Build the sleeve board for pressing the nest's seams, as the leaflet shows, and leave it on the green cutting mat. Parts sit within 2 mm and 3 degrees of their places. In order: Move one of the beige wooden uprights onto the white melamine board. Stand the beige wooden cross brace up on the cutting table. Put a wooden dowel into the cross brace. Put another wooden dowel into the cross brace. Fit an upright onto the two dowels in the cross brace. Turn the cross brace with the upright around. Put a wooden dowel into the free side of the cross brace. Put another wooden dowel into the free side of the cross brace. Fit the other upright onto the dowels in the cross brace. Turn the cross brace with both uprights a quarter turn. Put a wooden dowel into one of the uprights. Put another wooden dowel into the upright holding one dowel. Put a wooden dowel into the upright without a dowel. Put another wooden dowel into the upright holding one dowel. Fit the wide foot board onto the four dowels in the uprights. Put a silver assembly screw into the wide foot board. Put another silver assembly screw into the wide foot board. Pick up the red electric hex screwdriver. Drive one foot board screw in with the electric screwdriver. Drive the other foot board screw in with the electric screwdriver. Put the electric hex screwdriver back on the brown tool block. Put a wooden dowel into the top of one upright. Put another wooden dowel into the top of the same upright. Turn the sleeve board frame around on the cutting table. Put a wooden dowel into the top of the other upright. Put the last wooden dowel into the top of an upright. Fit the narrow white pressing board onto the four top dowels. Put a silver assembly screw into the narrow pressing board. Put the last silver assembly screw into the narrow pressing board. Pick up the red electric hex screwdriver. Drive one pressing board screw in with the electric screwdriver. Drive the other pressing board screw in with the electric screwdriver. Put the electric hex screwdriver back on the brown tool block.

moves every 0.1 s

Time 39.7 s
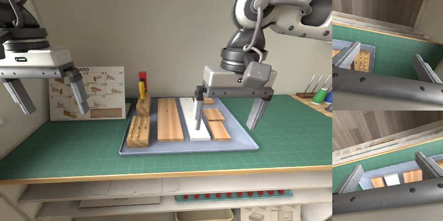C531 R534550312500600500400500498110e600507284 L442542316500600500400500498110e393500264 E499531

hold
B500500497
B500500488
B500500476
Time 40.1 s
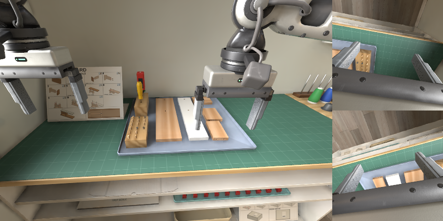C531 R534550312500600500400500498110e599507285 L442542316500600500400500499110e392500263 E500531

R501500500 L501500500 B500500464
B500500454
L501500501 B500500444
R501500500 B500500436
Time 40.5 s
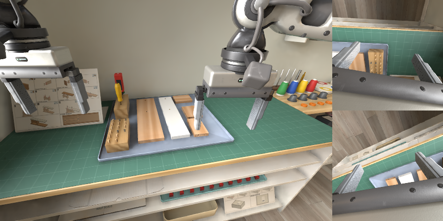C531 R534550312500600500400500498110e598507286 L442542316500600500400500498110e392499262 E500531

L501500500 B500500429
B500500424
B500500421
B500500421
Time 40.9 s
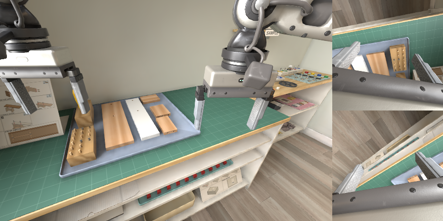C531 R534550312500600500400500498110e598507287 L442542316500600500400500499110e392499261 E499531

B500500422
L500500500 B500500424
B500500429
B500500436
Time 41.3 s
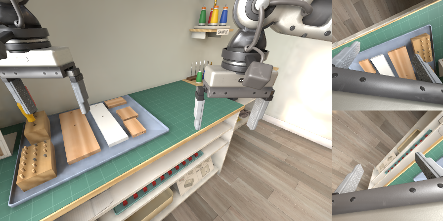C531 R534550312500600500400500498110e598507286 L442542316500600500400500499110e392499262 E499531

B500500444
B500500453
B500500464
R499500500 L499500500 B500500475
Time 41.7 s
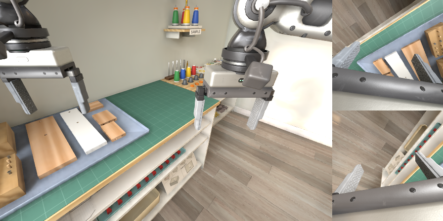C531 R534550312500600500400500498110e599507285 L442542316500600500400500498110e392499263 E499531

B500500487
R499500500 L498500499 B503500495
B512500494
B523500487
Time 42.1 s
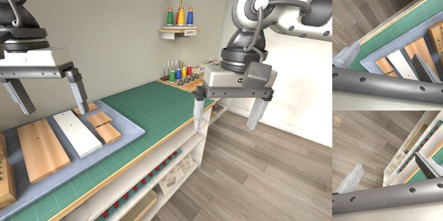C531 R534550312500600500400500498110e599507284 L442542316500600500400500499110e393500263 E500531

B535499480
L501501502 B545499474
B554499469
B560498465
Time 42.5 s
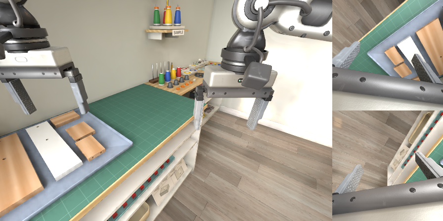C531 R534550312500600500400500498110e599507282 L442542316500600500400500499110e392500260 E499531

B565498463
L501500501 B567497461
B567497461
B565498463
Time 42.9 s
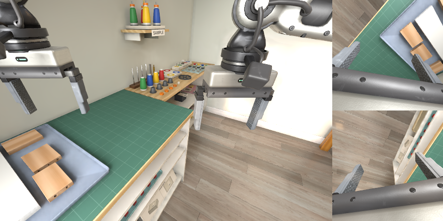C531 R534550312500600500400500498110e599507282 L442542316500600500400500498110e392500259 E500531

B561498465
B555498468
B546499473
B537500479
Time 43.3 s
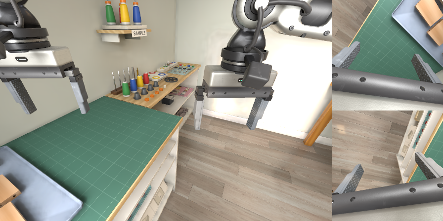C531 R534550312500600500400500498110e599507283 L442542316500600500400500498110e392499261 E499531

B526500485
L499499498 B514499491
L500499498
hold
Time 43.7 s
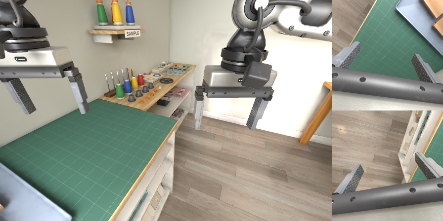C531 R534550312500600500400500498110e599507284 L442542316500600500400500498110e393500264 E499531

hold
hold
hold
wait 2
R500505500e500505500 L500505500e500505500
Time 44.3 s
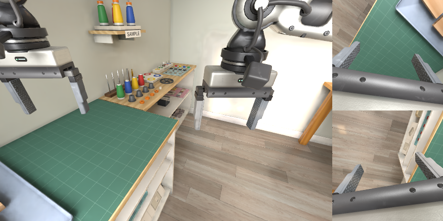C531 R534550312500600500400500498110e600507284 L442542316500600500400500499110e393500264 E499531

R500513500e500513500 L500513500e500513500
R500521500e500520500 L500521500e500520500
R500524500e500523500 L500524500e500523500
R500524500e500524500 L500524500e500524500
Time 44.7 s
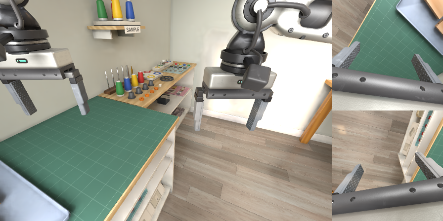C531 R534551312500600500400500498110e600507284 L442543316500600500400500499110e393500264 E499531

R500521500e500522500 L500521500e500522500
R500513500e500516500 L500513500e501516500
Re499506500
R500500500 L500500500
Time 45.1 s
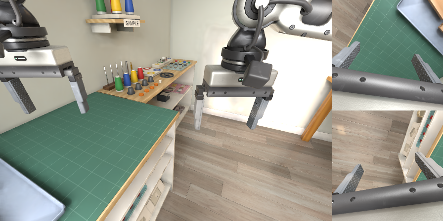C531 R534550312500600500400500498110e600507284 L442542316500600500400500498110e393499264 E499531

hold
hold
hold
E505501
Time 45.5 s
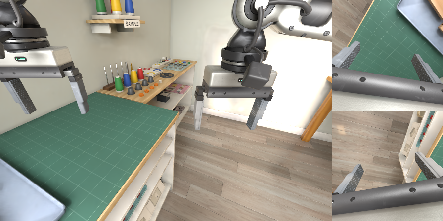C531 R534550312500600500400500498110e600507284 L442542316500600500400500499110e393500264 E500531

E525504
E556509
E591515
E618519
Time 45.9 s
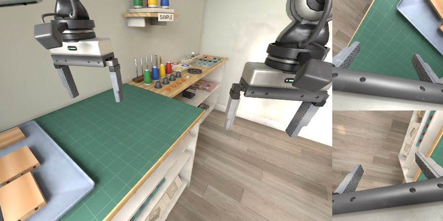C533 R554549302500600500403500523110e611506259 L466541328500600500403500523110e405499290 E514534

E631521
E628521
E609518
E576512
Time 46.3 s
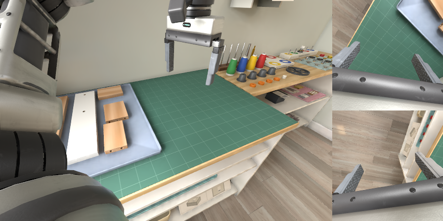C538 R585547267500600500427500568110e612504201 L521539334500600500427500569110e450497331 E544538

hold
hold
hold
hold
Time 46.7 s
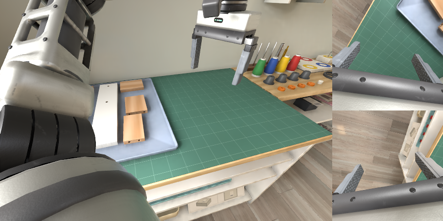C539 R588547258500600500434500575110e609504191 L531539332500600500434500575110e460496336 E549539

hold
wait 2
L501501507502496498464
L501501516505490495500
L501502527509484491500
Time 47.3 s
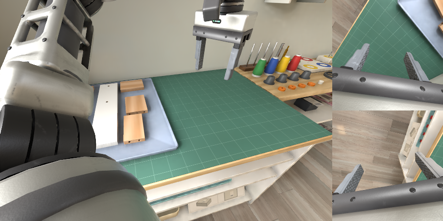C539 R588547258500600500434500575110e609504191 L532539336505600505427500569074e459497336 E549539

L502502536512479489500
L501502541513475487500
L500502543513474486500
L497501543512473486500e484506499
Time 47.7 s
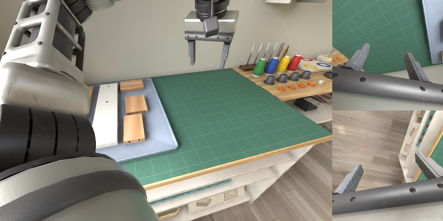C539 R588547258500600500434500575110e609504191 L532540354517595528408506539074e452501336 E549539

L495500543512473486500
L491499541511473485500
L488499539510473484500
L485499538509472484500
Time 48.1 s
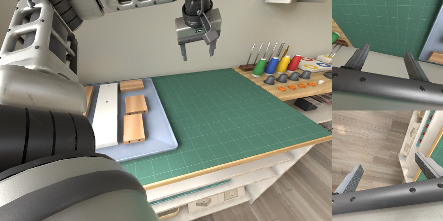C539 R588547258500600500434500575110e609504190 L528540371522584550403524502074e446505336 E549539

L483499537508473484500
L481499535507473483500e486519502
L478499534506473482500
L477500533506474481500
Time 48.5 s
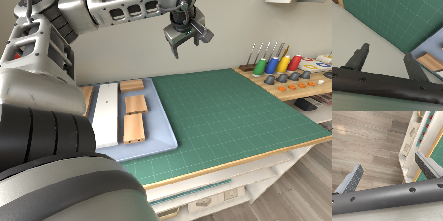C539 R588547258500600500434500575110e609504190 L519539386519573566419549469074e440512337 E549539

L476501532506474480500
L474502530505474480500
L472502529505475480500
L471504527505475479500
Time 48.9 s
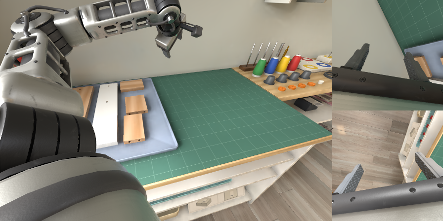C539 R588547258500600500434500575110e609504191 L507540399512563577453572449074e434519336 E549539

L471506526504476478500
L471507525503476478500
L470509524503476477500
L469511522503477477500
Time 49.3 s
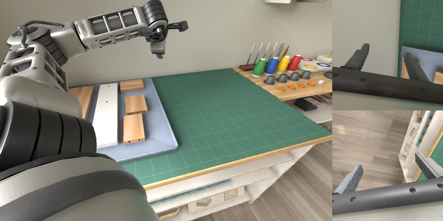C539 R588547258500600500434500575110e609504190 L495544409504556583499583444074e429525334 E549539

L469513521502477477500
L470515520501477476500
L470516518501478476500
L470519517501478476500
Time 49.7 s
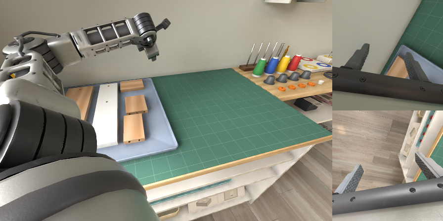C539 R588547258500600500434500575110e609504190 L482550417495555583545576452074e425530332 E549539

L471521516501478476500
L472522515500478475500
L472523514499478475500
L473526512498478476500
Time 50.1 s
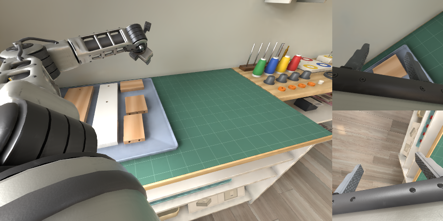C539 R588547258500600500434500575110e609504191 L469560424489558580581552473074e423533331 E549539

L474528510498478477500
L475529508497477477500
L476530507496477477500
L479530505495478478500
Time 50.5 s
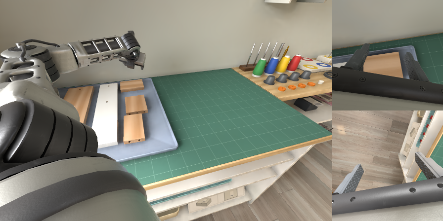C539 R588547258500600500434500575110e609504190 L459573427485567573598521502074e423533330 E549539

L481528504495480480500
L485523503496484484500
L489517501497488489500
L494509500498494494500
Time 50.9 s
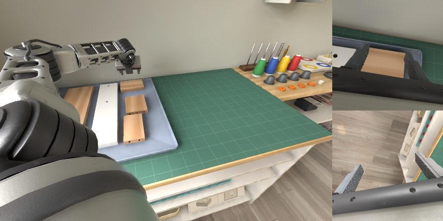C539 R588547258500600500434500575110e609504190 L453582428484574565597500523074e424533331 E549539

L498503500499498498500
hold
hold
L498508508
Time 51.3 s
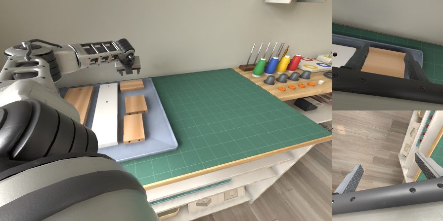C539 R588547258500600500434500575110e609504191 L453582429485574565597500523074e424533331 E549539

L495517516500499501500
L494523520500498501500
L495525519500497500500
L496521510500496500500e515503509
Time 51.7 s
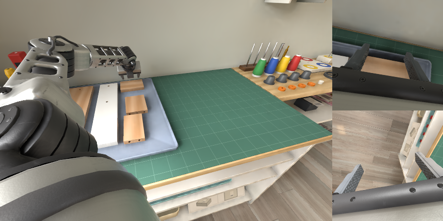C539 R588547258500600500434500575110e609504190 L450592436482574564596500527074e432531337 E549539

L497514499500494500500
L496506491500488500500
L497501488500483500500
L497500487500482500500
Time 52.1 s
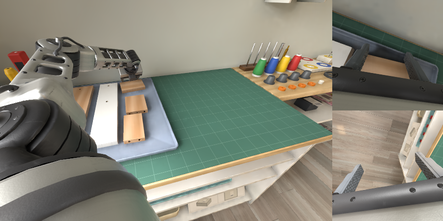C539 R588546259500600500434500575110e609504191 L449594433470574560590501544074e435532338 E549539

L496500489500484500500
L497500494500490500500
L499501498
hold
hold
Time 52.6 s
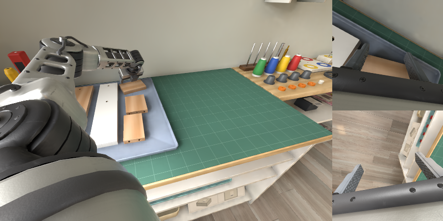C539 R588546259500600500434500575110e609504191 L448594430463574556584501555074e436532339 E549539

L499490501
L499479501499501500500
L501472500496507500500
L503473499492514501500
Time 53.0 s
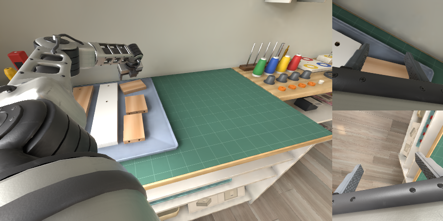C539 R588546258500600500434500575110e609504191 L448587430465576555586502551074e434531338 E549539

L505480497489521502500
L507488495487525503500
L507493493486528503500
L507494493486529502500
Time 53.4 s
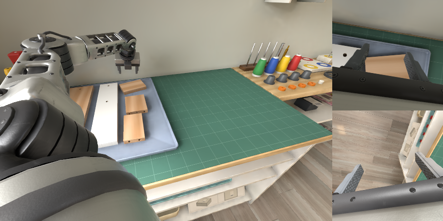C539 R588546258500600500434500575110e609504191 L451580428481584550598511518074e431530336 E549539

L507494492487530502500
L508494493489531501500
L508494493491531500500
L508493493492531499500
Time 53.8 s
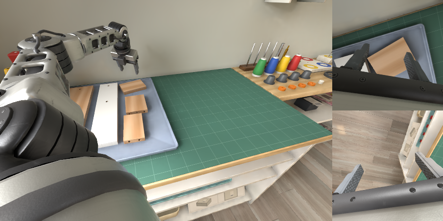C539 R588546258500600500434500575110e609504191 L454578425500592540595512472074e430530335 E549539

L508493492493532499500
L508493492495532498500
L507493492496532497500
L507495492497531496500
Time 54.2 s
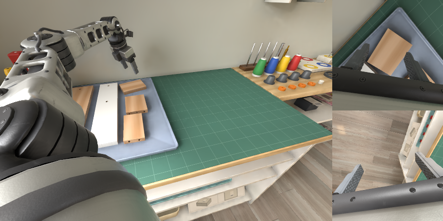C539 R588546258500600500434500575110e609504191 L457575422519594527573505431074e432529337 E549539

L507503493497526496500
L504512495498520497500
L503520497499512499500
L501522499
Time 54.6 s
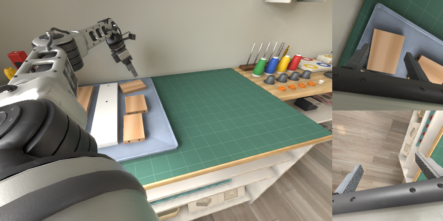C539 R588546258500600500434500575110e609504191 L459579420530594517549500413074e436529339 E549539

L500515500e501500500
hold
hold
hold
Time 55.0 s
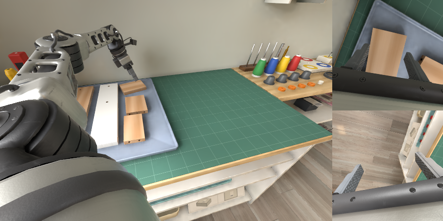C539 R588547258500600500434500575110e609504191 L459583420530594517549500413074e436530339 E549539

hold
hold
L500500499500500500530
hold
L500500500
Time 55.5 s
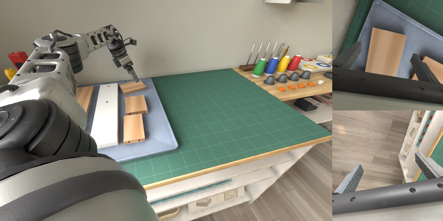C539 R588547258500600500434500575110e609504191 L459583419530594517549500413104e436530339 E549539

hold
L500505500
L501515500
L501524500
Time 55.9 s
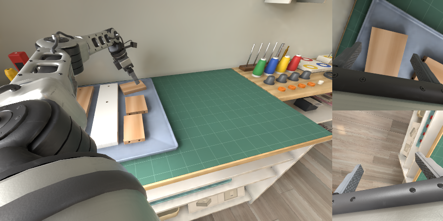C539 R588547258500600500434500575110e609504191 L460587420530594517549500413104e436531339 E549539

L501528500
L500526500
L500520500
L500513500
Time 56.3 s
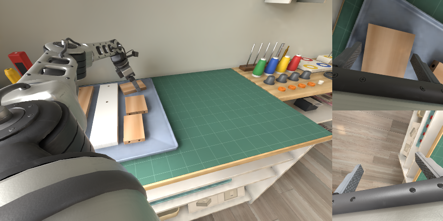C539 R588547258500600500434500575110e609504190 L460597419530594517549500413104e438534339 E549539

hold
hold
hold
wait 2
L499500499
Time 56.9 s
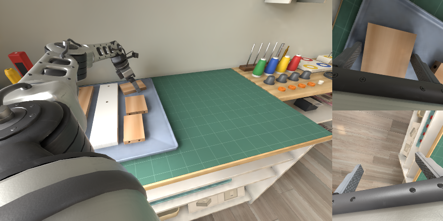C539 R588547258500600500434500575110e609504190 L460598419530594517549500413104e438534339 E549539

hold
hold
hold
L500500500500500499460
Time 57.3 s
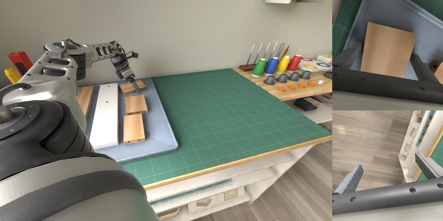C539 R588547258500600500434500575110e609504191 L460598419530594517549500413104e437534339 E549539

L500500500500500499460
L500500500500500500460
L500500500500500500490
L500498500500500500490
L499490500500500500490
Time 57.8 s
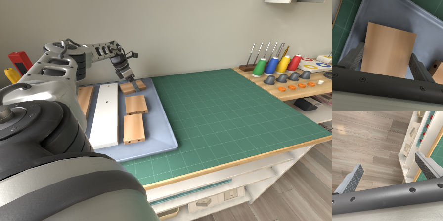C539 R588547258500600500434500575110e609504190 L459598419530594517549500413089e437534339 E549539

L500479500
L498467496
L495461491
L485468478
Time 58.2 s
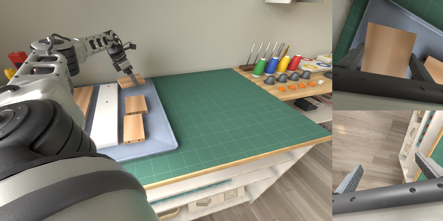C539 R588547258500600500434500575110e609504190 L458586418530594517549500413089e432531337 E549539

L477481465
L469493455
L467499451e455525456
L467502450499500501500e463526457
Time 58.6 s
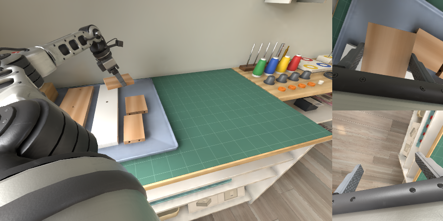C539 R588547258500600500434500575110e609504191 L447580400530594517549501413089e413538321 E549539

L470505453e470521457
L477511465e480515467
L486519478
L494523490
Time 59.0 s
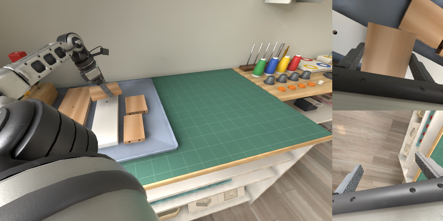C539 R588547258500600500434500575110e609504191 L437585385529594517549500413089e403545307 E549539

L498522497
L500518500
L500513500
L500507500
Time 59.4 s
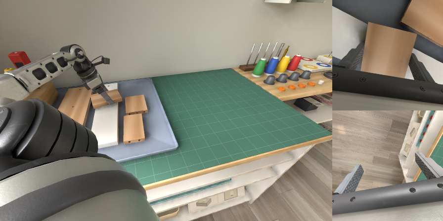C539 R588547258500600500434500575110e609504190 L436593384529594516549500413089e403546305 E549539

hold
hold
L500501500500500500521
hold
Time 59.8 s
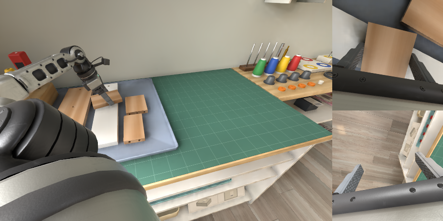C539 R588547258500600500434500575110e609504191 L436594384530594517549500413107e403546305 E549539

hold
hold
L500498500
L500489500
L501478500500501501500
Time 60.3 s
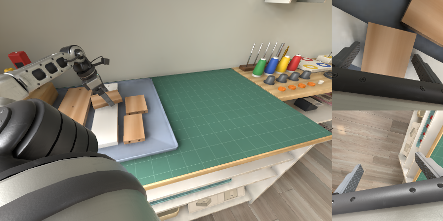C539 R588547258500600500434500575110e609504190 L436592384530594517549500413110e403545305 E549539

L504469497500505501500e502497505
L507465493499511501500e504498508
L512473487497519502500
L517485482496527503500
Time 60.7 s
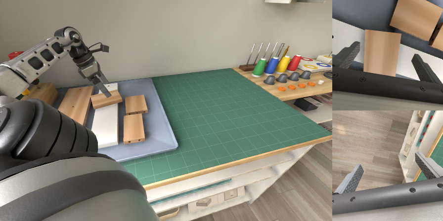C539 R588547258500600500434500575110e609504191 L439579382530595510534499406110e404544308 E549539

L519494480496531503500
L519497480496532502500
L520497479496532500500
L520497479496531499500e506498509
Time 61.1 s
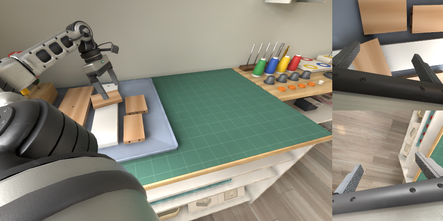C539 R588547258500600500434500575110e609504191 L448577373528596491488494401110e406540312 E549539

L519497479495531498500e508500511
L519497479495531497500
L520496479495531495500
L519496479494531494500
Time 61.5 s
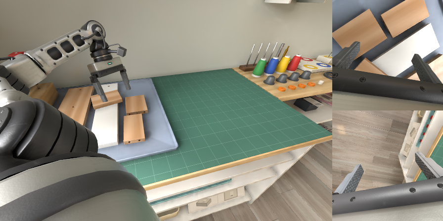C539 R588547258500600500434500575110e609504191 L456576364524593473445490417110e409540317 E549539

L519496480494531493500
L519496480493530491500
L519496479493529490500
L518498480493528490500
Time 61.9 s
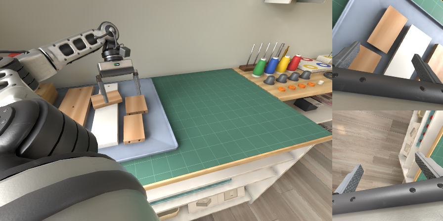C539 R588547258500600500434500575110e609504190 L464574355518587455414492450110e413537322 E549539

L516506483494525491500
L513514487495520492500
L507520492497511495500
L502522497
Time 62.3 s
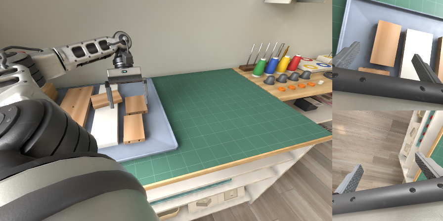C539 R588547258500600500434500575110e609504190 L469579349513582444403500478110e416536325 E549539

L500515500500500500500
hold
hold
L500500500500500500500
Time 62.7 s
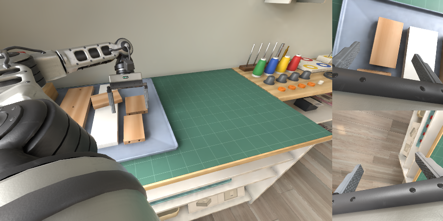C539 R588547258500600500434500575110e609504191 L470583349513582444402500478110e416535325 E549539

L500500500500500500476
hold
hold
hold
L500501500
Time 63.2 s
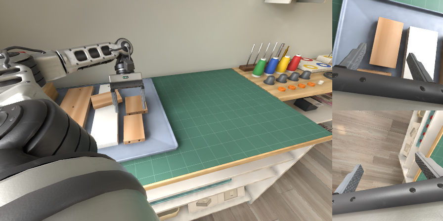C539 R588547258500600500434500575110e609504190 L470583349513582444402500478086e416535325 E549539

L500510501
L500520501
L500526501
L500527500
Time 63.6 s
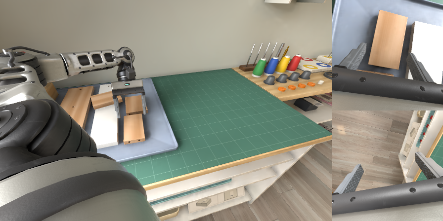C539 R588547258500600500434500575110e609504190 L470591350513582444402500478086e417535326 E549539

L500523500
L500517500
L500509500
L500503500
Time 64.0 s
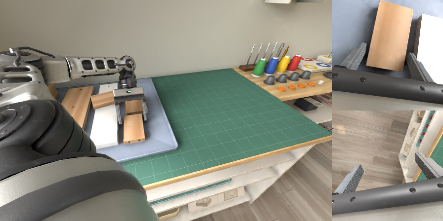C539 R588547258500600500434500575110e609504190 L470597350513582444402500478086e418535326 E549539

hold
hold
L500500500500500500460
L500500500500500500460
L500500500500500500460
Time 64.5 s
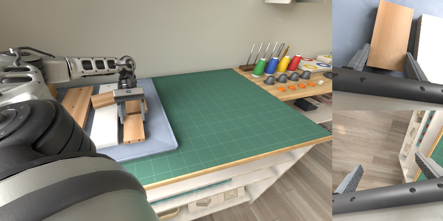C539 R588547258500600500434500575110e609504191 L470597350513582444402500478071e418535326 E549539

L500500500500500500490
L500495500500500500490
L500487500500500500490
L500477500e497503496
L500466500e496503495
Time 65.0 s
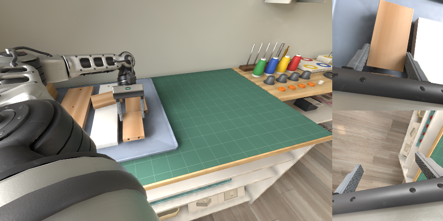C539 R588547258500600500434500575110e609504190 L470592350513582444402500478071e417535326 E549539

L500464500e498502498
L500471500
L500483500
L500492500
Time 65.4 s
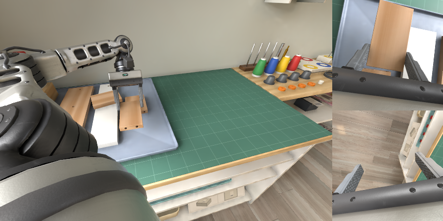C539 R588547258500600500434500575110e609504190 L470580350513582444402500478071e416536325 E549539

hold
hold
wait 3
R500496500e500496500 L500496500e500497500
R500490500e500490500 L500490500e500490500
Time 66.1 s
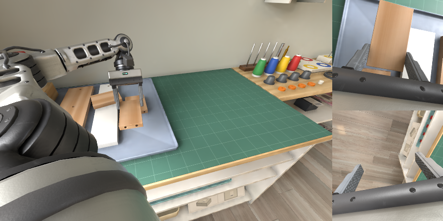C539 R588547258500600500434500575110e609504190 L470579350513582444402500478071e416536325 E549539

R500483500e500483500 L500483500e500483500
R500477500e500479500 L500477500e500480500
R500473500e499476500 L500473500e500478500
R500476500e499478500 L500475500e500479500
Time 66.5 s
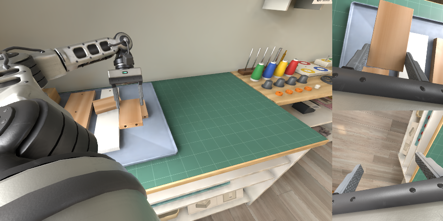C539 R588545259500600500434500575110e609503191 L470578350513582444402500478071e416536325 E549539

R500480500e500480500 L500479500e500480500
R500481500e500480500 L500480500e500480500
R500480500e500480500 L500480500e500480500
R500481499e500481500 L500481500e500481500
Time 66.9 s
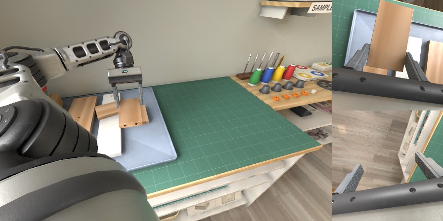C539 R588545259500600500434500575110e609503191 L470578350513582444402500478071e416536325 E549539

R500482500e501481500 L500482500e500481500
R500480500e500479500 L500479500e500479500
R500479500e500479500 L500478500e500478500
R500479500e500479500 L500479499e500479500
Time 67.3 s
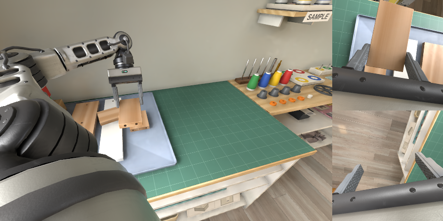C539 R588545259500600500434500575110e609503191 L470578350513582444402500478071e416536325 E549539

R500483500e501480500 L500482500e500479500
R500489500e501485499 L500489500e500482500
L500496500
hold
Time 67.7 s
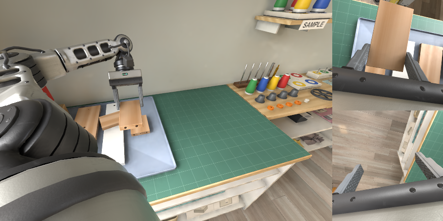C539 R588547259500600500434500575110e609504191 L470580350513582444402500478071e416536325 E549539

hold
hold
hold
R500499500 B499500502
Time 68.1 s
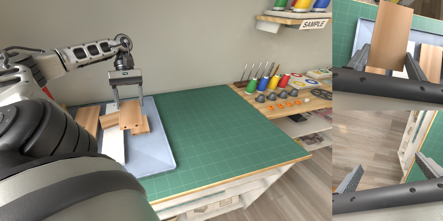C539 R588547259500600500434500575110e609504191 L470580350513582444402500478071e416536325 E549539

B499500512
B500500528
B501500545
R499500501 L499500500 B500500558
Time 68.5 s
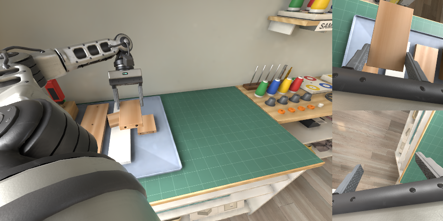C539 R588546259500600500434500575110e609504191 L470579350513582444402500478071e416536325 E549539

R499500501 L498499500 B500500565
B500500567
B500500564
L501500500 B500500556
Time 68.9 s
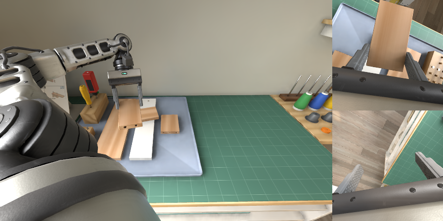C539 R588547259500600500434500575110e609504191 L469579350513582444402500478071e416536325 E549539

B500500543
B500500527
R501500499
L502499500
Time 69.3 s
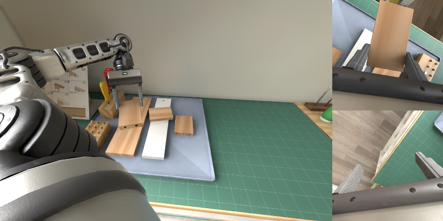C539 R588546259500600500434500575110e609504191 L469580350513582444402500478071e416536325 E549539

R501500499
hold
hold
hold
E488505
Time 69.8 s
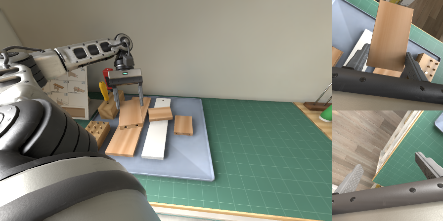C539 R588547259500600500434500575110e609504191 L470579350513582444402500478071e416536325 E549539

E464516
E437527
E422533
E429530
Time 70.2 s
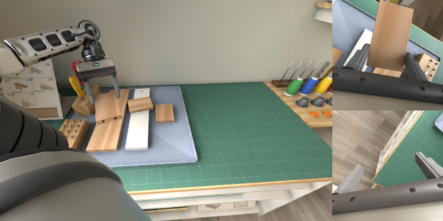C544 R580545276500600500420500560110e614502214 L445577341524582448409500459071e398534306 E537544

E454520
hold
hold
hold
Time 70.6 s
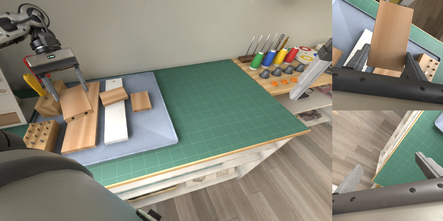C548 R572543289500600500412500547110e615500232 L428576332532582452417500445071e387532290 E528548

hold
hold
hold
R498503500498502505486 L509501499497495503500
R496508499495504510500 L519503498494490507500
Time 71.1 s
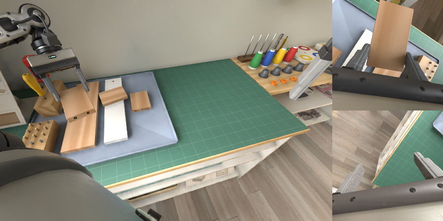C548 R571544289495600498413497548096e616501233 L431576331532582452420496441071e388532290 E528548

R493513499491506517500 L531504497491485511500
R491516499488509523500 L538505497488481514500
R489518499486511526500 L543506496487477516500
R489518499485511526500 L546507496486476517500
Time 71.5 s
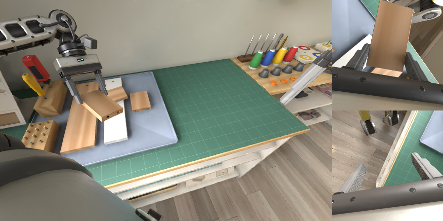C548 R567551288462591483424480562096e619510233 L447579330529579447444469423071e391530297 E528548

R489517499483512525500 L547506495486475517500
R490516500482512525500e504525502 L547506496486475518500
R491515500481513524500 L547506496486476519500
R491514500481513522500 L547506496486476519500e527494527
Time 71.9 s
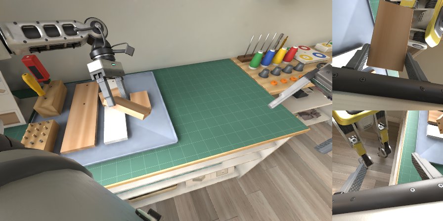C548 R563557288429565472446476580096e621522234 L467582328528575440484442420071e400528309 E528548

R492514500479513521500 L547507495487476519500e529492526
R492513501478512521500 L546506496487477520500
R493512502478512520500 L546506496487477521500
R493512502477511520500 L547507496487477521500
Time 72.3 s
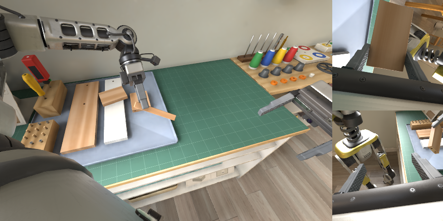C548 R559563289409530471467491594096e621534234 L487585326526572435529430435071e414525320 E528548

R494512502476511519500 L547506496487478521500
R494512503476511518500e498524496 L546506496487479522500
R495512503475510518500e497522497 L546506496487479523500
R496513503474509518500 L546507496488479523500
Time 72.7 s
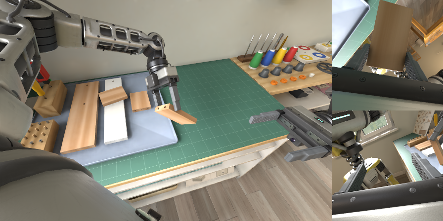C548 R557568290402495481480520596096e620545233 L507588324525567430568437464071e432525329 E528548

R496513504474509517500 L547507496488479523500
R496513505474509517500 L547507496488480523500e550502507
R497512505474508517500 L547506495488480524500
R498513505473507517500 L547505496489480524500
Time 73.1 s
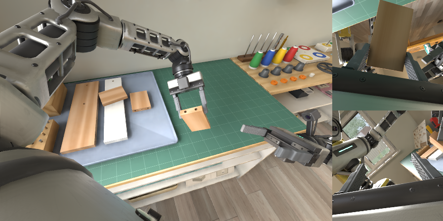C548 R556573292406466501482551584096e618555230 L527590323523562425593462497071e454526332 E528548

R498513505473506517500e495517492 L546507496489481524500
R498514506473506517500e496514491 L544509496489482524500
R498515506473505517500 L537514496490485520500
R499516505473505517500 L528519497492489515500
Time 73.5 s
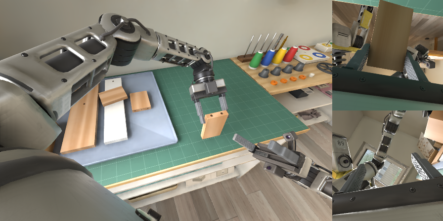C548 R555580295418449525472575560096e616562227 L544595321522558421597495523071e475533329 E528548

R499515505473504517500 L515523499496493508500
R499516506473504518500 L505523500499497503500
R499516506473503518500e497509490 L500519501
R499517505473503518500e498507491 L499513500
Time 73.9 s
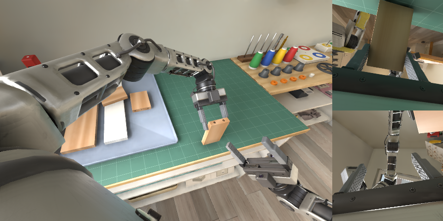C548 R555586297434445551453583529096e614568221 L547604321523557421596500528071e482541326 E528548

R500517505473503518500 L500507500
R499519505473502519500
R500519506474502519500
R499519505474502519500
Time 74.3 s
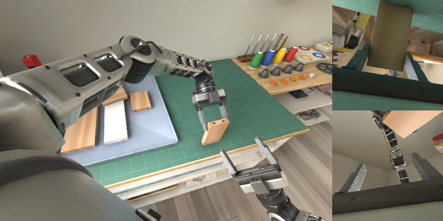C548 R554595299450454574431572499096e614571217 L547605321523557421596500527071e483542325 E528548

R499519504475502520500e499503492
R499520504475502520500e499502494
R499520505475502520500e500502493
R499520504475502521500e500502492
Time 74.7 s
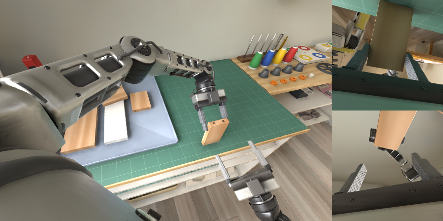C548 R554603301464472589413544479096e613572213 L547604321523557421596500527071e483542326 E528548

R498521504475502521500e500502493
R498521505475503521500e499501496
R496519510478502519500
R494516517481502516500
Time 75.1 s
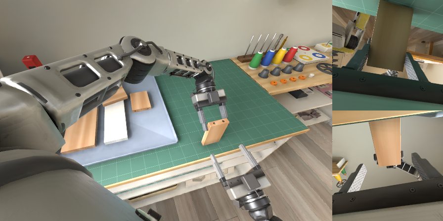C548 R552611304472494596404508472096e613574212 L547605321523557421596500527071e483542326 E528548

R493510523488501510500
R493504523
R497501515
hold
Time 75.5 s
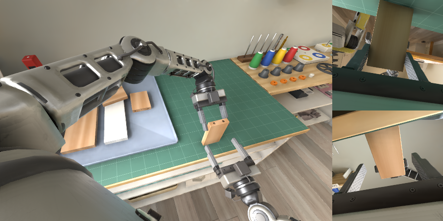C548 R550613312473500596404500473096e610576217 L547605321523557421596500527071e483542325 E528548

hold
R500500500
R500500502
R498500509499500500500
R495500517
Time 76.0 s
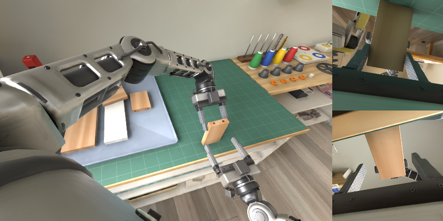C548 R550613313473500596404500473096e610576218 L547605321523557421596500527071e483542326 E528548

R494500522
R493500523
R494500521
R495500517e494502515
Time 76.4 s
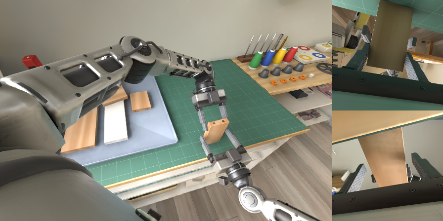C548 R547613322473500596404500473096e606578224 L547605321523557421596500527071e483542325 E528548

R498500510e497500510
hold
hold
hold
hold
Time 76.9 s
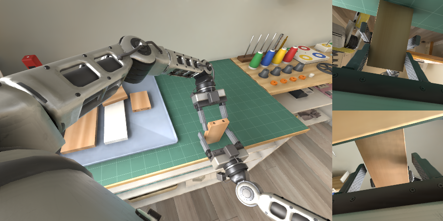C548 R546613325473500596404500473096e605578227 L547605321523557421596500527071e483542326 E528548

R501501500500501500460
R501501500500501500460
R500500501500500501460
hold
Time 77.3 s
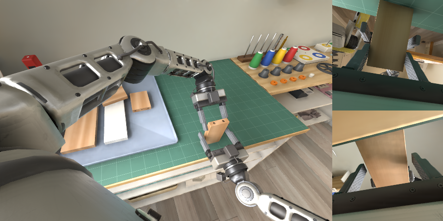C548 R546613325473500596404500473085e605578227 L547605321523557421596500527071e483542326 E528548

hold
R500500500500500500460
R500500500500500500490
R500500500500500500490
R500500500500500500490
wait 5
L500504500501500500521
hold
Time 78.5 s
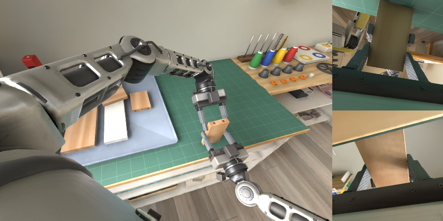C548 R546613325473500596404500473072e605578227 L547605321523557421596500527080e483542325 E528548

hold
hold
L500493501
L499482502
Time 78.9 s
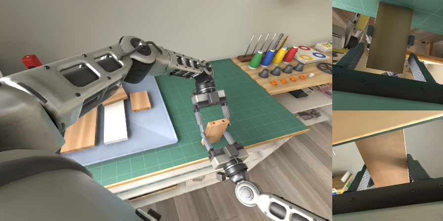C548 R546613325473500596404500473072e605578226 L547605321523557421596500527092e483542326 E528548

L499469505499499498500
L500459509498496495500
L502457515497491488500
L503465520495486481500
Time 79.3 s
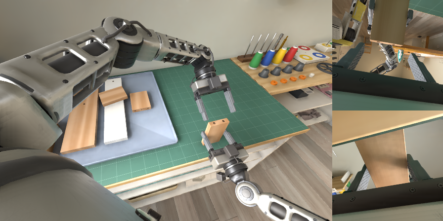C548 R546613325473500596404500473072e605578227 L547589325533553422594492534092e474534329 E528548

L502473525493483476500
L501477529493481475500e462512505
L498477533494479475500e461511502
L494476536495477476500
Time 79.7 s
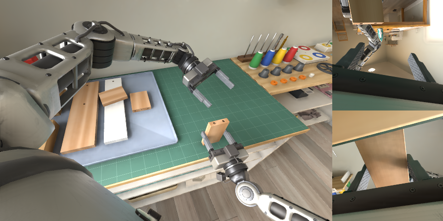C548 R546613325473500596404500473072e605578226 L548578337568528432573466559092e458537332 E528548

L490474540495476477500
L487472543496475478500
L482472546497474479500
L476472549497473481500
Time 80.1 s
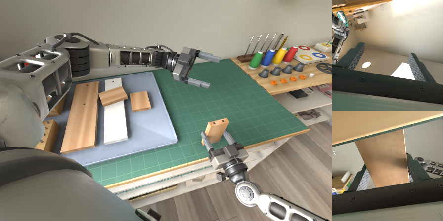C548 R546613325473500596404500473072e605578226 L542567355592498462533452581092e441543330 E528548

L470474551497472483500
L463476551497472485500
L456478551497471486500
L452481550497471488500e469506486
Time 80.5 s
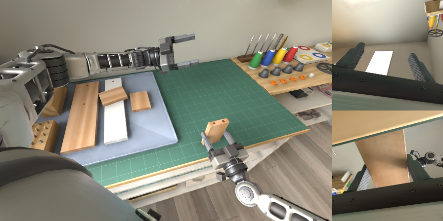C548 R546613325473500596404500473072e605578226 L526556377597475503486453587092e427548324 E528548

L448486548496472491500e471504485
L444490545494472492500e472503484
L440495541493473494500
L438501537491474496500
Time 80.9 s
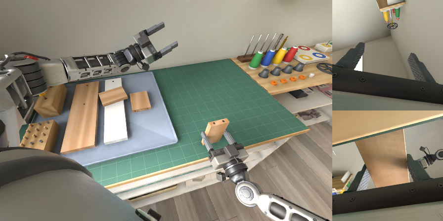C548 R546613325473500596404500473072e605578226 L503552396584467543447463576092e415549317 E528548

L436506532489474497500
L435511528488475498500
L434517522486477500500
L434524516483478502500e475485480
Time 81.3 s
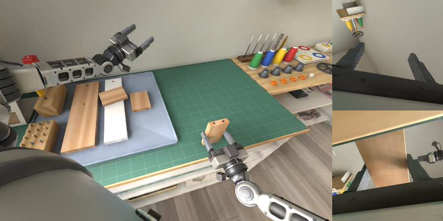C548 R546613325473500596404500473072e605578226 L475556408562476575422476557092e403548309 E528548

L436530508481480505500e476478481
L438536500479483507500
L442539491478487510500
L446541480477492513500
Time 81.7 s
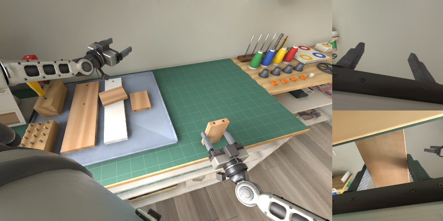C548 R546613325473500596404500473072e605578226 L449570408542506591411482542092e394538300 E528548

L452540472477498515500
L458536467479502515500
L465529467481503514500
L474520476486502510500
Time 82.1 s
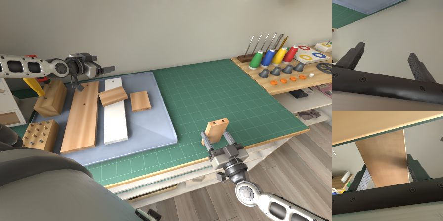C548 R546613325473500596404500473072e605578226 L431586395536542583416477549092e388525292 E528548

L482511486492501506500
Re501500500 L486507491495501504500e501487498
Re500499500 L488507491495501504500e504481503
L489507490494502503500e509474508
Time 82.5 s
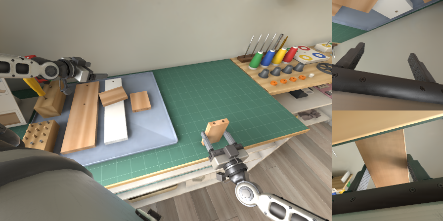C548 R546613325473500596404500473072e605578226 L424590389533553578418475551092e388519290 E528548

L489506490494502503500e506482504
L489507489494501503500e505485502
L488507489495500503500e506484503
L478511480491500506500e512474507
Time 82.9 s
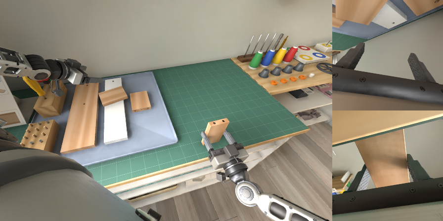C548 R546613325473500596404500473072e605578226 L419592385531561573420476555092e391511292 E528548

L463515466484500509500e522461512
L453516456480499510500e529458515
L451514451480498510500e531465517
L452511448481497509500
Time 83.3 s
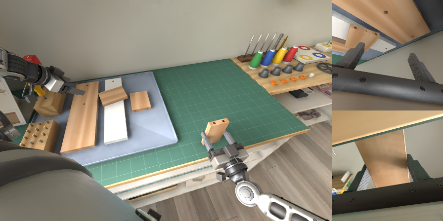C548 R546613325473500596404500473072e605578226 L401599368521581555422479559092e401496297 E528548

L454508445481496508500
L461505441482495506500
L471502437482494505500
L482500433483494505500
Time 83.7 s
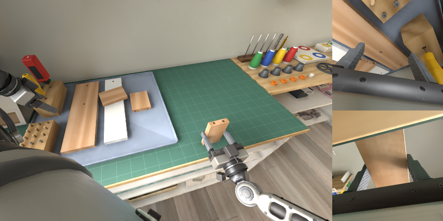C548 R546613325473500596404500473072e605578226 L385601343510594533420488558092e410488301 E528548

L492497431484494504500
L499496430486494503500
L503496430486494503500e514487499
L504501435487495502500e510493501
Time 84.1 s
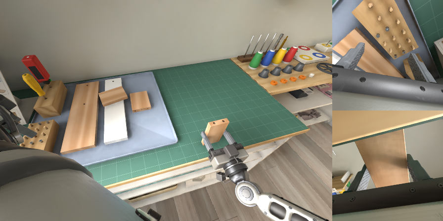C548 R546613325473500596404500473072e605579226 L383599314502599512415495553092e416482300 E528548

L504508443488496502500
L503515461492497501500
L502520481496498500500
L501518495
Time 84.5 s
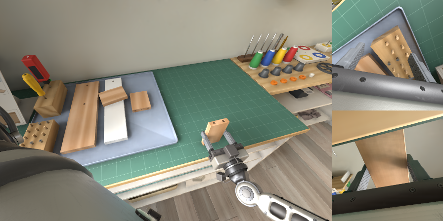C548 R546613325473500596404500473072e605578226 L384604296500600501413500549092e413483299 E528548

hold
L500502500
hold
hold
hold
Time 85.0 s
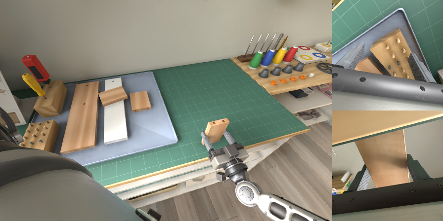C548 R546613325473500596404500473072e605578226 L384607296500600500413500549092e411485299 E528548

hold
L501500501
hold
L500500501
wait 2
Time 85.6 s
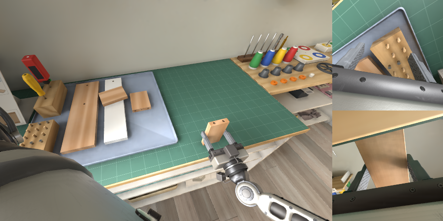C548 R546613325473500596404500473072e605578226 L384607297501600500413500549092e412485299 E528548

L500500500500500500460
L500500500500500501460
L500500500500500501460
L500500500500500500468
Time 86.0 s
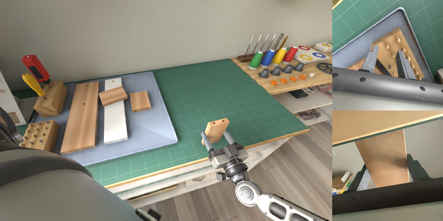C548 R546613325473500596404500473072e605578226 L384607297500600500413500549023e412485299 E528548

hold
hold
L500502500
L501509501
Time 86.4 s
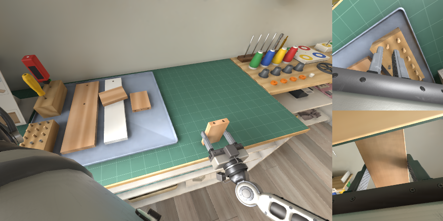C548 R546613325473500596404500473072e605578226 L384607297500600500413500549020e411485299 E528548

L501517502
L500520501
L500517501
L501509500
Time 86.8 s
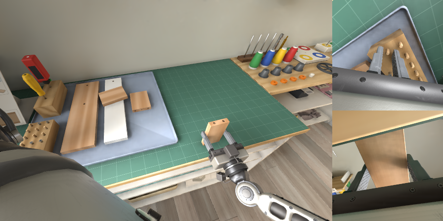C548 R546613325473500596404500473072e605578226 L385615297500600500413500549020e406490299 E528548

L500503500
hold
hold
L500500500500500500480
hold
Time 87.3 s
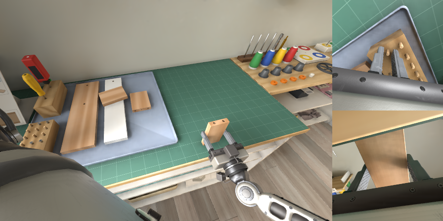C548 R546613325473500596404500473072e605578226 L385615297500600500413500549007e405491299 E528548

hold
hold
L500497500
L500487500
L500477500
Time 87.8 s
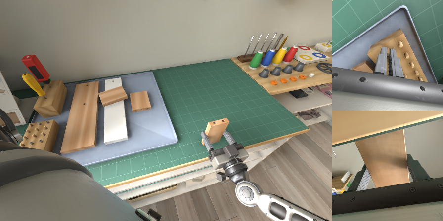C548 R546613325473500596404500473072e605578226 L385613297500600500413500549006e407489299 E528548

L503470502502501498500
L507470506505504495500
L512485513510507490500
L520502520515509485500
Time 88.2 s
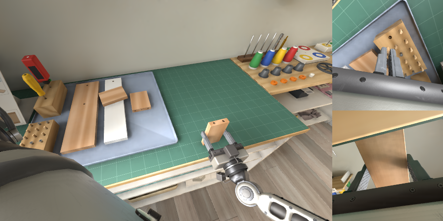C548 R546613325473500596404500473072e605578226 L387602300507599508416502553006e411481295 E528548

L531512529520511482500
L541513538523512482500
L548510544524511484500
L552506547523509486500
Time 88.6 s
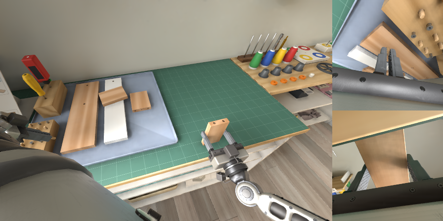C548 R546613325473500596404500473072e605578226 L404607315535587534426503568006e397489282 E528548

L553501547521509488500
L553496547520508490500e482532495
L553492546519506491500
L553490544518505491500
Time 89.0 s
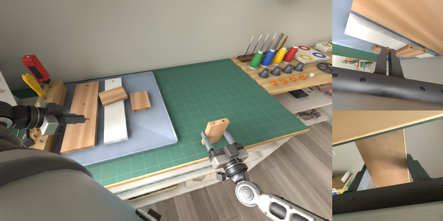C548 R546613325473500596404500473072e605578226 L426606335552567553434492575006e388503279 E528548

L553487542517504491500
L554486540516503492500
L556486536514504494500
L558487531513506496500
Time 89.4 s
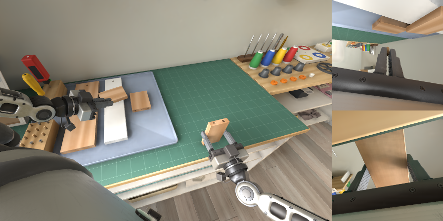C548 R546613325473500596404500473072e605578226 L450600352563547562438482576006e385519283 E528548

L561488524512509499500
L564491517510512502500
L566495510508516505500
L563498505506517506500
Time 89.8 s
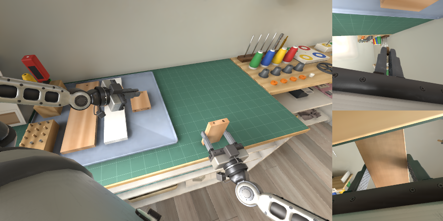C548 R546613325473500596404500473072e605578226 L477597360573539557452469582006e390532295 E528548

L548501501503515506500
L534503498501512506500
L527504497500510505500e514504518
L526504497499509505500e516497521
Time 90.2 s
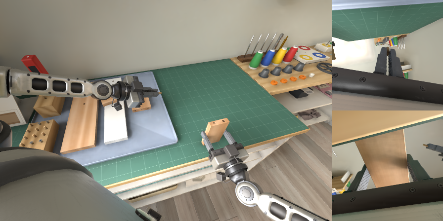C548 R546613325473500596404500473072e605578226 L494598360579544543471464589006e397538304 E528548

L528504497499510506500e521492525
L530506495498512507500e527489528
L533507494498513509500e532486530
L534507494498514509500e534488528
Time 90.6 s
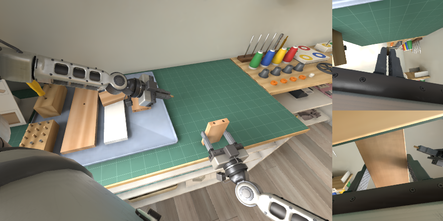C548 R546613325473500596404500473072e605578226 L507600358580553528491465593006e407534315 E528548

L540508491497517512500e543486530
L550509486497521516500e557485532
L553507483499523521500e569480530
L548504480500523523500e571478522
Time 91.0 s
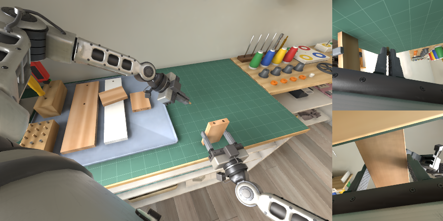C548 R546613325473500596404500473072e605579226 L527604353571571503526470592006e430528328 E528548

L540499479502522524500
L533494477504521525500e563479505
L527484473506520525500
L523473467508520524500
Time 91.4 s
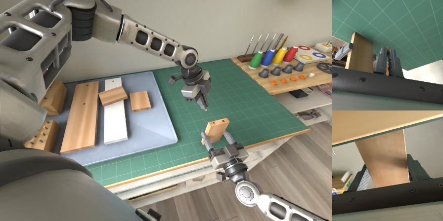C548 R546613325473500596404500473072e605578226 L542601343539591490562482577006e458518331 E528548

L520464463509519523500
L517459461509517521500
L513465464508514517500e540469478
L510478470506511513500e533479480
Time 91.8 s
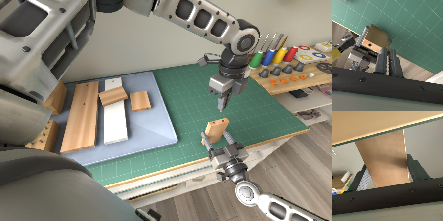C548 R546613325473500596404500473072e605579226 L549585327508600497582495557006e478503323 E528548

L507496481503507509500
L504512491501504504500
L501516498
L499509500
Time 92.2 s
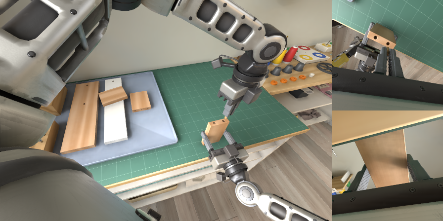C548 R546613325473500596404500473072e605578226 L551587322500600500586500551006e485504320 E528548

hold
L500500500
hold
L500503500
L500509501
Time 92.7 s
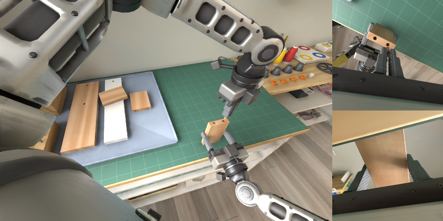C548 R546613325473500596404500473072e605578226 L551588322500600500586500551006e485504321 E528548

L500512501
L500512501
L500508501
L500504500
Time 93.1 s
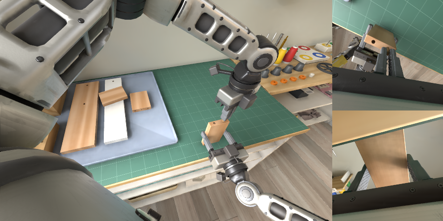C548 R546613325473500596404500473072e605579226 L551592323500600500586500551006e486507321 E528548

hold
L500502500
hold
L500505500
L500510500e504502499
L500514500
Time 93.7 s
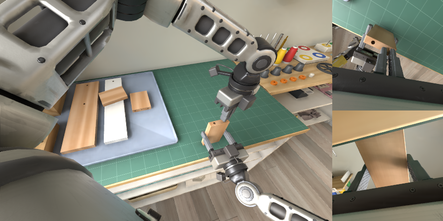C548 R546613325473500596404500473072e605579226 L551593323500600500586500551006e486507321 E528548

L500516500
L500517500
L500517500
L500516500
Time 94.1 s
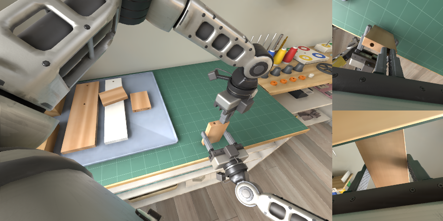C548 R546613325473500596404499473072e605579227 L551596323500600500586500551006e487509322 E528548

hold
R500500500499500499500 L499511500
L499504500
L500501500
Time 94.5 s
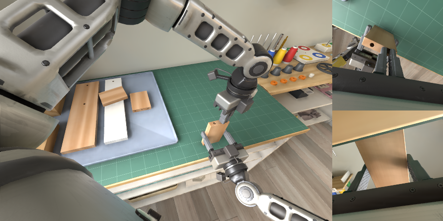C548 R546613325473500596404500473072e605579226 L551596323500600500586500551006e487509321 E528548

R500500500 L500500500
hold
hold
L500500500500500500514
hold
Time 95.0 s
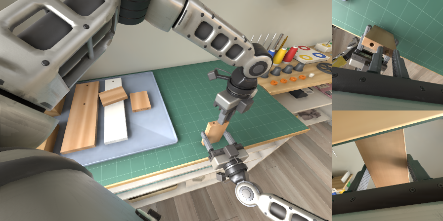C548 R546613325473501596404500473072e605579226 L551596323500600499586500551020e486509322 E528548

hold
hold
L500494500
L500484500
L494474499500499500500e491481497
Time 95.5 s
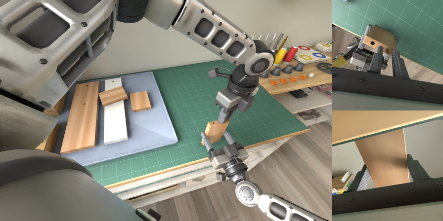C548 R546613325473501596404500473072e605578226 L551593323500600499586500551020e486507321 E528548

L483470498500497500500
L466476497500494500500
L449490497500490500500
L438501499500488500500e445491510
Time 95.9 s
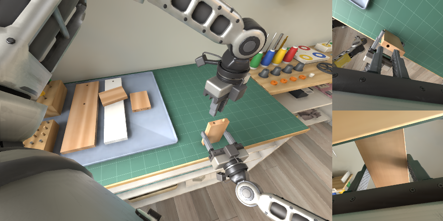C548 R546613325473501596404500473072e605578226 L538584322501600500581500558020e472497322 E528548

L436506502500487501500e438504512
L436507510500487501500e432519512
L438508519500486500500e430527507
L439508525499486500500e431530500
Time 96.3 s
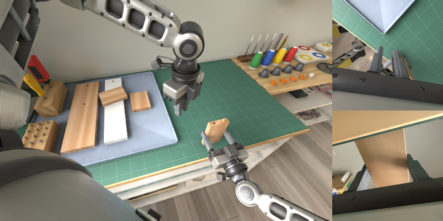C548 R546613325473501596404500473072e605578226 L511586325501600500568499573020e444503326 E528548

L440507526500488501500e434530492
L439506525500489501500e438528484
L438506524500489501500e442528478
L437505521500490501500
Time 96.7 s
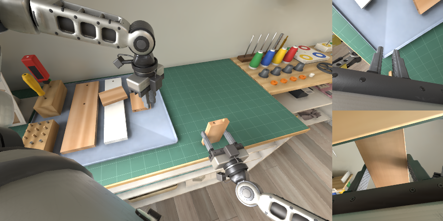C548 R546613325473501596404500473072e605578226 L485589336501600500555500584020e416515320 E528548

L436505516500491501500
L436505510500492500500
L435504505500492500500
L434504500500492501500
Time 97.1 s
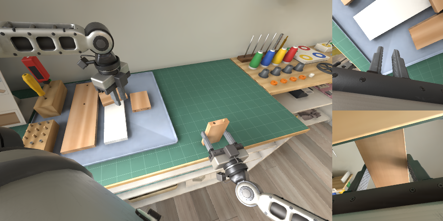C548 R546613325473501596404500473072e605579226 L457591340501600499544500590020e396526303 E528548

L434504496501492501500
L435504492501492501500
L436504487500491501500
L438504481500491501500
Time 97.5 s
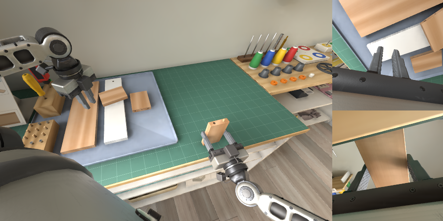C548 R546613325473501596404500473072e605579226 L430593337501600500532500595020e384539281 E528548

L439504476500491500500
L441505471500491500500e496518444
L443505467500491501500e500515444
L447506463500490501500
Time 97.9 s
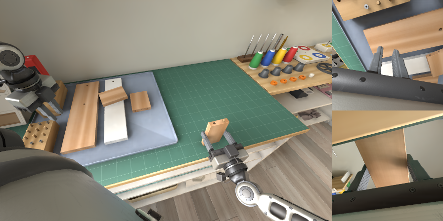C548 R546613325473501596404500473072e605579226 L405595325501600500519499598020e382547256 E528548

L450506459499488501500e504495446
L455509459500488500500e508494451
L463515463500489500500e510497459
L475522474500492501500e507493472
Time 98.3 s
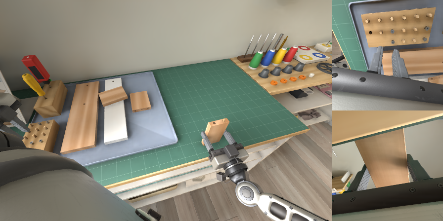C548 R546613325473501596404500473072e605579226 L386599308501600500502500600020e385546235 E528548

L489525487e501488490
L497519496e498489499
L500509500e498493502
Le499497502
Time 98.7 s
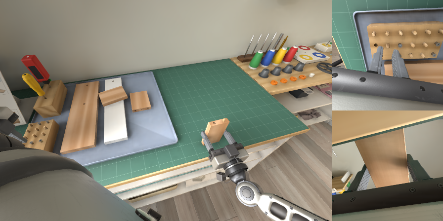C548 R546613325473501596404500473072e605578226 L383607304500600500499500600020e385541233 E528548

hold
L500500500
L500505500
L500513500e498494504
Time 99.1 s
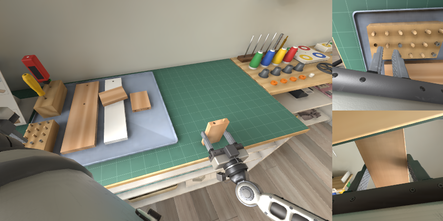C548 R546613325473501596404500473072e605579226 L383607304500600500499500600020e385541233 E528548

L500518500e496488507
L500519500e495485510
L500515500e497491506
Le499497503
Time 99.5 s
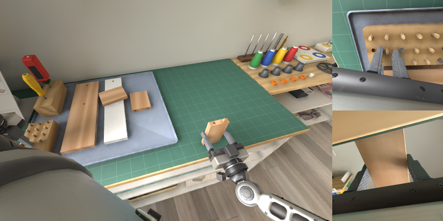C548 R546613325473501596404500473072e605578226 L383615304500600500499500600020e383536236 E528548

hold
hold
L500500500
L500500500500500500480
hold
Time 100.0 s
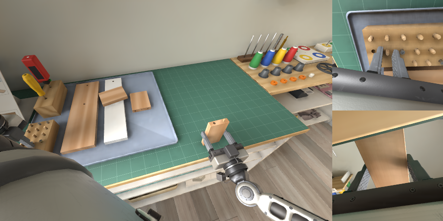C548 R546613325473501596404500473072e605579226 L383615304500600500499500600020e383537236 E528548

L500500500
hold
L500494500
L500484500
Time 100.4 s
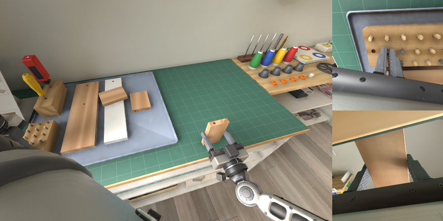C548 R546613325473501596404500473072e605579226 L383614304500600500499500600006e383536236 E528548

L502473502500501500500
L505465505500503500500
L515466516500509500500e497494509
L528474530499518499500e492498528
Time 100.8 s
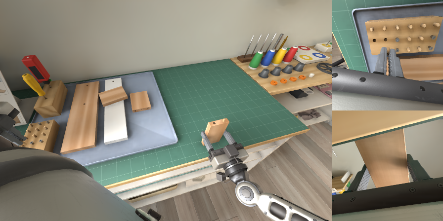C548 R546613325473501596404500473072e605579226 L386602307500600501505499600006e383533236 E528548

L540483539499523499500e490498543
Re502499502 L547489540500525500500e492499550
L551491539500524500500e496500553
L554493536500522500500e500500555
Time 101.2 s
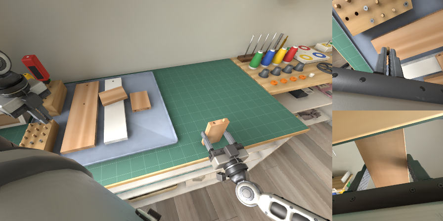C548 R546613325473501596404500473072e605578227 L404595324500600500539500592006e380532257 E528548

L557493531500520500500e505501556
L558493527501519500500
L560493524501518499500
L562494519500518499500
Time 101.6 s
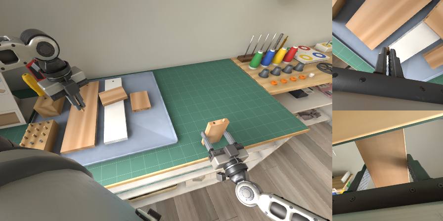C548 R546613325473501596404500473072e605578227 L429592336500600500564500577006e384531281 E528548

L563494513500517500500
L563494508500517500500
L564494503500517499500
L564494498500517499500
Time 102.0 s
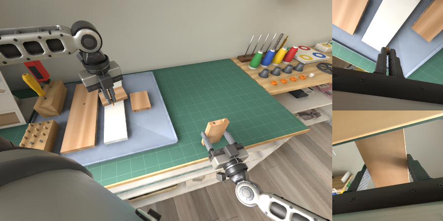C548 R546613325473501596404500473072e605578227 L456590340500600500581500558006e395530303 E528548

Re500500499 L564494493500518499500e539494542
L564493489500518499500e543492539
L563492485500519500500
L561493481500520500500
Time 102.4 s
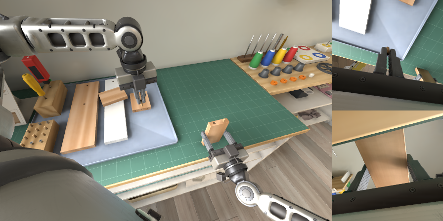C548 R546613325473501596404500473072e605578226 L484587336500600500594500534006e414527320 E528548

L559493476500522499500
L558491472500524499500e554494522
L558491473500526500500e559491518
L559490478500527500500
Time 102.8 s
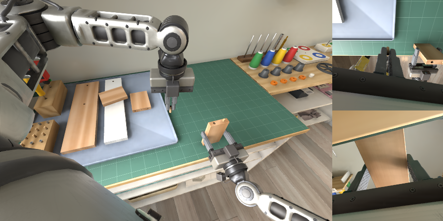C548 R546613325473501596404500473072e605578227 L509583325499600500600501500006e437525330 E528548

L561490484500527499500
L563490490500527499500
L558497495500524499500
L548505499500520499500e545503495
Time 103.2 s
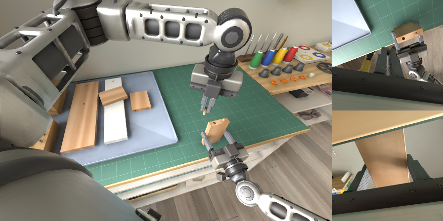C548 R546613325473501596404500473072e605578226 L534580320499600500592500462006e463524331 E528548

L531514501500513499500e531504495
L514521501500506500500e513510498
L503520501e502511500
hold
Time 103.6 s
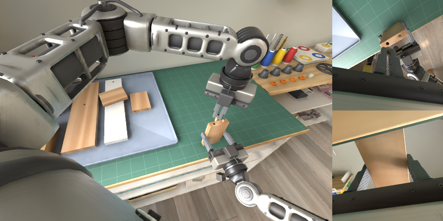C548 R546614325473501596404500473072e605578227 L543588320499600499587500451006e472528330 E528548

hold
hold
hold
L500506501
L500511501
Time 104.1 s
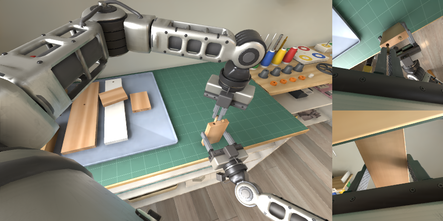C548 R546614325473501596404500473072e605578227 L543589320500600500587500451006e472529330 E528548

L500513501
L500511500
hold
L500503500
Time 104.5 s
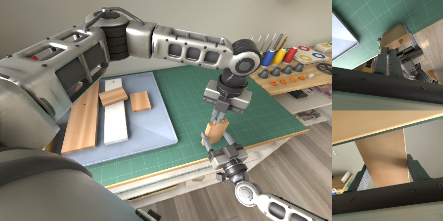C548 R546614325473501596404500473072e605578227 L543593320500600500587500451006e472531330 E528548

hold
hold
L500507500
L500512500
L500516500
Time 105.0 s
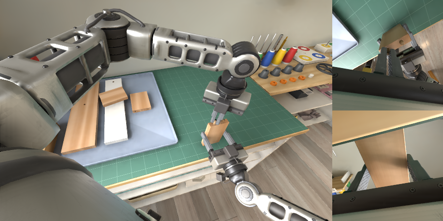C548 R546614325473500596404500473072e605578227 L543595321500600500587500451006e472532330 E528548

L500517500
L500517501
L500516501500500500500
L500515501
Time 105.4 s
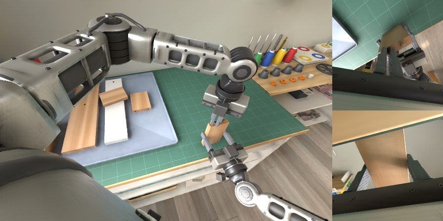C548 R546614325473500596404500473072e605579227 L543597321500600500587500451006e472533330 E528548

L500514501
L500507501
L500501501
L500500501
hold
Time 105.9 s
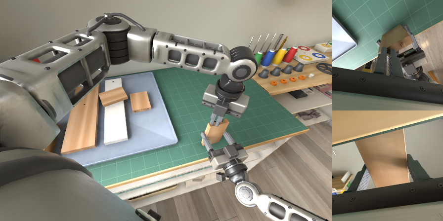C548 R546614325473501596404500473072e605578227 L543597320500600500587500451006e472533330 E528548

hold
L500500500500500500540
L500500500500500500540
L500500500500500500540
L500500500500500500540
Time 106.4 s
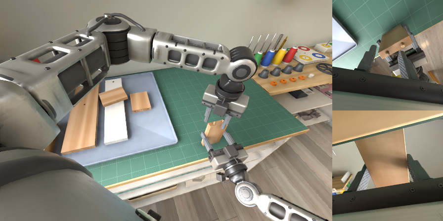C548 R546614325473501596404500473072e605578227 L543597320500600499587500451048e472533330 E528548

L500500500500500500540
L500500500500500500521
hold
hold
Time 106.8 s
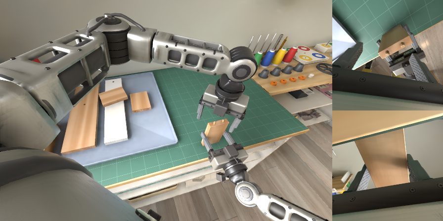C548 R546614325473501596404500473072e605578227 L543597320500600499587500451099e472533330 E528548

L500494500
L500484500
Re501500500 L495476504500498500500e494484502
L487473510500496500500
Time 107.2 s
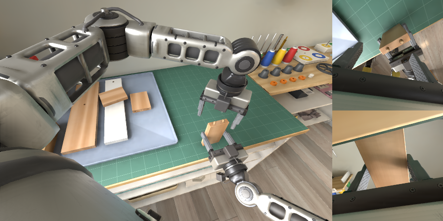C548 R546614325473501596404500473072e605578227 L542591321500600500588500452099e471530330 E528548

L475480520500493500500
L462494530500489500500
L453507537500486500500
L451513539500485501500
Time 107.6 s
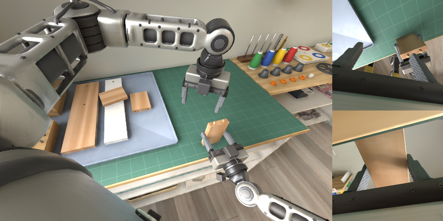C548 R546614325473501596404500473072e605578227 L528587333501600500594499465099e455528332 E528548

L451514539500485501500e456504497
L451513540500485500500e459502495
L451513540500485500500e460504493
L451513540500485500500e466505492
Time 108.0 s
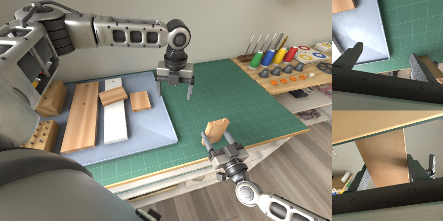C548 R546613325473501596404500473072e605578227 L507592349501600500599499487099e437529330 E528548

L451514539500485501500e470505491
L451514539500485501500e476504492
L451514539500485500500
L451514539501486500500
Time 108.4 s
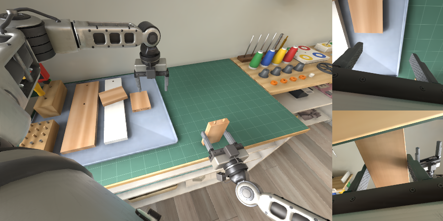C548 R546613325473501596404500473072e605578227 L485598366500600499600500509099e426531327 E528548

L455517536501487500500
L461524531500488500500
L474528521500492500500
L488527510
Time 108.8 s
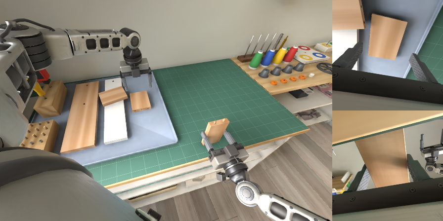C548 R546613325473501596404500473072e605578226 L469607379501600499597500526099e424536325 E528548

L498519503501499501500
L500509500
hold
hold
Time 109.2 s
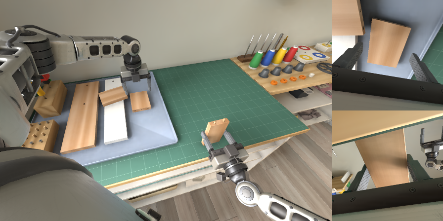C548 R546613325473501596404500473072e605578227 L468613380500600500596500527099e425538326 E528548

hold
L501510501
L501521501
L501528501e509509502
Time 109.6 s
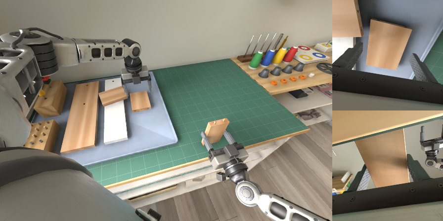C548 R546613325473501596404500473072e605578227 L468617380500600500596500527099e426540326 E528548

L501528501e510510502
L501523500e507509501
L500517500e504507499
L500509500e502503499
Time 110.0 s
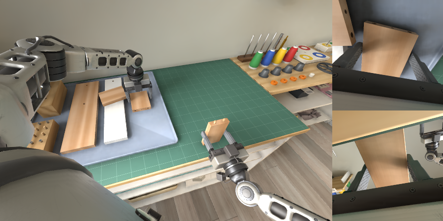C548 R546613325473501596404500473072e605578227 L469627380500600500596500527099e429544326 E528548

L500503500
hold
hold
L500499500500500499460
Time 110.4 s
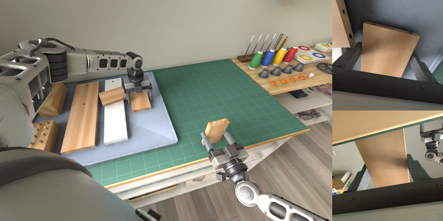C548 R546613325473501596404500473072e605578227 L469628380500600500596500527099e430544326 E528548

L500500500500500499460
L500500500500500500460
L500500500500500500490
L500494500500500500490
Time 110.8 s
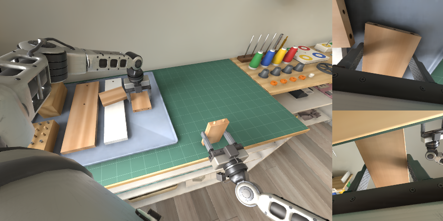C548 R546613325473501596404500473072e605578227 L469628380500600500596500527089e430544326 E528548

L500484500500500500490
L503470499500498500500
L508457496500495500500
L519456490500488500500
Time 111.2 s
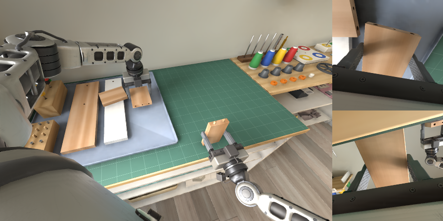C548 R546613325473501596404500473072e605578227 L470616379500600500595500530089e426539326 E528548

L534464483500478500500
L545473477499471500500e514488507
L549478475499468500500e518489507
L549481474499467500500e521492507
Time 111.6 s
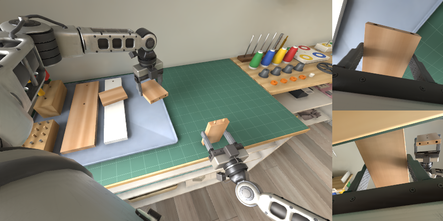C548 R546613325473501596404500473072e605578227 L487603371500600500577500563089e430534328 E528548

L549482474500467500500e526494508
L549483475500467500500e528495507
L549482475500467499500e531492507
L550482475499467499500
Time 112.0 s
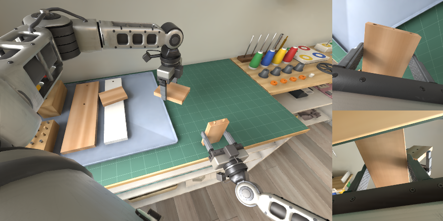C548 R546613325473501596404500473072e605578227 L508596360501600501539499592089e442531331 E528548

L549483474499467500500
L548483475499467500500
L545483477500469500500
L539485480500474499500
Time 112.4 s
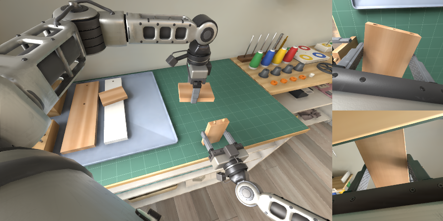C548 R546613325473501596404500473072e605578227 L528588349500600500493500600089e458528332 E528548

L530489484500480499500e525491497
L519493490500487499500e517495498
L508497496500494500500e509498499
hold
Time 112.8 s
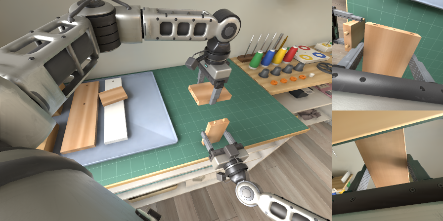C548 R546613325473501596404500473072e605578227 L537585345501600500473500596089e466527331 E528548

hold
hold
L502499492
L505499481501500499500
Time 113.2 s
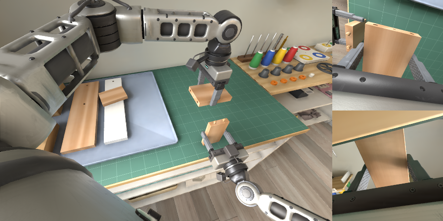C548 R546613325473501596404500473072e605578226 L538585342501600500472500596089e466526331 E528548

L510500467
L512501458501500499500
L513503456501500499500
L511507461501500499500
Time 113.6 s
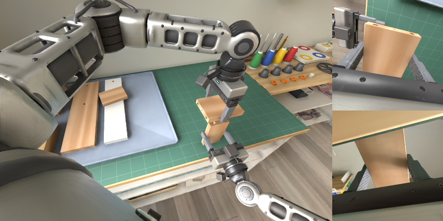C548 R546613325473500596404500473072e605578227 L543586326502600502472498596089e469527331 E528548

L507511475
L503514488e505504499
L501510496
hold
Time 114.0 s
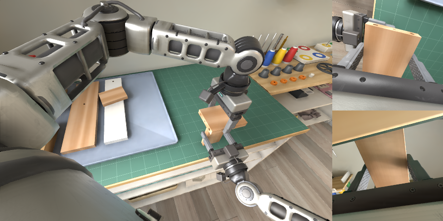C548 R546613325473501596404500473072e605578227 L544591320503600502472498596089e472528330 E528548

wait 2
L500501501
L499504501
L499505501
L500505500
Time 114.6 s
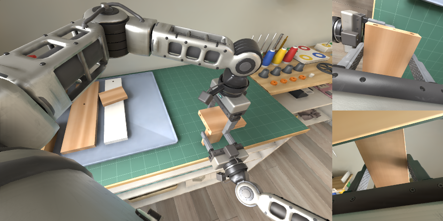C548 R546613325473501596404500473072e605578227 L544593321503600502472498596089e472529330 E528548

L500505500
L500506500
L500507500
L500511501
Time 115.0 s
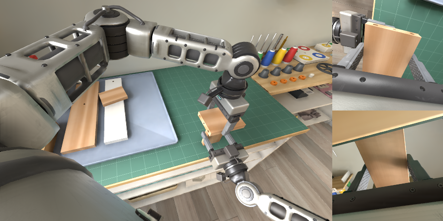C548 R546613325473500596404499473072e605578227 L544594321503600502473499596089e472530330 E528548

L500514501
L500516501
L500517502
L500517502
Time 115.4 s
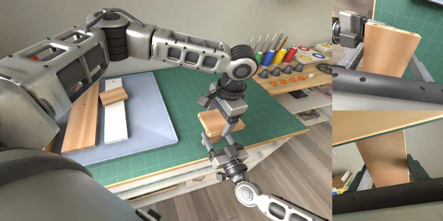C548 R546613325473499596404500473072e605578227 L545596321504600501473500596089e472531331 E528548

hold
hold
L500516502501499501511
hold
L501510501
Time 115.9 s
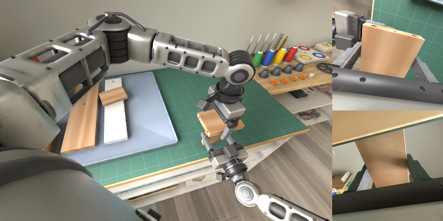C548 R546613325473500596404500473072e605578226 L544599321503600501472499596100e472533330 E528548

hold
L500495500
L500488500
L500481500
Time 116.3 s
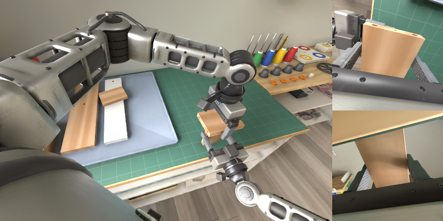C548 R546613325473501596404500473072e605578227 L544597321503600502472499596100e472532330 E528548

L501476500
L505477501499501501500
L509483500498501502500
L509490500498501503500
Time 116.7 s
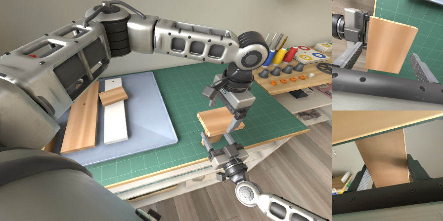C548 R546613325473501596404500473072e605578227 L546589321502600501473500596100e474528330 E528548

hold
L501499500
hold
hold
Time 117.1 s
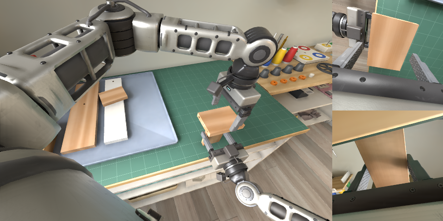C548 R546613325473501596404500473072e605578227 L547587321500600500473500596100e476528329 E528548

L500500500500500500460
L500500500500500500460
L500500500500500500460e499497500
L500500500500500500460e499497500
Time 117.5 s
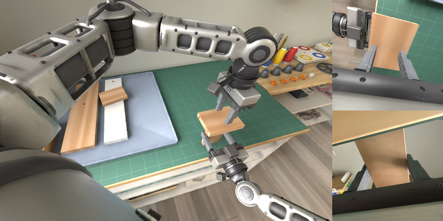C548 R546613325473501596404500473072e605578227 L547587321500600500473500596031e476527329 E528548

L500500500500500500467e500499500
Le499498500
hold
hold
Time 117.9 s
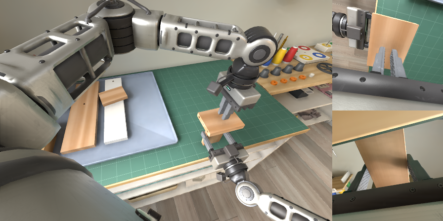C548 R546613325473501596404500473072e605578227 L547587321500600500473500596013e476526329 E528548

L500505500
L500512500
L500517500
L500518500
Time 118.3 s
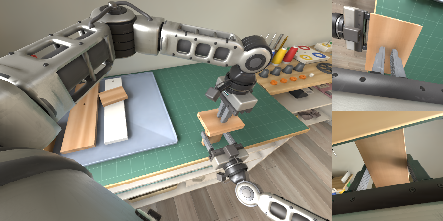C548 R546613325473500596404500473072e605578227 L548591321500600500473500596013e476528329 E528548

L500516500
L500521501
L500525501
L499527502
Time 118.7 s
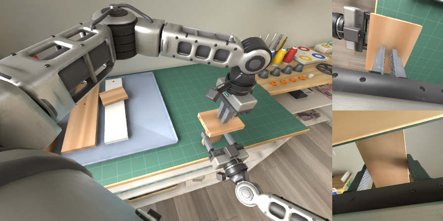C548 R547613325473499596404500473072e605578228 L548592321500600500473500596013e477529330 E528548

L499528502
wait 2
L499521502
L500517502
L500520502
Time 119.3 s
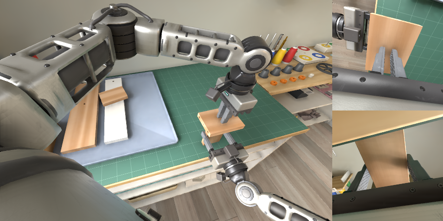C548 R546613325473500596404500473072e605578227 L548592321500600500473500596013e477529329 E528548

L500524501
L500527501
L500529502
hold
hold
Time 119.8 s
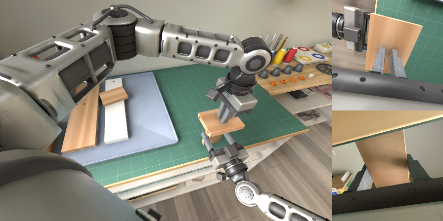C548 R547613325473500596404500473072e605578228 L548592321500600500473500596013e477530330 E528548

L499518502500500500507
L499506502
L496488501500499500500
L490472499500498500500e490481502
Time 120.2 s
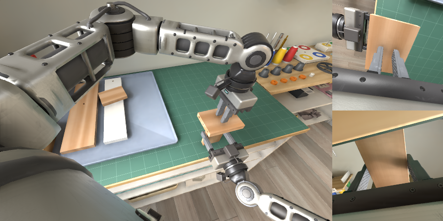C548 R546613325473501596404500473072e605578226 L546588321500600500472500596020e475529329 E528548

L474470496500495499500
L456484494500492500500
L443497496500490500500
R500498500 L437505500500488500500
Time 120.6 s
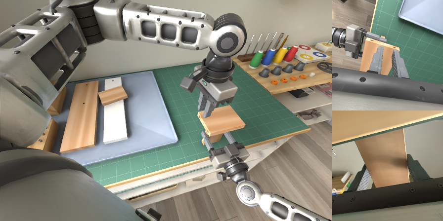C548 R546612325473501596404500473072e606578226 L527582319500600500461500592020e459523332 E528548

R500489500 L437508509500486500500
R500478500501500501500 L438509519500485500500e435504492
R500469500499500506500 L440509526500486501500e437502486
R499467500497500514500e509490496 L441508529499488501500e442504481
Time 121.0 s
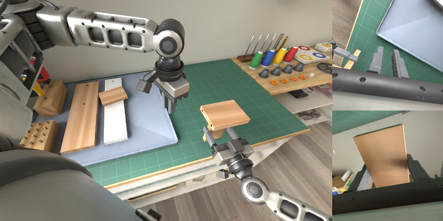C548 R546602325473501596404493473072e608575225 L501585328501600501443500582020e432524329 E528548

R499478500494500524500 L441507527499489501500e445506477
R500489501493500532500 L439506525500490500500
R500500499490499537500 L438507521501491501500
R501499500490500539500 L437505516500491501500
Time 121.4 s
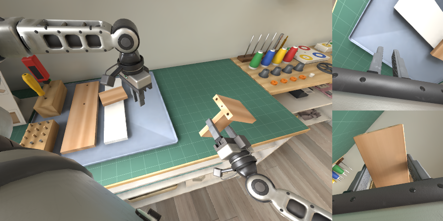C548 R546599325473500596419446477072e609576223 L475588337500600500432500573020e409528317 E528548

R500499500489500540500 L436504510500491501500
R499500500489500540500 L435505505500492500500
R500500500489499540500e496506494 L435505499500493500500
R500500500490500540500 L435504495500493501500
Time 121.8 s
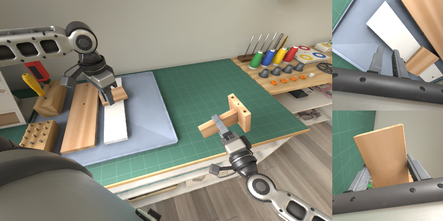C548 R546599325472500596464407490072e607579219 L447590339501600500424501565020e392530298 E528548

R501500500490500539500 L435504491500493501500
R500500500489500539500 L436504488500492501500e479506446
R500499500489500540500 L437505482500492500500
R499499500489500540500 L439505477500492500500
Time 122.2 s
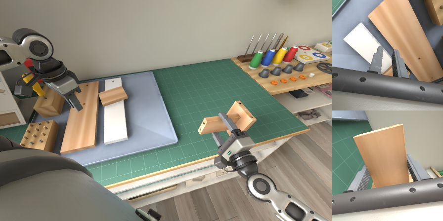C548 R546599325473500596522403506072e604582216 L420592332501600500417501556020e382532275 E528548

R500500500489500540500e494507494 L441505472500492501500
R500500500490500540500 L444505467500491501500
R500500500490500540500 L447505462500491501500e502502443
R500500500489500540500 L450505459500490500500e506503443
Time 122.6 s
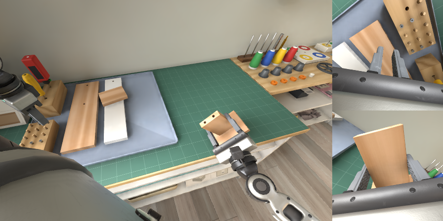C548 R546599325473499596572434520072e600586213 L397594318500600500410500544020e380533250 E528548

R500499500489500540500 L453507455500489500500e511502446
R500500500489500538500 L458508454500488500500e513498452
R500501500491500531500 L469510462500490501500e513500462
R500504500494500524500 L479513471500492501500e511499475
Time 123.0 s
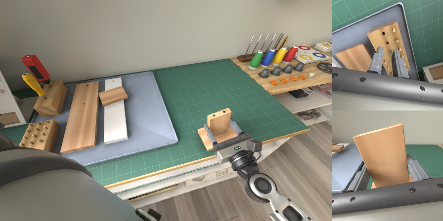C548 R546599325473500596594481527072e596590210 L381598300500600501405500530020e385533230 E528548

R500505501495500519500 L484515478500494500500e505478488
R499514500496500514500e486509494 L489519485499496500500e500469500
R500523500498501508500e491506499 L496521493e497478508
R500523500499500504500e498502503 L500516499500499500500e497491507
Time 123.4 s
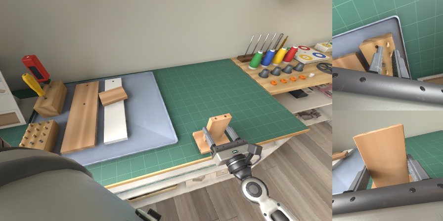C548 R546607325473499596596499527072e591593207 L378606295500600500403500525020e386524228 E528548

R501513500e504497505
L500500500
R500506499
hold
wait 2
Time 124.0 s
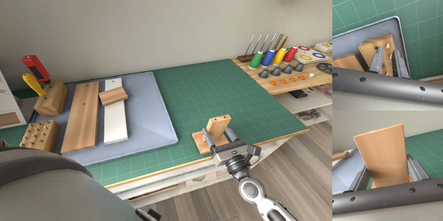C548 R546607326473499596596500527072e592593209 L378607295500600500403500525020e386524229 E528548

L501509501e498497506
L501517502e496493512
L501520501e495491516
L500517500e496491515
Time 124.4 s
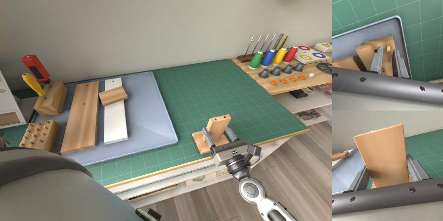C548 R546608326473499596596500527072e592593209 L378613295500600500403500525020e385522233 E528548

L500511500e498495508
Le499499504
hold
hold
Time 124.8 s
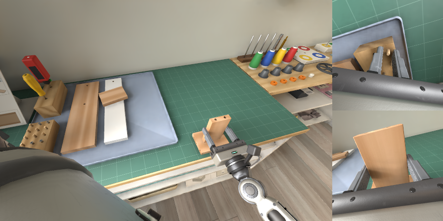C548 R546608326473499596596500527072e592593209 L378616295500600500403500525020e384520236 E528548

L500500500500500500480
hold
hold
hold
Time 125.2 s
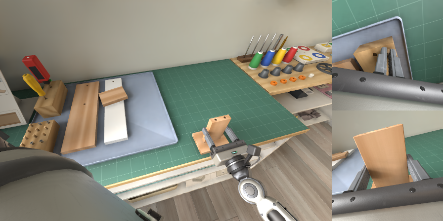C548 R546608326473498596596500527072e592593209 L378616295500600500403500525006e384520235 E528548

L500498501
L500489501e502488499
L501478501e504479500
L504467505500503500500
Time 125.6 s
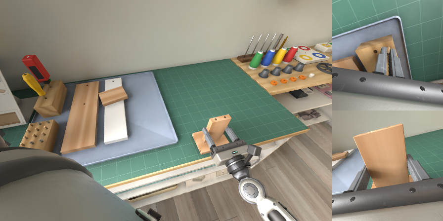C548 R546607326473498596596500527072e592593209 L378610295500600500403500525006e385515236 E528548

L509462512500507500500
L520469527500514500500
L531479542499521500500
L540486549499524500500
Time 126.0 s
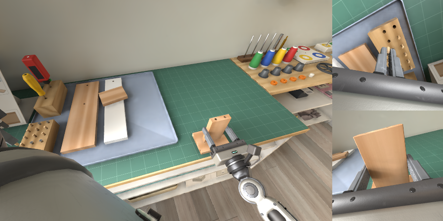C548 R546607326473498596596500527072e592593209 L385597306500600500410500543006e384511241 E528548

L546489547500523500500e490512543
L550491544501521500500
L552492542501519500500
L555493537500518500500
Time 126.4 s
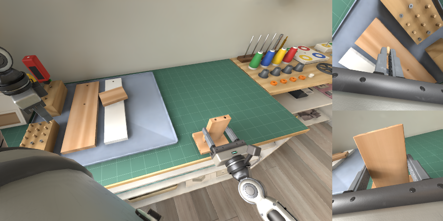C548 R546608326473498596596500527072e592593209 L406593325500600500428500569006e381516261 E528548

L558493532500517500500
L560494526500516499500
L563494521500515499500
L564494516500515500500
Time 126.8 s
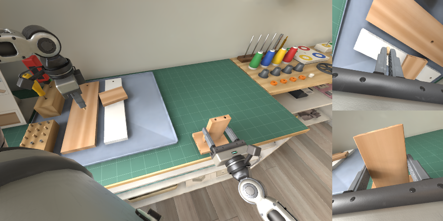C548 R546608326473498596596500527072e592593209 L432590336500600500446500584006e385523283 E528548

L565494512500514500500
L566494507500514500500
L566494503500515500500
L567494498500515499500e539516546
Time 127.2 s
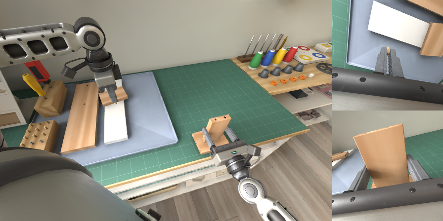C548 R546608326473498596596500527072e592593209 L459588340500600500466500594006e397534305 E528548

L566494494500516499500
L564492488500517500500
L563493482500518500500
L562492478500519499500
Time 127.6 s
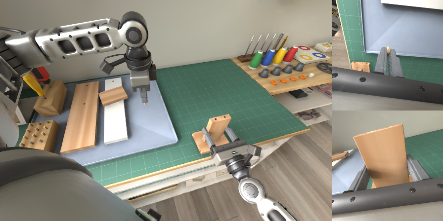C548 R546607326473498596596500527072e592593209 L487584335500600500490500600006e417538321 E528548

L561491475500521499500e556502525
L560490473500524500500e561499521
L560489473500526500500e563497516
L561489479499527500500e566496510
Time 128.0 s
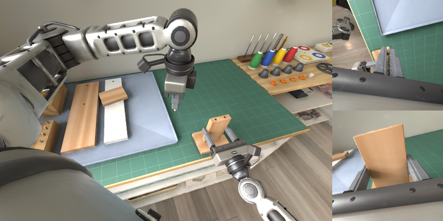C548 R546608326473498596596500527072e592593209 L513580324500600501524500597006e442538331 E528548

L564489487499527499500e566494504
L565490496500526499500e565492498
L564492503500524499500e560489493
L555500507500520499500e550493490
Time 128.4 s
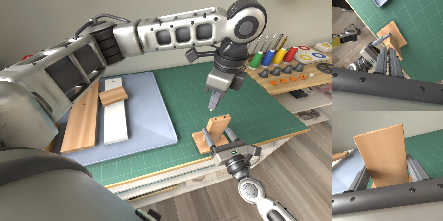C548 R546607326473498596596500527072e592593209 L540575321499600499559501581006e470535331 E528548

L543509507500515499500
L524518505501508499500
L509522503501503499500
L501516503
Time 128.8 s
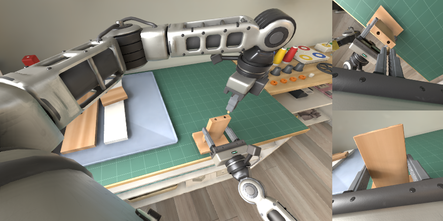C548 R546607326473498596596500527072e592593209 L552581322500600500570500571006e480536327 E528548

hold
hold
hold
L499504501
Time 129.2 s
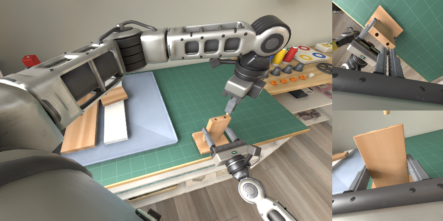C548 R546607326473498596596500527072e592593209 L552583323500600500570499571006e480537327 E528548

L498507502
L498508502
L500508501
L501509500
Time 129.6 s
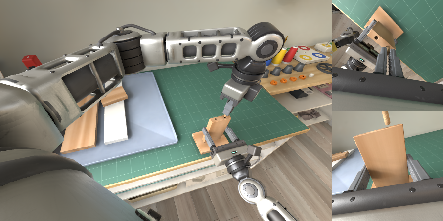C548 R546607326473498596596500527072e592593209 L551586323500600500570500572006e479539328 E528548

L500509500
L500506500
hold
hold
L499508500
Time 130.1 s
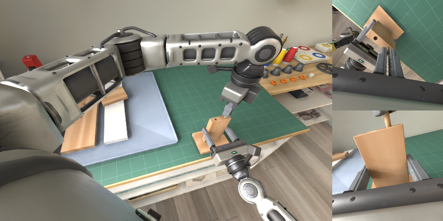C548 R546607326473498596596500527072e592593209 L551588323501600500570499572006e479540327 E528548

L499513500
L499516500
L499518500
L499518500
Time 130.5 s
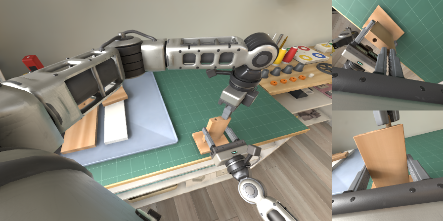C548 R546607326473498596596500527072e592593209 L552591323501600501570499572006e479542327 E528548

L499517500
hold
hold
L499508501
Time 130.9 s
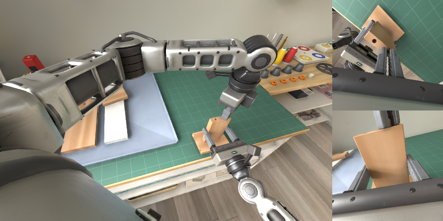C548 R546607326473498596596500527072e592593210 L552592324501600501570499572006e479542327 E528548

L499502501
L499501500499500501500
L499500500
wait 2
L499500500500500501514
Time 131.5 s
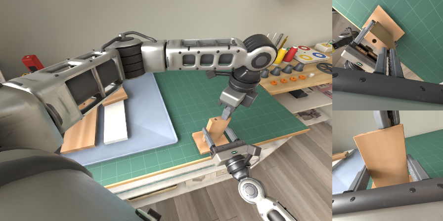C548 R546607326473498596596500527072e592593209 L551591323501600500570499572006e479542327 E528548

hold
hold
hold
L500494501
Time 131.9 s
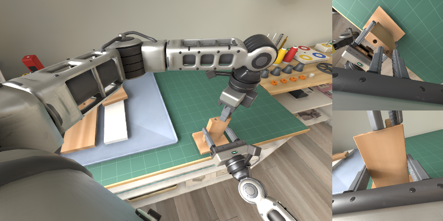C548 R546607326473498596596500527072e592593209 L551591323500600500570500572020e479542327 E528548

L500483501
L493474500500499500500
L481471498500497500500
L464478497500494500500e465490511
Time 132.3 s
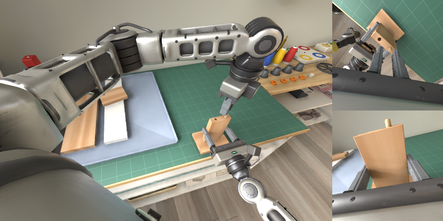C548 R546607326473498596596500527072e592593209 L547582323500600500569500573020e476538329 E528548

Re501499500 L447492496500490500500
L436504498499488500500
L433508504499487500500
L434510512499487501500
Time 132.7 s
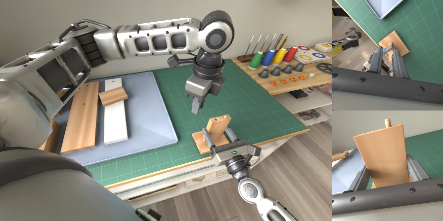C548 R546607325473498596596500527072e592593209 L523581322501600500556499583020e452538332 E528548

L437511520499486501500
L438510525500487500500
L437509527500488500500
L437508525500489501500
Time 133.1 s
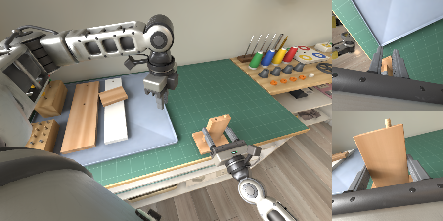C548 R546607326473498596596500527072e592593209 L496585332501600500539499592020e424539325 E528548

L437507523499490501500
L436507519500491501500
L434506514500491500500
L434506508500491500500
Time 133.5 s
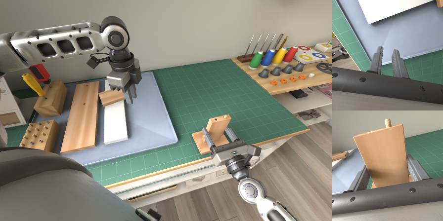C548 R546607325473498596596500527072e592593209 L468588340501600500526500597020e402535310 E528548

L433506502500491501500
L433506497500492501500
L433505493500493500500
L434505488500492500500e476481447
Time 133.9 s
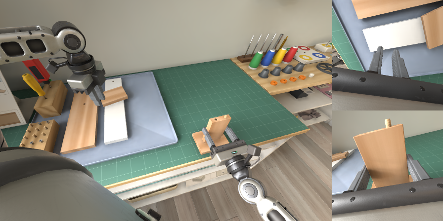C548 R546607326473498596596500527072e592593209 L440590339501600500514500599020e387526290 E528548

L435505483500491501500
L438506478500491500500
L439506473500491500500
L442506468500491501500e496485448
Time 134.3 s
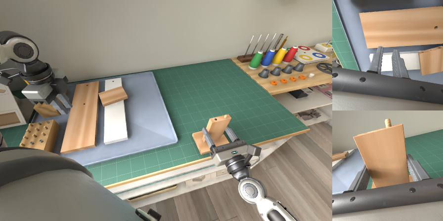C548 R546607326473498596596500527072e592593209 L413592329501600500501500600020e381518267 E528548

L444506464500490501500e500489449
L445507462500489500500
L446508460499488500500
L451512462499488500500
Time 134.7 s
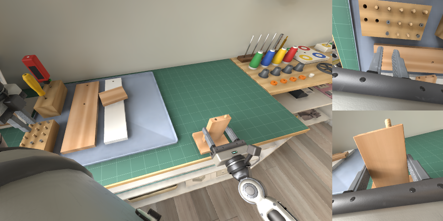C548 R546607326473498596596500527072e592593209 L389595313501600500485500599020e383514246 E528548

L458518466500489501500e505502474
L470522476500492501500
L486525488500496500500
L496520497
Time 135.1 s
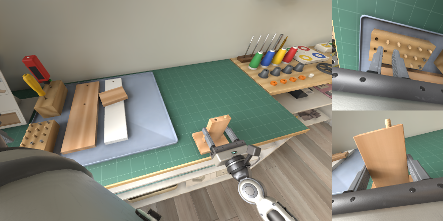C548 R546608326473498596596500527072e592593209 L376605302501600501473500596020e384516239 E528548

hold
L500502501
hold
hold
hold
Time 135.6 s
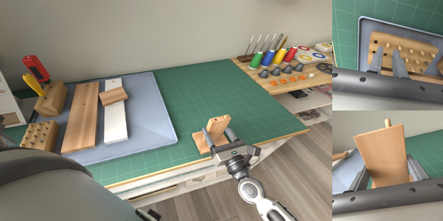C548 R546608326473498596596500527072e592593209 L376607302501600500473500596020e383516240 E528548

L501508500
L500517501
L500520501
L500518500
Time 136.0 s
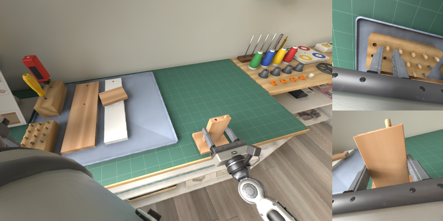C548 R546608325473498596596500527072e592593209 L376613302501600500473500596020e383518242 E528548

L500511500
hold
hold
hold
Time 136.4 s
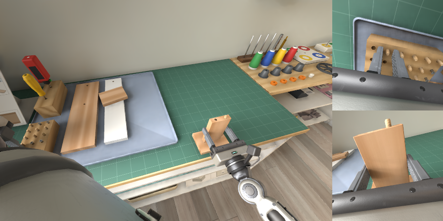C548 R546608326473498596596500527072e592593209 L376615302501600500473500596020e382519243 E528548

L500500500500500500480
hold
hold
hold
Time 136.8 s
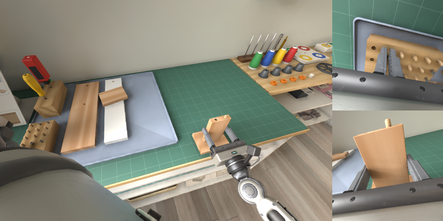C548 R546608326473498596596500527072e592593209 L376615302501600501473500596006e382519243 E528548

L500494501
L500483501
L503471502499501500500e504490489
L508463506500504500500e504491491
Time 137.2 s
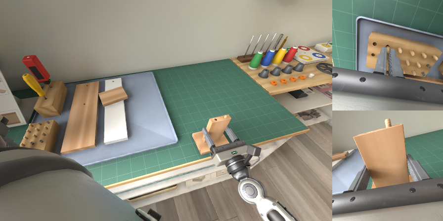C548 R546608326473498596596500527072e592593209 L376608303500600500474500597006e383517241 E528548

L520465516500511500500
L535473528500520500500
L547482537499525500500
L552488541500526500500e493508539
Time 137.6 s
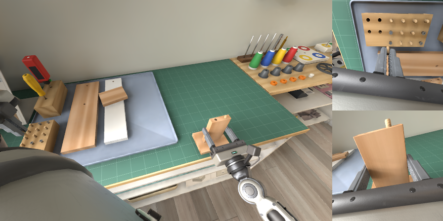C548 R546608326473498596596500527072e592593209 L389596313500600500499500600006e382514247 E528548

L554490541500524500500
L555491540500522500500
L557492536500520500500
L559492531500519500500
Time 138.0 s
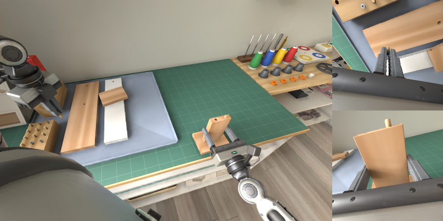C548 R546608326473498596596500527072e592593209 L413592330500600500532500595006e381519267 E528548

L561492526500518500500
L563493521500518499500
L565494516500517499500
L566494512500516500500
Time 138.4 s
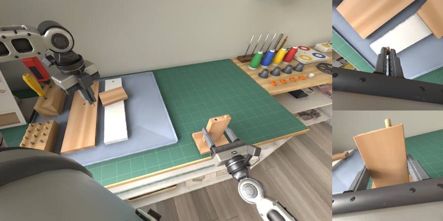C548 R546608326473498596596500527072e592593209 L439589339500600500556500583006e387527290 E528548

L567493507500516500500
L567493502500516499500
L567493496500517499500e540513545
L567493490500518500500e545512542
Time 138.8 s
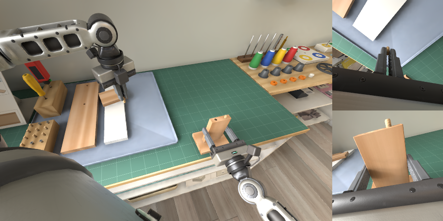C548 R546607326473498596596500527072e592593209 L468586340500600499574500567006e402535311 E528548

L565492485500519500500e549510538
L563493480500519500500e551508533
L561491475500521499500e553504528
L560490470500524499500e557501524
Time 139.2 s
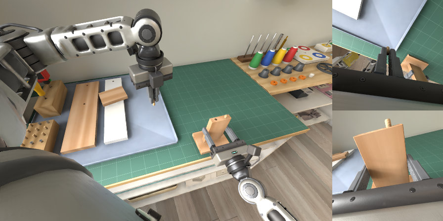C548 R546607326473498596596500527072e592593209 L495582332500600500590500543006e424538325 E528548

L559489469500526500500
L560489472500527500500
L563488481499527499500
L565489491499527499500e564487503
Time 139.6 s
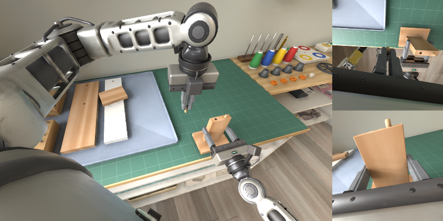C548 R546607326473498596596500527072e592593209 L521577320500600500600500505006e451537332 E528548

L560494499500524499500e558481498
L551504503500519500500e545488495
L535514504500512499500e531502494
L517521503500506499500e511510497
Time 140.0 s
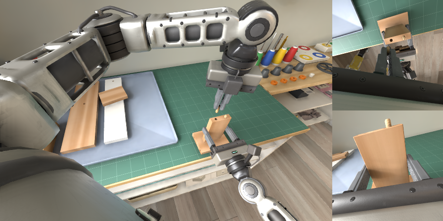C548 R546607326473498596596500527072e591593209 L542578320499600499597501477006e471533330 E528548

L504520502
hold
hold
L500501501
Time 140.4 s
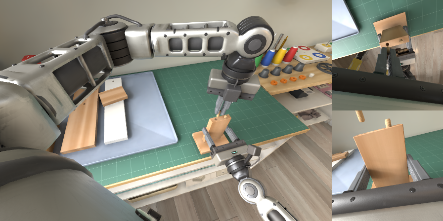C548 R546607326473498596596500527072e592593209 L543583321500600500597500475006e472535330 E528548

L500501501
hold
L500501501
L500506501
L500512501
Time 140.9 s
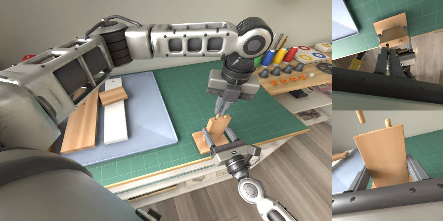C548 R546607326473498596596500527072e592593209 L543584321500600500597500475006e472536330 E528548

L500513501
L500511501
L500507501
hold
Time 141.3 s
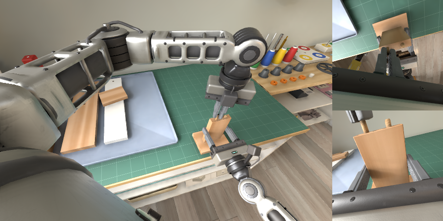C548 R546607326473498596596500527072e592593209 L543588321500600500597500475006e472538330 E528548

hold
L500507501
L500513501
L500516501
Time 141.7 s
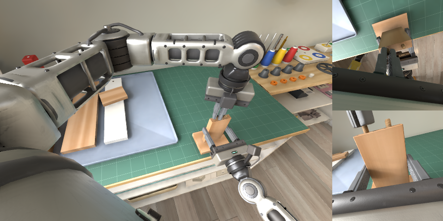C548 R546607326473498596596500527072e592593209 L543590321500600500597500475006e472539330 E528548

L500517501
L500518501
L499517501
L499515501
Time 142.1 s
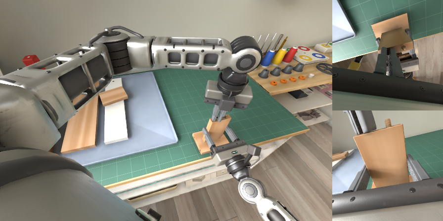C548 R546607326473498596596500527072e592593210 L543592321501600500597499475006e472540330 E528548

L499514501
L499508501
L499502501
L500500501
hold
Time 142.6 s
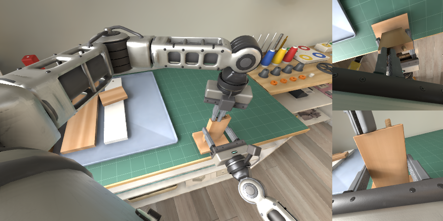C548 R546607326473498596596500527072e592593209 L543591321500600500597500475006e471540330 E528548

hold
L500500501500500500514
hold
L500500500
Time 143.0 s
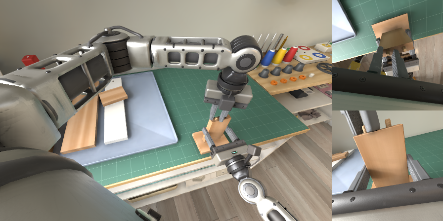C548 R546607326473498596596500527072e592593209 L543591321500600500597500475020e471540330 E528548

hold
L500495500
L500485500
L495476503500497500500
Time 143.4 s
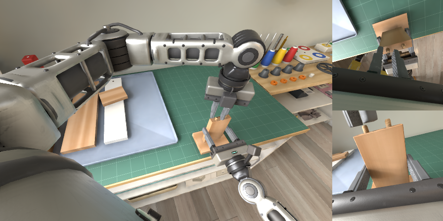C548 R546607326473498596596500527072e592593209 L543587321500600500597500475020e471539330 E528548

L487472508500492500500
L474479515500484500500
L461491522500476500500e459493506
L452503526500471500500
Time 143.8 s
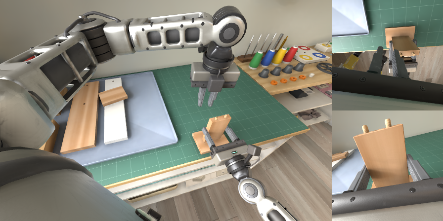C548 R546607326473498596596500527072e592593209 L530580328501600500600499503020e461534332 E528548

L449508527500469500500
L449510528499469501500
L449510528499469501500
L449510528500469501500
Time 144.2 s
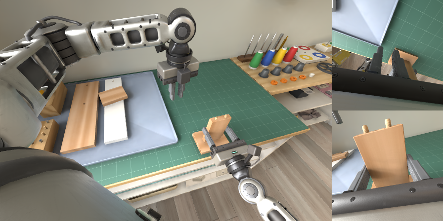C548 R546607325473498596596500527072e592593209 L508584340500600500588500547020e439536330 E528548

L449510528500469500500
L449510528500469500500
L448510528500469501500e463498484
L449509529500469501500e466497483
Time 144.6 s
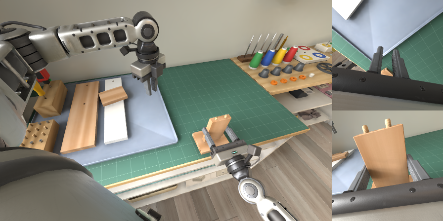C548 R546607326473498596596500527072e592593209 L486588352500600500558500582020e421537324 E528548

L449510529500469500500e470497483
L449510528500469500500e474497484
L449510527500469500500
L449509528500469501500
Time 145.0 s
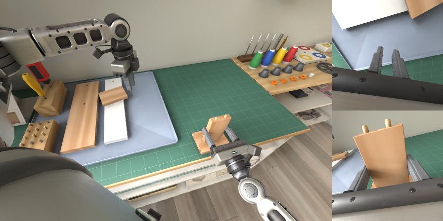C548 R546607326473498596596500527072e592593209 L464592363501600500515500599020e410536317 E528548

L449509528500469501500
L449510528501469500500
L449511528501469500500
L453514526500471500500
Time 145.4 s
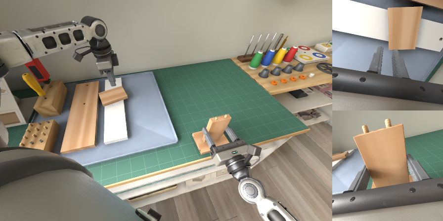C548 R546607326473498596596500527072e592593209 L442596375501600500469500595020e405536313 E528548

L460521522500475501500
L473526515500483501500
L488527507
L498520502
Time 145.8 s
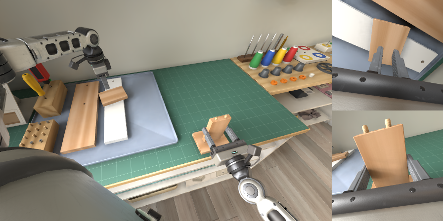C548 R546607325473498596596500527072e592593209 L432607380500600500451500587020e406539314 E528548

L501509501501500500500
hold
L501500500500500500500
hold
L500500500500500500540
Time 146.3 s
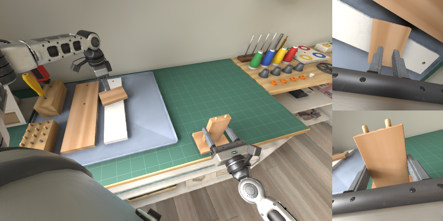C548 R546607326473498596596500527072e592593209 L432608380500600500450500587020e407539314 E528548

L500500501500500500540
L500500501500500500540
L501500501500500500540
L500500500500500500540
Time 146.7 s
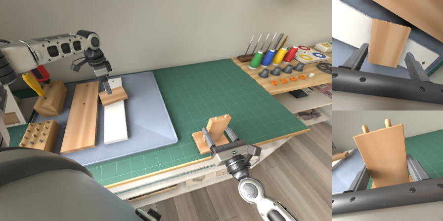C548 R546607326473498596596500527072e592593209 L432608380500600500450500587093e407539314 E528548

L500500500500500500511
hold
hold
L500506500
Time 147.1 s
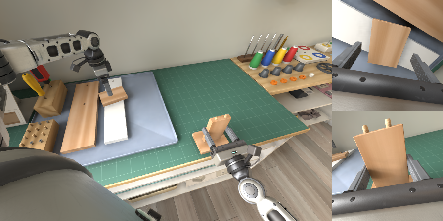C548 R546607326473498596596500527072e592593209 L432608380500600500450500587104e406539314 E528548

L501517500499501500500
L501525501e507506504
L501529501e508506505
L500526500
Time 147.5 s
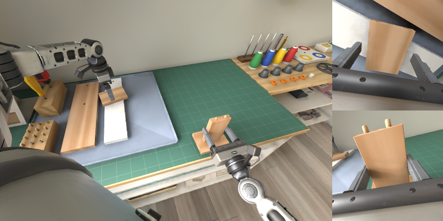C548 R546608326473498596596500527072e592593209 L432617380500600500451501587104e409542315 E528548

L500521500
L500513500
L500506500
hold
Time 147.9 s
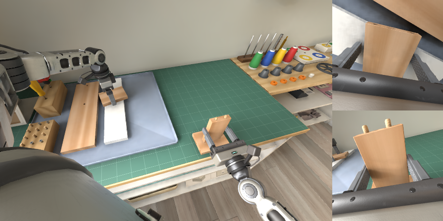C548 R546608326473498596596500527072e592593209 L432623380500600500451501587104e410544316 E528548

hold
L500500501
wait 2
L501500500500500500460
L501500500500500500460
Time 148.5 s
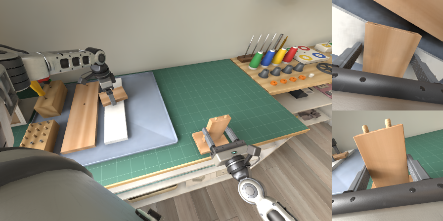C548 R546608326473498596596500527072e592593209 L432623380500600500451500587089e410544316 E528548

L500500500500500500460
L499501500500500500490
L500495501500500500490
L500485501500500500490
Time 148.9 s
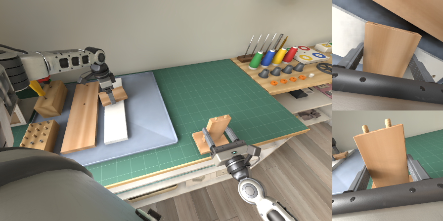C548 R546608325473498596596500527072e592593209 L432622380500600500451500587089e410544316 E528548

L503471500
L507460498
L520459494500501500500
L536466488499503500500
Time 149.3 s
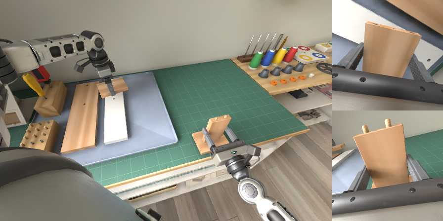C548 R546608326473498596596500527072e592593209 L438606378500600500452500588089e407539314 E528548

L550476483499504500500
L557483482500504500500
L559486481500503500500e515497512
L559486481500503500500
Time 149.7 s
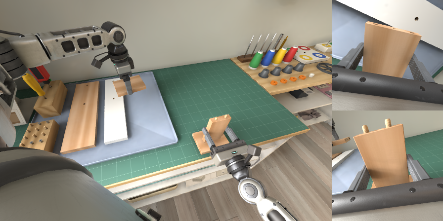C548 R546607326473498596596500527072e592593209 L462598370500600500457500590089e411538318 E528548

L559486481500504500500
L559486480499504500500
L559486480499504500500
L559486481500504499500
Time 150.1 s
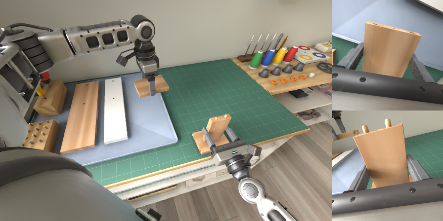C548 R546607326473498596596500527072e592593209 L487592362500600500462500592089e423538325 E528548

L559486481500504499500
L559486481500504500500e542496513
L559487480500504500500e548494512
L560486480500504499500
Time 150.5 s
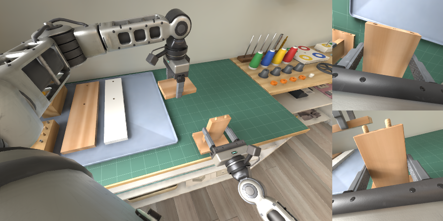C548 R546607326473498596596500527072e592593209 L512586354500600500467500595089e441537331 E528548

L557487481500503499500
L554487483500503500500
L546489485500503500500
L535491489500503499500
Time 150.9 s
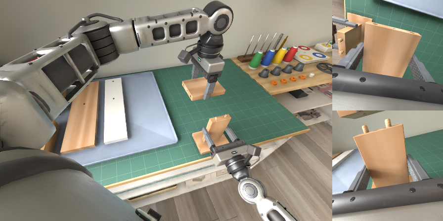C548 R546607326473498596596500527072e591593209 L534581346500600500472500596089e462535332 E528548

L522495494
L509498498
L502500500500500500500
hold
L500500500
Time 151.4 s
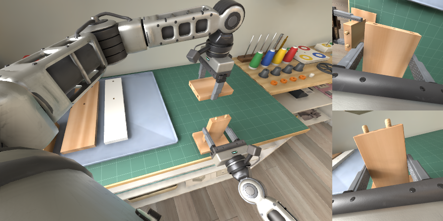C548 R546607325473498596596500527072e592593209 L538580345500600500473500596089e467535331 E528548

L501500495
L504500488
L508501476e503500499
L512501462500501500500e506498499
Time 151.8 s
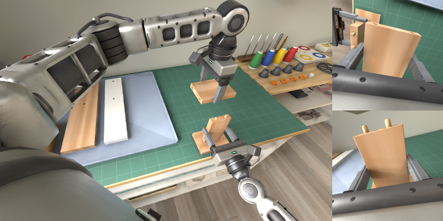C548 R546608325473498596596500527072e592593209 L539581340500600500473500596089e468535331 E528548

Re501500499 L513503456e510502498
L513506458e511505497
L510510468e509506497
L505515482
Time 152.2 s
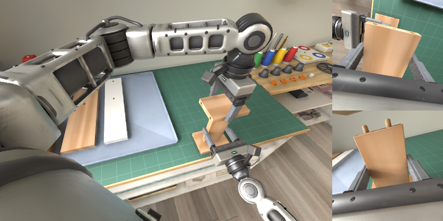C548 R546607326473498596596500527072e592593209 L544583323500600500473500596089e473536330 E528548

L502512494
L501506499
hold
hold
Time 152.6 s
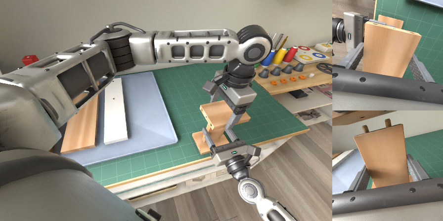C548 R546607326473498596596500527072e592593209 L545586321500600500473500596089e473538329 E528548

hold
L500503501
L499505501
L499506501
L500506501
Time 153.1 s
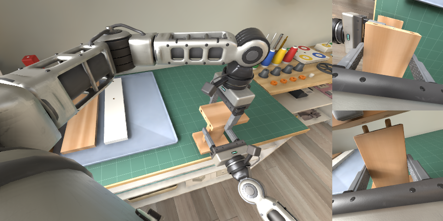C548 R546607326473498596596500527072e592593209 L545588321500600500473500596089e473539329 E528548

L500506500
L500506500
L500507500
L501511500500500500500
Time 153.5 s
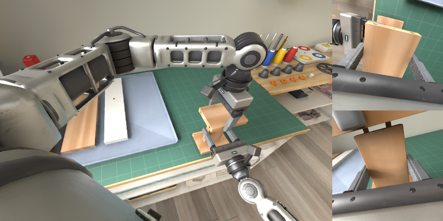C548 R546608326473498596596500527072e592593209 L545590321501600500474500596089e473540329 E528548

L501514500
L501516500
L501517500
L501517500
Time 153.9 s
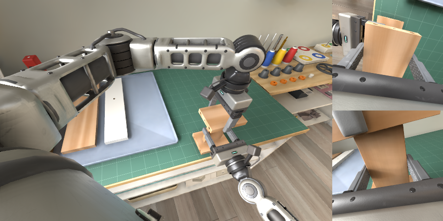C548 R547608326473498596596500527072e593593210 L545591322501600500474500596089e473541330 E528548

hold
hold
L501517500500500500511
hold
hold
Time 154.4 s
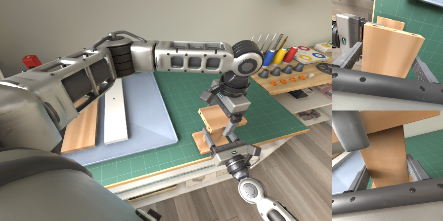C548 R546607326473498596596500527072e592593209 L545595321500600500474500597100e473543329 E528548

hold
L500495501
L500489501
L500481501
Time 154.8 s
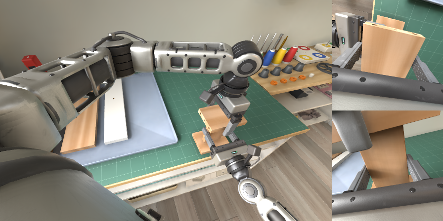C548 R546607326473498596596500527072e592593209 L545593321500600500474500596100e473542329 E528548

L501476500
L504476501
L509482502
L509490502500499501500
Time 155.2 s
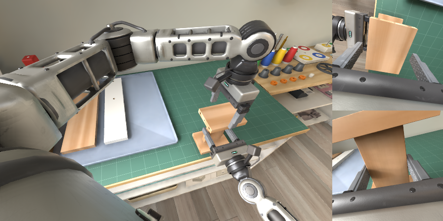C548 R546607326473498596596500527072e592593209 L546584322501600500474500596100e475537329 E528548

L505496501
hold
hold
hold
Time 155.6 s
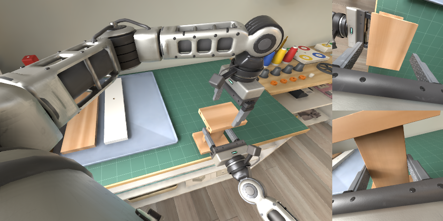C548 R546607326473498596596500527072e592593209 L548583322500600500473500596100e476537329 E528548

L500501500500500500460
L500501500500500500460
L500501500500500500460
L500501501500500500460
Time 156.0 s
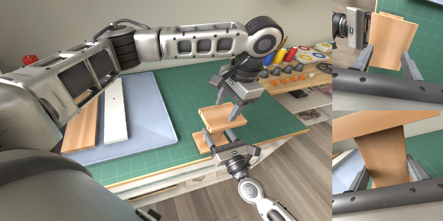C548 R546607326473498596596500527072e592593209 L548583322500600500473500596044e476537329 E528548

L500501501500500500460
L500500501500500500484
L500500500
hold
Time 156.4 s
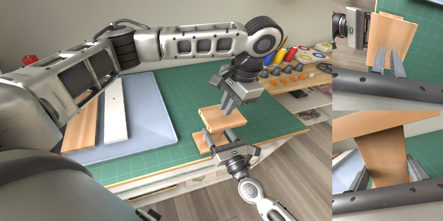C548 R546607326473498596596500527072e592593209 L548583322500600500473500596013e476537329 E528548

L501505500
L501512501
L500517500
L500518500
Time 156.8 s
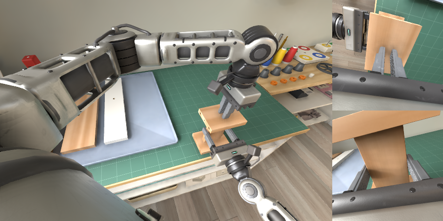C548 R546608326473498596596500527072e592593209 L548587322500600500473500596013e476539329 E528548

L500517501
L500522501
L500525501
L500527501
L500528501
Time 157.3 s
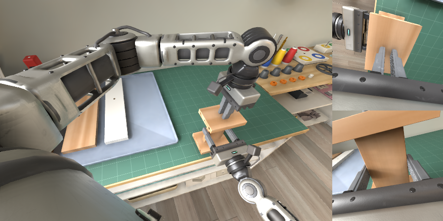C548 R547608326473498596596500527072e593593211 L548588322501600501473500596013e477540329 E528548

R501501502500500500500 L501502502
hold
L502502502500500499500
L500502500
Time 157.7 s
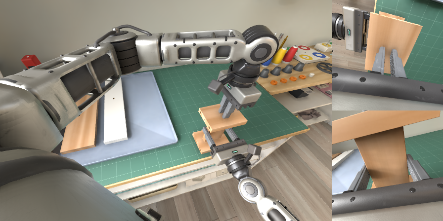C548 R547607326473498596596500527072e592593210 L548587322500600500473500596013e477539328 E528548

hold
L499505500
L498512500
L497518499
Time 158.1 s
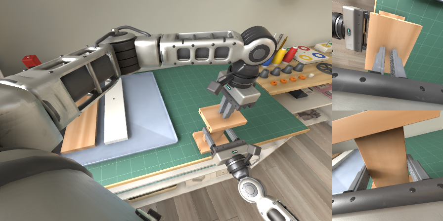C548 R547608326473498596596500527072e592593210 L548587322501600501473500596013e476540329 E528548

L497523499
L497527500
L497529500
R501501501 L501501502500500500500
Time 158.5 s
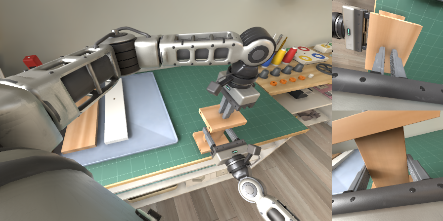C548 R547608327473498596596500527072e593593211 L548587323502600501473500596013e476540329 E528548

L501502502
R501501501 L501502502500500499500
hold
hold
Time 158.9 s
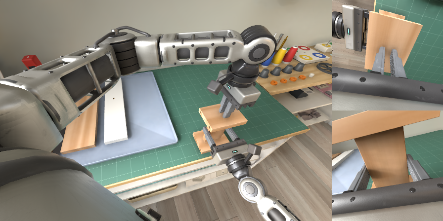C548 R547607326473498596596500527072e592593210 L549587323502600501473500596013e476540328 E528548

L498491499500500501507
L494481498
L482476498500497501500
R500499500 L467480500499494501500
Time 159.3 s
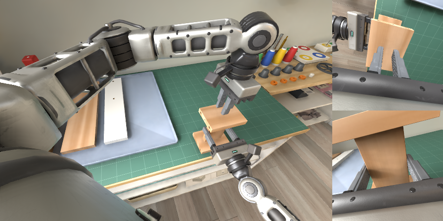C548 R547607326473498596596500527072e592593210 L543580322500600501470500595020e474537329 E528548

R500491501 L452491501499491501500
R500481501500500498500e490506492 L441502503500489501500
R498475504503500492500e492504497 L436508507500487500500
R496479507505500485500e501498508 L436509512500487500500
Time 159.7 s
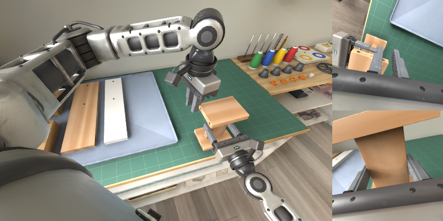C548 R546601327473499596596492527072e590594208 L518581324500600500455500589020e451539332 E528548

R495487512507500478500e508493517 L439510518499487500500
R495495514508500473500e509492521 L440510522499487500500
R494499514509500470500e507493522 L440509524500487501500
R494499514509500470500 L440509524500488501500
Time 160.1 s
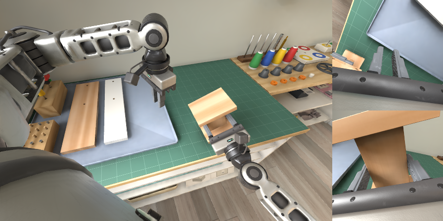C548 R544599333472498596585452524072e593591216 L493585333500600500439500579020e424539325 E528548

R495500515508500470500 L440508522500489501500
R495500515508500470500 L439508519500490500500
R494500515509500470500 L438508515500490500500
R494500514509500470500 L436507510500490500500
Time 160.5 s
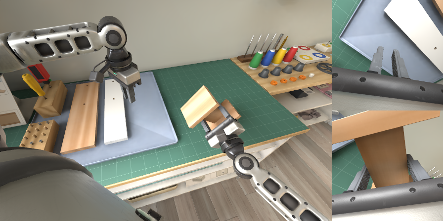C548 R542599339472499596555418515072e594588225 L466588341500600500427501569020e403536311 E528548

R495500515508500470500 L436506505500490501500
R495501515508501471500 L436506500500491501500
R496502514508500472500 L436507495500491500500
R495505511507500475500 L436507491500490500500e475481453
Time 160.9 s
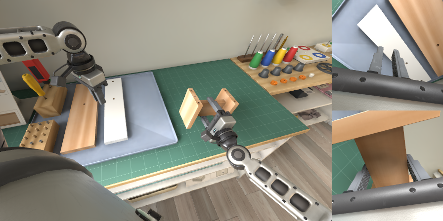C548 R540600346472500596516401504072e594585233 L439591340500600499418501558020e389528293 E528548

R498515508505500482500 L438507485500490501500
R498526505503500488500e490502509 L440508481500489500500
R499530503e491502508 L440508477500489500500
R499526501501500498500 L440508476500489500500
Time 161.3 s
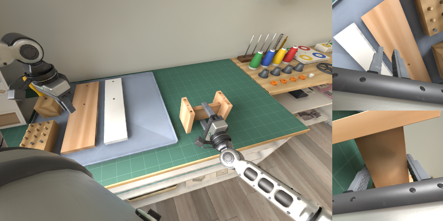C548 R539611348472500596500400500072e590585237 L413594331501600500410501544020e382520272 E528548

R500519500 L440509476500488501500
R500511500 L442510477500487501500
L449515480500488500500e500495476
R501505499 L458521485500491500500e499503484
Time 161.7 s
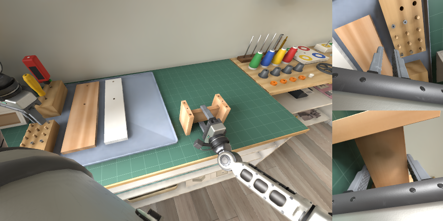C548 R539614348472500596500400500072e589586239 L390600322501600500404501528020e381515258 E528548

L476524492500495501500e499505497
L491523497500498501500
L499515500
hold
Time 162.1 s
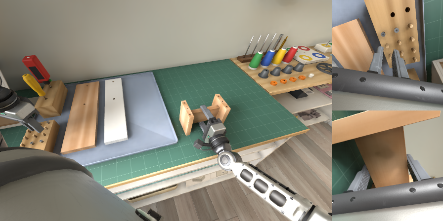C548 R539614348472500596500400500072e589586239 L386608321500600500403500525020e381517258 E528548

hold
hold
L501508500
L502516501
L501519501
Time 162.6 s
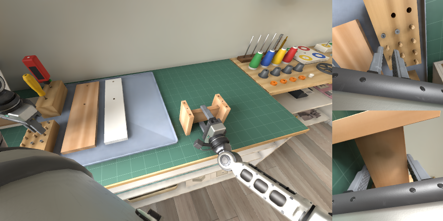C548 R539614348472500596500400500072e589586239 L386611321500600500403500525020e381518260 E528548

L500516501
L500510500
hold
hold
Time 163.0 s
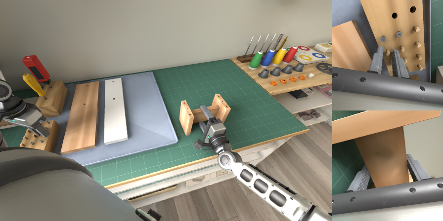C548 R539614348472500596500400500072e589586239 L386616321500600500403500525020e381519262 E528548

hold
L501500500500500500480
hold
hold
hold
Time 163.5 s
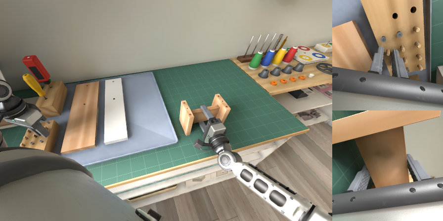C548 R539614348472500596500400500072e589586239 L386616321500600500403500525007e381519262 E528548

L500500501
hold
L500494501
L500484500
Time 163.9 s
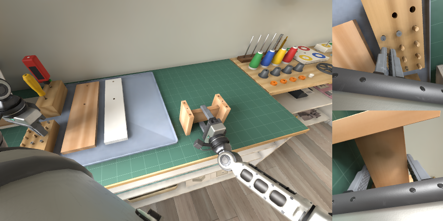C548 R539614348472500596500400500072e589586239 L386614321500600500403500525006e381519262 E528548

L503473501
L508465503500502500500
L520467509499506500500e500498495
L538476516499511500500
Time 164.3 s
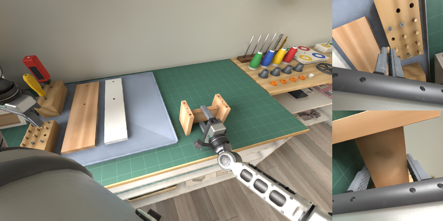C548 R539614348472500596500400500072e589586239 L392600323500600500405500530006e381516258 E528548

L553486522500515500500
L559491523500517500500
L561493524500517499500
L561494524500516499500
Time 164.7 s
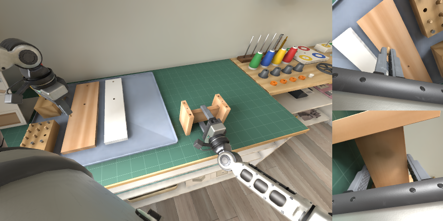C548 R539614348472500596500400500072e589586239 L417596333500600500415500552006e382520271 E528548

L561494522500516500500
L562494520500516500500
L563494516500516500500
L564494512500516500500
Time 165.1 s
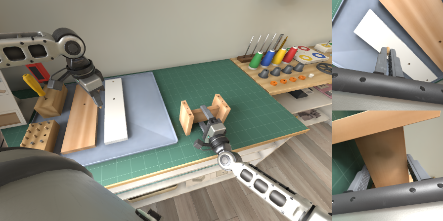C548 R539614348472500596500400500072e589586239 L443593341499600500430500571006e388528292 E528548

L565493507500516500500
L565493503500516499500
L565493502500516499500e540514543
L565494503500516500500
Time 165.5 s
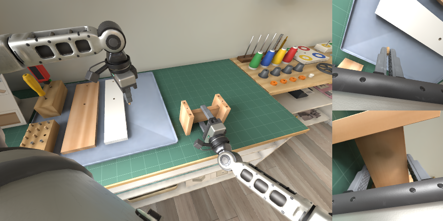C548 R539614348472500596500400500072e589586239 L471590342500600500448500586006e403536311 E528548

L565493505500517500500
L564494507500517499500
L564493509500517499500
L565493510500517500500
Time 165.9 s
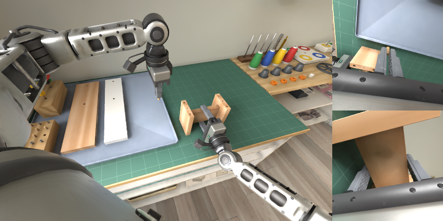C548 R539614348472500596500400500072e589586239 L498587345500600499471501596006e426539326 E528548

L565493511500517500500
L564494512500517500500e562495512
L563494513501517499500e563491507
L564493514501517499500
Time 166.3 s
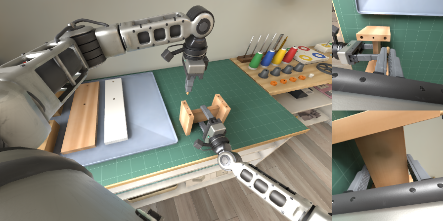C548 R539614348472500596500400500072e589586239 L526584350499600500496500600006e453538332 E528548

L562494514500516499500
L559494513500515499500
L554497513501514499500
L546505511501512499500
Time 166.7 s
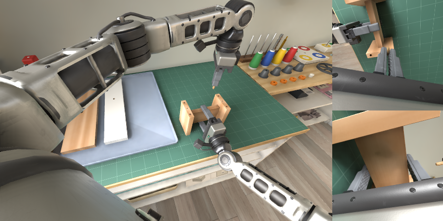C548 R539614348472500596500400500072e589586239 L550582355500600499518501598006e482534327 E528548

L536513509501510500500
L520520506
L507522504
L500515503500500499500
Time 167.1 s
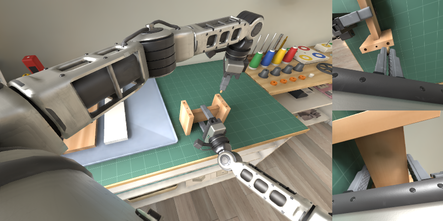C548 R539614348472500596500400500072e589586239 L557589357499600500524500597006e496535320 E528548

hold
L500501501
hold
L500502501
L499505500
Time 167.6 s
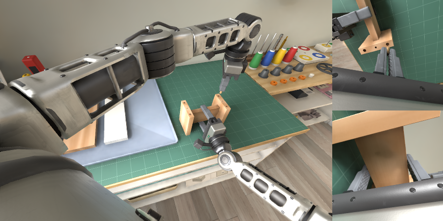C548 R539614348472500596500400500072e589586239 L557590357500600500524500597006e496536320 E528548

L498508500
L498508501
L499508501
L500509501
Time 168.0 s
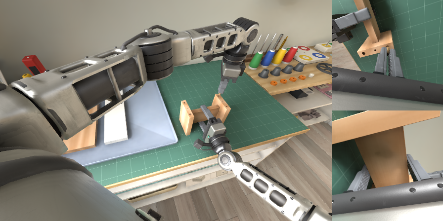C548 R539614348472500596500400500072e589586239 L556593357500600500524500597006e495537320 E528548

L500510501
hold
hold
hold
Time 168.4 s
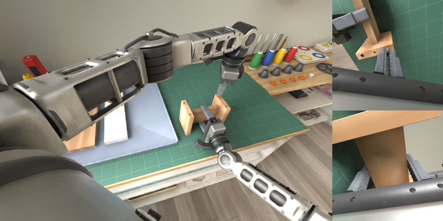C548 R539614348472500596500400500072e589586239 L556595357500600500524500597006e495538320 E528548

L500507500
L500513500
L500516500
L500517500
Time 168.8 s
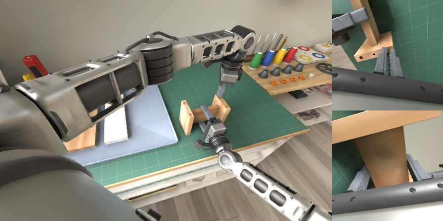C548 R539614348472500596500400500072e589586239 L556598358500600500524500597006e495540320 E528548

L500518500
L500517500
L500516500
L500515500
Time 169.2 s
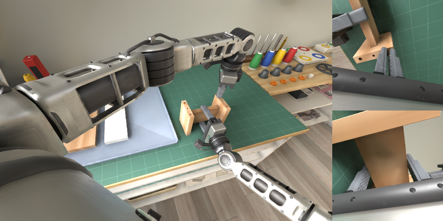C548 R539614349471499596500400499072e589586240 L557599358500600500524500597006e496540319 E528548

L500509500
L500503500
L500501500
hold
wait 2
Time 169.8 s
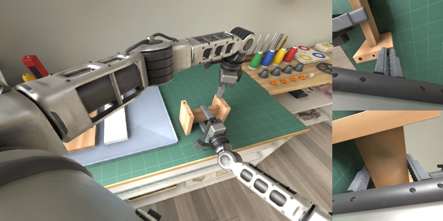C548 R539614348471499596500400499072e589586239 L556599357500600500524500597006e495540319 E528548

L500501500500500500514
hold
L500501501
hold
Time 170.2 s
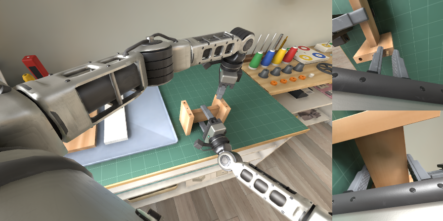C548 R539614348471499596500400499072e589586239 L556599357500600500524500597020e495540319 E528548

L500495500
L500485500
L494474499500498500500e488487510
L483470497500495500500e471486518
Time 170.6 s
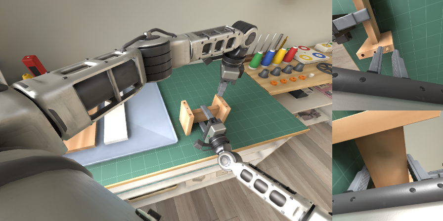C548 R539614348471499596500400499072e589586239 L555593357500600500523500597020e493538321 E528548

L467476494500491500500
L453489491499486500500
L444499488499483500500
L439503487499482500500
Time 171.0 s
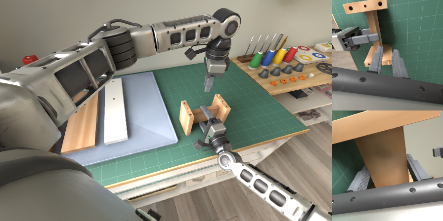C548 R539614348472499596500400499072e589586239 L538587353500600500505500600020e469538330 E528548

R500505499 L436505487499481501500
L435506487499480501500e434504499
L435506487499481500500
L435506487499481500500
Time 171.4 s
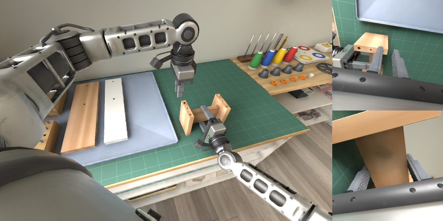C548 R539614348472499596500400499072e589586239 L510588348500600500478500597020e440540330 E528548

L435505489499480500500
L436505492499480501500
L436506494500481501500
L436506495500481500500
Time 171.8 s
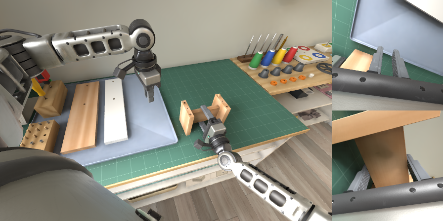C548 R539614348472499596500400499072e589586239 L483591343500600500451500587020e415539320 E528548

L435505496499481500500
L435505497499481500500
L435505497500482500500
L435504496500482501500
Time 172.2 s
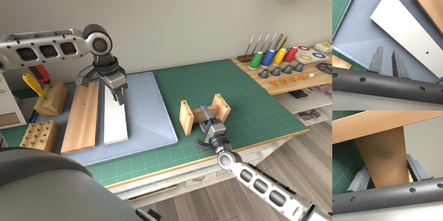C548 R539614348472499596500400499072e589586239 L455593342501600500429501570020e395533302 E528548

L435504494500482501500
L436505489499482500500e476480453
L437505484500482500500e480482450
L438504479500482500500e485481449
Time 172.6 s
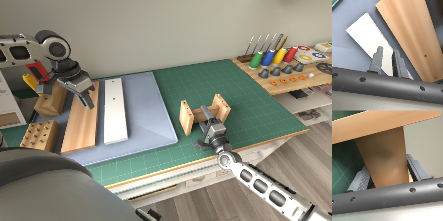C548 R539614348472499596500400499072e589586239 L428595337501600500413501549020e384524282 E528548

L439504477500482501500e490480452
L439504476500481501500e495483457
L439505477500481500500e498487461
L439505478499481500500e500490467
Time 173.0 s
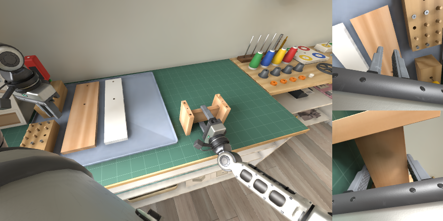C548 R539614348472499596500400499072e589586239 L402596327500600500403500523020e381517262 E528548

L443507480499482500500e501493475
L450513484500484500500e500499483
L462519488500488501500
L480523494500494501500
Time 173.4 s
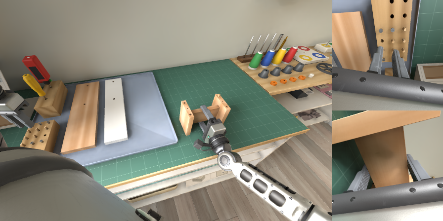C548 R539614348472499596500400499072e589586239 L381602319501600500400501500020e381516254 E528548

L494521498
L500511501
L500503501
hold
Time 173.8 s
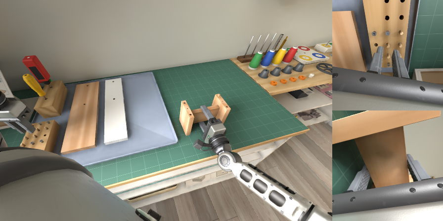C548 R539614348472499596500400499072e589586239 L379607319500600500400500499020e381517256 E528548

hold
hold
hold
L500509500
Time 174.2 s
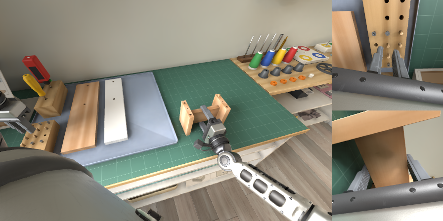C548 R539614348472499596500400499072e589586239 L379607319500600500400500499020e381517256 E528548

L500518500
L500521501
L500518501
L500510500
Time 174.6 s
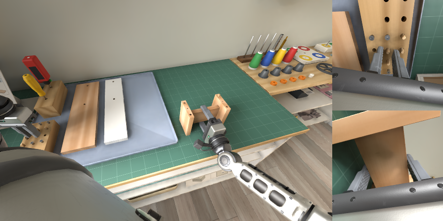C548 R539614348472499596500400499072e589586239 L379615319500600500400500499020e381519260 E528548

L500503500
hold
hold
hold
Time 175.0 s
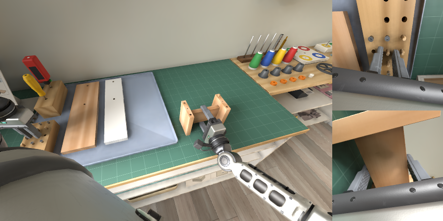C548 R539614348472499596500400499072e589586239 L379616319500600500400500499020e381519260 E528548

L500500500500500500480
hold
hold
hold
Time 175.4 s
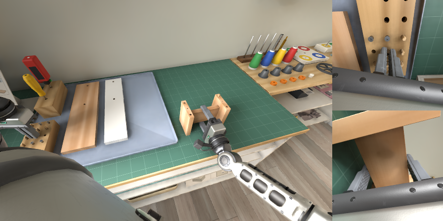C548 R539614348472499596500400499072e589586239 L379616319500600500400500499006e381519260 E528548

L500499501
L500490501
L501479500
L505469501500502500500e501494486
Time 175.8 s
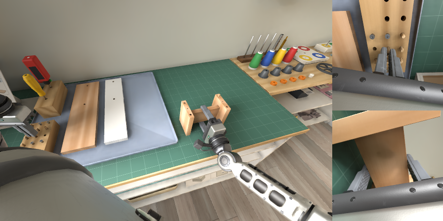C548 R539614348472499596500400499072e589586239 L379611319500600500400500499006e381518258 E528548

L512465504500505500500
L529471510500512500500
L546481514499519500500
L556489519499523500500
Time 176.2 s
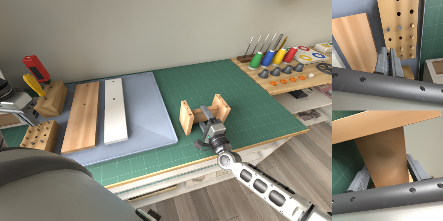C548 R539614348472499596500400499072e589586239 L391599323500600500401500516006e381515257 E528548

L559492521500524500500
L560494522500523499500e501513534
L560494524500523499500e504517541
L560494525500522500500e508519547
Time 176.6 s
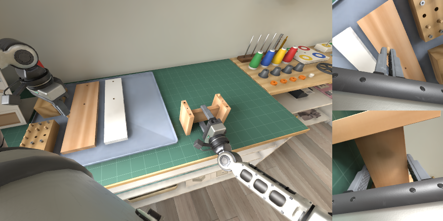C548 R539614348472499596500400499072e589586239 L416595332500600500412500548006e382520272 E528548

L560495523500522500500
L561495519500522500500
L562494514500521500500
L563494509500521499500
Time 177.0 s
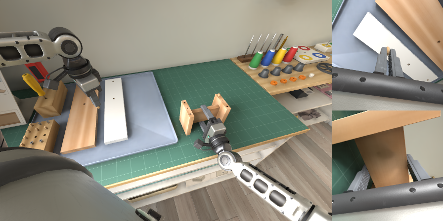C548 R539614348472499596500400499072e589586239 L442593340499600500432500574006e389528293 E528548

L564494505500521499500
L564495501500521500500e534515544
L564494497500521500500e540513542
L563494494500522500500
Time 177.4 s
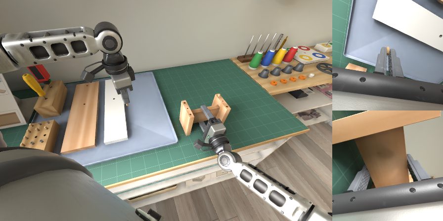C548 R539614348472499596500400499072e589586239 L469590341500600500458500591006e403536312 E528548

L563495490500523499500
L563493490500524499500
L563493490500524500500
L564493494500524500500e558503524
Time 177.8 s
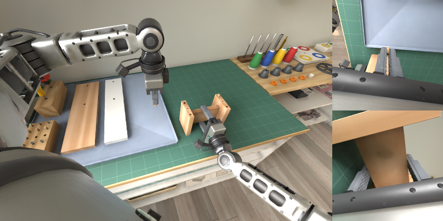C548 R539614348472499596500400499072e589586239 L496588337500600500492500600006e425540325 E528548

L564494499500525500500e561498519
L564493503500524499500
L564494506500524499500
L563494508500524499500
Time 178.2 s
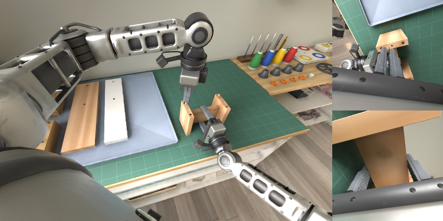C548 R539614348472499596500400499072e589586239 L523585337500600500528501596006e452539332 E528548

L563494509500524500500
L564494509501523500500
L562496509501522499500
L553504508500519499500
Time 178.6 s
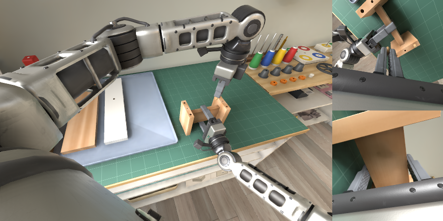C548 R539614348472499596500400499072e588586239 L550582341499600500559501581006e480536328 E528548

L540512506500515499500
L523519504501509499500
L508522503
L500516502
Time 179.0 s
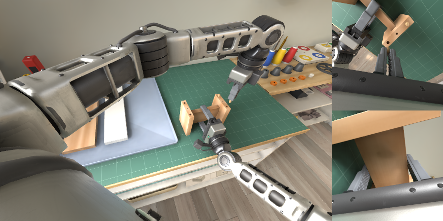C548 R539614348472499596500400499072e588586239 L561589342499600500570500572006e492537322 E528548

hold
hold
hold
hold
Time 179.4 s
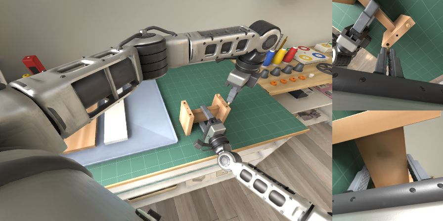C548 R539614348472499596500400499072e588586239 L561590342500600500570500572006e492538322 E528548

hold
L500507501
L499513502
L499514502
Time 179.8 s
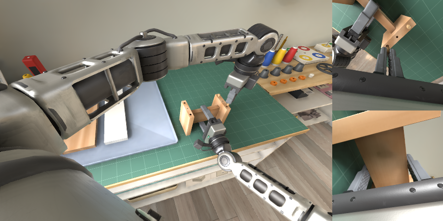C548 R539614348472499596500400499072e589586239 L561593342500600500570500572006e492539322 E528548

L500511501
hold
hold
L500502501
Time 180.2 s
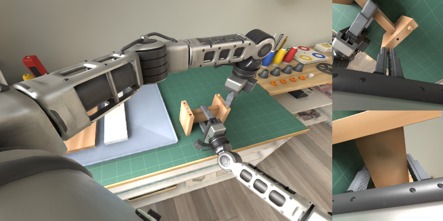C548 R539614348472499596500400499072e589586239 L561595343499600500570500572006e492541321 E528548

hold
L500503501
L500507501
L500512501
L500516501e500505499
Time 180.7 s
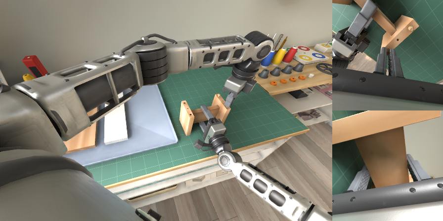C548 R539614348472499596500400499072e589586239 L561597343500600500570500572006e492542321 E528548

L500517501e500504499
L500517501
L500516501
L500516501
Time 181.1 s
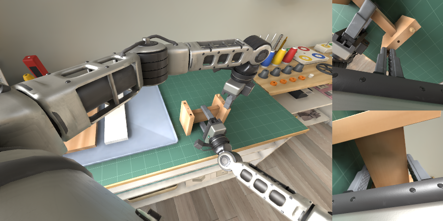C548 R539614349472499596500400499072e589586240 L561599343500600501570500572006e493542321 E528548

L500515501
L500508501
L500502501
L500501501
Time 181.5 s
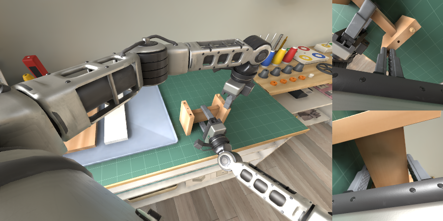C548 R539614348472499596500400499072e589586239 L561599343500600500570500572006e492542321 E528548

L500500501
hold
hold
L500500501500500500514
hold
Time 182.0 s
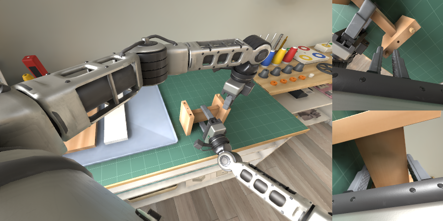C548 R539614348472499596500400499072e589586239 L561599343500600500570500572020e492542321 E528548

hold
hold
L500495500
L500485500
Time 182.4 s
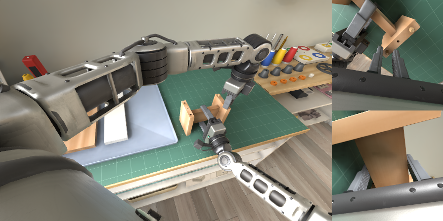C548 R539614348472499596500400499072e589586239 L560597343500600500570500572020e492541321 E528548

L493475499500499500500
L483470497500497500500
L467475495500495500500
L451488492499492500500e447498521
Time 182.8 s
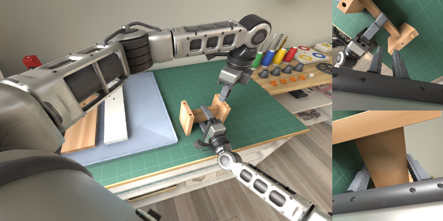C548 R539614348472499596500400499072e588586239 L551586341500600501566499575020e483538326 E528548

L439500490499490500500
L435504489499490500500
L435505488499490501500
L436505489499489501500
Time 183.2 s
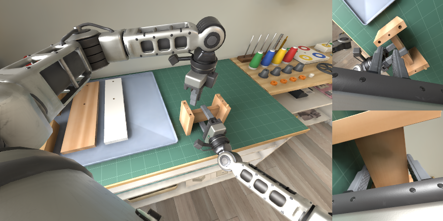C548 R539614348472499596500400499072e589586239 L524587336500600500554500584020e455540332 E528548

L435506491499489501500
L435506493499489500500
L435506499499489500500
L435506506499489501500
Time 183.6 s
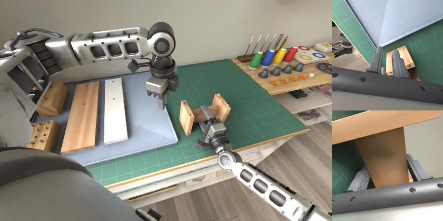C548 R539614348472499596500400499072e589586239 L496589334501600500539500592020e428541327 E528548

L436506512499490501500
L437506515500490501500
L437505515500490500500
L437504511500490500500
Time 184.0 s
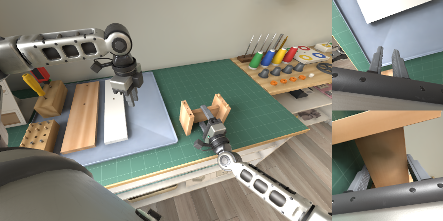C548 R539614348472499596500400499072e589586239 L469591340500600500525500597020e405537313 E528548

L436504506500491501500
L436504501500491501500
L436504496500491500500
L436504492500491500500
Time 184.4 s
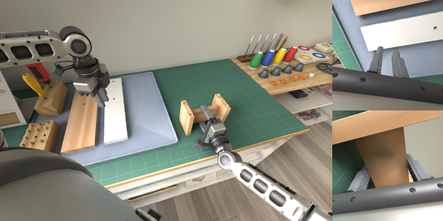C548 R539614348472499596500400499072e589586239 L442593339500600500512500599020e390529295 E528548

L436504487500492500500e479482452
L438504482499491500500
L440504478500491500500
L441504473500491501500
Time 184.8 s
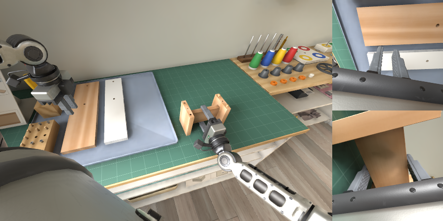C548 R539614348472499596500400499072e589586239 L415595331500600500499500600020e382521273 E528548

L443504471500491501500
L443504470500490500500e499489454
L443504470500490500500e501494458
L443505471499489500500
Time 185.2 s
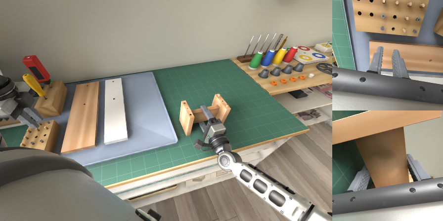C548 R539614348472499596500400499072e589586239 L391597318501600500484500599020e381516253 E528548

L447509474499490501500
L454515478500491501500
L468520485500494501500
L485523493500497500500
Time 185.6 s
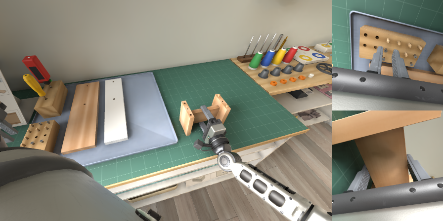C548 R539614348472499596500400499072e589586239 L374604310500600500473500596020e382516246 E528548

L496519499
hold
hold
hold
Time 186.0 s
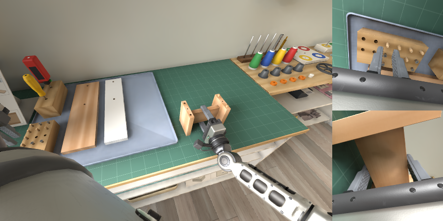C548 R539614348472499596500400499072e588586239 L374607310500600500473500596020e382517247 E528548

hold
hold
hold
L500509500
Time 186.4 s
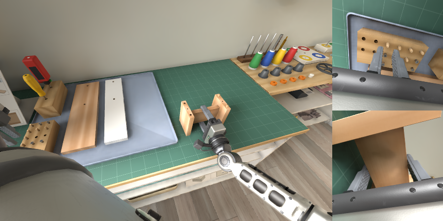C548 R539614348472499596500400499072e588586239 L374607310500600500473500596020e382517247 E528548

L499518500
L499521501e498509506
L500519500e498510507
L500511500
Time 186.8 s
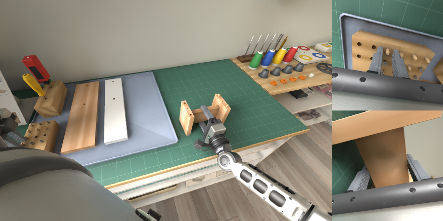C548 R539614348472499596500400499072e589586239 L374615309500600500473500596020e381520250 E528548

L500504500
hold
hold
hold
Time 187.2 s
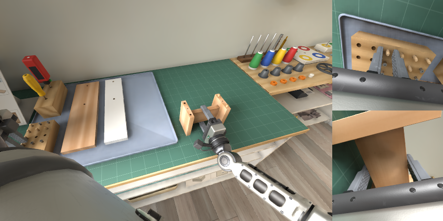C548 R539614348472499596500400499072e589586239 L374616310500600500473500596020e381520250 E528548

L500500500500500500480
hold
hold
hold
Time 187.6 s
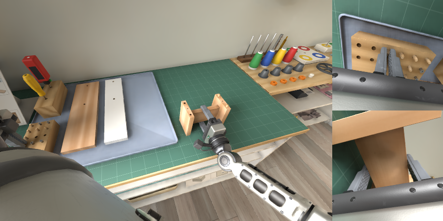C548 R539614348472499596500400499072e589586239 L374616309500600500473500596006e381520250 E528548

L500498501
L500488501
L501477501
L506468503500502500500
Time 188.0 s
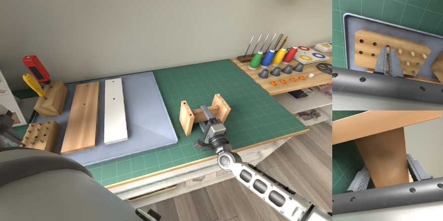C548 R539614348472499596500400499072e588586239 L374609310500600500473500596006e381518249 E528548

L515464507500506500500
L532470515499513500500
L548481524499520500500e498500516
L557489530500523500500
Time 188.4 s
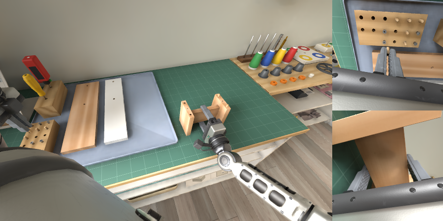C548 R539614348472499596500400499072e588586239 L389598317500600500495500600006e382515250 E528548

L559491531500523500500
L559492532500523500500
L559493532500522500500
L560493531500521499500
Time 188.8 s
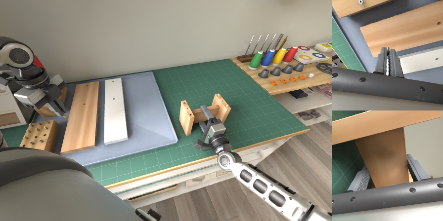C548 R539614348472499596500400499072e589586239 L414594331499600500528501596006e381519267 E528548

L561492528500521499500
L562492524500521500500
L564493519500521500500
L565493514500521500500
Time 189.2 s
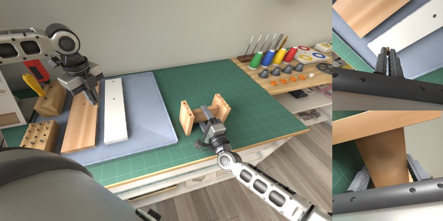C548 R539614348472499596500400499072e589586239 L441591340499600500556501583006e387527290 E528548

L566493510500521499500
L567493505500521499500e535518548
L567492502500521500500e540513546
L567491499500523500500
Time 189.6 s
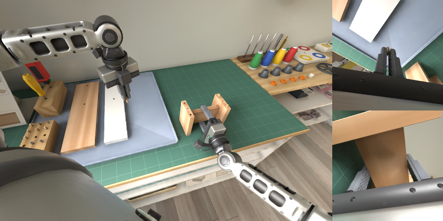C548 R539614348472499596500400499072e589586239 L470587342499600500579501561006e402534310 E528548

L567492497500524500500
L567492499500524499500
L567492503500524499500
L567492508500524499500
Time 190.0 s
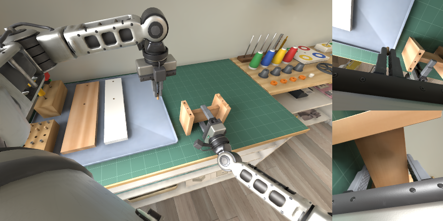C548 R539614348472499596500400499072e589586239 L498584342499600500596501529006e425538326 E528548

L565494512500523500500
L556500512501520500500
L544510510501516499500
L525519507500509499500
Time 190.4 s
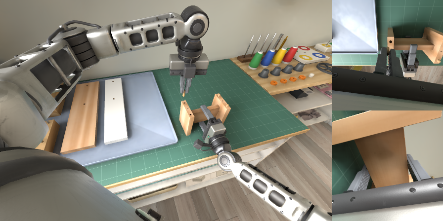C548 R539614348472499596500400499072e588586239 L520585347499600500600501502006e449539332 E528548

L509523504500503499500
L500515501e497504499
L499506500e498499500
hold
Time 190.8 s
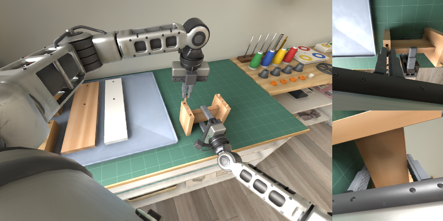C548 R539614348472498596500400498072e588586239 L521590347500600500600500502006e450541331 E528548

hold
hold
hold
hold
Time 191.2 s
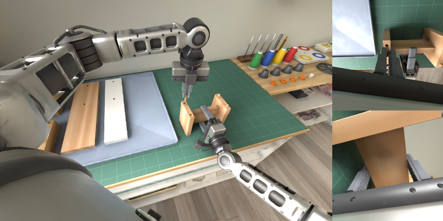C548 R539614348472499596500400499072e588586239 L521590347500600500600500502006e450541331 E528548

L499504499
L498507498
L499508499
L500507501
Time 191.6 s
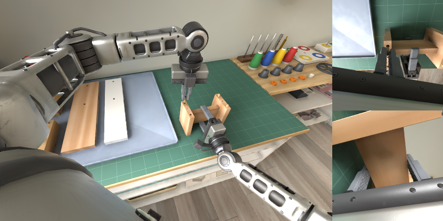C548 R539614348472499596500400499072e589586239 L520593347500600500600500502006e450542331 E528548

L500509501
L500510500
L500507500
hold
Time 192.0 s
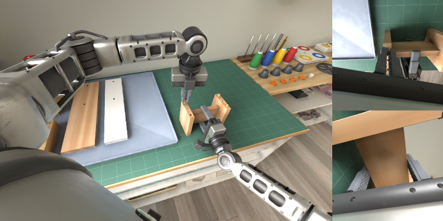C548 R539614348472498596500400498072e588586239 L520595347500600500600500502006e450543331 E528548

hold
hold
hold
L500507500
L500512500
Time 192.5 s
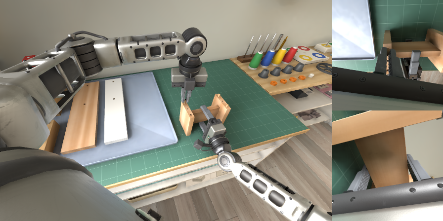C548 R539614348472498596500400499072e589586239 L520596347500600500600500502006e450543331 E528548

L500516500
L500517500
L500517500
L499517500
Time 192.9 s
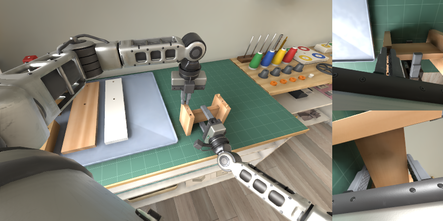C548 R539614349472498596500400498072e589586240 L520599347500600501600500502006e450545331 E528548

hold
L499514500
L500508500
L500502500
L500501500
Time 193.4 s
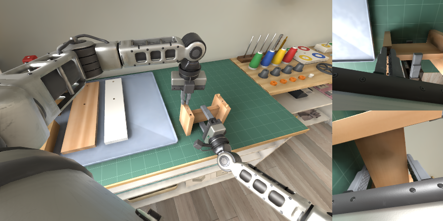C548 R539614348472498596500400498072e588586239 L520599347500600501600500502006e450545331 E528548

hold
hold
L500501500500501500514
hold
hold
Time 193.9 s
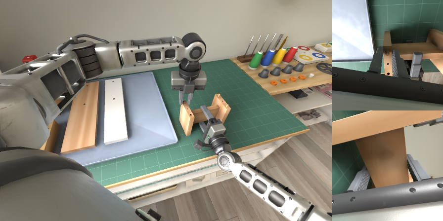C548 R539614348472498596500400498072e588586239 L520599347500600501600500501020e450545331 E528548

hold
L499495500
L499485500
L495474500500498500500
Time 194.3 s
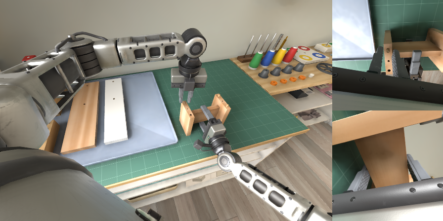C548 R539614348472498596500400498072e588586239 L520595347500600500600500501020e450544331 E528548

L485470499500497500500
L469475497500495500500
L452489495500492500500
L441500494499490500500e442494486
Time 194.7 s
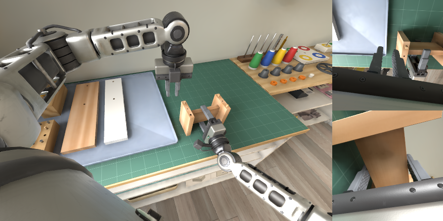C548 R539614348472498596500400498072e588586239 L504587345500600501599500511020e437540330 E528548

L437506494499489500500
L436507495499489501500
L436507497500490501500
L436506498500490500500
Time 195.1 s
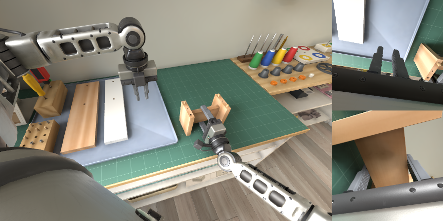C548 R539614348472498596500400498072e589586239 L477589343500600501597500526020e413537319 E528548

L436506498499489500500
L436506498499489500500
L436506498500490501500
L436506496500490501500
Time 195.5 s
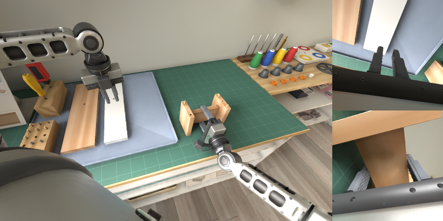C548 R539614348472498596500400498072e589586239 L450592342500600500591500541020e394532301 E528548

L436506493500490500500
L437506489500490500500
L438506484500490500500e482483452
L439506482500489501500
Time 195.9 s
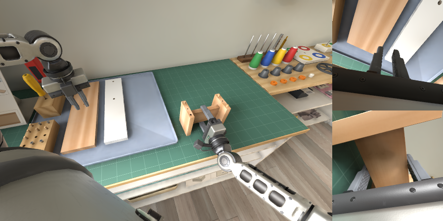C548 R539614348472498596500400498072e588586239 L423594336500600500584500554020e384523281 E528548

L439506483500489500500
L438506485499489500500
L437506488500490501500
L442510491500491501500
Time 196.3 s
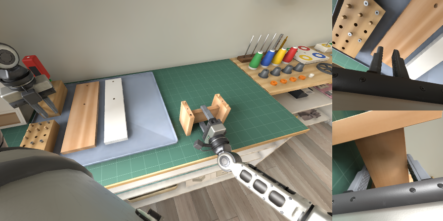C548 R539614348472498596500400498072e589586239 L396597330500600500575500566020e381518265 E528548

L450516493500492500500e499501490
L465521496500494500500e499505498
L483523498e500505505
L496519500500499501500e500504507
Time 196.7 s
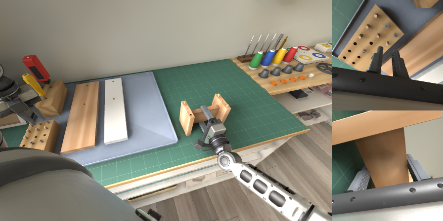C548 R539613348472498596500400498072e589586239 L384605328500600500570500571020e381518263 E528548

hold
L501502501
hold
hold
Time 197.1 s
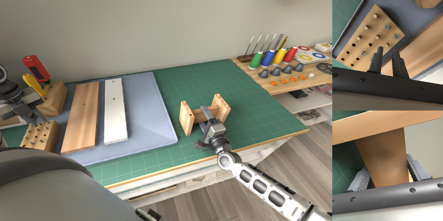C548 R539614348472498596500400498072e588586239 L384607328500600500570500572020e381519264 E528548

hold
hold
L499509500
L499517500
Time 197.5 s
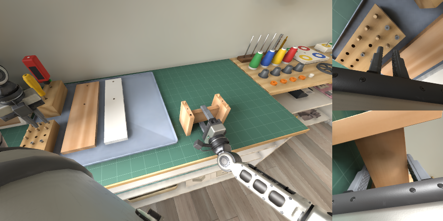C548 R539614348472498596500400498072e588586239 L384609328500600500570500572020e381519264 E528548

L500520501
L500518501
L500511500
L500504500
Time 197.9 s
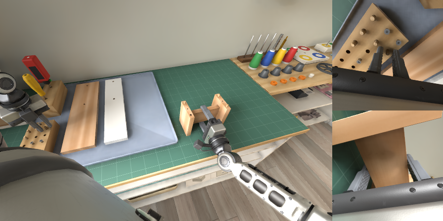C548 R539614348472498596500400498072e589586239 L384615328500600500570500572020e381521268 E528548

hold
hold
hold
L500500500500500500480
hold
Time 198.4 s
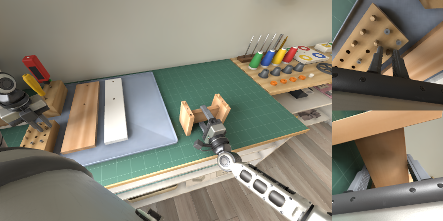C548 R539614348472498596500400498072e588586239 L384615328500600500570500572018e381521268 E528548

hold
hold
L500495501
L500484501
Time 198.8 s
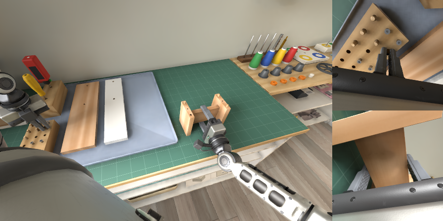C548 R539614348472498596500400498072e588586239 L384615328500600500570500572006e381521267 E528548

L503473500500501500500
L509465501500503500500
L522466502499507500500
L539475504499513500500e500500500
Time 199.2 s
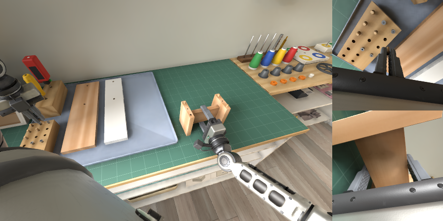C548 R539614348472498596500400498072e588586239 L388601329500600500573500568006e381518263 E528548

L552485507500517500500
L558490510500519500500
L559492512499520500500
L559492515500520499500
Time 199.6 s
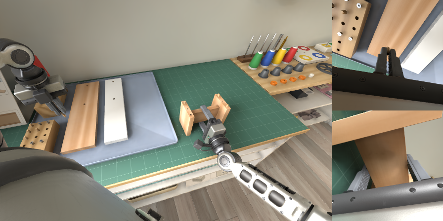C548 R539614348472498596500400498072e588586239 L412596332499600500589501546006e382520271 E528548

L559492518500519499500
L560492519500519500500
L562492517500520500500
L564492513500520500500
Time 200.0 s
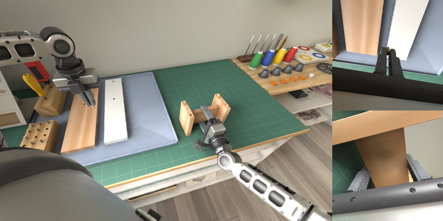C548 R539614348472498596500400498072e588586239 L437592340499600500598501518006e387527289 E528548

L566492507500519499500
L566492503500519499500
L566492498500519500500e537515544
L565492493500519500500e541510541
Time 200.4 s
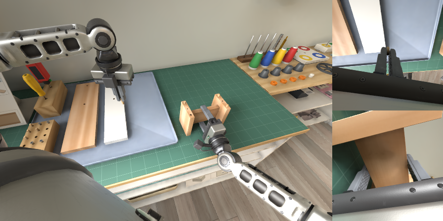C548 R539614348472498596500400498072e589586239 L465589341500600500599500490006e401535309 E528548

L563492488500519500500
L560492484500519500500
L559492484500519499500
L559492487500520499500
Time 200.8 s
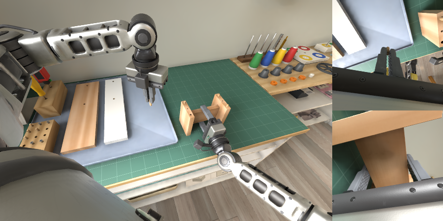C548 R539614348472498596500400498072e588586239 L491585335500600501593501462006e421538324 E528548

L559492491499520500500
L559492494499519500500
L555496496500518499500
L546505498501515499500
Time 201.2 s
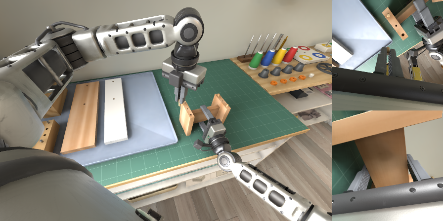C548 R539614348472498596500400498072e588586239 L516582332500600500578500438006e445539331 E528548

L533514499500511500500e530502502
L517521500500506500500
L505519501
L500511500
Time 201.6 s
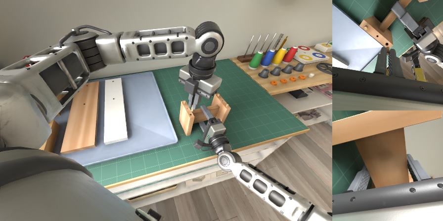C548 R539614348472498596500400498072e588586239 L525589332499600500571501430006e454541331 E528548

L499504500
hold
hold
hold
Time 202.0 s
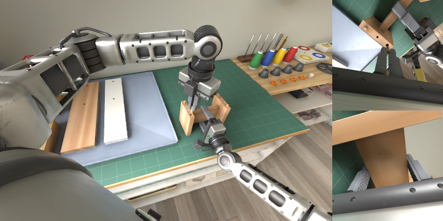C548 R539614348472498596500400498072e589586239 L525590332500600500572500430006e453541331 E528548

hold
L500506501
L499512500
L499514500
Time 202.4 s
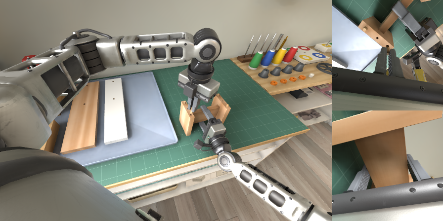C548 R539614348472498596500400498072e589586239 L525592332500600500572501430006e453543331 E528548

L500511500
L500506501
L500503500
hold
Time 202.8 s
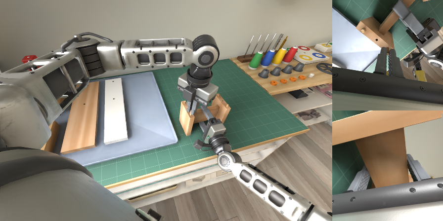C548 R539614348472498596500400498072e588586239 L525595332500600501572501430006e453544331 E528548

hold
hold
L500506500
L500512500
L500516500
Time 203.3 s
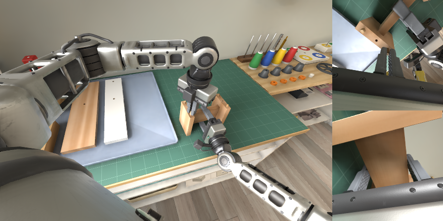C548 R539614348472498596500400498072e589586239 L525596332500600501572500430006e453545331 E528548

L500517500
L500516500
L500516500
hold
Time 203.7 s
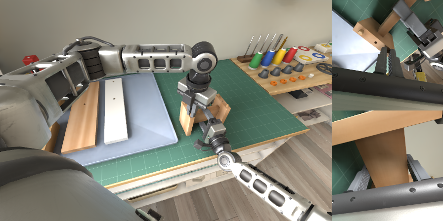C548 R539614348472498596500400498072e589586239 L525599332500600501572501430006e453546331 E528548

L499513500
L499507500
L499501500
L500500500
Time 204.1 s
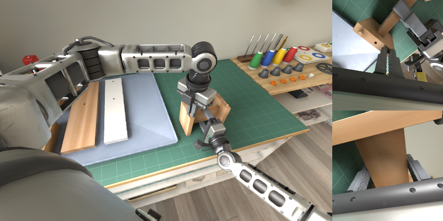C548 R539614348472498596500400498072e588586239 L525599332500600501571500430006e452546331 E528548

L500499500
hold
hold
R501506499498500500510 L500499500500500500514
hold
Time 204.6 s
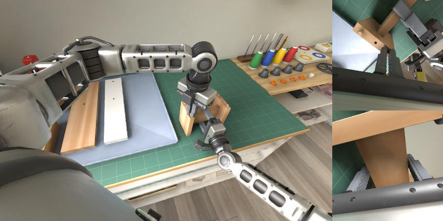C548 R539615348472499596500400499082e588586238 L525599332500600500572500430006e453546330 E528548

hold
hold
R501500496 L500497501
R504500487 L500491501
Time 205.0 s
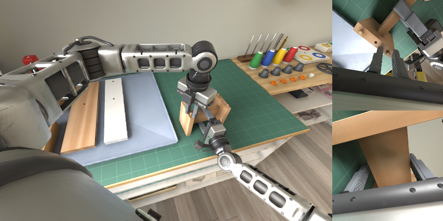C548 R539615347472500596500400500082e589586238 L525598332500600500572500430020e453545330 E528548

R507500476 L500482500
R510500466 L500474499
R511496464 L500473500
R509491470e519495475 L500478500
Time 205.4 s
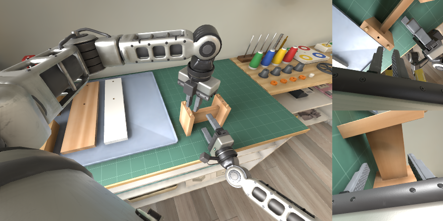C548 R543615335472500596500400500082e595587226 L525588332500600501572500430020e453541331 E528548

R505479480 L500486500
R502463490
R501450497e516487495
R500444500e520478505
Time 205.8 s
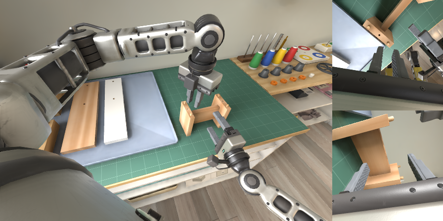C548 R544600329472500596500400500082e602583221 L525585332500600501572500430020e453540332 E528548

R500443501e522473511
R500446500e520471514
R500456500e516474513
R500467501
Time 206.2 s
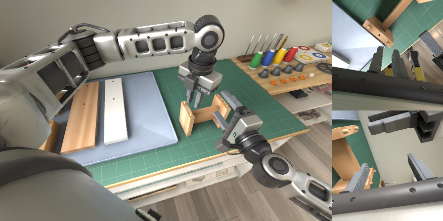C548 R544578329472500596500400500082e611571226 L525585332500600500572500430020e453540331 E528548

R500480501
R500492500
hold
hold
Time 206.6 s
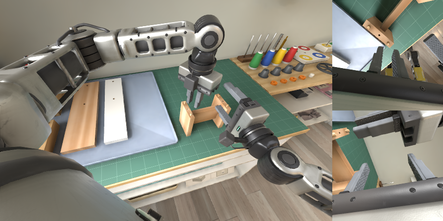C548 R544573329472500596500400500082e613568227 L525585332500600500572500430020e453540331 E528548

R500500500 B500500502
B500500509
B500500519
B500500529
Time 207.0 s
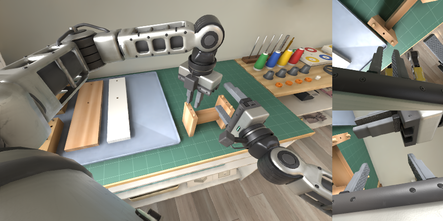C548 R544573329472500596500400500082e613568226 L525585332500600500572500430020e454540332 E528548

R499500501 L499500500 B500500539
B500500547
L499500500 B500500555
B500500563
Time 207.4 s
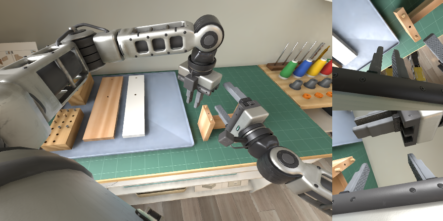C548 R544573329472500596500400500082e613568225 L524585332500600500572500430020e455540332 E528548

R499500500 L499500500 B500500569
B500500574
B500500578
B500500581
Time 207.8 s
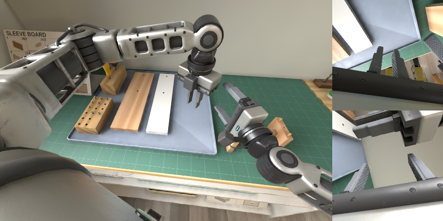C548 R544573329472500596500400500082e612568224 L524585332500600500572500430020e456540333 E528548

L500500500500499500500 B500500582
B500500582
B500500581
B500500578
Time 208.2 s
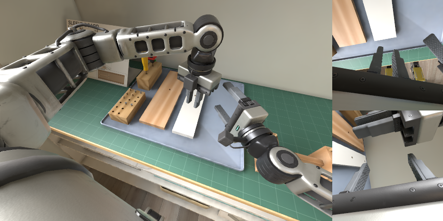C548 R544573329472500596500400500082e613568224 L524585332500600500572500431020e456540333 E528548

B500500575
B500500570
B500500564
B500500557
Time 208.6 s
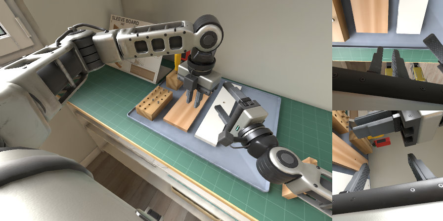C548 R544573329472500596500400500082e613568225 L524585332500600500572500431020e455540332 E528548

B500500549
B500500541
R501500499 L501500500 B500500532
B500500522
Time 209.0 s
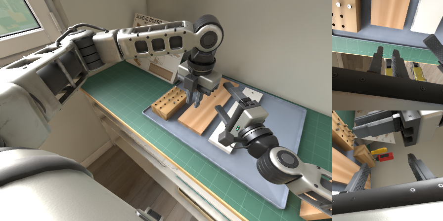C548 R544573329472500596500400500082e613568226 L524585332500600500572500431020e454540332 E528548

L501500500500501500500 B500500511
R501500500
hold
hold
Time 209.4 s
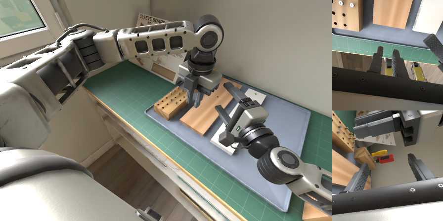C548 R544573329472500596500400500082e613568227 L524585332500600500572500430020e453540331 E528548

hold
E498500
E483500
E456500
E422500
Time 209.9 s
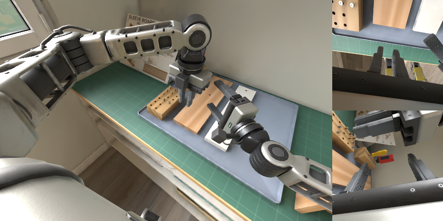C548 R534573333463500593500400500082e612568238 L514585334500600500578500438020e443540326 E523548

E390500
E367499
E356499
E359499
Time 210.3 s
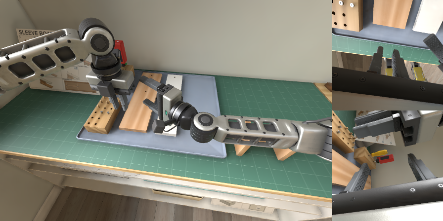C548 R475573334420500559500400500082e591568294 L458585324500600500599500488020e401540281 E491548

E375500
E404500
E440500
hold
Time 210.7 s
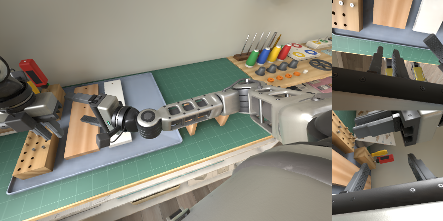C548 R437573315403500523500400500082e559568324 L424585299500600500596500527020e389540237 E468548

hold
hold
hold
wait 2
R499503503505500498465 L500500500500500500540
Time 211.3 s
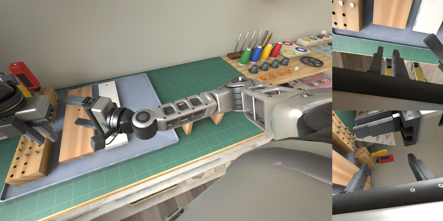C548 R435573314402500521500400500082e557568325 L423585298500600500596500529020e389540235 E467548

R498506507511499495500 L500500500500500500540
R498509512518498492500 L500500500500500500540
R497510515522498490500 L500500500500500500540
R496512516526497488500 L500500500500500500530
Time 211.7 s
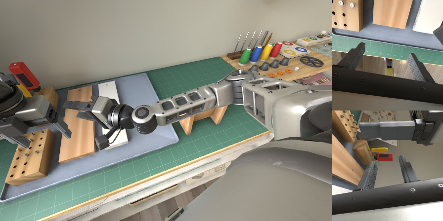C548 R434576318402505520490403477047e556563328 L423585298500600500596500529100e389540235 E467548

R496513517528497487500
R497514519528496487500
R496514518528495487500 L500500500500499500500
R496514518528495487500 L499502502501494500500
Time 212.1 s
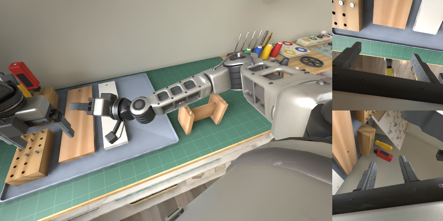C548 R432582326403516518476425439047e552552333 L423585298500600500595500530105e389540235 E467548

R496514518528494488500 L499505505502488500500
R497515519528493488500 L498507507502481500500
R497515518527492487500 L497509509502476500500
R496514518527492487500 L497510510503472500500
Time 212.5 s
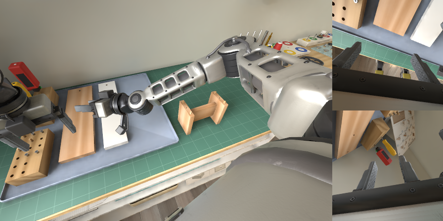C548 R430588333405526517474461412047e547544335 L422588300499600503585499553105e389542235 E467548

R496513518527491488500 L496511511504470500500
R496514518527490488500 L496512511504469500500
R497514519527489488500 L496511511504468499500
R497514519526489488500 L496511511505468499500
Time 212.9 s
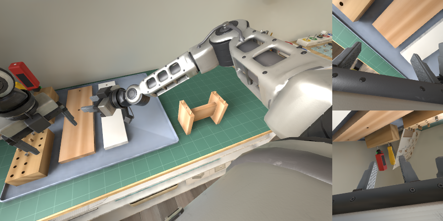C548 R429594341408535516484503401047e540536336 L420593305497600507552495585105e391545236 E467548

R497514518526488488500 L497511511505469498500
R496514518526487489500 L497511511505469498500
R497514518526486489500 L496512511504469498500
R497514518525486489500 L496512512505469497500e503506502
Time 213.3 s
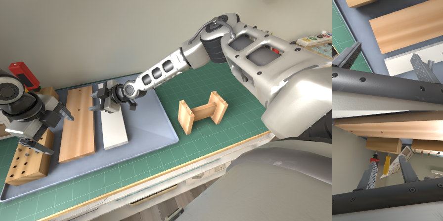C548 R427600349412544514507542409047e535534335 L419597310495599513509488599105e392550237 E467548

R497513517524486489500 L496513511505469497500
R497513516523486490500 L496517510505473497500
R497512515521487491500 L498524508504478497500
R499511514517490492500 L499526504502487499500
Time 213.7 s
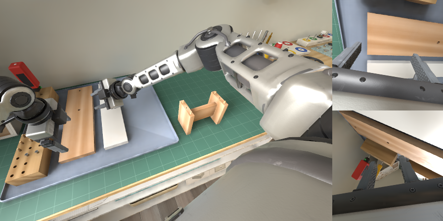C548 R426606356416553513532567432047e533540334 L417605314494598517469482593105e394554237 E467548

R499507511512492494500 L499524501501495500500
R499504505506495497500 L500514500
R500502502502499499500 L500505500
hold
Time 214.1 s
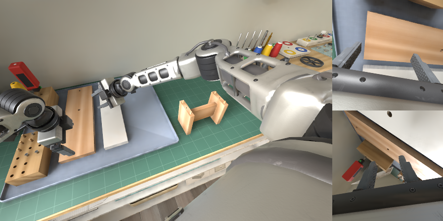C548 R426608359418556513540572443047e533546333 L417612314493598518465481592105e395557237 E467548

hold
R500510500 L500509500
R500521500 L499519500
R501525499 L499526500
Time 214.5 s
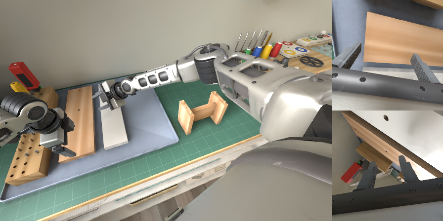C548 R426612359418556513540572443047e533550332 L417615314493598518465481592105e396559237 E467548

R501521500 L499526500
R501518500 L499521501
R500517500 L498513505
R501516498 L496507512
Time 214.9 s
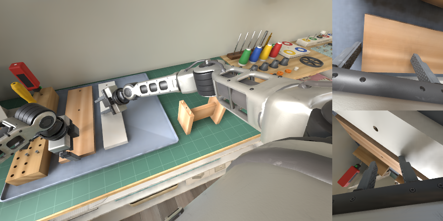C548 R425618359417555513539572443045e532558330 L416624316493598518465481592105e398562238 E467548

R502515497 L494503517
L493501517
R502515497500499498500 L495500513
L496500510
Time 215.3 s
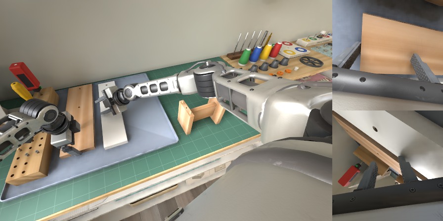C548 R425618359417554513538573443045e533558330 L414625321493598517465481592105e401562242 E467548

R501515497 L496500508
L497501506500500500500
hold
L497500505501500500500
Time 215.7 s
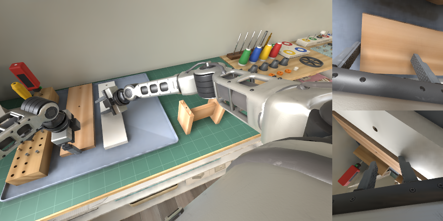C548 R425618359417554514538573444045e533559330 L414625322494598516465483592106e402561244 E467548

hold
L497499505
L497494505
L497487506
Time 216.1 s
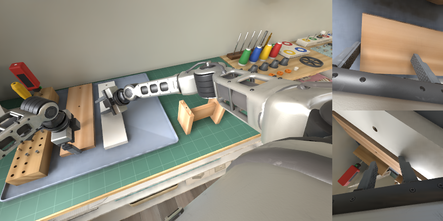C548 R425618359417554513538573444045e533559330 L414624322494599516465483592106e402561244 E467548

L497479507
L496473508
L496467509
L495463510
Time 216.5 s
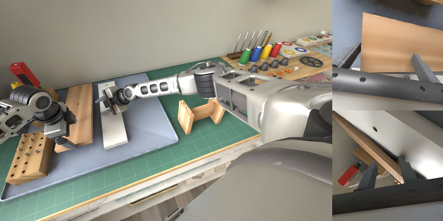C548 R425618359417554513538573444045e533559330 L413614323494599515465483592106e400557245 E467548

L495462511
L494461513e496479505
L494461514
L494462516
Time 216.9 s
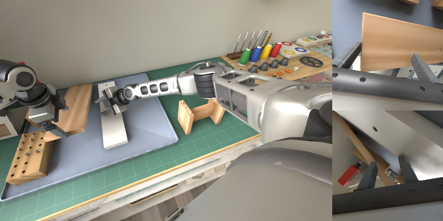C548 R425618359417554514538573444045e533559330 L412598325494599516465483592106e399549248 E467548

L493464517
L493464518
L492465520
L491465521
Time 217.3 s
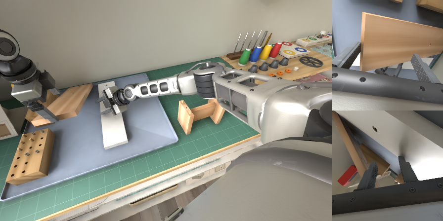C548 R425618359417554514538573444045e533559330 L411583330494599515465484592106e401541253 E467548

L491466522
L491469522
L491474521
L493480517
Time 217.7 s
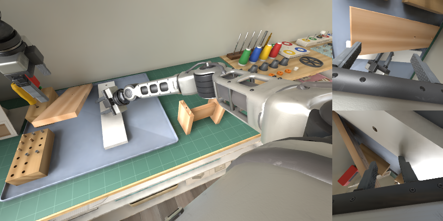C548 R425618359417554513538573444045e533559330 L408569338494598516465482592105e407532259 E467548

L496488509
L498496504
hold
hold
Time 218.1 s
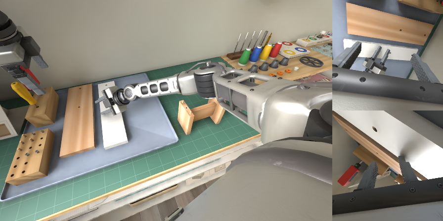C548 R425618359417554513538573444045e533559330 L407565340493598518465481592105e409529261 E467548

hold
hold
L498503503
L497504503
hold
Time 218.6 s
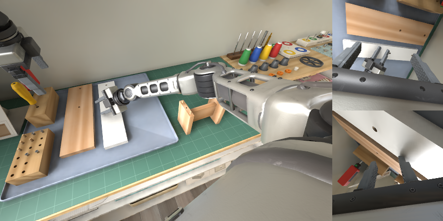C548 R425618359417554513538573444045e533559330 L407566340493598518465481592105e409529261 E467548

hold
hold
L501511497
L503523492
L504539486e482524483
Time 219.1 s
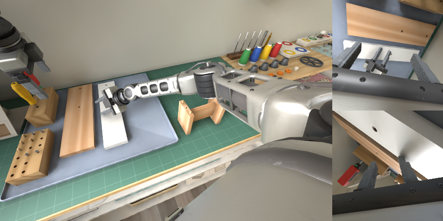C548 R425618359417554513538573444045e533559330 L407570338493598518465481592105e407533259 E467548

L507550481e481529480
L508558477e482534476
L509559476e486534476
L509558477e490532478
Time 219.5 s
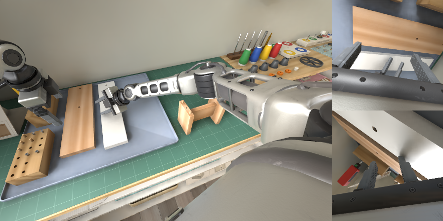C548 R425618359417554513539573444045e533559330 L411593329493598518465481592105e399546249 E467548

L508554479e494529480
L506543483e496521484
L504530488
L502516495
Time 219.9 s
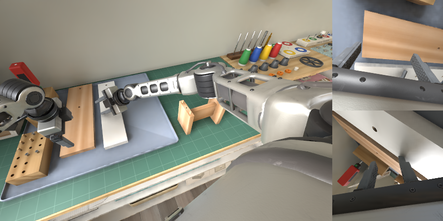C548 R425618359417554513539573444045e533559330 L414611321493598518465481592105e397556242 E467548

hold
hold
hold
L499501501
L499503501
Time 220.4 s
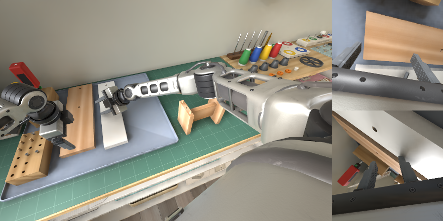C548 R425618359417554513539573444045e533559330 L414612320493598518465481592105e397556242 E467548

L499512501
L499523500
L499529500
L499529501
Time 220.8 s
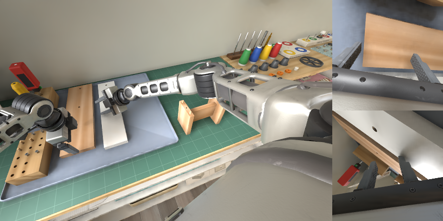C548 R425618359417554513539573444045e533559330 L414621320493598518465481592105e399560241 E467548

L498521503
L497512505
L497505508
L497502509
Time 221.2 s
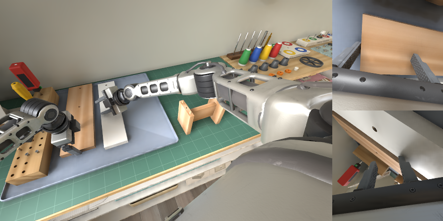C548 R425618359417554513539573444045e533559330 L414625322493598517465482592105e401562243 E467548

L496501510
L496500509
L496500509
hold
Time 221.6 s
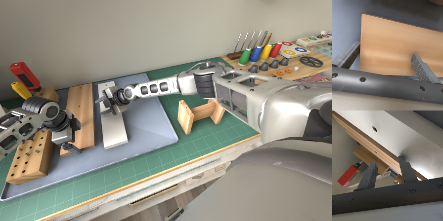C548 R425618359417554514538573444045e533559330 L413625323494599515465484592106e402561245 E467548

hold
hold
L496494509
L496489509
L496484510
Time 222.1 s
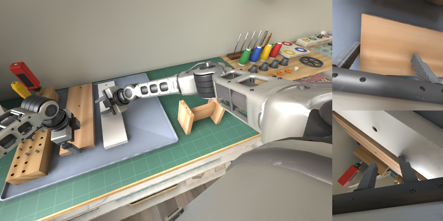C548 R425618359417554514538573444045e533559330 L413624323494599515465484592106e402561245 E467548

L496481510
L496480510
L495479511
L495480511
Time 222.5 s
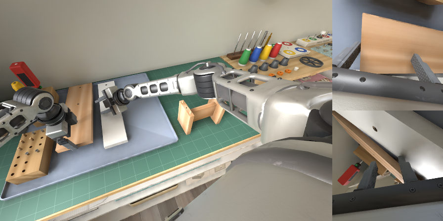C548 R425618360417553514538574444045e533559330 L413617323494599514465484592107e401558246 E467548

L495480511
L496483510
L496485510
hold
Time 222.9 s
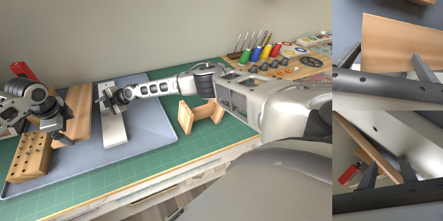C548 R425618360417553514538574444045e533559330 L413611324494599514465485592107e400556246 E467548

L496495509
hold
hold
L496489511
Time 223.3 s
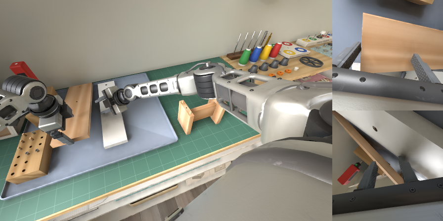C548 R425618360417553514538574444045e533559330 L413610324494599514465485592107e400555246 E467548

L495480513
L494473514
L494471515
L494470516e499482506
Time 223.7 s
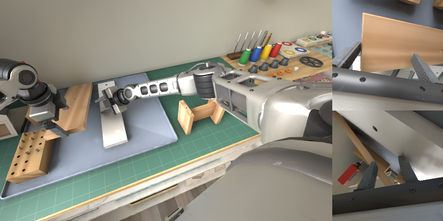C548 R425618360417553515538574444045e532559330 L412599327494599514465485593107e400551248 E467548

L493471517
L493472517
L493473518
L493474519
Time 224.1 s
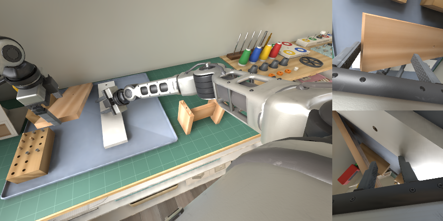C548 R425618360417553515537574444045e532559330 L410587330495599514465485593107e401544252 E467548

L492474519
L492475520
L492476521
L491477522
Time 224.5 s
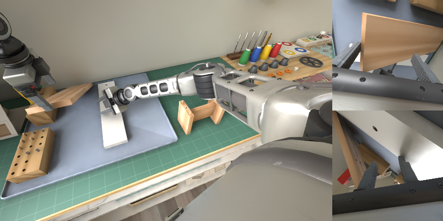C548 R425618360417553515537574444045e532559330 L409575335495599514465485593106e405537257 E467548

L491478522
L491481521
L492485519
L494493515
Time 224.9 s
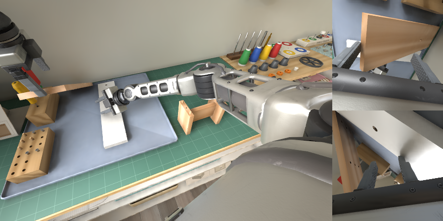C548 R425618360417553515537574444045e532559330 L407566340495599514465485592106e410529262 E467548

hold
hold
hold
R502511496 L496505508
R502507496e499493503
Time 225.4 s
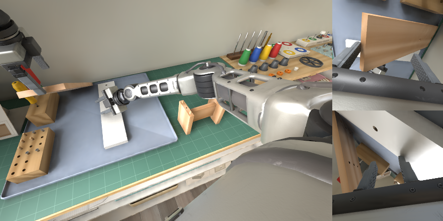C548 R425618359417554514538574444045e532559330 L407566340495599514465485592106e411528263 E467548

R501502498e499490504
R500496500e498488505
R497485503499500501500e501488505
R493472505500500505500e504490504
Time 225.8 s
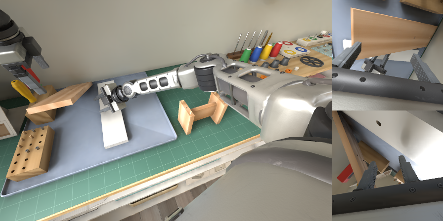C548 R425613359417554513538573443047e533554331 L406567341494599516465483592105e412528262 E467548

R488456508502500510500e508495502
R484446510503500514500e506503500
R480452511503500514500e499513495
R477467511502500512500e487518491
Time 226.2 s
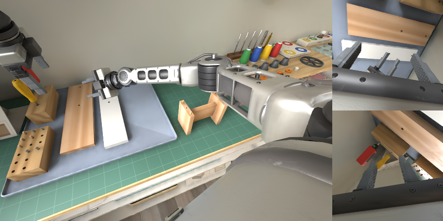C548 R418593363408537515524581446047e534555331 L406567341493598517465481592105e411529261 E467548

R471487509501500508500
R468503507
R471510504
R477509503
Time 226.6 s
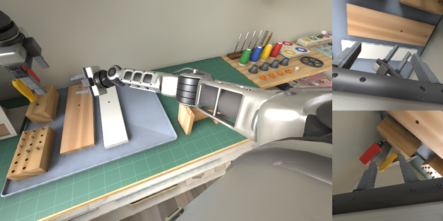C548 R406593366407532515520582447047e520562323 L406567341493598517465481592105e411529261 E467548

R487506501
hold
hold
hold
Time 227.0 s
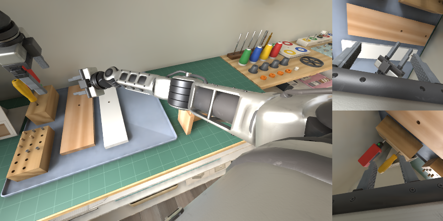C548 R403594366407533515520582447047e514562320 L406567341493598517465481592105e411529261 E467548

R500500500500500500460
R500500500500500500460
R500500500500500500460
hold
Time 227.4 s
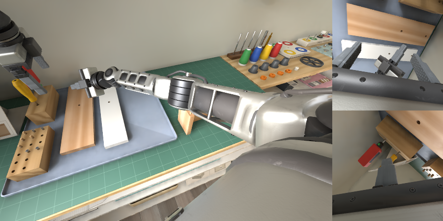C548 R403594366407533515520582447000e515562320 L406567341493598517465481592105e411529261 E467548

hold
hold
L502510496
L504522492
L505537485
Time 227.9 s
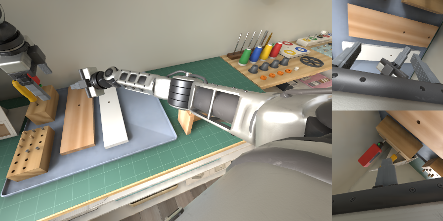C548 R403594366407533515520582447000e515562320 L407573339493598518465481592105e409532260 E467548

L507547481e480529480
L509555477
L510557476
L509557477
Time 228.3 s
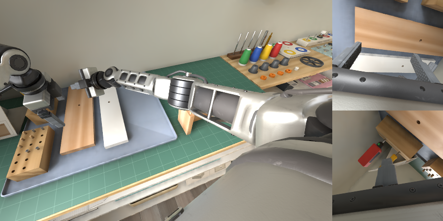C548 R403594366407533515520582447000e515562321 L411596329493598518465481592105e401546250 E467548

L508552479500500500500
L507541483
L505528488
L503514494
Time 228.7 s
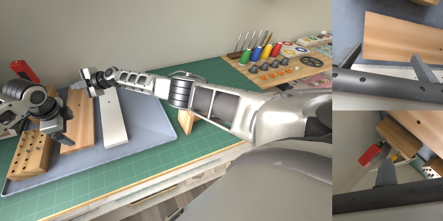C548 R403594366407533515520582447000e515562321 L414612323493598518465481592105e399556244 E467548

hold
L500500500
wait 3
L501499500
L501498499
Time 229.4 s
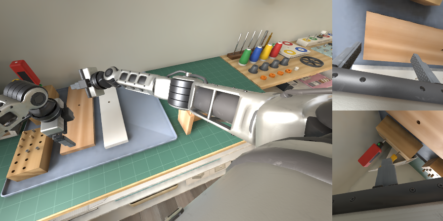C548 R403594366407533515520582447000e515562320 L414612323493598518465481592105e399556243 E467548

hold
hold
hold
L500509500
L500518500
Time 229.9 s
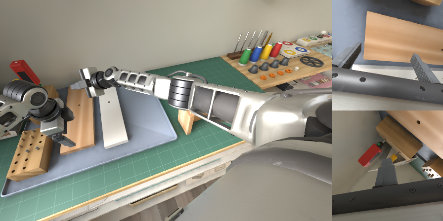C548 R403594366407533515520582447000e515562321 L414613323493598518465481592105e399557243 E467548

L500526499
L499527500
L499522500
L499514502e503502502
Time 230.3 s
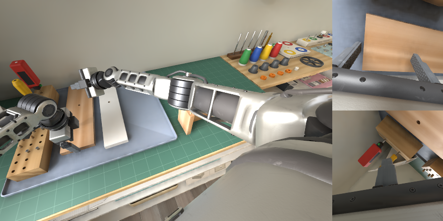C548 R403594366407533515520582447000e515562320 L414623322493598517465481592105e402561243 E467548

L499507504
L498502507
L497500507
L497499508
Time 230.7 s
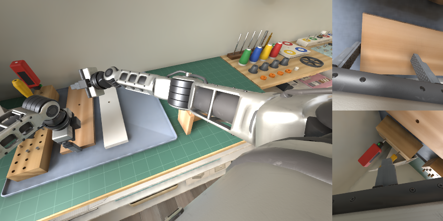C548 R403594366407533515520582447000e515562321 L413625325493598517465482592105e403561245 E467548

L497499508
L497499508
R500501501
hold
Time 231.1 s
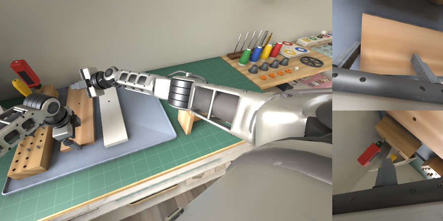C548 R403594366407533515520582447000e514562320 L412625326494598516465482592105e405560247 E467548

hold
hold
hold
hold
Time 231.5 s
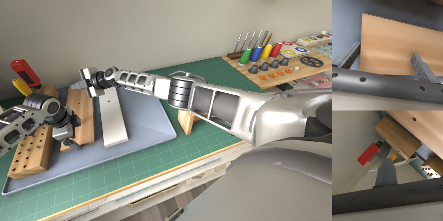C548 R403594366407533515520582447000e514562321 L412625326494598516465482592105e405560247 E467548

hold
hold
hold
L499498503
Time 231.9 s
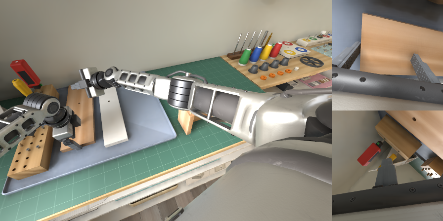C548 R403594366407533515520582447000e514562321 L412625326494598516465482592105e405560247 E467548

R500499500e503501504 Le498502500
Re505504507 Le496505499
Re506506508 Le495508499
Re506506509 Le495510499
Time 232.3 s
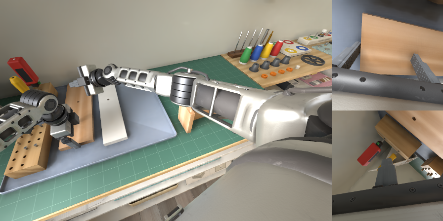C548 R403591366407533515520582447000e516560323 L412621326494598516465482592105e404559247 E467548

Re506506509 Le495511499
R500500501e505506509 Le495511499
Re504506508 Le495511499
R500500501e504505507 Le496510500
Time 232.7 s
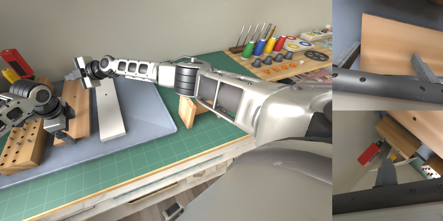C548 R403582366407533515520582447000e519554326 L412613326494598516465483592105e402555247 E467548

Re503504505 Le496508500
R500501500e502503504 Le497506499
Re502503502 L499499503
hold
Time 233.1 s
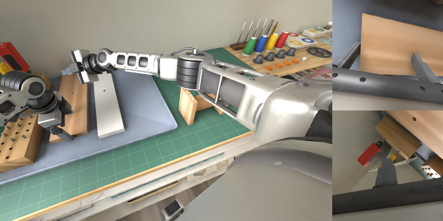C548 R403577366407533515520582447000e520550328 L412608327494598516465483592105e401553247 E467548

hold
hold
R507498499500500500540 L498499505
R514496498500500500540 L497499508
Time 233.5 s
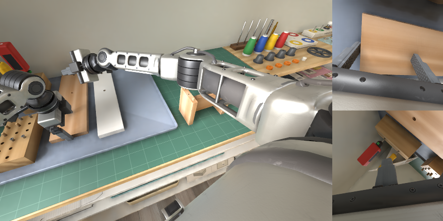C548 R404577366407533515520582447000e521550329 L412608327494599516465483592106e401553247 E467548

R520495499501500500540 L496499511
R520497499501500500515 L496499511
R520499501503500501500 L495499510
R519503503504499502500 L495499510
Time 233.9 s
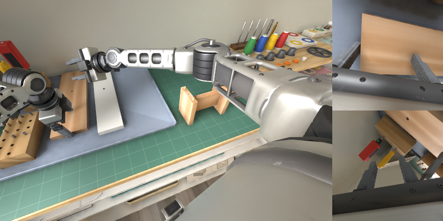C548 R413575366406531516519584449046e531547333 L411608330494598516465483592105e403552250 E467548

R517507505506499502500 L496499510
R513508506506500502500 L496499510
R510509506506500502500 L496499510
R508509505505500502500 L496499510
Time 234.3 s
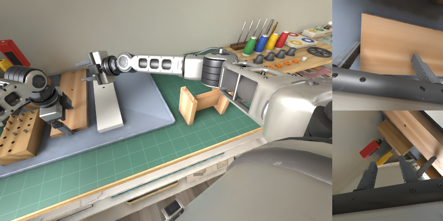C548 R419578368405527518517588456046e537553332 L410608332494599515465484592106e405552253 E467548

R505507505503500502500 L496498510
hold
hold
hold
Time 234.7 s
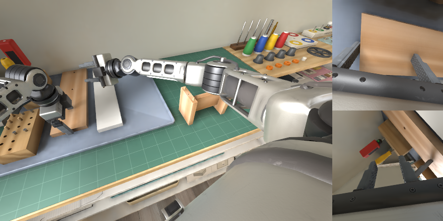C548 R420579369405525519515590459046e538557331 L410608333494599514465484592107e406551253 E467548

hold
hold
R500501501
R500502501
hold
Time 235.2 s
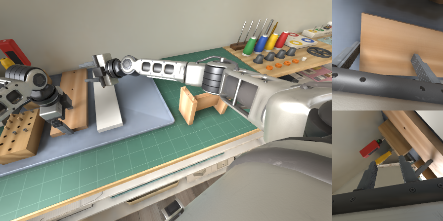C548 R420579369405525519515590459046e538557331 L410608333494599514465484592107e406551253 E467548

hold
hold
L498492508
L497485509
L497478509
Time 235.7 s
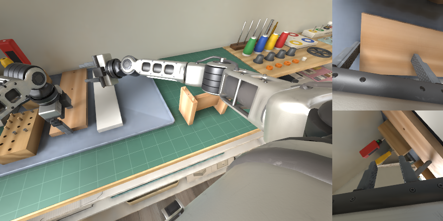C548 R420579369405525519515590459046e538558331 L410606333494599514465485592107e406551254 E467548

L497475510
L497473511
L496471511
L496470512
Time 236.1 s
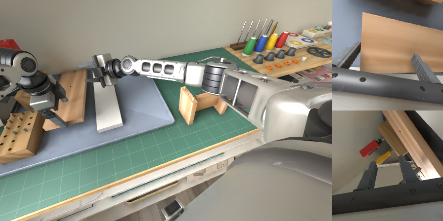C548 R420579369405525519515590459046e538558331 L409596334494599514465485592107e405546255 E467548

L496470513
L495471514
L495471515
L495472515
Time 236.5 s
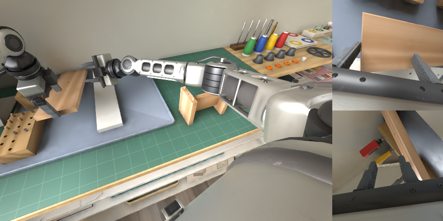C548 R420579369405525519515590459046e538558331 L409585335495599513465486593107e406540257 E467548

L494473516
L494474517
L494474517
L494475518
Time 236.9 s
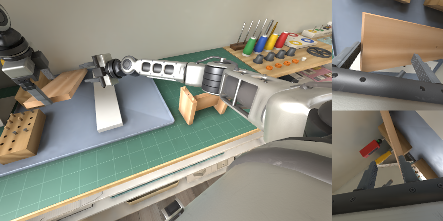C548 R420579369405525519515590459046e538558331 L408573338495599513465486593107e409533261 E467548

L493476519
L493479518
L494483517
L495491514
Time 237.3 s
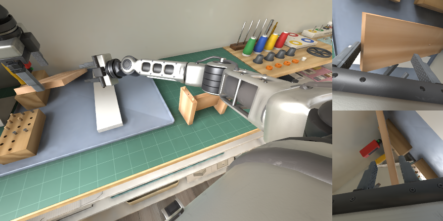C548 R420579369405525519515590459046e538558331 L406563342495599514465485593107e416525265 E467548

hold
hold
hold
R492503504
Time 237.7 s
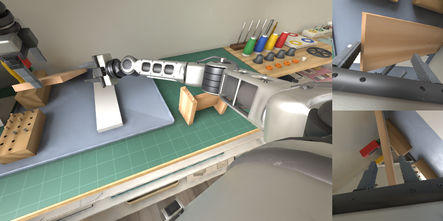C548 R420579370405525519515590459046e538558331 L406562342494599514465485592107e417524266 E467548

R483505506
R474508506
R471509508
R471510507
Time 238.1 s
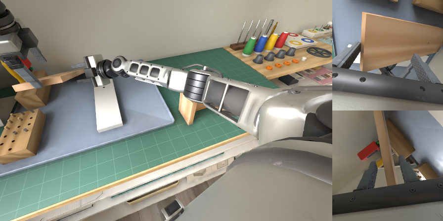C548 R409582372405525518515590459046e526561327 L406562342494599514465485592107e417524266 E467548

R474509507
R479507506
R483506505
R490505503
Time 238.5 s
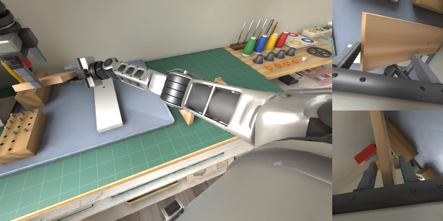C548 R401584373405525518516590459046e510560320 L406562342494599514465485592107e417524266 E467548

hold
hold
hold
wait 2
R500503503
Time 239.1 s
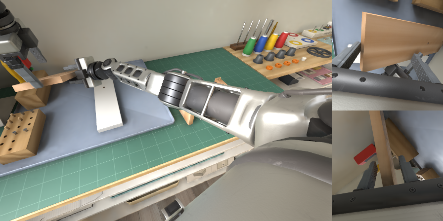C548 R401584373405525519515590459046e509559319 L406562342494599514465485592107e417524266 E467548

hold
hold
hold
R499502501500500500460
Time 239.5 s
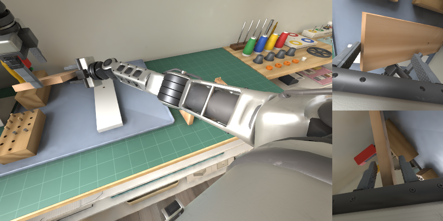C548 R401584374405525519515590459043e509559319 L406562342494599514465485592107e417524266 E467548

R499502501500500499460
R499502502500500499472
hold
hold
hold
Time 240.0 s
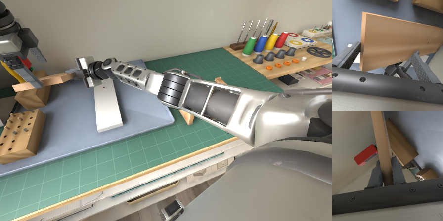C548 R401584374405525519516590459018e508559319 L406562342494599514465485592107e417524266 E467548

L499498503502500501500
L502490497501500500500
L504478493500500500500
L502469490
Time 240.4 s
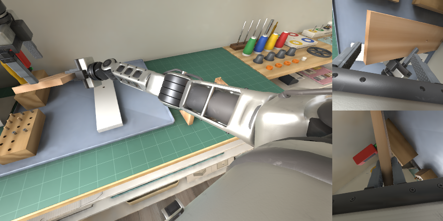C548 R401585373405525519516590460018e509560319 L407555340494599514465485592105e415523264 E467548

L501470482500498500500e482488485
L499478470500496500500
L497488457500495500500e459503467
L497496449500494500500e456499457
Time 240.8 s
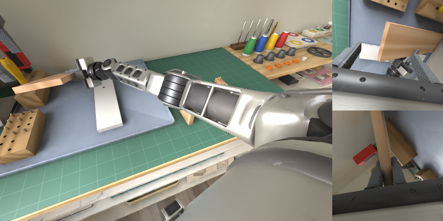C548 R401584373405525519516590460018e509559319 L407546326493599514460484590105e404520255 E467548

R501494501 L496501443499494499500e458490448
R503486498 L497502439499493499500e464485445
R504477493e521491517 L498502437499493499500e471492445
R505471489e524487518 L498501437499493499500e477494446
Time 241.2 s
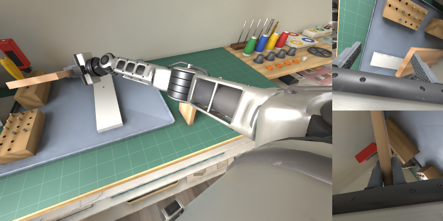C548 R402579371406527519518589459018e514557323 L406547300492599514451484586105e388516232 E467548

R507471486501499503500e526483519 L497501440499493499500e482495447
R510472485e526477520 L498500443499493499500
R512473484500500502500e525469519 L499500455499495499500
R512475484 L499500469499496500500
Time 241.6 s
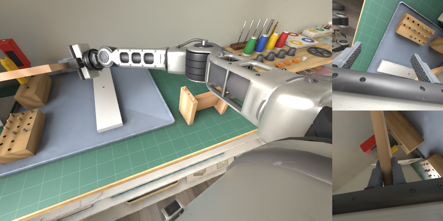C548 R406569365405526519517590460018e525546331 L405547279491599513444484581105e382516211 E467548

R509478483499499502500e512447511 L499500482e499501490
R510482486e504442505 L500500491e499501493
R510484492e500450500
R510485494e502464498
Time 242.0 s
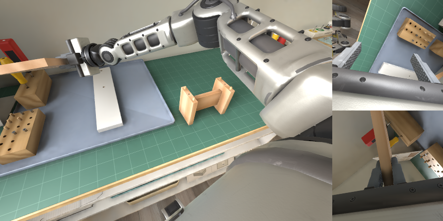C548 R411563360405526518517589459018e528524334 L405547276491599512443485581105e382516207 E467548

R510482491e504468497
R513478485e507463495
R516473482e510459492
R518472481e513462491
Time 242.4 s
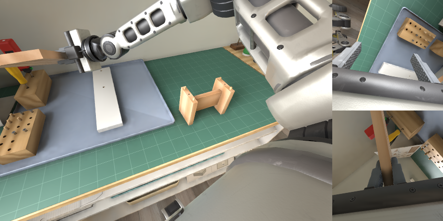C548 R417554354405526518517589458018e531508331 L405547276491599512443485581105e382516207 E467548

R518473482e514467491
R515477484e513473491
R510482488e510483494
R504490494e505493497
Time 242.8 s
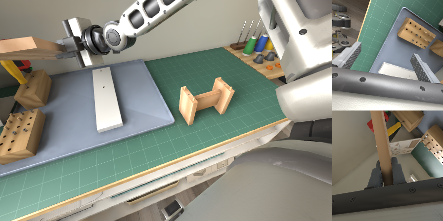C548 R423547348405526518517589458018e536496327 L405547276491599512443485581105e382517207 E467548

Re502499500 L500500500
Re501502501
Re501502501
R500497499501501502500e501501501
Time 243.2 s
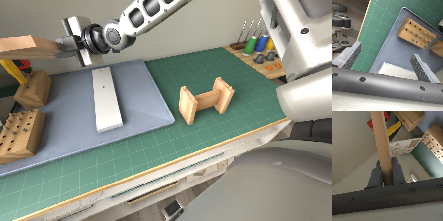C548 R423547348405526518517590459018e536496327 L405547276491599512443485581105e382517207 E467548

hold
R500497499 L500498500
R500492500e502495501 L500493500e500493500
R500482500e501485500 L501484500e500484500
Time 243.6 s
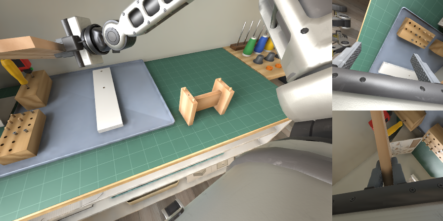C548 R423547348405526519516590459018e536497327 L405547276491599512443485581105e382517207 E467548

R501474499e502478500 L501477499e500478500
R501471499e502476499 L500473499e500477500
R500473500e502478500 L500475500e500478500
R500476500e501479500 L500477500e500478500
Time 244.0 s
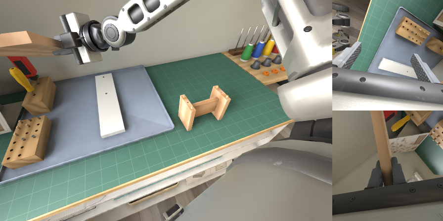C548 R423545348405526519516590459018e536496327 L405545276491599512443485581105e382517208 E467548

R500479500e501481501 L500480499e500480499
R500484499e500484502 L500486499e499483498
Le499492499
hold
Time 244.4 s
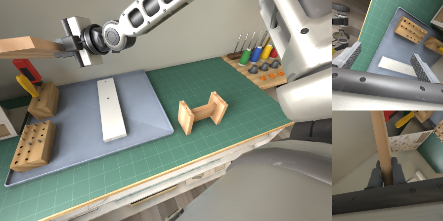C548 R422547348405525519516590459018e536496327 L405547276491599512443485581105e381517207 E467548

hold
hold
hold
B500500499
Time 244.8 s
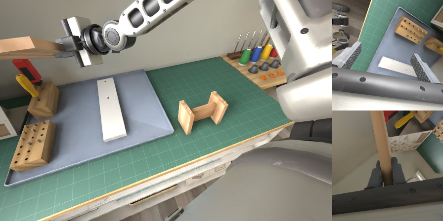C548 R422547348405525519516590459018e536496327 L405547276491599512443485581105e381517207 E467548

B500500494
B500500487
B500500478
R502498501 B500500469
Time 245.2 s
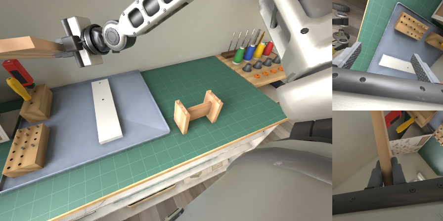C548 R423547348405525519516590459018e535496327 L405547276491599512443485581105e382517206 E467548

L501500501 B500500460
B500500453
B500500446
B500500440
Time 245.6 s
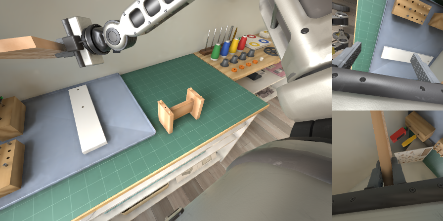C548 R423547348405525519516590459018e534496328 L405547276491599512443485581105e382517205 E467548

R501498500 L501499500 B500500434
B500500429
B500500425
B500500421
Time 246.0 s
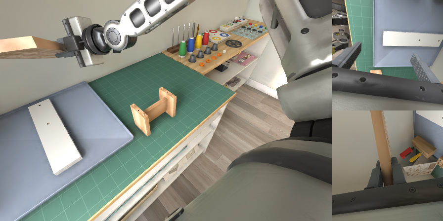C548 R423547348405525519516590459018e533496328 L405547276491599512443485581105e382517204 E467548

B500500418
B500500417
R501497500 B500500417
B500500416
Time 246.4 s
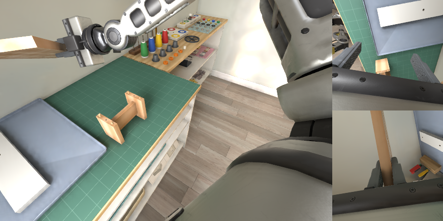C548 R423547348405525519516590459018e533496328 L405547276491599512443485581105e382517204 E467548

B500500417
B500500419
R500498499 B500500423
B500500426
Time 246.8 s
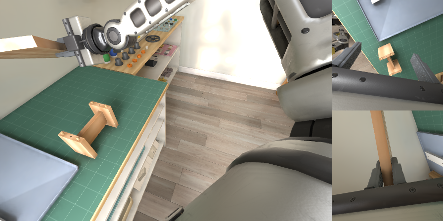C548 R423547348405525519516590459018e534496328 L405547276491599512443485581105e382517205 E467548

B500500431
R500498499499500501500 B500500436
B500500442
R499498499500500502500 L500500499 B500500449
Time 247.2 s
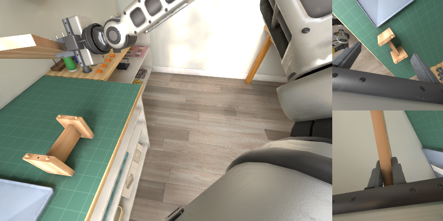C548 R423547348405526519516589458018e535496328 L405547276491599512443485581105e382517205 E467548

R499498499501500502500 B500500456
B500500464
B500500472
B500500481
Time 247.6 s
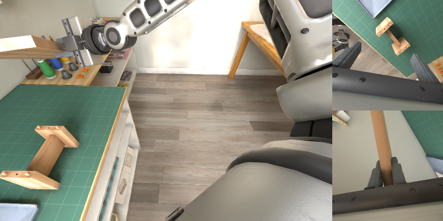C548 R423547348405525519516590459018e536496327 L405547276491599512443485581105e382517207 E467548

R499498499 L500500498 B500500489
B496500495
B485500493
B469500486
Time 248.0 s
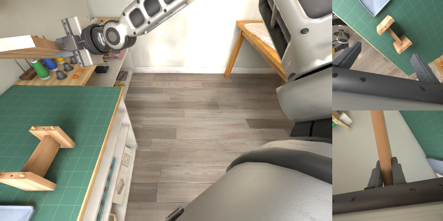C548 R423547348405526519516589458018e535496328 L405548276491599511443486581105e381517208 E467548

B457501479
B455501478
B462501482
L498500501 B478500490
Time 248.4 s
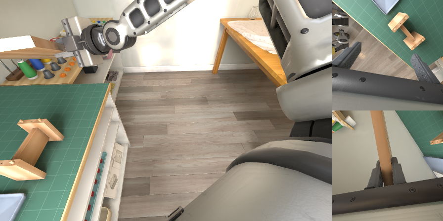C548 R423546348405525519516590459018e535496329 L405547276491599512443485581105e380517209 E467548

hold
hold
hold
L501500499
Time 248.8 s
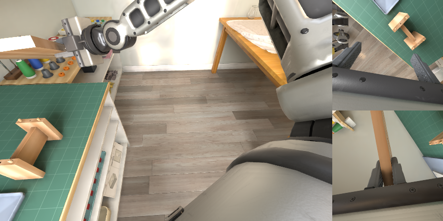C548 R423547348405526519516590459018e536496327 L405547276491599512443485581105e382517207 E467548

hold
hold
hold
E507500
E527498
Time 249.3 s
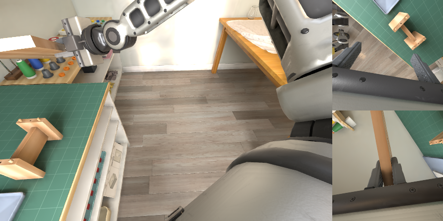C548 R423547348405525519516590459018e537496327 L405547276491599512443485581105e381517208 E467548

E558496
E591494
E620492
E641491
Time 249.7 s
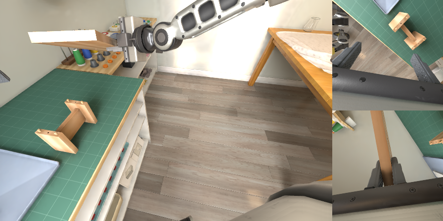C547 R465547367416525548502590456018e566496311 L425548304495599514471485595105e381517247 E485547

E652490
E652490
E640490
E617492
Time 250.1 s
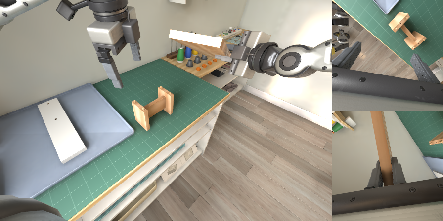C544 R554548362461525589475590463018e602497256 L485548335504599514534485593105e416518315 E522544

E586494
E550496
hold
hold
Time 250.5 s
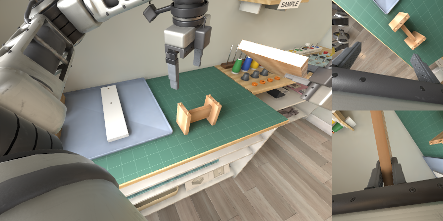C543 R591548341489525596466590472018e606498226 L517549335508599512559485579105e444519336 E539543

hold
hold
hold
hold
R489504502502497499500 L500500500500500500460
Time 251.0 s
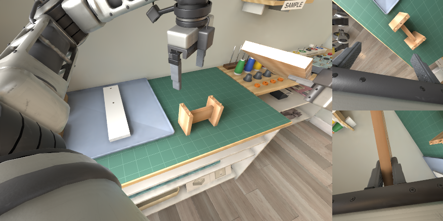C543 R591549340489525596466590473018e606498225 L518549335508599512560485579105e445519337 E539543

R477511505504494498500 L500500500500500500460
R461519508505490497500e502522516 L499500500500500500460
R452524509506487496500e504533519 L499500500500500500460
R444528508506485495500e502538522 L500499499500500500460
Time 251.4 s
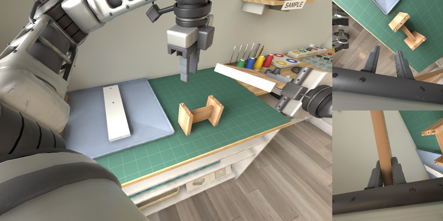C543 R574558343475520595475593474018e607506232 L517549335508599512560485579023e445519337 E539543

R442529507507485495500e496536525 L500499499500500500467
R439530504508484496500e494541524
R439530501508484496500e492543522 L500501501500501500500
R440529499508485496500e487538522 L506507506500506501500
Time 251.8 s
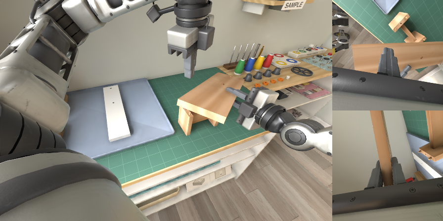C543 R549571345454513588488597479018e604523242 L518549336508599512561485578000e445519337 E539543

R439528499509486496500e482534524 L512514512500512502500
R439529499509486497500 L518522520499519503500
R440529500509486497500 L522527525499524504500
R443528501509486497500 L526532529499528504500
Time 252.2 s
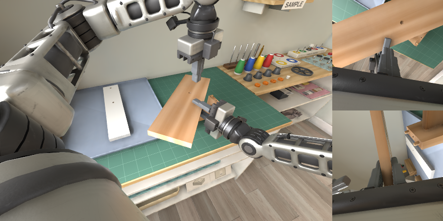C543 R523583345437505578497600491018e594537253 L526559345506599508582490557000e452522338 E539543

R447527501509487497500e464532520 L529534531499531504500
R458521501507490498500e471529512 L530536532498532504500
R471514501505494499500e479523506 L530535532498532504500
R486507501e490513501 L528533530499530503500
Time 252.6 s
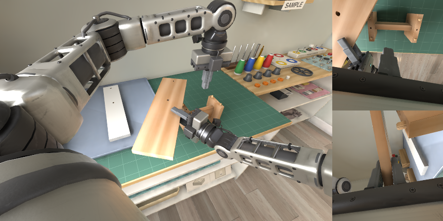C543 R507592345427502569501600499018e581549259 L538574358502600502599497514000e466528339 E539543

Re497505500 L525530527499527503500
R501499500501500501500 L520525522499522502500
L515518517499517501500
L508509509500509500500
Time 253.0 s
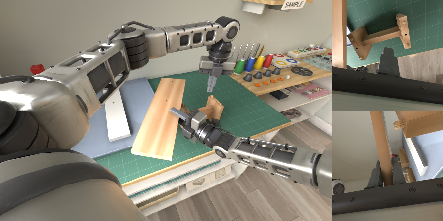C543 R506593346427502569501600499018e580550259 L546584367500600499599500485000e480532337 E539543

L503502503501503500500
hold
R500498499
hold
R500498500501501502500
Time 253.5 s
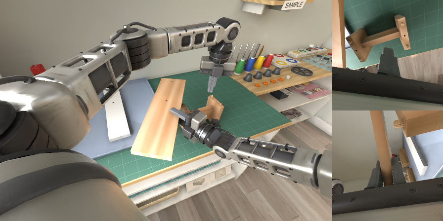C543 R506593345427502569501600499018e580550259 L546584367500600500599500484000e481532337 E539543

R501498501501505502500
R502498501501510501500
R503498501501514501500
R503498501501517502500e503527486
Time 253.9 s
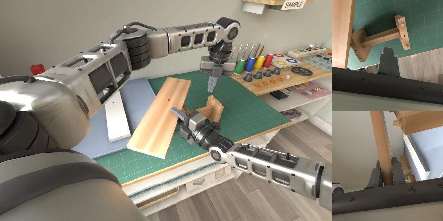C543 R507593346438501578501600499018e583558255 L546584367500600500599500484000e481532337 E539543

R504497501502520501500e497517493
R504496502502523500500e491509500
R505498502501525500500
R506499501501526501500
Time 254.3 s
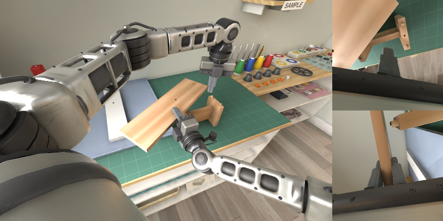C543 R510593347469501595500600499018e579564254 L546584367500600500599500484000e481532337 E539543

R507498501501527500500
R507498500501527500500
R507499499501525500500
R506503498502520500500
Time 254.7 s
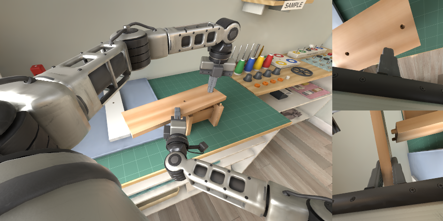C543 R513593347509502600499600498018e566572255 L546584367500600500599500484000e481532337 E539543

R504505498502514500500
R502503499
R500500500501501500500
R500499500
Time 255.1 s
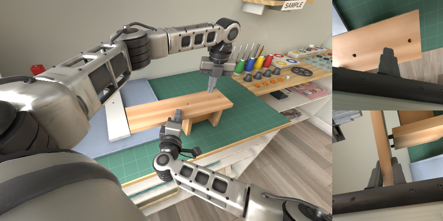C543 R514595347522501598499600499018e559574255 L546584367500600500599500484000e481532337 E539543

hold
R500498500501500500500
hold
R498498499501499499500
R496498497502497499500
R497498497502497499500
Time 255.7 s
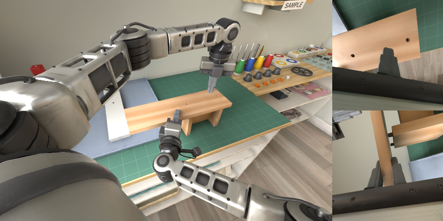C543 R513595346519501598500600499018e560574255 L546584367500600500599500484000e481532337 E539543

R499498499
hold
hold
R500498500502500499500
hold
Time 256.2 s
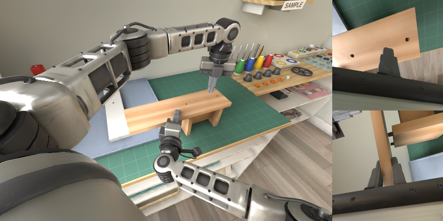C543 R513595347519501598500600499018e560574255 L546584367500600500599500484000e481532337 E539543

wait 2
R500498499
R500499499
R500501499
R500502500
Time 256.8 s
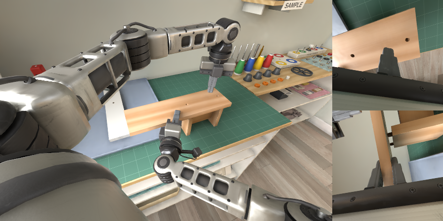C543 R513596346519500598501600500018e560575254 L546584367500600500599500484000e481532337 E539543

R500501500
hold
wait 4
R499497499
R498496499
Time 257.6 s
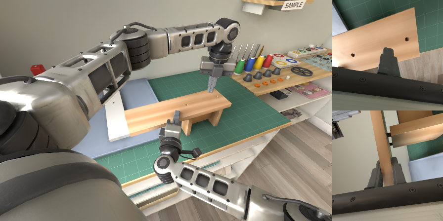C543 R513596346519500598501600500018e560575254 L546584367500600500599500484000e481532337 E539543

hold
hold
hold
R501497500
R502496500
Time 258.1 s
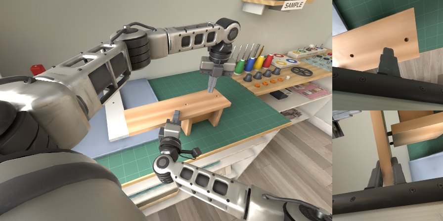C543 R512596346519500598501600500018e560575254 L546584367500600500599500484000e481532337 E539543

hold
R501499500
R500501500
R500502500
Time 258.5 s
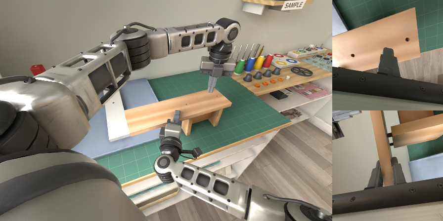C543 R513596346519500598501600500018e560575254 L546584367500600500599500484000e481532337 E539543

hold
hold
hold
R499496499501499501500
R498494499
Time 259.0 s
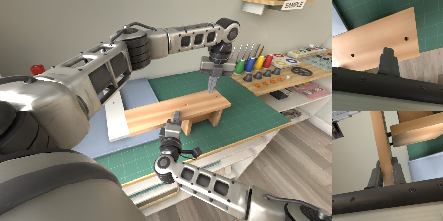C543 R513596346518501598500600499018e560575254 L546584367500600500599500484000e481532337 E539543

hold
R500499500
R500501500
R500502499
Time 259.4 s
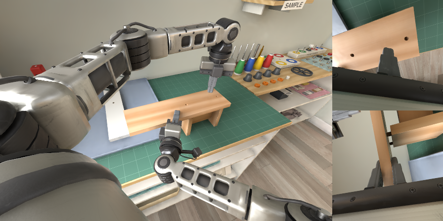C543 R512596346518501598500600499018e560575254 L546584367500600500599500484000e481532337 E539543

hold
hold
hold
R500497500
R501495500500501500500
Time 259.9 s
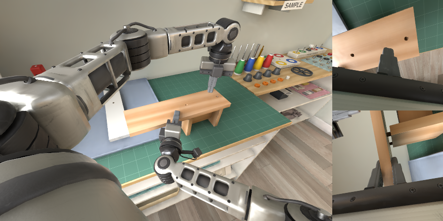C543 R512596346518501598500600499018e560575254 L546584367500600500599500484000e481532337 E539543

R501496500
R501499500
R500501500
R500501500502500500500
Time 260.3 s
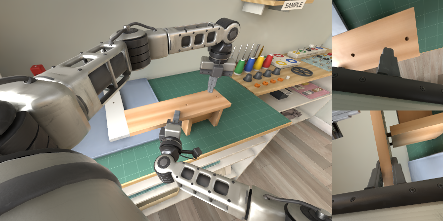C543 R513596346519501598500600499018e560575254 L546584367500600500599500484000e481532337 E539543

hold
hold
hold
L505504502
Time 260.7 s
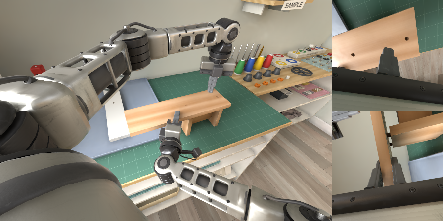C543 R513597346519500598500600500018e560575254 L546584367500600500599500484000e481532337 E539543

L511508504
R500499499 L516514505
L518518506
L514518505
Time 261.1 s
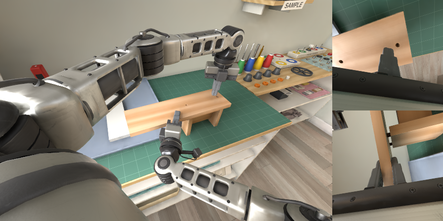C543 R513597346519500598500600500018e560575254 L553591370500600500599500484000e489535334 E539543

L508514502
L502508501
hold
hold
hold
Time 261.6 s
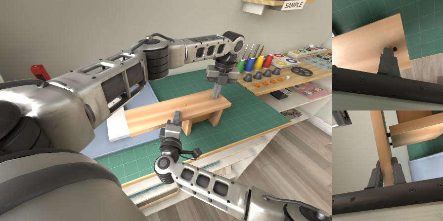C543 R513597346519500598500600500018e560575254 L554594370500600500599500484000e493536332 E539543

L500510500
R500499500 L500520500
R500500500 L500521499
R500502500 L500525499
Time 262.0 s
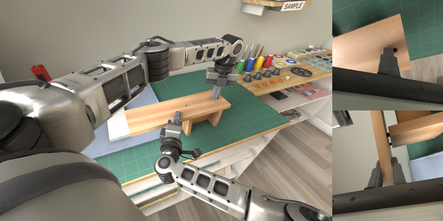C543 R513597347519501598499600499018e560576255 L555596371501600501599500484000e493538333 E539543

R499503500 L500527499
R499503500 L500527499
R499503500 L500527499
hold
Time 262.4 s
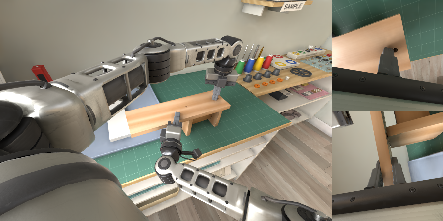C543 R513598347519500598499600500018e560576255 L555596371501600501599500484000e494538333 E539543

hold
R500502500499501500528
hold
R501503501
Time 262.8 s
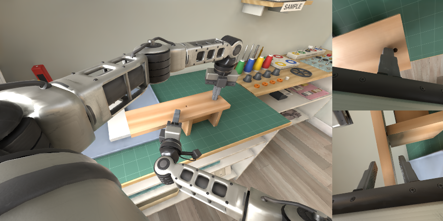C543 R513598347519501598499600499046e560576255 L555596371501600501599500484000e494538333 E539543

hold
R501502499 L500521499
R500502491 L500511499
R498502481499499500500 L498501498
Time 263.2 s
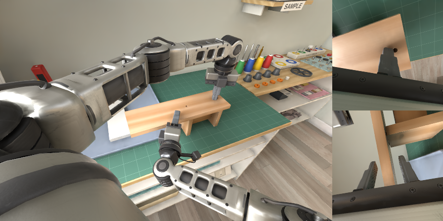C543 R512598344519501598500600499046e560577253 L554596371500600501599500484000e494538332 E539543

R496500470 L494489497e487490507
R495499468 L482483493
R495499474 L468486487
R497500484e504500497 L456495483
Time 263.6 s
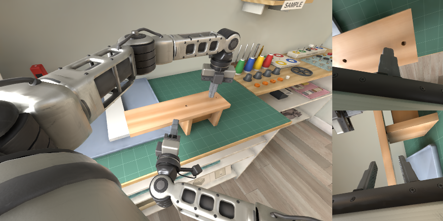C543 R510598332518502598499600498046e564580250 L547591367500600501599500484000e481535337 E539543

R499500493 L451498481
L454501481
L467506486
L482508493
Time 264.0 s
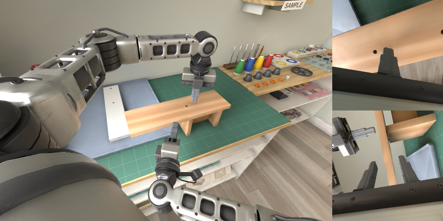C543 R510598330518501598500600499046e565579250 L529592360500600501599500484000e460535340 E539543

L494505497
hold
L500500500
hold
hold
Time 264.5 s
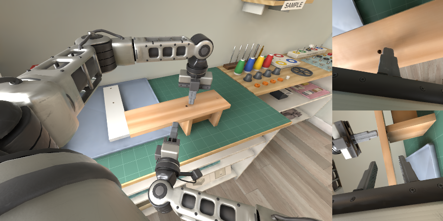C543 R510598330518501598500600499046e565579249 L527593359500600500599500484000e458536340 E539543

hold
R500501500
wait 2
R500501500
hold
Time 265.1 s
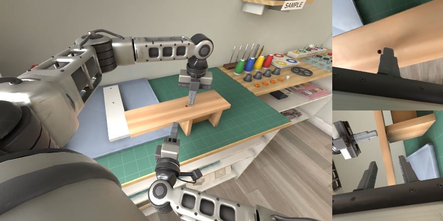C543 R510598330518501598500600499046e565580249 L527593359500600500599500484000e458536340 E539543

L500501500
L500506500
L500512500
L500516500
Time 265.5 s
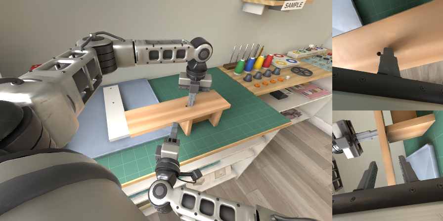C543 R510598330518501598500600499046e565580249 L527596359500600500599500484000e458537340 E539543

L500516500
L500519500
R500501502 L500524500
L500526500
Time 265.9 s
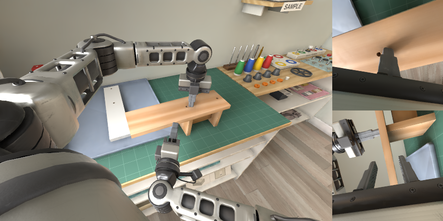C543 R510598331518501598500600499046e565580250 L528597360501600501599499484000e459538341 E539543

L500528500
hold
hold
R501502503 L501503503499500500510
L502503503500500500505
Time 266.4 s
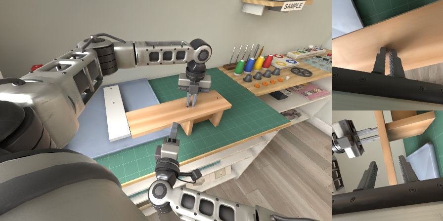C543 R510599330518502598500600499046e564579249 L528596360500600500599500484010e458538339 E539543

hold
L499503499
hold
L499502500
L499501500
L499500500
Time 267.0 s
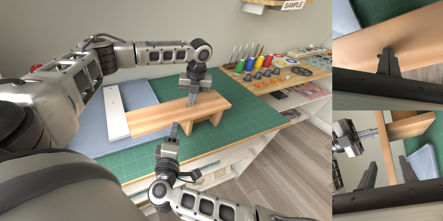C543 R510598330518501598500600499046e564580250 L528596360501600501599499484000e458538340 E539543

L501496500499500501500
L505491501
L520491507499500501500
L536496514
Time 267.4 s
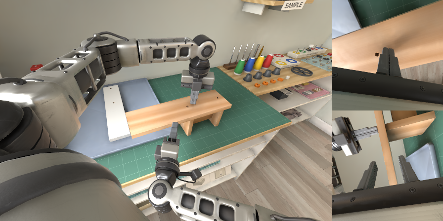C543 R510598330518501598500600499046e565580250 L532594362500600500599500484000e463537340 E539543

L547499518
L548500519
L539502516
L527505511
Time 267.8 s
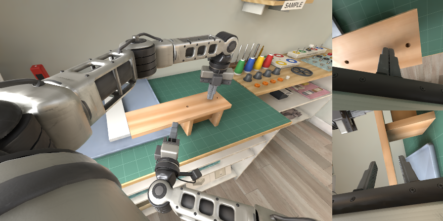C543 R510598330519501598499600499046e564580249 L550594369499600499599501484000e487537335 E539543

L514504506
hold
L500501501
hold
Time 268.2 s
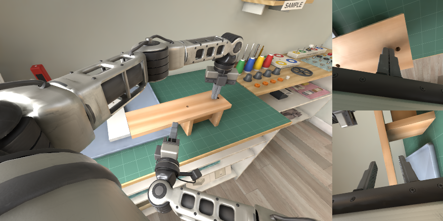C543 R510598330518501598500600499046e564580249 L553595370499600499599501484000e493537332 E539543

L500502500
L500509500
L500517500
L500519500
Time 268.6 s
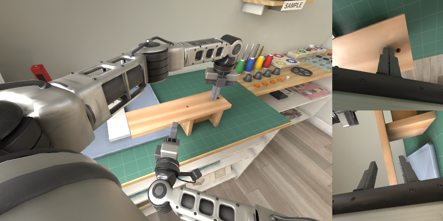C543 R510598331518501598500600499046e565580250 L554596371500600500599500484000e493538333 E539543

L500523500
L500525500
L500527500
hold
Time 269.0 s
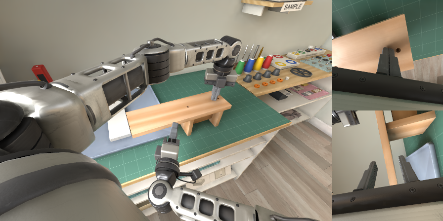C543 R510598331518501598500600499046e565580251 L554597371500600500599500484000e494539333 E539543

hold
L502503503499500500500
hold
hold
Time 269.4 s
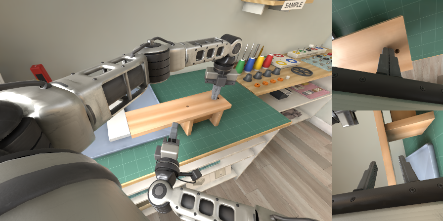C543 R510599330518502598500600498046e564580249 L554596371500600499599500484000e493538332 E539543

L500503500501500500500
hold
R501497501 L500498499
R500490500 L499488499
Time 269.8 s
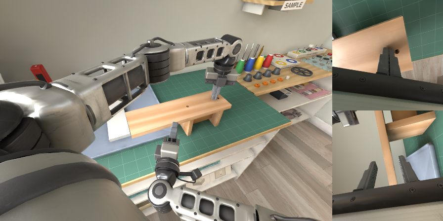C543 R510598330518501598500600499046e565579250 L554596371500600500599500484000e493538332 E539543

R500479500 L500477499
R500467500e507483510 L499472498
R501460500e509470519 L500479498
R500458501e508463522
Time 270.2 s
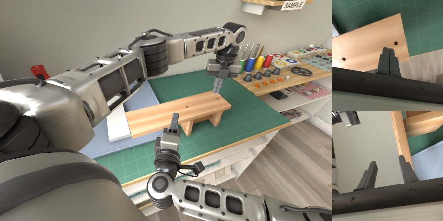C543 R510585330518501598499600499046e568573254 L554587370500600500599500484000e492534333 E539543

R499464500e505466519 L500499500
R500473500e503474513
R500484500e501485507 L500500500501500500500
hold
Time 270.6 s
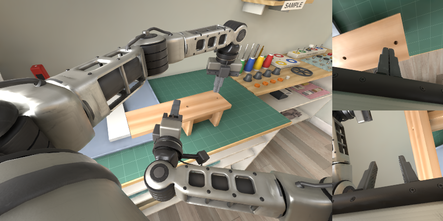C543 R510573330518502598500600498046e569561260 L554586370500600500599500484000e492534333 E539543

hold
hold
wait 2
L499501500
hold
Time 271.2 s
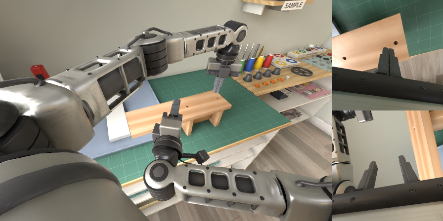C543 R510573330518501598500600499046e569561260 L554586370500600501599500484000e492534333 E539543

hold
hold
B500500495
B500500482
R501500500 L501500500 B500500464
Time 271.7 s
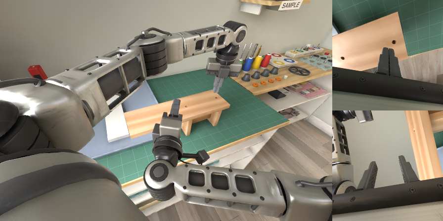C543 R510573330518501598500600499046e569561260 L554586370500600501599500484000e492534333 E539543

B500500448
L502500499 B500500439
B500500439
B500500447
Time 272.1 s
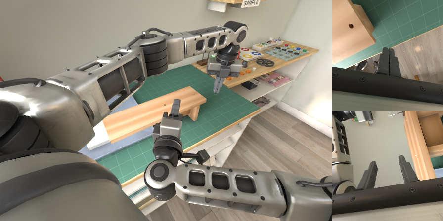C543 R510573330518502598500600499046e569561260 L554586370500600500599500484000e492534333 E539543

R500500500 B500500461
B500500480
R499500500 L499500501 B505500495
R498500500 L498500501 B517500501
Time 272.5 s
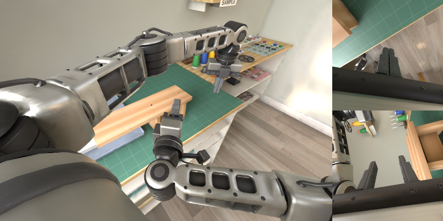C543 R510573330518501598500600499046e570561260 L554586370500600501599500484000e492534333 E539543

B532500501
B546500501
B555500501
B560500500
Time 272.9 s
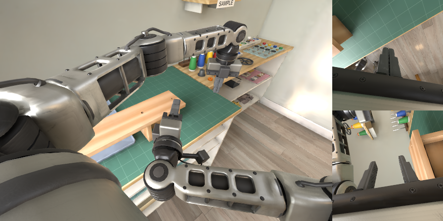C543 R510573330518501598500600499046e569561260 L554586370500600501599500484000e491534333 E539543

B559500500
B553500500
B543500500
B530500500
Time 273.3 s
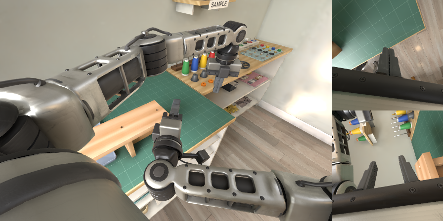C543 R510573330518502598499600498046e569561259 L553587370500600500599500484000e491534333 E539543

B515500500
B503500504
B498500512
B498500523
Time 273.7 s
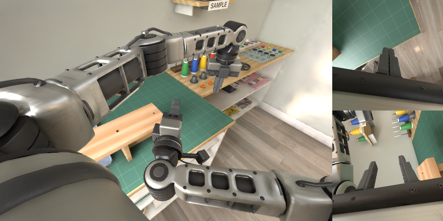C543 R510573330518501598500600499046e569561260 L554586370500600501599500484000e492534333 E539543

L499501501 B500500534
B501500544
R499500500 L499500501 B501500553
L499500501 B501500561
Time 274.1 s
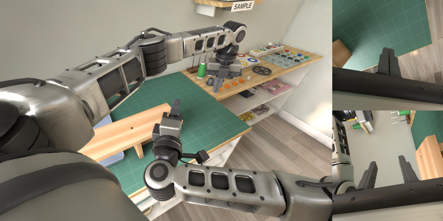C543 R510573330518501598500600499046e569561260 L553587370500600501599500484000e491534333 E539543

R499500500 B500500568
L499500500 B500500574
R499500500 B500500578
B500500580
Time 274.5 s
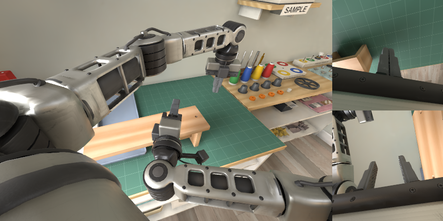C543 R510573330518501598500600499046e569561260 L553586371500600501599500484000e491534333 E539543

L500500500 B500500581
B500500580
B500500578
B500500574
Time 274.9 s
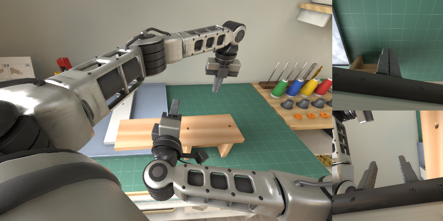C543 R509573330518501598500600499046e569561260 L553587371500600501599500484000e491534333 E539543

B500500568
B500500561
B500500554
B500500545
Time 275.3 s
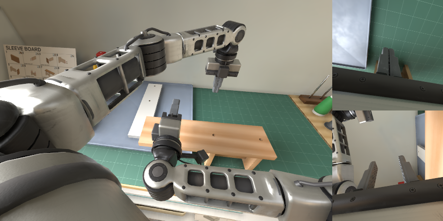C543 R510573330519501598500600499046e569561260 L553586371500600501599500484000e491534333 E539543

L501500499 B500500535
R501500500 B500500524
B500500512
R502500500 L502500500
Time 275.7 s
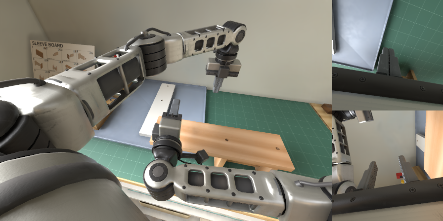C543 R510573330519501598500600499046e569561260 L553586370500600501599500484000e491534333 E539543

hold
hold
hold
hold
hold
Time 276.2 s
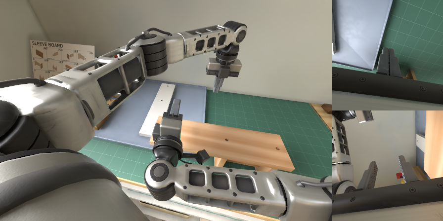C543 R510573330518501598500600499046e569561260 L554586370500600501599500484000e492534333 E539543

L489503497500499500500
L477506494500497500500
L462509491500495500500
L452511487500494500500
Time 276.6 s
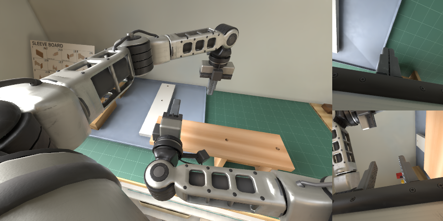C543 R510573330518501598500600499046e569561260 L545589368500600501599500488000e479536337 E539543

L444513485499493500500
L440514484499492500500
L439514483499492500500e436504497
L439514483499492500500e436500491
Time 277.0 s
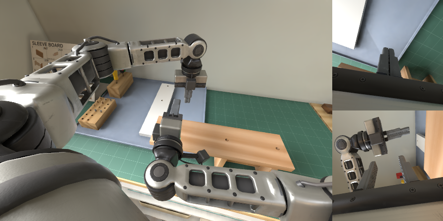C543 R510573330518502598500600499046e569561260 L520594361500600501600500499000e451540339 E539543

L439514483499492500500e439498486
L439515484500492501500
L439515484500492501500
L440514484499492500500
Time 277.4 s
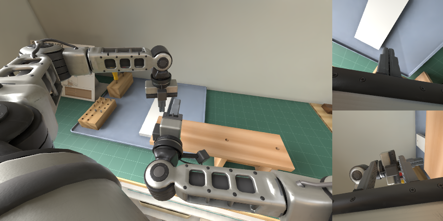C543 R510573330518501598500600499046e569561260 L494601354500600501599500511000e426539331 E539543

L440514484499493500500
L439514484499493500500
L439514483500492500500
L441515484500492501500
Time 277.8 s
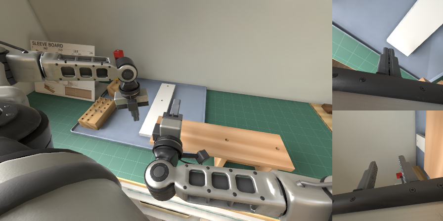C543 R510573330518501598500600499046e569561260 L468606347500600501598500522000e406533316 E539543

L449519486500493501500
L460523489500495500500
L476525494
L490523498
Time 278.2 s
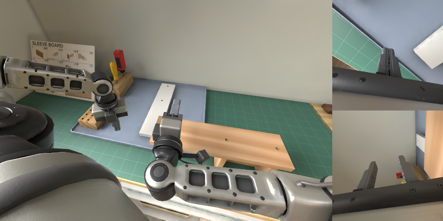C543 R510573330518501598500600499046e569561260 L451616343500600501596500529000e398527306 E539543

L499515500
hold
hold
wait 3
L501499500
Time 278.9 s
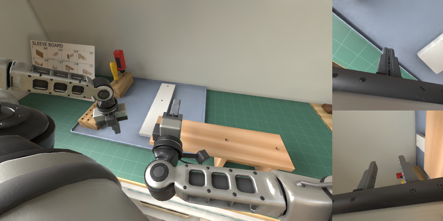C543 R510573330518501598500600499046e569561260 L451619342500600501596500529000e399528307 E539543

hold
hold
hold
L501508500499499500500
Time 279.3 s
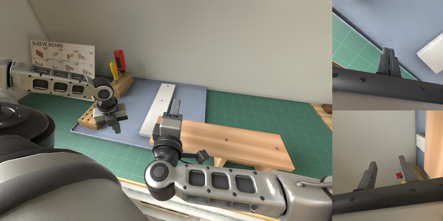C543 R510573330518501598500600499046e569561260 L451619342500600501596500529000e399528307 E539543

L501517500
L500522500
L499522500
L499516494
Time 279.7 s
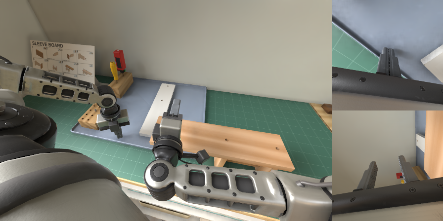C543 R510573330518501598500600499046e569561260 L451628342500600500595500530000e402531311 E539543

L498509488
L497503485
L496501483499500500500
L495501479
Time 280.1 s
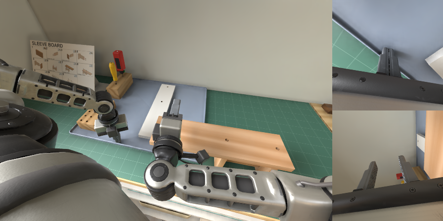C543 R510573330518502598500600499046e569561260 L450629337500600501595500530000e401530309 E539543

L495501480
L495501481e495498493
L495501481e493498491
L496501482
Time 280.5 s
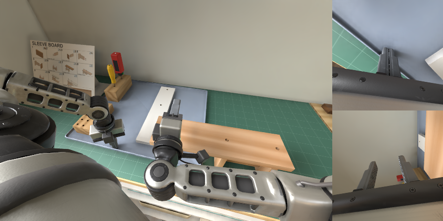C543 R510573330518501598500600499046e569561260 L448629330500600501596500530000e399528306 E539543

L497501484
L498501489
hold
hold
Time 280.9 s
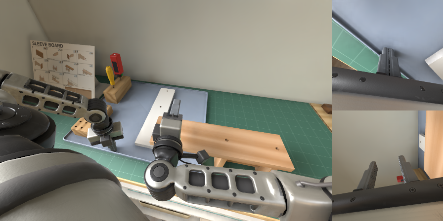C543 R510573330518501598500600499046e569561260 L448630328500600500596500530000e398528305 E539543

hold
hold
hold
hold
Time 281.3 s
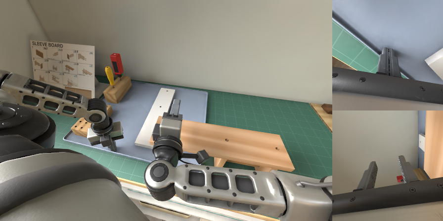C543 R510573330518502598500600499046e569561260 L448630328500600500596500530000e398528305 E539543

hold
L500492500
L499481505
L494467513500498500500
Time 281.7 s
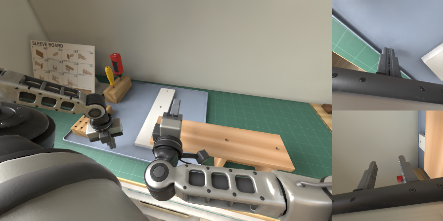C543 R510573330518501598500600499046e569561260 L448624329500600500595500530000e397527303 E539543

L486461521500495500500
L474464532500492500500
L464470542500490500500
L459474548500489500500
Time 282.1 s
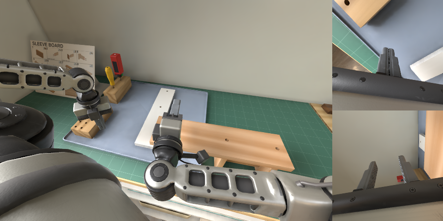C543 R510573330518501598500600499046e569561260 L435610344500600500591500542000e393522296 E539543

L460477547500489500500e500505501
L465486540500490500500
L473498532500492500500
L484511519
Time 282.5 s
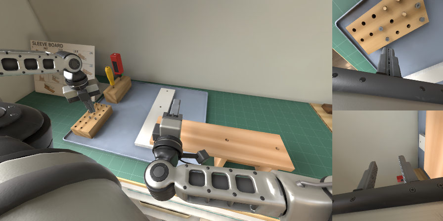C543 R510573330518501598500600499046e569561260 L422605360501600499585500553000e394524298 E539543

L494519507
L499515501
hold
L500501500500499501500
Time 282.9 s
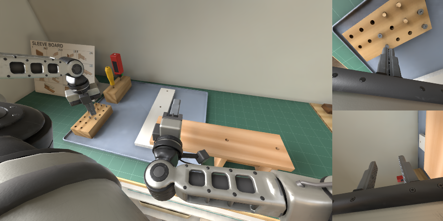C543 R510573330518501598500600499046e569561260 L421610360500600499585500553000e395525300 E539543

hold
L500500500
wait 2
L499500499
hold
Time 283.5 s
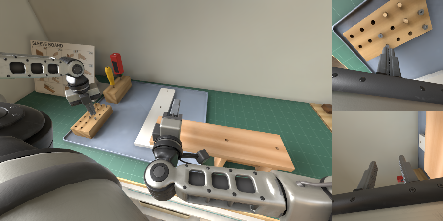C543 R510573330518501598500600499046e569561260 L421610360500600499584501554000e395525300 E539543

hold
hold
L500500500500500500522
hold
hold
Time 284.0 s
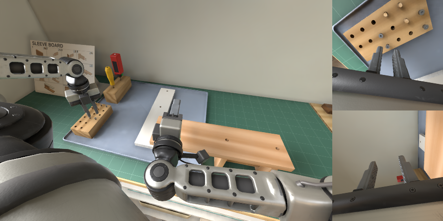C543 R510573330518501598500600499046e569561260 L421610360500600499584501554022e395525300 E539543

hold
L500505500
L500513500
L500519500
L500519500
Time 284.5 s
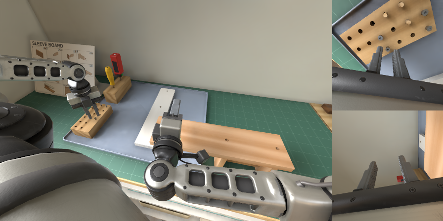C543 R510573330518501598500600499046e569561260 L421615360500600499584501554022e396526302 E539543

L500514499
L500507499
hold
hold
hold
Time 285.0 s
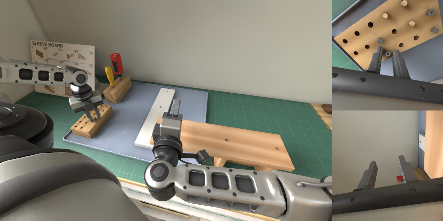C543 R510573330518501598500600499046e569561260 L421619360500600499584501554022e397527303 E539543

L500499501500500500478
hold
L500500500
hold
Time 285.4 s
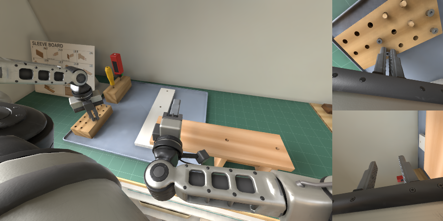C543 R510573330518501598500600499046e569561260 L421618360500600499584501554008e397527303 E539543

L500494500
L500483500
L500471500
L500460500
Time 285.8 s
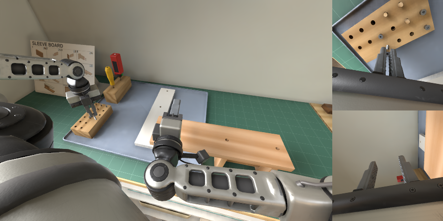C543 R510573330518501598500600499046e569561260 L421610360500600500584501554008e396525301 E539543

L509458504500502500500
L523464510500504500500
L539474516500506500500
L553484520500507500500
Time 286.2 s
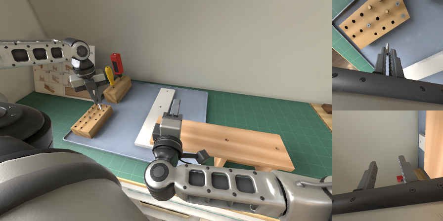C543 R510573330518501598500600499046e569561260 L433596365500600500588500548008e396525302 E539543

L561490519500508500500
L564492515500508500500
L565491509500508500500
L566492503500508500500
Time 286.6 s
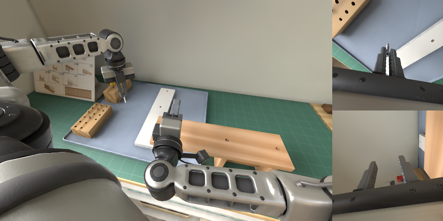C543 R510573330518501598500600499046e569561260 L460592370499600500593501538008e408533318 E539543

L566493497500507499500e535511530
L566493493500507499500e537508527
L565492488500507500500e540508525
L564493483500507500500e541508522
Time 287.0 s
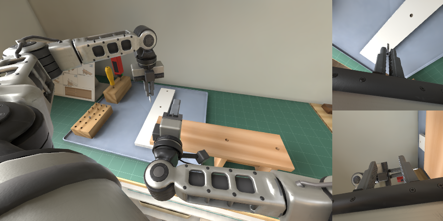C543 R510573330518501598500600499046e569561260 L488589367499600500596501528008e424537330 E539543

L562493480500506499500e542506519
L561493476500506499500e545504517
L560493472500507500500e545501514
L558493468500507500500
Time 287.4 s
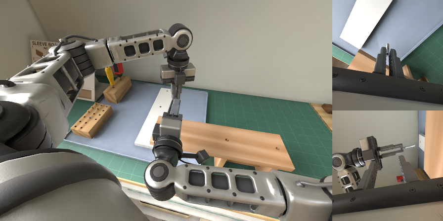C543 R510573330518501598500600499046e569561260 L514586356499600500598501518008e443539337 E539543

L555493465500507500500
L553492461500507500500
L551491459500508499500
L550491457499508499500
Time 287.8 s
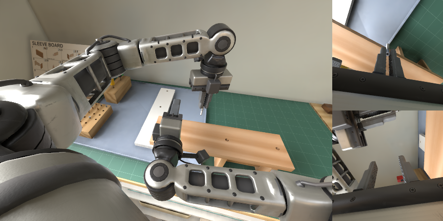C543 R510573330518501598500600499046e569561260 L537582339500600500600500507008e463540339 E539543

L548491456499509500500
L548491455500509500500e552494490
L549490457500509500500e552490486
L552489462500509499500
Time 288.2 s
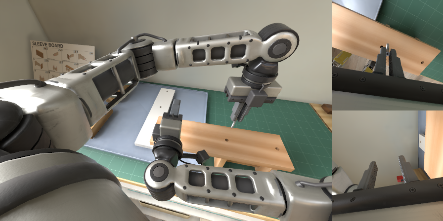C543 R510573330518501598500600499046e569561260 L558578321499600500600501494008e486537335 E539543

L556490468500510499500
L560491473500509499500
L556496478500508500500
L547505484500507500500
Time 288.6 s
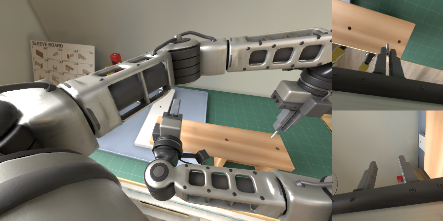C543 R510573330518501598500600499046e569561260 L581575310499600499598501481008e509533322 E539543

L532514491500505499500
L516521497
L504519501
L500510501
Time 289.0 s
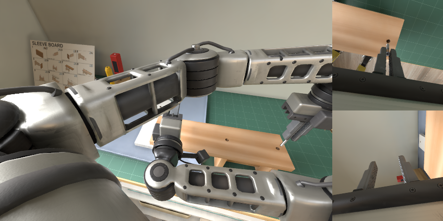C543 R510573330518501598500600499046e569561260 L588582308499600499598500478008e517535314 E539543

hold
hold
L501503501
L501506502
L501507501
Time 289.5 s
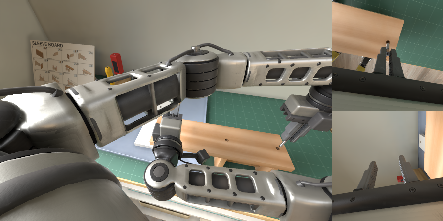C543 R510573330518501598500600499046e569561260 L588584309500600499598500478008e517536314 E539543

L500507501
L500509500
L500509500
L500506500
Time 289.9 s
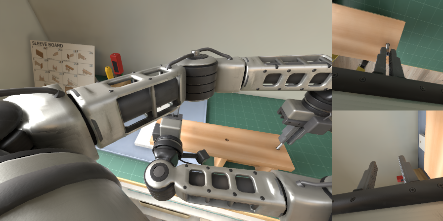C543 R510573330518501598500600499046e569561260 L588587309499600499598500478008e517538314 E539543

hold
hold
hold
L500505500
L500509500
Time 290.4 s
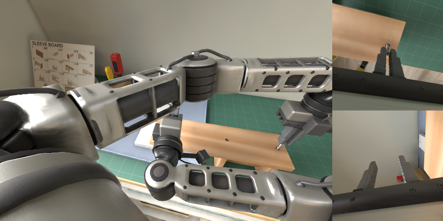C543 R510573330518501598500600499046e569561260 L588588309500600499598500478008e517539314 E539543

L500511500
L500508500500503500500
L500505500500521500500e501498500
L500504500500541500500
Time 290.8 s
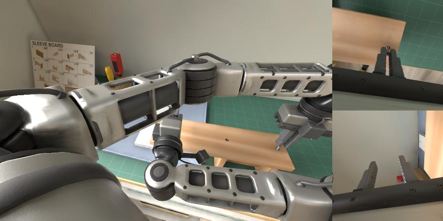C543 R510573330518501598500600499046e569561260 L588591309500600500594500467008e517540314 E539543

L500504500500551500500
L500504500500549500500
L500504500500532500500
hold
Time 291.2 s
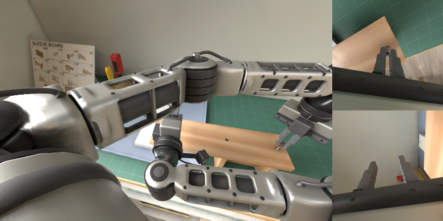C543 R510573330518501598500600499046e569561260 L588591309500600500557500418009e517539314 E539543

hold
hold
L499504501500501501514
hold
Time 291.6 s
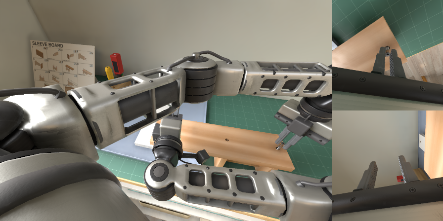C543 R510573330518501598500600499046e569561260 L588592309500600500556500417023e517539314 E539543

L500502500
hold
L500494500
L500484500
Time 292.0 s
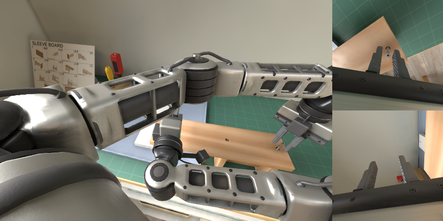C543 R510573330518501598500600499046e569561260 L588591309499600500555500417022e517539314 E539543

L494474502500499499500
L484470505500496499500
L468477510500492500500e472490528
L453490515500488501500
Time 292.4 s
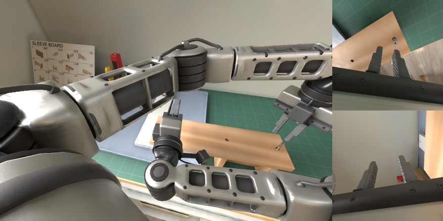C543 R510573330518501598500600499046e569561260 L581580311500600500560500420022e510534321 E539543

L444502521500485501500
L442508526499483500500
L444510531499482500500
L447510537500482501500
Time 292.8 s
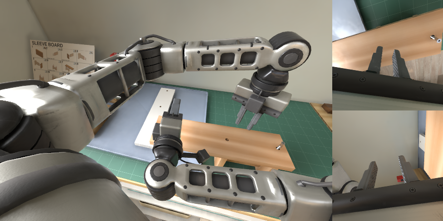C543 R510573330518502598500600499046e569561260 L558582321500600500577500436022e487538335 E539543

L450510541500482501500e446502515
L452509543500483501500
L452508543500484501500
L452508542499485500500
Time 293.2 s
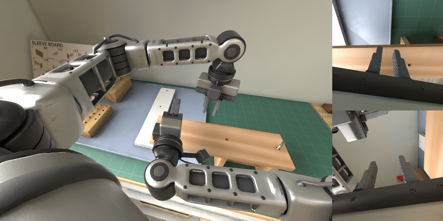C543 R510573330518501598500600499046e569561260 L537586339500600500591500458022e465539339 E539543

L451508540500486500500
L448508538500487501500
L446507535500487501500
L444506532500487500500e454495490
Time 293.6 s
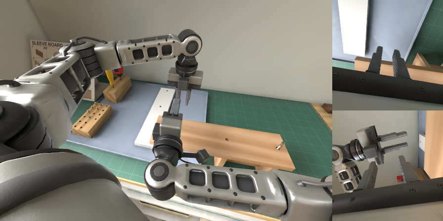C543 R510573330518501598500600499046e569561260 L515589356499600499597500477022e445540338 E539543

L443506528500487500500
L441506524500488500500
L440507520500488500500
L438506517501488500500
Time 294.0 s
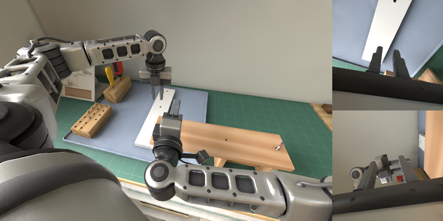C543 R510573330518501598500600499046e569561260 L490592366500600499600500495022e426538331 E539543

L437506513501487501500
L437506509500487501500
L437507505500487500500
L436507501500487500500
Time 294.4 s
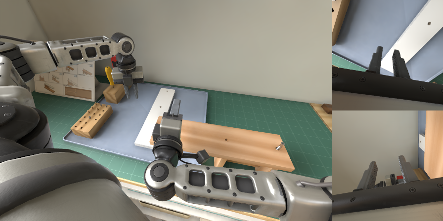C543 R510573330518501598500600499046e569561260 L463595370500600500599500515022e411534320 E539543

L436507497500487500500
L437507494500486500500
L437508490500485501500e476488469
L437508487500483501500
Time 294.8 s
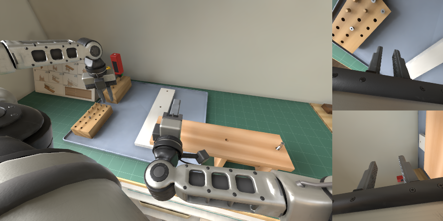C543 R510573330518501598500600499046e569561260 L435598368500600500594500535022e399528307 E539543

L443512486500484500500
L451518487500486500500
L467522491500491500500
L484524495500496500500
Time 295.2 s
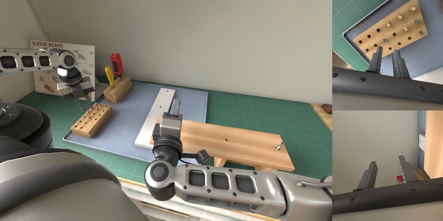C543 R510573330518501598500600499046e569561260 L415605362500600500585500553022e394525298 E539543

L496519498
L500509500
hold
hold
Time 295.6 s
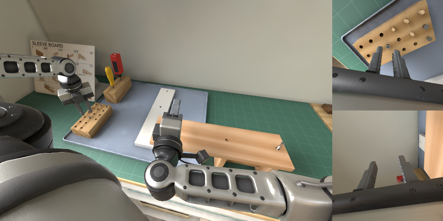C543 R510573330518501598500600499046e569561260 L414610362500600500585500553022e395525299 E539543

hold
hold
hold
L501500501
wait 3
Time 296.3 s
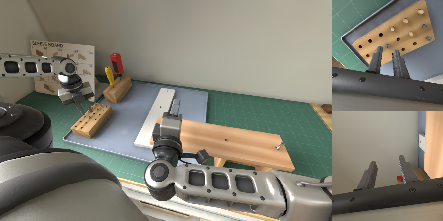C543 R510573330518501598500600499046e569561260 L414610362500600500585500553022e395525299 E539543

L500509499
L500518499
L500521499
L500518500
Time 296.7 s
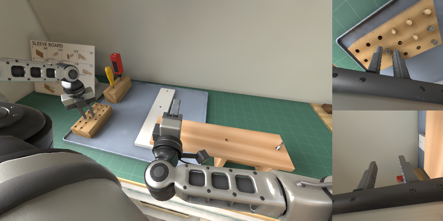C543 R510573330518502598500600499046e569561260 L414617362500600500585500553022e396526301 E539543

L500510500
hold
L499500500
hold
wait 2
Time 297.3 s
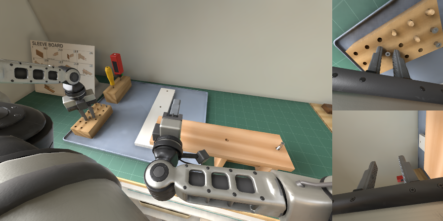C543 R510573330518501598500600499046e569561260 L414619362500600500585500553022e396527303 E539543

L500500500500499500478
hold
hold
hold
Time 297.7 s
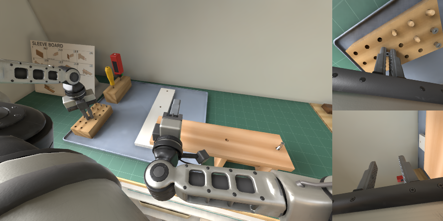C543 R510573330518501598500600499046e569561260 L414619362500600500584500554008e396527303 E539543

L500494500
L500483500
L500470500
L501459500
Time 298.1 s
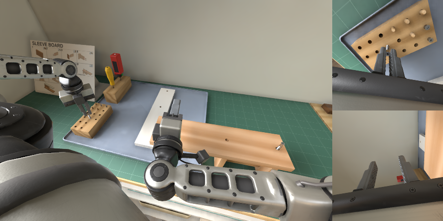C543 R510573330518501598500600499046e569561260 L414610362500600500584500554009e395525300 E539543

L510457503499502500500
L525463508499505500500
L542473513499508500500
L554481516500510500500
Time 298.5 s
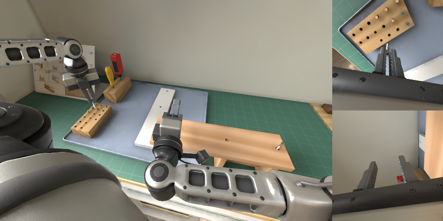C543 R510573330518501598500600499046e569561260 L426595366500600499588500547008e396525301 E539543

L562487515500511500500
L565489512500510500500
L566490509500509500500
L567491505500509500500
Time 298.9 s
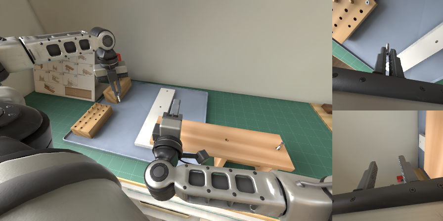C543 R510573330518501598500600499046e569561260 L454590371500600499594501533008e405531315 E539543

L567491500500509500500
L566491496500509500500e534508529
L565491491500508500500e538506527
L565491487500508499500
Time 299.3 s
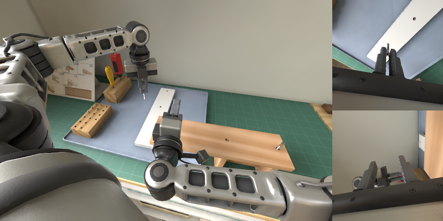C543 R510573330518501598500600499046e569561260 L482586368499600500598501521008e420536328 E539543

L564493482500508499500
L563492479500508500500
L562491475500508500500
L560491472500508499500
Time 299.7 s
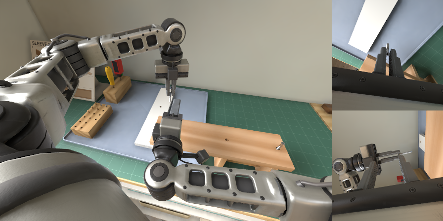C543 R510573330518501598500600499046e569561260 L509583359499600500600501509008e439538336 E539543

L557491468500508499500e546499510
L555491463500508500500e547497507
L552491459500509500500e547497504
L549490455500509500500
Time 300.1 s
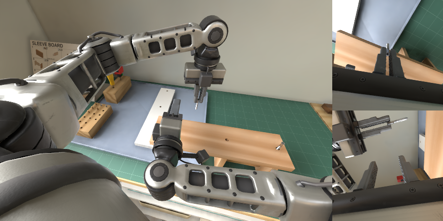C543 R510573330518501598500600499046e569561260 L532578343499600500600501496008e459538340 E539543

L544490452500510500500
L541489449499511499500e544488495
L534494451499510499500e536487494
L526502458500508500500e531492493
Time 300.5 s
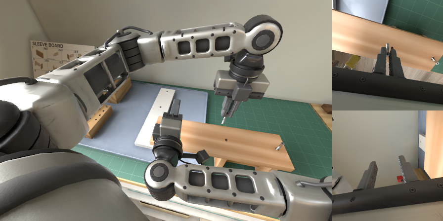C543 R510573330518501598500600499046e569561260 L548576322500600500598501482008e478534338 E539543

L517513471500506500500e521504494
L509520487
L502519497
L500509500
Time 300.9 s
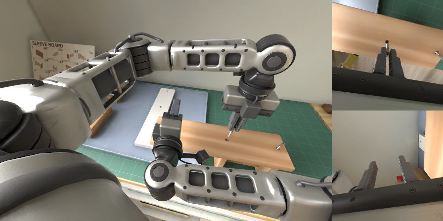C543 R510573330518502598500600499046e569561260 L552582317500600500598500478008e483537336 E539543

L499502500
hold
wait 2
L500506501
L499511501
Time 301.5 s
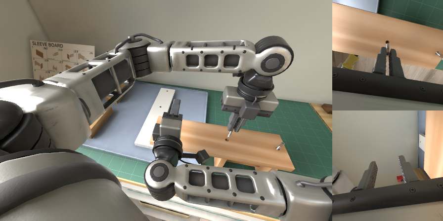C543 R510573330518501598500600499046e569561260 L552583317500600500598500478008e483538336 E539543

L499513501
L500510500
L500506500
hold
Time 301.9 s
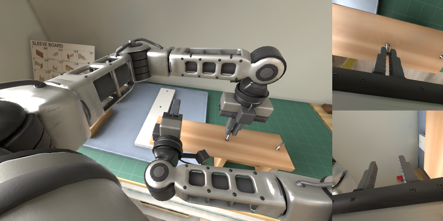C543 R510573330518501598500600499046e569561260 L551588317500600500598500478008e482540336 E539543

hold
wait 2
L500506500
L500510500
L500511500
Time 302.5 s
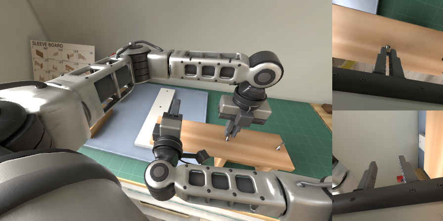C543 R510573330518501598500600499046e569561260 L551590317500600500598500478008e482541336 E539543

L500508500500503500500
L500505500500521500500
L500503500500541500500
L500503500500551500500
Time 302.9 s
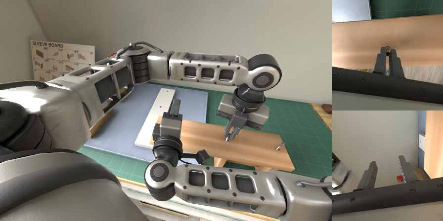C543 R510573330518501598500600499046e569561260 L552591317500600500582500443008e482541336 E539543

L500503500500549500500
L500503500500532501500
L499503500500513501500
hold
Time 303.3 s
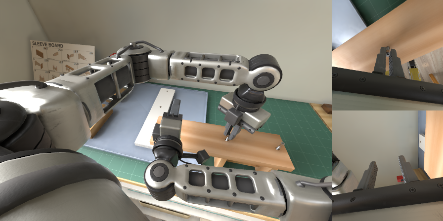C543 R510573330518501598500600499046e569561260 L552591317500600501556501417008e482541336 E539543

hold
R500500500500500500460 L499503500500501500540
R500500500500500500460 L499503500500501500540
R500500500500500500460 L500502500499501501540
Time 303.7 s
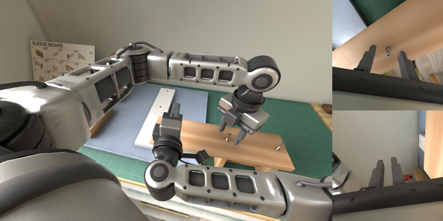C543 R510573330518501598500600499003e569561260 L551592317500600500555500417051e482541336 E539543

R500500500500500500484 L500500500500500500518
L500499500500500500500
hold
L501494500e500492501
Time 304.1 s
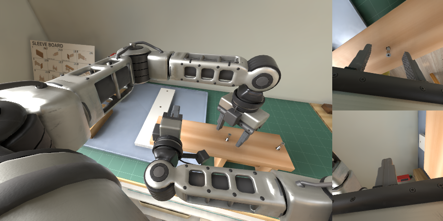C543 R510573330518501598500600499000e569561260 L551592317499600500555500417066e482541336 E539543

L501484500e501488501
L506472503499498496500
R500500500 L514464508497496489500
L524466516495493482500
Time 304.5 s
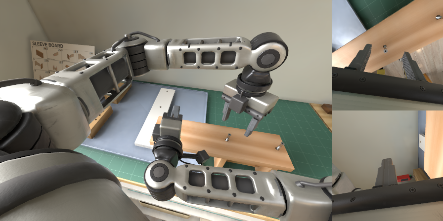C543 R510573330518501598500600499000e569561260 L556580319510599498558492419066e481537337 E539543

L532476521494491476500
L536482524493489472500
L535480526493489470500
Re500496502 L526482521494492476500
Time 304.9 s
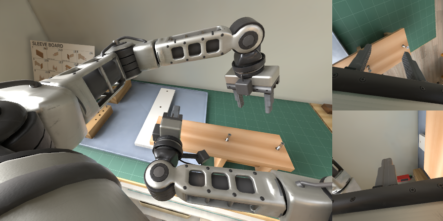C543 R510573330518502598500600499000e569561260 L570571330549587493560460430066e474540338 E539543

Re499490505 L512491511497496487500
Re498485507 L503498502
R499496500501499500500e499483507 L503496503499498496500
R493488501504494500500e503489503 L513483513497495486500
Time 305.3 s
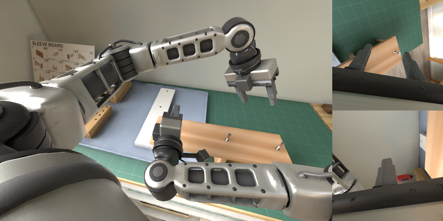C543 R509572330517500599500600500000e569556262 L573568332558581492558452434066e471542338 E539543

R485476502507488501500 L521471525495492475500
R477463503511481501500 L521463531494490470500
R471454501514475501500 L516459534495489469500e482512499
R468453496515471500500e516467501 L510454536496489469500
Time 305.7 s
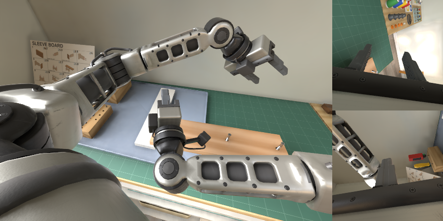C543 R499556331487483598496599516000e574548263 L581552345587548498540426446066e465547338 E539543

R468458490513470497500e518463499 L503451539497489469500
R470468483510469494500e518465496 L495451541497488469500
R474480477507469491500 L488452543497487470500
R479493471505469487500 L478456546498486470500
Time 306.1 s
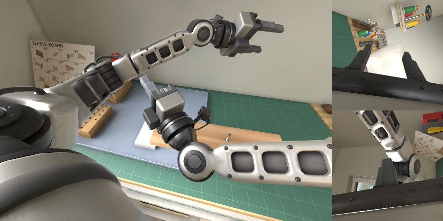C543 R487544323444475579495596527000e582534261 L577531363599506514512412454066e459552337 E539543

R485505467502471483500 L469461548498486471500
R493517467499474479500 L461469549498485472500
R501525468497477476500 L455474548498485474500
R512532471496481473500 L450479546500485477500
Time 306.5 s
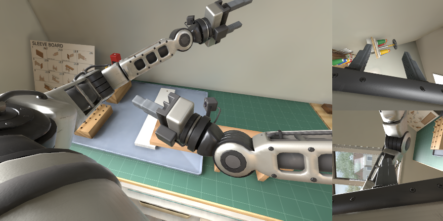C543 R485552309415499553516595527000e591523255 L560518383589469535487411456066e451558334 E539543

R522537475495485471500e519480480 L446483542503486480500
R531539482494490470500e516477480 L444490534508489485500
R540539490495495469500e500456484 L442497527512491491500
R550537497496499467500e480434487 L443511521514493502500
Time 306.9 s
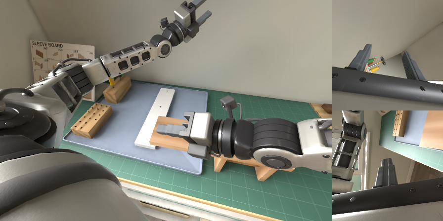C543 R500568303418540541553581525000e596510247 L536515397575449542479421442066e437552333 E539543

R558533502496503467500e467429488 L448527517514494512500
R565528508497508468500e468445488 L457540513511497522500
R570524513500512469500e482468488 L466548511507499529500
R571520515503514470500e513499486 L471548509506499532500
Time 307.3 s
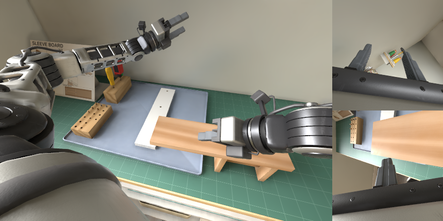C543 R529579307451572549586549514000e586488241 L518533402588472539508428431066e423542328 E539543

R571516514504516471500e534521485 L472545507506500532500
R570508512507519473500e535524485 L472541505506500532500
R567502509509520475500e523518489 L468537506505500533500
R559501506510519478500e515515494 L459535509504497533500
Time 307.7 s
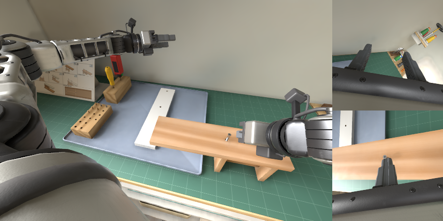C543 R557582312496576564599513491000e599496235 L505549405591512539539446426066e416535325 E539543

R548505503509517482500 L450533514502493531500
R529513501506511489500 L442530519501489528500
R512518501503504495500 L437524522500486525500
R503514500501501498500 L434519522500483521500
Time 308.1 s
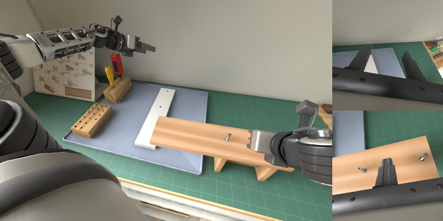C543 R568587312515571569598501479000e602503236 L480561413572544553568467435066e409532319 E539543

L432514521501482519500
L431508520501481517500
L431504518502480515500
L431502518503480513500
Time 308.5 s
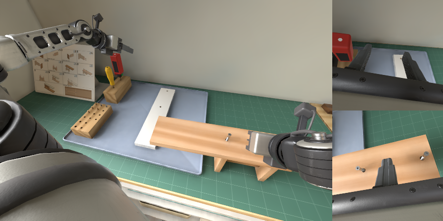C543 R568588312515570569598500479000e602504237 L450564421543556571589487457066e404532314 E539543

L435503518503481512500
L449508519502485510500
L467514519502489507500
L486518519
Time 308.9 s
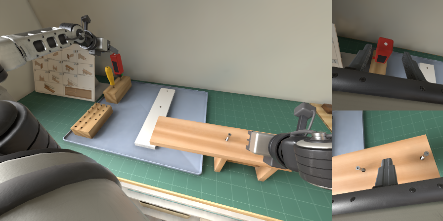C543 R568588312515570569598500479000e602504237 L431568429521558579597499475066e405532314 E539543

L498518516
L502511509500499501500
hold
L501500500500500500500
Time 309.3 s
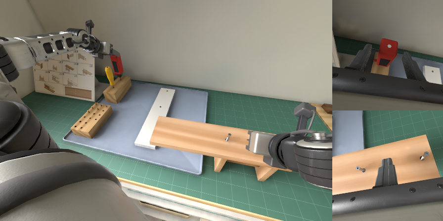C543 R568588312515570569598500479000e602504237 L432572432519558579597500476066e408532318 E539543

hold
L500500500
R501501500 L500501501
R501507499499500500500 L502507506
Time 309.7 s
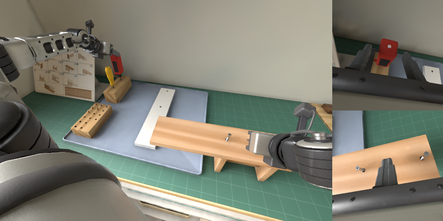C543 R568588312515570569598500479000e602504237 L432572433520558579597500476066e408532318 E539543

R501512499 L505514513500501500500
R500515500 L506519518
R500514500 L506520519
R500514501 L505516517
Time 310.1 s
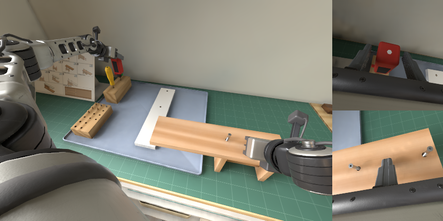C543 R568594312515571569598500479000e603508238 L434580440521558579597500475066e416535325 E539543

R501514502e504517503 L504512514
R501514503e506520501 L502506508
R502518504e505521502 L501503503500501500500
R501519500
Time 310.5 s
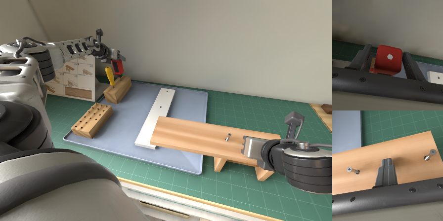C543 R569595315516568571598500479000e605514239 L435582443521557579597499474066e422537329 E539543

R500519496496500501500
hold
hold
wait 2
L502502502
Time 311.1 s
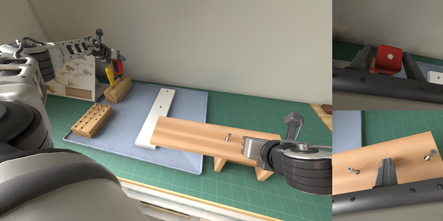C543 R569595315516568572598499479000e606515239 L435582443521557579597499474066e422537329 E539543

hold
hold
L501501502
hold
L501501502500500501460
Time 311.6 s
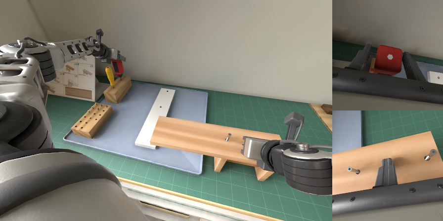C543 R569595315516568572598499479000e606515239 L435582443521557579597499474066e422538329 E539543

L501501502500500501460
L501501501500500500460
L501501501500500500490
L502501501500500500490
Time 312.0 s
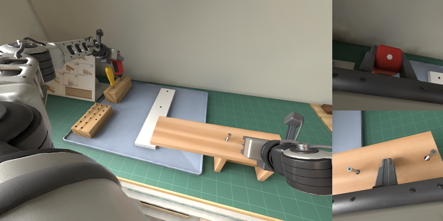C543 R569595315516568572598499479000e606515239 L435582443521557579597500474042e422537329 E539543

L502501502499500500490
hold
hold
hold
hold
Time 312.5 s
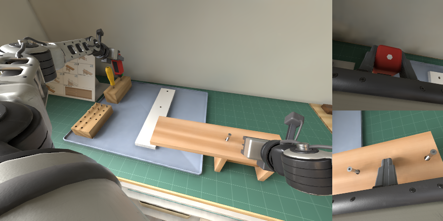C543 R569595315516568572598499479000e606515239 L435582443521557579597500474042e422537329 E539543

L501490501
L501477501
L501462501
Re499507504 L502456500e493483496
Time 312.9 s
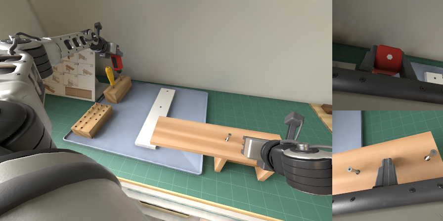C543 R569595315516568572598499479000e606515239 L435574443521558579597500474042e421534328 E539543

L507460495500502500500
L515469488499504501500
L528479474498509502500
L541485461496514503500
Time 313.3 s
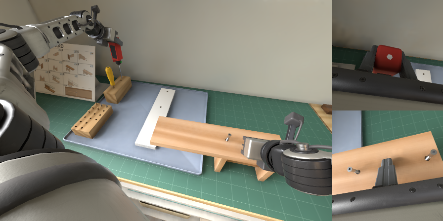C543 R569595315516568572598499479000e606515239 L441560437525559576595501468042e415530324 E539543

L548488454496517503500
L551489452496518503500
L552490451496518503500
L552490451496518502500
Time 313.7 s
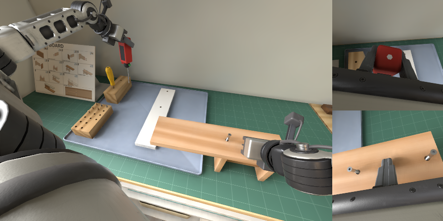C543 R569595315516568572598499479000e606515239 L461555416540565565584503446042e408531317 E539543

L551490451496518502500
L551490451496518502500
L552490450497518501500
L552490450498519500500
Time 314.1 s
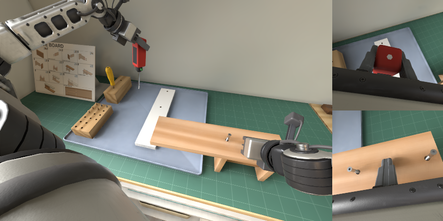C543 R569595315516568572598499479000e606515239 L482550395553569550568502426042e406530316 E539543

L551490450498519500500
L551489451498519500500
L551489450498519499500
Re499506503 L551489450498519498500e514492512
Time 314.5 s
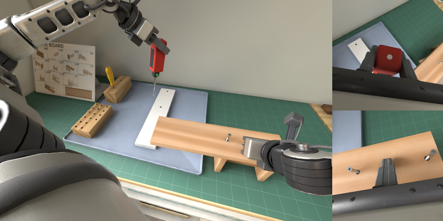C543 R569595315516568572598499479000e606515239 L503545373564569533546500411042e410529319 E539543

L550489451499518498500
L550488452500518498500
L550489451499518498500
L550488452500518496500
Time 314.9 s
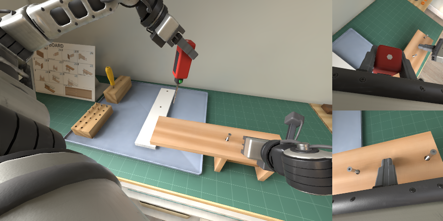C543 R569595315516568572598499479000e606515239 L524540352573567514521498402042e418525326 E539543

L550488452500518496500e530487517
L549488451500517495500e533486516
L547488451500517495500e535487515
L544490452500516495500
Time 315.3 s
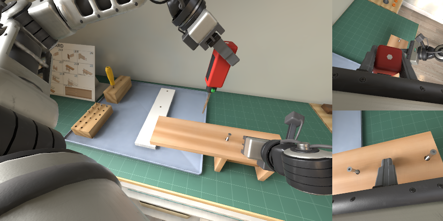C543 R569595315516568572598499479000e606515239 L544535331578562495495498400042e432520333 E539543

L539496459501514495500
L531504467501511496500
L518514482500506498500
L507519495499502499500
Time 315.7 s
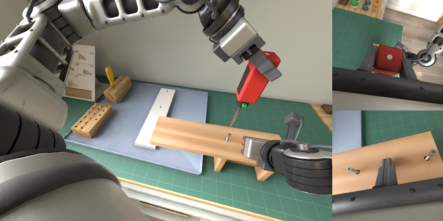C543 R569595315516568572598499479000e605515239 L557536316580558483479500402042e444519337 E539543

L501514501
L500505503500500500500
L501501502
hold
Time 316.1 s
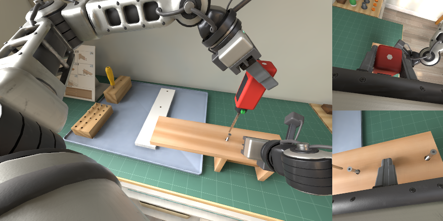C543 R569595315516568572598499479000e606515239 L557540316580558482478500402042e443520337 E539543

L502501502
L504502502
L506505502
L505506502
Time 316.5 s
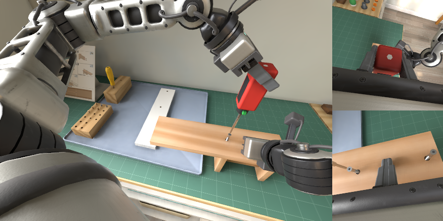C543 R569595315516568572598499479000e606515239 L558541316580558482478500402042e444520337 E539543

L502504502
L501502502
hold
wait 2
L501502502
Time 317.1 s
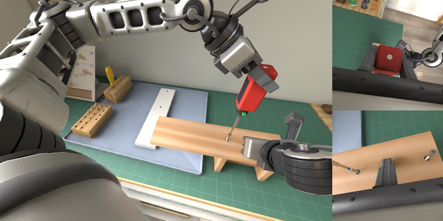C543 R569595315516568572598499479000e606515239 L559542316580558482478500402042e445521338 E539543

L500504501
L500504501
L501504502
L501504502
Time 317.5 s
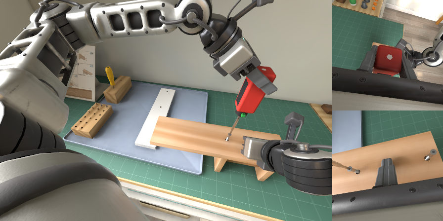C543 R569595315516568572598499479000e606515239 L558543316580558482478500402042e444521338 E539543

L501505501
L501506501
L501507502
L501509502
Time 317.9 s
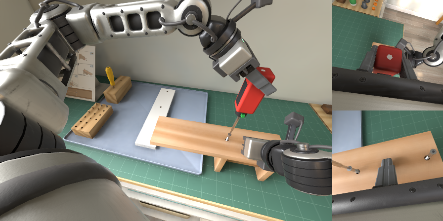C543 R569595315516568572598499479000e606515239 L558544316580557483479500402042e444522338 E539543

hold
L501508501
L502508501
hold
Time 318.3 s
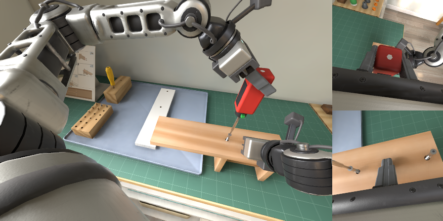C543 R569595315516568572598499479000e606515239 L558544316580557483479500402042e444522338 E539543

hold
hold
hold
hold
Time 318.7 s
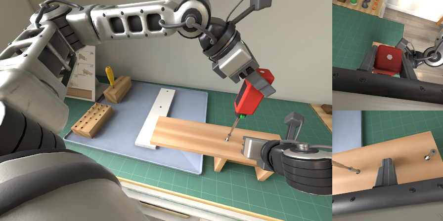C543 R569595315516568572598499479000e606515239 L558544316580557483480500402042e444522338 E539543

hold
hold
L501506501
hold
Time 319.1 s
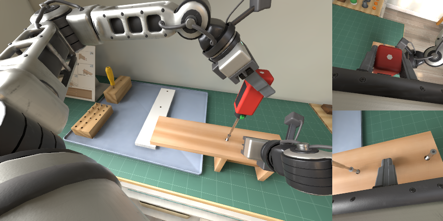C543 R569595315516568572598499479000e606515239 L558545316580557483480500402042e444522338 E539543

hold
L502506501
hold
hold
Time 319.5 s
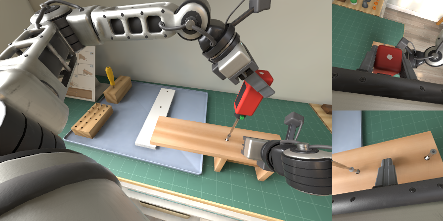C543 R569595315516568572598499479000e606515239 L558545316580557483480500402042e444522338 E539543

L502506501
hold
L501506501e500497499
Le500497499
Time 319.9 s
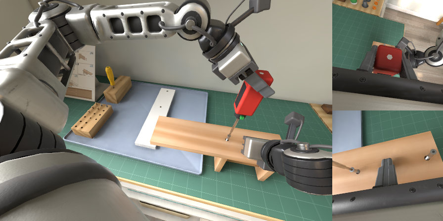C543 R569594315516568572598499479000e606514239 L558545316580557483480500402042e444521338 E539543

L502506501
L502506501
hold
L501506501
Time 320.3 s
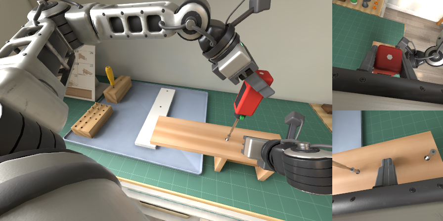C543 R569594315516568572598499479000e606514239 L558545316580557483480500402042e444521338 E539543

L501507501
hold
hold
L502507501
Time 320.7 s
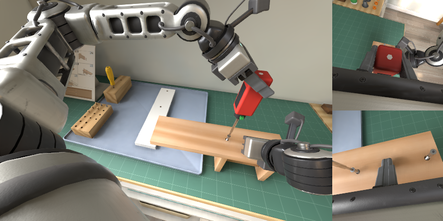C543 R569594315516568572598499479000e606514239 L558545316580557483480500402042e444521338 E539543

hold
L502508501
hold
hold
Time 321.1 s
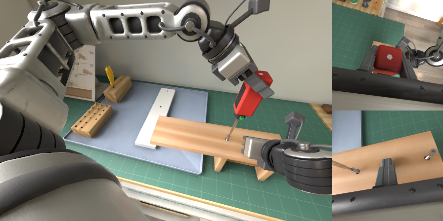C543 R569594315516568572598499479000e606514239 L558545316580557483480500402042e444521338 E539543

L502508501
L502509501
hold
hold
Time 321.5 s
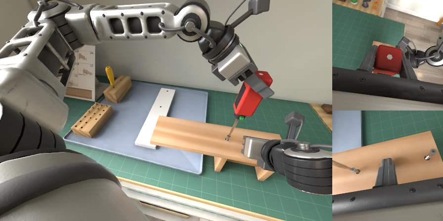C543 R569594315516568572598499479000e606514239 L558546316580557484480500402042e444521338 E539543

L502510501
hold
hold
L502510501
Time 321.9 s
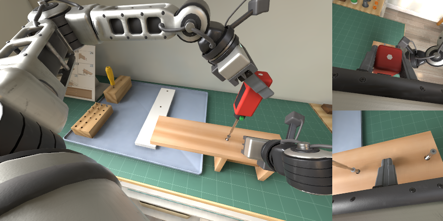C543 R569594315516568572598499479000e606514239 L558546316580557484480500402042e444521338 E539543

hold
L502510501
L502511501
hold
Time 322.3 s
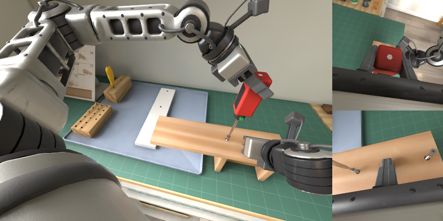C543 R569594315516568572598499479000e606514239 L558546316580557484480500402042e444521338 E539543

hold
L502511500
hold
L502511501
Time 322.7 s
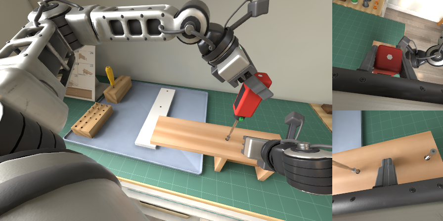C543 R569594315516568572598499479000e606514239 L558546316580557484481500402042e444521338 E539543

L502511501
L502511501
hold
L502511500
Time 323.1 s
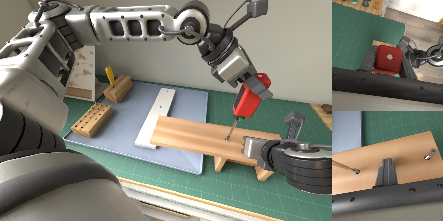C543 R569594315516568572598499479000e606514239 L558547316581557484481500402042e444521338 E539543

L502511500
L502511500
L502511501
L502511501
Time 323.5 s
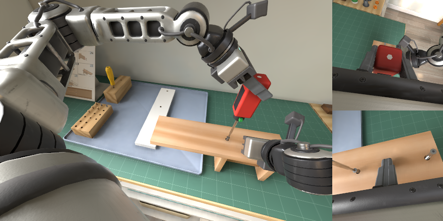C543 R569594315516568572598499479000e606514239 L558547316581557484481500402042e444521338 E539543

L502511500
L502511500
hold
L502511500
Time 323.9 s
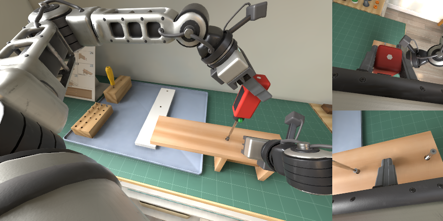C543 R569594315516568572598499479000e606514239 L558548316581557484481500402042e444522338 E539543

hold
hold
L502510500
L502510500
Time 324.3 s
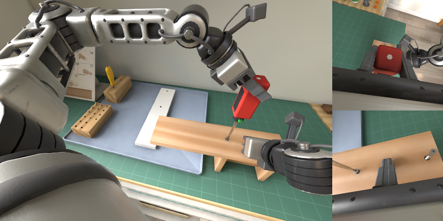C543 R569594315516568572598499479000e606514239 L558548316581557485481500402042e444522338 E539543

L502510500
L502510500
hold
L502510500
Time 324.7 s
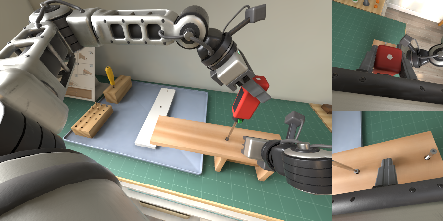C543 R569594315516568572598499479000e606514239 L558549316581557484481500402042e444522338 E539543

hold
L502510500
L502511501
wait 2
L502512501
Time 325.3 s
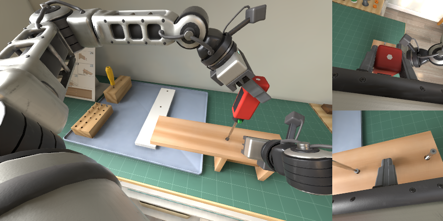C543 R569595315516568572598499479000e606514239 L558549316580557484480500402042e444522338 E539543

hold
L502513500
L502514500
L502515500
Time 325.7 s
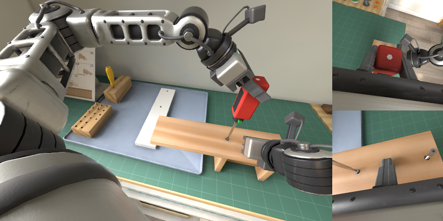C543 R569595315516568572598499479000e606514239 L558549316581557485482500402042e444522338 E539543

L502516500
L502517500
L502518500
hold
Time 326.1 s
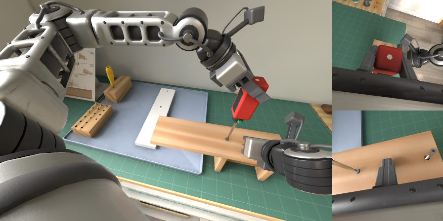C543 R569595315516568572598499479000e606515239 L558549317581557485482500402042e443522338 E539543

L503518500
hold
hold
hold
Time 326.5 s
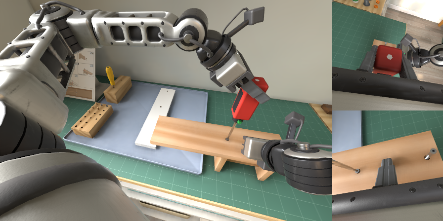C543 R569595315516568572598499479000e606515239 L558549317581557485482500402042e444523338 E539543

hold
L502517500
L502518499
hold
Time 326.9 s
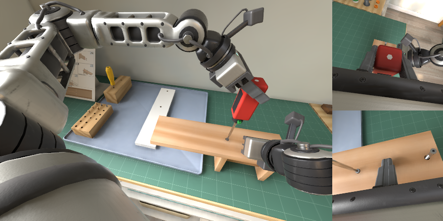C543 R569595315516568572598499479000e606515239 L558550317581557485482500402042e443523338 E539543

hold
L503518500
hold
hold
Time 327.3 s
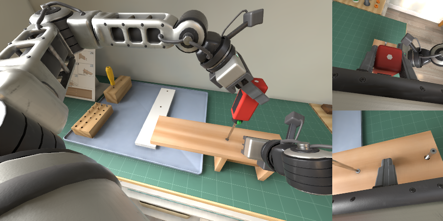C543 R569595315516568572598499479000e606515239 L558550317581557485482499402042e444523338 E539543

L502517499
L502517499
L502517499
L503518499
hold
L503519499
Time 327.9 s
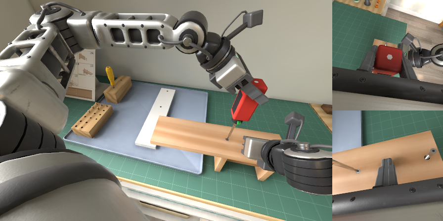C543 R569595315516568572598499479000e606515239 L558550317581557486483499401042e444523338 E539543

L502520499
hold
L503521499
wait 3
L502511500500503501500
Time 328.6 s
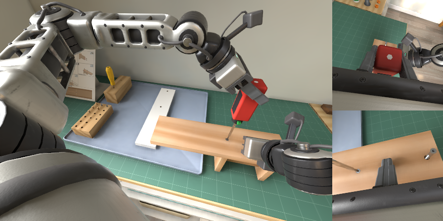C543 R569595315516568572598499479000e606515239 L558550317581557486483500401042e444523338 E539543

L501500501500501501500
L502481501500501501500
L503460501
L507442499501504500500
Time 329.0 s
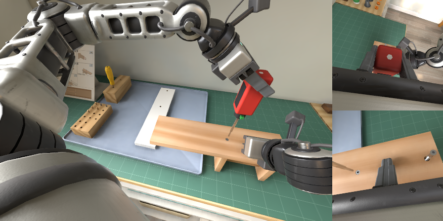C543 R569594314516568572598499479000e606514239 L558542316580558486483499402042e444520337 E539543

L513442497500506500500e519477500
L523450495500508500500e530477500
L532464492500509500500
L545482489500509500500
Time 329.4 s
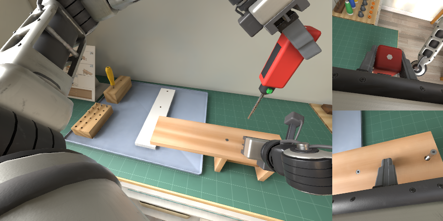C543 R569595315516568572598499479000e606515239 L567522313578558477472500404042e456512337 E539543

L556496488500509500500
L558509487500509500500
L552518488500509499500
L537532493500507499500
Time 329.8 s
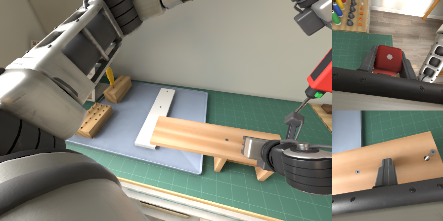C543 R569595315516568572598499479000e605515239 L589523307574558466458500409042e480513335 E539543

L522542497500505499500
L509540501500503500500
L503530501
L501516501
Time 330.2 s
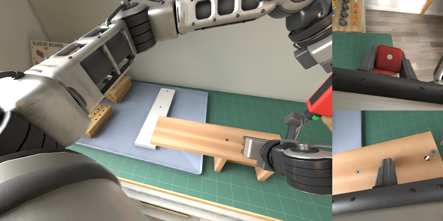C543 R569595315516568572598499479000e606515239 L595538306572558462454500411042e485521335 E539543

hold
hold
hold
hold
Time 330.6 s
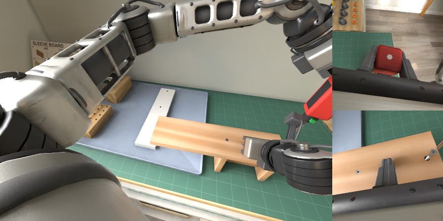C543 R569595315516568572598499479000e606515239 L595539306572558462454500411042e485522336 E539543

L501502502
L501502503
hold
hold
hold
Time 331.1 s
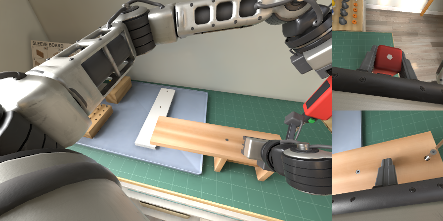C543 R569595315516568572598499479000e606515239 L595540306572558462454500411042e485522336 E539543

L500503501
L500505500
L500506500
L501504501
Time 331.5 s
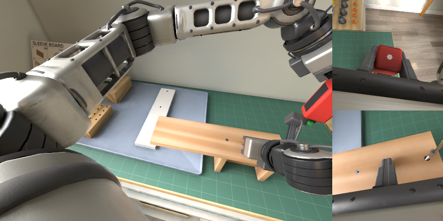C543 R569595315516568572598499479000e606515239 L594541306572558462454500411042e485523336 E539543

hold
L501501502
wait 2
L502502502
L502503503
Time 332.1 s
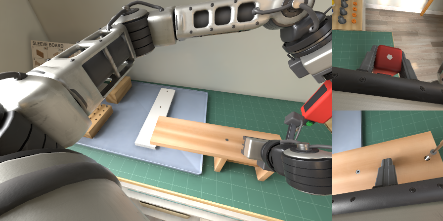C543 R569595315516568572598499479000e606515239 L595542306572558462454500411042e485523336 E539543

L501504502
L501504502
L501504502
L501504502
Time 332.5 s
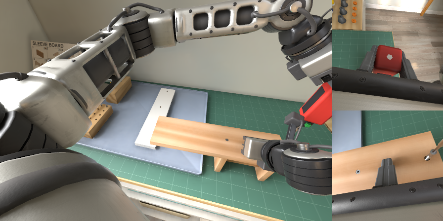C543 R569595315516568572598499479000e606515239 L595543306572558462454500411042e485524336 E539543

L501504501
L501504502
L501505502
L501506502
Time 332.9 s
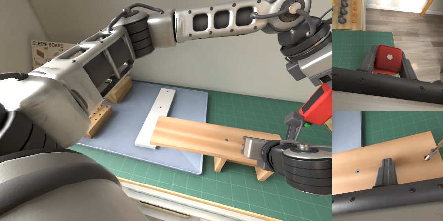C543 R569595315516568572598499479000e606515239 L595543306573558463454501411042e485524336 E539543

L501507502e500499500
hold
hold
L502507501
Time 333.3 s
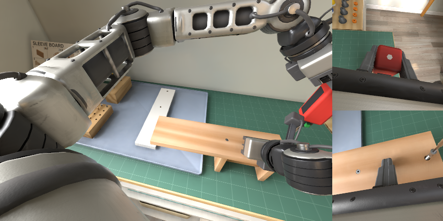C543 R569595315516568572598499479000e606515239 L595543306573558463454500411042e484523336 E539543

hold
hold
hold
L501507501
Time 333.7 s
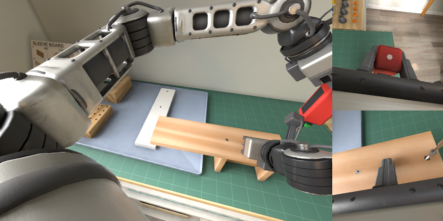C543 R569595315516568572598499479000e606515239 L595544306573558463454500411042e484523336 E539543

hold
L502508501
hold
L502508501
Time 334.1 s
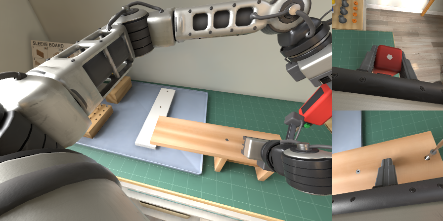C543 R569595315516568572598499479000e606515239 L595544306573558463455500411042e484523336 E539543

hold
L501509501
hold
hold
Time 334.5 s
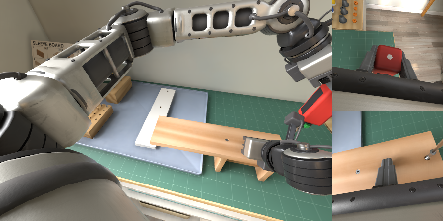C543 R569595315516568572598499479000e606515239 L595544306573558463455501411042e484523336 E539543

L502509501
hold
L502510501
hold
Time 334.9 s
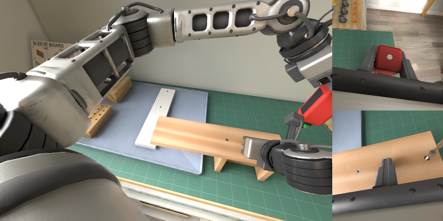C543 R569595315516568572598499479000e606515239 L595544306573558463455500411042e484523336 E539543

L502510501
hold
L502510501
L502510501
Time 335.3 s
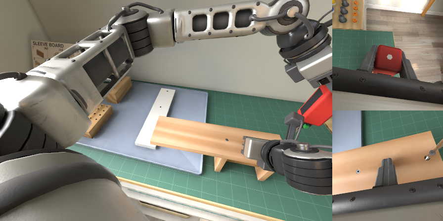C543 R569595315516568572598499479000e606515239 L595544306573558463455500411042e484523336 E539543

L502511501
hold
hold
L502511501
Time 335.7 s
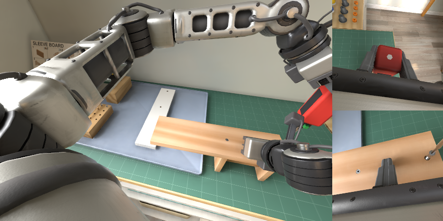C543 R569595315516568572598499479000e606515239 L595545306573558463455500411042e484524336 E539543

hold
L502511501
hold
L502511501
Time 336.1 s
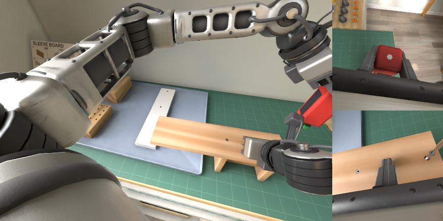C543 R569595315516568572598499479000e606515239 L595545306573558463455500411042e484524336 E539543

hold
L501511501
L501512501
hold
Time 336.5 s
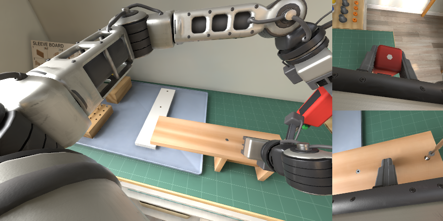C543 R569595315516568572598499479000e606515239 L595545306573557464455500410042e484524337 E539543

L502512500
hold
L502512500
hold
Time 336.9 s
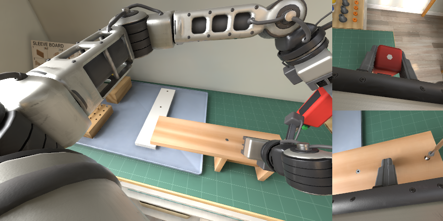C543 R569595315516568572598499479000e606515239 L595546306573558464456500410042e484524337 E539543

L502512501
hold
L502512500
L502512500
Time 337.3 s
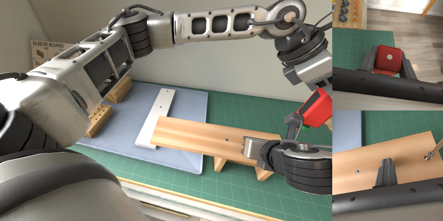C543 R569595315516568572598499479000e606515239 L595546306573558464456500410042e484524337 E539543

L502512500
L502512500
L502512500
L502512500
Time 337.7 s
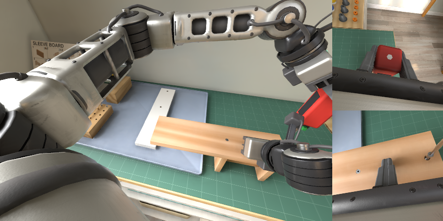C543 R569595315516568572598499479000e606515239 L595546306573558464456500410042e484524337 E539543

L502512500
L502512500
L501512500
L501512500
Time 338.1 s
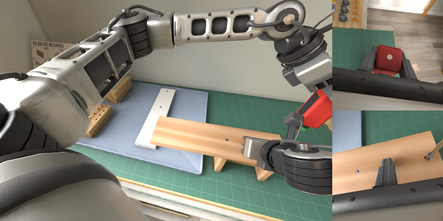C543 R569595315516568572598499479000e606515239 L595547306574557464456500410042e484524337 E539543

L502512501
L502512500
L502512500
L502512500
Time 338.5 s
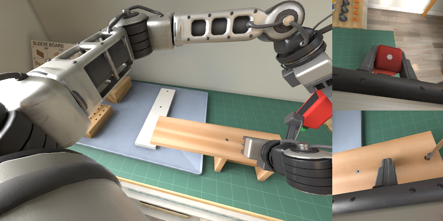C543 R569595315516568572598499479000e606515239 L595547306573558464456500410042e484525337 E539543

L502512500
L502512500
L501512500
L501512500
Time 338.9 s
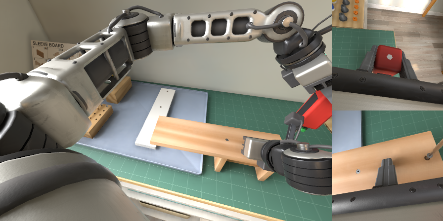C543 R569595315516568572598499479000e606515239 L595548306574557464456500410042e484525337 E539543

L502512500
L502512500
L502512500
L501512500
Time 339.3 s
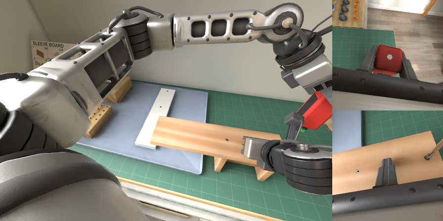C543 R569595315516568572598499479000e606515239 L595548306574558464456500410042e484525337 E539543

L501512500
L502512500
L502512500
L502512500
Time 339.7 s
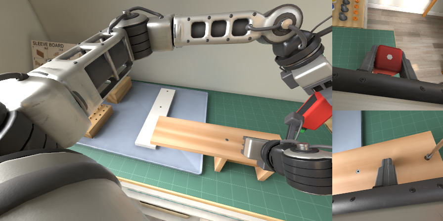C543 R569595315516568572598499479000e606515239 L595548307574558464457500410042e484525337 E539543

L501512500
L501512500
hold
L502513500
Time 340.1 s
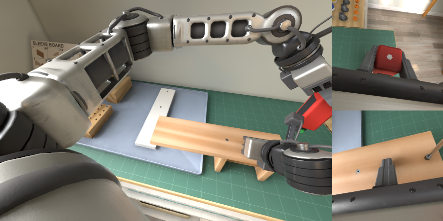C543 R569595315516568572598499479000e606515239 L595549307574557464457500410042e484525337 E539543

hold
hold
hold
L501513499
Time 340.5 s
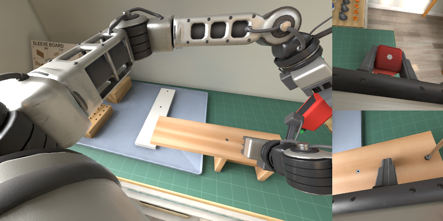C543 R569595315516568572598499479000e606515239 L595549307574558465457500410042e484525337 E539543

hold
L501514500
L502515500
L502516500
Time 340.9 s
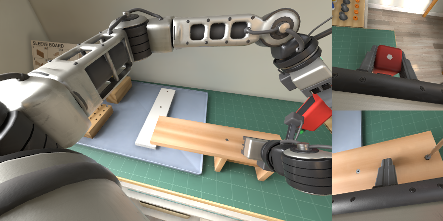C543 R569595315516568572598499479000e606515239 L595550307574557465457500410042e484526337 E539543

L502517499
L502519499
L502519499
L502519499
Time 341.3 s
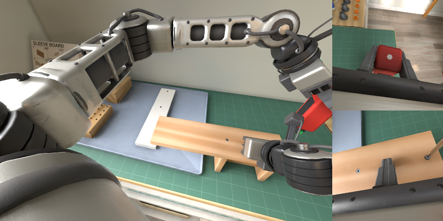C543 R569595315516568572598499479000e606515239 L595550307574557465457500410042e484526337 E539543

hold
hold
hold
hold
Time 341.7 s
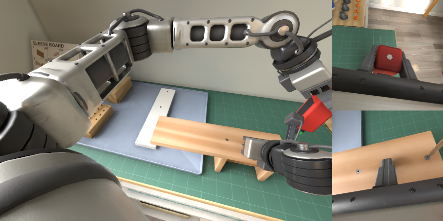C543 R569595315516568572598499479000e606515239 L595550307574557465458500409042e484526337 E539543

hold
hold
L501517499
hold
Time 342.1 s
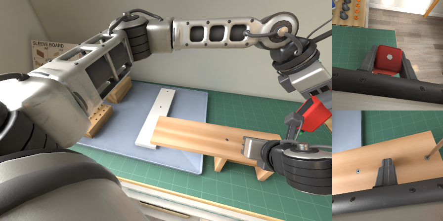C543 R569595315516568572598499479000e606515239 L595551307574557466458500409042e484526337 E539543

hold
L502518499
hold
L502519499
L502520498
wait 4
L501511500500503500500
L501500502500501500500
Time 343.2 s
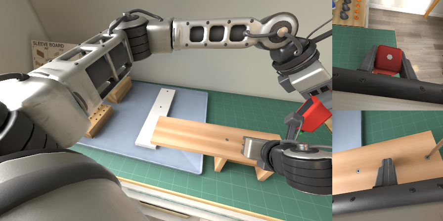C543 R569595315516568572598499479000e606515239 L595551307575557466459500409042e483526337 E539543

L501484502500500501500
L498470505500499501500
L485469515501496502500
R500517495 L472486527500492504500
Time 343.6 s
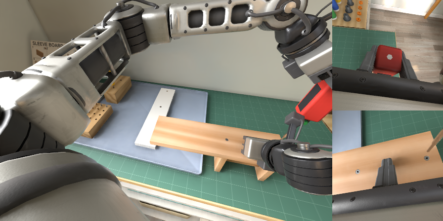C543 R569595315516568572598499479000e605515239 L592542309575559468461499408042e480521337 E539543

R500509495 L461498538500488505500e459487506
R499498492 L454505543500485506500
R497482485 L450507545500484506500
R494466477 L448506545500484506500
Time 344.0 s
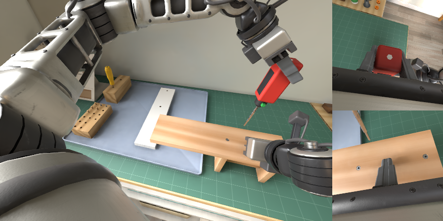C543 R568591310515571569598500479000e605510236 L573542326575565483481497402042e460517338 E539543

R493461470501498497500 L448506545500484506500
R494467469502496494500 L449507545500484505500
R496483477504492488500 L449507545500484505500e457502491
R498499487505488482500 L448507546501483504500e459503489
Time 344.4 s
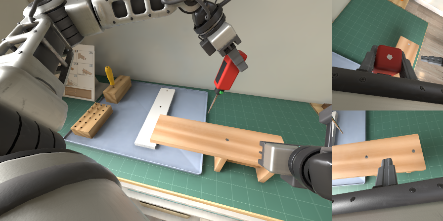C543 R566578299517567572598491485000e606499228 L551545345571570501505496400042e441518336 E539543

R499510494507485478500 L448506546501483504500e462506488
R500515498508484476500e504527515 L448507546501483503500e466508487
R500518498508484474500e511543511 L449506545501483502500
R501518498508486474500e512550507 L449506545501483502500
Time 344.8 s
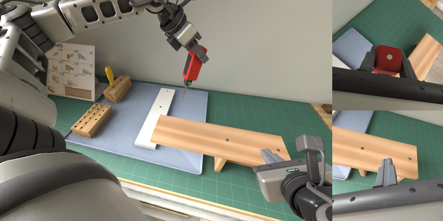C543 R566584297520552583591458504000e607510233 L529547364566573519530498404042e425522330 E539543

R500517497508487473500e511548504 L448506545501483502500
R500517498508488472500e509547501 L448505545501483501500
R500517498508489471500e506548499 L448505545502483501500
R500517497508491471500e504546496 L448505545502483501500
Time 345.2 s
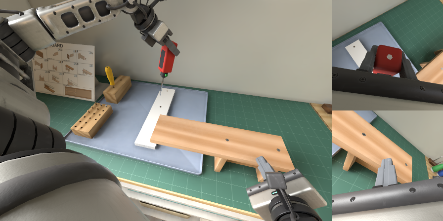C543 R566591296522533592565425512000e611530234 L506550383558573536552501415042e416525324 E539543

R500516496508492471500e501545493 L447505544502483500500
R500516496508494470500e499543492 L447504544503483499500
R500517497508495470500e498543488 L447505544503483499500
R499518497507495472500e496541485 L448504545504484498500
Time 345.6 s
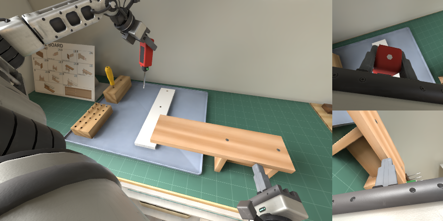C543 R566598295523512597526404506000e611549230 L484552403548571552572503430042e411528321 E539543

R499528498506496477500e495542481 L448504544504484498500
R499536499504498483500e491543480 L448504544504483497500
R500535499502499491500e491536482 L448504544504483497500
R500527500e493525486 L448504544505484497500
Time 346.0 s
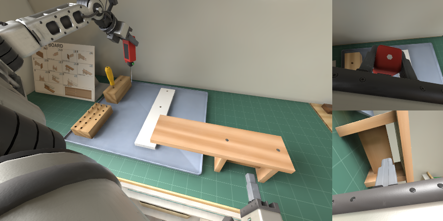C543 R566611294521500598500400500000e607566222 L461554422536566566587503450042e411529321 E539543

R501515500e496513492 L449503543505485497500
R500505500 L451503542505485496500
R500501500 L458508536505487497500
L467514528504490497500
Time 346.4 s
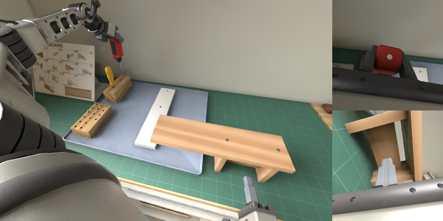C543 R566615294521500598500400500000e606569220 L440557439524560576595501469042e417528325 E539543

L482519516502494498500
L494520506
L501513501
hold
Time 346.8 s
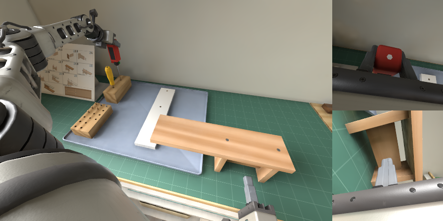C543 R566615294520500598500400500000e607569220 L434565443521558579597500475042e420530327 E539543

L502499500500500500500
hold
L501500499
L501501498
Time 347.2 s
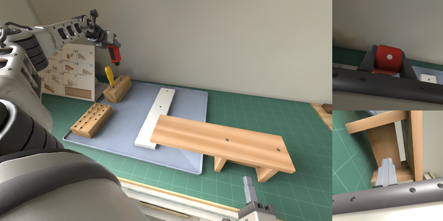C543 R566615294521500598500400500000e606569220 L435565443521558579597500475042e420530327 E539543

L501502498501500500500
L500504498
L500506499
L500508499
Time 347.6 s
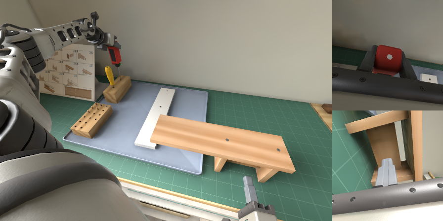C543 R566615294520500598500400500000e607569220 L435567442521557579597500475042e419531327 E539543

L500508500
L500504500
hold
hold
hold
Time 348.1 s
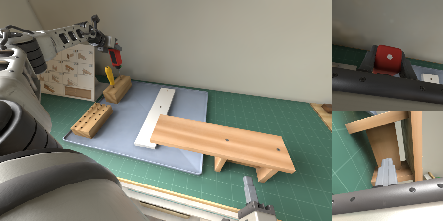C543 R566615294520500598500400500000e607569220 L435569443521557579597500475042e419532327 E539543

hold
L500499499
L500498498
L499497498
hold
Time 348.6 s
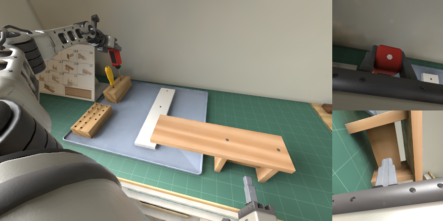C543 R566615294520500598500400500000e606569220 L435569442521557579597500475042e419532327 E539543

L500499499
hold
L500501499
L500509500
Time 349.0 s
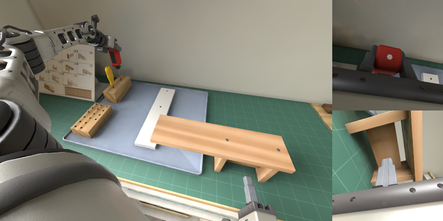C543 R566615294521500598500400500000e606569220 L435569442521557579597500475042e418532326 E539543

L500517500
L500521500
L500522499
L500529500
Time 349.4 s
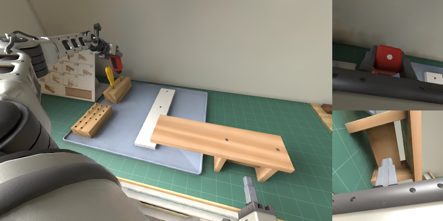C543 R566615294521500598500400500000e606569220 L435578442521557579597500475042e419534327 E539543

L500521502
L500504499
hold
hold
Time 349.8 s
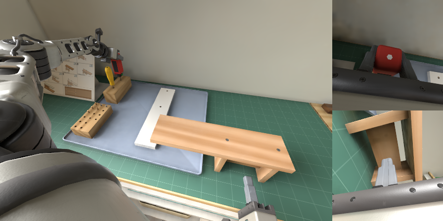C543 R566615294520500598500400500000e606569220 L435581442521557579597500475042e420535328 E539543

hold
R500500500500500500540
R500500500500500500540
R500500500500500500540
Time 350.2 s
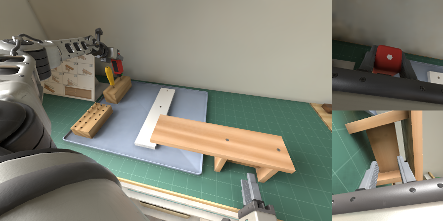C543 R566615294521500598500400500054e606569220 L435581442521557579597500475042e420535328 E539543

R500500500500500500540
R500500500500500500528
hold
R500500502
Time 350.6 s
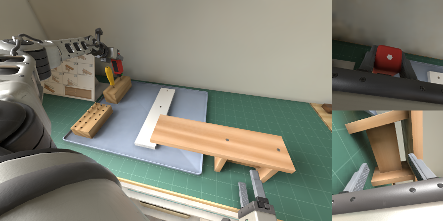C543 R566615294521500598500400500083e606569220 L435581442521557579597500475042e420535328 E539543

R502502510500502500500e496506499
R504504518500503500500e493510499
R505504524500503499500
R506503527
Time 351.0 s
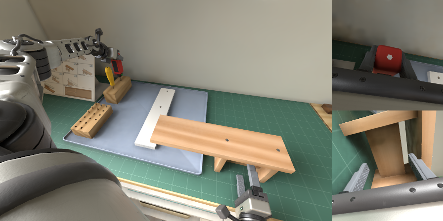C543 R567617303524500597499400500083e604572221 L435582442521557579597500475042e420535328 E539543

R507501528
R508500526
R506499524
R505500519
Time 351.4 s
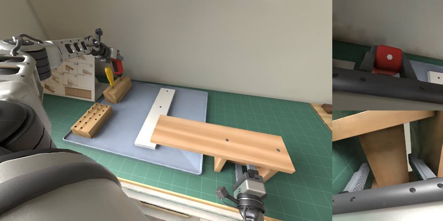C543 R570617314524500597499400500083e602571226 L435582442521557579597500475042e420535328 E539543

R502500511
hold
hold
hold
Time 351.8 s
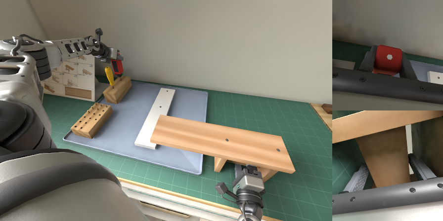C543 R570617315524500597499400500083e601571228 L435582442521557579597500475042e420535328 E539543

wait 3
R500500499
hold
hold
R500500499500500500460
R500500500500500500460
R500500500500500500460
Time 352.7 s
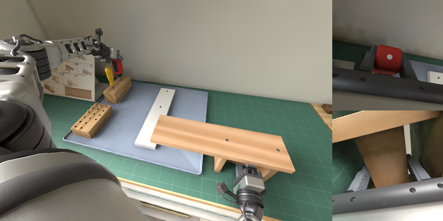C543 R571616315524499597499400499071e601571228 L435582442521557579597500475042e420536328 E539543

R500502500499500501490
R500502500499500501490
R500502500499500501490
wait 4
L500500500500500501524
hold
L501500500
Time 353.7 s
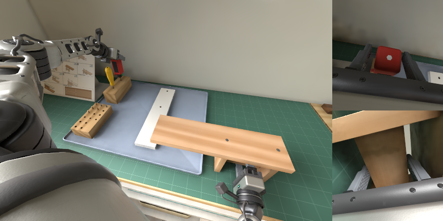C543 R570616315524499597499400499072e601571228 L435581442520557579597501475066e420535328 E539543

hold
R500499500 L500499499
R500490499 L498493492
R500476499 L495487483
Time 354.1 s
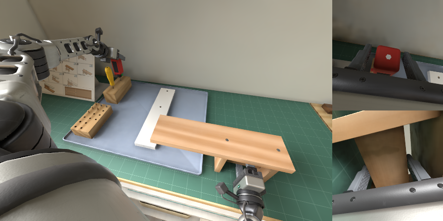C543 R570616315524501597499400501072e602570227 L435580441520558579597501475066e418534326 E539543

R500455501502499503500e516477498 L491481472499500500500
R499445502505499508500e517474496 L489482463495500500500
R499455501506498516500e513482492 L484497454487497500500
R499473500506497522500e509492489 L480513446480495501500
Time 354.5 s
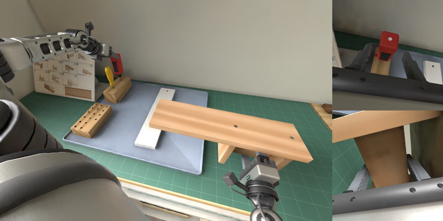C543 R570598315522501597508400499072e608561225 L430575426519564574597499476066e405532315 E539543

R499489500506496526500e506500488 L477524442474494501500
R499496500506495528500e504503488 L476529441472493502500
R499498499505494528500e504502486 L476530440471493503500
R499498499503493528500 L476530439471492503500
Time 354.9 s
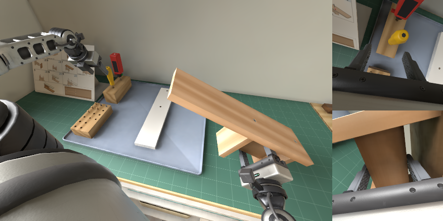C543 R570596315514501599546412494072e611561219 L420586402510588547599495488066e398533306 E539543

R498498499502491527500 L476530439471492503500e495501490
R497499499501490526500 L477530441471492504500e496502493
R497498499500488526500 L480532447475493504500e498500495
R497498499499487525500 L483534457480494504500e500498499
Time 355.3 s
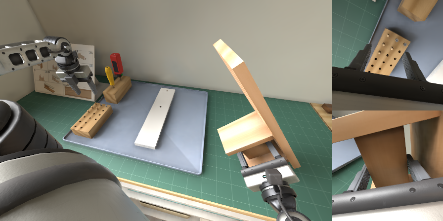C543 R569596315497503600577437504072e613560213 L411599378502599511600498501066e396533302 E539543

R498498499498487524500 L490531474488497502500e503500502
R497499498497487524500 L496524490495499501500
R497498499496487524500e503495494 L500513499
R497498498495486523500 L500504500
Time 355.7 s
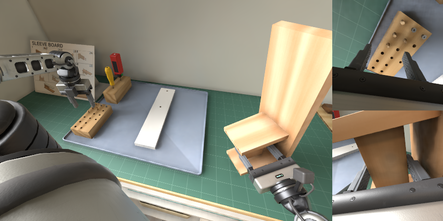C543 R567596314476503597592470523072e615559208 L408609371499600500600501504066e396533303 E539543

R497497498494486522500 L500500500
R497498498492486522500e504483510
R496497498491486521500
R497496499490486520500
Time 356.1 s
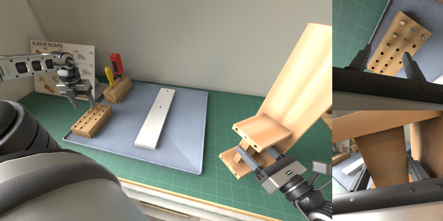C543 R566596313456503590590507544072e617552212 L408609371499600500600501504066e396533303 E539543

R496497498489486520500
R497497498489486519500
R497497498488486518500e497491515
R498496498487486517500
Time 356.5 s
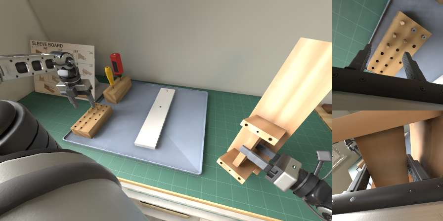C543 R565596312436504577571543556072e616544220 L408609371499600500600501504066e396533303 E539543

R498497498486487517500e495498514
R497497498487487516500
R497498498486489515500
R498496498484490515500
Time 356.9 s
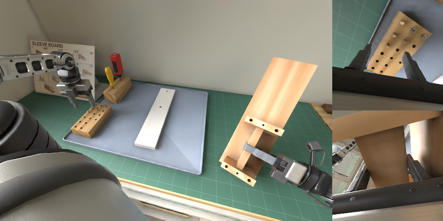C543 R564597312422504562545573552072e613542228 L408609371499600500600501504066e396533303 E539543

R499496498483491515500e494503512
R499496499482492515500e495507508
R499497499482494514500e495505508
R498497499483496513500
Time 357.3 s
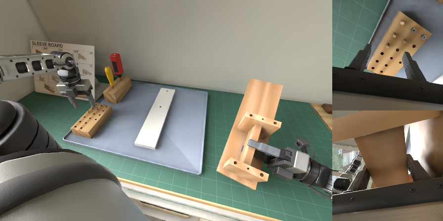C543 R563596311414502550519594529072e610543233 L408609371499600500600501504066e396533303 E539543

R499500499483497512500e497508504
R499506499484497510500
R500518499489498507500
R500527500495499505500
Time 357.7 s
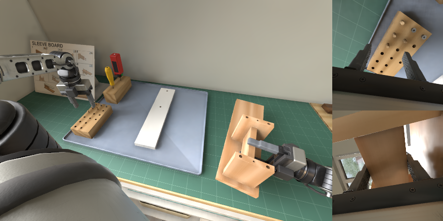C543 R563600311411501546503600503072e607547236 L408609371499600500600501504066e396533303 E539543

R500530500499500502500
R499526500
R499517500
R500510500
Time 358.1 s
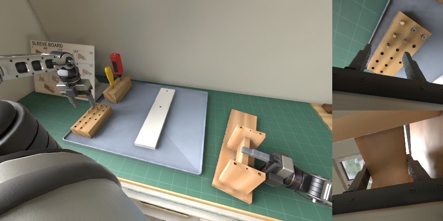C543 R563612311411500546501600500072e602557238 L408609371499600500600501504066e396533303 E539543

R500503500
hold
hold
hold
L500500500500500500460
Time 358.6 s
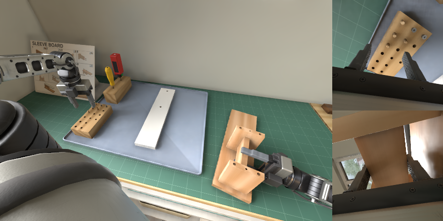C543 R563612311411501546501600500072e602558239 L408609371499600500600501504066e397533303 E539543

L500500500500500500460
L500500500500500500466
hold
L500502500
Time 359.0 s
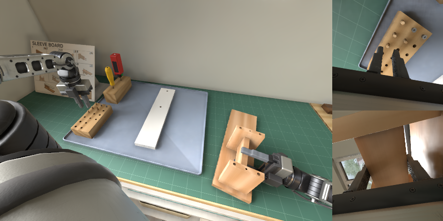C543 R563612311411501546501600500072e602558239 L408609371499600500600501504020e397533303 E539543

L501510501
L501517501
L500520500
L500517500
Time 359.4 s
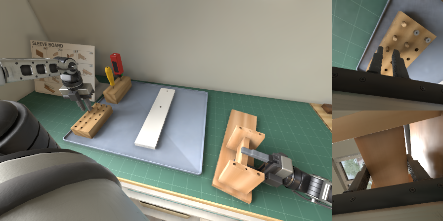C543 R563612311411501546501600500072e602558239 L408615371499600500600501504020e398533305 E539543

L500510500
hold
hold
L501499501500500500480
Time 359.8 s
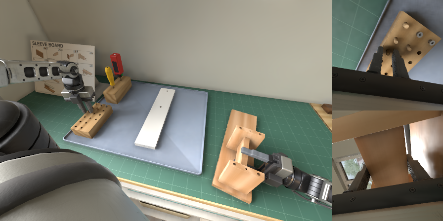C543 R563612311411501546501600500072e602558239 L408618371499600500600501504020e399533306 E539543

hold
L500500500
hold
hold
L500493500
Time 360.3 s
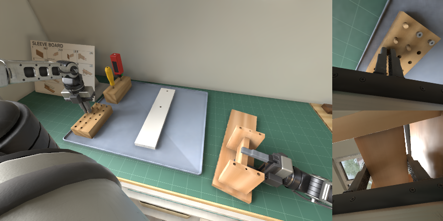C543 R563612311411501546501600500072e601558239 L408618371499600500600501504006e399533306 E539543

L500482500
L504472499500501500500
L510464498499502500500
L525467493499506500500
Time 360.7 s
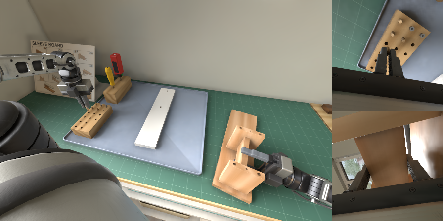C543 R563612311411501546501600500072e602558239 L410607371499600500600501503006e397532303 E539543

L543476488500511500500e498501495
L557485484500515500500e501503501
L562490483499517500500
L564492482499517499500
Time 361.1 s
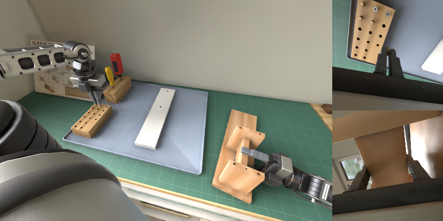C543 R563612311411500546500600501072e601558239 L432599365499600500599501483006e397533303 E539543

L564492481499516499500
L564492481500516500500
L564491482500517500500
L564491482500517499500
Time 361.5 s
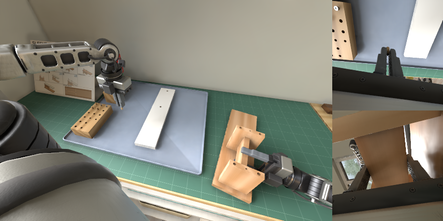C543 R563612311411500546500600501072e601558239 L459595357499600500591501459006e403532313 E539543

L563492482499516499500
L563492482499516500500e536498534
Re499502500 L563492482500517500500e542495533
L563491482500517500500e546495531
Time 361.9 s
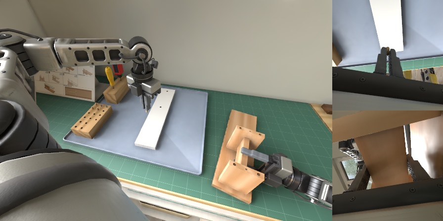C543 R563612311411500546500600501072e601558239 L486592349499600500579501438006e418532327 E539543

L563491482500516499500e552496528
L564491482500516499500e555494524
L564492483500517499500
L563492482500517500500
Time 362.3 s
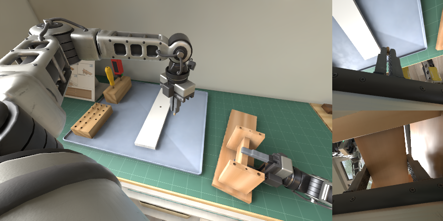C543 R563612311411500546500600501072e601558239 L513588342499600500561501421006e442529337 E539543

L563492482500516500500
L563491482500516500500
L564491482500517499500
L564491482500517499500
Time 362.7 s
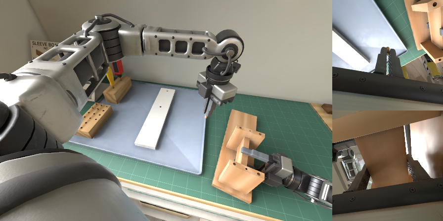C543 R563612311411499546500600501072e601558239 L540584334499600500540501408006e469528339 E539543

L564492482500517499500e561494486
L563492482500516499500
L563492482500516500500
L557497484500515500500
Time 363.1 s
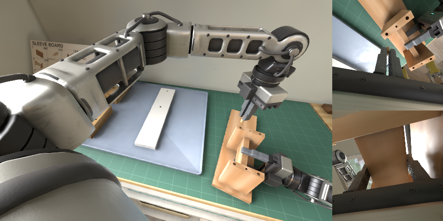C543 R563612311411499546500600501072e601558239 L567580326499600500517500401006e496526331 E539543

L548506487501513499500
L531515493501508499500
L514522498
L503519501500501499500
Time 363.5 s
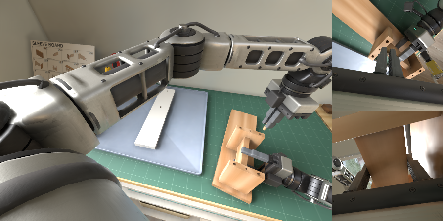C543 R563612311411500546500600501072e601558239 L581586322499600500505500400006e510529322 E539543

hold
hold
L500500501
hold
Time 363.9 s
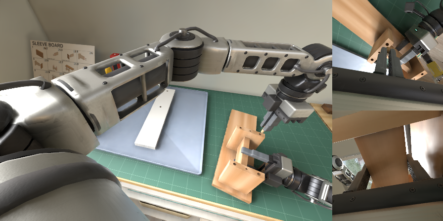C543 R563612311411500546500600501072e601558239 L581588322500600500504500400006e509530322 E539543

hold
hold
L500501501
hold
hold
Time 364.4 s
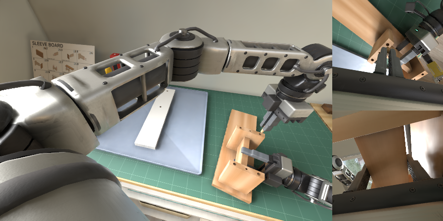C543 R563612311411499546500600501072e601558239 L581588322500600500504500400006e509530322 E539543

hold
hold
hold
L500506500
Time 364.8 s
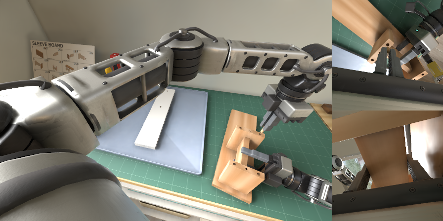C543 R563612311411499546499600501072e601558239 L581588322500600500504500400006e509530322 E539543

L501511500
L501513500
L501511500
L500506500
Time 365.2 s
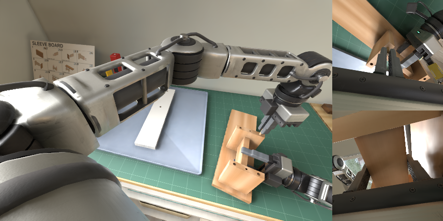C543 R563612311411499546500600501072e601558239 L581592323500600500504500400006e510533322 E539543

hold
L499502500
hold
L499503500
L499507500
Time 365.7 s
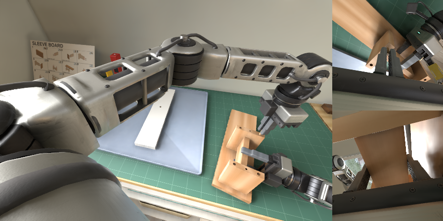C543 R563612311411499546500600501072e601558239 L582593323500600500504500400006e510533322 E539543

L499512500
L499516500
L499517500
L499517500
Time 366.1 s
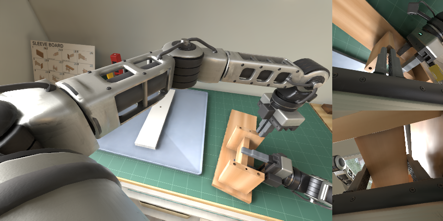C543 R563612311411499546500600501072e601559239 L582596323500600500504500400006e510535322 E539543

L499517500
hold
L499514500
L499508500
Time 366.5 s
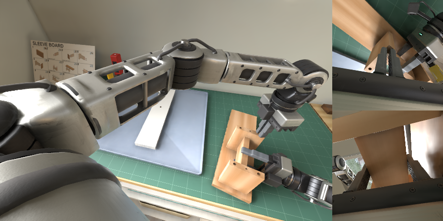C543 R563612311411499546499600501072e601559239 L582596323501600501504501400006e510535322 E539543

L499502500
L499501500
hold
hold
L499501500500500501514
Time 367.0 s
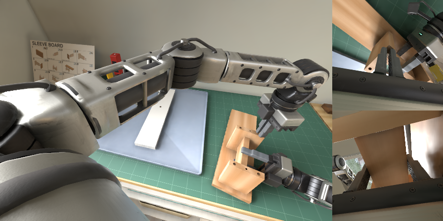C543 R563612311411499546500600501072e601558239 L582596322500600500504500400006e510535322 E539543

hold
hold
hold
L500495499
L499484499
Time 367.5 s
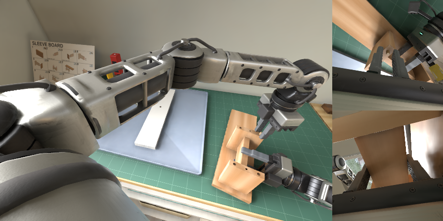C543 R563612311411499546500600501072e601558239 L581596322499600500504500400020e510534321 E539543

L494473503500498500500
L483469507500495500500
L467476512500491500500
L451491517500486500500
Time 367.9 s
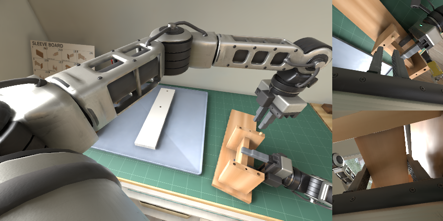C543 R563612311411499546500600501072e601558239 L574585325499600501511501401020e502528327 E539543

L441502520499483500500
L437506522499483500500
L436508522500483500500
L436508521500482501500
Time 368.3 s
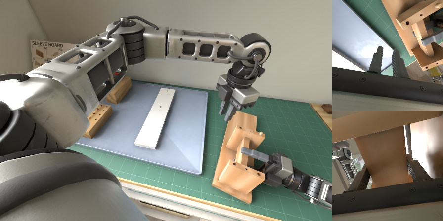C543 R563612311411499546500600501072e601558239 L548586334500600501535500406020e476529338 E539543

L437508521499482501500
L437508521499482501500e439501501
L436508522500482501500e437500495
L437507522500483500500e440502490
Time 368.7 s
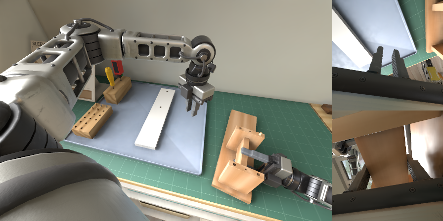C543 R563612311411499546500600501072e601559239 L521589342500600500558500419020e449530339 E539543

L437507521500483501500e442504485
L438507521500483501500e446503481
L438507521500483501500
L437507521500483500500
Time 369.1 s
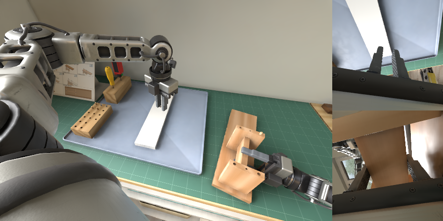C543 R563611311411499546500600501072e601558239 L494592351500600500577500436020e425531331 E539543

L437507521500482500500
L438507521500482501500
L438507522500483501500
L437507522500483500500
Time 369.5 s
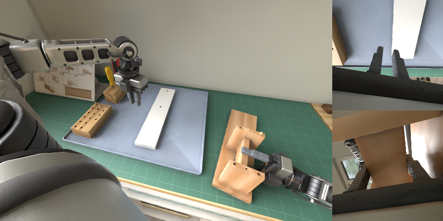C543 R563612311411499546500600501072e601558239 L467595360500600500591500458020e409532319 E539543

L437507521500483500500
L438506521500483501500
L438506521500483501500
L437507521500483500500
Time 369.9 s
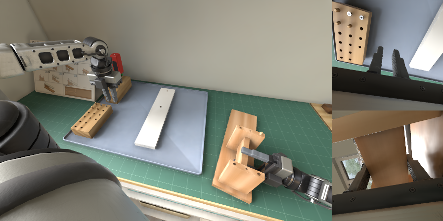C543 R563612311411499546500600501072e601558239 L440598369500600499598500482020e401532310 E539543

L442510520500484500500
L450516517500486501500
L465521512501490501500
L482524506501495501500
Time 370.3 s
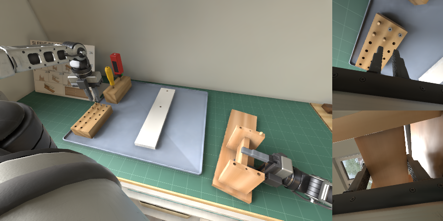C543 R563612311411499546500600501072e601558239 L419604376500600499600500503020e400532309 E539543

L495520502
hold
L501502500
hold
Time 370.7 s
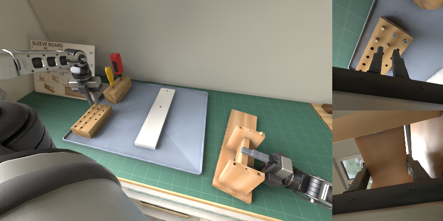C543 R563612311411499546500600501072e601558239 L418609377499600500600501504020e401532310 E539543

hold
hold
L501509500
L501517500
L501520500
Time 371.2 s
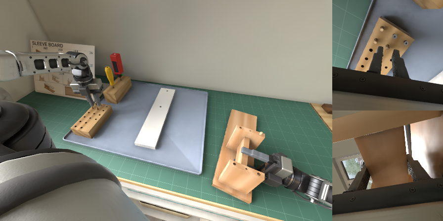C543 R563612311411499546500600501072e601558239 L418612377499600500600501504020e402532311 E539543

L500517500
L500510500
L500504500
hold
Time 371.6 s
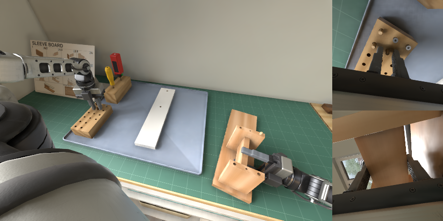C543 R563612311411499546500600501072e601558239 L418617377499600500600501504020e403533313 E539543

hold
L500500500500500500480
hold
hold
hold
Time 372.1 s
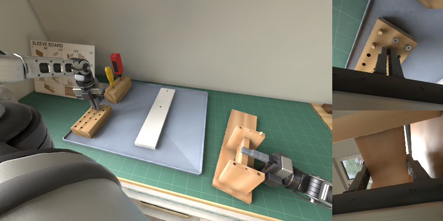C543 R563612311411499546500600501072e601558239 L418617377499600500600501504006e403533313 E539543

L500498500
L500489500
L501479500
L505470499500501500500
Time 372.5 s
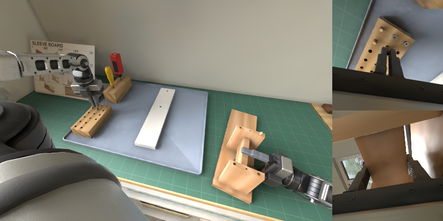C543 R563612311411499546500600501072e601558239 L418611376499600500600501504006e402532311 E539543

L512465497500503500500
L529469491500509500500
L545478485499514500500
L556486483499517500500
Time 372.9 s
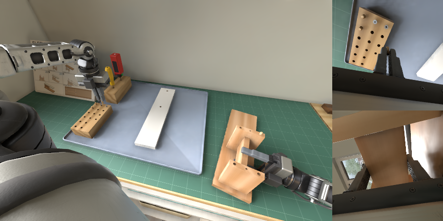C543 R563612311411499546500600501072e601558239 L432599372499600500599501489006e400531309 E539543

L560490482499518500500
L560491481500518500500
L560491481500518499500
L561491481500518499500
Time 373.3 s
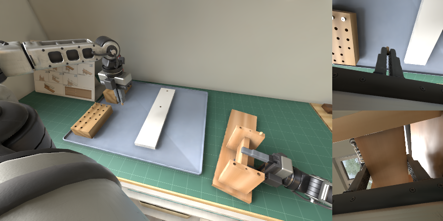C543 R563612311411499546500600501072e601558239 L458595364499600500593501463006e405532314 E539543

L561491481499518500500
Re500499500 L560491481499518500500e528501526
L560491481500518499500
L560490481500518499500
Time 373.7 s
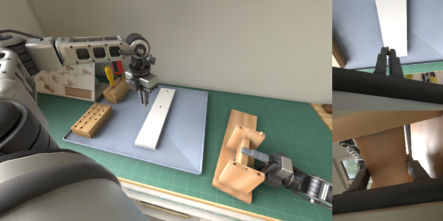C543 R563612311411499546500600501072e601558239 L484591356500600500580501439006e416533325 E539543

L560491481499518500500
L560491481500518500500
L561491481500518500500
L560491481500518500500e553495519
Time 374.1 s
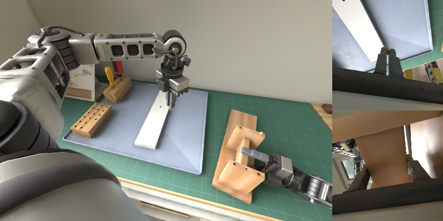C543 R563612311411499546500600501072e601558239 L509587348499600500561501420006e436533335 E539543

L560490481500518499500
L560490481500518499500
L560491481500518500500
L560491481500518500500
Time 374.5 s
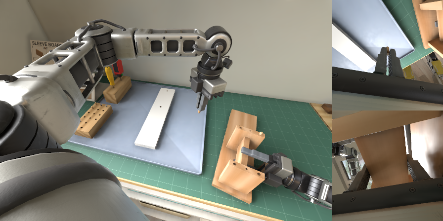C543 R563612311411499546500600501072e601558239 L535583340499600500537501407006e460531340 E539543

L560491481500518499500
L560491481500518499500
L559493482500518499500
L550501485500515499500
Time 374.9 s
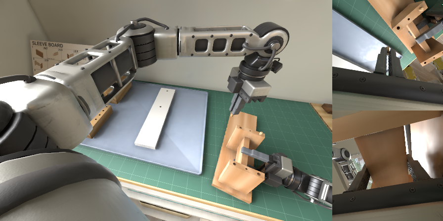C543 R563612311411499546500600501072e601558239 L560580332499600500512500401006e486529336 E539543

L537510489501511499500
L520518494501506500500
L508521498
L501515501
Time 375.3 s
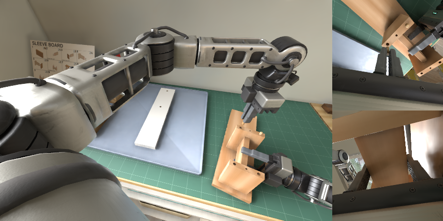C543 R563612311411499546500600501072e601558239 L568587329499600501504501400006e496532331 E539543

hold
hold
hold
L500506500
L500511499
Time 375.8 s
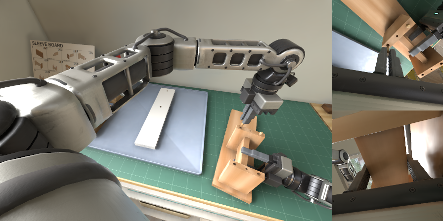C543 R563612311411499546500600501072e601558239 L568588330499600501504501400006e496533331 E539543

L500513499
L500510500
L500506501
hold
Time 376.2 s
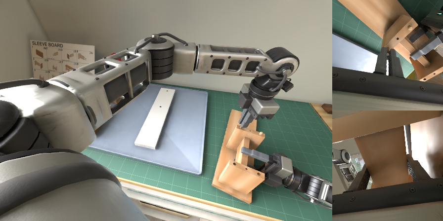C543 R563612311411499546500600501072e601558239 L568592329499600500504500400006e496535331 E539543

L499502500500500500500
hold
hold
L500507500
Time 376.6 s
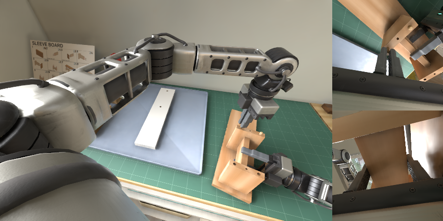C543 R563612311411499546500600501072e601558239 L568592329500600501504501400006e496535331 E539543

L500513500
L500516500
L500517500
L500517500
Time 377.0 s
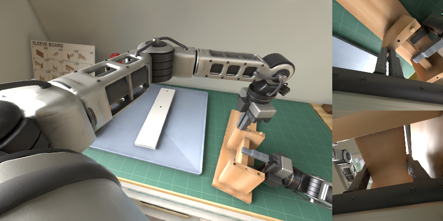C543 R563612311411499546500600501072e601558239 L568596330500600501504501400006e496537331 E539543

L500516500
L500515500
L500513500
L500508500
L500502500
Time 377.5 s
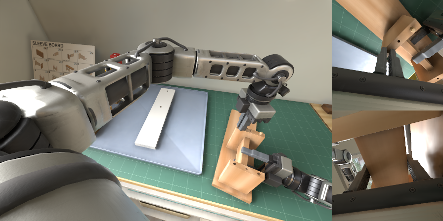C543 R563612311411499546500600501072e601558239 L568596330500600501504501400006e496537331 E539543

L500500500
hold
hold
L500500500500500500514
hold
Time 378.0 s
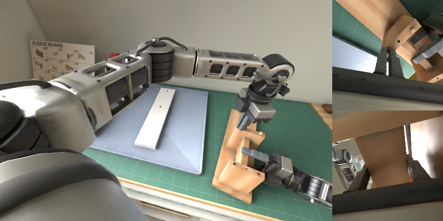C543 R563611311411499546500600501072e601558239 L568596329500600501504501400011e496537331 E539543

hold
hold
L500494500
L500484500
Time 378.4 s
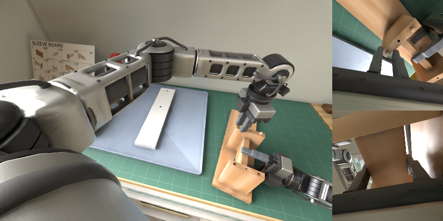C543 R563612311411499546500600501072e601558239 L567595329500600501504501400020e496537331 E539543

L495475502500499500500
L485471505500496500500
L470476510500491500500
L455489514499487500500
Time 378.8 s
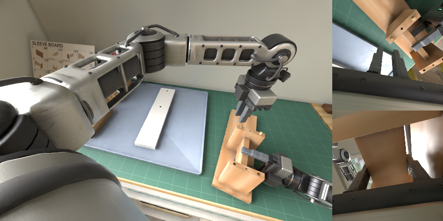C543 R563612311411499546500600501072e601558239 L561585331500600501511501401020e489532334 E539543

L444501518499484500500e444498516
L439507520500483501500
L439507520500482501500
L439508519499482500500
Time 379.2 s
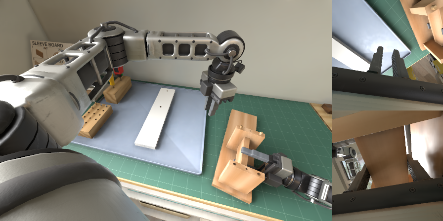C543 R563612311411499546500600501072e601558239 L536586339500600501535501406020e464532340 E539543

L439507519500482500500
L439507519500483501500
L440507519500483501500
L439507520499482501500
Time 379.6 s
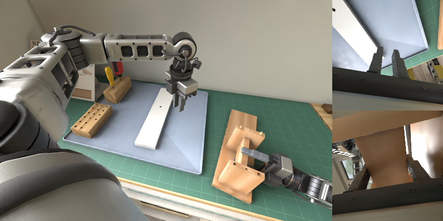C543 R563612311411499546500600501072e601558239 L510589347500600500558500418020e439533336 E539543

L439507520500482501500
L439507519500483500500
L440507519500483500500
L439507520500483501500
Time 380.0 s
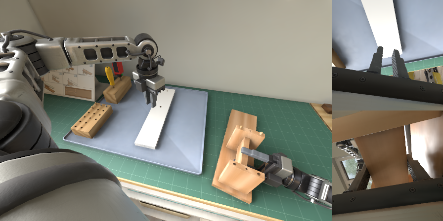C543 R563612311411499546500600501072e601558239 L484592355500600500577500436020e418533326 E539543

L439507520500482501500
L440507519500482500500
L440507519500483500500
L439507520500483500500
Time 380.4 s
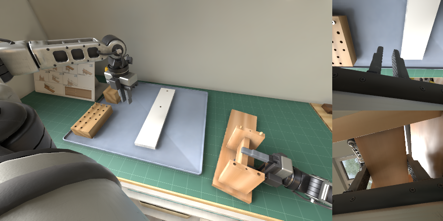C543 R563612311411499546500600501072e601558239 L458595364500600500591500458020e405532315 E539543

L439507520500482501500
L439507519500482501500e488499486
L440507519500483500500e490501488
L440506520500483500500e494501493
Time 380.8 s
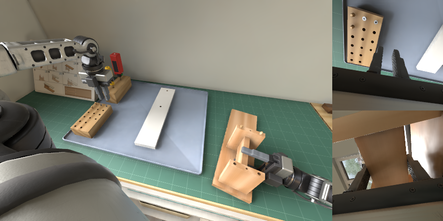C543 R563611311411499546500600501072e602557239 L432597372500600499599500483020e400531308 E539543

L444510518500484501500e498500498
L452516515501486501500e502500504
L467522511501490501500e504501507
L485524506e505502508
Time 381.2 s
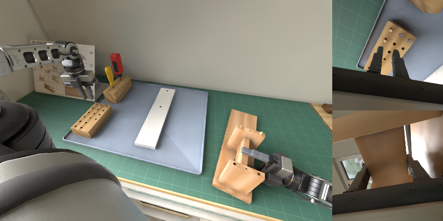C543 R563611311411499546500600501072e601558239 L411604378500600500600500504020e401531309 E539543

L497519502e505502505
L500509500500500500500e502501502
Le501500500
hold
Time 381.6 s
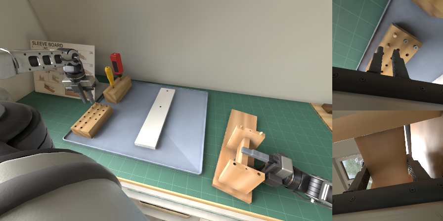C543 R563611311411499546500600501072e601558239 L410609378500600500600500504020e402532311 E539543

hold
hold
hold
hold
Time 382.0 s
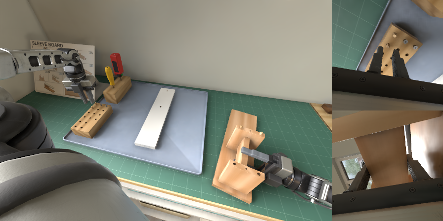C543 R563611311411499546500600501072e601558239 L410609378500600500600500504020e402532311 E539543

hold
L501509500
L501517500
L501520501
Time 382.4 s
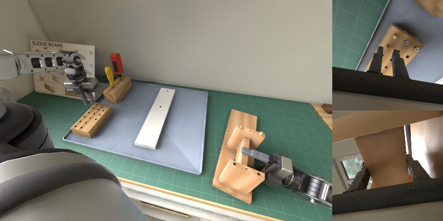C543 R563611311411499546500600501072e601558239 L411612378500600500600500504020e402532312 E539543

L500518500
L500511500
L500504500
hold
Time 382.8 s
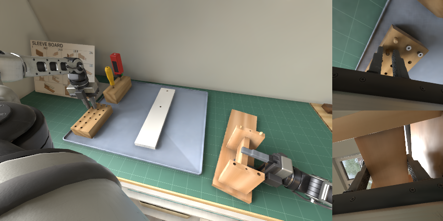C543 R563611311411499546500600502072e601558239 L410617378500600500600500504020e404533313 E539543

hold
L500500500500500500480
hold
hold
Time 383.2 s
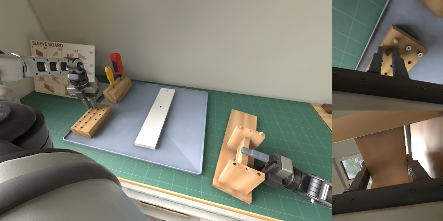C543 R563611311411499546500600501072e601558239 L411617378500600500600500504020e404533313 E539543

hold
hold
hold
hold
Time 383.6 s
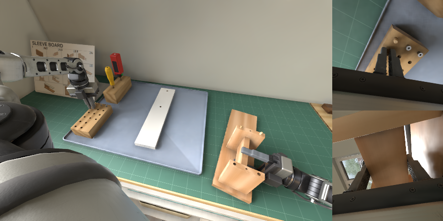C543 R563611311411499546500600501072e601558239 L410617378500600500600500504006e404533313 E539543

hold
L501498500
L500488500
L501477500
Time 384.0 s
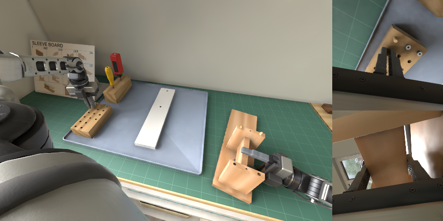C543 R563611311411499546500600501072e601558239 L411615378500600500600500504006e403533312 E539543

L506468497500502500500
L514464493500506500500
L529471483500513500500e489499485
L545480474499520500500e490500487
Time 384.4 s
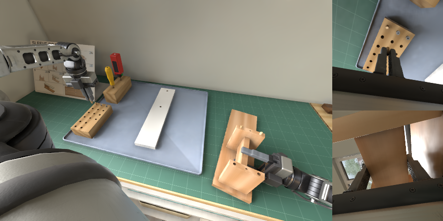C543 R563611311411499546500600501072e602558239 L417602375500600500600500495006e399530307 E539543

L554487469499524500500e493500491
L557490468499525500500e498499497
L559492468499526500500e502501503
L560492469499526500500
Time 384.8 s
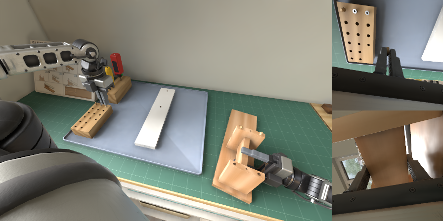C543 R563611311411499546500600501072e601558239 L440597362499600500591501459006e398531305 E539543

L561492471500526499500
L561492474499526499500
L563492478499525500500
L564492481499525500500
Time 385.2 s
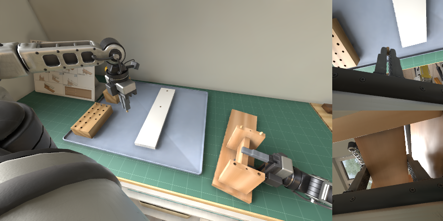C543 R563611311411499546500600501072e602558239 L467593351499600500570501428006e405532315 E539543

L564492483500525499500
L564492482500524499500e543501535
L563492478500523500500e549498534
L560492474500523500500
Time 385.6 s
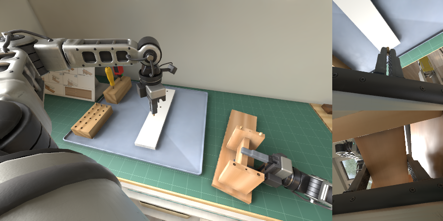C543 R563612311411499546500600501072e601558239 L494590342499600500540501408006e423533330 E539543

L557492469500523500500
L556492464499523499500
L553492460499523499500
L550492457500523500500e558496511
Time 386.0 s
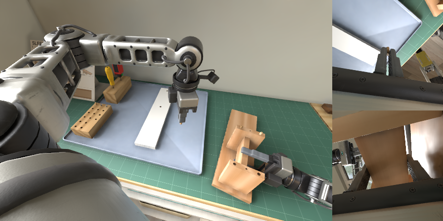C543 R563611311411499546500600501072e601558239 L517586328500600500507500400006e446533338 E539543

L547492454500524500500e559493505
L545492452499525500500
L546491453499526500500
L549491456500526499500
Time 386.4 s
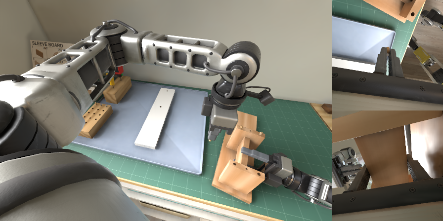C543 R563612311411499546500600501072e601558239 L537582308499600500470500405006e473530339 E539543

L552491460500525499500
L553493464500524499500
L547501470500521500500
L538510478500517500500
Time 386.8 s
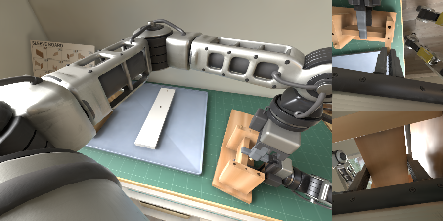C543 R563612311411499546500600501072e601558239 L558580292499600501439500421006e498529330 E539543

L522518488499510499500
L508522496
L501516501
hold
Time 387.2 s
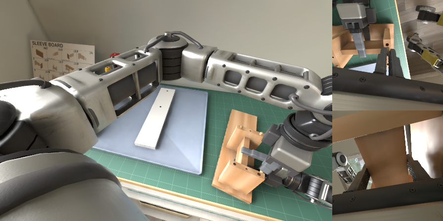C543 R563612311411499546500600501072e601558239 L564587289500600500432500427006e503533327 E539543

hold
hold
L500506500
L500511500
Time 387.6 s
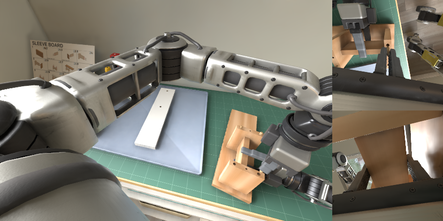C543 R563611311411499546500600502072e601558239 L564588289500600500432500426006e503534327 E539543

L500513500
L500511500
L500507500
hold
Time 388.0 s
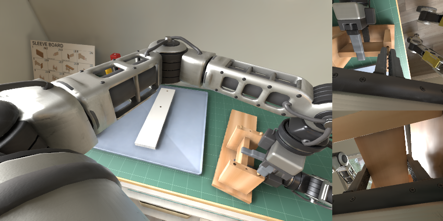C543 R563612311411499546500600501072e601558239 L564591289500600500432501426006e503535327 E539543

hold
L500501501
L500497501
hold
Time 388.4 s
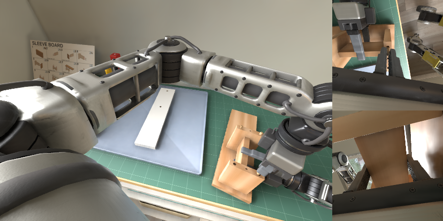C543 R563611311411499546500600501072e601558239 L564591289500600500432500426006e503535327 E539543

L501499500
L501505500
L500508500
L500506501
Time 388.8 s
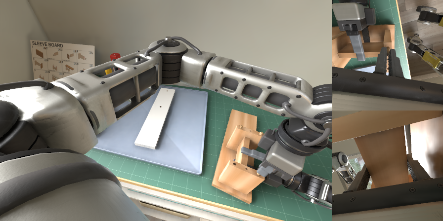C543 R563612311411499546500600501072e601558239 L564592289501600500432500426006e503536327 E539543

hold
hold
L500507501
L500512501
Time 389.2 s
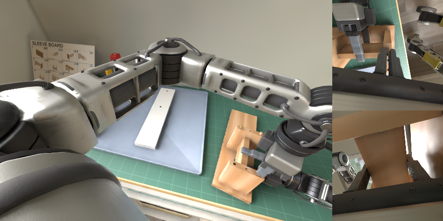C543 R563612311411499546500600501072e601558239 L564593289500600500432500426006e503536327 E539543

L500515501
L500516501
L500516501
L500515501
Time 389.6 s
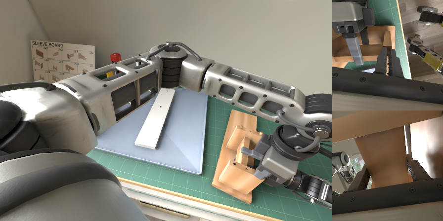C543 R563612311411499546500600501072e601558239 L565596289501600500432500426006e503538327 E539543

L500514501
L500513501
L500507501
L500501501
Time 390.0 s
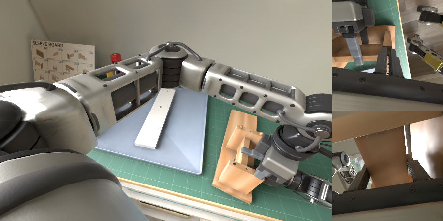C543 R563612311411499546500600501072e601558239 L564596289500600500432500426006e503538327 E539543

L500500501
hold
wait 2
R501504499499499500510 L500500501501500500514
hold
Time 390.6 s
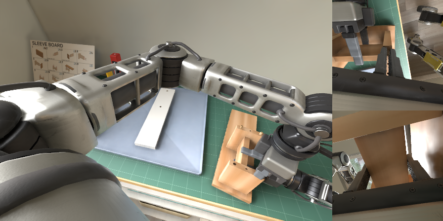C543 R563612311411500546500600501073e601558239 L564596289500600501432501426018e503538327 E539543

hold
hold
R505499498 L500494500
R513500493e505503492 L500484500
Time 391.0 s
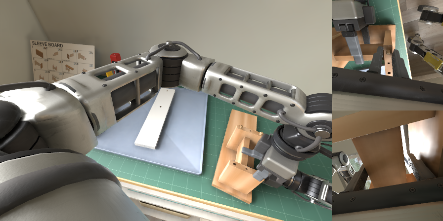C543 R563612310411500545500600500082e601559239 L564595289500600501432501426020e503537327 E539543

R525500488e507504487 L495475503500498500500
R534499482e508504486 L485470509500495500500
R537494481 L471476519500490500500
R533485483 L458490528499485500500
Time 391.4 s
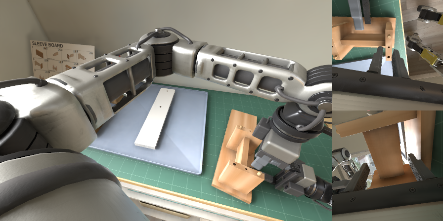C543 R576612304411500545500600500082e604560233 L558585293500600501438501421020e496532331 E539543

R526478487 L450501535499482501500
R518478491 L448506538500481501500
R510484494 L451507541500481501500
R504492497 L454507544500481500500e439500508
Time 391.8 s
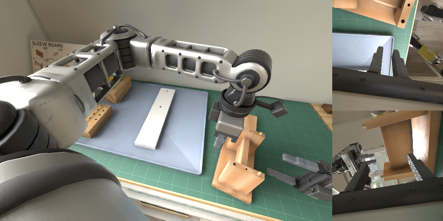C543 R585603300411500545500600500082e610553229 L537586309500600500462500408020e471533339 E539543

L454507546500481500500
L454507545500482501500
L452507543500482501500
L450506541500482501500
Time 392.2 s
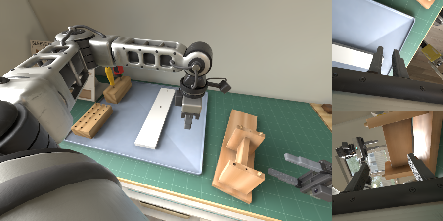C543 R585603299411500545500600500082e610552229 L517589328500600500488500401020e445533338 E539543

L447505538500482500500
L445506534501482500500
L442507530501482501500
L441506528500482501500
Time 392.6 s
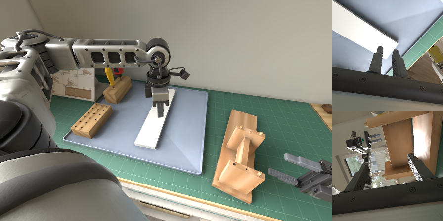C543 R585603299411500545500600500082e610552229 L493591343500600500515500401020e423534329 E539543

L440506525500482500500
L440506522500481500500
L440506523500481500500
L442506525500481501500
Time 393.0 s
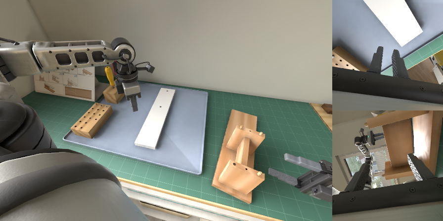C543 R585603299411500545500600500082e610552229 L468594353500600500542500409020e406532316 E539543

L443507528500481501500
L444507531500481500500
L445506534501481500500e493501492
L446506535501481501500e498502498
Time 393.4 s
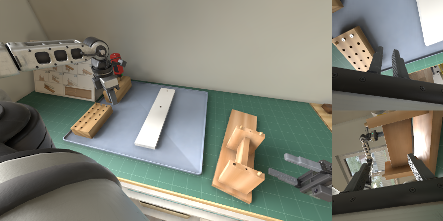C543 R585602299411500545500600500082e610552229 L443596366500600500566500425020e401531309 E539543

L446506535500481501500e502502503
L446507535500482500500e506501509
L450511533501483500500e509502512
L457516529501485501500
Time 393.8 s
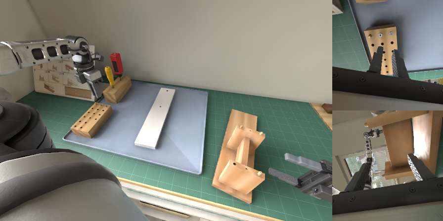C543 R585602299411500545500600500082e610552229 L420600380500600499583500445020e403531312 E539543

L470521520500489501500
L486524510
L497519503501499500500
L501510501
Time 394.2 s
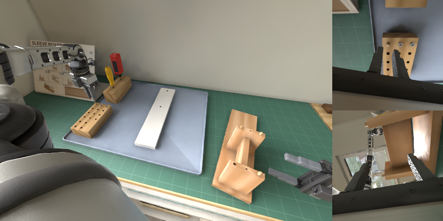C543 R585603299411500545500600500082e610552229 L412608386500600500589500454020e407534317 E539543

hold
L501500500
hold
L500504500
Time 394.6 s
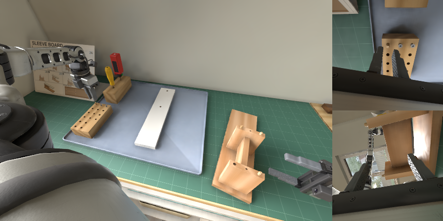C543 R585603299411500545500600500082e610552229 L412609386500600500589500454020e407534317 E539543

L501513501
L501519500
L501520500
L500514500
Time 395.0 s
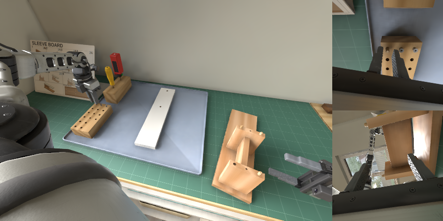C543 R585603299411500545500600500082e610552229 L412616386500600500589500453020e409535318 E539543

hold
L500501500
hold
hold
L500500500500500500480
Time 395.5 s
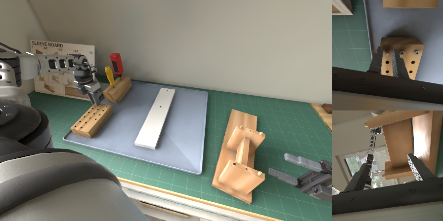C543 R585603299411500545500600500082e610552229 L412617386500600500589500453020e409535319 E539543

hold
hold
hold
L500494500
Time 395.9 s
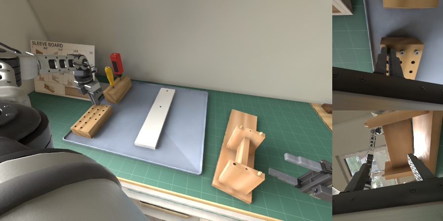C543 R585603299411500545500600500082e610552229 L412617386500600500588500453006e409535319 E539543

L500483500
L503472498500501500500
L508464495500504500500
L520466487499510500500
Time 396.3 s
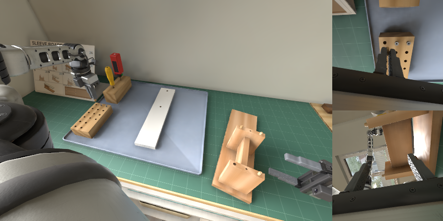C543 R585603299411500545500600500082e610552229 L415605384500600500586500450006e406533315 E539543

L536475476499518500500
L549484468500524500500
L554488465500526500500
L556491464499527500500
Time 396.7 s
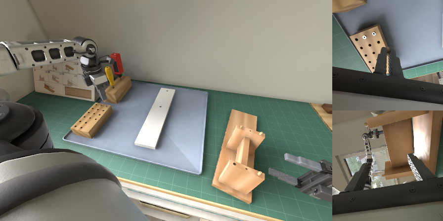C543 R585603299411500545500600500082e610552229 L435597371499600501564501423006e401530309 E539543

L556492463499527500500
L557492464499528499500
L559491467499528499500
L561491471499528500500
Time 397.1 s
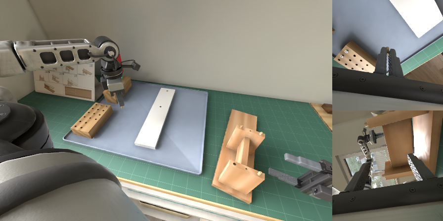C543 R585603299411500545500600500082e610552229 L460593357499600501528501404006e402530311 E539543

L562491474499528500500
L562491476499528500500
L562491476500528499500e536506532
L561491475500527499500e542503531
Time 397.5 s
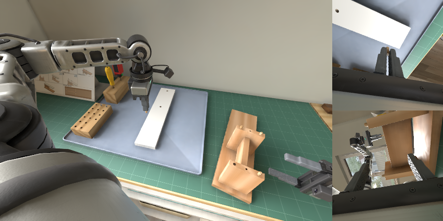C543 R585603299411500545500600500082e610552229 L486590346500600501487501401006e415534324 E539543

L560490474500525500500e547501530
L559492470499525500500
L557491466500525500500
L554491462500525499500
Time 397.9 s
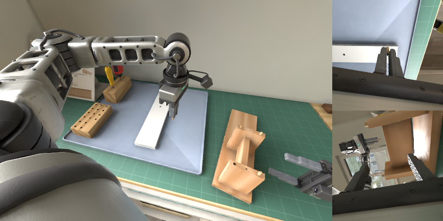C543 R585602299411500545500600500082e610552229 L511585333499600501452501412006e436535336 E539543

L551491458500525499500
L549491455499526500500
L547491454499526500500
L547491454500526499500
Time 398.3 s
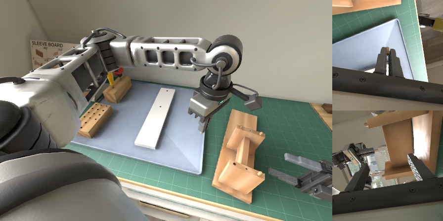C543 R585602299411500545500600500082e610552229 L532582314500600501423500437006e462535340 E539543

L548491454500527499500
L544495458500526500500e558495488
L536504466499522500500e547498486
L524514477499514499500
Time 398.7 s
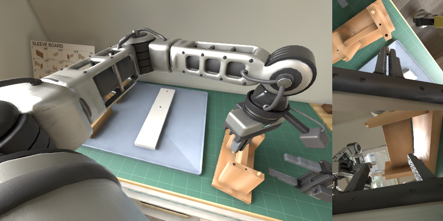C543 R585603299411500545500600500082e610552229 L549582298500600500406500467006e486534335 E539543

L511521490500507499500
L503519498
hold
L499502500
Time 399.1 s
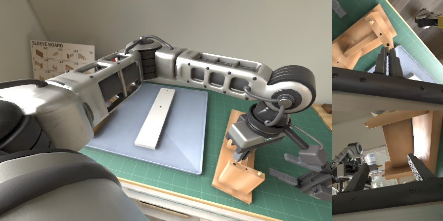C543 R585603299411500545500600500082e610552229 L551588296500600501404501471006e489537334 E539543

hold
L500500500
L500503500
L500509500
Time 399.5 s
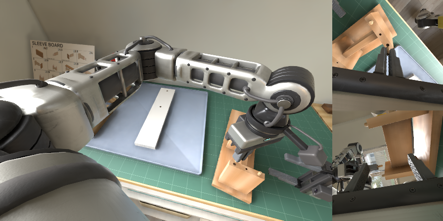C543 R585603299411500545500600500082e610552229 L550588296500600501404501470006e489537334 E539543

L500512500
L500512500
L500508500
L500504500
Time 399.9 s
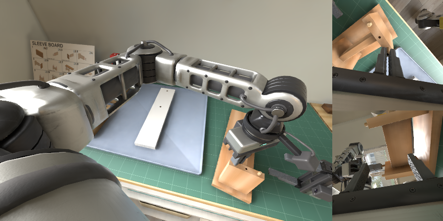C543 R585603299411500545500600500082e610552229 L551592296500600501405501470006e489540334 E539543

hold
hold
hold
L500507500
L500512500
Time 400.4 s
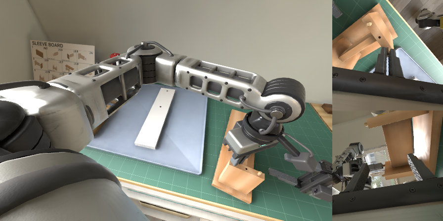C543 R585603299411500545500600500082e610552229 L551594296500600501405501470006e489540334 E539543

L500515499
L500516499
L500516499
L500515500
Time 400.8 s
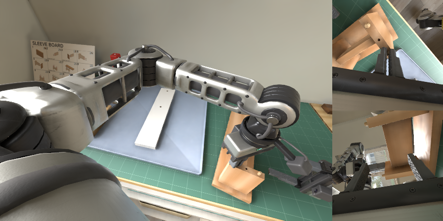C543 R585603299411500545500600501082e611552229 L551596296501600501405501470006e489542334 E539543

L500514500
L500513500
L500507500
L500501500
R501500501 L500500500
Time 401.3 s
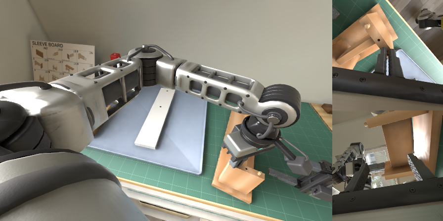C543 R585603299411500545500600500082e610552229 L551596296500600501404500470006e489542334 E539543

hold
hold
hold
R500500500500500500460 L500500500500500500540
R500500500500500500460 L500500500500500500540
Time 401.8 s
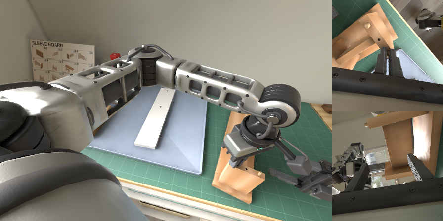C543 R585603299411500545500600500067e610552229 L551596296500600501405500470008e489542334 E539543

R500500500500500500460 L500500500500500500540
R500500500500500500460 L500500500500500500540
L500500500500500500540
L500500500500500500526
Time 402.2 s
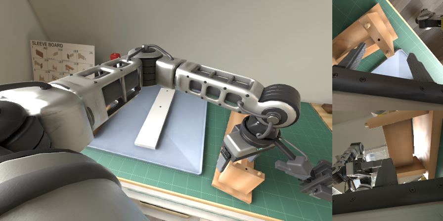C543 R585603299411500545500600500000e610552229 L551596296500600501405500470088e489542334 E539543

hold
hold
R500499501 L500498500
R501492508500503501500 L500488500
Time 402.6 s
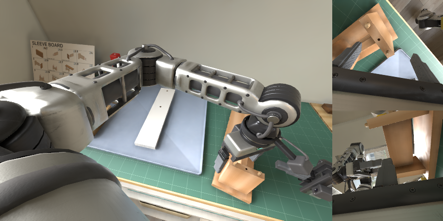C543 R585602300411500546500600500000e610552229 L550595296500600500405500470104e489541334 E539543

R502483517501507502500 L498477502
R504470529503512503500 L492472510500502500500
R506459539504516505500 L485475521500504500500
R507451544505517506500 L475489536500507500500
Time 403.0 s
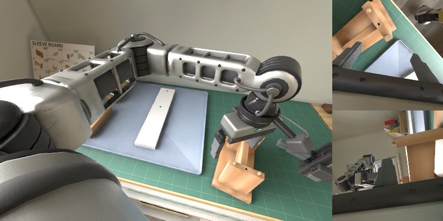C543 R587588313421492561494600505000e612546228 L546585302501600501403501474104e484536336 E539543

R508448543504518507500 L467505547500509500500
R509445541504518510500 L462514553500510500500
R510444537504517512500 L461515553500510501500
R511443535503516514500 L461515553500510501500
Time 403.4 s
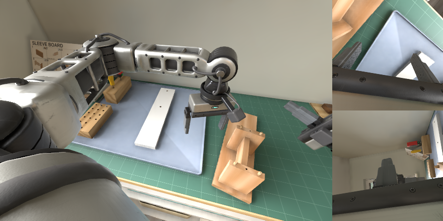C543 R591565330441478578482597514000e614539227 L530590324500600500401500488104e462538340 E539543

R511442535501516516500 L462515554500510500500
R509443535498516519500 L461515555500510500500
R507446534495516522500 L461515554500510500500
R502458532490513524500 L462515553501510500500
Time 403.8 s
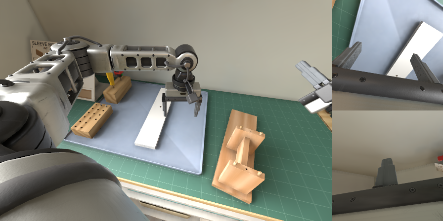C543 R594541345469469590458589516000e614535227 L513597347501600500400501503104e443539337 E539543

R493475529485508525500 L462514554501511500500
R481496524479503521500 L462514554501511500500
R472515518474498516500e495489510 L462516553500510501500e488498496
R463531508471494507500e495484509 L466521547500509501500
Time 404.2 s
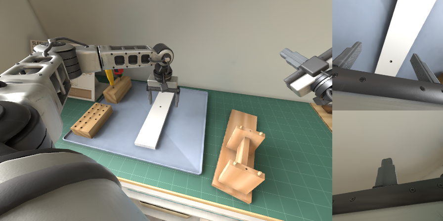C543 R585541354476493597435576490000e612532231 L497603370500600500402500517104e435539335 E539543

R459542500471491499500e494482509 L473526538501508500500
R459547492471489493500 L485529522
R463549486471489490500 L495527508
R467548479472488488500 L500516501
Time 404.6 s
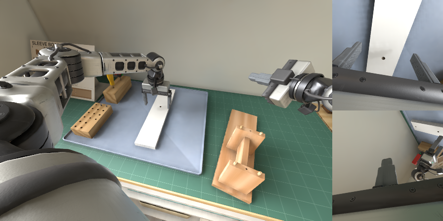C543 R568561350464536586448569449000e610526235 L491614378500600500403500523104e436542335 E539543

R472548473473489487500
R478545468473489486500
R484542465473490485500
R490537461473490484500
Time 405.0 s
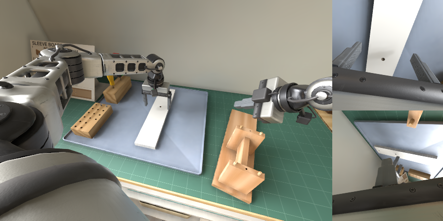C543 R560580336464573559472551419000e607522239 L491615378500600501403500523104e436542335 E539543

R496531458474491483500
R501519455474491482500
R504507454475491481500
R506494455477492481500
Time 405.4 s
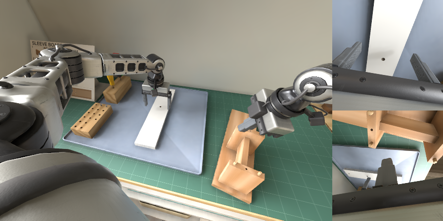C543 R560586317482595524494523403000e602513242 L491615378500600501403500523104e436542335 E539543

R507486458478493482500
R507483466482494486500
R506486476488496490500
R503493488494498495500
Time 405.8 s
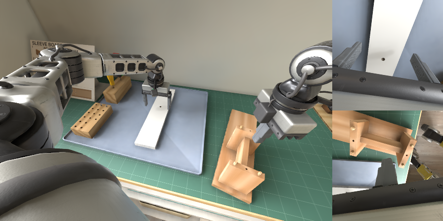C543 R563580304499600501503501400000e596503243 L491615378500600501403500523104e436542335 E539543

R501498496497499498500
hold
R500500501500500500500
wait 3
R499500501
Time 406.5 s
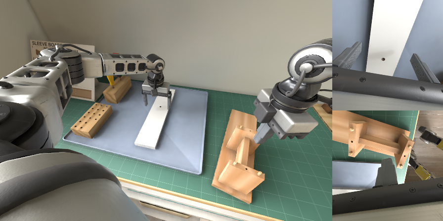C543 R563580304500600500504500400000e596503243 L491615378500600501403500523104e436542335 E539543

hold
hold
hold
L501510500499501500500
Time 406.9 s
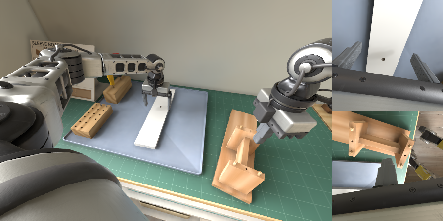C543 R563580304500600500504500400000e596503244 L491615378500600501403500523104e436542335 E539543

L501521500499502500500
L501528500
L500528501
L500523500
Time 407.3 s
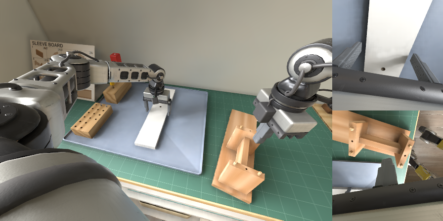C543 R563580304500600500504500400000e596503244 L491626378500600499403500525104e439546335 E539543

L500517500
L500509500
hold
hold
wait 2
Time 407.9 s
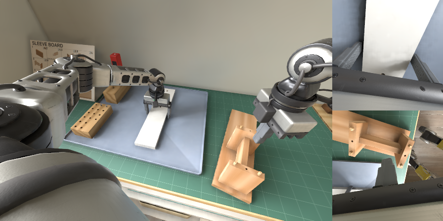C543 R563580304500600500504500400000e596503244 L491630378500600500403500525104e440548335 E539543

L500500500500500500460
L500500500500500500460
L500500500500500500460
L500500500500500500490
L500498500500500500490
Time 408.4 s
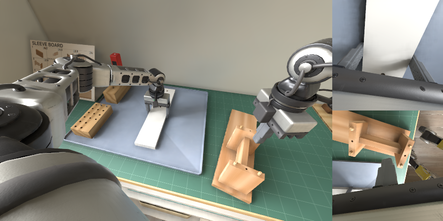C543 R563580304500600500504500400000e596503244 L491630378500600500403501525090e440548335 E539543

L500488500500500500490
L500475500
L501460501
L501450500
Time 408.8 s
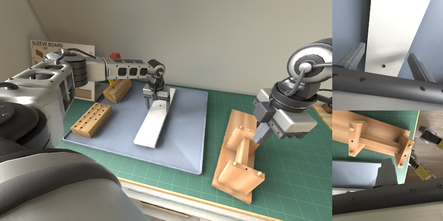C543 R563580304500600500504500400000e596503244 L492618378501600500403501525090e437545335 E539543

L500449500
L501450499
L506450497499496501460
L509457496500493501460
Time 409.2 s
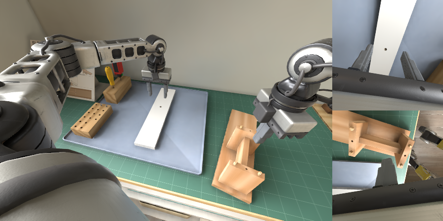C543 R563580304500600500504500400000e596503244 L493596377500600500402500521044e435538335 E539543

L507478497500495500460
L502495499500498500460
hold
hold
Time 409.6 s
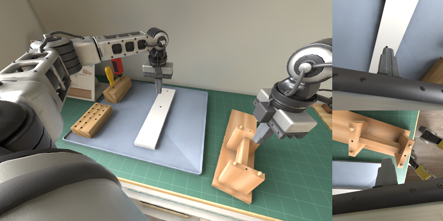C543 R563580304500600500504500400000e596503244 L494593377500600500402500518000e435536335 E539543

L500502500500500500540
L498510503500502500540
L497521505500503500540
L496536507500505500540
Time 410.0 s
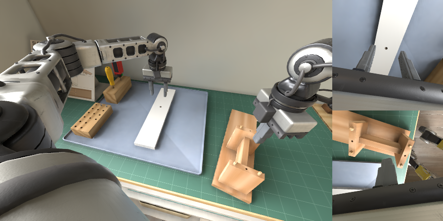C543 R563580304500600500504500400000e596503244 L493599378500600500402500521064e436538335 E539543

L495546508500505500540
L496542506500503500525
L499530502
L500515500
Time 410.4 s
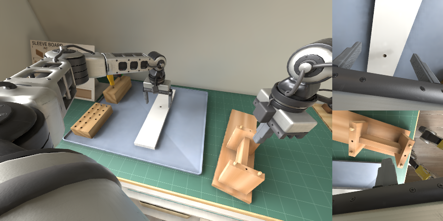C543 R563580304500600500504500400000e596503244 L492614380500600500403500525104e438543335 E539543

hold
hold
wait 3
L500499500
hold
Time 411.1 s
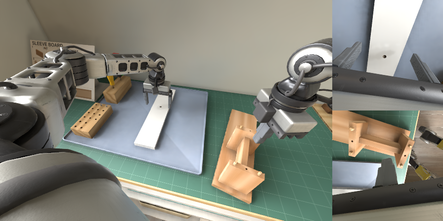C543 R563580304500600500504500400000e596503244 L492615380500600500403500525104e438544335 E539543

hold
hold
L500510500500501500500
L500521500
L500529500
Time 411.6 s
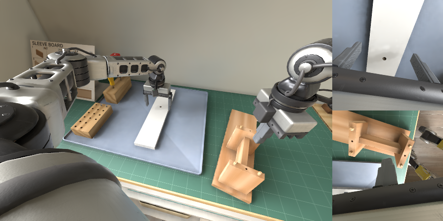C543 R563580304500600500504500400000e596503244 L492619380500600500403500525104e439545335 E539543

L500529500
L499524500
L500517500
L500509500
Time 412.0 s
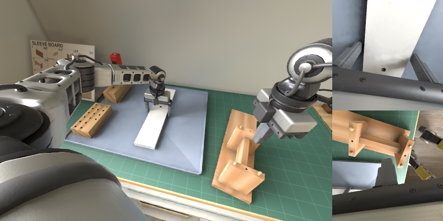C543 R563580304500600500504500400000e596503244 L492629380500600500403500525104e441549335 E539543

hold
hold
hold
L500500500500500500460
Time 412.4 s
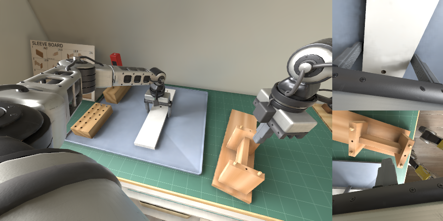C543 R563580304500600500504500400000e596503244 L492630380500600500403500525101e442550335 E539543

L500500500500500500460
L500500500500500500460
L500500500500500500490
L500500500500500500490
L500500500500500500490
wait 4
L500493500
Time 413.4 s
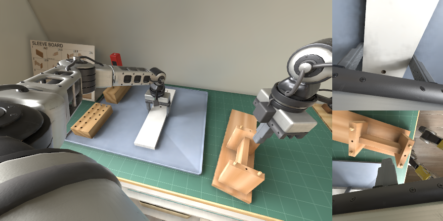C543 R563580304500600500504500400000e596503244 L492630380500600500403500525090e442550335 E539543

L500486500
L501479501
L500477501
L500478501
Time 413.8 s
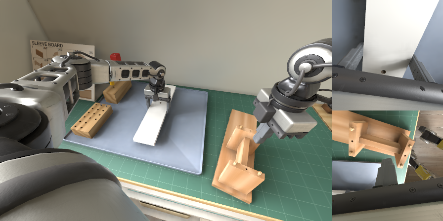C543 R563580304500600500504500400000e596503244 L492622380500600500403500525090e440547335 E539543

L500482500
L501489500
L500495500
hold
hold
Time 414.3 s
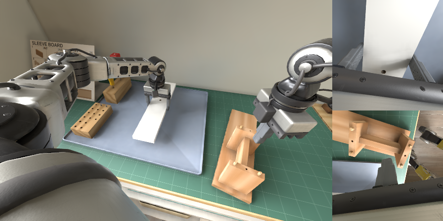C543 R563580304500600500504500400000e596503244 L492618380500600500403500525090e439545335 E539543

L500488500
L500475500
L501461500
L501453500
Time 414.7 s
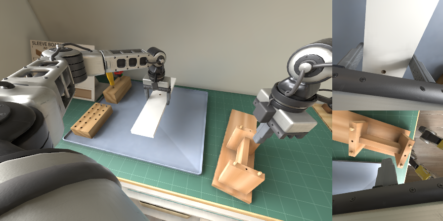C543 R563580304500600500504500400000e596503244 L492607380500600500403500525090e437542335 E539543

L503448502502498499500
L508447505504496497500
L516446512509491495500e500482501
L524447519513485492500e506483503
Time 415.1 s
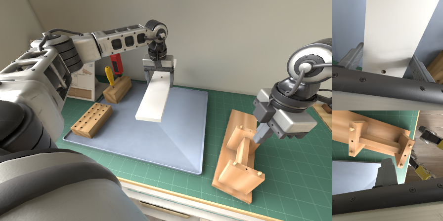C543 R563580304500600500504500400000e596503244 L497585384505599510401503515090e436535335 E539543

L534453520514480489500e511487504
L541460518514477487500
L548467511512475485500
L553473502507474484500
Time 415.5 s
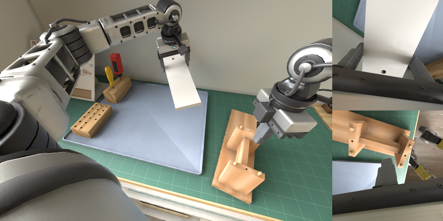C543 R563580304500600500504500400000e596503244 L515569390516593532404523482090e443531337 E539543

L557481491502473483500
L560487484498473482500
L561492477495474483500
L560495473493474483500
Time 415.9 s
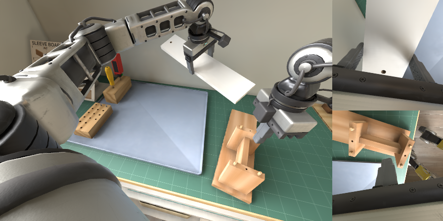C543 R563580304500600500504500400000e596503244 L540564383525590536428542446090e458531340 E539543

L558497470492474484500
L556498468490474485500
L554500465487474487500
L552502463486474489500
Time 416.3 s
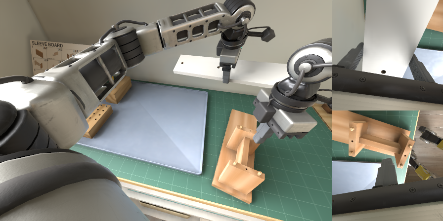C543 R563580304500600500504500400000e595503244 L564565369530590532465542416090e476532338 E539543

L547505462485474492500
L541509461484474494500
L531516460484473498500
L521522460484473502500
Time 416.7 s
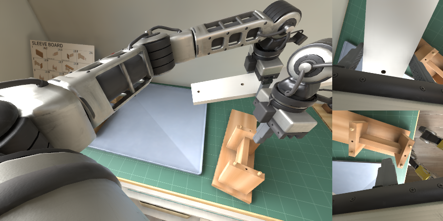C543 R563580304500600500504500400000e595503244 L580570353524595522504522402090e495533331 E539543

L509529461484474506500
L500533462484475510500
L493534467485476511500
L491529472487475510500
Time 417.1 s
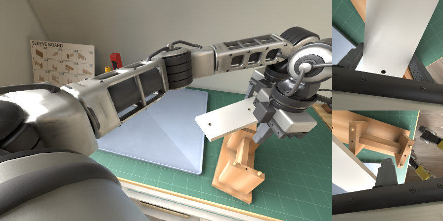C543 R563580304500600500504500400000e595503244 L580585338505600505540503408090e506538324 E539543

L493519483491472507500
L497507492496469503500
L499501498499469500500
L499501500500471500500
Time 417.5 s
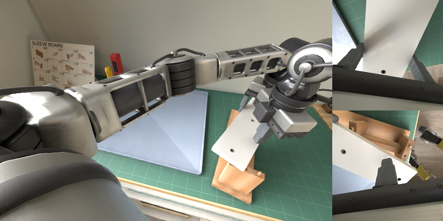C543 R563580304500600500504500400000e596503244 L579589334500600500576500435090e508541322 E539543

L499504501500476500500
L500506500500482500500
L500504500500490500500
hold
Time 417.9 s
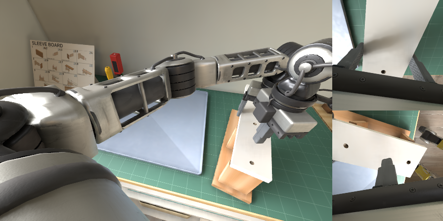C543 R563580304500600500504500400000e596503244 L579591334500600500589500454090e508543322 E539543

hold
L500498500500500500500
hold
L500501500
L501503501501500500500
L501504501
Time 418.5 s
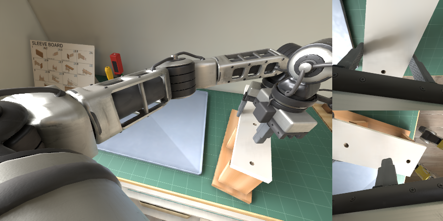C543 R563580304500600500504500400000e596503244 L579592335500600500589500454090e508543322 E539543

L500502500
L500502499
L500501500
L500500500
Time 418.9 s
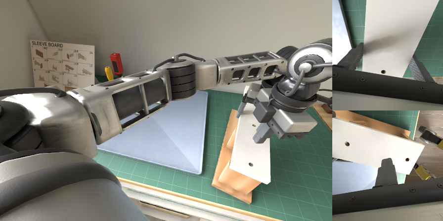C543 R563580304500600500504500400000e596503244 L579593335500600501589500454090e508544321 E539543

hold
hold
R498504495
R495508489
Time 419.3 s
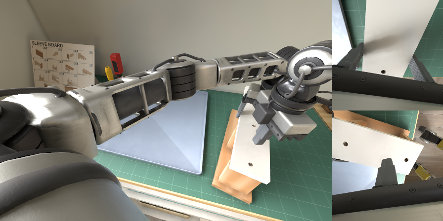C543 R562581303500600500504500400000e596503243 L579594335500600501589500454090e508544321 E539543

R492513483
R491516481
R493517486
R496515492
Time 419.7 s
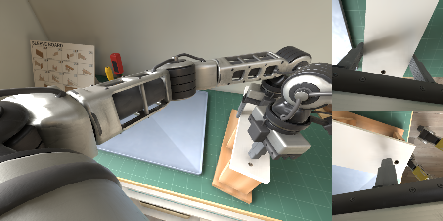C543 R559588297500600500504500400000e597503242 L579593335500600501589500454090e508544321 E539543

R499509497
R500503499
hold
hold
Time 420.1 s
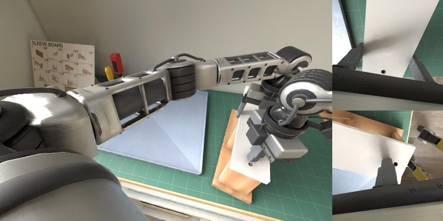C543 R559589296500600500504500400000e597504243 L579593335500600501589500454090e508544321 E539543

R500511500
R500520500 L500500500
R500522500 L500502500
R500525499 L500504500
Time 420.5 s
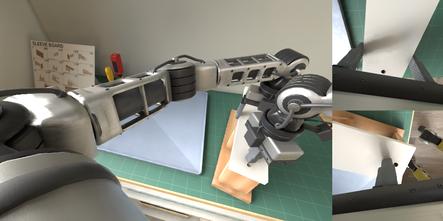C543 R559592297501600501504501400000e598506244 L579595335500600501589500454090e509544322 E539543

R500526499 L500507499
R500500501500500500505 L500499501
hold
R500500502
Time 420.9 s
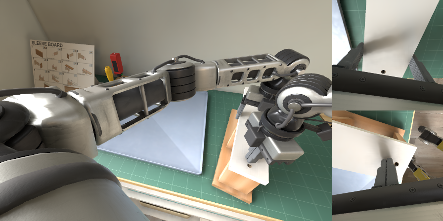C543 R559591296500600501504500400000e597505243 L579595335500600501589500454090e508544321 E539543

R500500500
hold
L500499501500500500512
hold
hold
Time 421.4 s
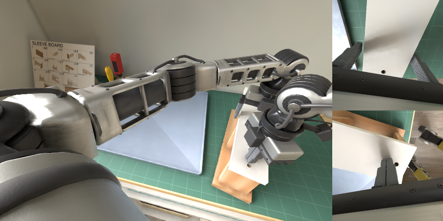C543 R559591297501600501504501400000e597505243 L579595335500600501589500454102e508544321 E539543

hold
R500498499 L500499500
R500491496499500500500 L500492500
R499485488 L499485498
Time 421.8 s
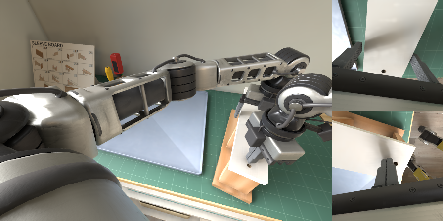C543 R559590296501600500504500400000e598505243 L579594335500600501589500454102e508544321 E539543

R496485471 L496483493
R494488454 L493485486
R493490444 L488488476
R492491440 L485493471
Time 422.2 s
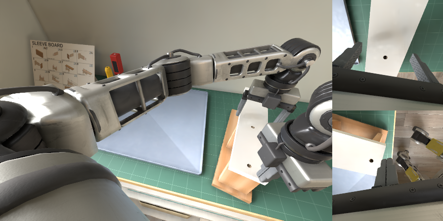C543 R557584279501600501504500400000e602497232 L576587329501600501589500454102e505543324 E539543

R492491440 L487500477
R493492444 L492505486
R495494457 L497505494
R496497471e502492484
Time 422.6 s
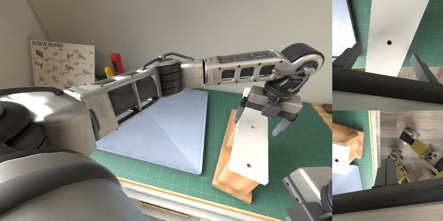C543 R555581256501600501504501400000e606492218 L573588323500600501589500454102e501545326 E539543

R498499486 L500501500
hold
R500500500
hold
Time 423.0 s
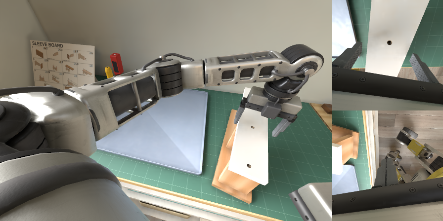C543 R554581253501600500504500400000e606491216 L573588322500600501589500454102e501545326 E539543

L500500500500500500460
L500500500500500500460
L500500500500500500460
L500500500500500500460
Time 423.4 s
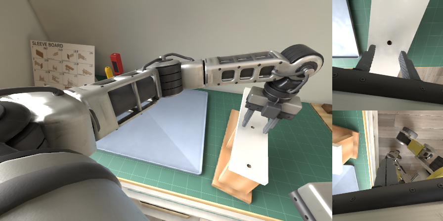C543 R554581253501600500504500400000e606491217 L573588322500600501589500454050e501545326 E539543

L500500500500500500463
hold
L500501500
L500508500
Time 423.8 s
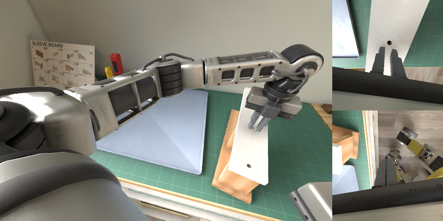C543 R554581253501600500504500400000e606491217 L573588322500600501589500454013e501545326 E539543

L500515500
L500518500
L501516500
L500521500
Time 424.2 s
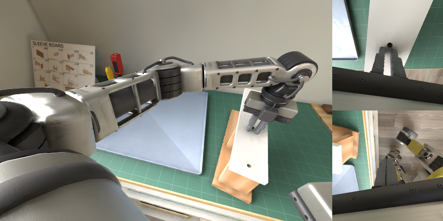C543 R554581253501600500504500400000e606491217 L573592323501600501589500454013e502547326 E539543

L500525500
L500527500
L500529500
hold
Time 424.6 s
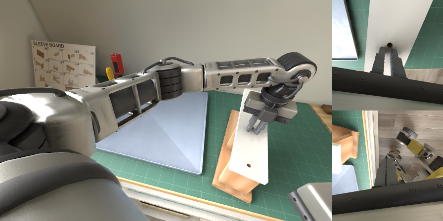C543 R554581253501600500504500400000e607491218 L574592323501600501589499454013e502547327 E539543

L502502502
hold
hold
R499499500
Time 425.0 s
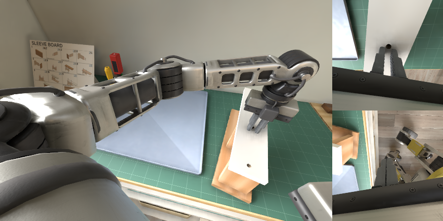C543 R554581253501600500504500400000e606491217 L573592323500600500589500454013e502547326 E539543

L500503500500500499500
hold
L497499496
L494494490
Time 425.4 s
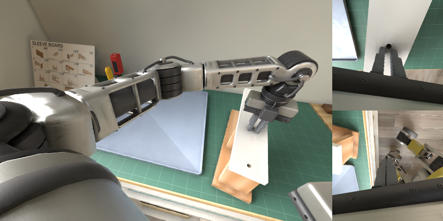C543 R554581253501600500504500400000e606491217 L573592323501600501589500454013e501547326 E539543

L488492476
R500500499 L481493463
L476498455e488500507
L476500454e492490507
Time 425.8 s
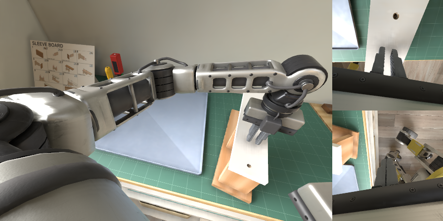C543 R554581253501600500504500400000e606491217 L566590309501600501589499454013e497548328 E539543

L480502462e495490505
L486505473
L492505486
hold
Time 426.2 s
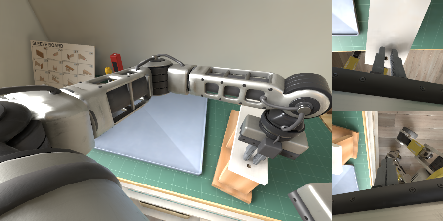C543 R554581253501600500504500400000e606491217 L559591296501600501589499454013e496546329 E539543

hold
L500500500
hold
L500503500
L500512500
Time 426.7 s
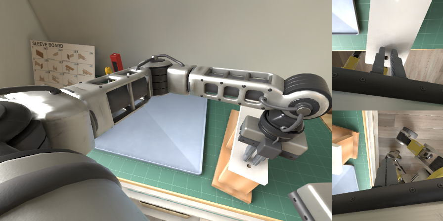C543 R554581253501600500504500400000e606491217 L559592296501600500589499454013e496547329 E539543

L500518500
L500522500
L500525500
L500527500
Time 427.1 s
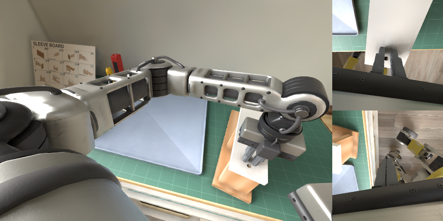C543 R554582253501600500504500400000e607491218 L560593297502600501589499454013e496547330 E539543

L500529500
hold
R502501502 L502502502
hold
hold
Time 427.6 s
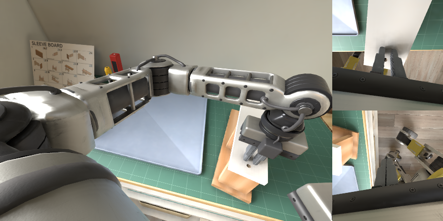C543 R554581253500600500504500400000e605491217 L560592297500600500589500454013e496547329 E539543

hold
hold
L500501499
L500500500
L499497500500500500509
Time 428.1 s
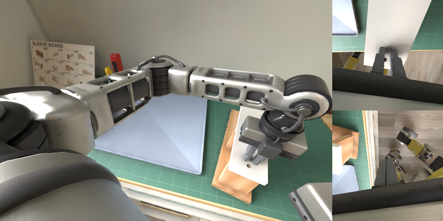C543 R554581253501600500504500400000e606491217 L560592297501600501589499454013e496547329 E539543

L499487499
L495478501500499500500
L484477508500497500500e486478511
L471483518500494500500e470481517
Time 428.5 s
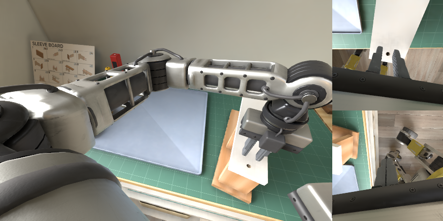C543 R554581253501600500504500400000e606491217 L557585298501600501590500456022e494542331 E539543

L457493528500491500500e454494519
L449503534499488501500e442502518
L447508538499487501500
L448509540500488500500
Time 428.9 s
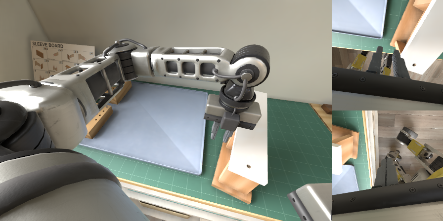C543 R554582253501600500504500400000e606491217 L537585312501600500596499471022e471541338 E539543

L449509542500488500500
L450509543500488501500
L450509543500488501500
L449508541500487501500
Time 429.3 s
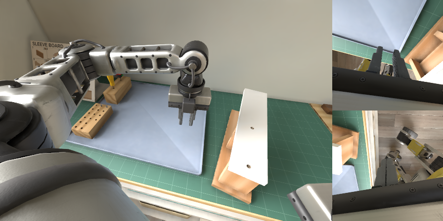C543 R554582253500600500504500400000e606491217 L515589330501600500599499488022e444541337 E539543

L446508537500487500500
L443509533500488500500
L442508530500488500500
L441508528500488501500
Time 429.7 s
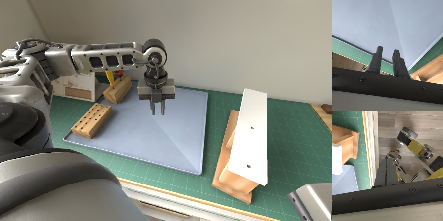C543 R554582253501600500504500400000e606491217 L492592344501600500600499507022e421538328 E539543

L441508529500488501500
L442509531500487500500
L443509533501487500500
L444509534501488501500
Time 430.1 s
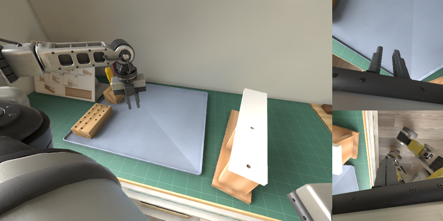C543 R554582253501600500504500400000e606491217 L467596357501600500597499525022e407533317 E539543

L444508534500488501500
L445508534500487500500
L445509535500487500500
L447510535500488500500
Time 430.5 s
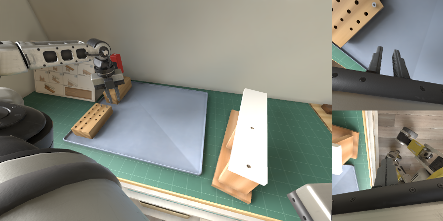C543 R554582253501600500504500400000e606491217 L443599372501600500590500543022e403530313 E539543

L453516531500490500500
L464521524501492501500
L480524513501495501500
L494522505
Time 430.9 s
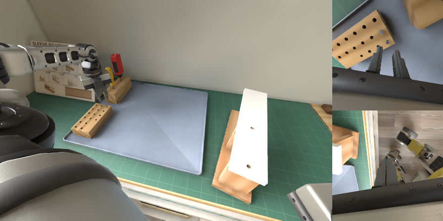C543 R554582253501600500504500400000e606491217 L427607382500600500585500553022e406533315 E539543

L500513501
hold
hold
L501509499
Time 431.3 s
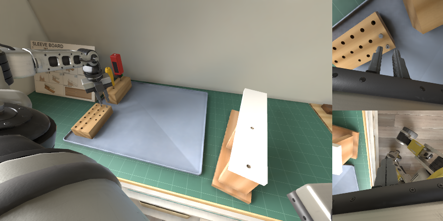C543 R554582253501600500504500400000e606491217 L427611382500600500585500553022e406534316 E539543

L501518499
L501521499
L501518500
L500511500
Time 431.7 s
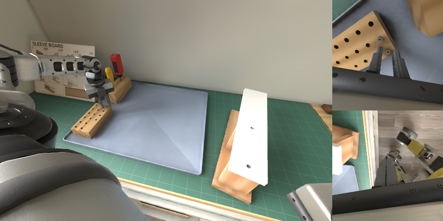C543 R554582253501600500504500400000e606491217 L427618382500600500585500553022e408536318 E539543

hold
hold
hold
L500500500500500500478
hold
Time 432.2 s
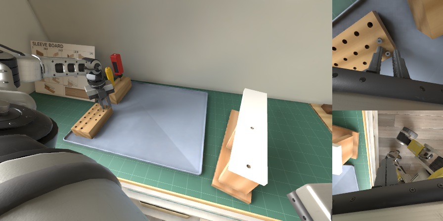C543 R554582253501600500504500400000e606491217 L427619382500600500585500553014e408536318 E539543

hold
hold
L500494500
L500483500
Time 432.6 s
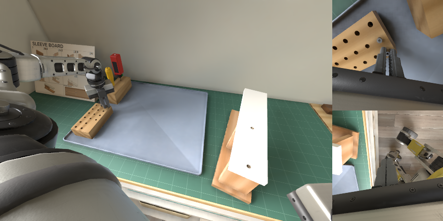C543 R554582253501600500504500400000e606491217 L427618382500600500585500553008e408536318 E539543

L500470500
L501460500
L509458496499503500500
L524463491499507500500
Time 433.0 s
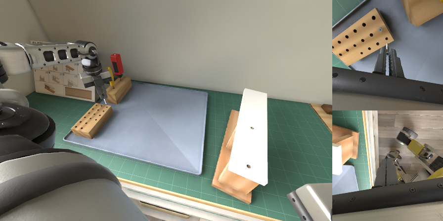C543 R554582253501600500504500400000e606491217 L430601381500600500586500551008e405532315 E539543

L540472485500512500500
L553481480500516500500
L559486477500518500500
L562489476500519500500
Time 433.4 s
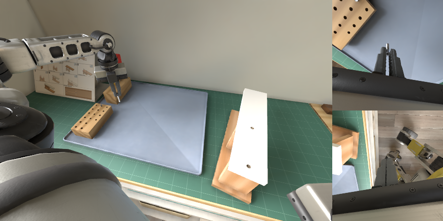C543 R554582253501600500504500400000e606491217 L452593372500600501596500529008e406532316 E539543

L562489476499519500500
L561488477499519499500e521508521
L561488477500519499500e526506522
L561488477500518500500e532506524
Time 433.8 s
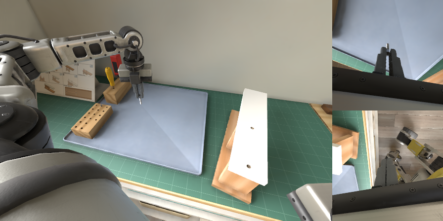C543 R554582253501600500504500400000e606491217 L478588362500600501600500501008e415535324 E539543

L561489476499518500500
L562489476499519500500
L562488476500519500500
L561488477500519500500
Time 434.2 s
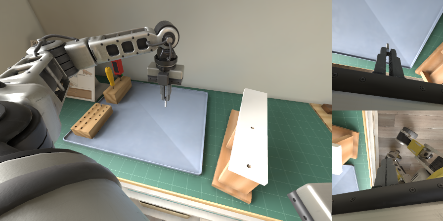C543 R554582253501600500504500400000e606491217 L505583352499600500596501474008e433538334 E539543

L561488477500519499500
L561489477500518499500
L561488476500518500500
L561488476500519500500
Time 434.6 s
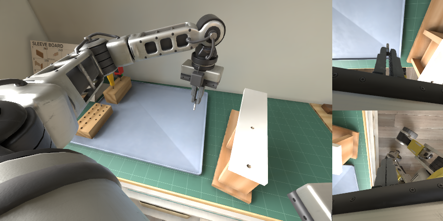C543 R554582253501600500504500400000e606491217 L531578342499600500586501448008e457538339 E539543

L561488476500519499500e561489497
L562489477500519499500e558479493
L562489477500519499500
L561488476500519500500
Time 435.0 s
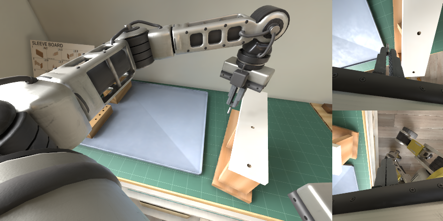C543 R554581253501600500504500400000e606491217 L557572332499600500568500426008e483531336 E539543

L556492478500517499500
L547503482500514499500
L532513488500509499500
L515521495500504499500
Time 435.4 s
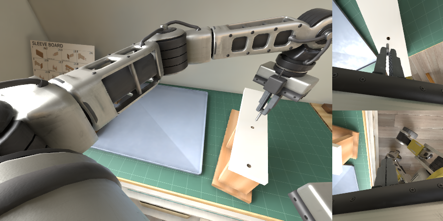C543 R554581253501600500504500400000e606491217 L574574325500600500554500416008e503530327 E539543

R500500500 L503519499500501499500
L499510501
hold
hold
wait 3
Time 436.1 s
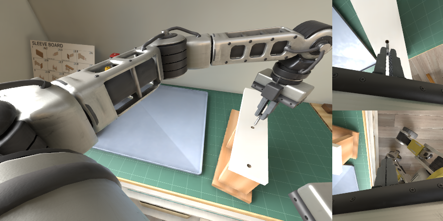C543 R554581253501600500504500400000e606491217 L575578326500600500553500415008e503532327 E539543

L500501500
hold
hold
hold
L500502501
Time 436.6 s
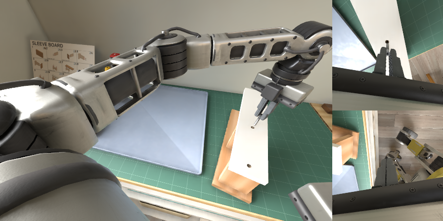C543 R554581253501600500504500400000e606491217 L575578326500600500553500415008e503532327 E539543

L500504502
L500506502
L500507501
L500509500
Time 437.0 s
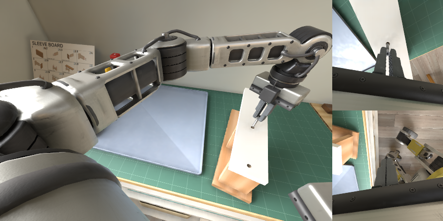C543 R554581253501600500504500400000e606491217 L575581326500600500553500416008e503533327 E539543

L500509500
L500506500
hold
hold
hold
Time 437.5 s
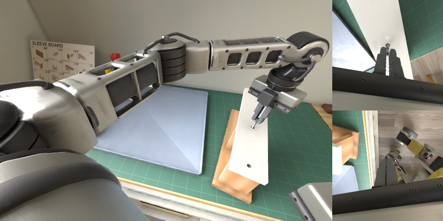C543 R554581253501600500504500400000e606491217 L575583326500600500553500415008e503535327 E539543

L500505500
L500509500
L500510500
L500508501500504500500
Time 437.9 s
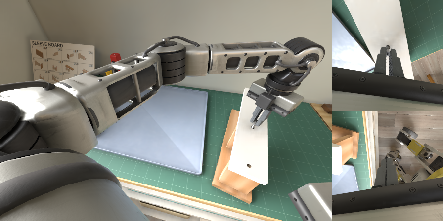C543 R554581253501600500504500400000e606491217 L575587326500600500553500415008e503536327 E539543

L500505501500522500500
L500504501501540500500
L500503500501550500500
L500503500500549500500
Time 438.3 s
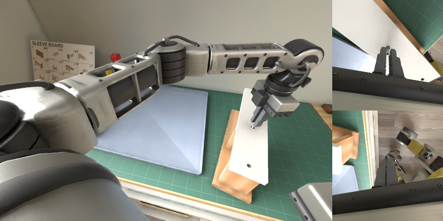C543 R554581253501600500504500400000e606491217 L575587326500600500499500400008e502536327 E539543

L499503501500532501500
L499503501500513501500
L500503500
hold
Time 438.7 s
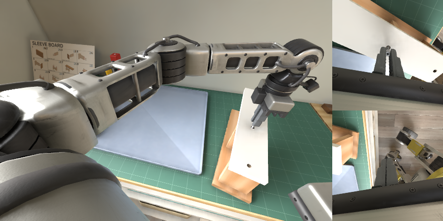C543 R554581253501600500504500400000e606491217 L575587326500600500480500402008e503536327 E539543

L500503500500501500514
hold
hold
hold
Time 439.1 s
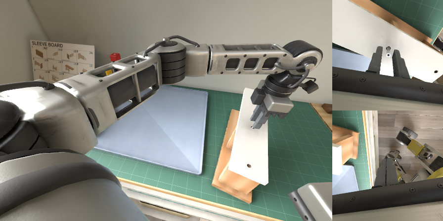C543 R554581253501600500504500400000e606491217 L575588326500600500479500402022e502536327 E539543

L500497499
L500489500
L498479501
L490472504500497500500
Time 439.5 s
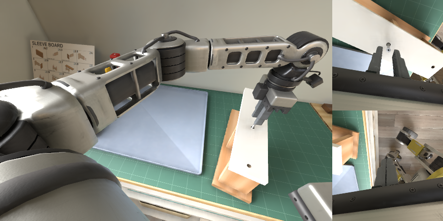C543 R554581253501600500504500400000e606491217 L574582327500600500480500402022e502534327 E539543

L479472508500493500500
L462485514500489500500
L448499519499485500500
L441509522499483500500
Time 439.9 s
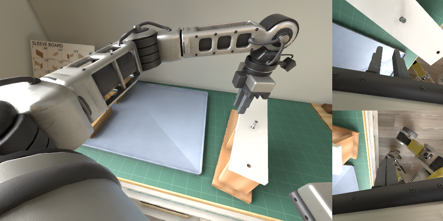C543 R554581253501600500504500400000e606491217 L556577333500600500498500400022e488531335 E539543

L440511523500483500500
L440511523500483501500
L440511523500483501500
L439512522499483501500
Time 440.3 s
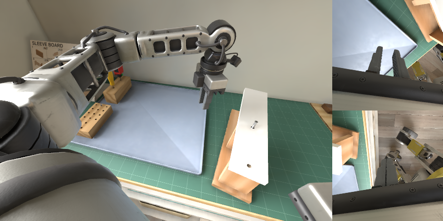C543 R554581253500600500504500400000e606491217 L531581343500600500523500403022e462535340 E539543

L439512522499482500500
L440511523500482500500
L441510523500483501500
L440510522500483501500
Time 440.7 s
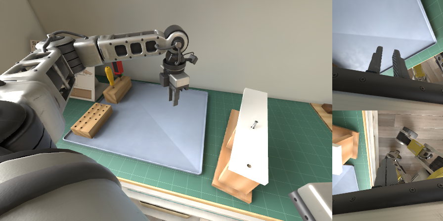C543 R554581253500600500504500400000e606491217 L505586352500600500547500412022e438536336 E539543

L440511522500483500500
L440511523500483500500
L441510523500483501500
L440510523500483501500
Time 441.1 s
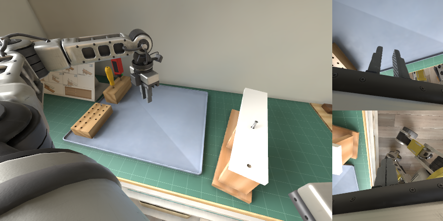C543 R554581253501600500504500400000e606491217 L479590362500600500568500427022e419535327 E539543

L440511522500483500500
L440511523500482500500
L440511523500483500500
L441511522500483500500
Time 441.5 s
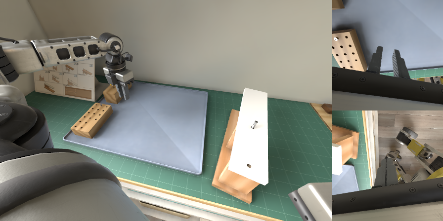C543 R554581253501600500504500400000e606491217 L454595371501600500584499446022e408533318 E539543

L440510522500483501500
L440510522500483501500
L442512522501483500500
L449517520501485500500
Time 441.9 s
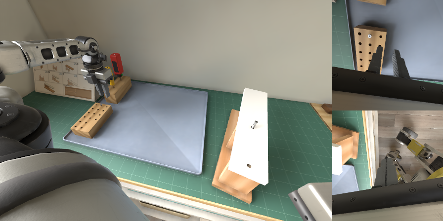C543 R554581253501600500504500400000e606491217 L429600380501600500595499469022e404531314 E539543

L458522516500488501500
L476524509500493501500
L491523504
L499515501
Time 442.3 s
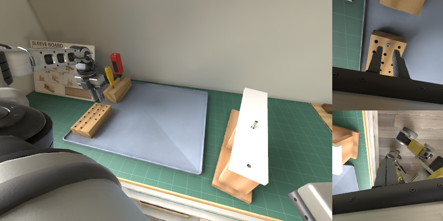C543 R554581253501600500504500400000e606491217 L419610384500600500597500477022e406533316 E539543

hold
hold
hold
L499508499
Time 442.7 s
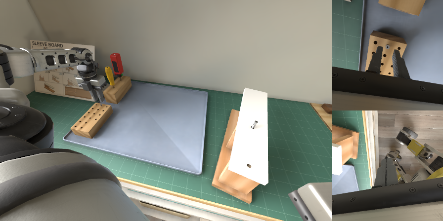C543 R554581253501600500504500400000e606491217 L420610384500600500597500477022e407534316 E539543

L499516499
L500519500
L501517501
L501511500
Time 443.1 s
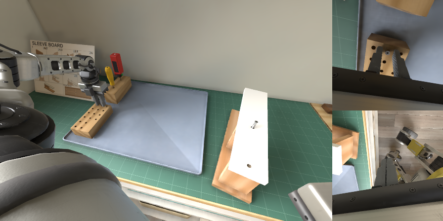C543 R554581253501600500504500400000e606491217 L420618384500600500597500477022e408535318 E539543

hold
hold
hold
L500500500500500500478
hold
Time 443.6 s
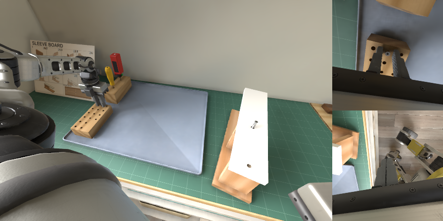C543 R554581253501600500504500400000e606491217 L420618384500600500597500477009e408536318 E539543

hold
hold
L500494500
L499483500
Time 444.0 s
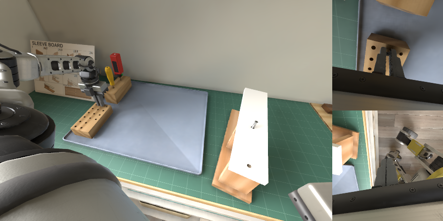C543 R554581253501600500504500400000e606491217 L420617384500600500597500477008e408535318 E539543

L500471500
L501461500
L507459495500502500500
L519463487500506500500
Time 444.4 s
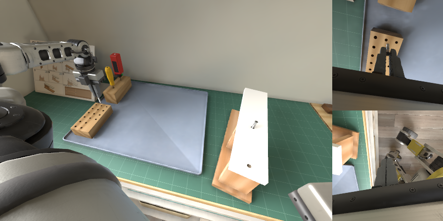C543 R554581253501600500504500400000e606491217 L422601382500600500597500475008e405532314 E539543

L533472478500510500500
L544481471499514500500
L551487467499517499500
L554489465499518499500
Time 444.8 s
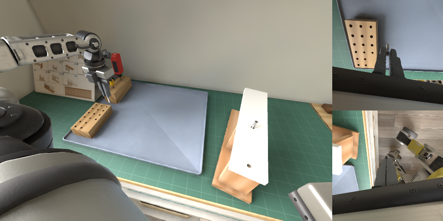C543 R554581253501600500504500400000e606491217 L441593370500600500589500455008e401529310 E539543

L555489464499518500500
L555490464500518500500
L556490467500518499500
L558489470499518499500
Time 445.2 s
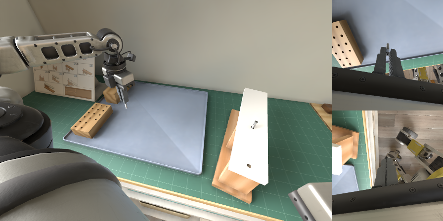C543 R554581253501600500504500400000e606491217 L464588356500600501574501433008e404530313 E539543

Re500500501 L560489474499518500500e527508528
L561490477499518500500e534505531
L564488476500518500500e543505534
L562489473500518500500e545507531
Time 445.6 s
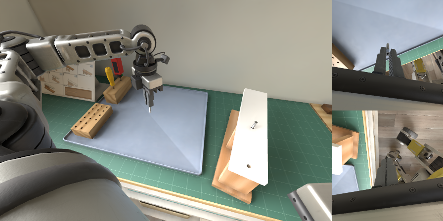C543 R554582253501600500504500400000e606491217 L490584345499600500555501416008e418534326 E539543

L557490471500517499500e546505526
L555490468499517499500e552501524
Re500501498 L554490465499516500500e554501520
L551489461500516500500
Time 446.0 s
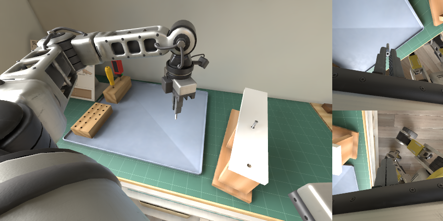C543 R554581253501600500504500400000e606492217 L513579331499600500533500405008e439535337 E539543

L548488457500517499500
L544489454500517499500
L544489453500517500500
L545489454499518500500e563490496
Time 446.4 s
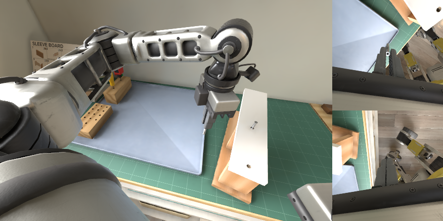C543 R554582253501600500504500400000e606491217 L533575312499600501507501400008e464534340 E539543

L548489457499518500500e560482491
L550489461500517499500e559481485
L547495466500516499500e554488481
L539505473500513499500
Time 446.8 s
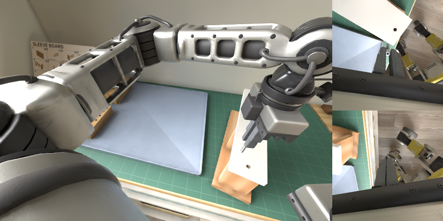C543 R554582253501600500504500400000e606491218 L553572296499600500483500401008e490528334 E539543

L526514483500508499500
L512520492500504499500
L503518498
L500509501
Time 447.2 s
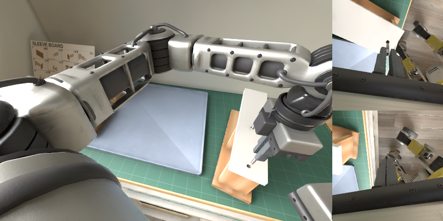C543 R554582253501600500504500400000e606491217 L558578293500600500477501403008e497531330 E539543

hold
L499500500
hold
L500500500
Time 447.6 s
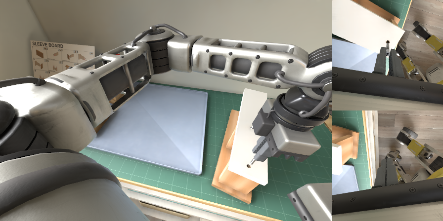C543 R554582253501600500504500400000e606491217 L557579293500600500478501403008e496531331 E539543

L500503500
L500508499
L500512499
L500512500
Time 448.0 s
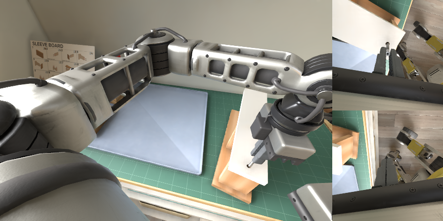C543 R554582253501600500504500400000e606491217 L557582293500600500478501403008e496533331 E539543

L500508500
hold
L500501500
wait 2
L500504500
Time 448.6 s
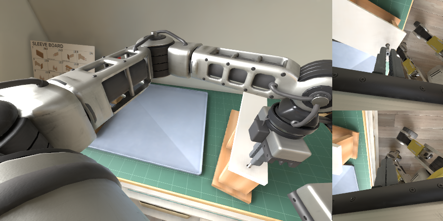C543 R554582253501600500504500400000e606491217 L557584293500600500478501403008e496534331 E539543

L500509500
L500511500
L500509500500503500500
L500505500500521500500
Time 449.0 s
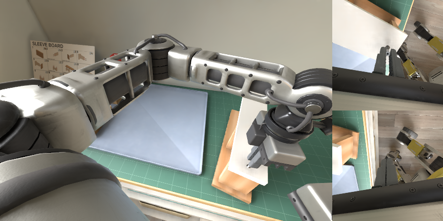C543 R554582253501600500504500400000e606491217 L558587293500600501476501403008e496535331 E539543

L500504500500541501500
L500504500500551501500
L500504500499549500500
L500504500499532500500
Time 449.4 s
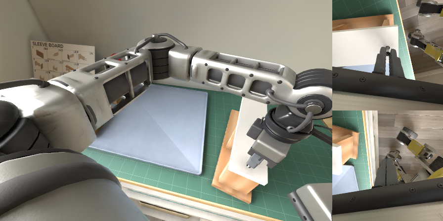C543 R554582253501600500504500400000e606491217 L558587293500600500423500436009e496535331 E539543

hold
hold
hold
L499503500500501500540
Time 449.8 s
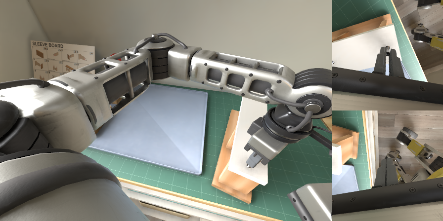C543 R554582253501600500504500400000e606491217 L558587293500600500417500444008e496535331 E539543

L499503500500501500540
L500503500500501501540
L500500500500501500525
hold
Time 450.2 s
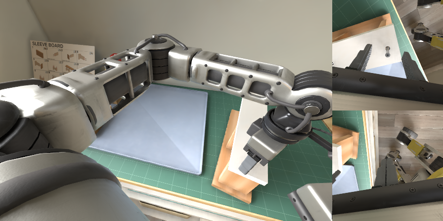C543 R554582253501600500504500400000e606491217 L557588293500600500416500445066e496535331 E539543

L500500500500500500500
R501500504501497501500 L500494500
R503500512502491502500 L500484500
R505499521503484503500 L496473505501497499500
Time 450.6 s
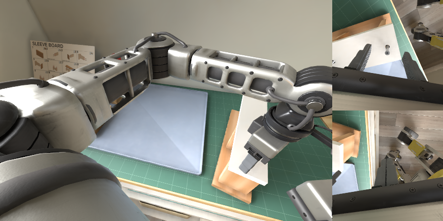C543 R555582255499600501510502400000e607492217 L557585293500600500416500445066e496534331 E539543

R507499528504477505500 L488467514503493499500
R508499533506473506500 L476471527505487498500
R509499535507470506500 L465483540507481497500
R509498534508469506500 L460493550508477495500
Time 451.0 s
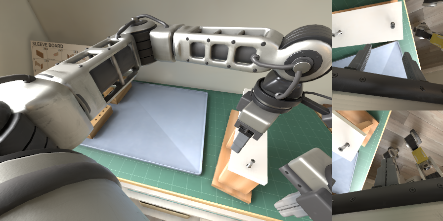C543 R558581268489599507545511411000e611500217 L548574303503600507428507431066e485527336 E539543

R508498532509468505500 L460497554509476495500
R508498528511468505500 L462497556509477494500
R507498523511469504500e507515497 L465497557508477494500
R505498518512469504500 L466497558507478493500
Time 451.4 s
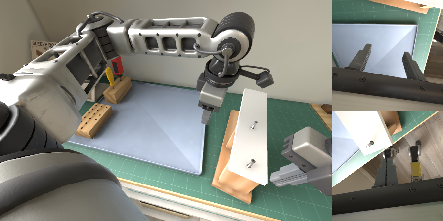C543 R561580280477596513578526443000e615509216 L532572327507598521456522413066e460527340 E539543

R502498514513469503500 L466497558507478493500
R501498511514470503500 L463497556508479492500
R500498509515470503500 L460497553508480491500
R500498509516470502500 L456497550507480490500
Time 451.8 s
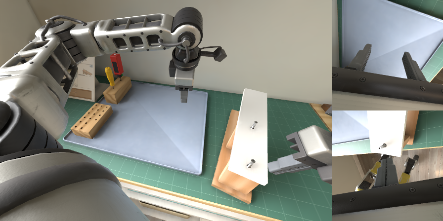C543 R562579285465592519592537488000e617516214 L516571351510594534488535407066e439529336 E539543

R501498512517471501500 L454497548506480490500
R502497516518472501500 L451496545506479489500
R504497519518472501500 L448496541507479488500
R505497521519473501500 L445496537507479486500
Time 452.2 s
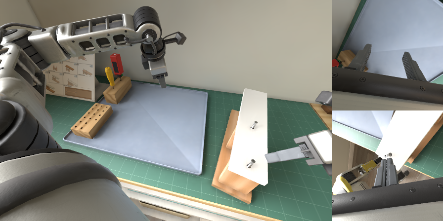C543 R563578292454585525586536536000e619524213 L495570370513588546523542412066e419531327 E539543

R505498522520473500500e500515505 L444496535507479485500
R505498523522474499500 L444495535507479484500
R505497523522475499500 L445496537506479483500
R505500521521476499500 L447495540506480482500
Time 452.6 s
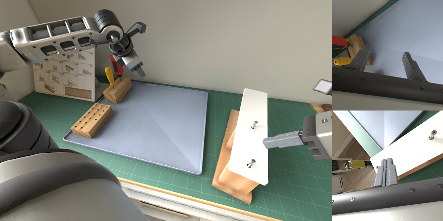C543 R565577301444577530565519574000e619531216 L471567385517579559558540429066e403531312 E539543

R505504519519479499500 L449496542506481482500
R504511514515484499500e497511505 L451496544505481481500e491503487
R502518508509491499500e497515505 L452495546505482481500
R501517504 L453495547506483480500
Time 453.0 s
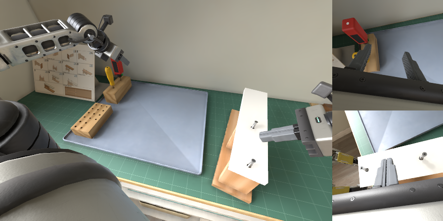C543 R566581307437571532546500589000e617538219 L450566404520569569584524452066e398531306 E539543

R500510501 L454496547506484480500
L460501546505486482500
R500500500500500500500 L471509543503489486500
L484516536502493491500
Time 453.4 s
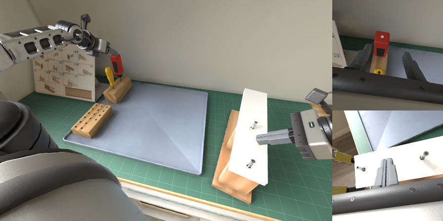C543 R566584308437571532545500589000e617540220 L432567423521559578596503472066e402531311 E539543

L497520525
R500500499 L504517514
L504509506
hold
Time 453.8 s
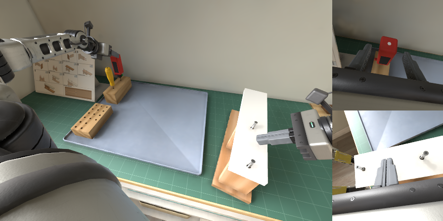C543 R566584307437571532545500589000e617540219 L431573430521557579597500474066e407532316 E539543

hold
hold
hold
L502500500
hold
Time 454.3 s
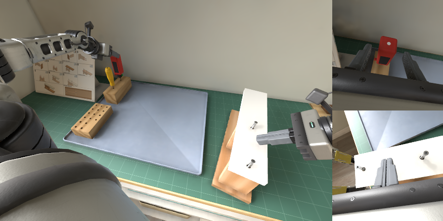C543 R567584307437571532545500589000e617540219 L432573430521557579597500474066e407532317 E539543

hold
hold
R499506501 L502507507
R498512502 L504513515500499500500
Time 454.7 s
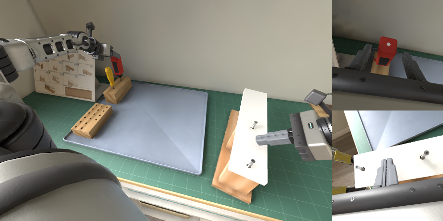C543 R566585308437571532545500589000e617541220 L432575433521557579597500474066e408533318 E539543

R499516502 L506518521
R500515501 L506519522
R499514500 L505516519
R498514501 L503512515
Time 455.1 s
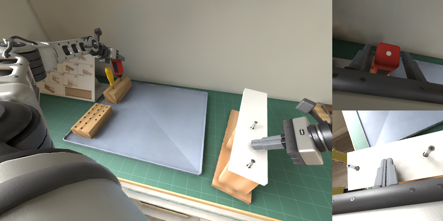C543 R566591308437570532545500589000e616544220 L435582441521557579597500475066e418536326 E539543

R497513501 L502507509e514502510
R496518502
R495519502
hold
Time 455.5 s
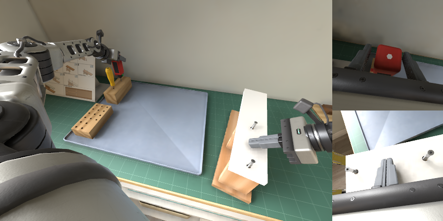C543 R565591310436569534545498589000e616545221 L435583442520557579597500475066e422537329 E539543

R500519496
hold
hold
hold
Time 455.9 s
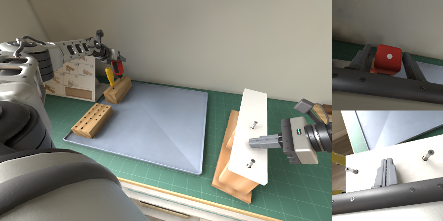C543 R565591310436568534545498589000e616546221 L435583442520557579597500475066e422537329 E539543

L500501502
hold
L501501502
hold
hold
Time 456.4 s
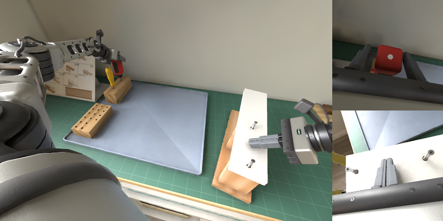C543 R565591310436568534545498589000e616546221 L435583443520557579597500475066e422537329 E539543

L501501502500500500460
L501501502500500500460
L501501501500500500460
L501501501500500500490
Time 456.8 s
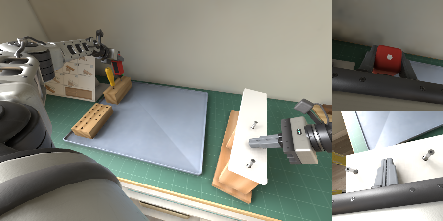C543 R565591310436568534545498589000e616546221 L435583443520557580597500475042e422537329 E539543

L501501501500500500490
L501501501500500500490
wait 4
L501490502
L501478502
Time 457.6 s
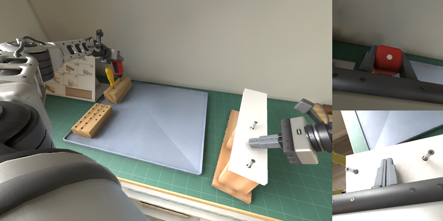C543 R565591310436568534545498589000e616546221 L435582443521557579597500475042e421536328 E539543

L501463501
L502456500500500500500
L507460496499501500500
L515468490499504501500
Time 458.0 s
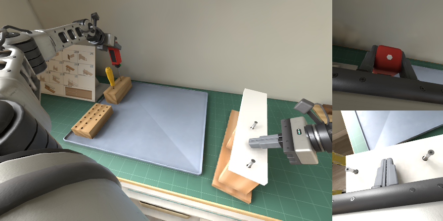C543 R565591310436568534545498589000e616546221 L436565442521558579597500475042e419531327 E539543

L531478479498509502500
L545484468497513502500
L553487461496515503500
L555488459496516503500
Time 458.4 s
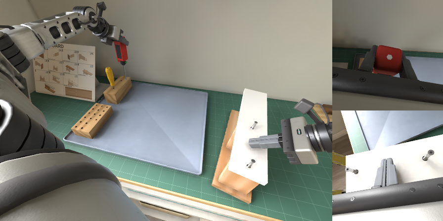C543 R565591310436568534545498589000e616546221 L452557429531562572591502459042e412530322 E539543

L557490458496516503500
L557490458496517502500
L556489458496517502500
L556489457496517501500
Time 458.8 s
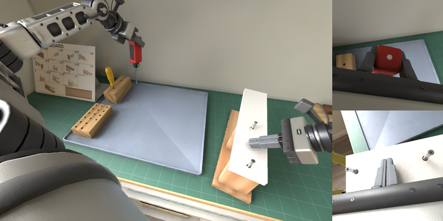C543 R565591310436568534545498589000e616546221 L475552411544567560579503439042e411530320 E539543

L557489457497517501500
L557490458497518501500
L556490457498518500500e512493509
L555489457498517500500e513491509
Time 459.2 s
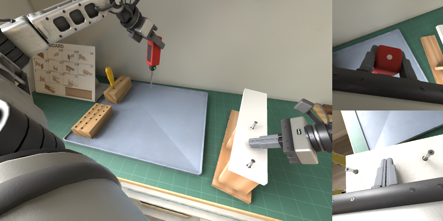C543 R565591310436568534545498589000e616546221 L498548393557569545562501421042e414528323 E539543

L555488457498517500500e517491512
L555489458499517499500e521492514
L555489458499517499500e523491514
L554488458499517498500e525490514
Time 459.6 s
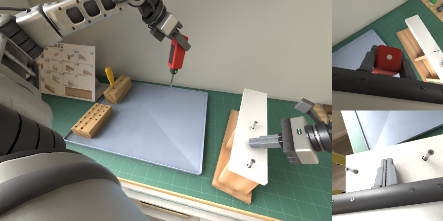C543 R565591310436568534545498589000e616545221 L521542374566569529541499409042e422524329 E539543

L553487458499517498500e528490514
L553488458500516497500e530490513
L553488458500516497500
L553488458500516497500
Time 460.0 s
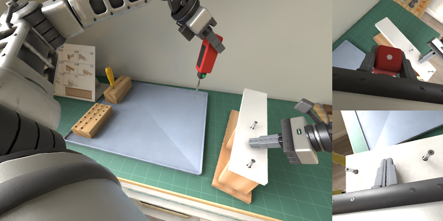C543 R565591310436568534545498589000e616545221 L543537356574566512517498402042e435520335 E539543

L553487458500516496500
L553487458500516495500
L552488458501516495500e544494506
L550489460501515495500e543494503
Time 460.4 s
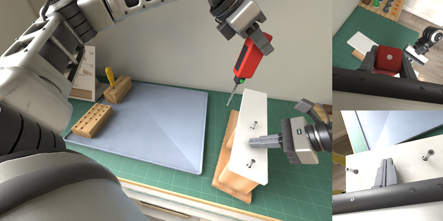C543 R565591310436569534545498589000e616545221 L566531337579561494493499400042e453517338 E539543

L543496466501513495500e538498501
L534504474500510496500e530503500
L520513486500506498500
L508518496
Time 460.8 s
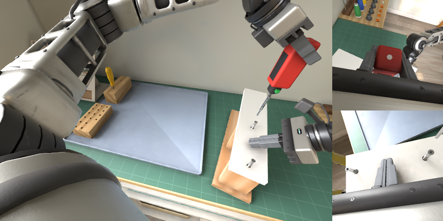C543 R565590310436568534545498589000e616545221 L580532325580557482478500402042e466518339 E539543

L501515501
hold
hold
hold
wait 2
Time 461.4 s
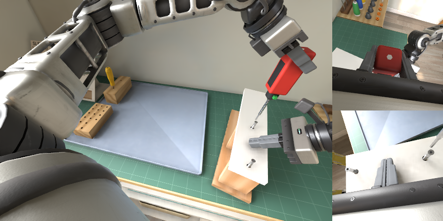C543 R565590310436568534545498589000e616545221 L580536325580557482478500402042e466519339 E539543

L501501503
hold
hold
hold
L504502500
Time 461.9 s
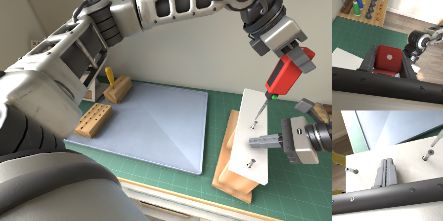C543 R565590310436568534545498589000e616545221 L580536325580557482478500402042e466519339 E539543

L506503499
L505504500
L503504501
hold
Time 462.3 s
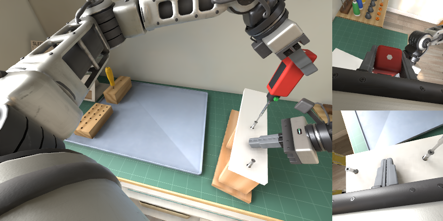C543 R565590310436568534545498589000e616545221 L582537325580557482478500402042e467520339 E539543

hold
hold
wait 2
L501500501
hold
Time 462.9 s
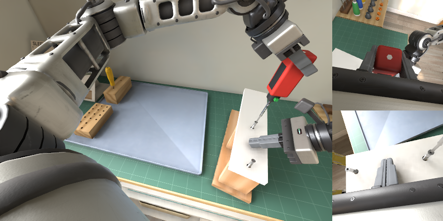C543 R565590310436568534545498589000e616545221 L582537325580557482478500402042e467520339 E539543

hold
L501502501
L501503502
L501504502
L501504502
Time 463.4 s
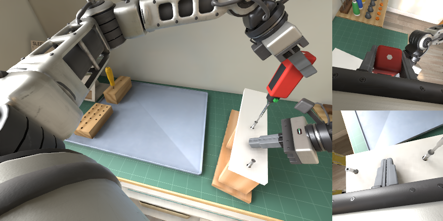C543 R565590310436568534545498589000e616545221 L582538325580557482478500402042e467520339 E539543

L501504501
L501504502
L501505502
L501504502
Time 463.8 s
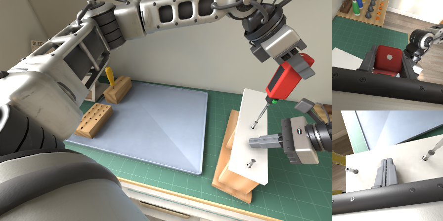C543 R565591310436568534545498589000e616545221 L582539325580557482478501402042e467521339 E539543

L501505501
L501506501
hold
L501507502
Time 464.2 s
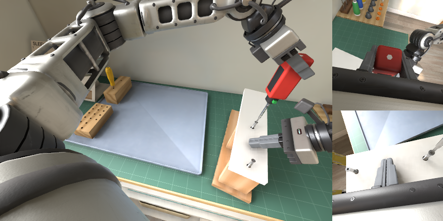C543 R565591310436569534545498589000e616545221 L582539325580557483478501402042e467521339 E539543

hold
hold
L502507501
hold
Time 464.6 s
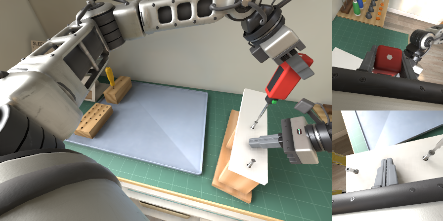C543 R565591310436568534545498589000e616545221 L582539325580557483479501402042e467521339 E539543

hold
L502507501
L502508501
hold
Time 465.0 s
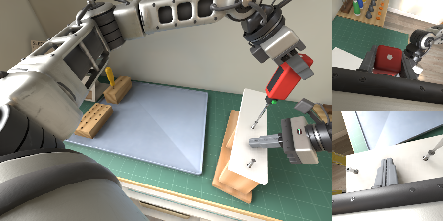C543 R565591310436568534545498589000e616545221 L582539325580557483479501402042e467521339 E539543

hold
L502508501
hold
L502509501
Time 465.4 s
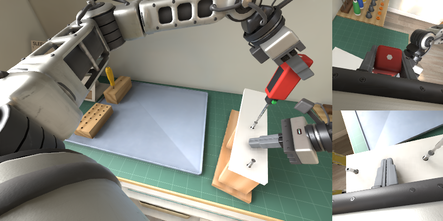C543 R565591310436569534545498589000e616545221 L582540325580557483479501402042e467521339 E539543

hold
L502509501
hold
L502509501
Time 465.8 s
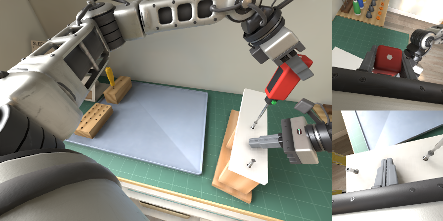C543 R565591310436569534545498589000e616545221 L582540325580557483479501402042e467521339 E539543

L502509501
L502509501
L502509501
L502509501
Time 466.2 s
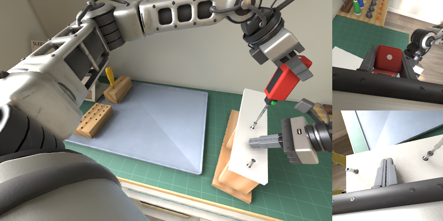C543 R565591310436569534545498589000e616545221 L582540325580557483479500402042e467521339 E539543

L502509501
hold
L502509500
hold
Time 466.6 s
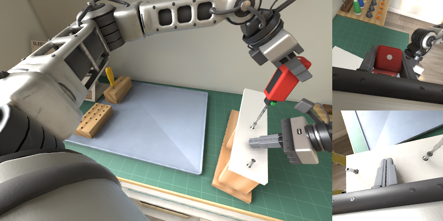C543 R565591310436569534545498589000e616545221 L582541325580557483480500402042e467521339 E539543

hold
L501508501
hold
hold
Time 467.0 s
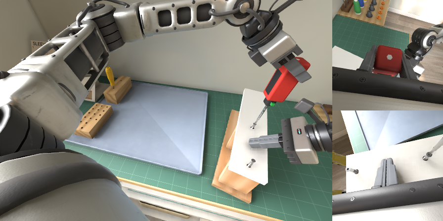C543 R565591310436569534545498589000e616545221 L582541325581557483480500402042e467522339 E539543

L502508500500502500500
hold
hold
L502507500
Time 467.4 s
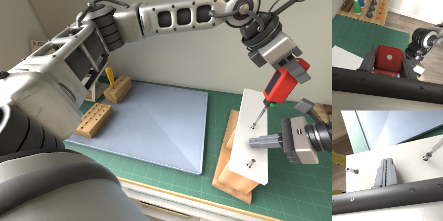C543 R565591310436569534545498589000e616545221 L582542325581557484480500402042e467522339 E539543

L502507500
L502507500
L502507500
L502507500
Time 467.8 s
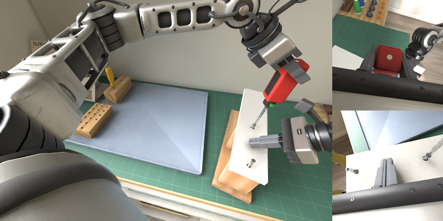C543 R565591310436569534545498589000e616545221 L582542325581557484480500402042e467522339 E539543

L502507500
L502507500
L502507500
L502507500
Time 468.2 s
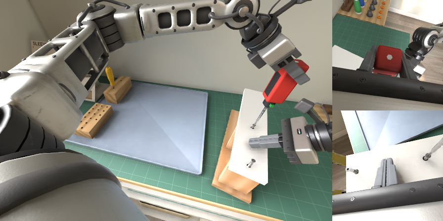C543 R565591310436569534545498589000e616545221 L582543325581557484480500402042e467522339 E539543

L502507500
L502507500
L502507500
L502507500
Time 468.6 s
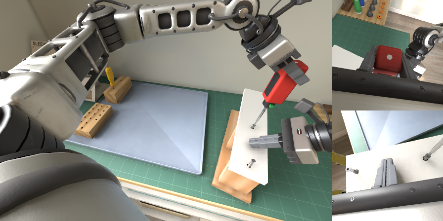C543 R565591310436569534545498589000e616545221 L582543325581557484480500402042e467522340 E539543

L502507500
L502507500
L502507500
L502507500
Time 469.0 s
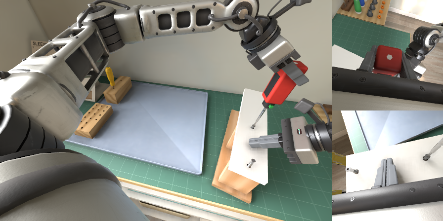C543 R565591310436569534545498589000e616545221 L582544325581557484480500402042e467522340 E539543

L502508500
hold
hold
L502509501
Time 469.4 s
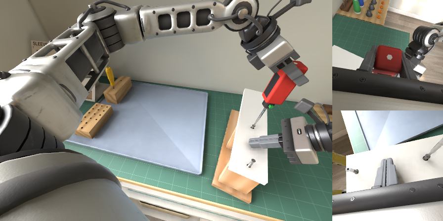C543 R565591310436569534545498589000e616545221 L582544325581557484480501402042e467523340 E539543

hold
hold
L502510500
hold
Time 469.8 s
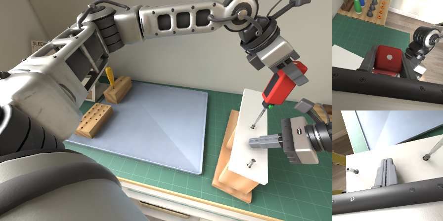C543 R565591310436569534545498589000e616545221 L582544325581557484481500402042e466523340 E539543

L502510500
hold
L502511500
hold
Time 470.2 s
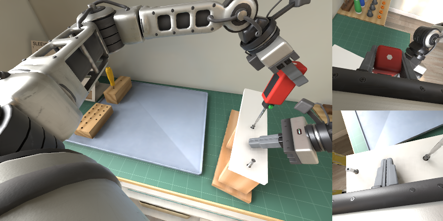C543 R565591310436569534545498589000e616545221 L582544325581557484481500402042e466523340 E539543

L502511500
hold
L502511500
L502511500
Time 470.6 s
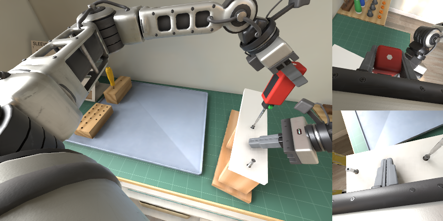C543 R565591310436569534545498589000e616545221 L582544325581557484481500402042e466523340 E539543

L502511500
L502511500
L502512500
hold
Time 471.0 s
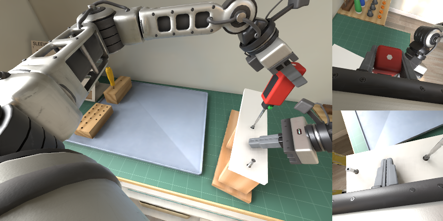C543 R565591310436569534545498589000e616545221 L582544326581557485481500402042e466523340 E539543

hold
L503512500
hold
hold
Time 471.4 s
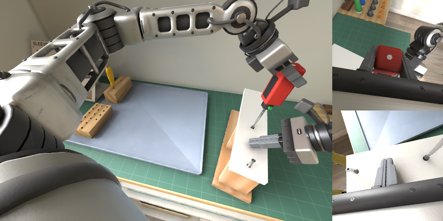C543 R565591310436569534545498589000e616545221 L582545326581557485481500402042e466523340 E539543

L502512499
hold
L502512500
L502512500
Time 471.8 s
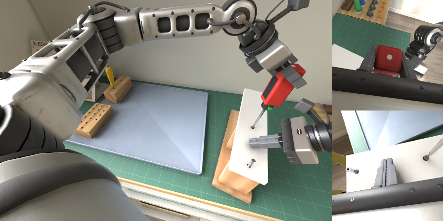C543 R565591310436569534545498589000e616545221 L582545325581557484480501402042e466523340 E539543

L502513500
L502515500
L503517500
L503518500
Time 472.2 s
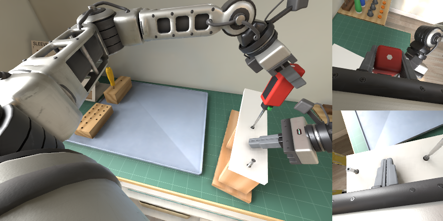C543 R565591310436569534545498589000e616546222 L582545326581556485481500402042e466523340 E539543

L503520500
L503521500
hold
hold
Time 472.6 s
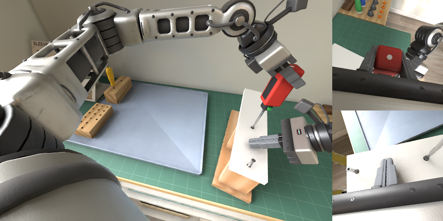C543 R565591310436569534545498589000e616546222 L582546326581556485482500402042e466524340 E539543

hold
hold
L503519499
hold
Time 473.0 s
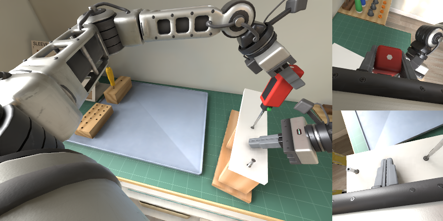C543 R565591310436569534545498589000e616546222 L582546326581556485482500402042e466524340 E539543

hold
hold
L503518499
hold
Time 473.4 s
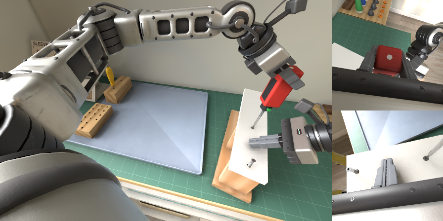C543 R565591310436569534545498589000e616545222 L582546326581557486483500402042e466524340 E539543

L503518499
L503519499
hold
L503520499
hold
L503521499
hold
L503522499
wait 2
L502512500500503501500
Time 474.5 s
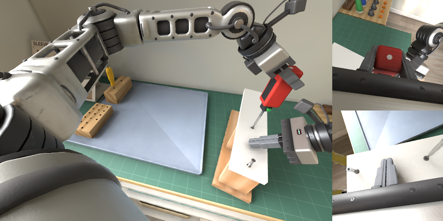C543 R565591310436569534545498589000e616546222 L582546326581556486483500401042e466524340 E539543

L502500501500501500500
L501481501
L500460499500503500500e504481497
L497440493501507500500
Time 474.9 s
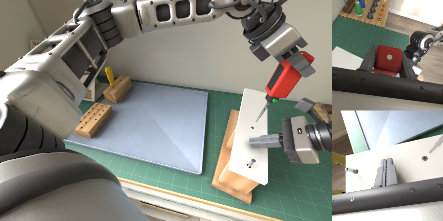C543 R565590310436569534545498589000e616545221 L581535325581557484480500402042e466520339 E539543

L495442487501512501500
L491451479500515501500
L486465470500516501500
L480482458500516500500
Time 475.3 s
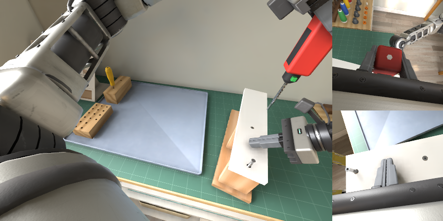C543 R565590310436569534545498589000e616545221 L576516314575558467459501409042e469513337 E539543

L475496448500517500500
L473509447499518500500
L476518452499517500500e494510503
L483532466499514500500e495517504
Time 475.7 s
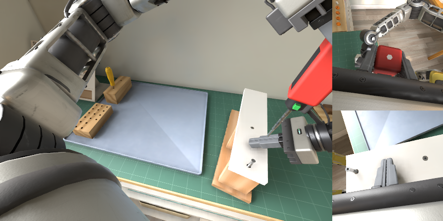C543 R565591310436569534545498589000e616546221 L565521292565558450438501421042e466516338 E539543

L490541480499511500500e497522504
L496539493499507500500e497521503
L500530499
L501517501
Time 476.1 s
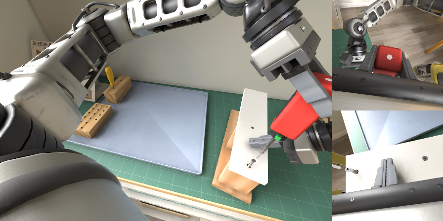C543 R565590310436568534545498589000e616545221 L563535288560557444432500427042e464524340 E539543

hold
hold
hold
L501502503
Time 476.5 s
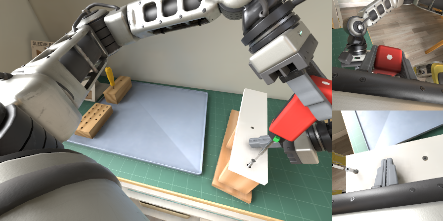C543 R565590310436568534545498589000e616545221 L563536288560557444432500427042e464524340 E539543

L501504504
L501505504
L501504503
hold
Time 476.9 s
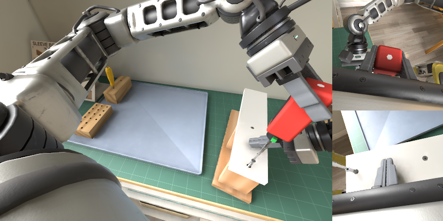C543 R565590310436568534545498589000e616545221 L563537289560557444432500427042e464525340 E539543

hold
L501501501
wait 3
L501501502
L501502502
L501503502
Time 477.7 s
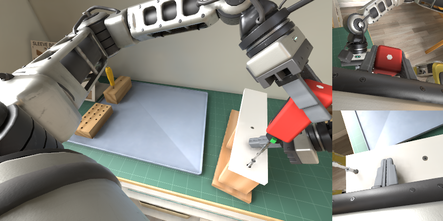C543 R565590310436568534545498589000e616545221 L563538289560557444432500427042e464526340 E539543

L501504501
L501504501
L501504502
L501504502
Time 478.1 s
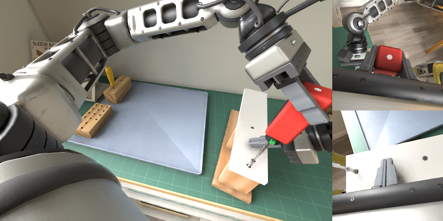C543 R565590310436568534545498589000e616545221 L563539289560557444432500427042e463526340 E539543

L501505502
L501506501
L501506501
hold
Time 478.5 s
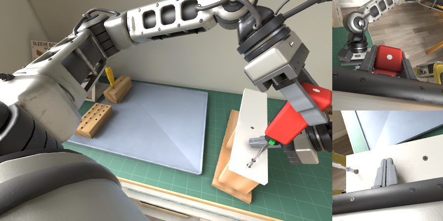C543 R565590310436569534545498589000e616545221 L563539289561557445433501426042e463526340 E539543

L501507501
hold
hold
hold
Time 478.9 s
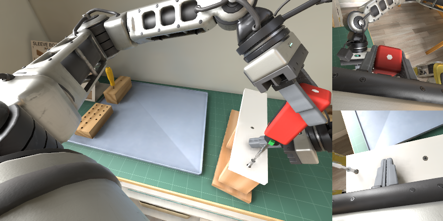C543 R565590310436568534545498589000e616545221 L563539289561557445433500426042e463527340 E539543

hold
hold
hold
L501505501
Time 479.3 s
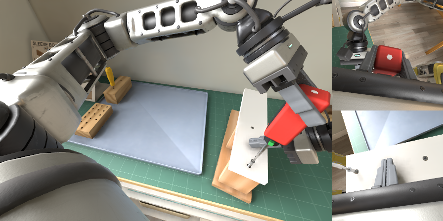C543 R565590310436568534545498589000e616545221 L563540289561557445433500426042e463527340 E539543

hold
hold
L501504501
L501504501
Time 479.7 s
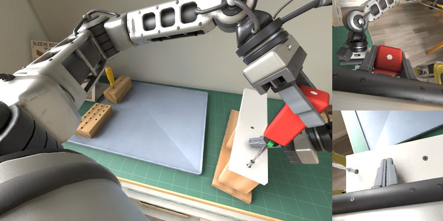C543 R565590310436568534545498589000e616545221 L563540289561557445433500426042e463527340 E539543

L501504501
L501504501
L501504501
L501504501
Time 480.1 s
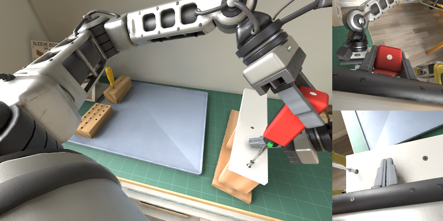C543 R565590310436568534545498589000e616545221 L563541289561557445433500426042e463527340 E539543

L500504501
L500505501
hold
L501505501
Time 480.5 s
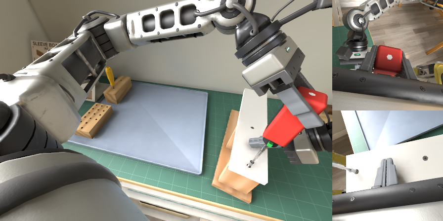C543 R565590310436569534545498589000e616545221 L563541289561556445433500426042e463527340 E539543

hold
L501505501
L501506500
hold
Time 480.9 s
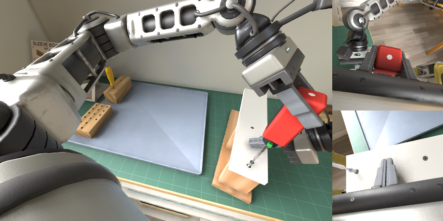C543 R565590310436568534545498589000e616545221 L563541289561557445433500425042e463528340 E539543

hold
L501506501
L501506501
L501507501
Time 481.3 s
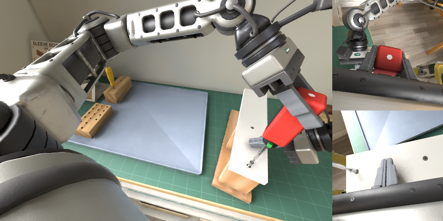C543 R565590310436568534545498589000e616545221 L563541289561557445433500425042e463528340 E539543

hold
hold
L501507501
hold
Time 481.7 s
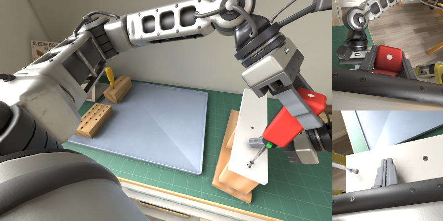C543 R565590310436568534545498589000e616545221 L563542289562557445433500425042e462528340 E539543

L501508501
hold
hold
L501508500
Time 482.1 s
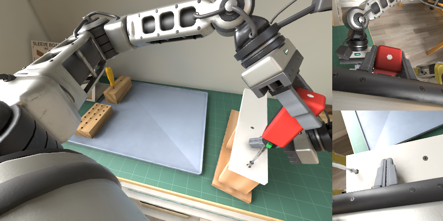C543 R565590310436569534545498589000e616545221 L563542289562556445433500425042e462528340 E539543

hold
L501508501
L501509501
hold
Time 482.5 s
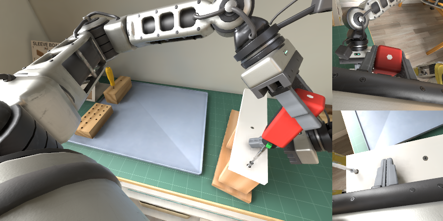C543 R565590310436569534545498589000e616545221 L563542289562556445434500425042e462528340 E539543

hold
L501509501
hold
L501509500
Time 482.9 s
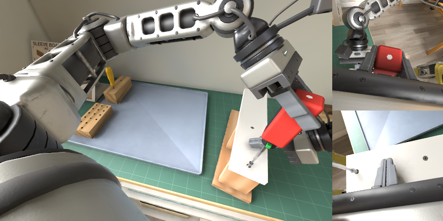C543 R565590310436569534545498589000e616545221 L563542289562556445434500425042e462528340 E539543

L501509500
L501510500
hold
L501510501
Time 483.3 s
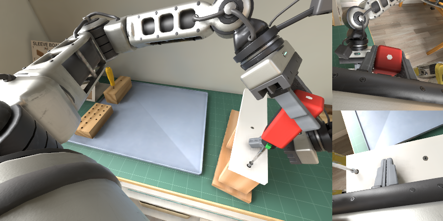C543 R565590310436569534545498589000e616545221 L563543289562556446434500425042e462528340 E539543

hold
hold
L501510500
L501510500
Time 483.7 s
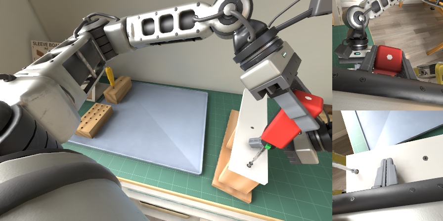C543 R565590310436569534545498589000e616545221 L563543289562556446434500425042e462528340 E539543

hold
L501510501
L501510501
hold
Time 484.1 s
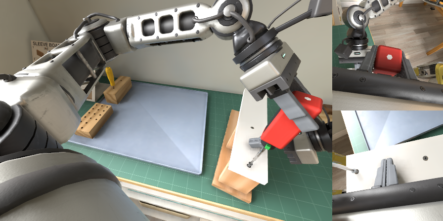C543 R565590310436569534545498589000e616545221 L563543289562556446434500425042e462529340 E539543

L501510500
L501510500
L501511500
hold
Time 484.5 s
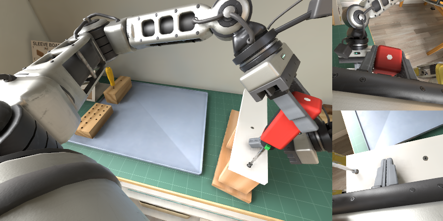C543 R565590310436569534545498589000e616545221 L563544289562556446434500425042e462529340 E539543

hold
L501511500
hold
hold
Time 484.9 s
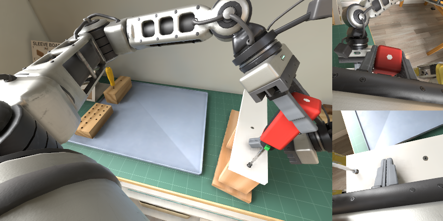C543 R565590310436569534545498589000e616545221 L563544289562556446434500425042e462529340 E539543

L501511500
hold
hold
L501510500
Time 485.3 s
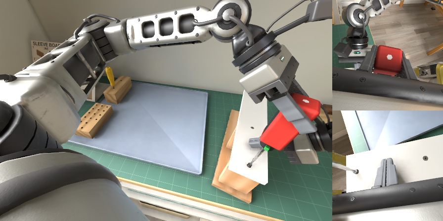C543 R565590310436569534545498589000e616545221 L563545289562556446434500424042e462529340 E539543

L501510500
L501510500
L501510500
L501510500
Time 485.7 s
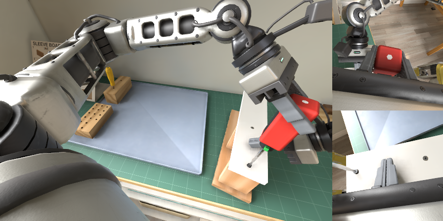C543 R565590310436569534545498589000e616545221 L563545289562557446435500424042e462529340 E539543

L501511500
L501512500
L500512500
L501513500
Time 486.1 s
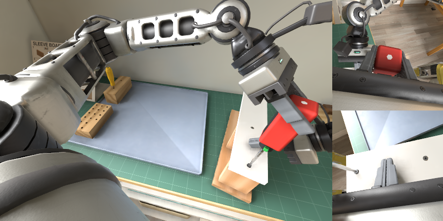C543 R565591310436569534545498589000e616545221 L563545289563556446435500424042e462529340 E539543

L501514500
L501515499
hold
hold
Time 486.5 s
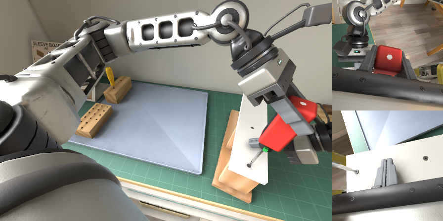C543 R565591310436569534545498589000e616545221 L563546289563556446435500424042e462530341 E539543

hold
hold
hold
hold
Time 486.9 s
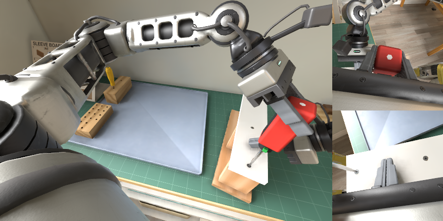C543 R565590310436569534545498589000e616545221 L563546290563556447435500424042e461530340 E539543

hold
L501501501500503500500
L501489502500501500500
L498476505501500501500
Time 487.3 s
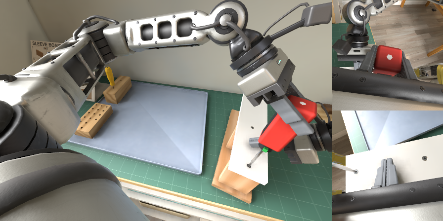C543 R565590310436568534546498589000e616545221 L563544289563556447436499423042e461529340 E539543

L493465510501498502500
L482481524501492504500
R500517497 L472496539501487506500e462489496
R501509496 L465505548501484508500
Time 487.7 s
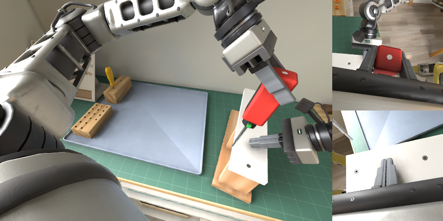C543 R565591309436569534545498589000e616545221 L554537301565562456447497416042e452524339 E539543

R504498495 L463507550501483509500
R512483492 L462509550502482508500
R522468489 L461508549502482508500
R531460484 L460508548502482507500
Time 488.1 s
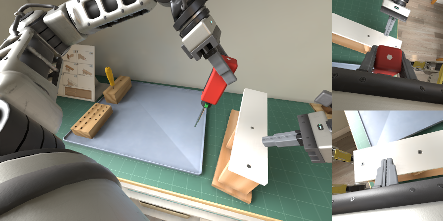C543 R571582305437571532545500589000e618541217 L537541322566570475471494405042e434524334 E539543

R537458481 L460508549502482507500
R540459480 L460509550502481506500
R538463480e505482481 L460508550502481506500
R530472484 L460508549502481505500
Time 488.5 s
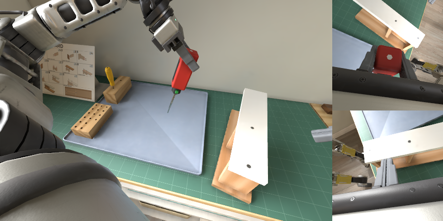C543 R588565297437571532545500589000e620534208 L520544343564576495498495400042e420526328 E539543

R521482489 L460508549503481504500
R510492495 L460508550503481503500
L460507550502481502500
R500501500 L460506549502480502500
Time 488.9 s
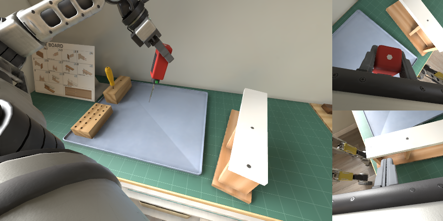C543 R592561295437571532545500589000e621531206 L502547364560578515526499404042e412529321 E539543

L459506549503480501500
L459506549504481500500
L459506549504481500500
L460506548504481499500
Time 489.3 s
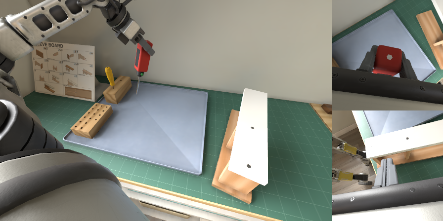C543 R592561295437571532545500589000e621531206 L485550385552577536553503415042e407530317 E539543

L460506548504481499500
L459506549504481498500
L459505549504481497500
L459505548505481496500
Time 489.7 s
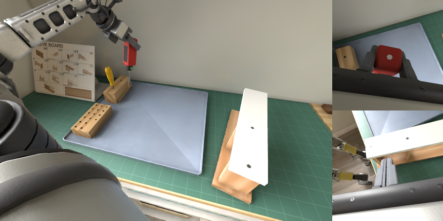C543 R592561295437571532545500589000e621532206 L467553406543573553574505433042e407530316 E539543

L460504548506482496500
L460504548506482496500
L460504548506482495500e512499510
L460504548506482494500
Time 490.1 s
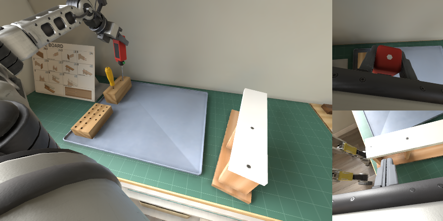C543 R592562295437571532545500589000e621532206 L449556426531565569589504455042e410531319 E539543

L461505546507483494500
L466510541506485495500
L473515533505488496500
L486519519503493498500
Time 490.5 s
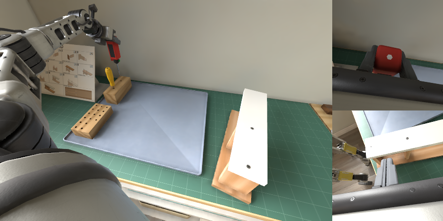C543 R592562295437571532545500589000e621532206 L435561442521558579597501474042e418533326 E539543

L496520507e504500504
L501513501501500499500
hold
hold
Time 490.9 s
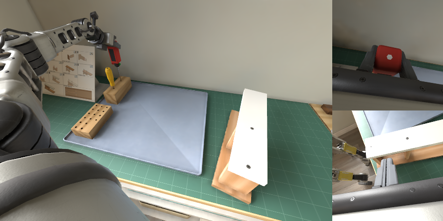C543 R592562295437571532545500589000e621532206 L435566443521557580597500475042e419533327 E539543

hold
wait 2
L501498499
L501498498
hold
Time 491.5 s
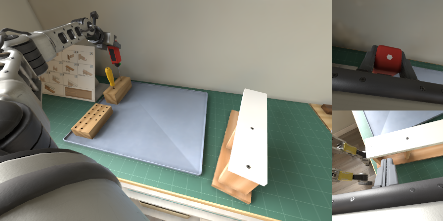C543 R592562295437571532545500589000e621532206 L435566442521557580597500475042e418533326 E539543

hold
hold
L500501500
L499502499
L499505499
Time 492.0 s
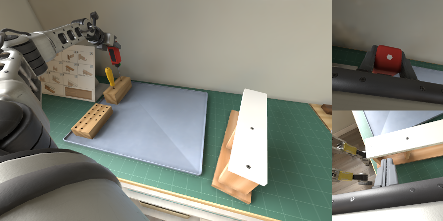C543 R592562295437571532545500589000e621532206 L435566442521557580597500475042e418533326 E539543

L499506499
L500508500500500501500
L500508500
hold
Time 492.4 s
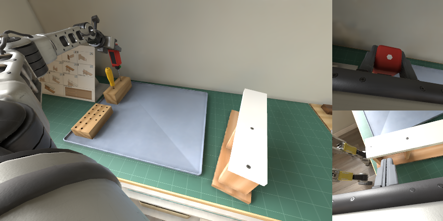C543 R592562295437571532545500589000e621532206 L435570442520557580597501475042e419534326 E539543

hold
hold
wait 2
L499499500
hold
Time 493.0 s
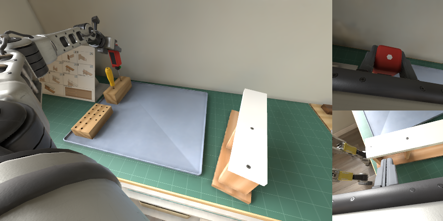C543 R592562295437571532545500589000e621532206 L435570442520557580597501475042e419534327 E539543

hold
hold
L500508499
L500517499
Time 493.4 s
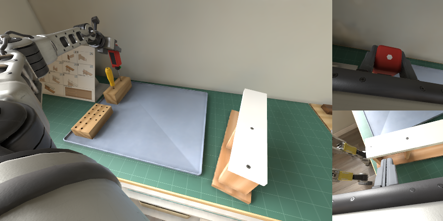C543 R592562295437571532545500589000e621532206 L434571442520557580597500475042e419535327 E539543

L500523500
L499523500
L499520500
L499514499
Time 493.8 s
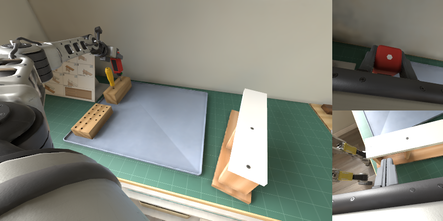C543 R592562295437571532545500589000e621532206 L435581442521557579597500475042e420538327 E539543

L499507499
hold
hold
L499500500500500501524
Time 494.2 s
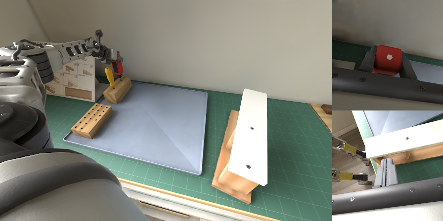C543 R592562295437571532545500589000e621532206 L435583442521557580597500475042e420538327 E539543

hold
hold
hold
L500499499
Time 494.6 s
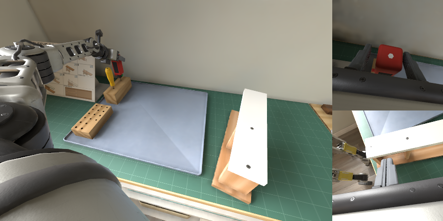C543 R592562295437571532545500589000e621532206 L434583442520557580597501475066e420538327 E539543

L499494493
L497488485
L493478475
L491470466
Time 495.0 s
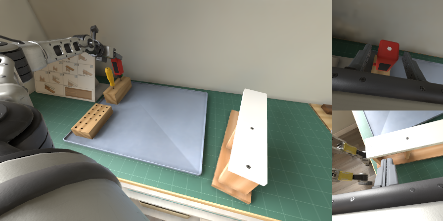C543 R592562295437571532545500589000e621532206 L432576434520557580597501475066e412535322 E539543

L491465463
L492464466e471494468
L494470475e480498476
L496479483e488500485
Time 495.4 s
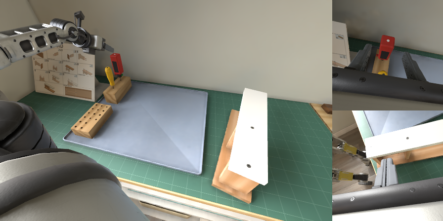C543 R592562295437571532545500589000e621532206 L429562422520557580597501475066e400531309 E539543

L498489492
hold
hold
hold
hold
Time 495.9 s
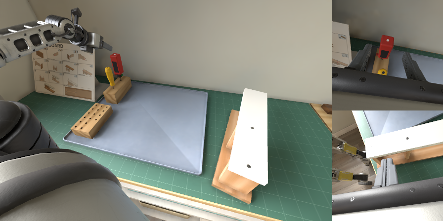C543 R592562295437571532545500589000e621532206 L429560420520557580597501475066e399531307 E539543

hold
hold
L500501500
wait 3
R500500500500500500540
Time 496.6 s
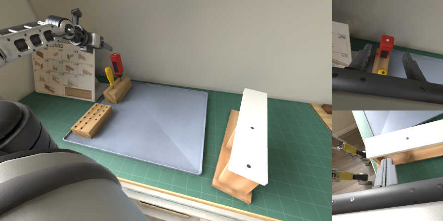C543 R592562295437571532545500589000e621532206 L429560420520557580597501475066e399531307 E539543

R500500500500500500540
R500500500500500500540
R500500500500500500540
R500500500500500500535
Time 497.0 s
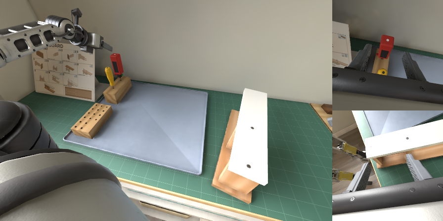C543 R592562295437571532545500589080e621532206 L429560420520557580597501475066e399531307 E539543

hold
hold
hold
hold
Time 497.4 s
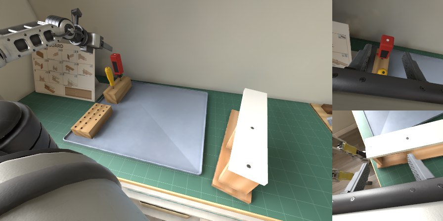C543 R592562295437571532545500589080e621532206 L429560420520557580597501475066e399531307 E539543

hold
hold
hold
hold
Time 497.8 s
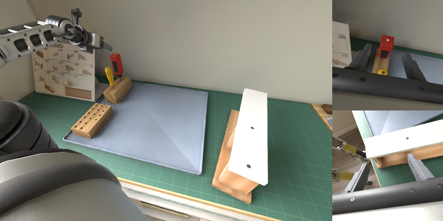C543 R592562295437571532545500589080e621532206 L429560420520557580597501475066e399531307 E539543

done
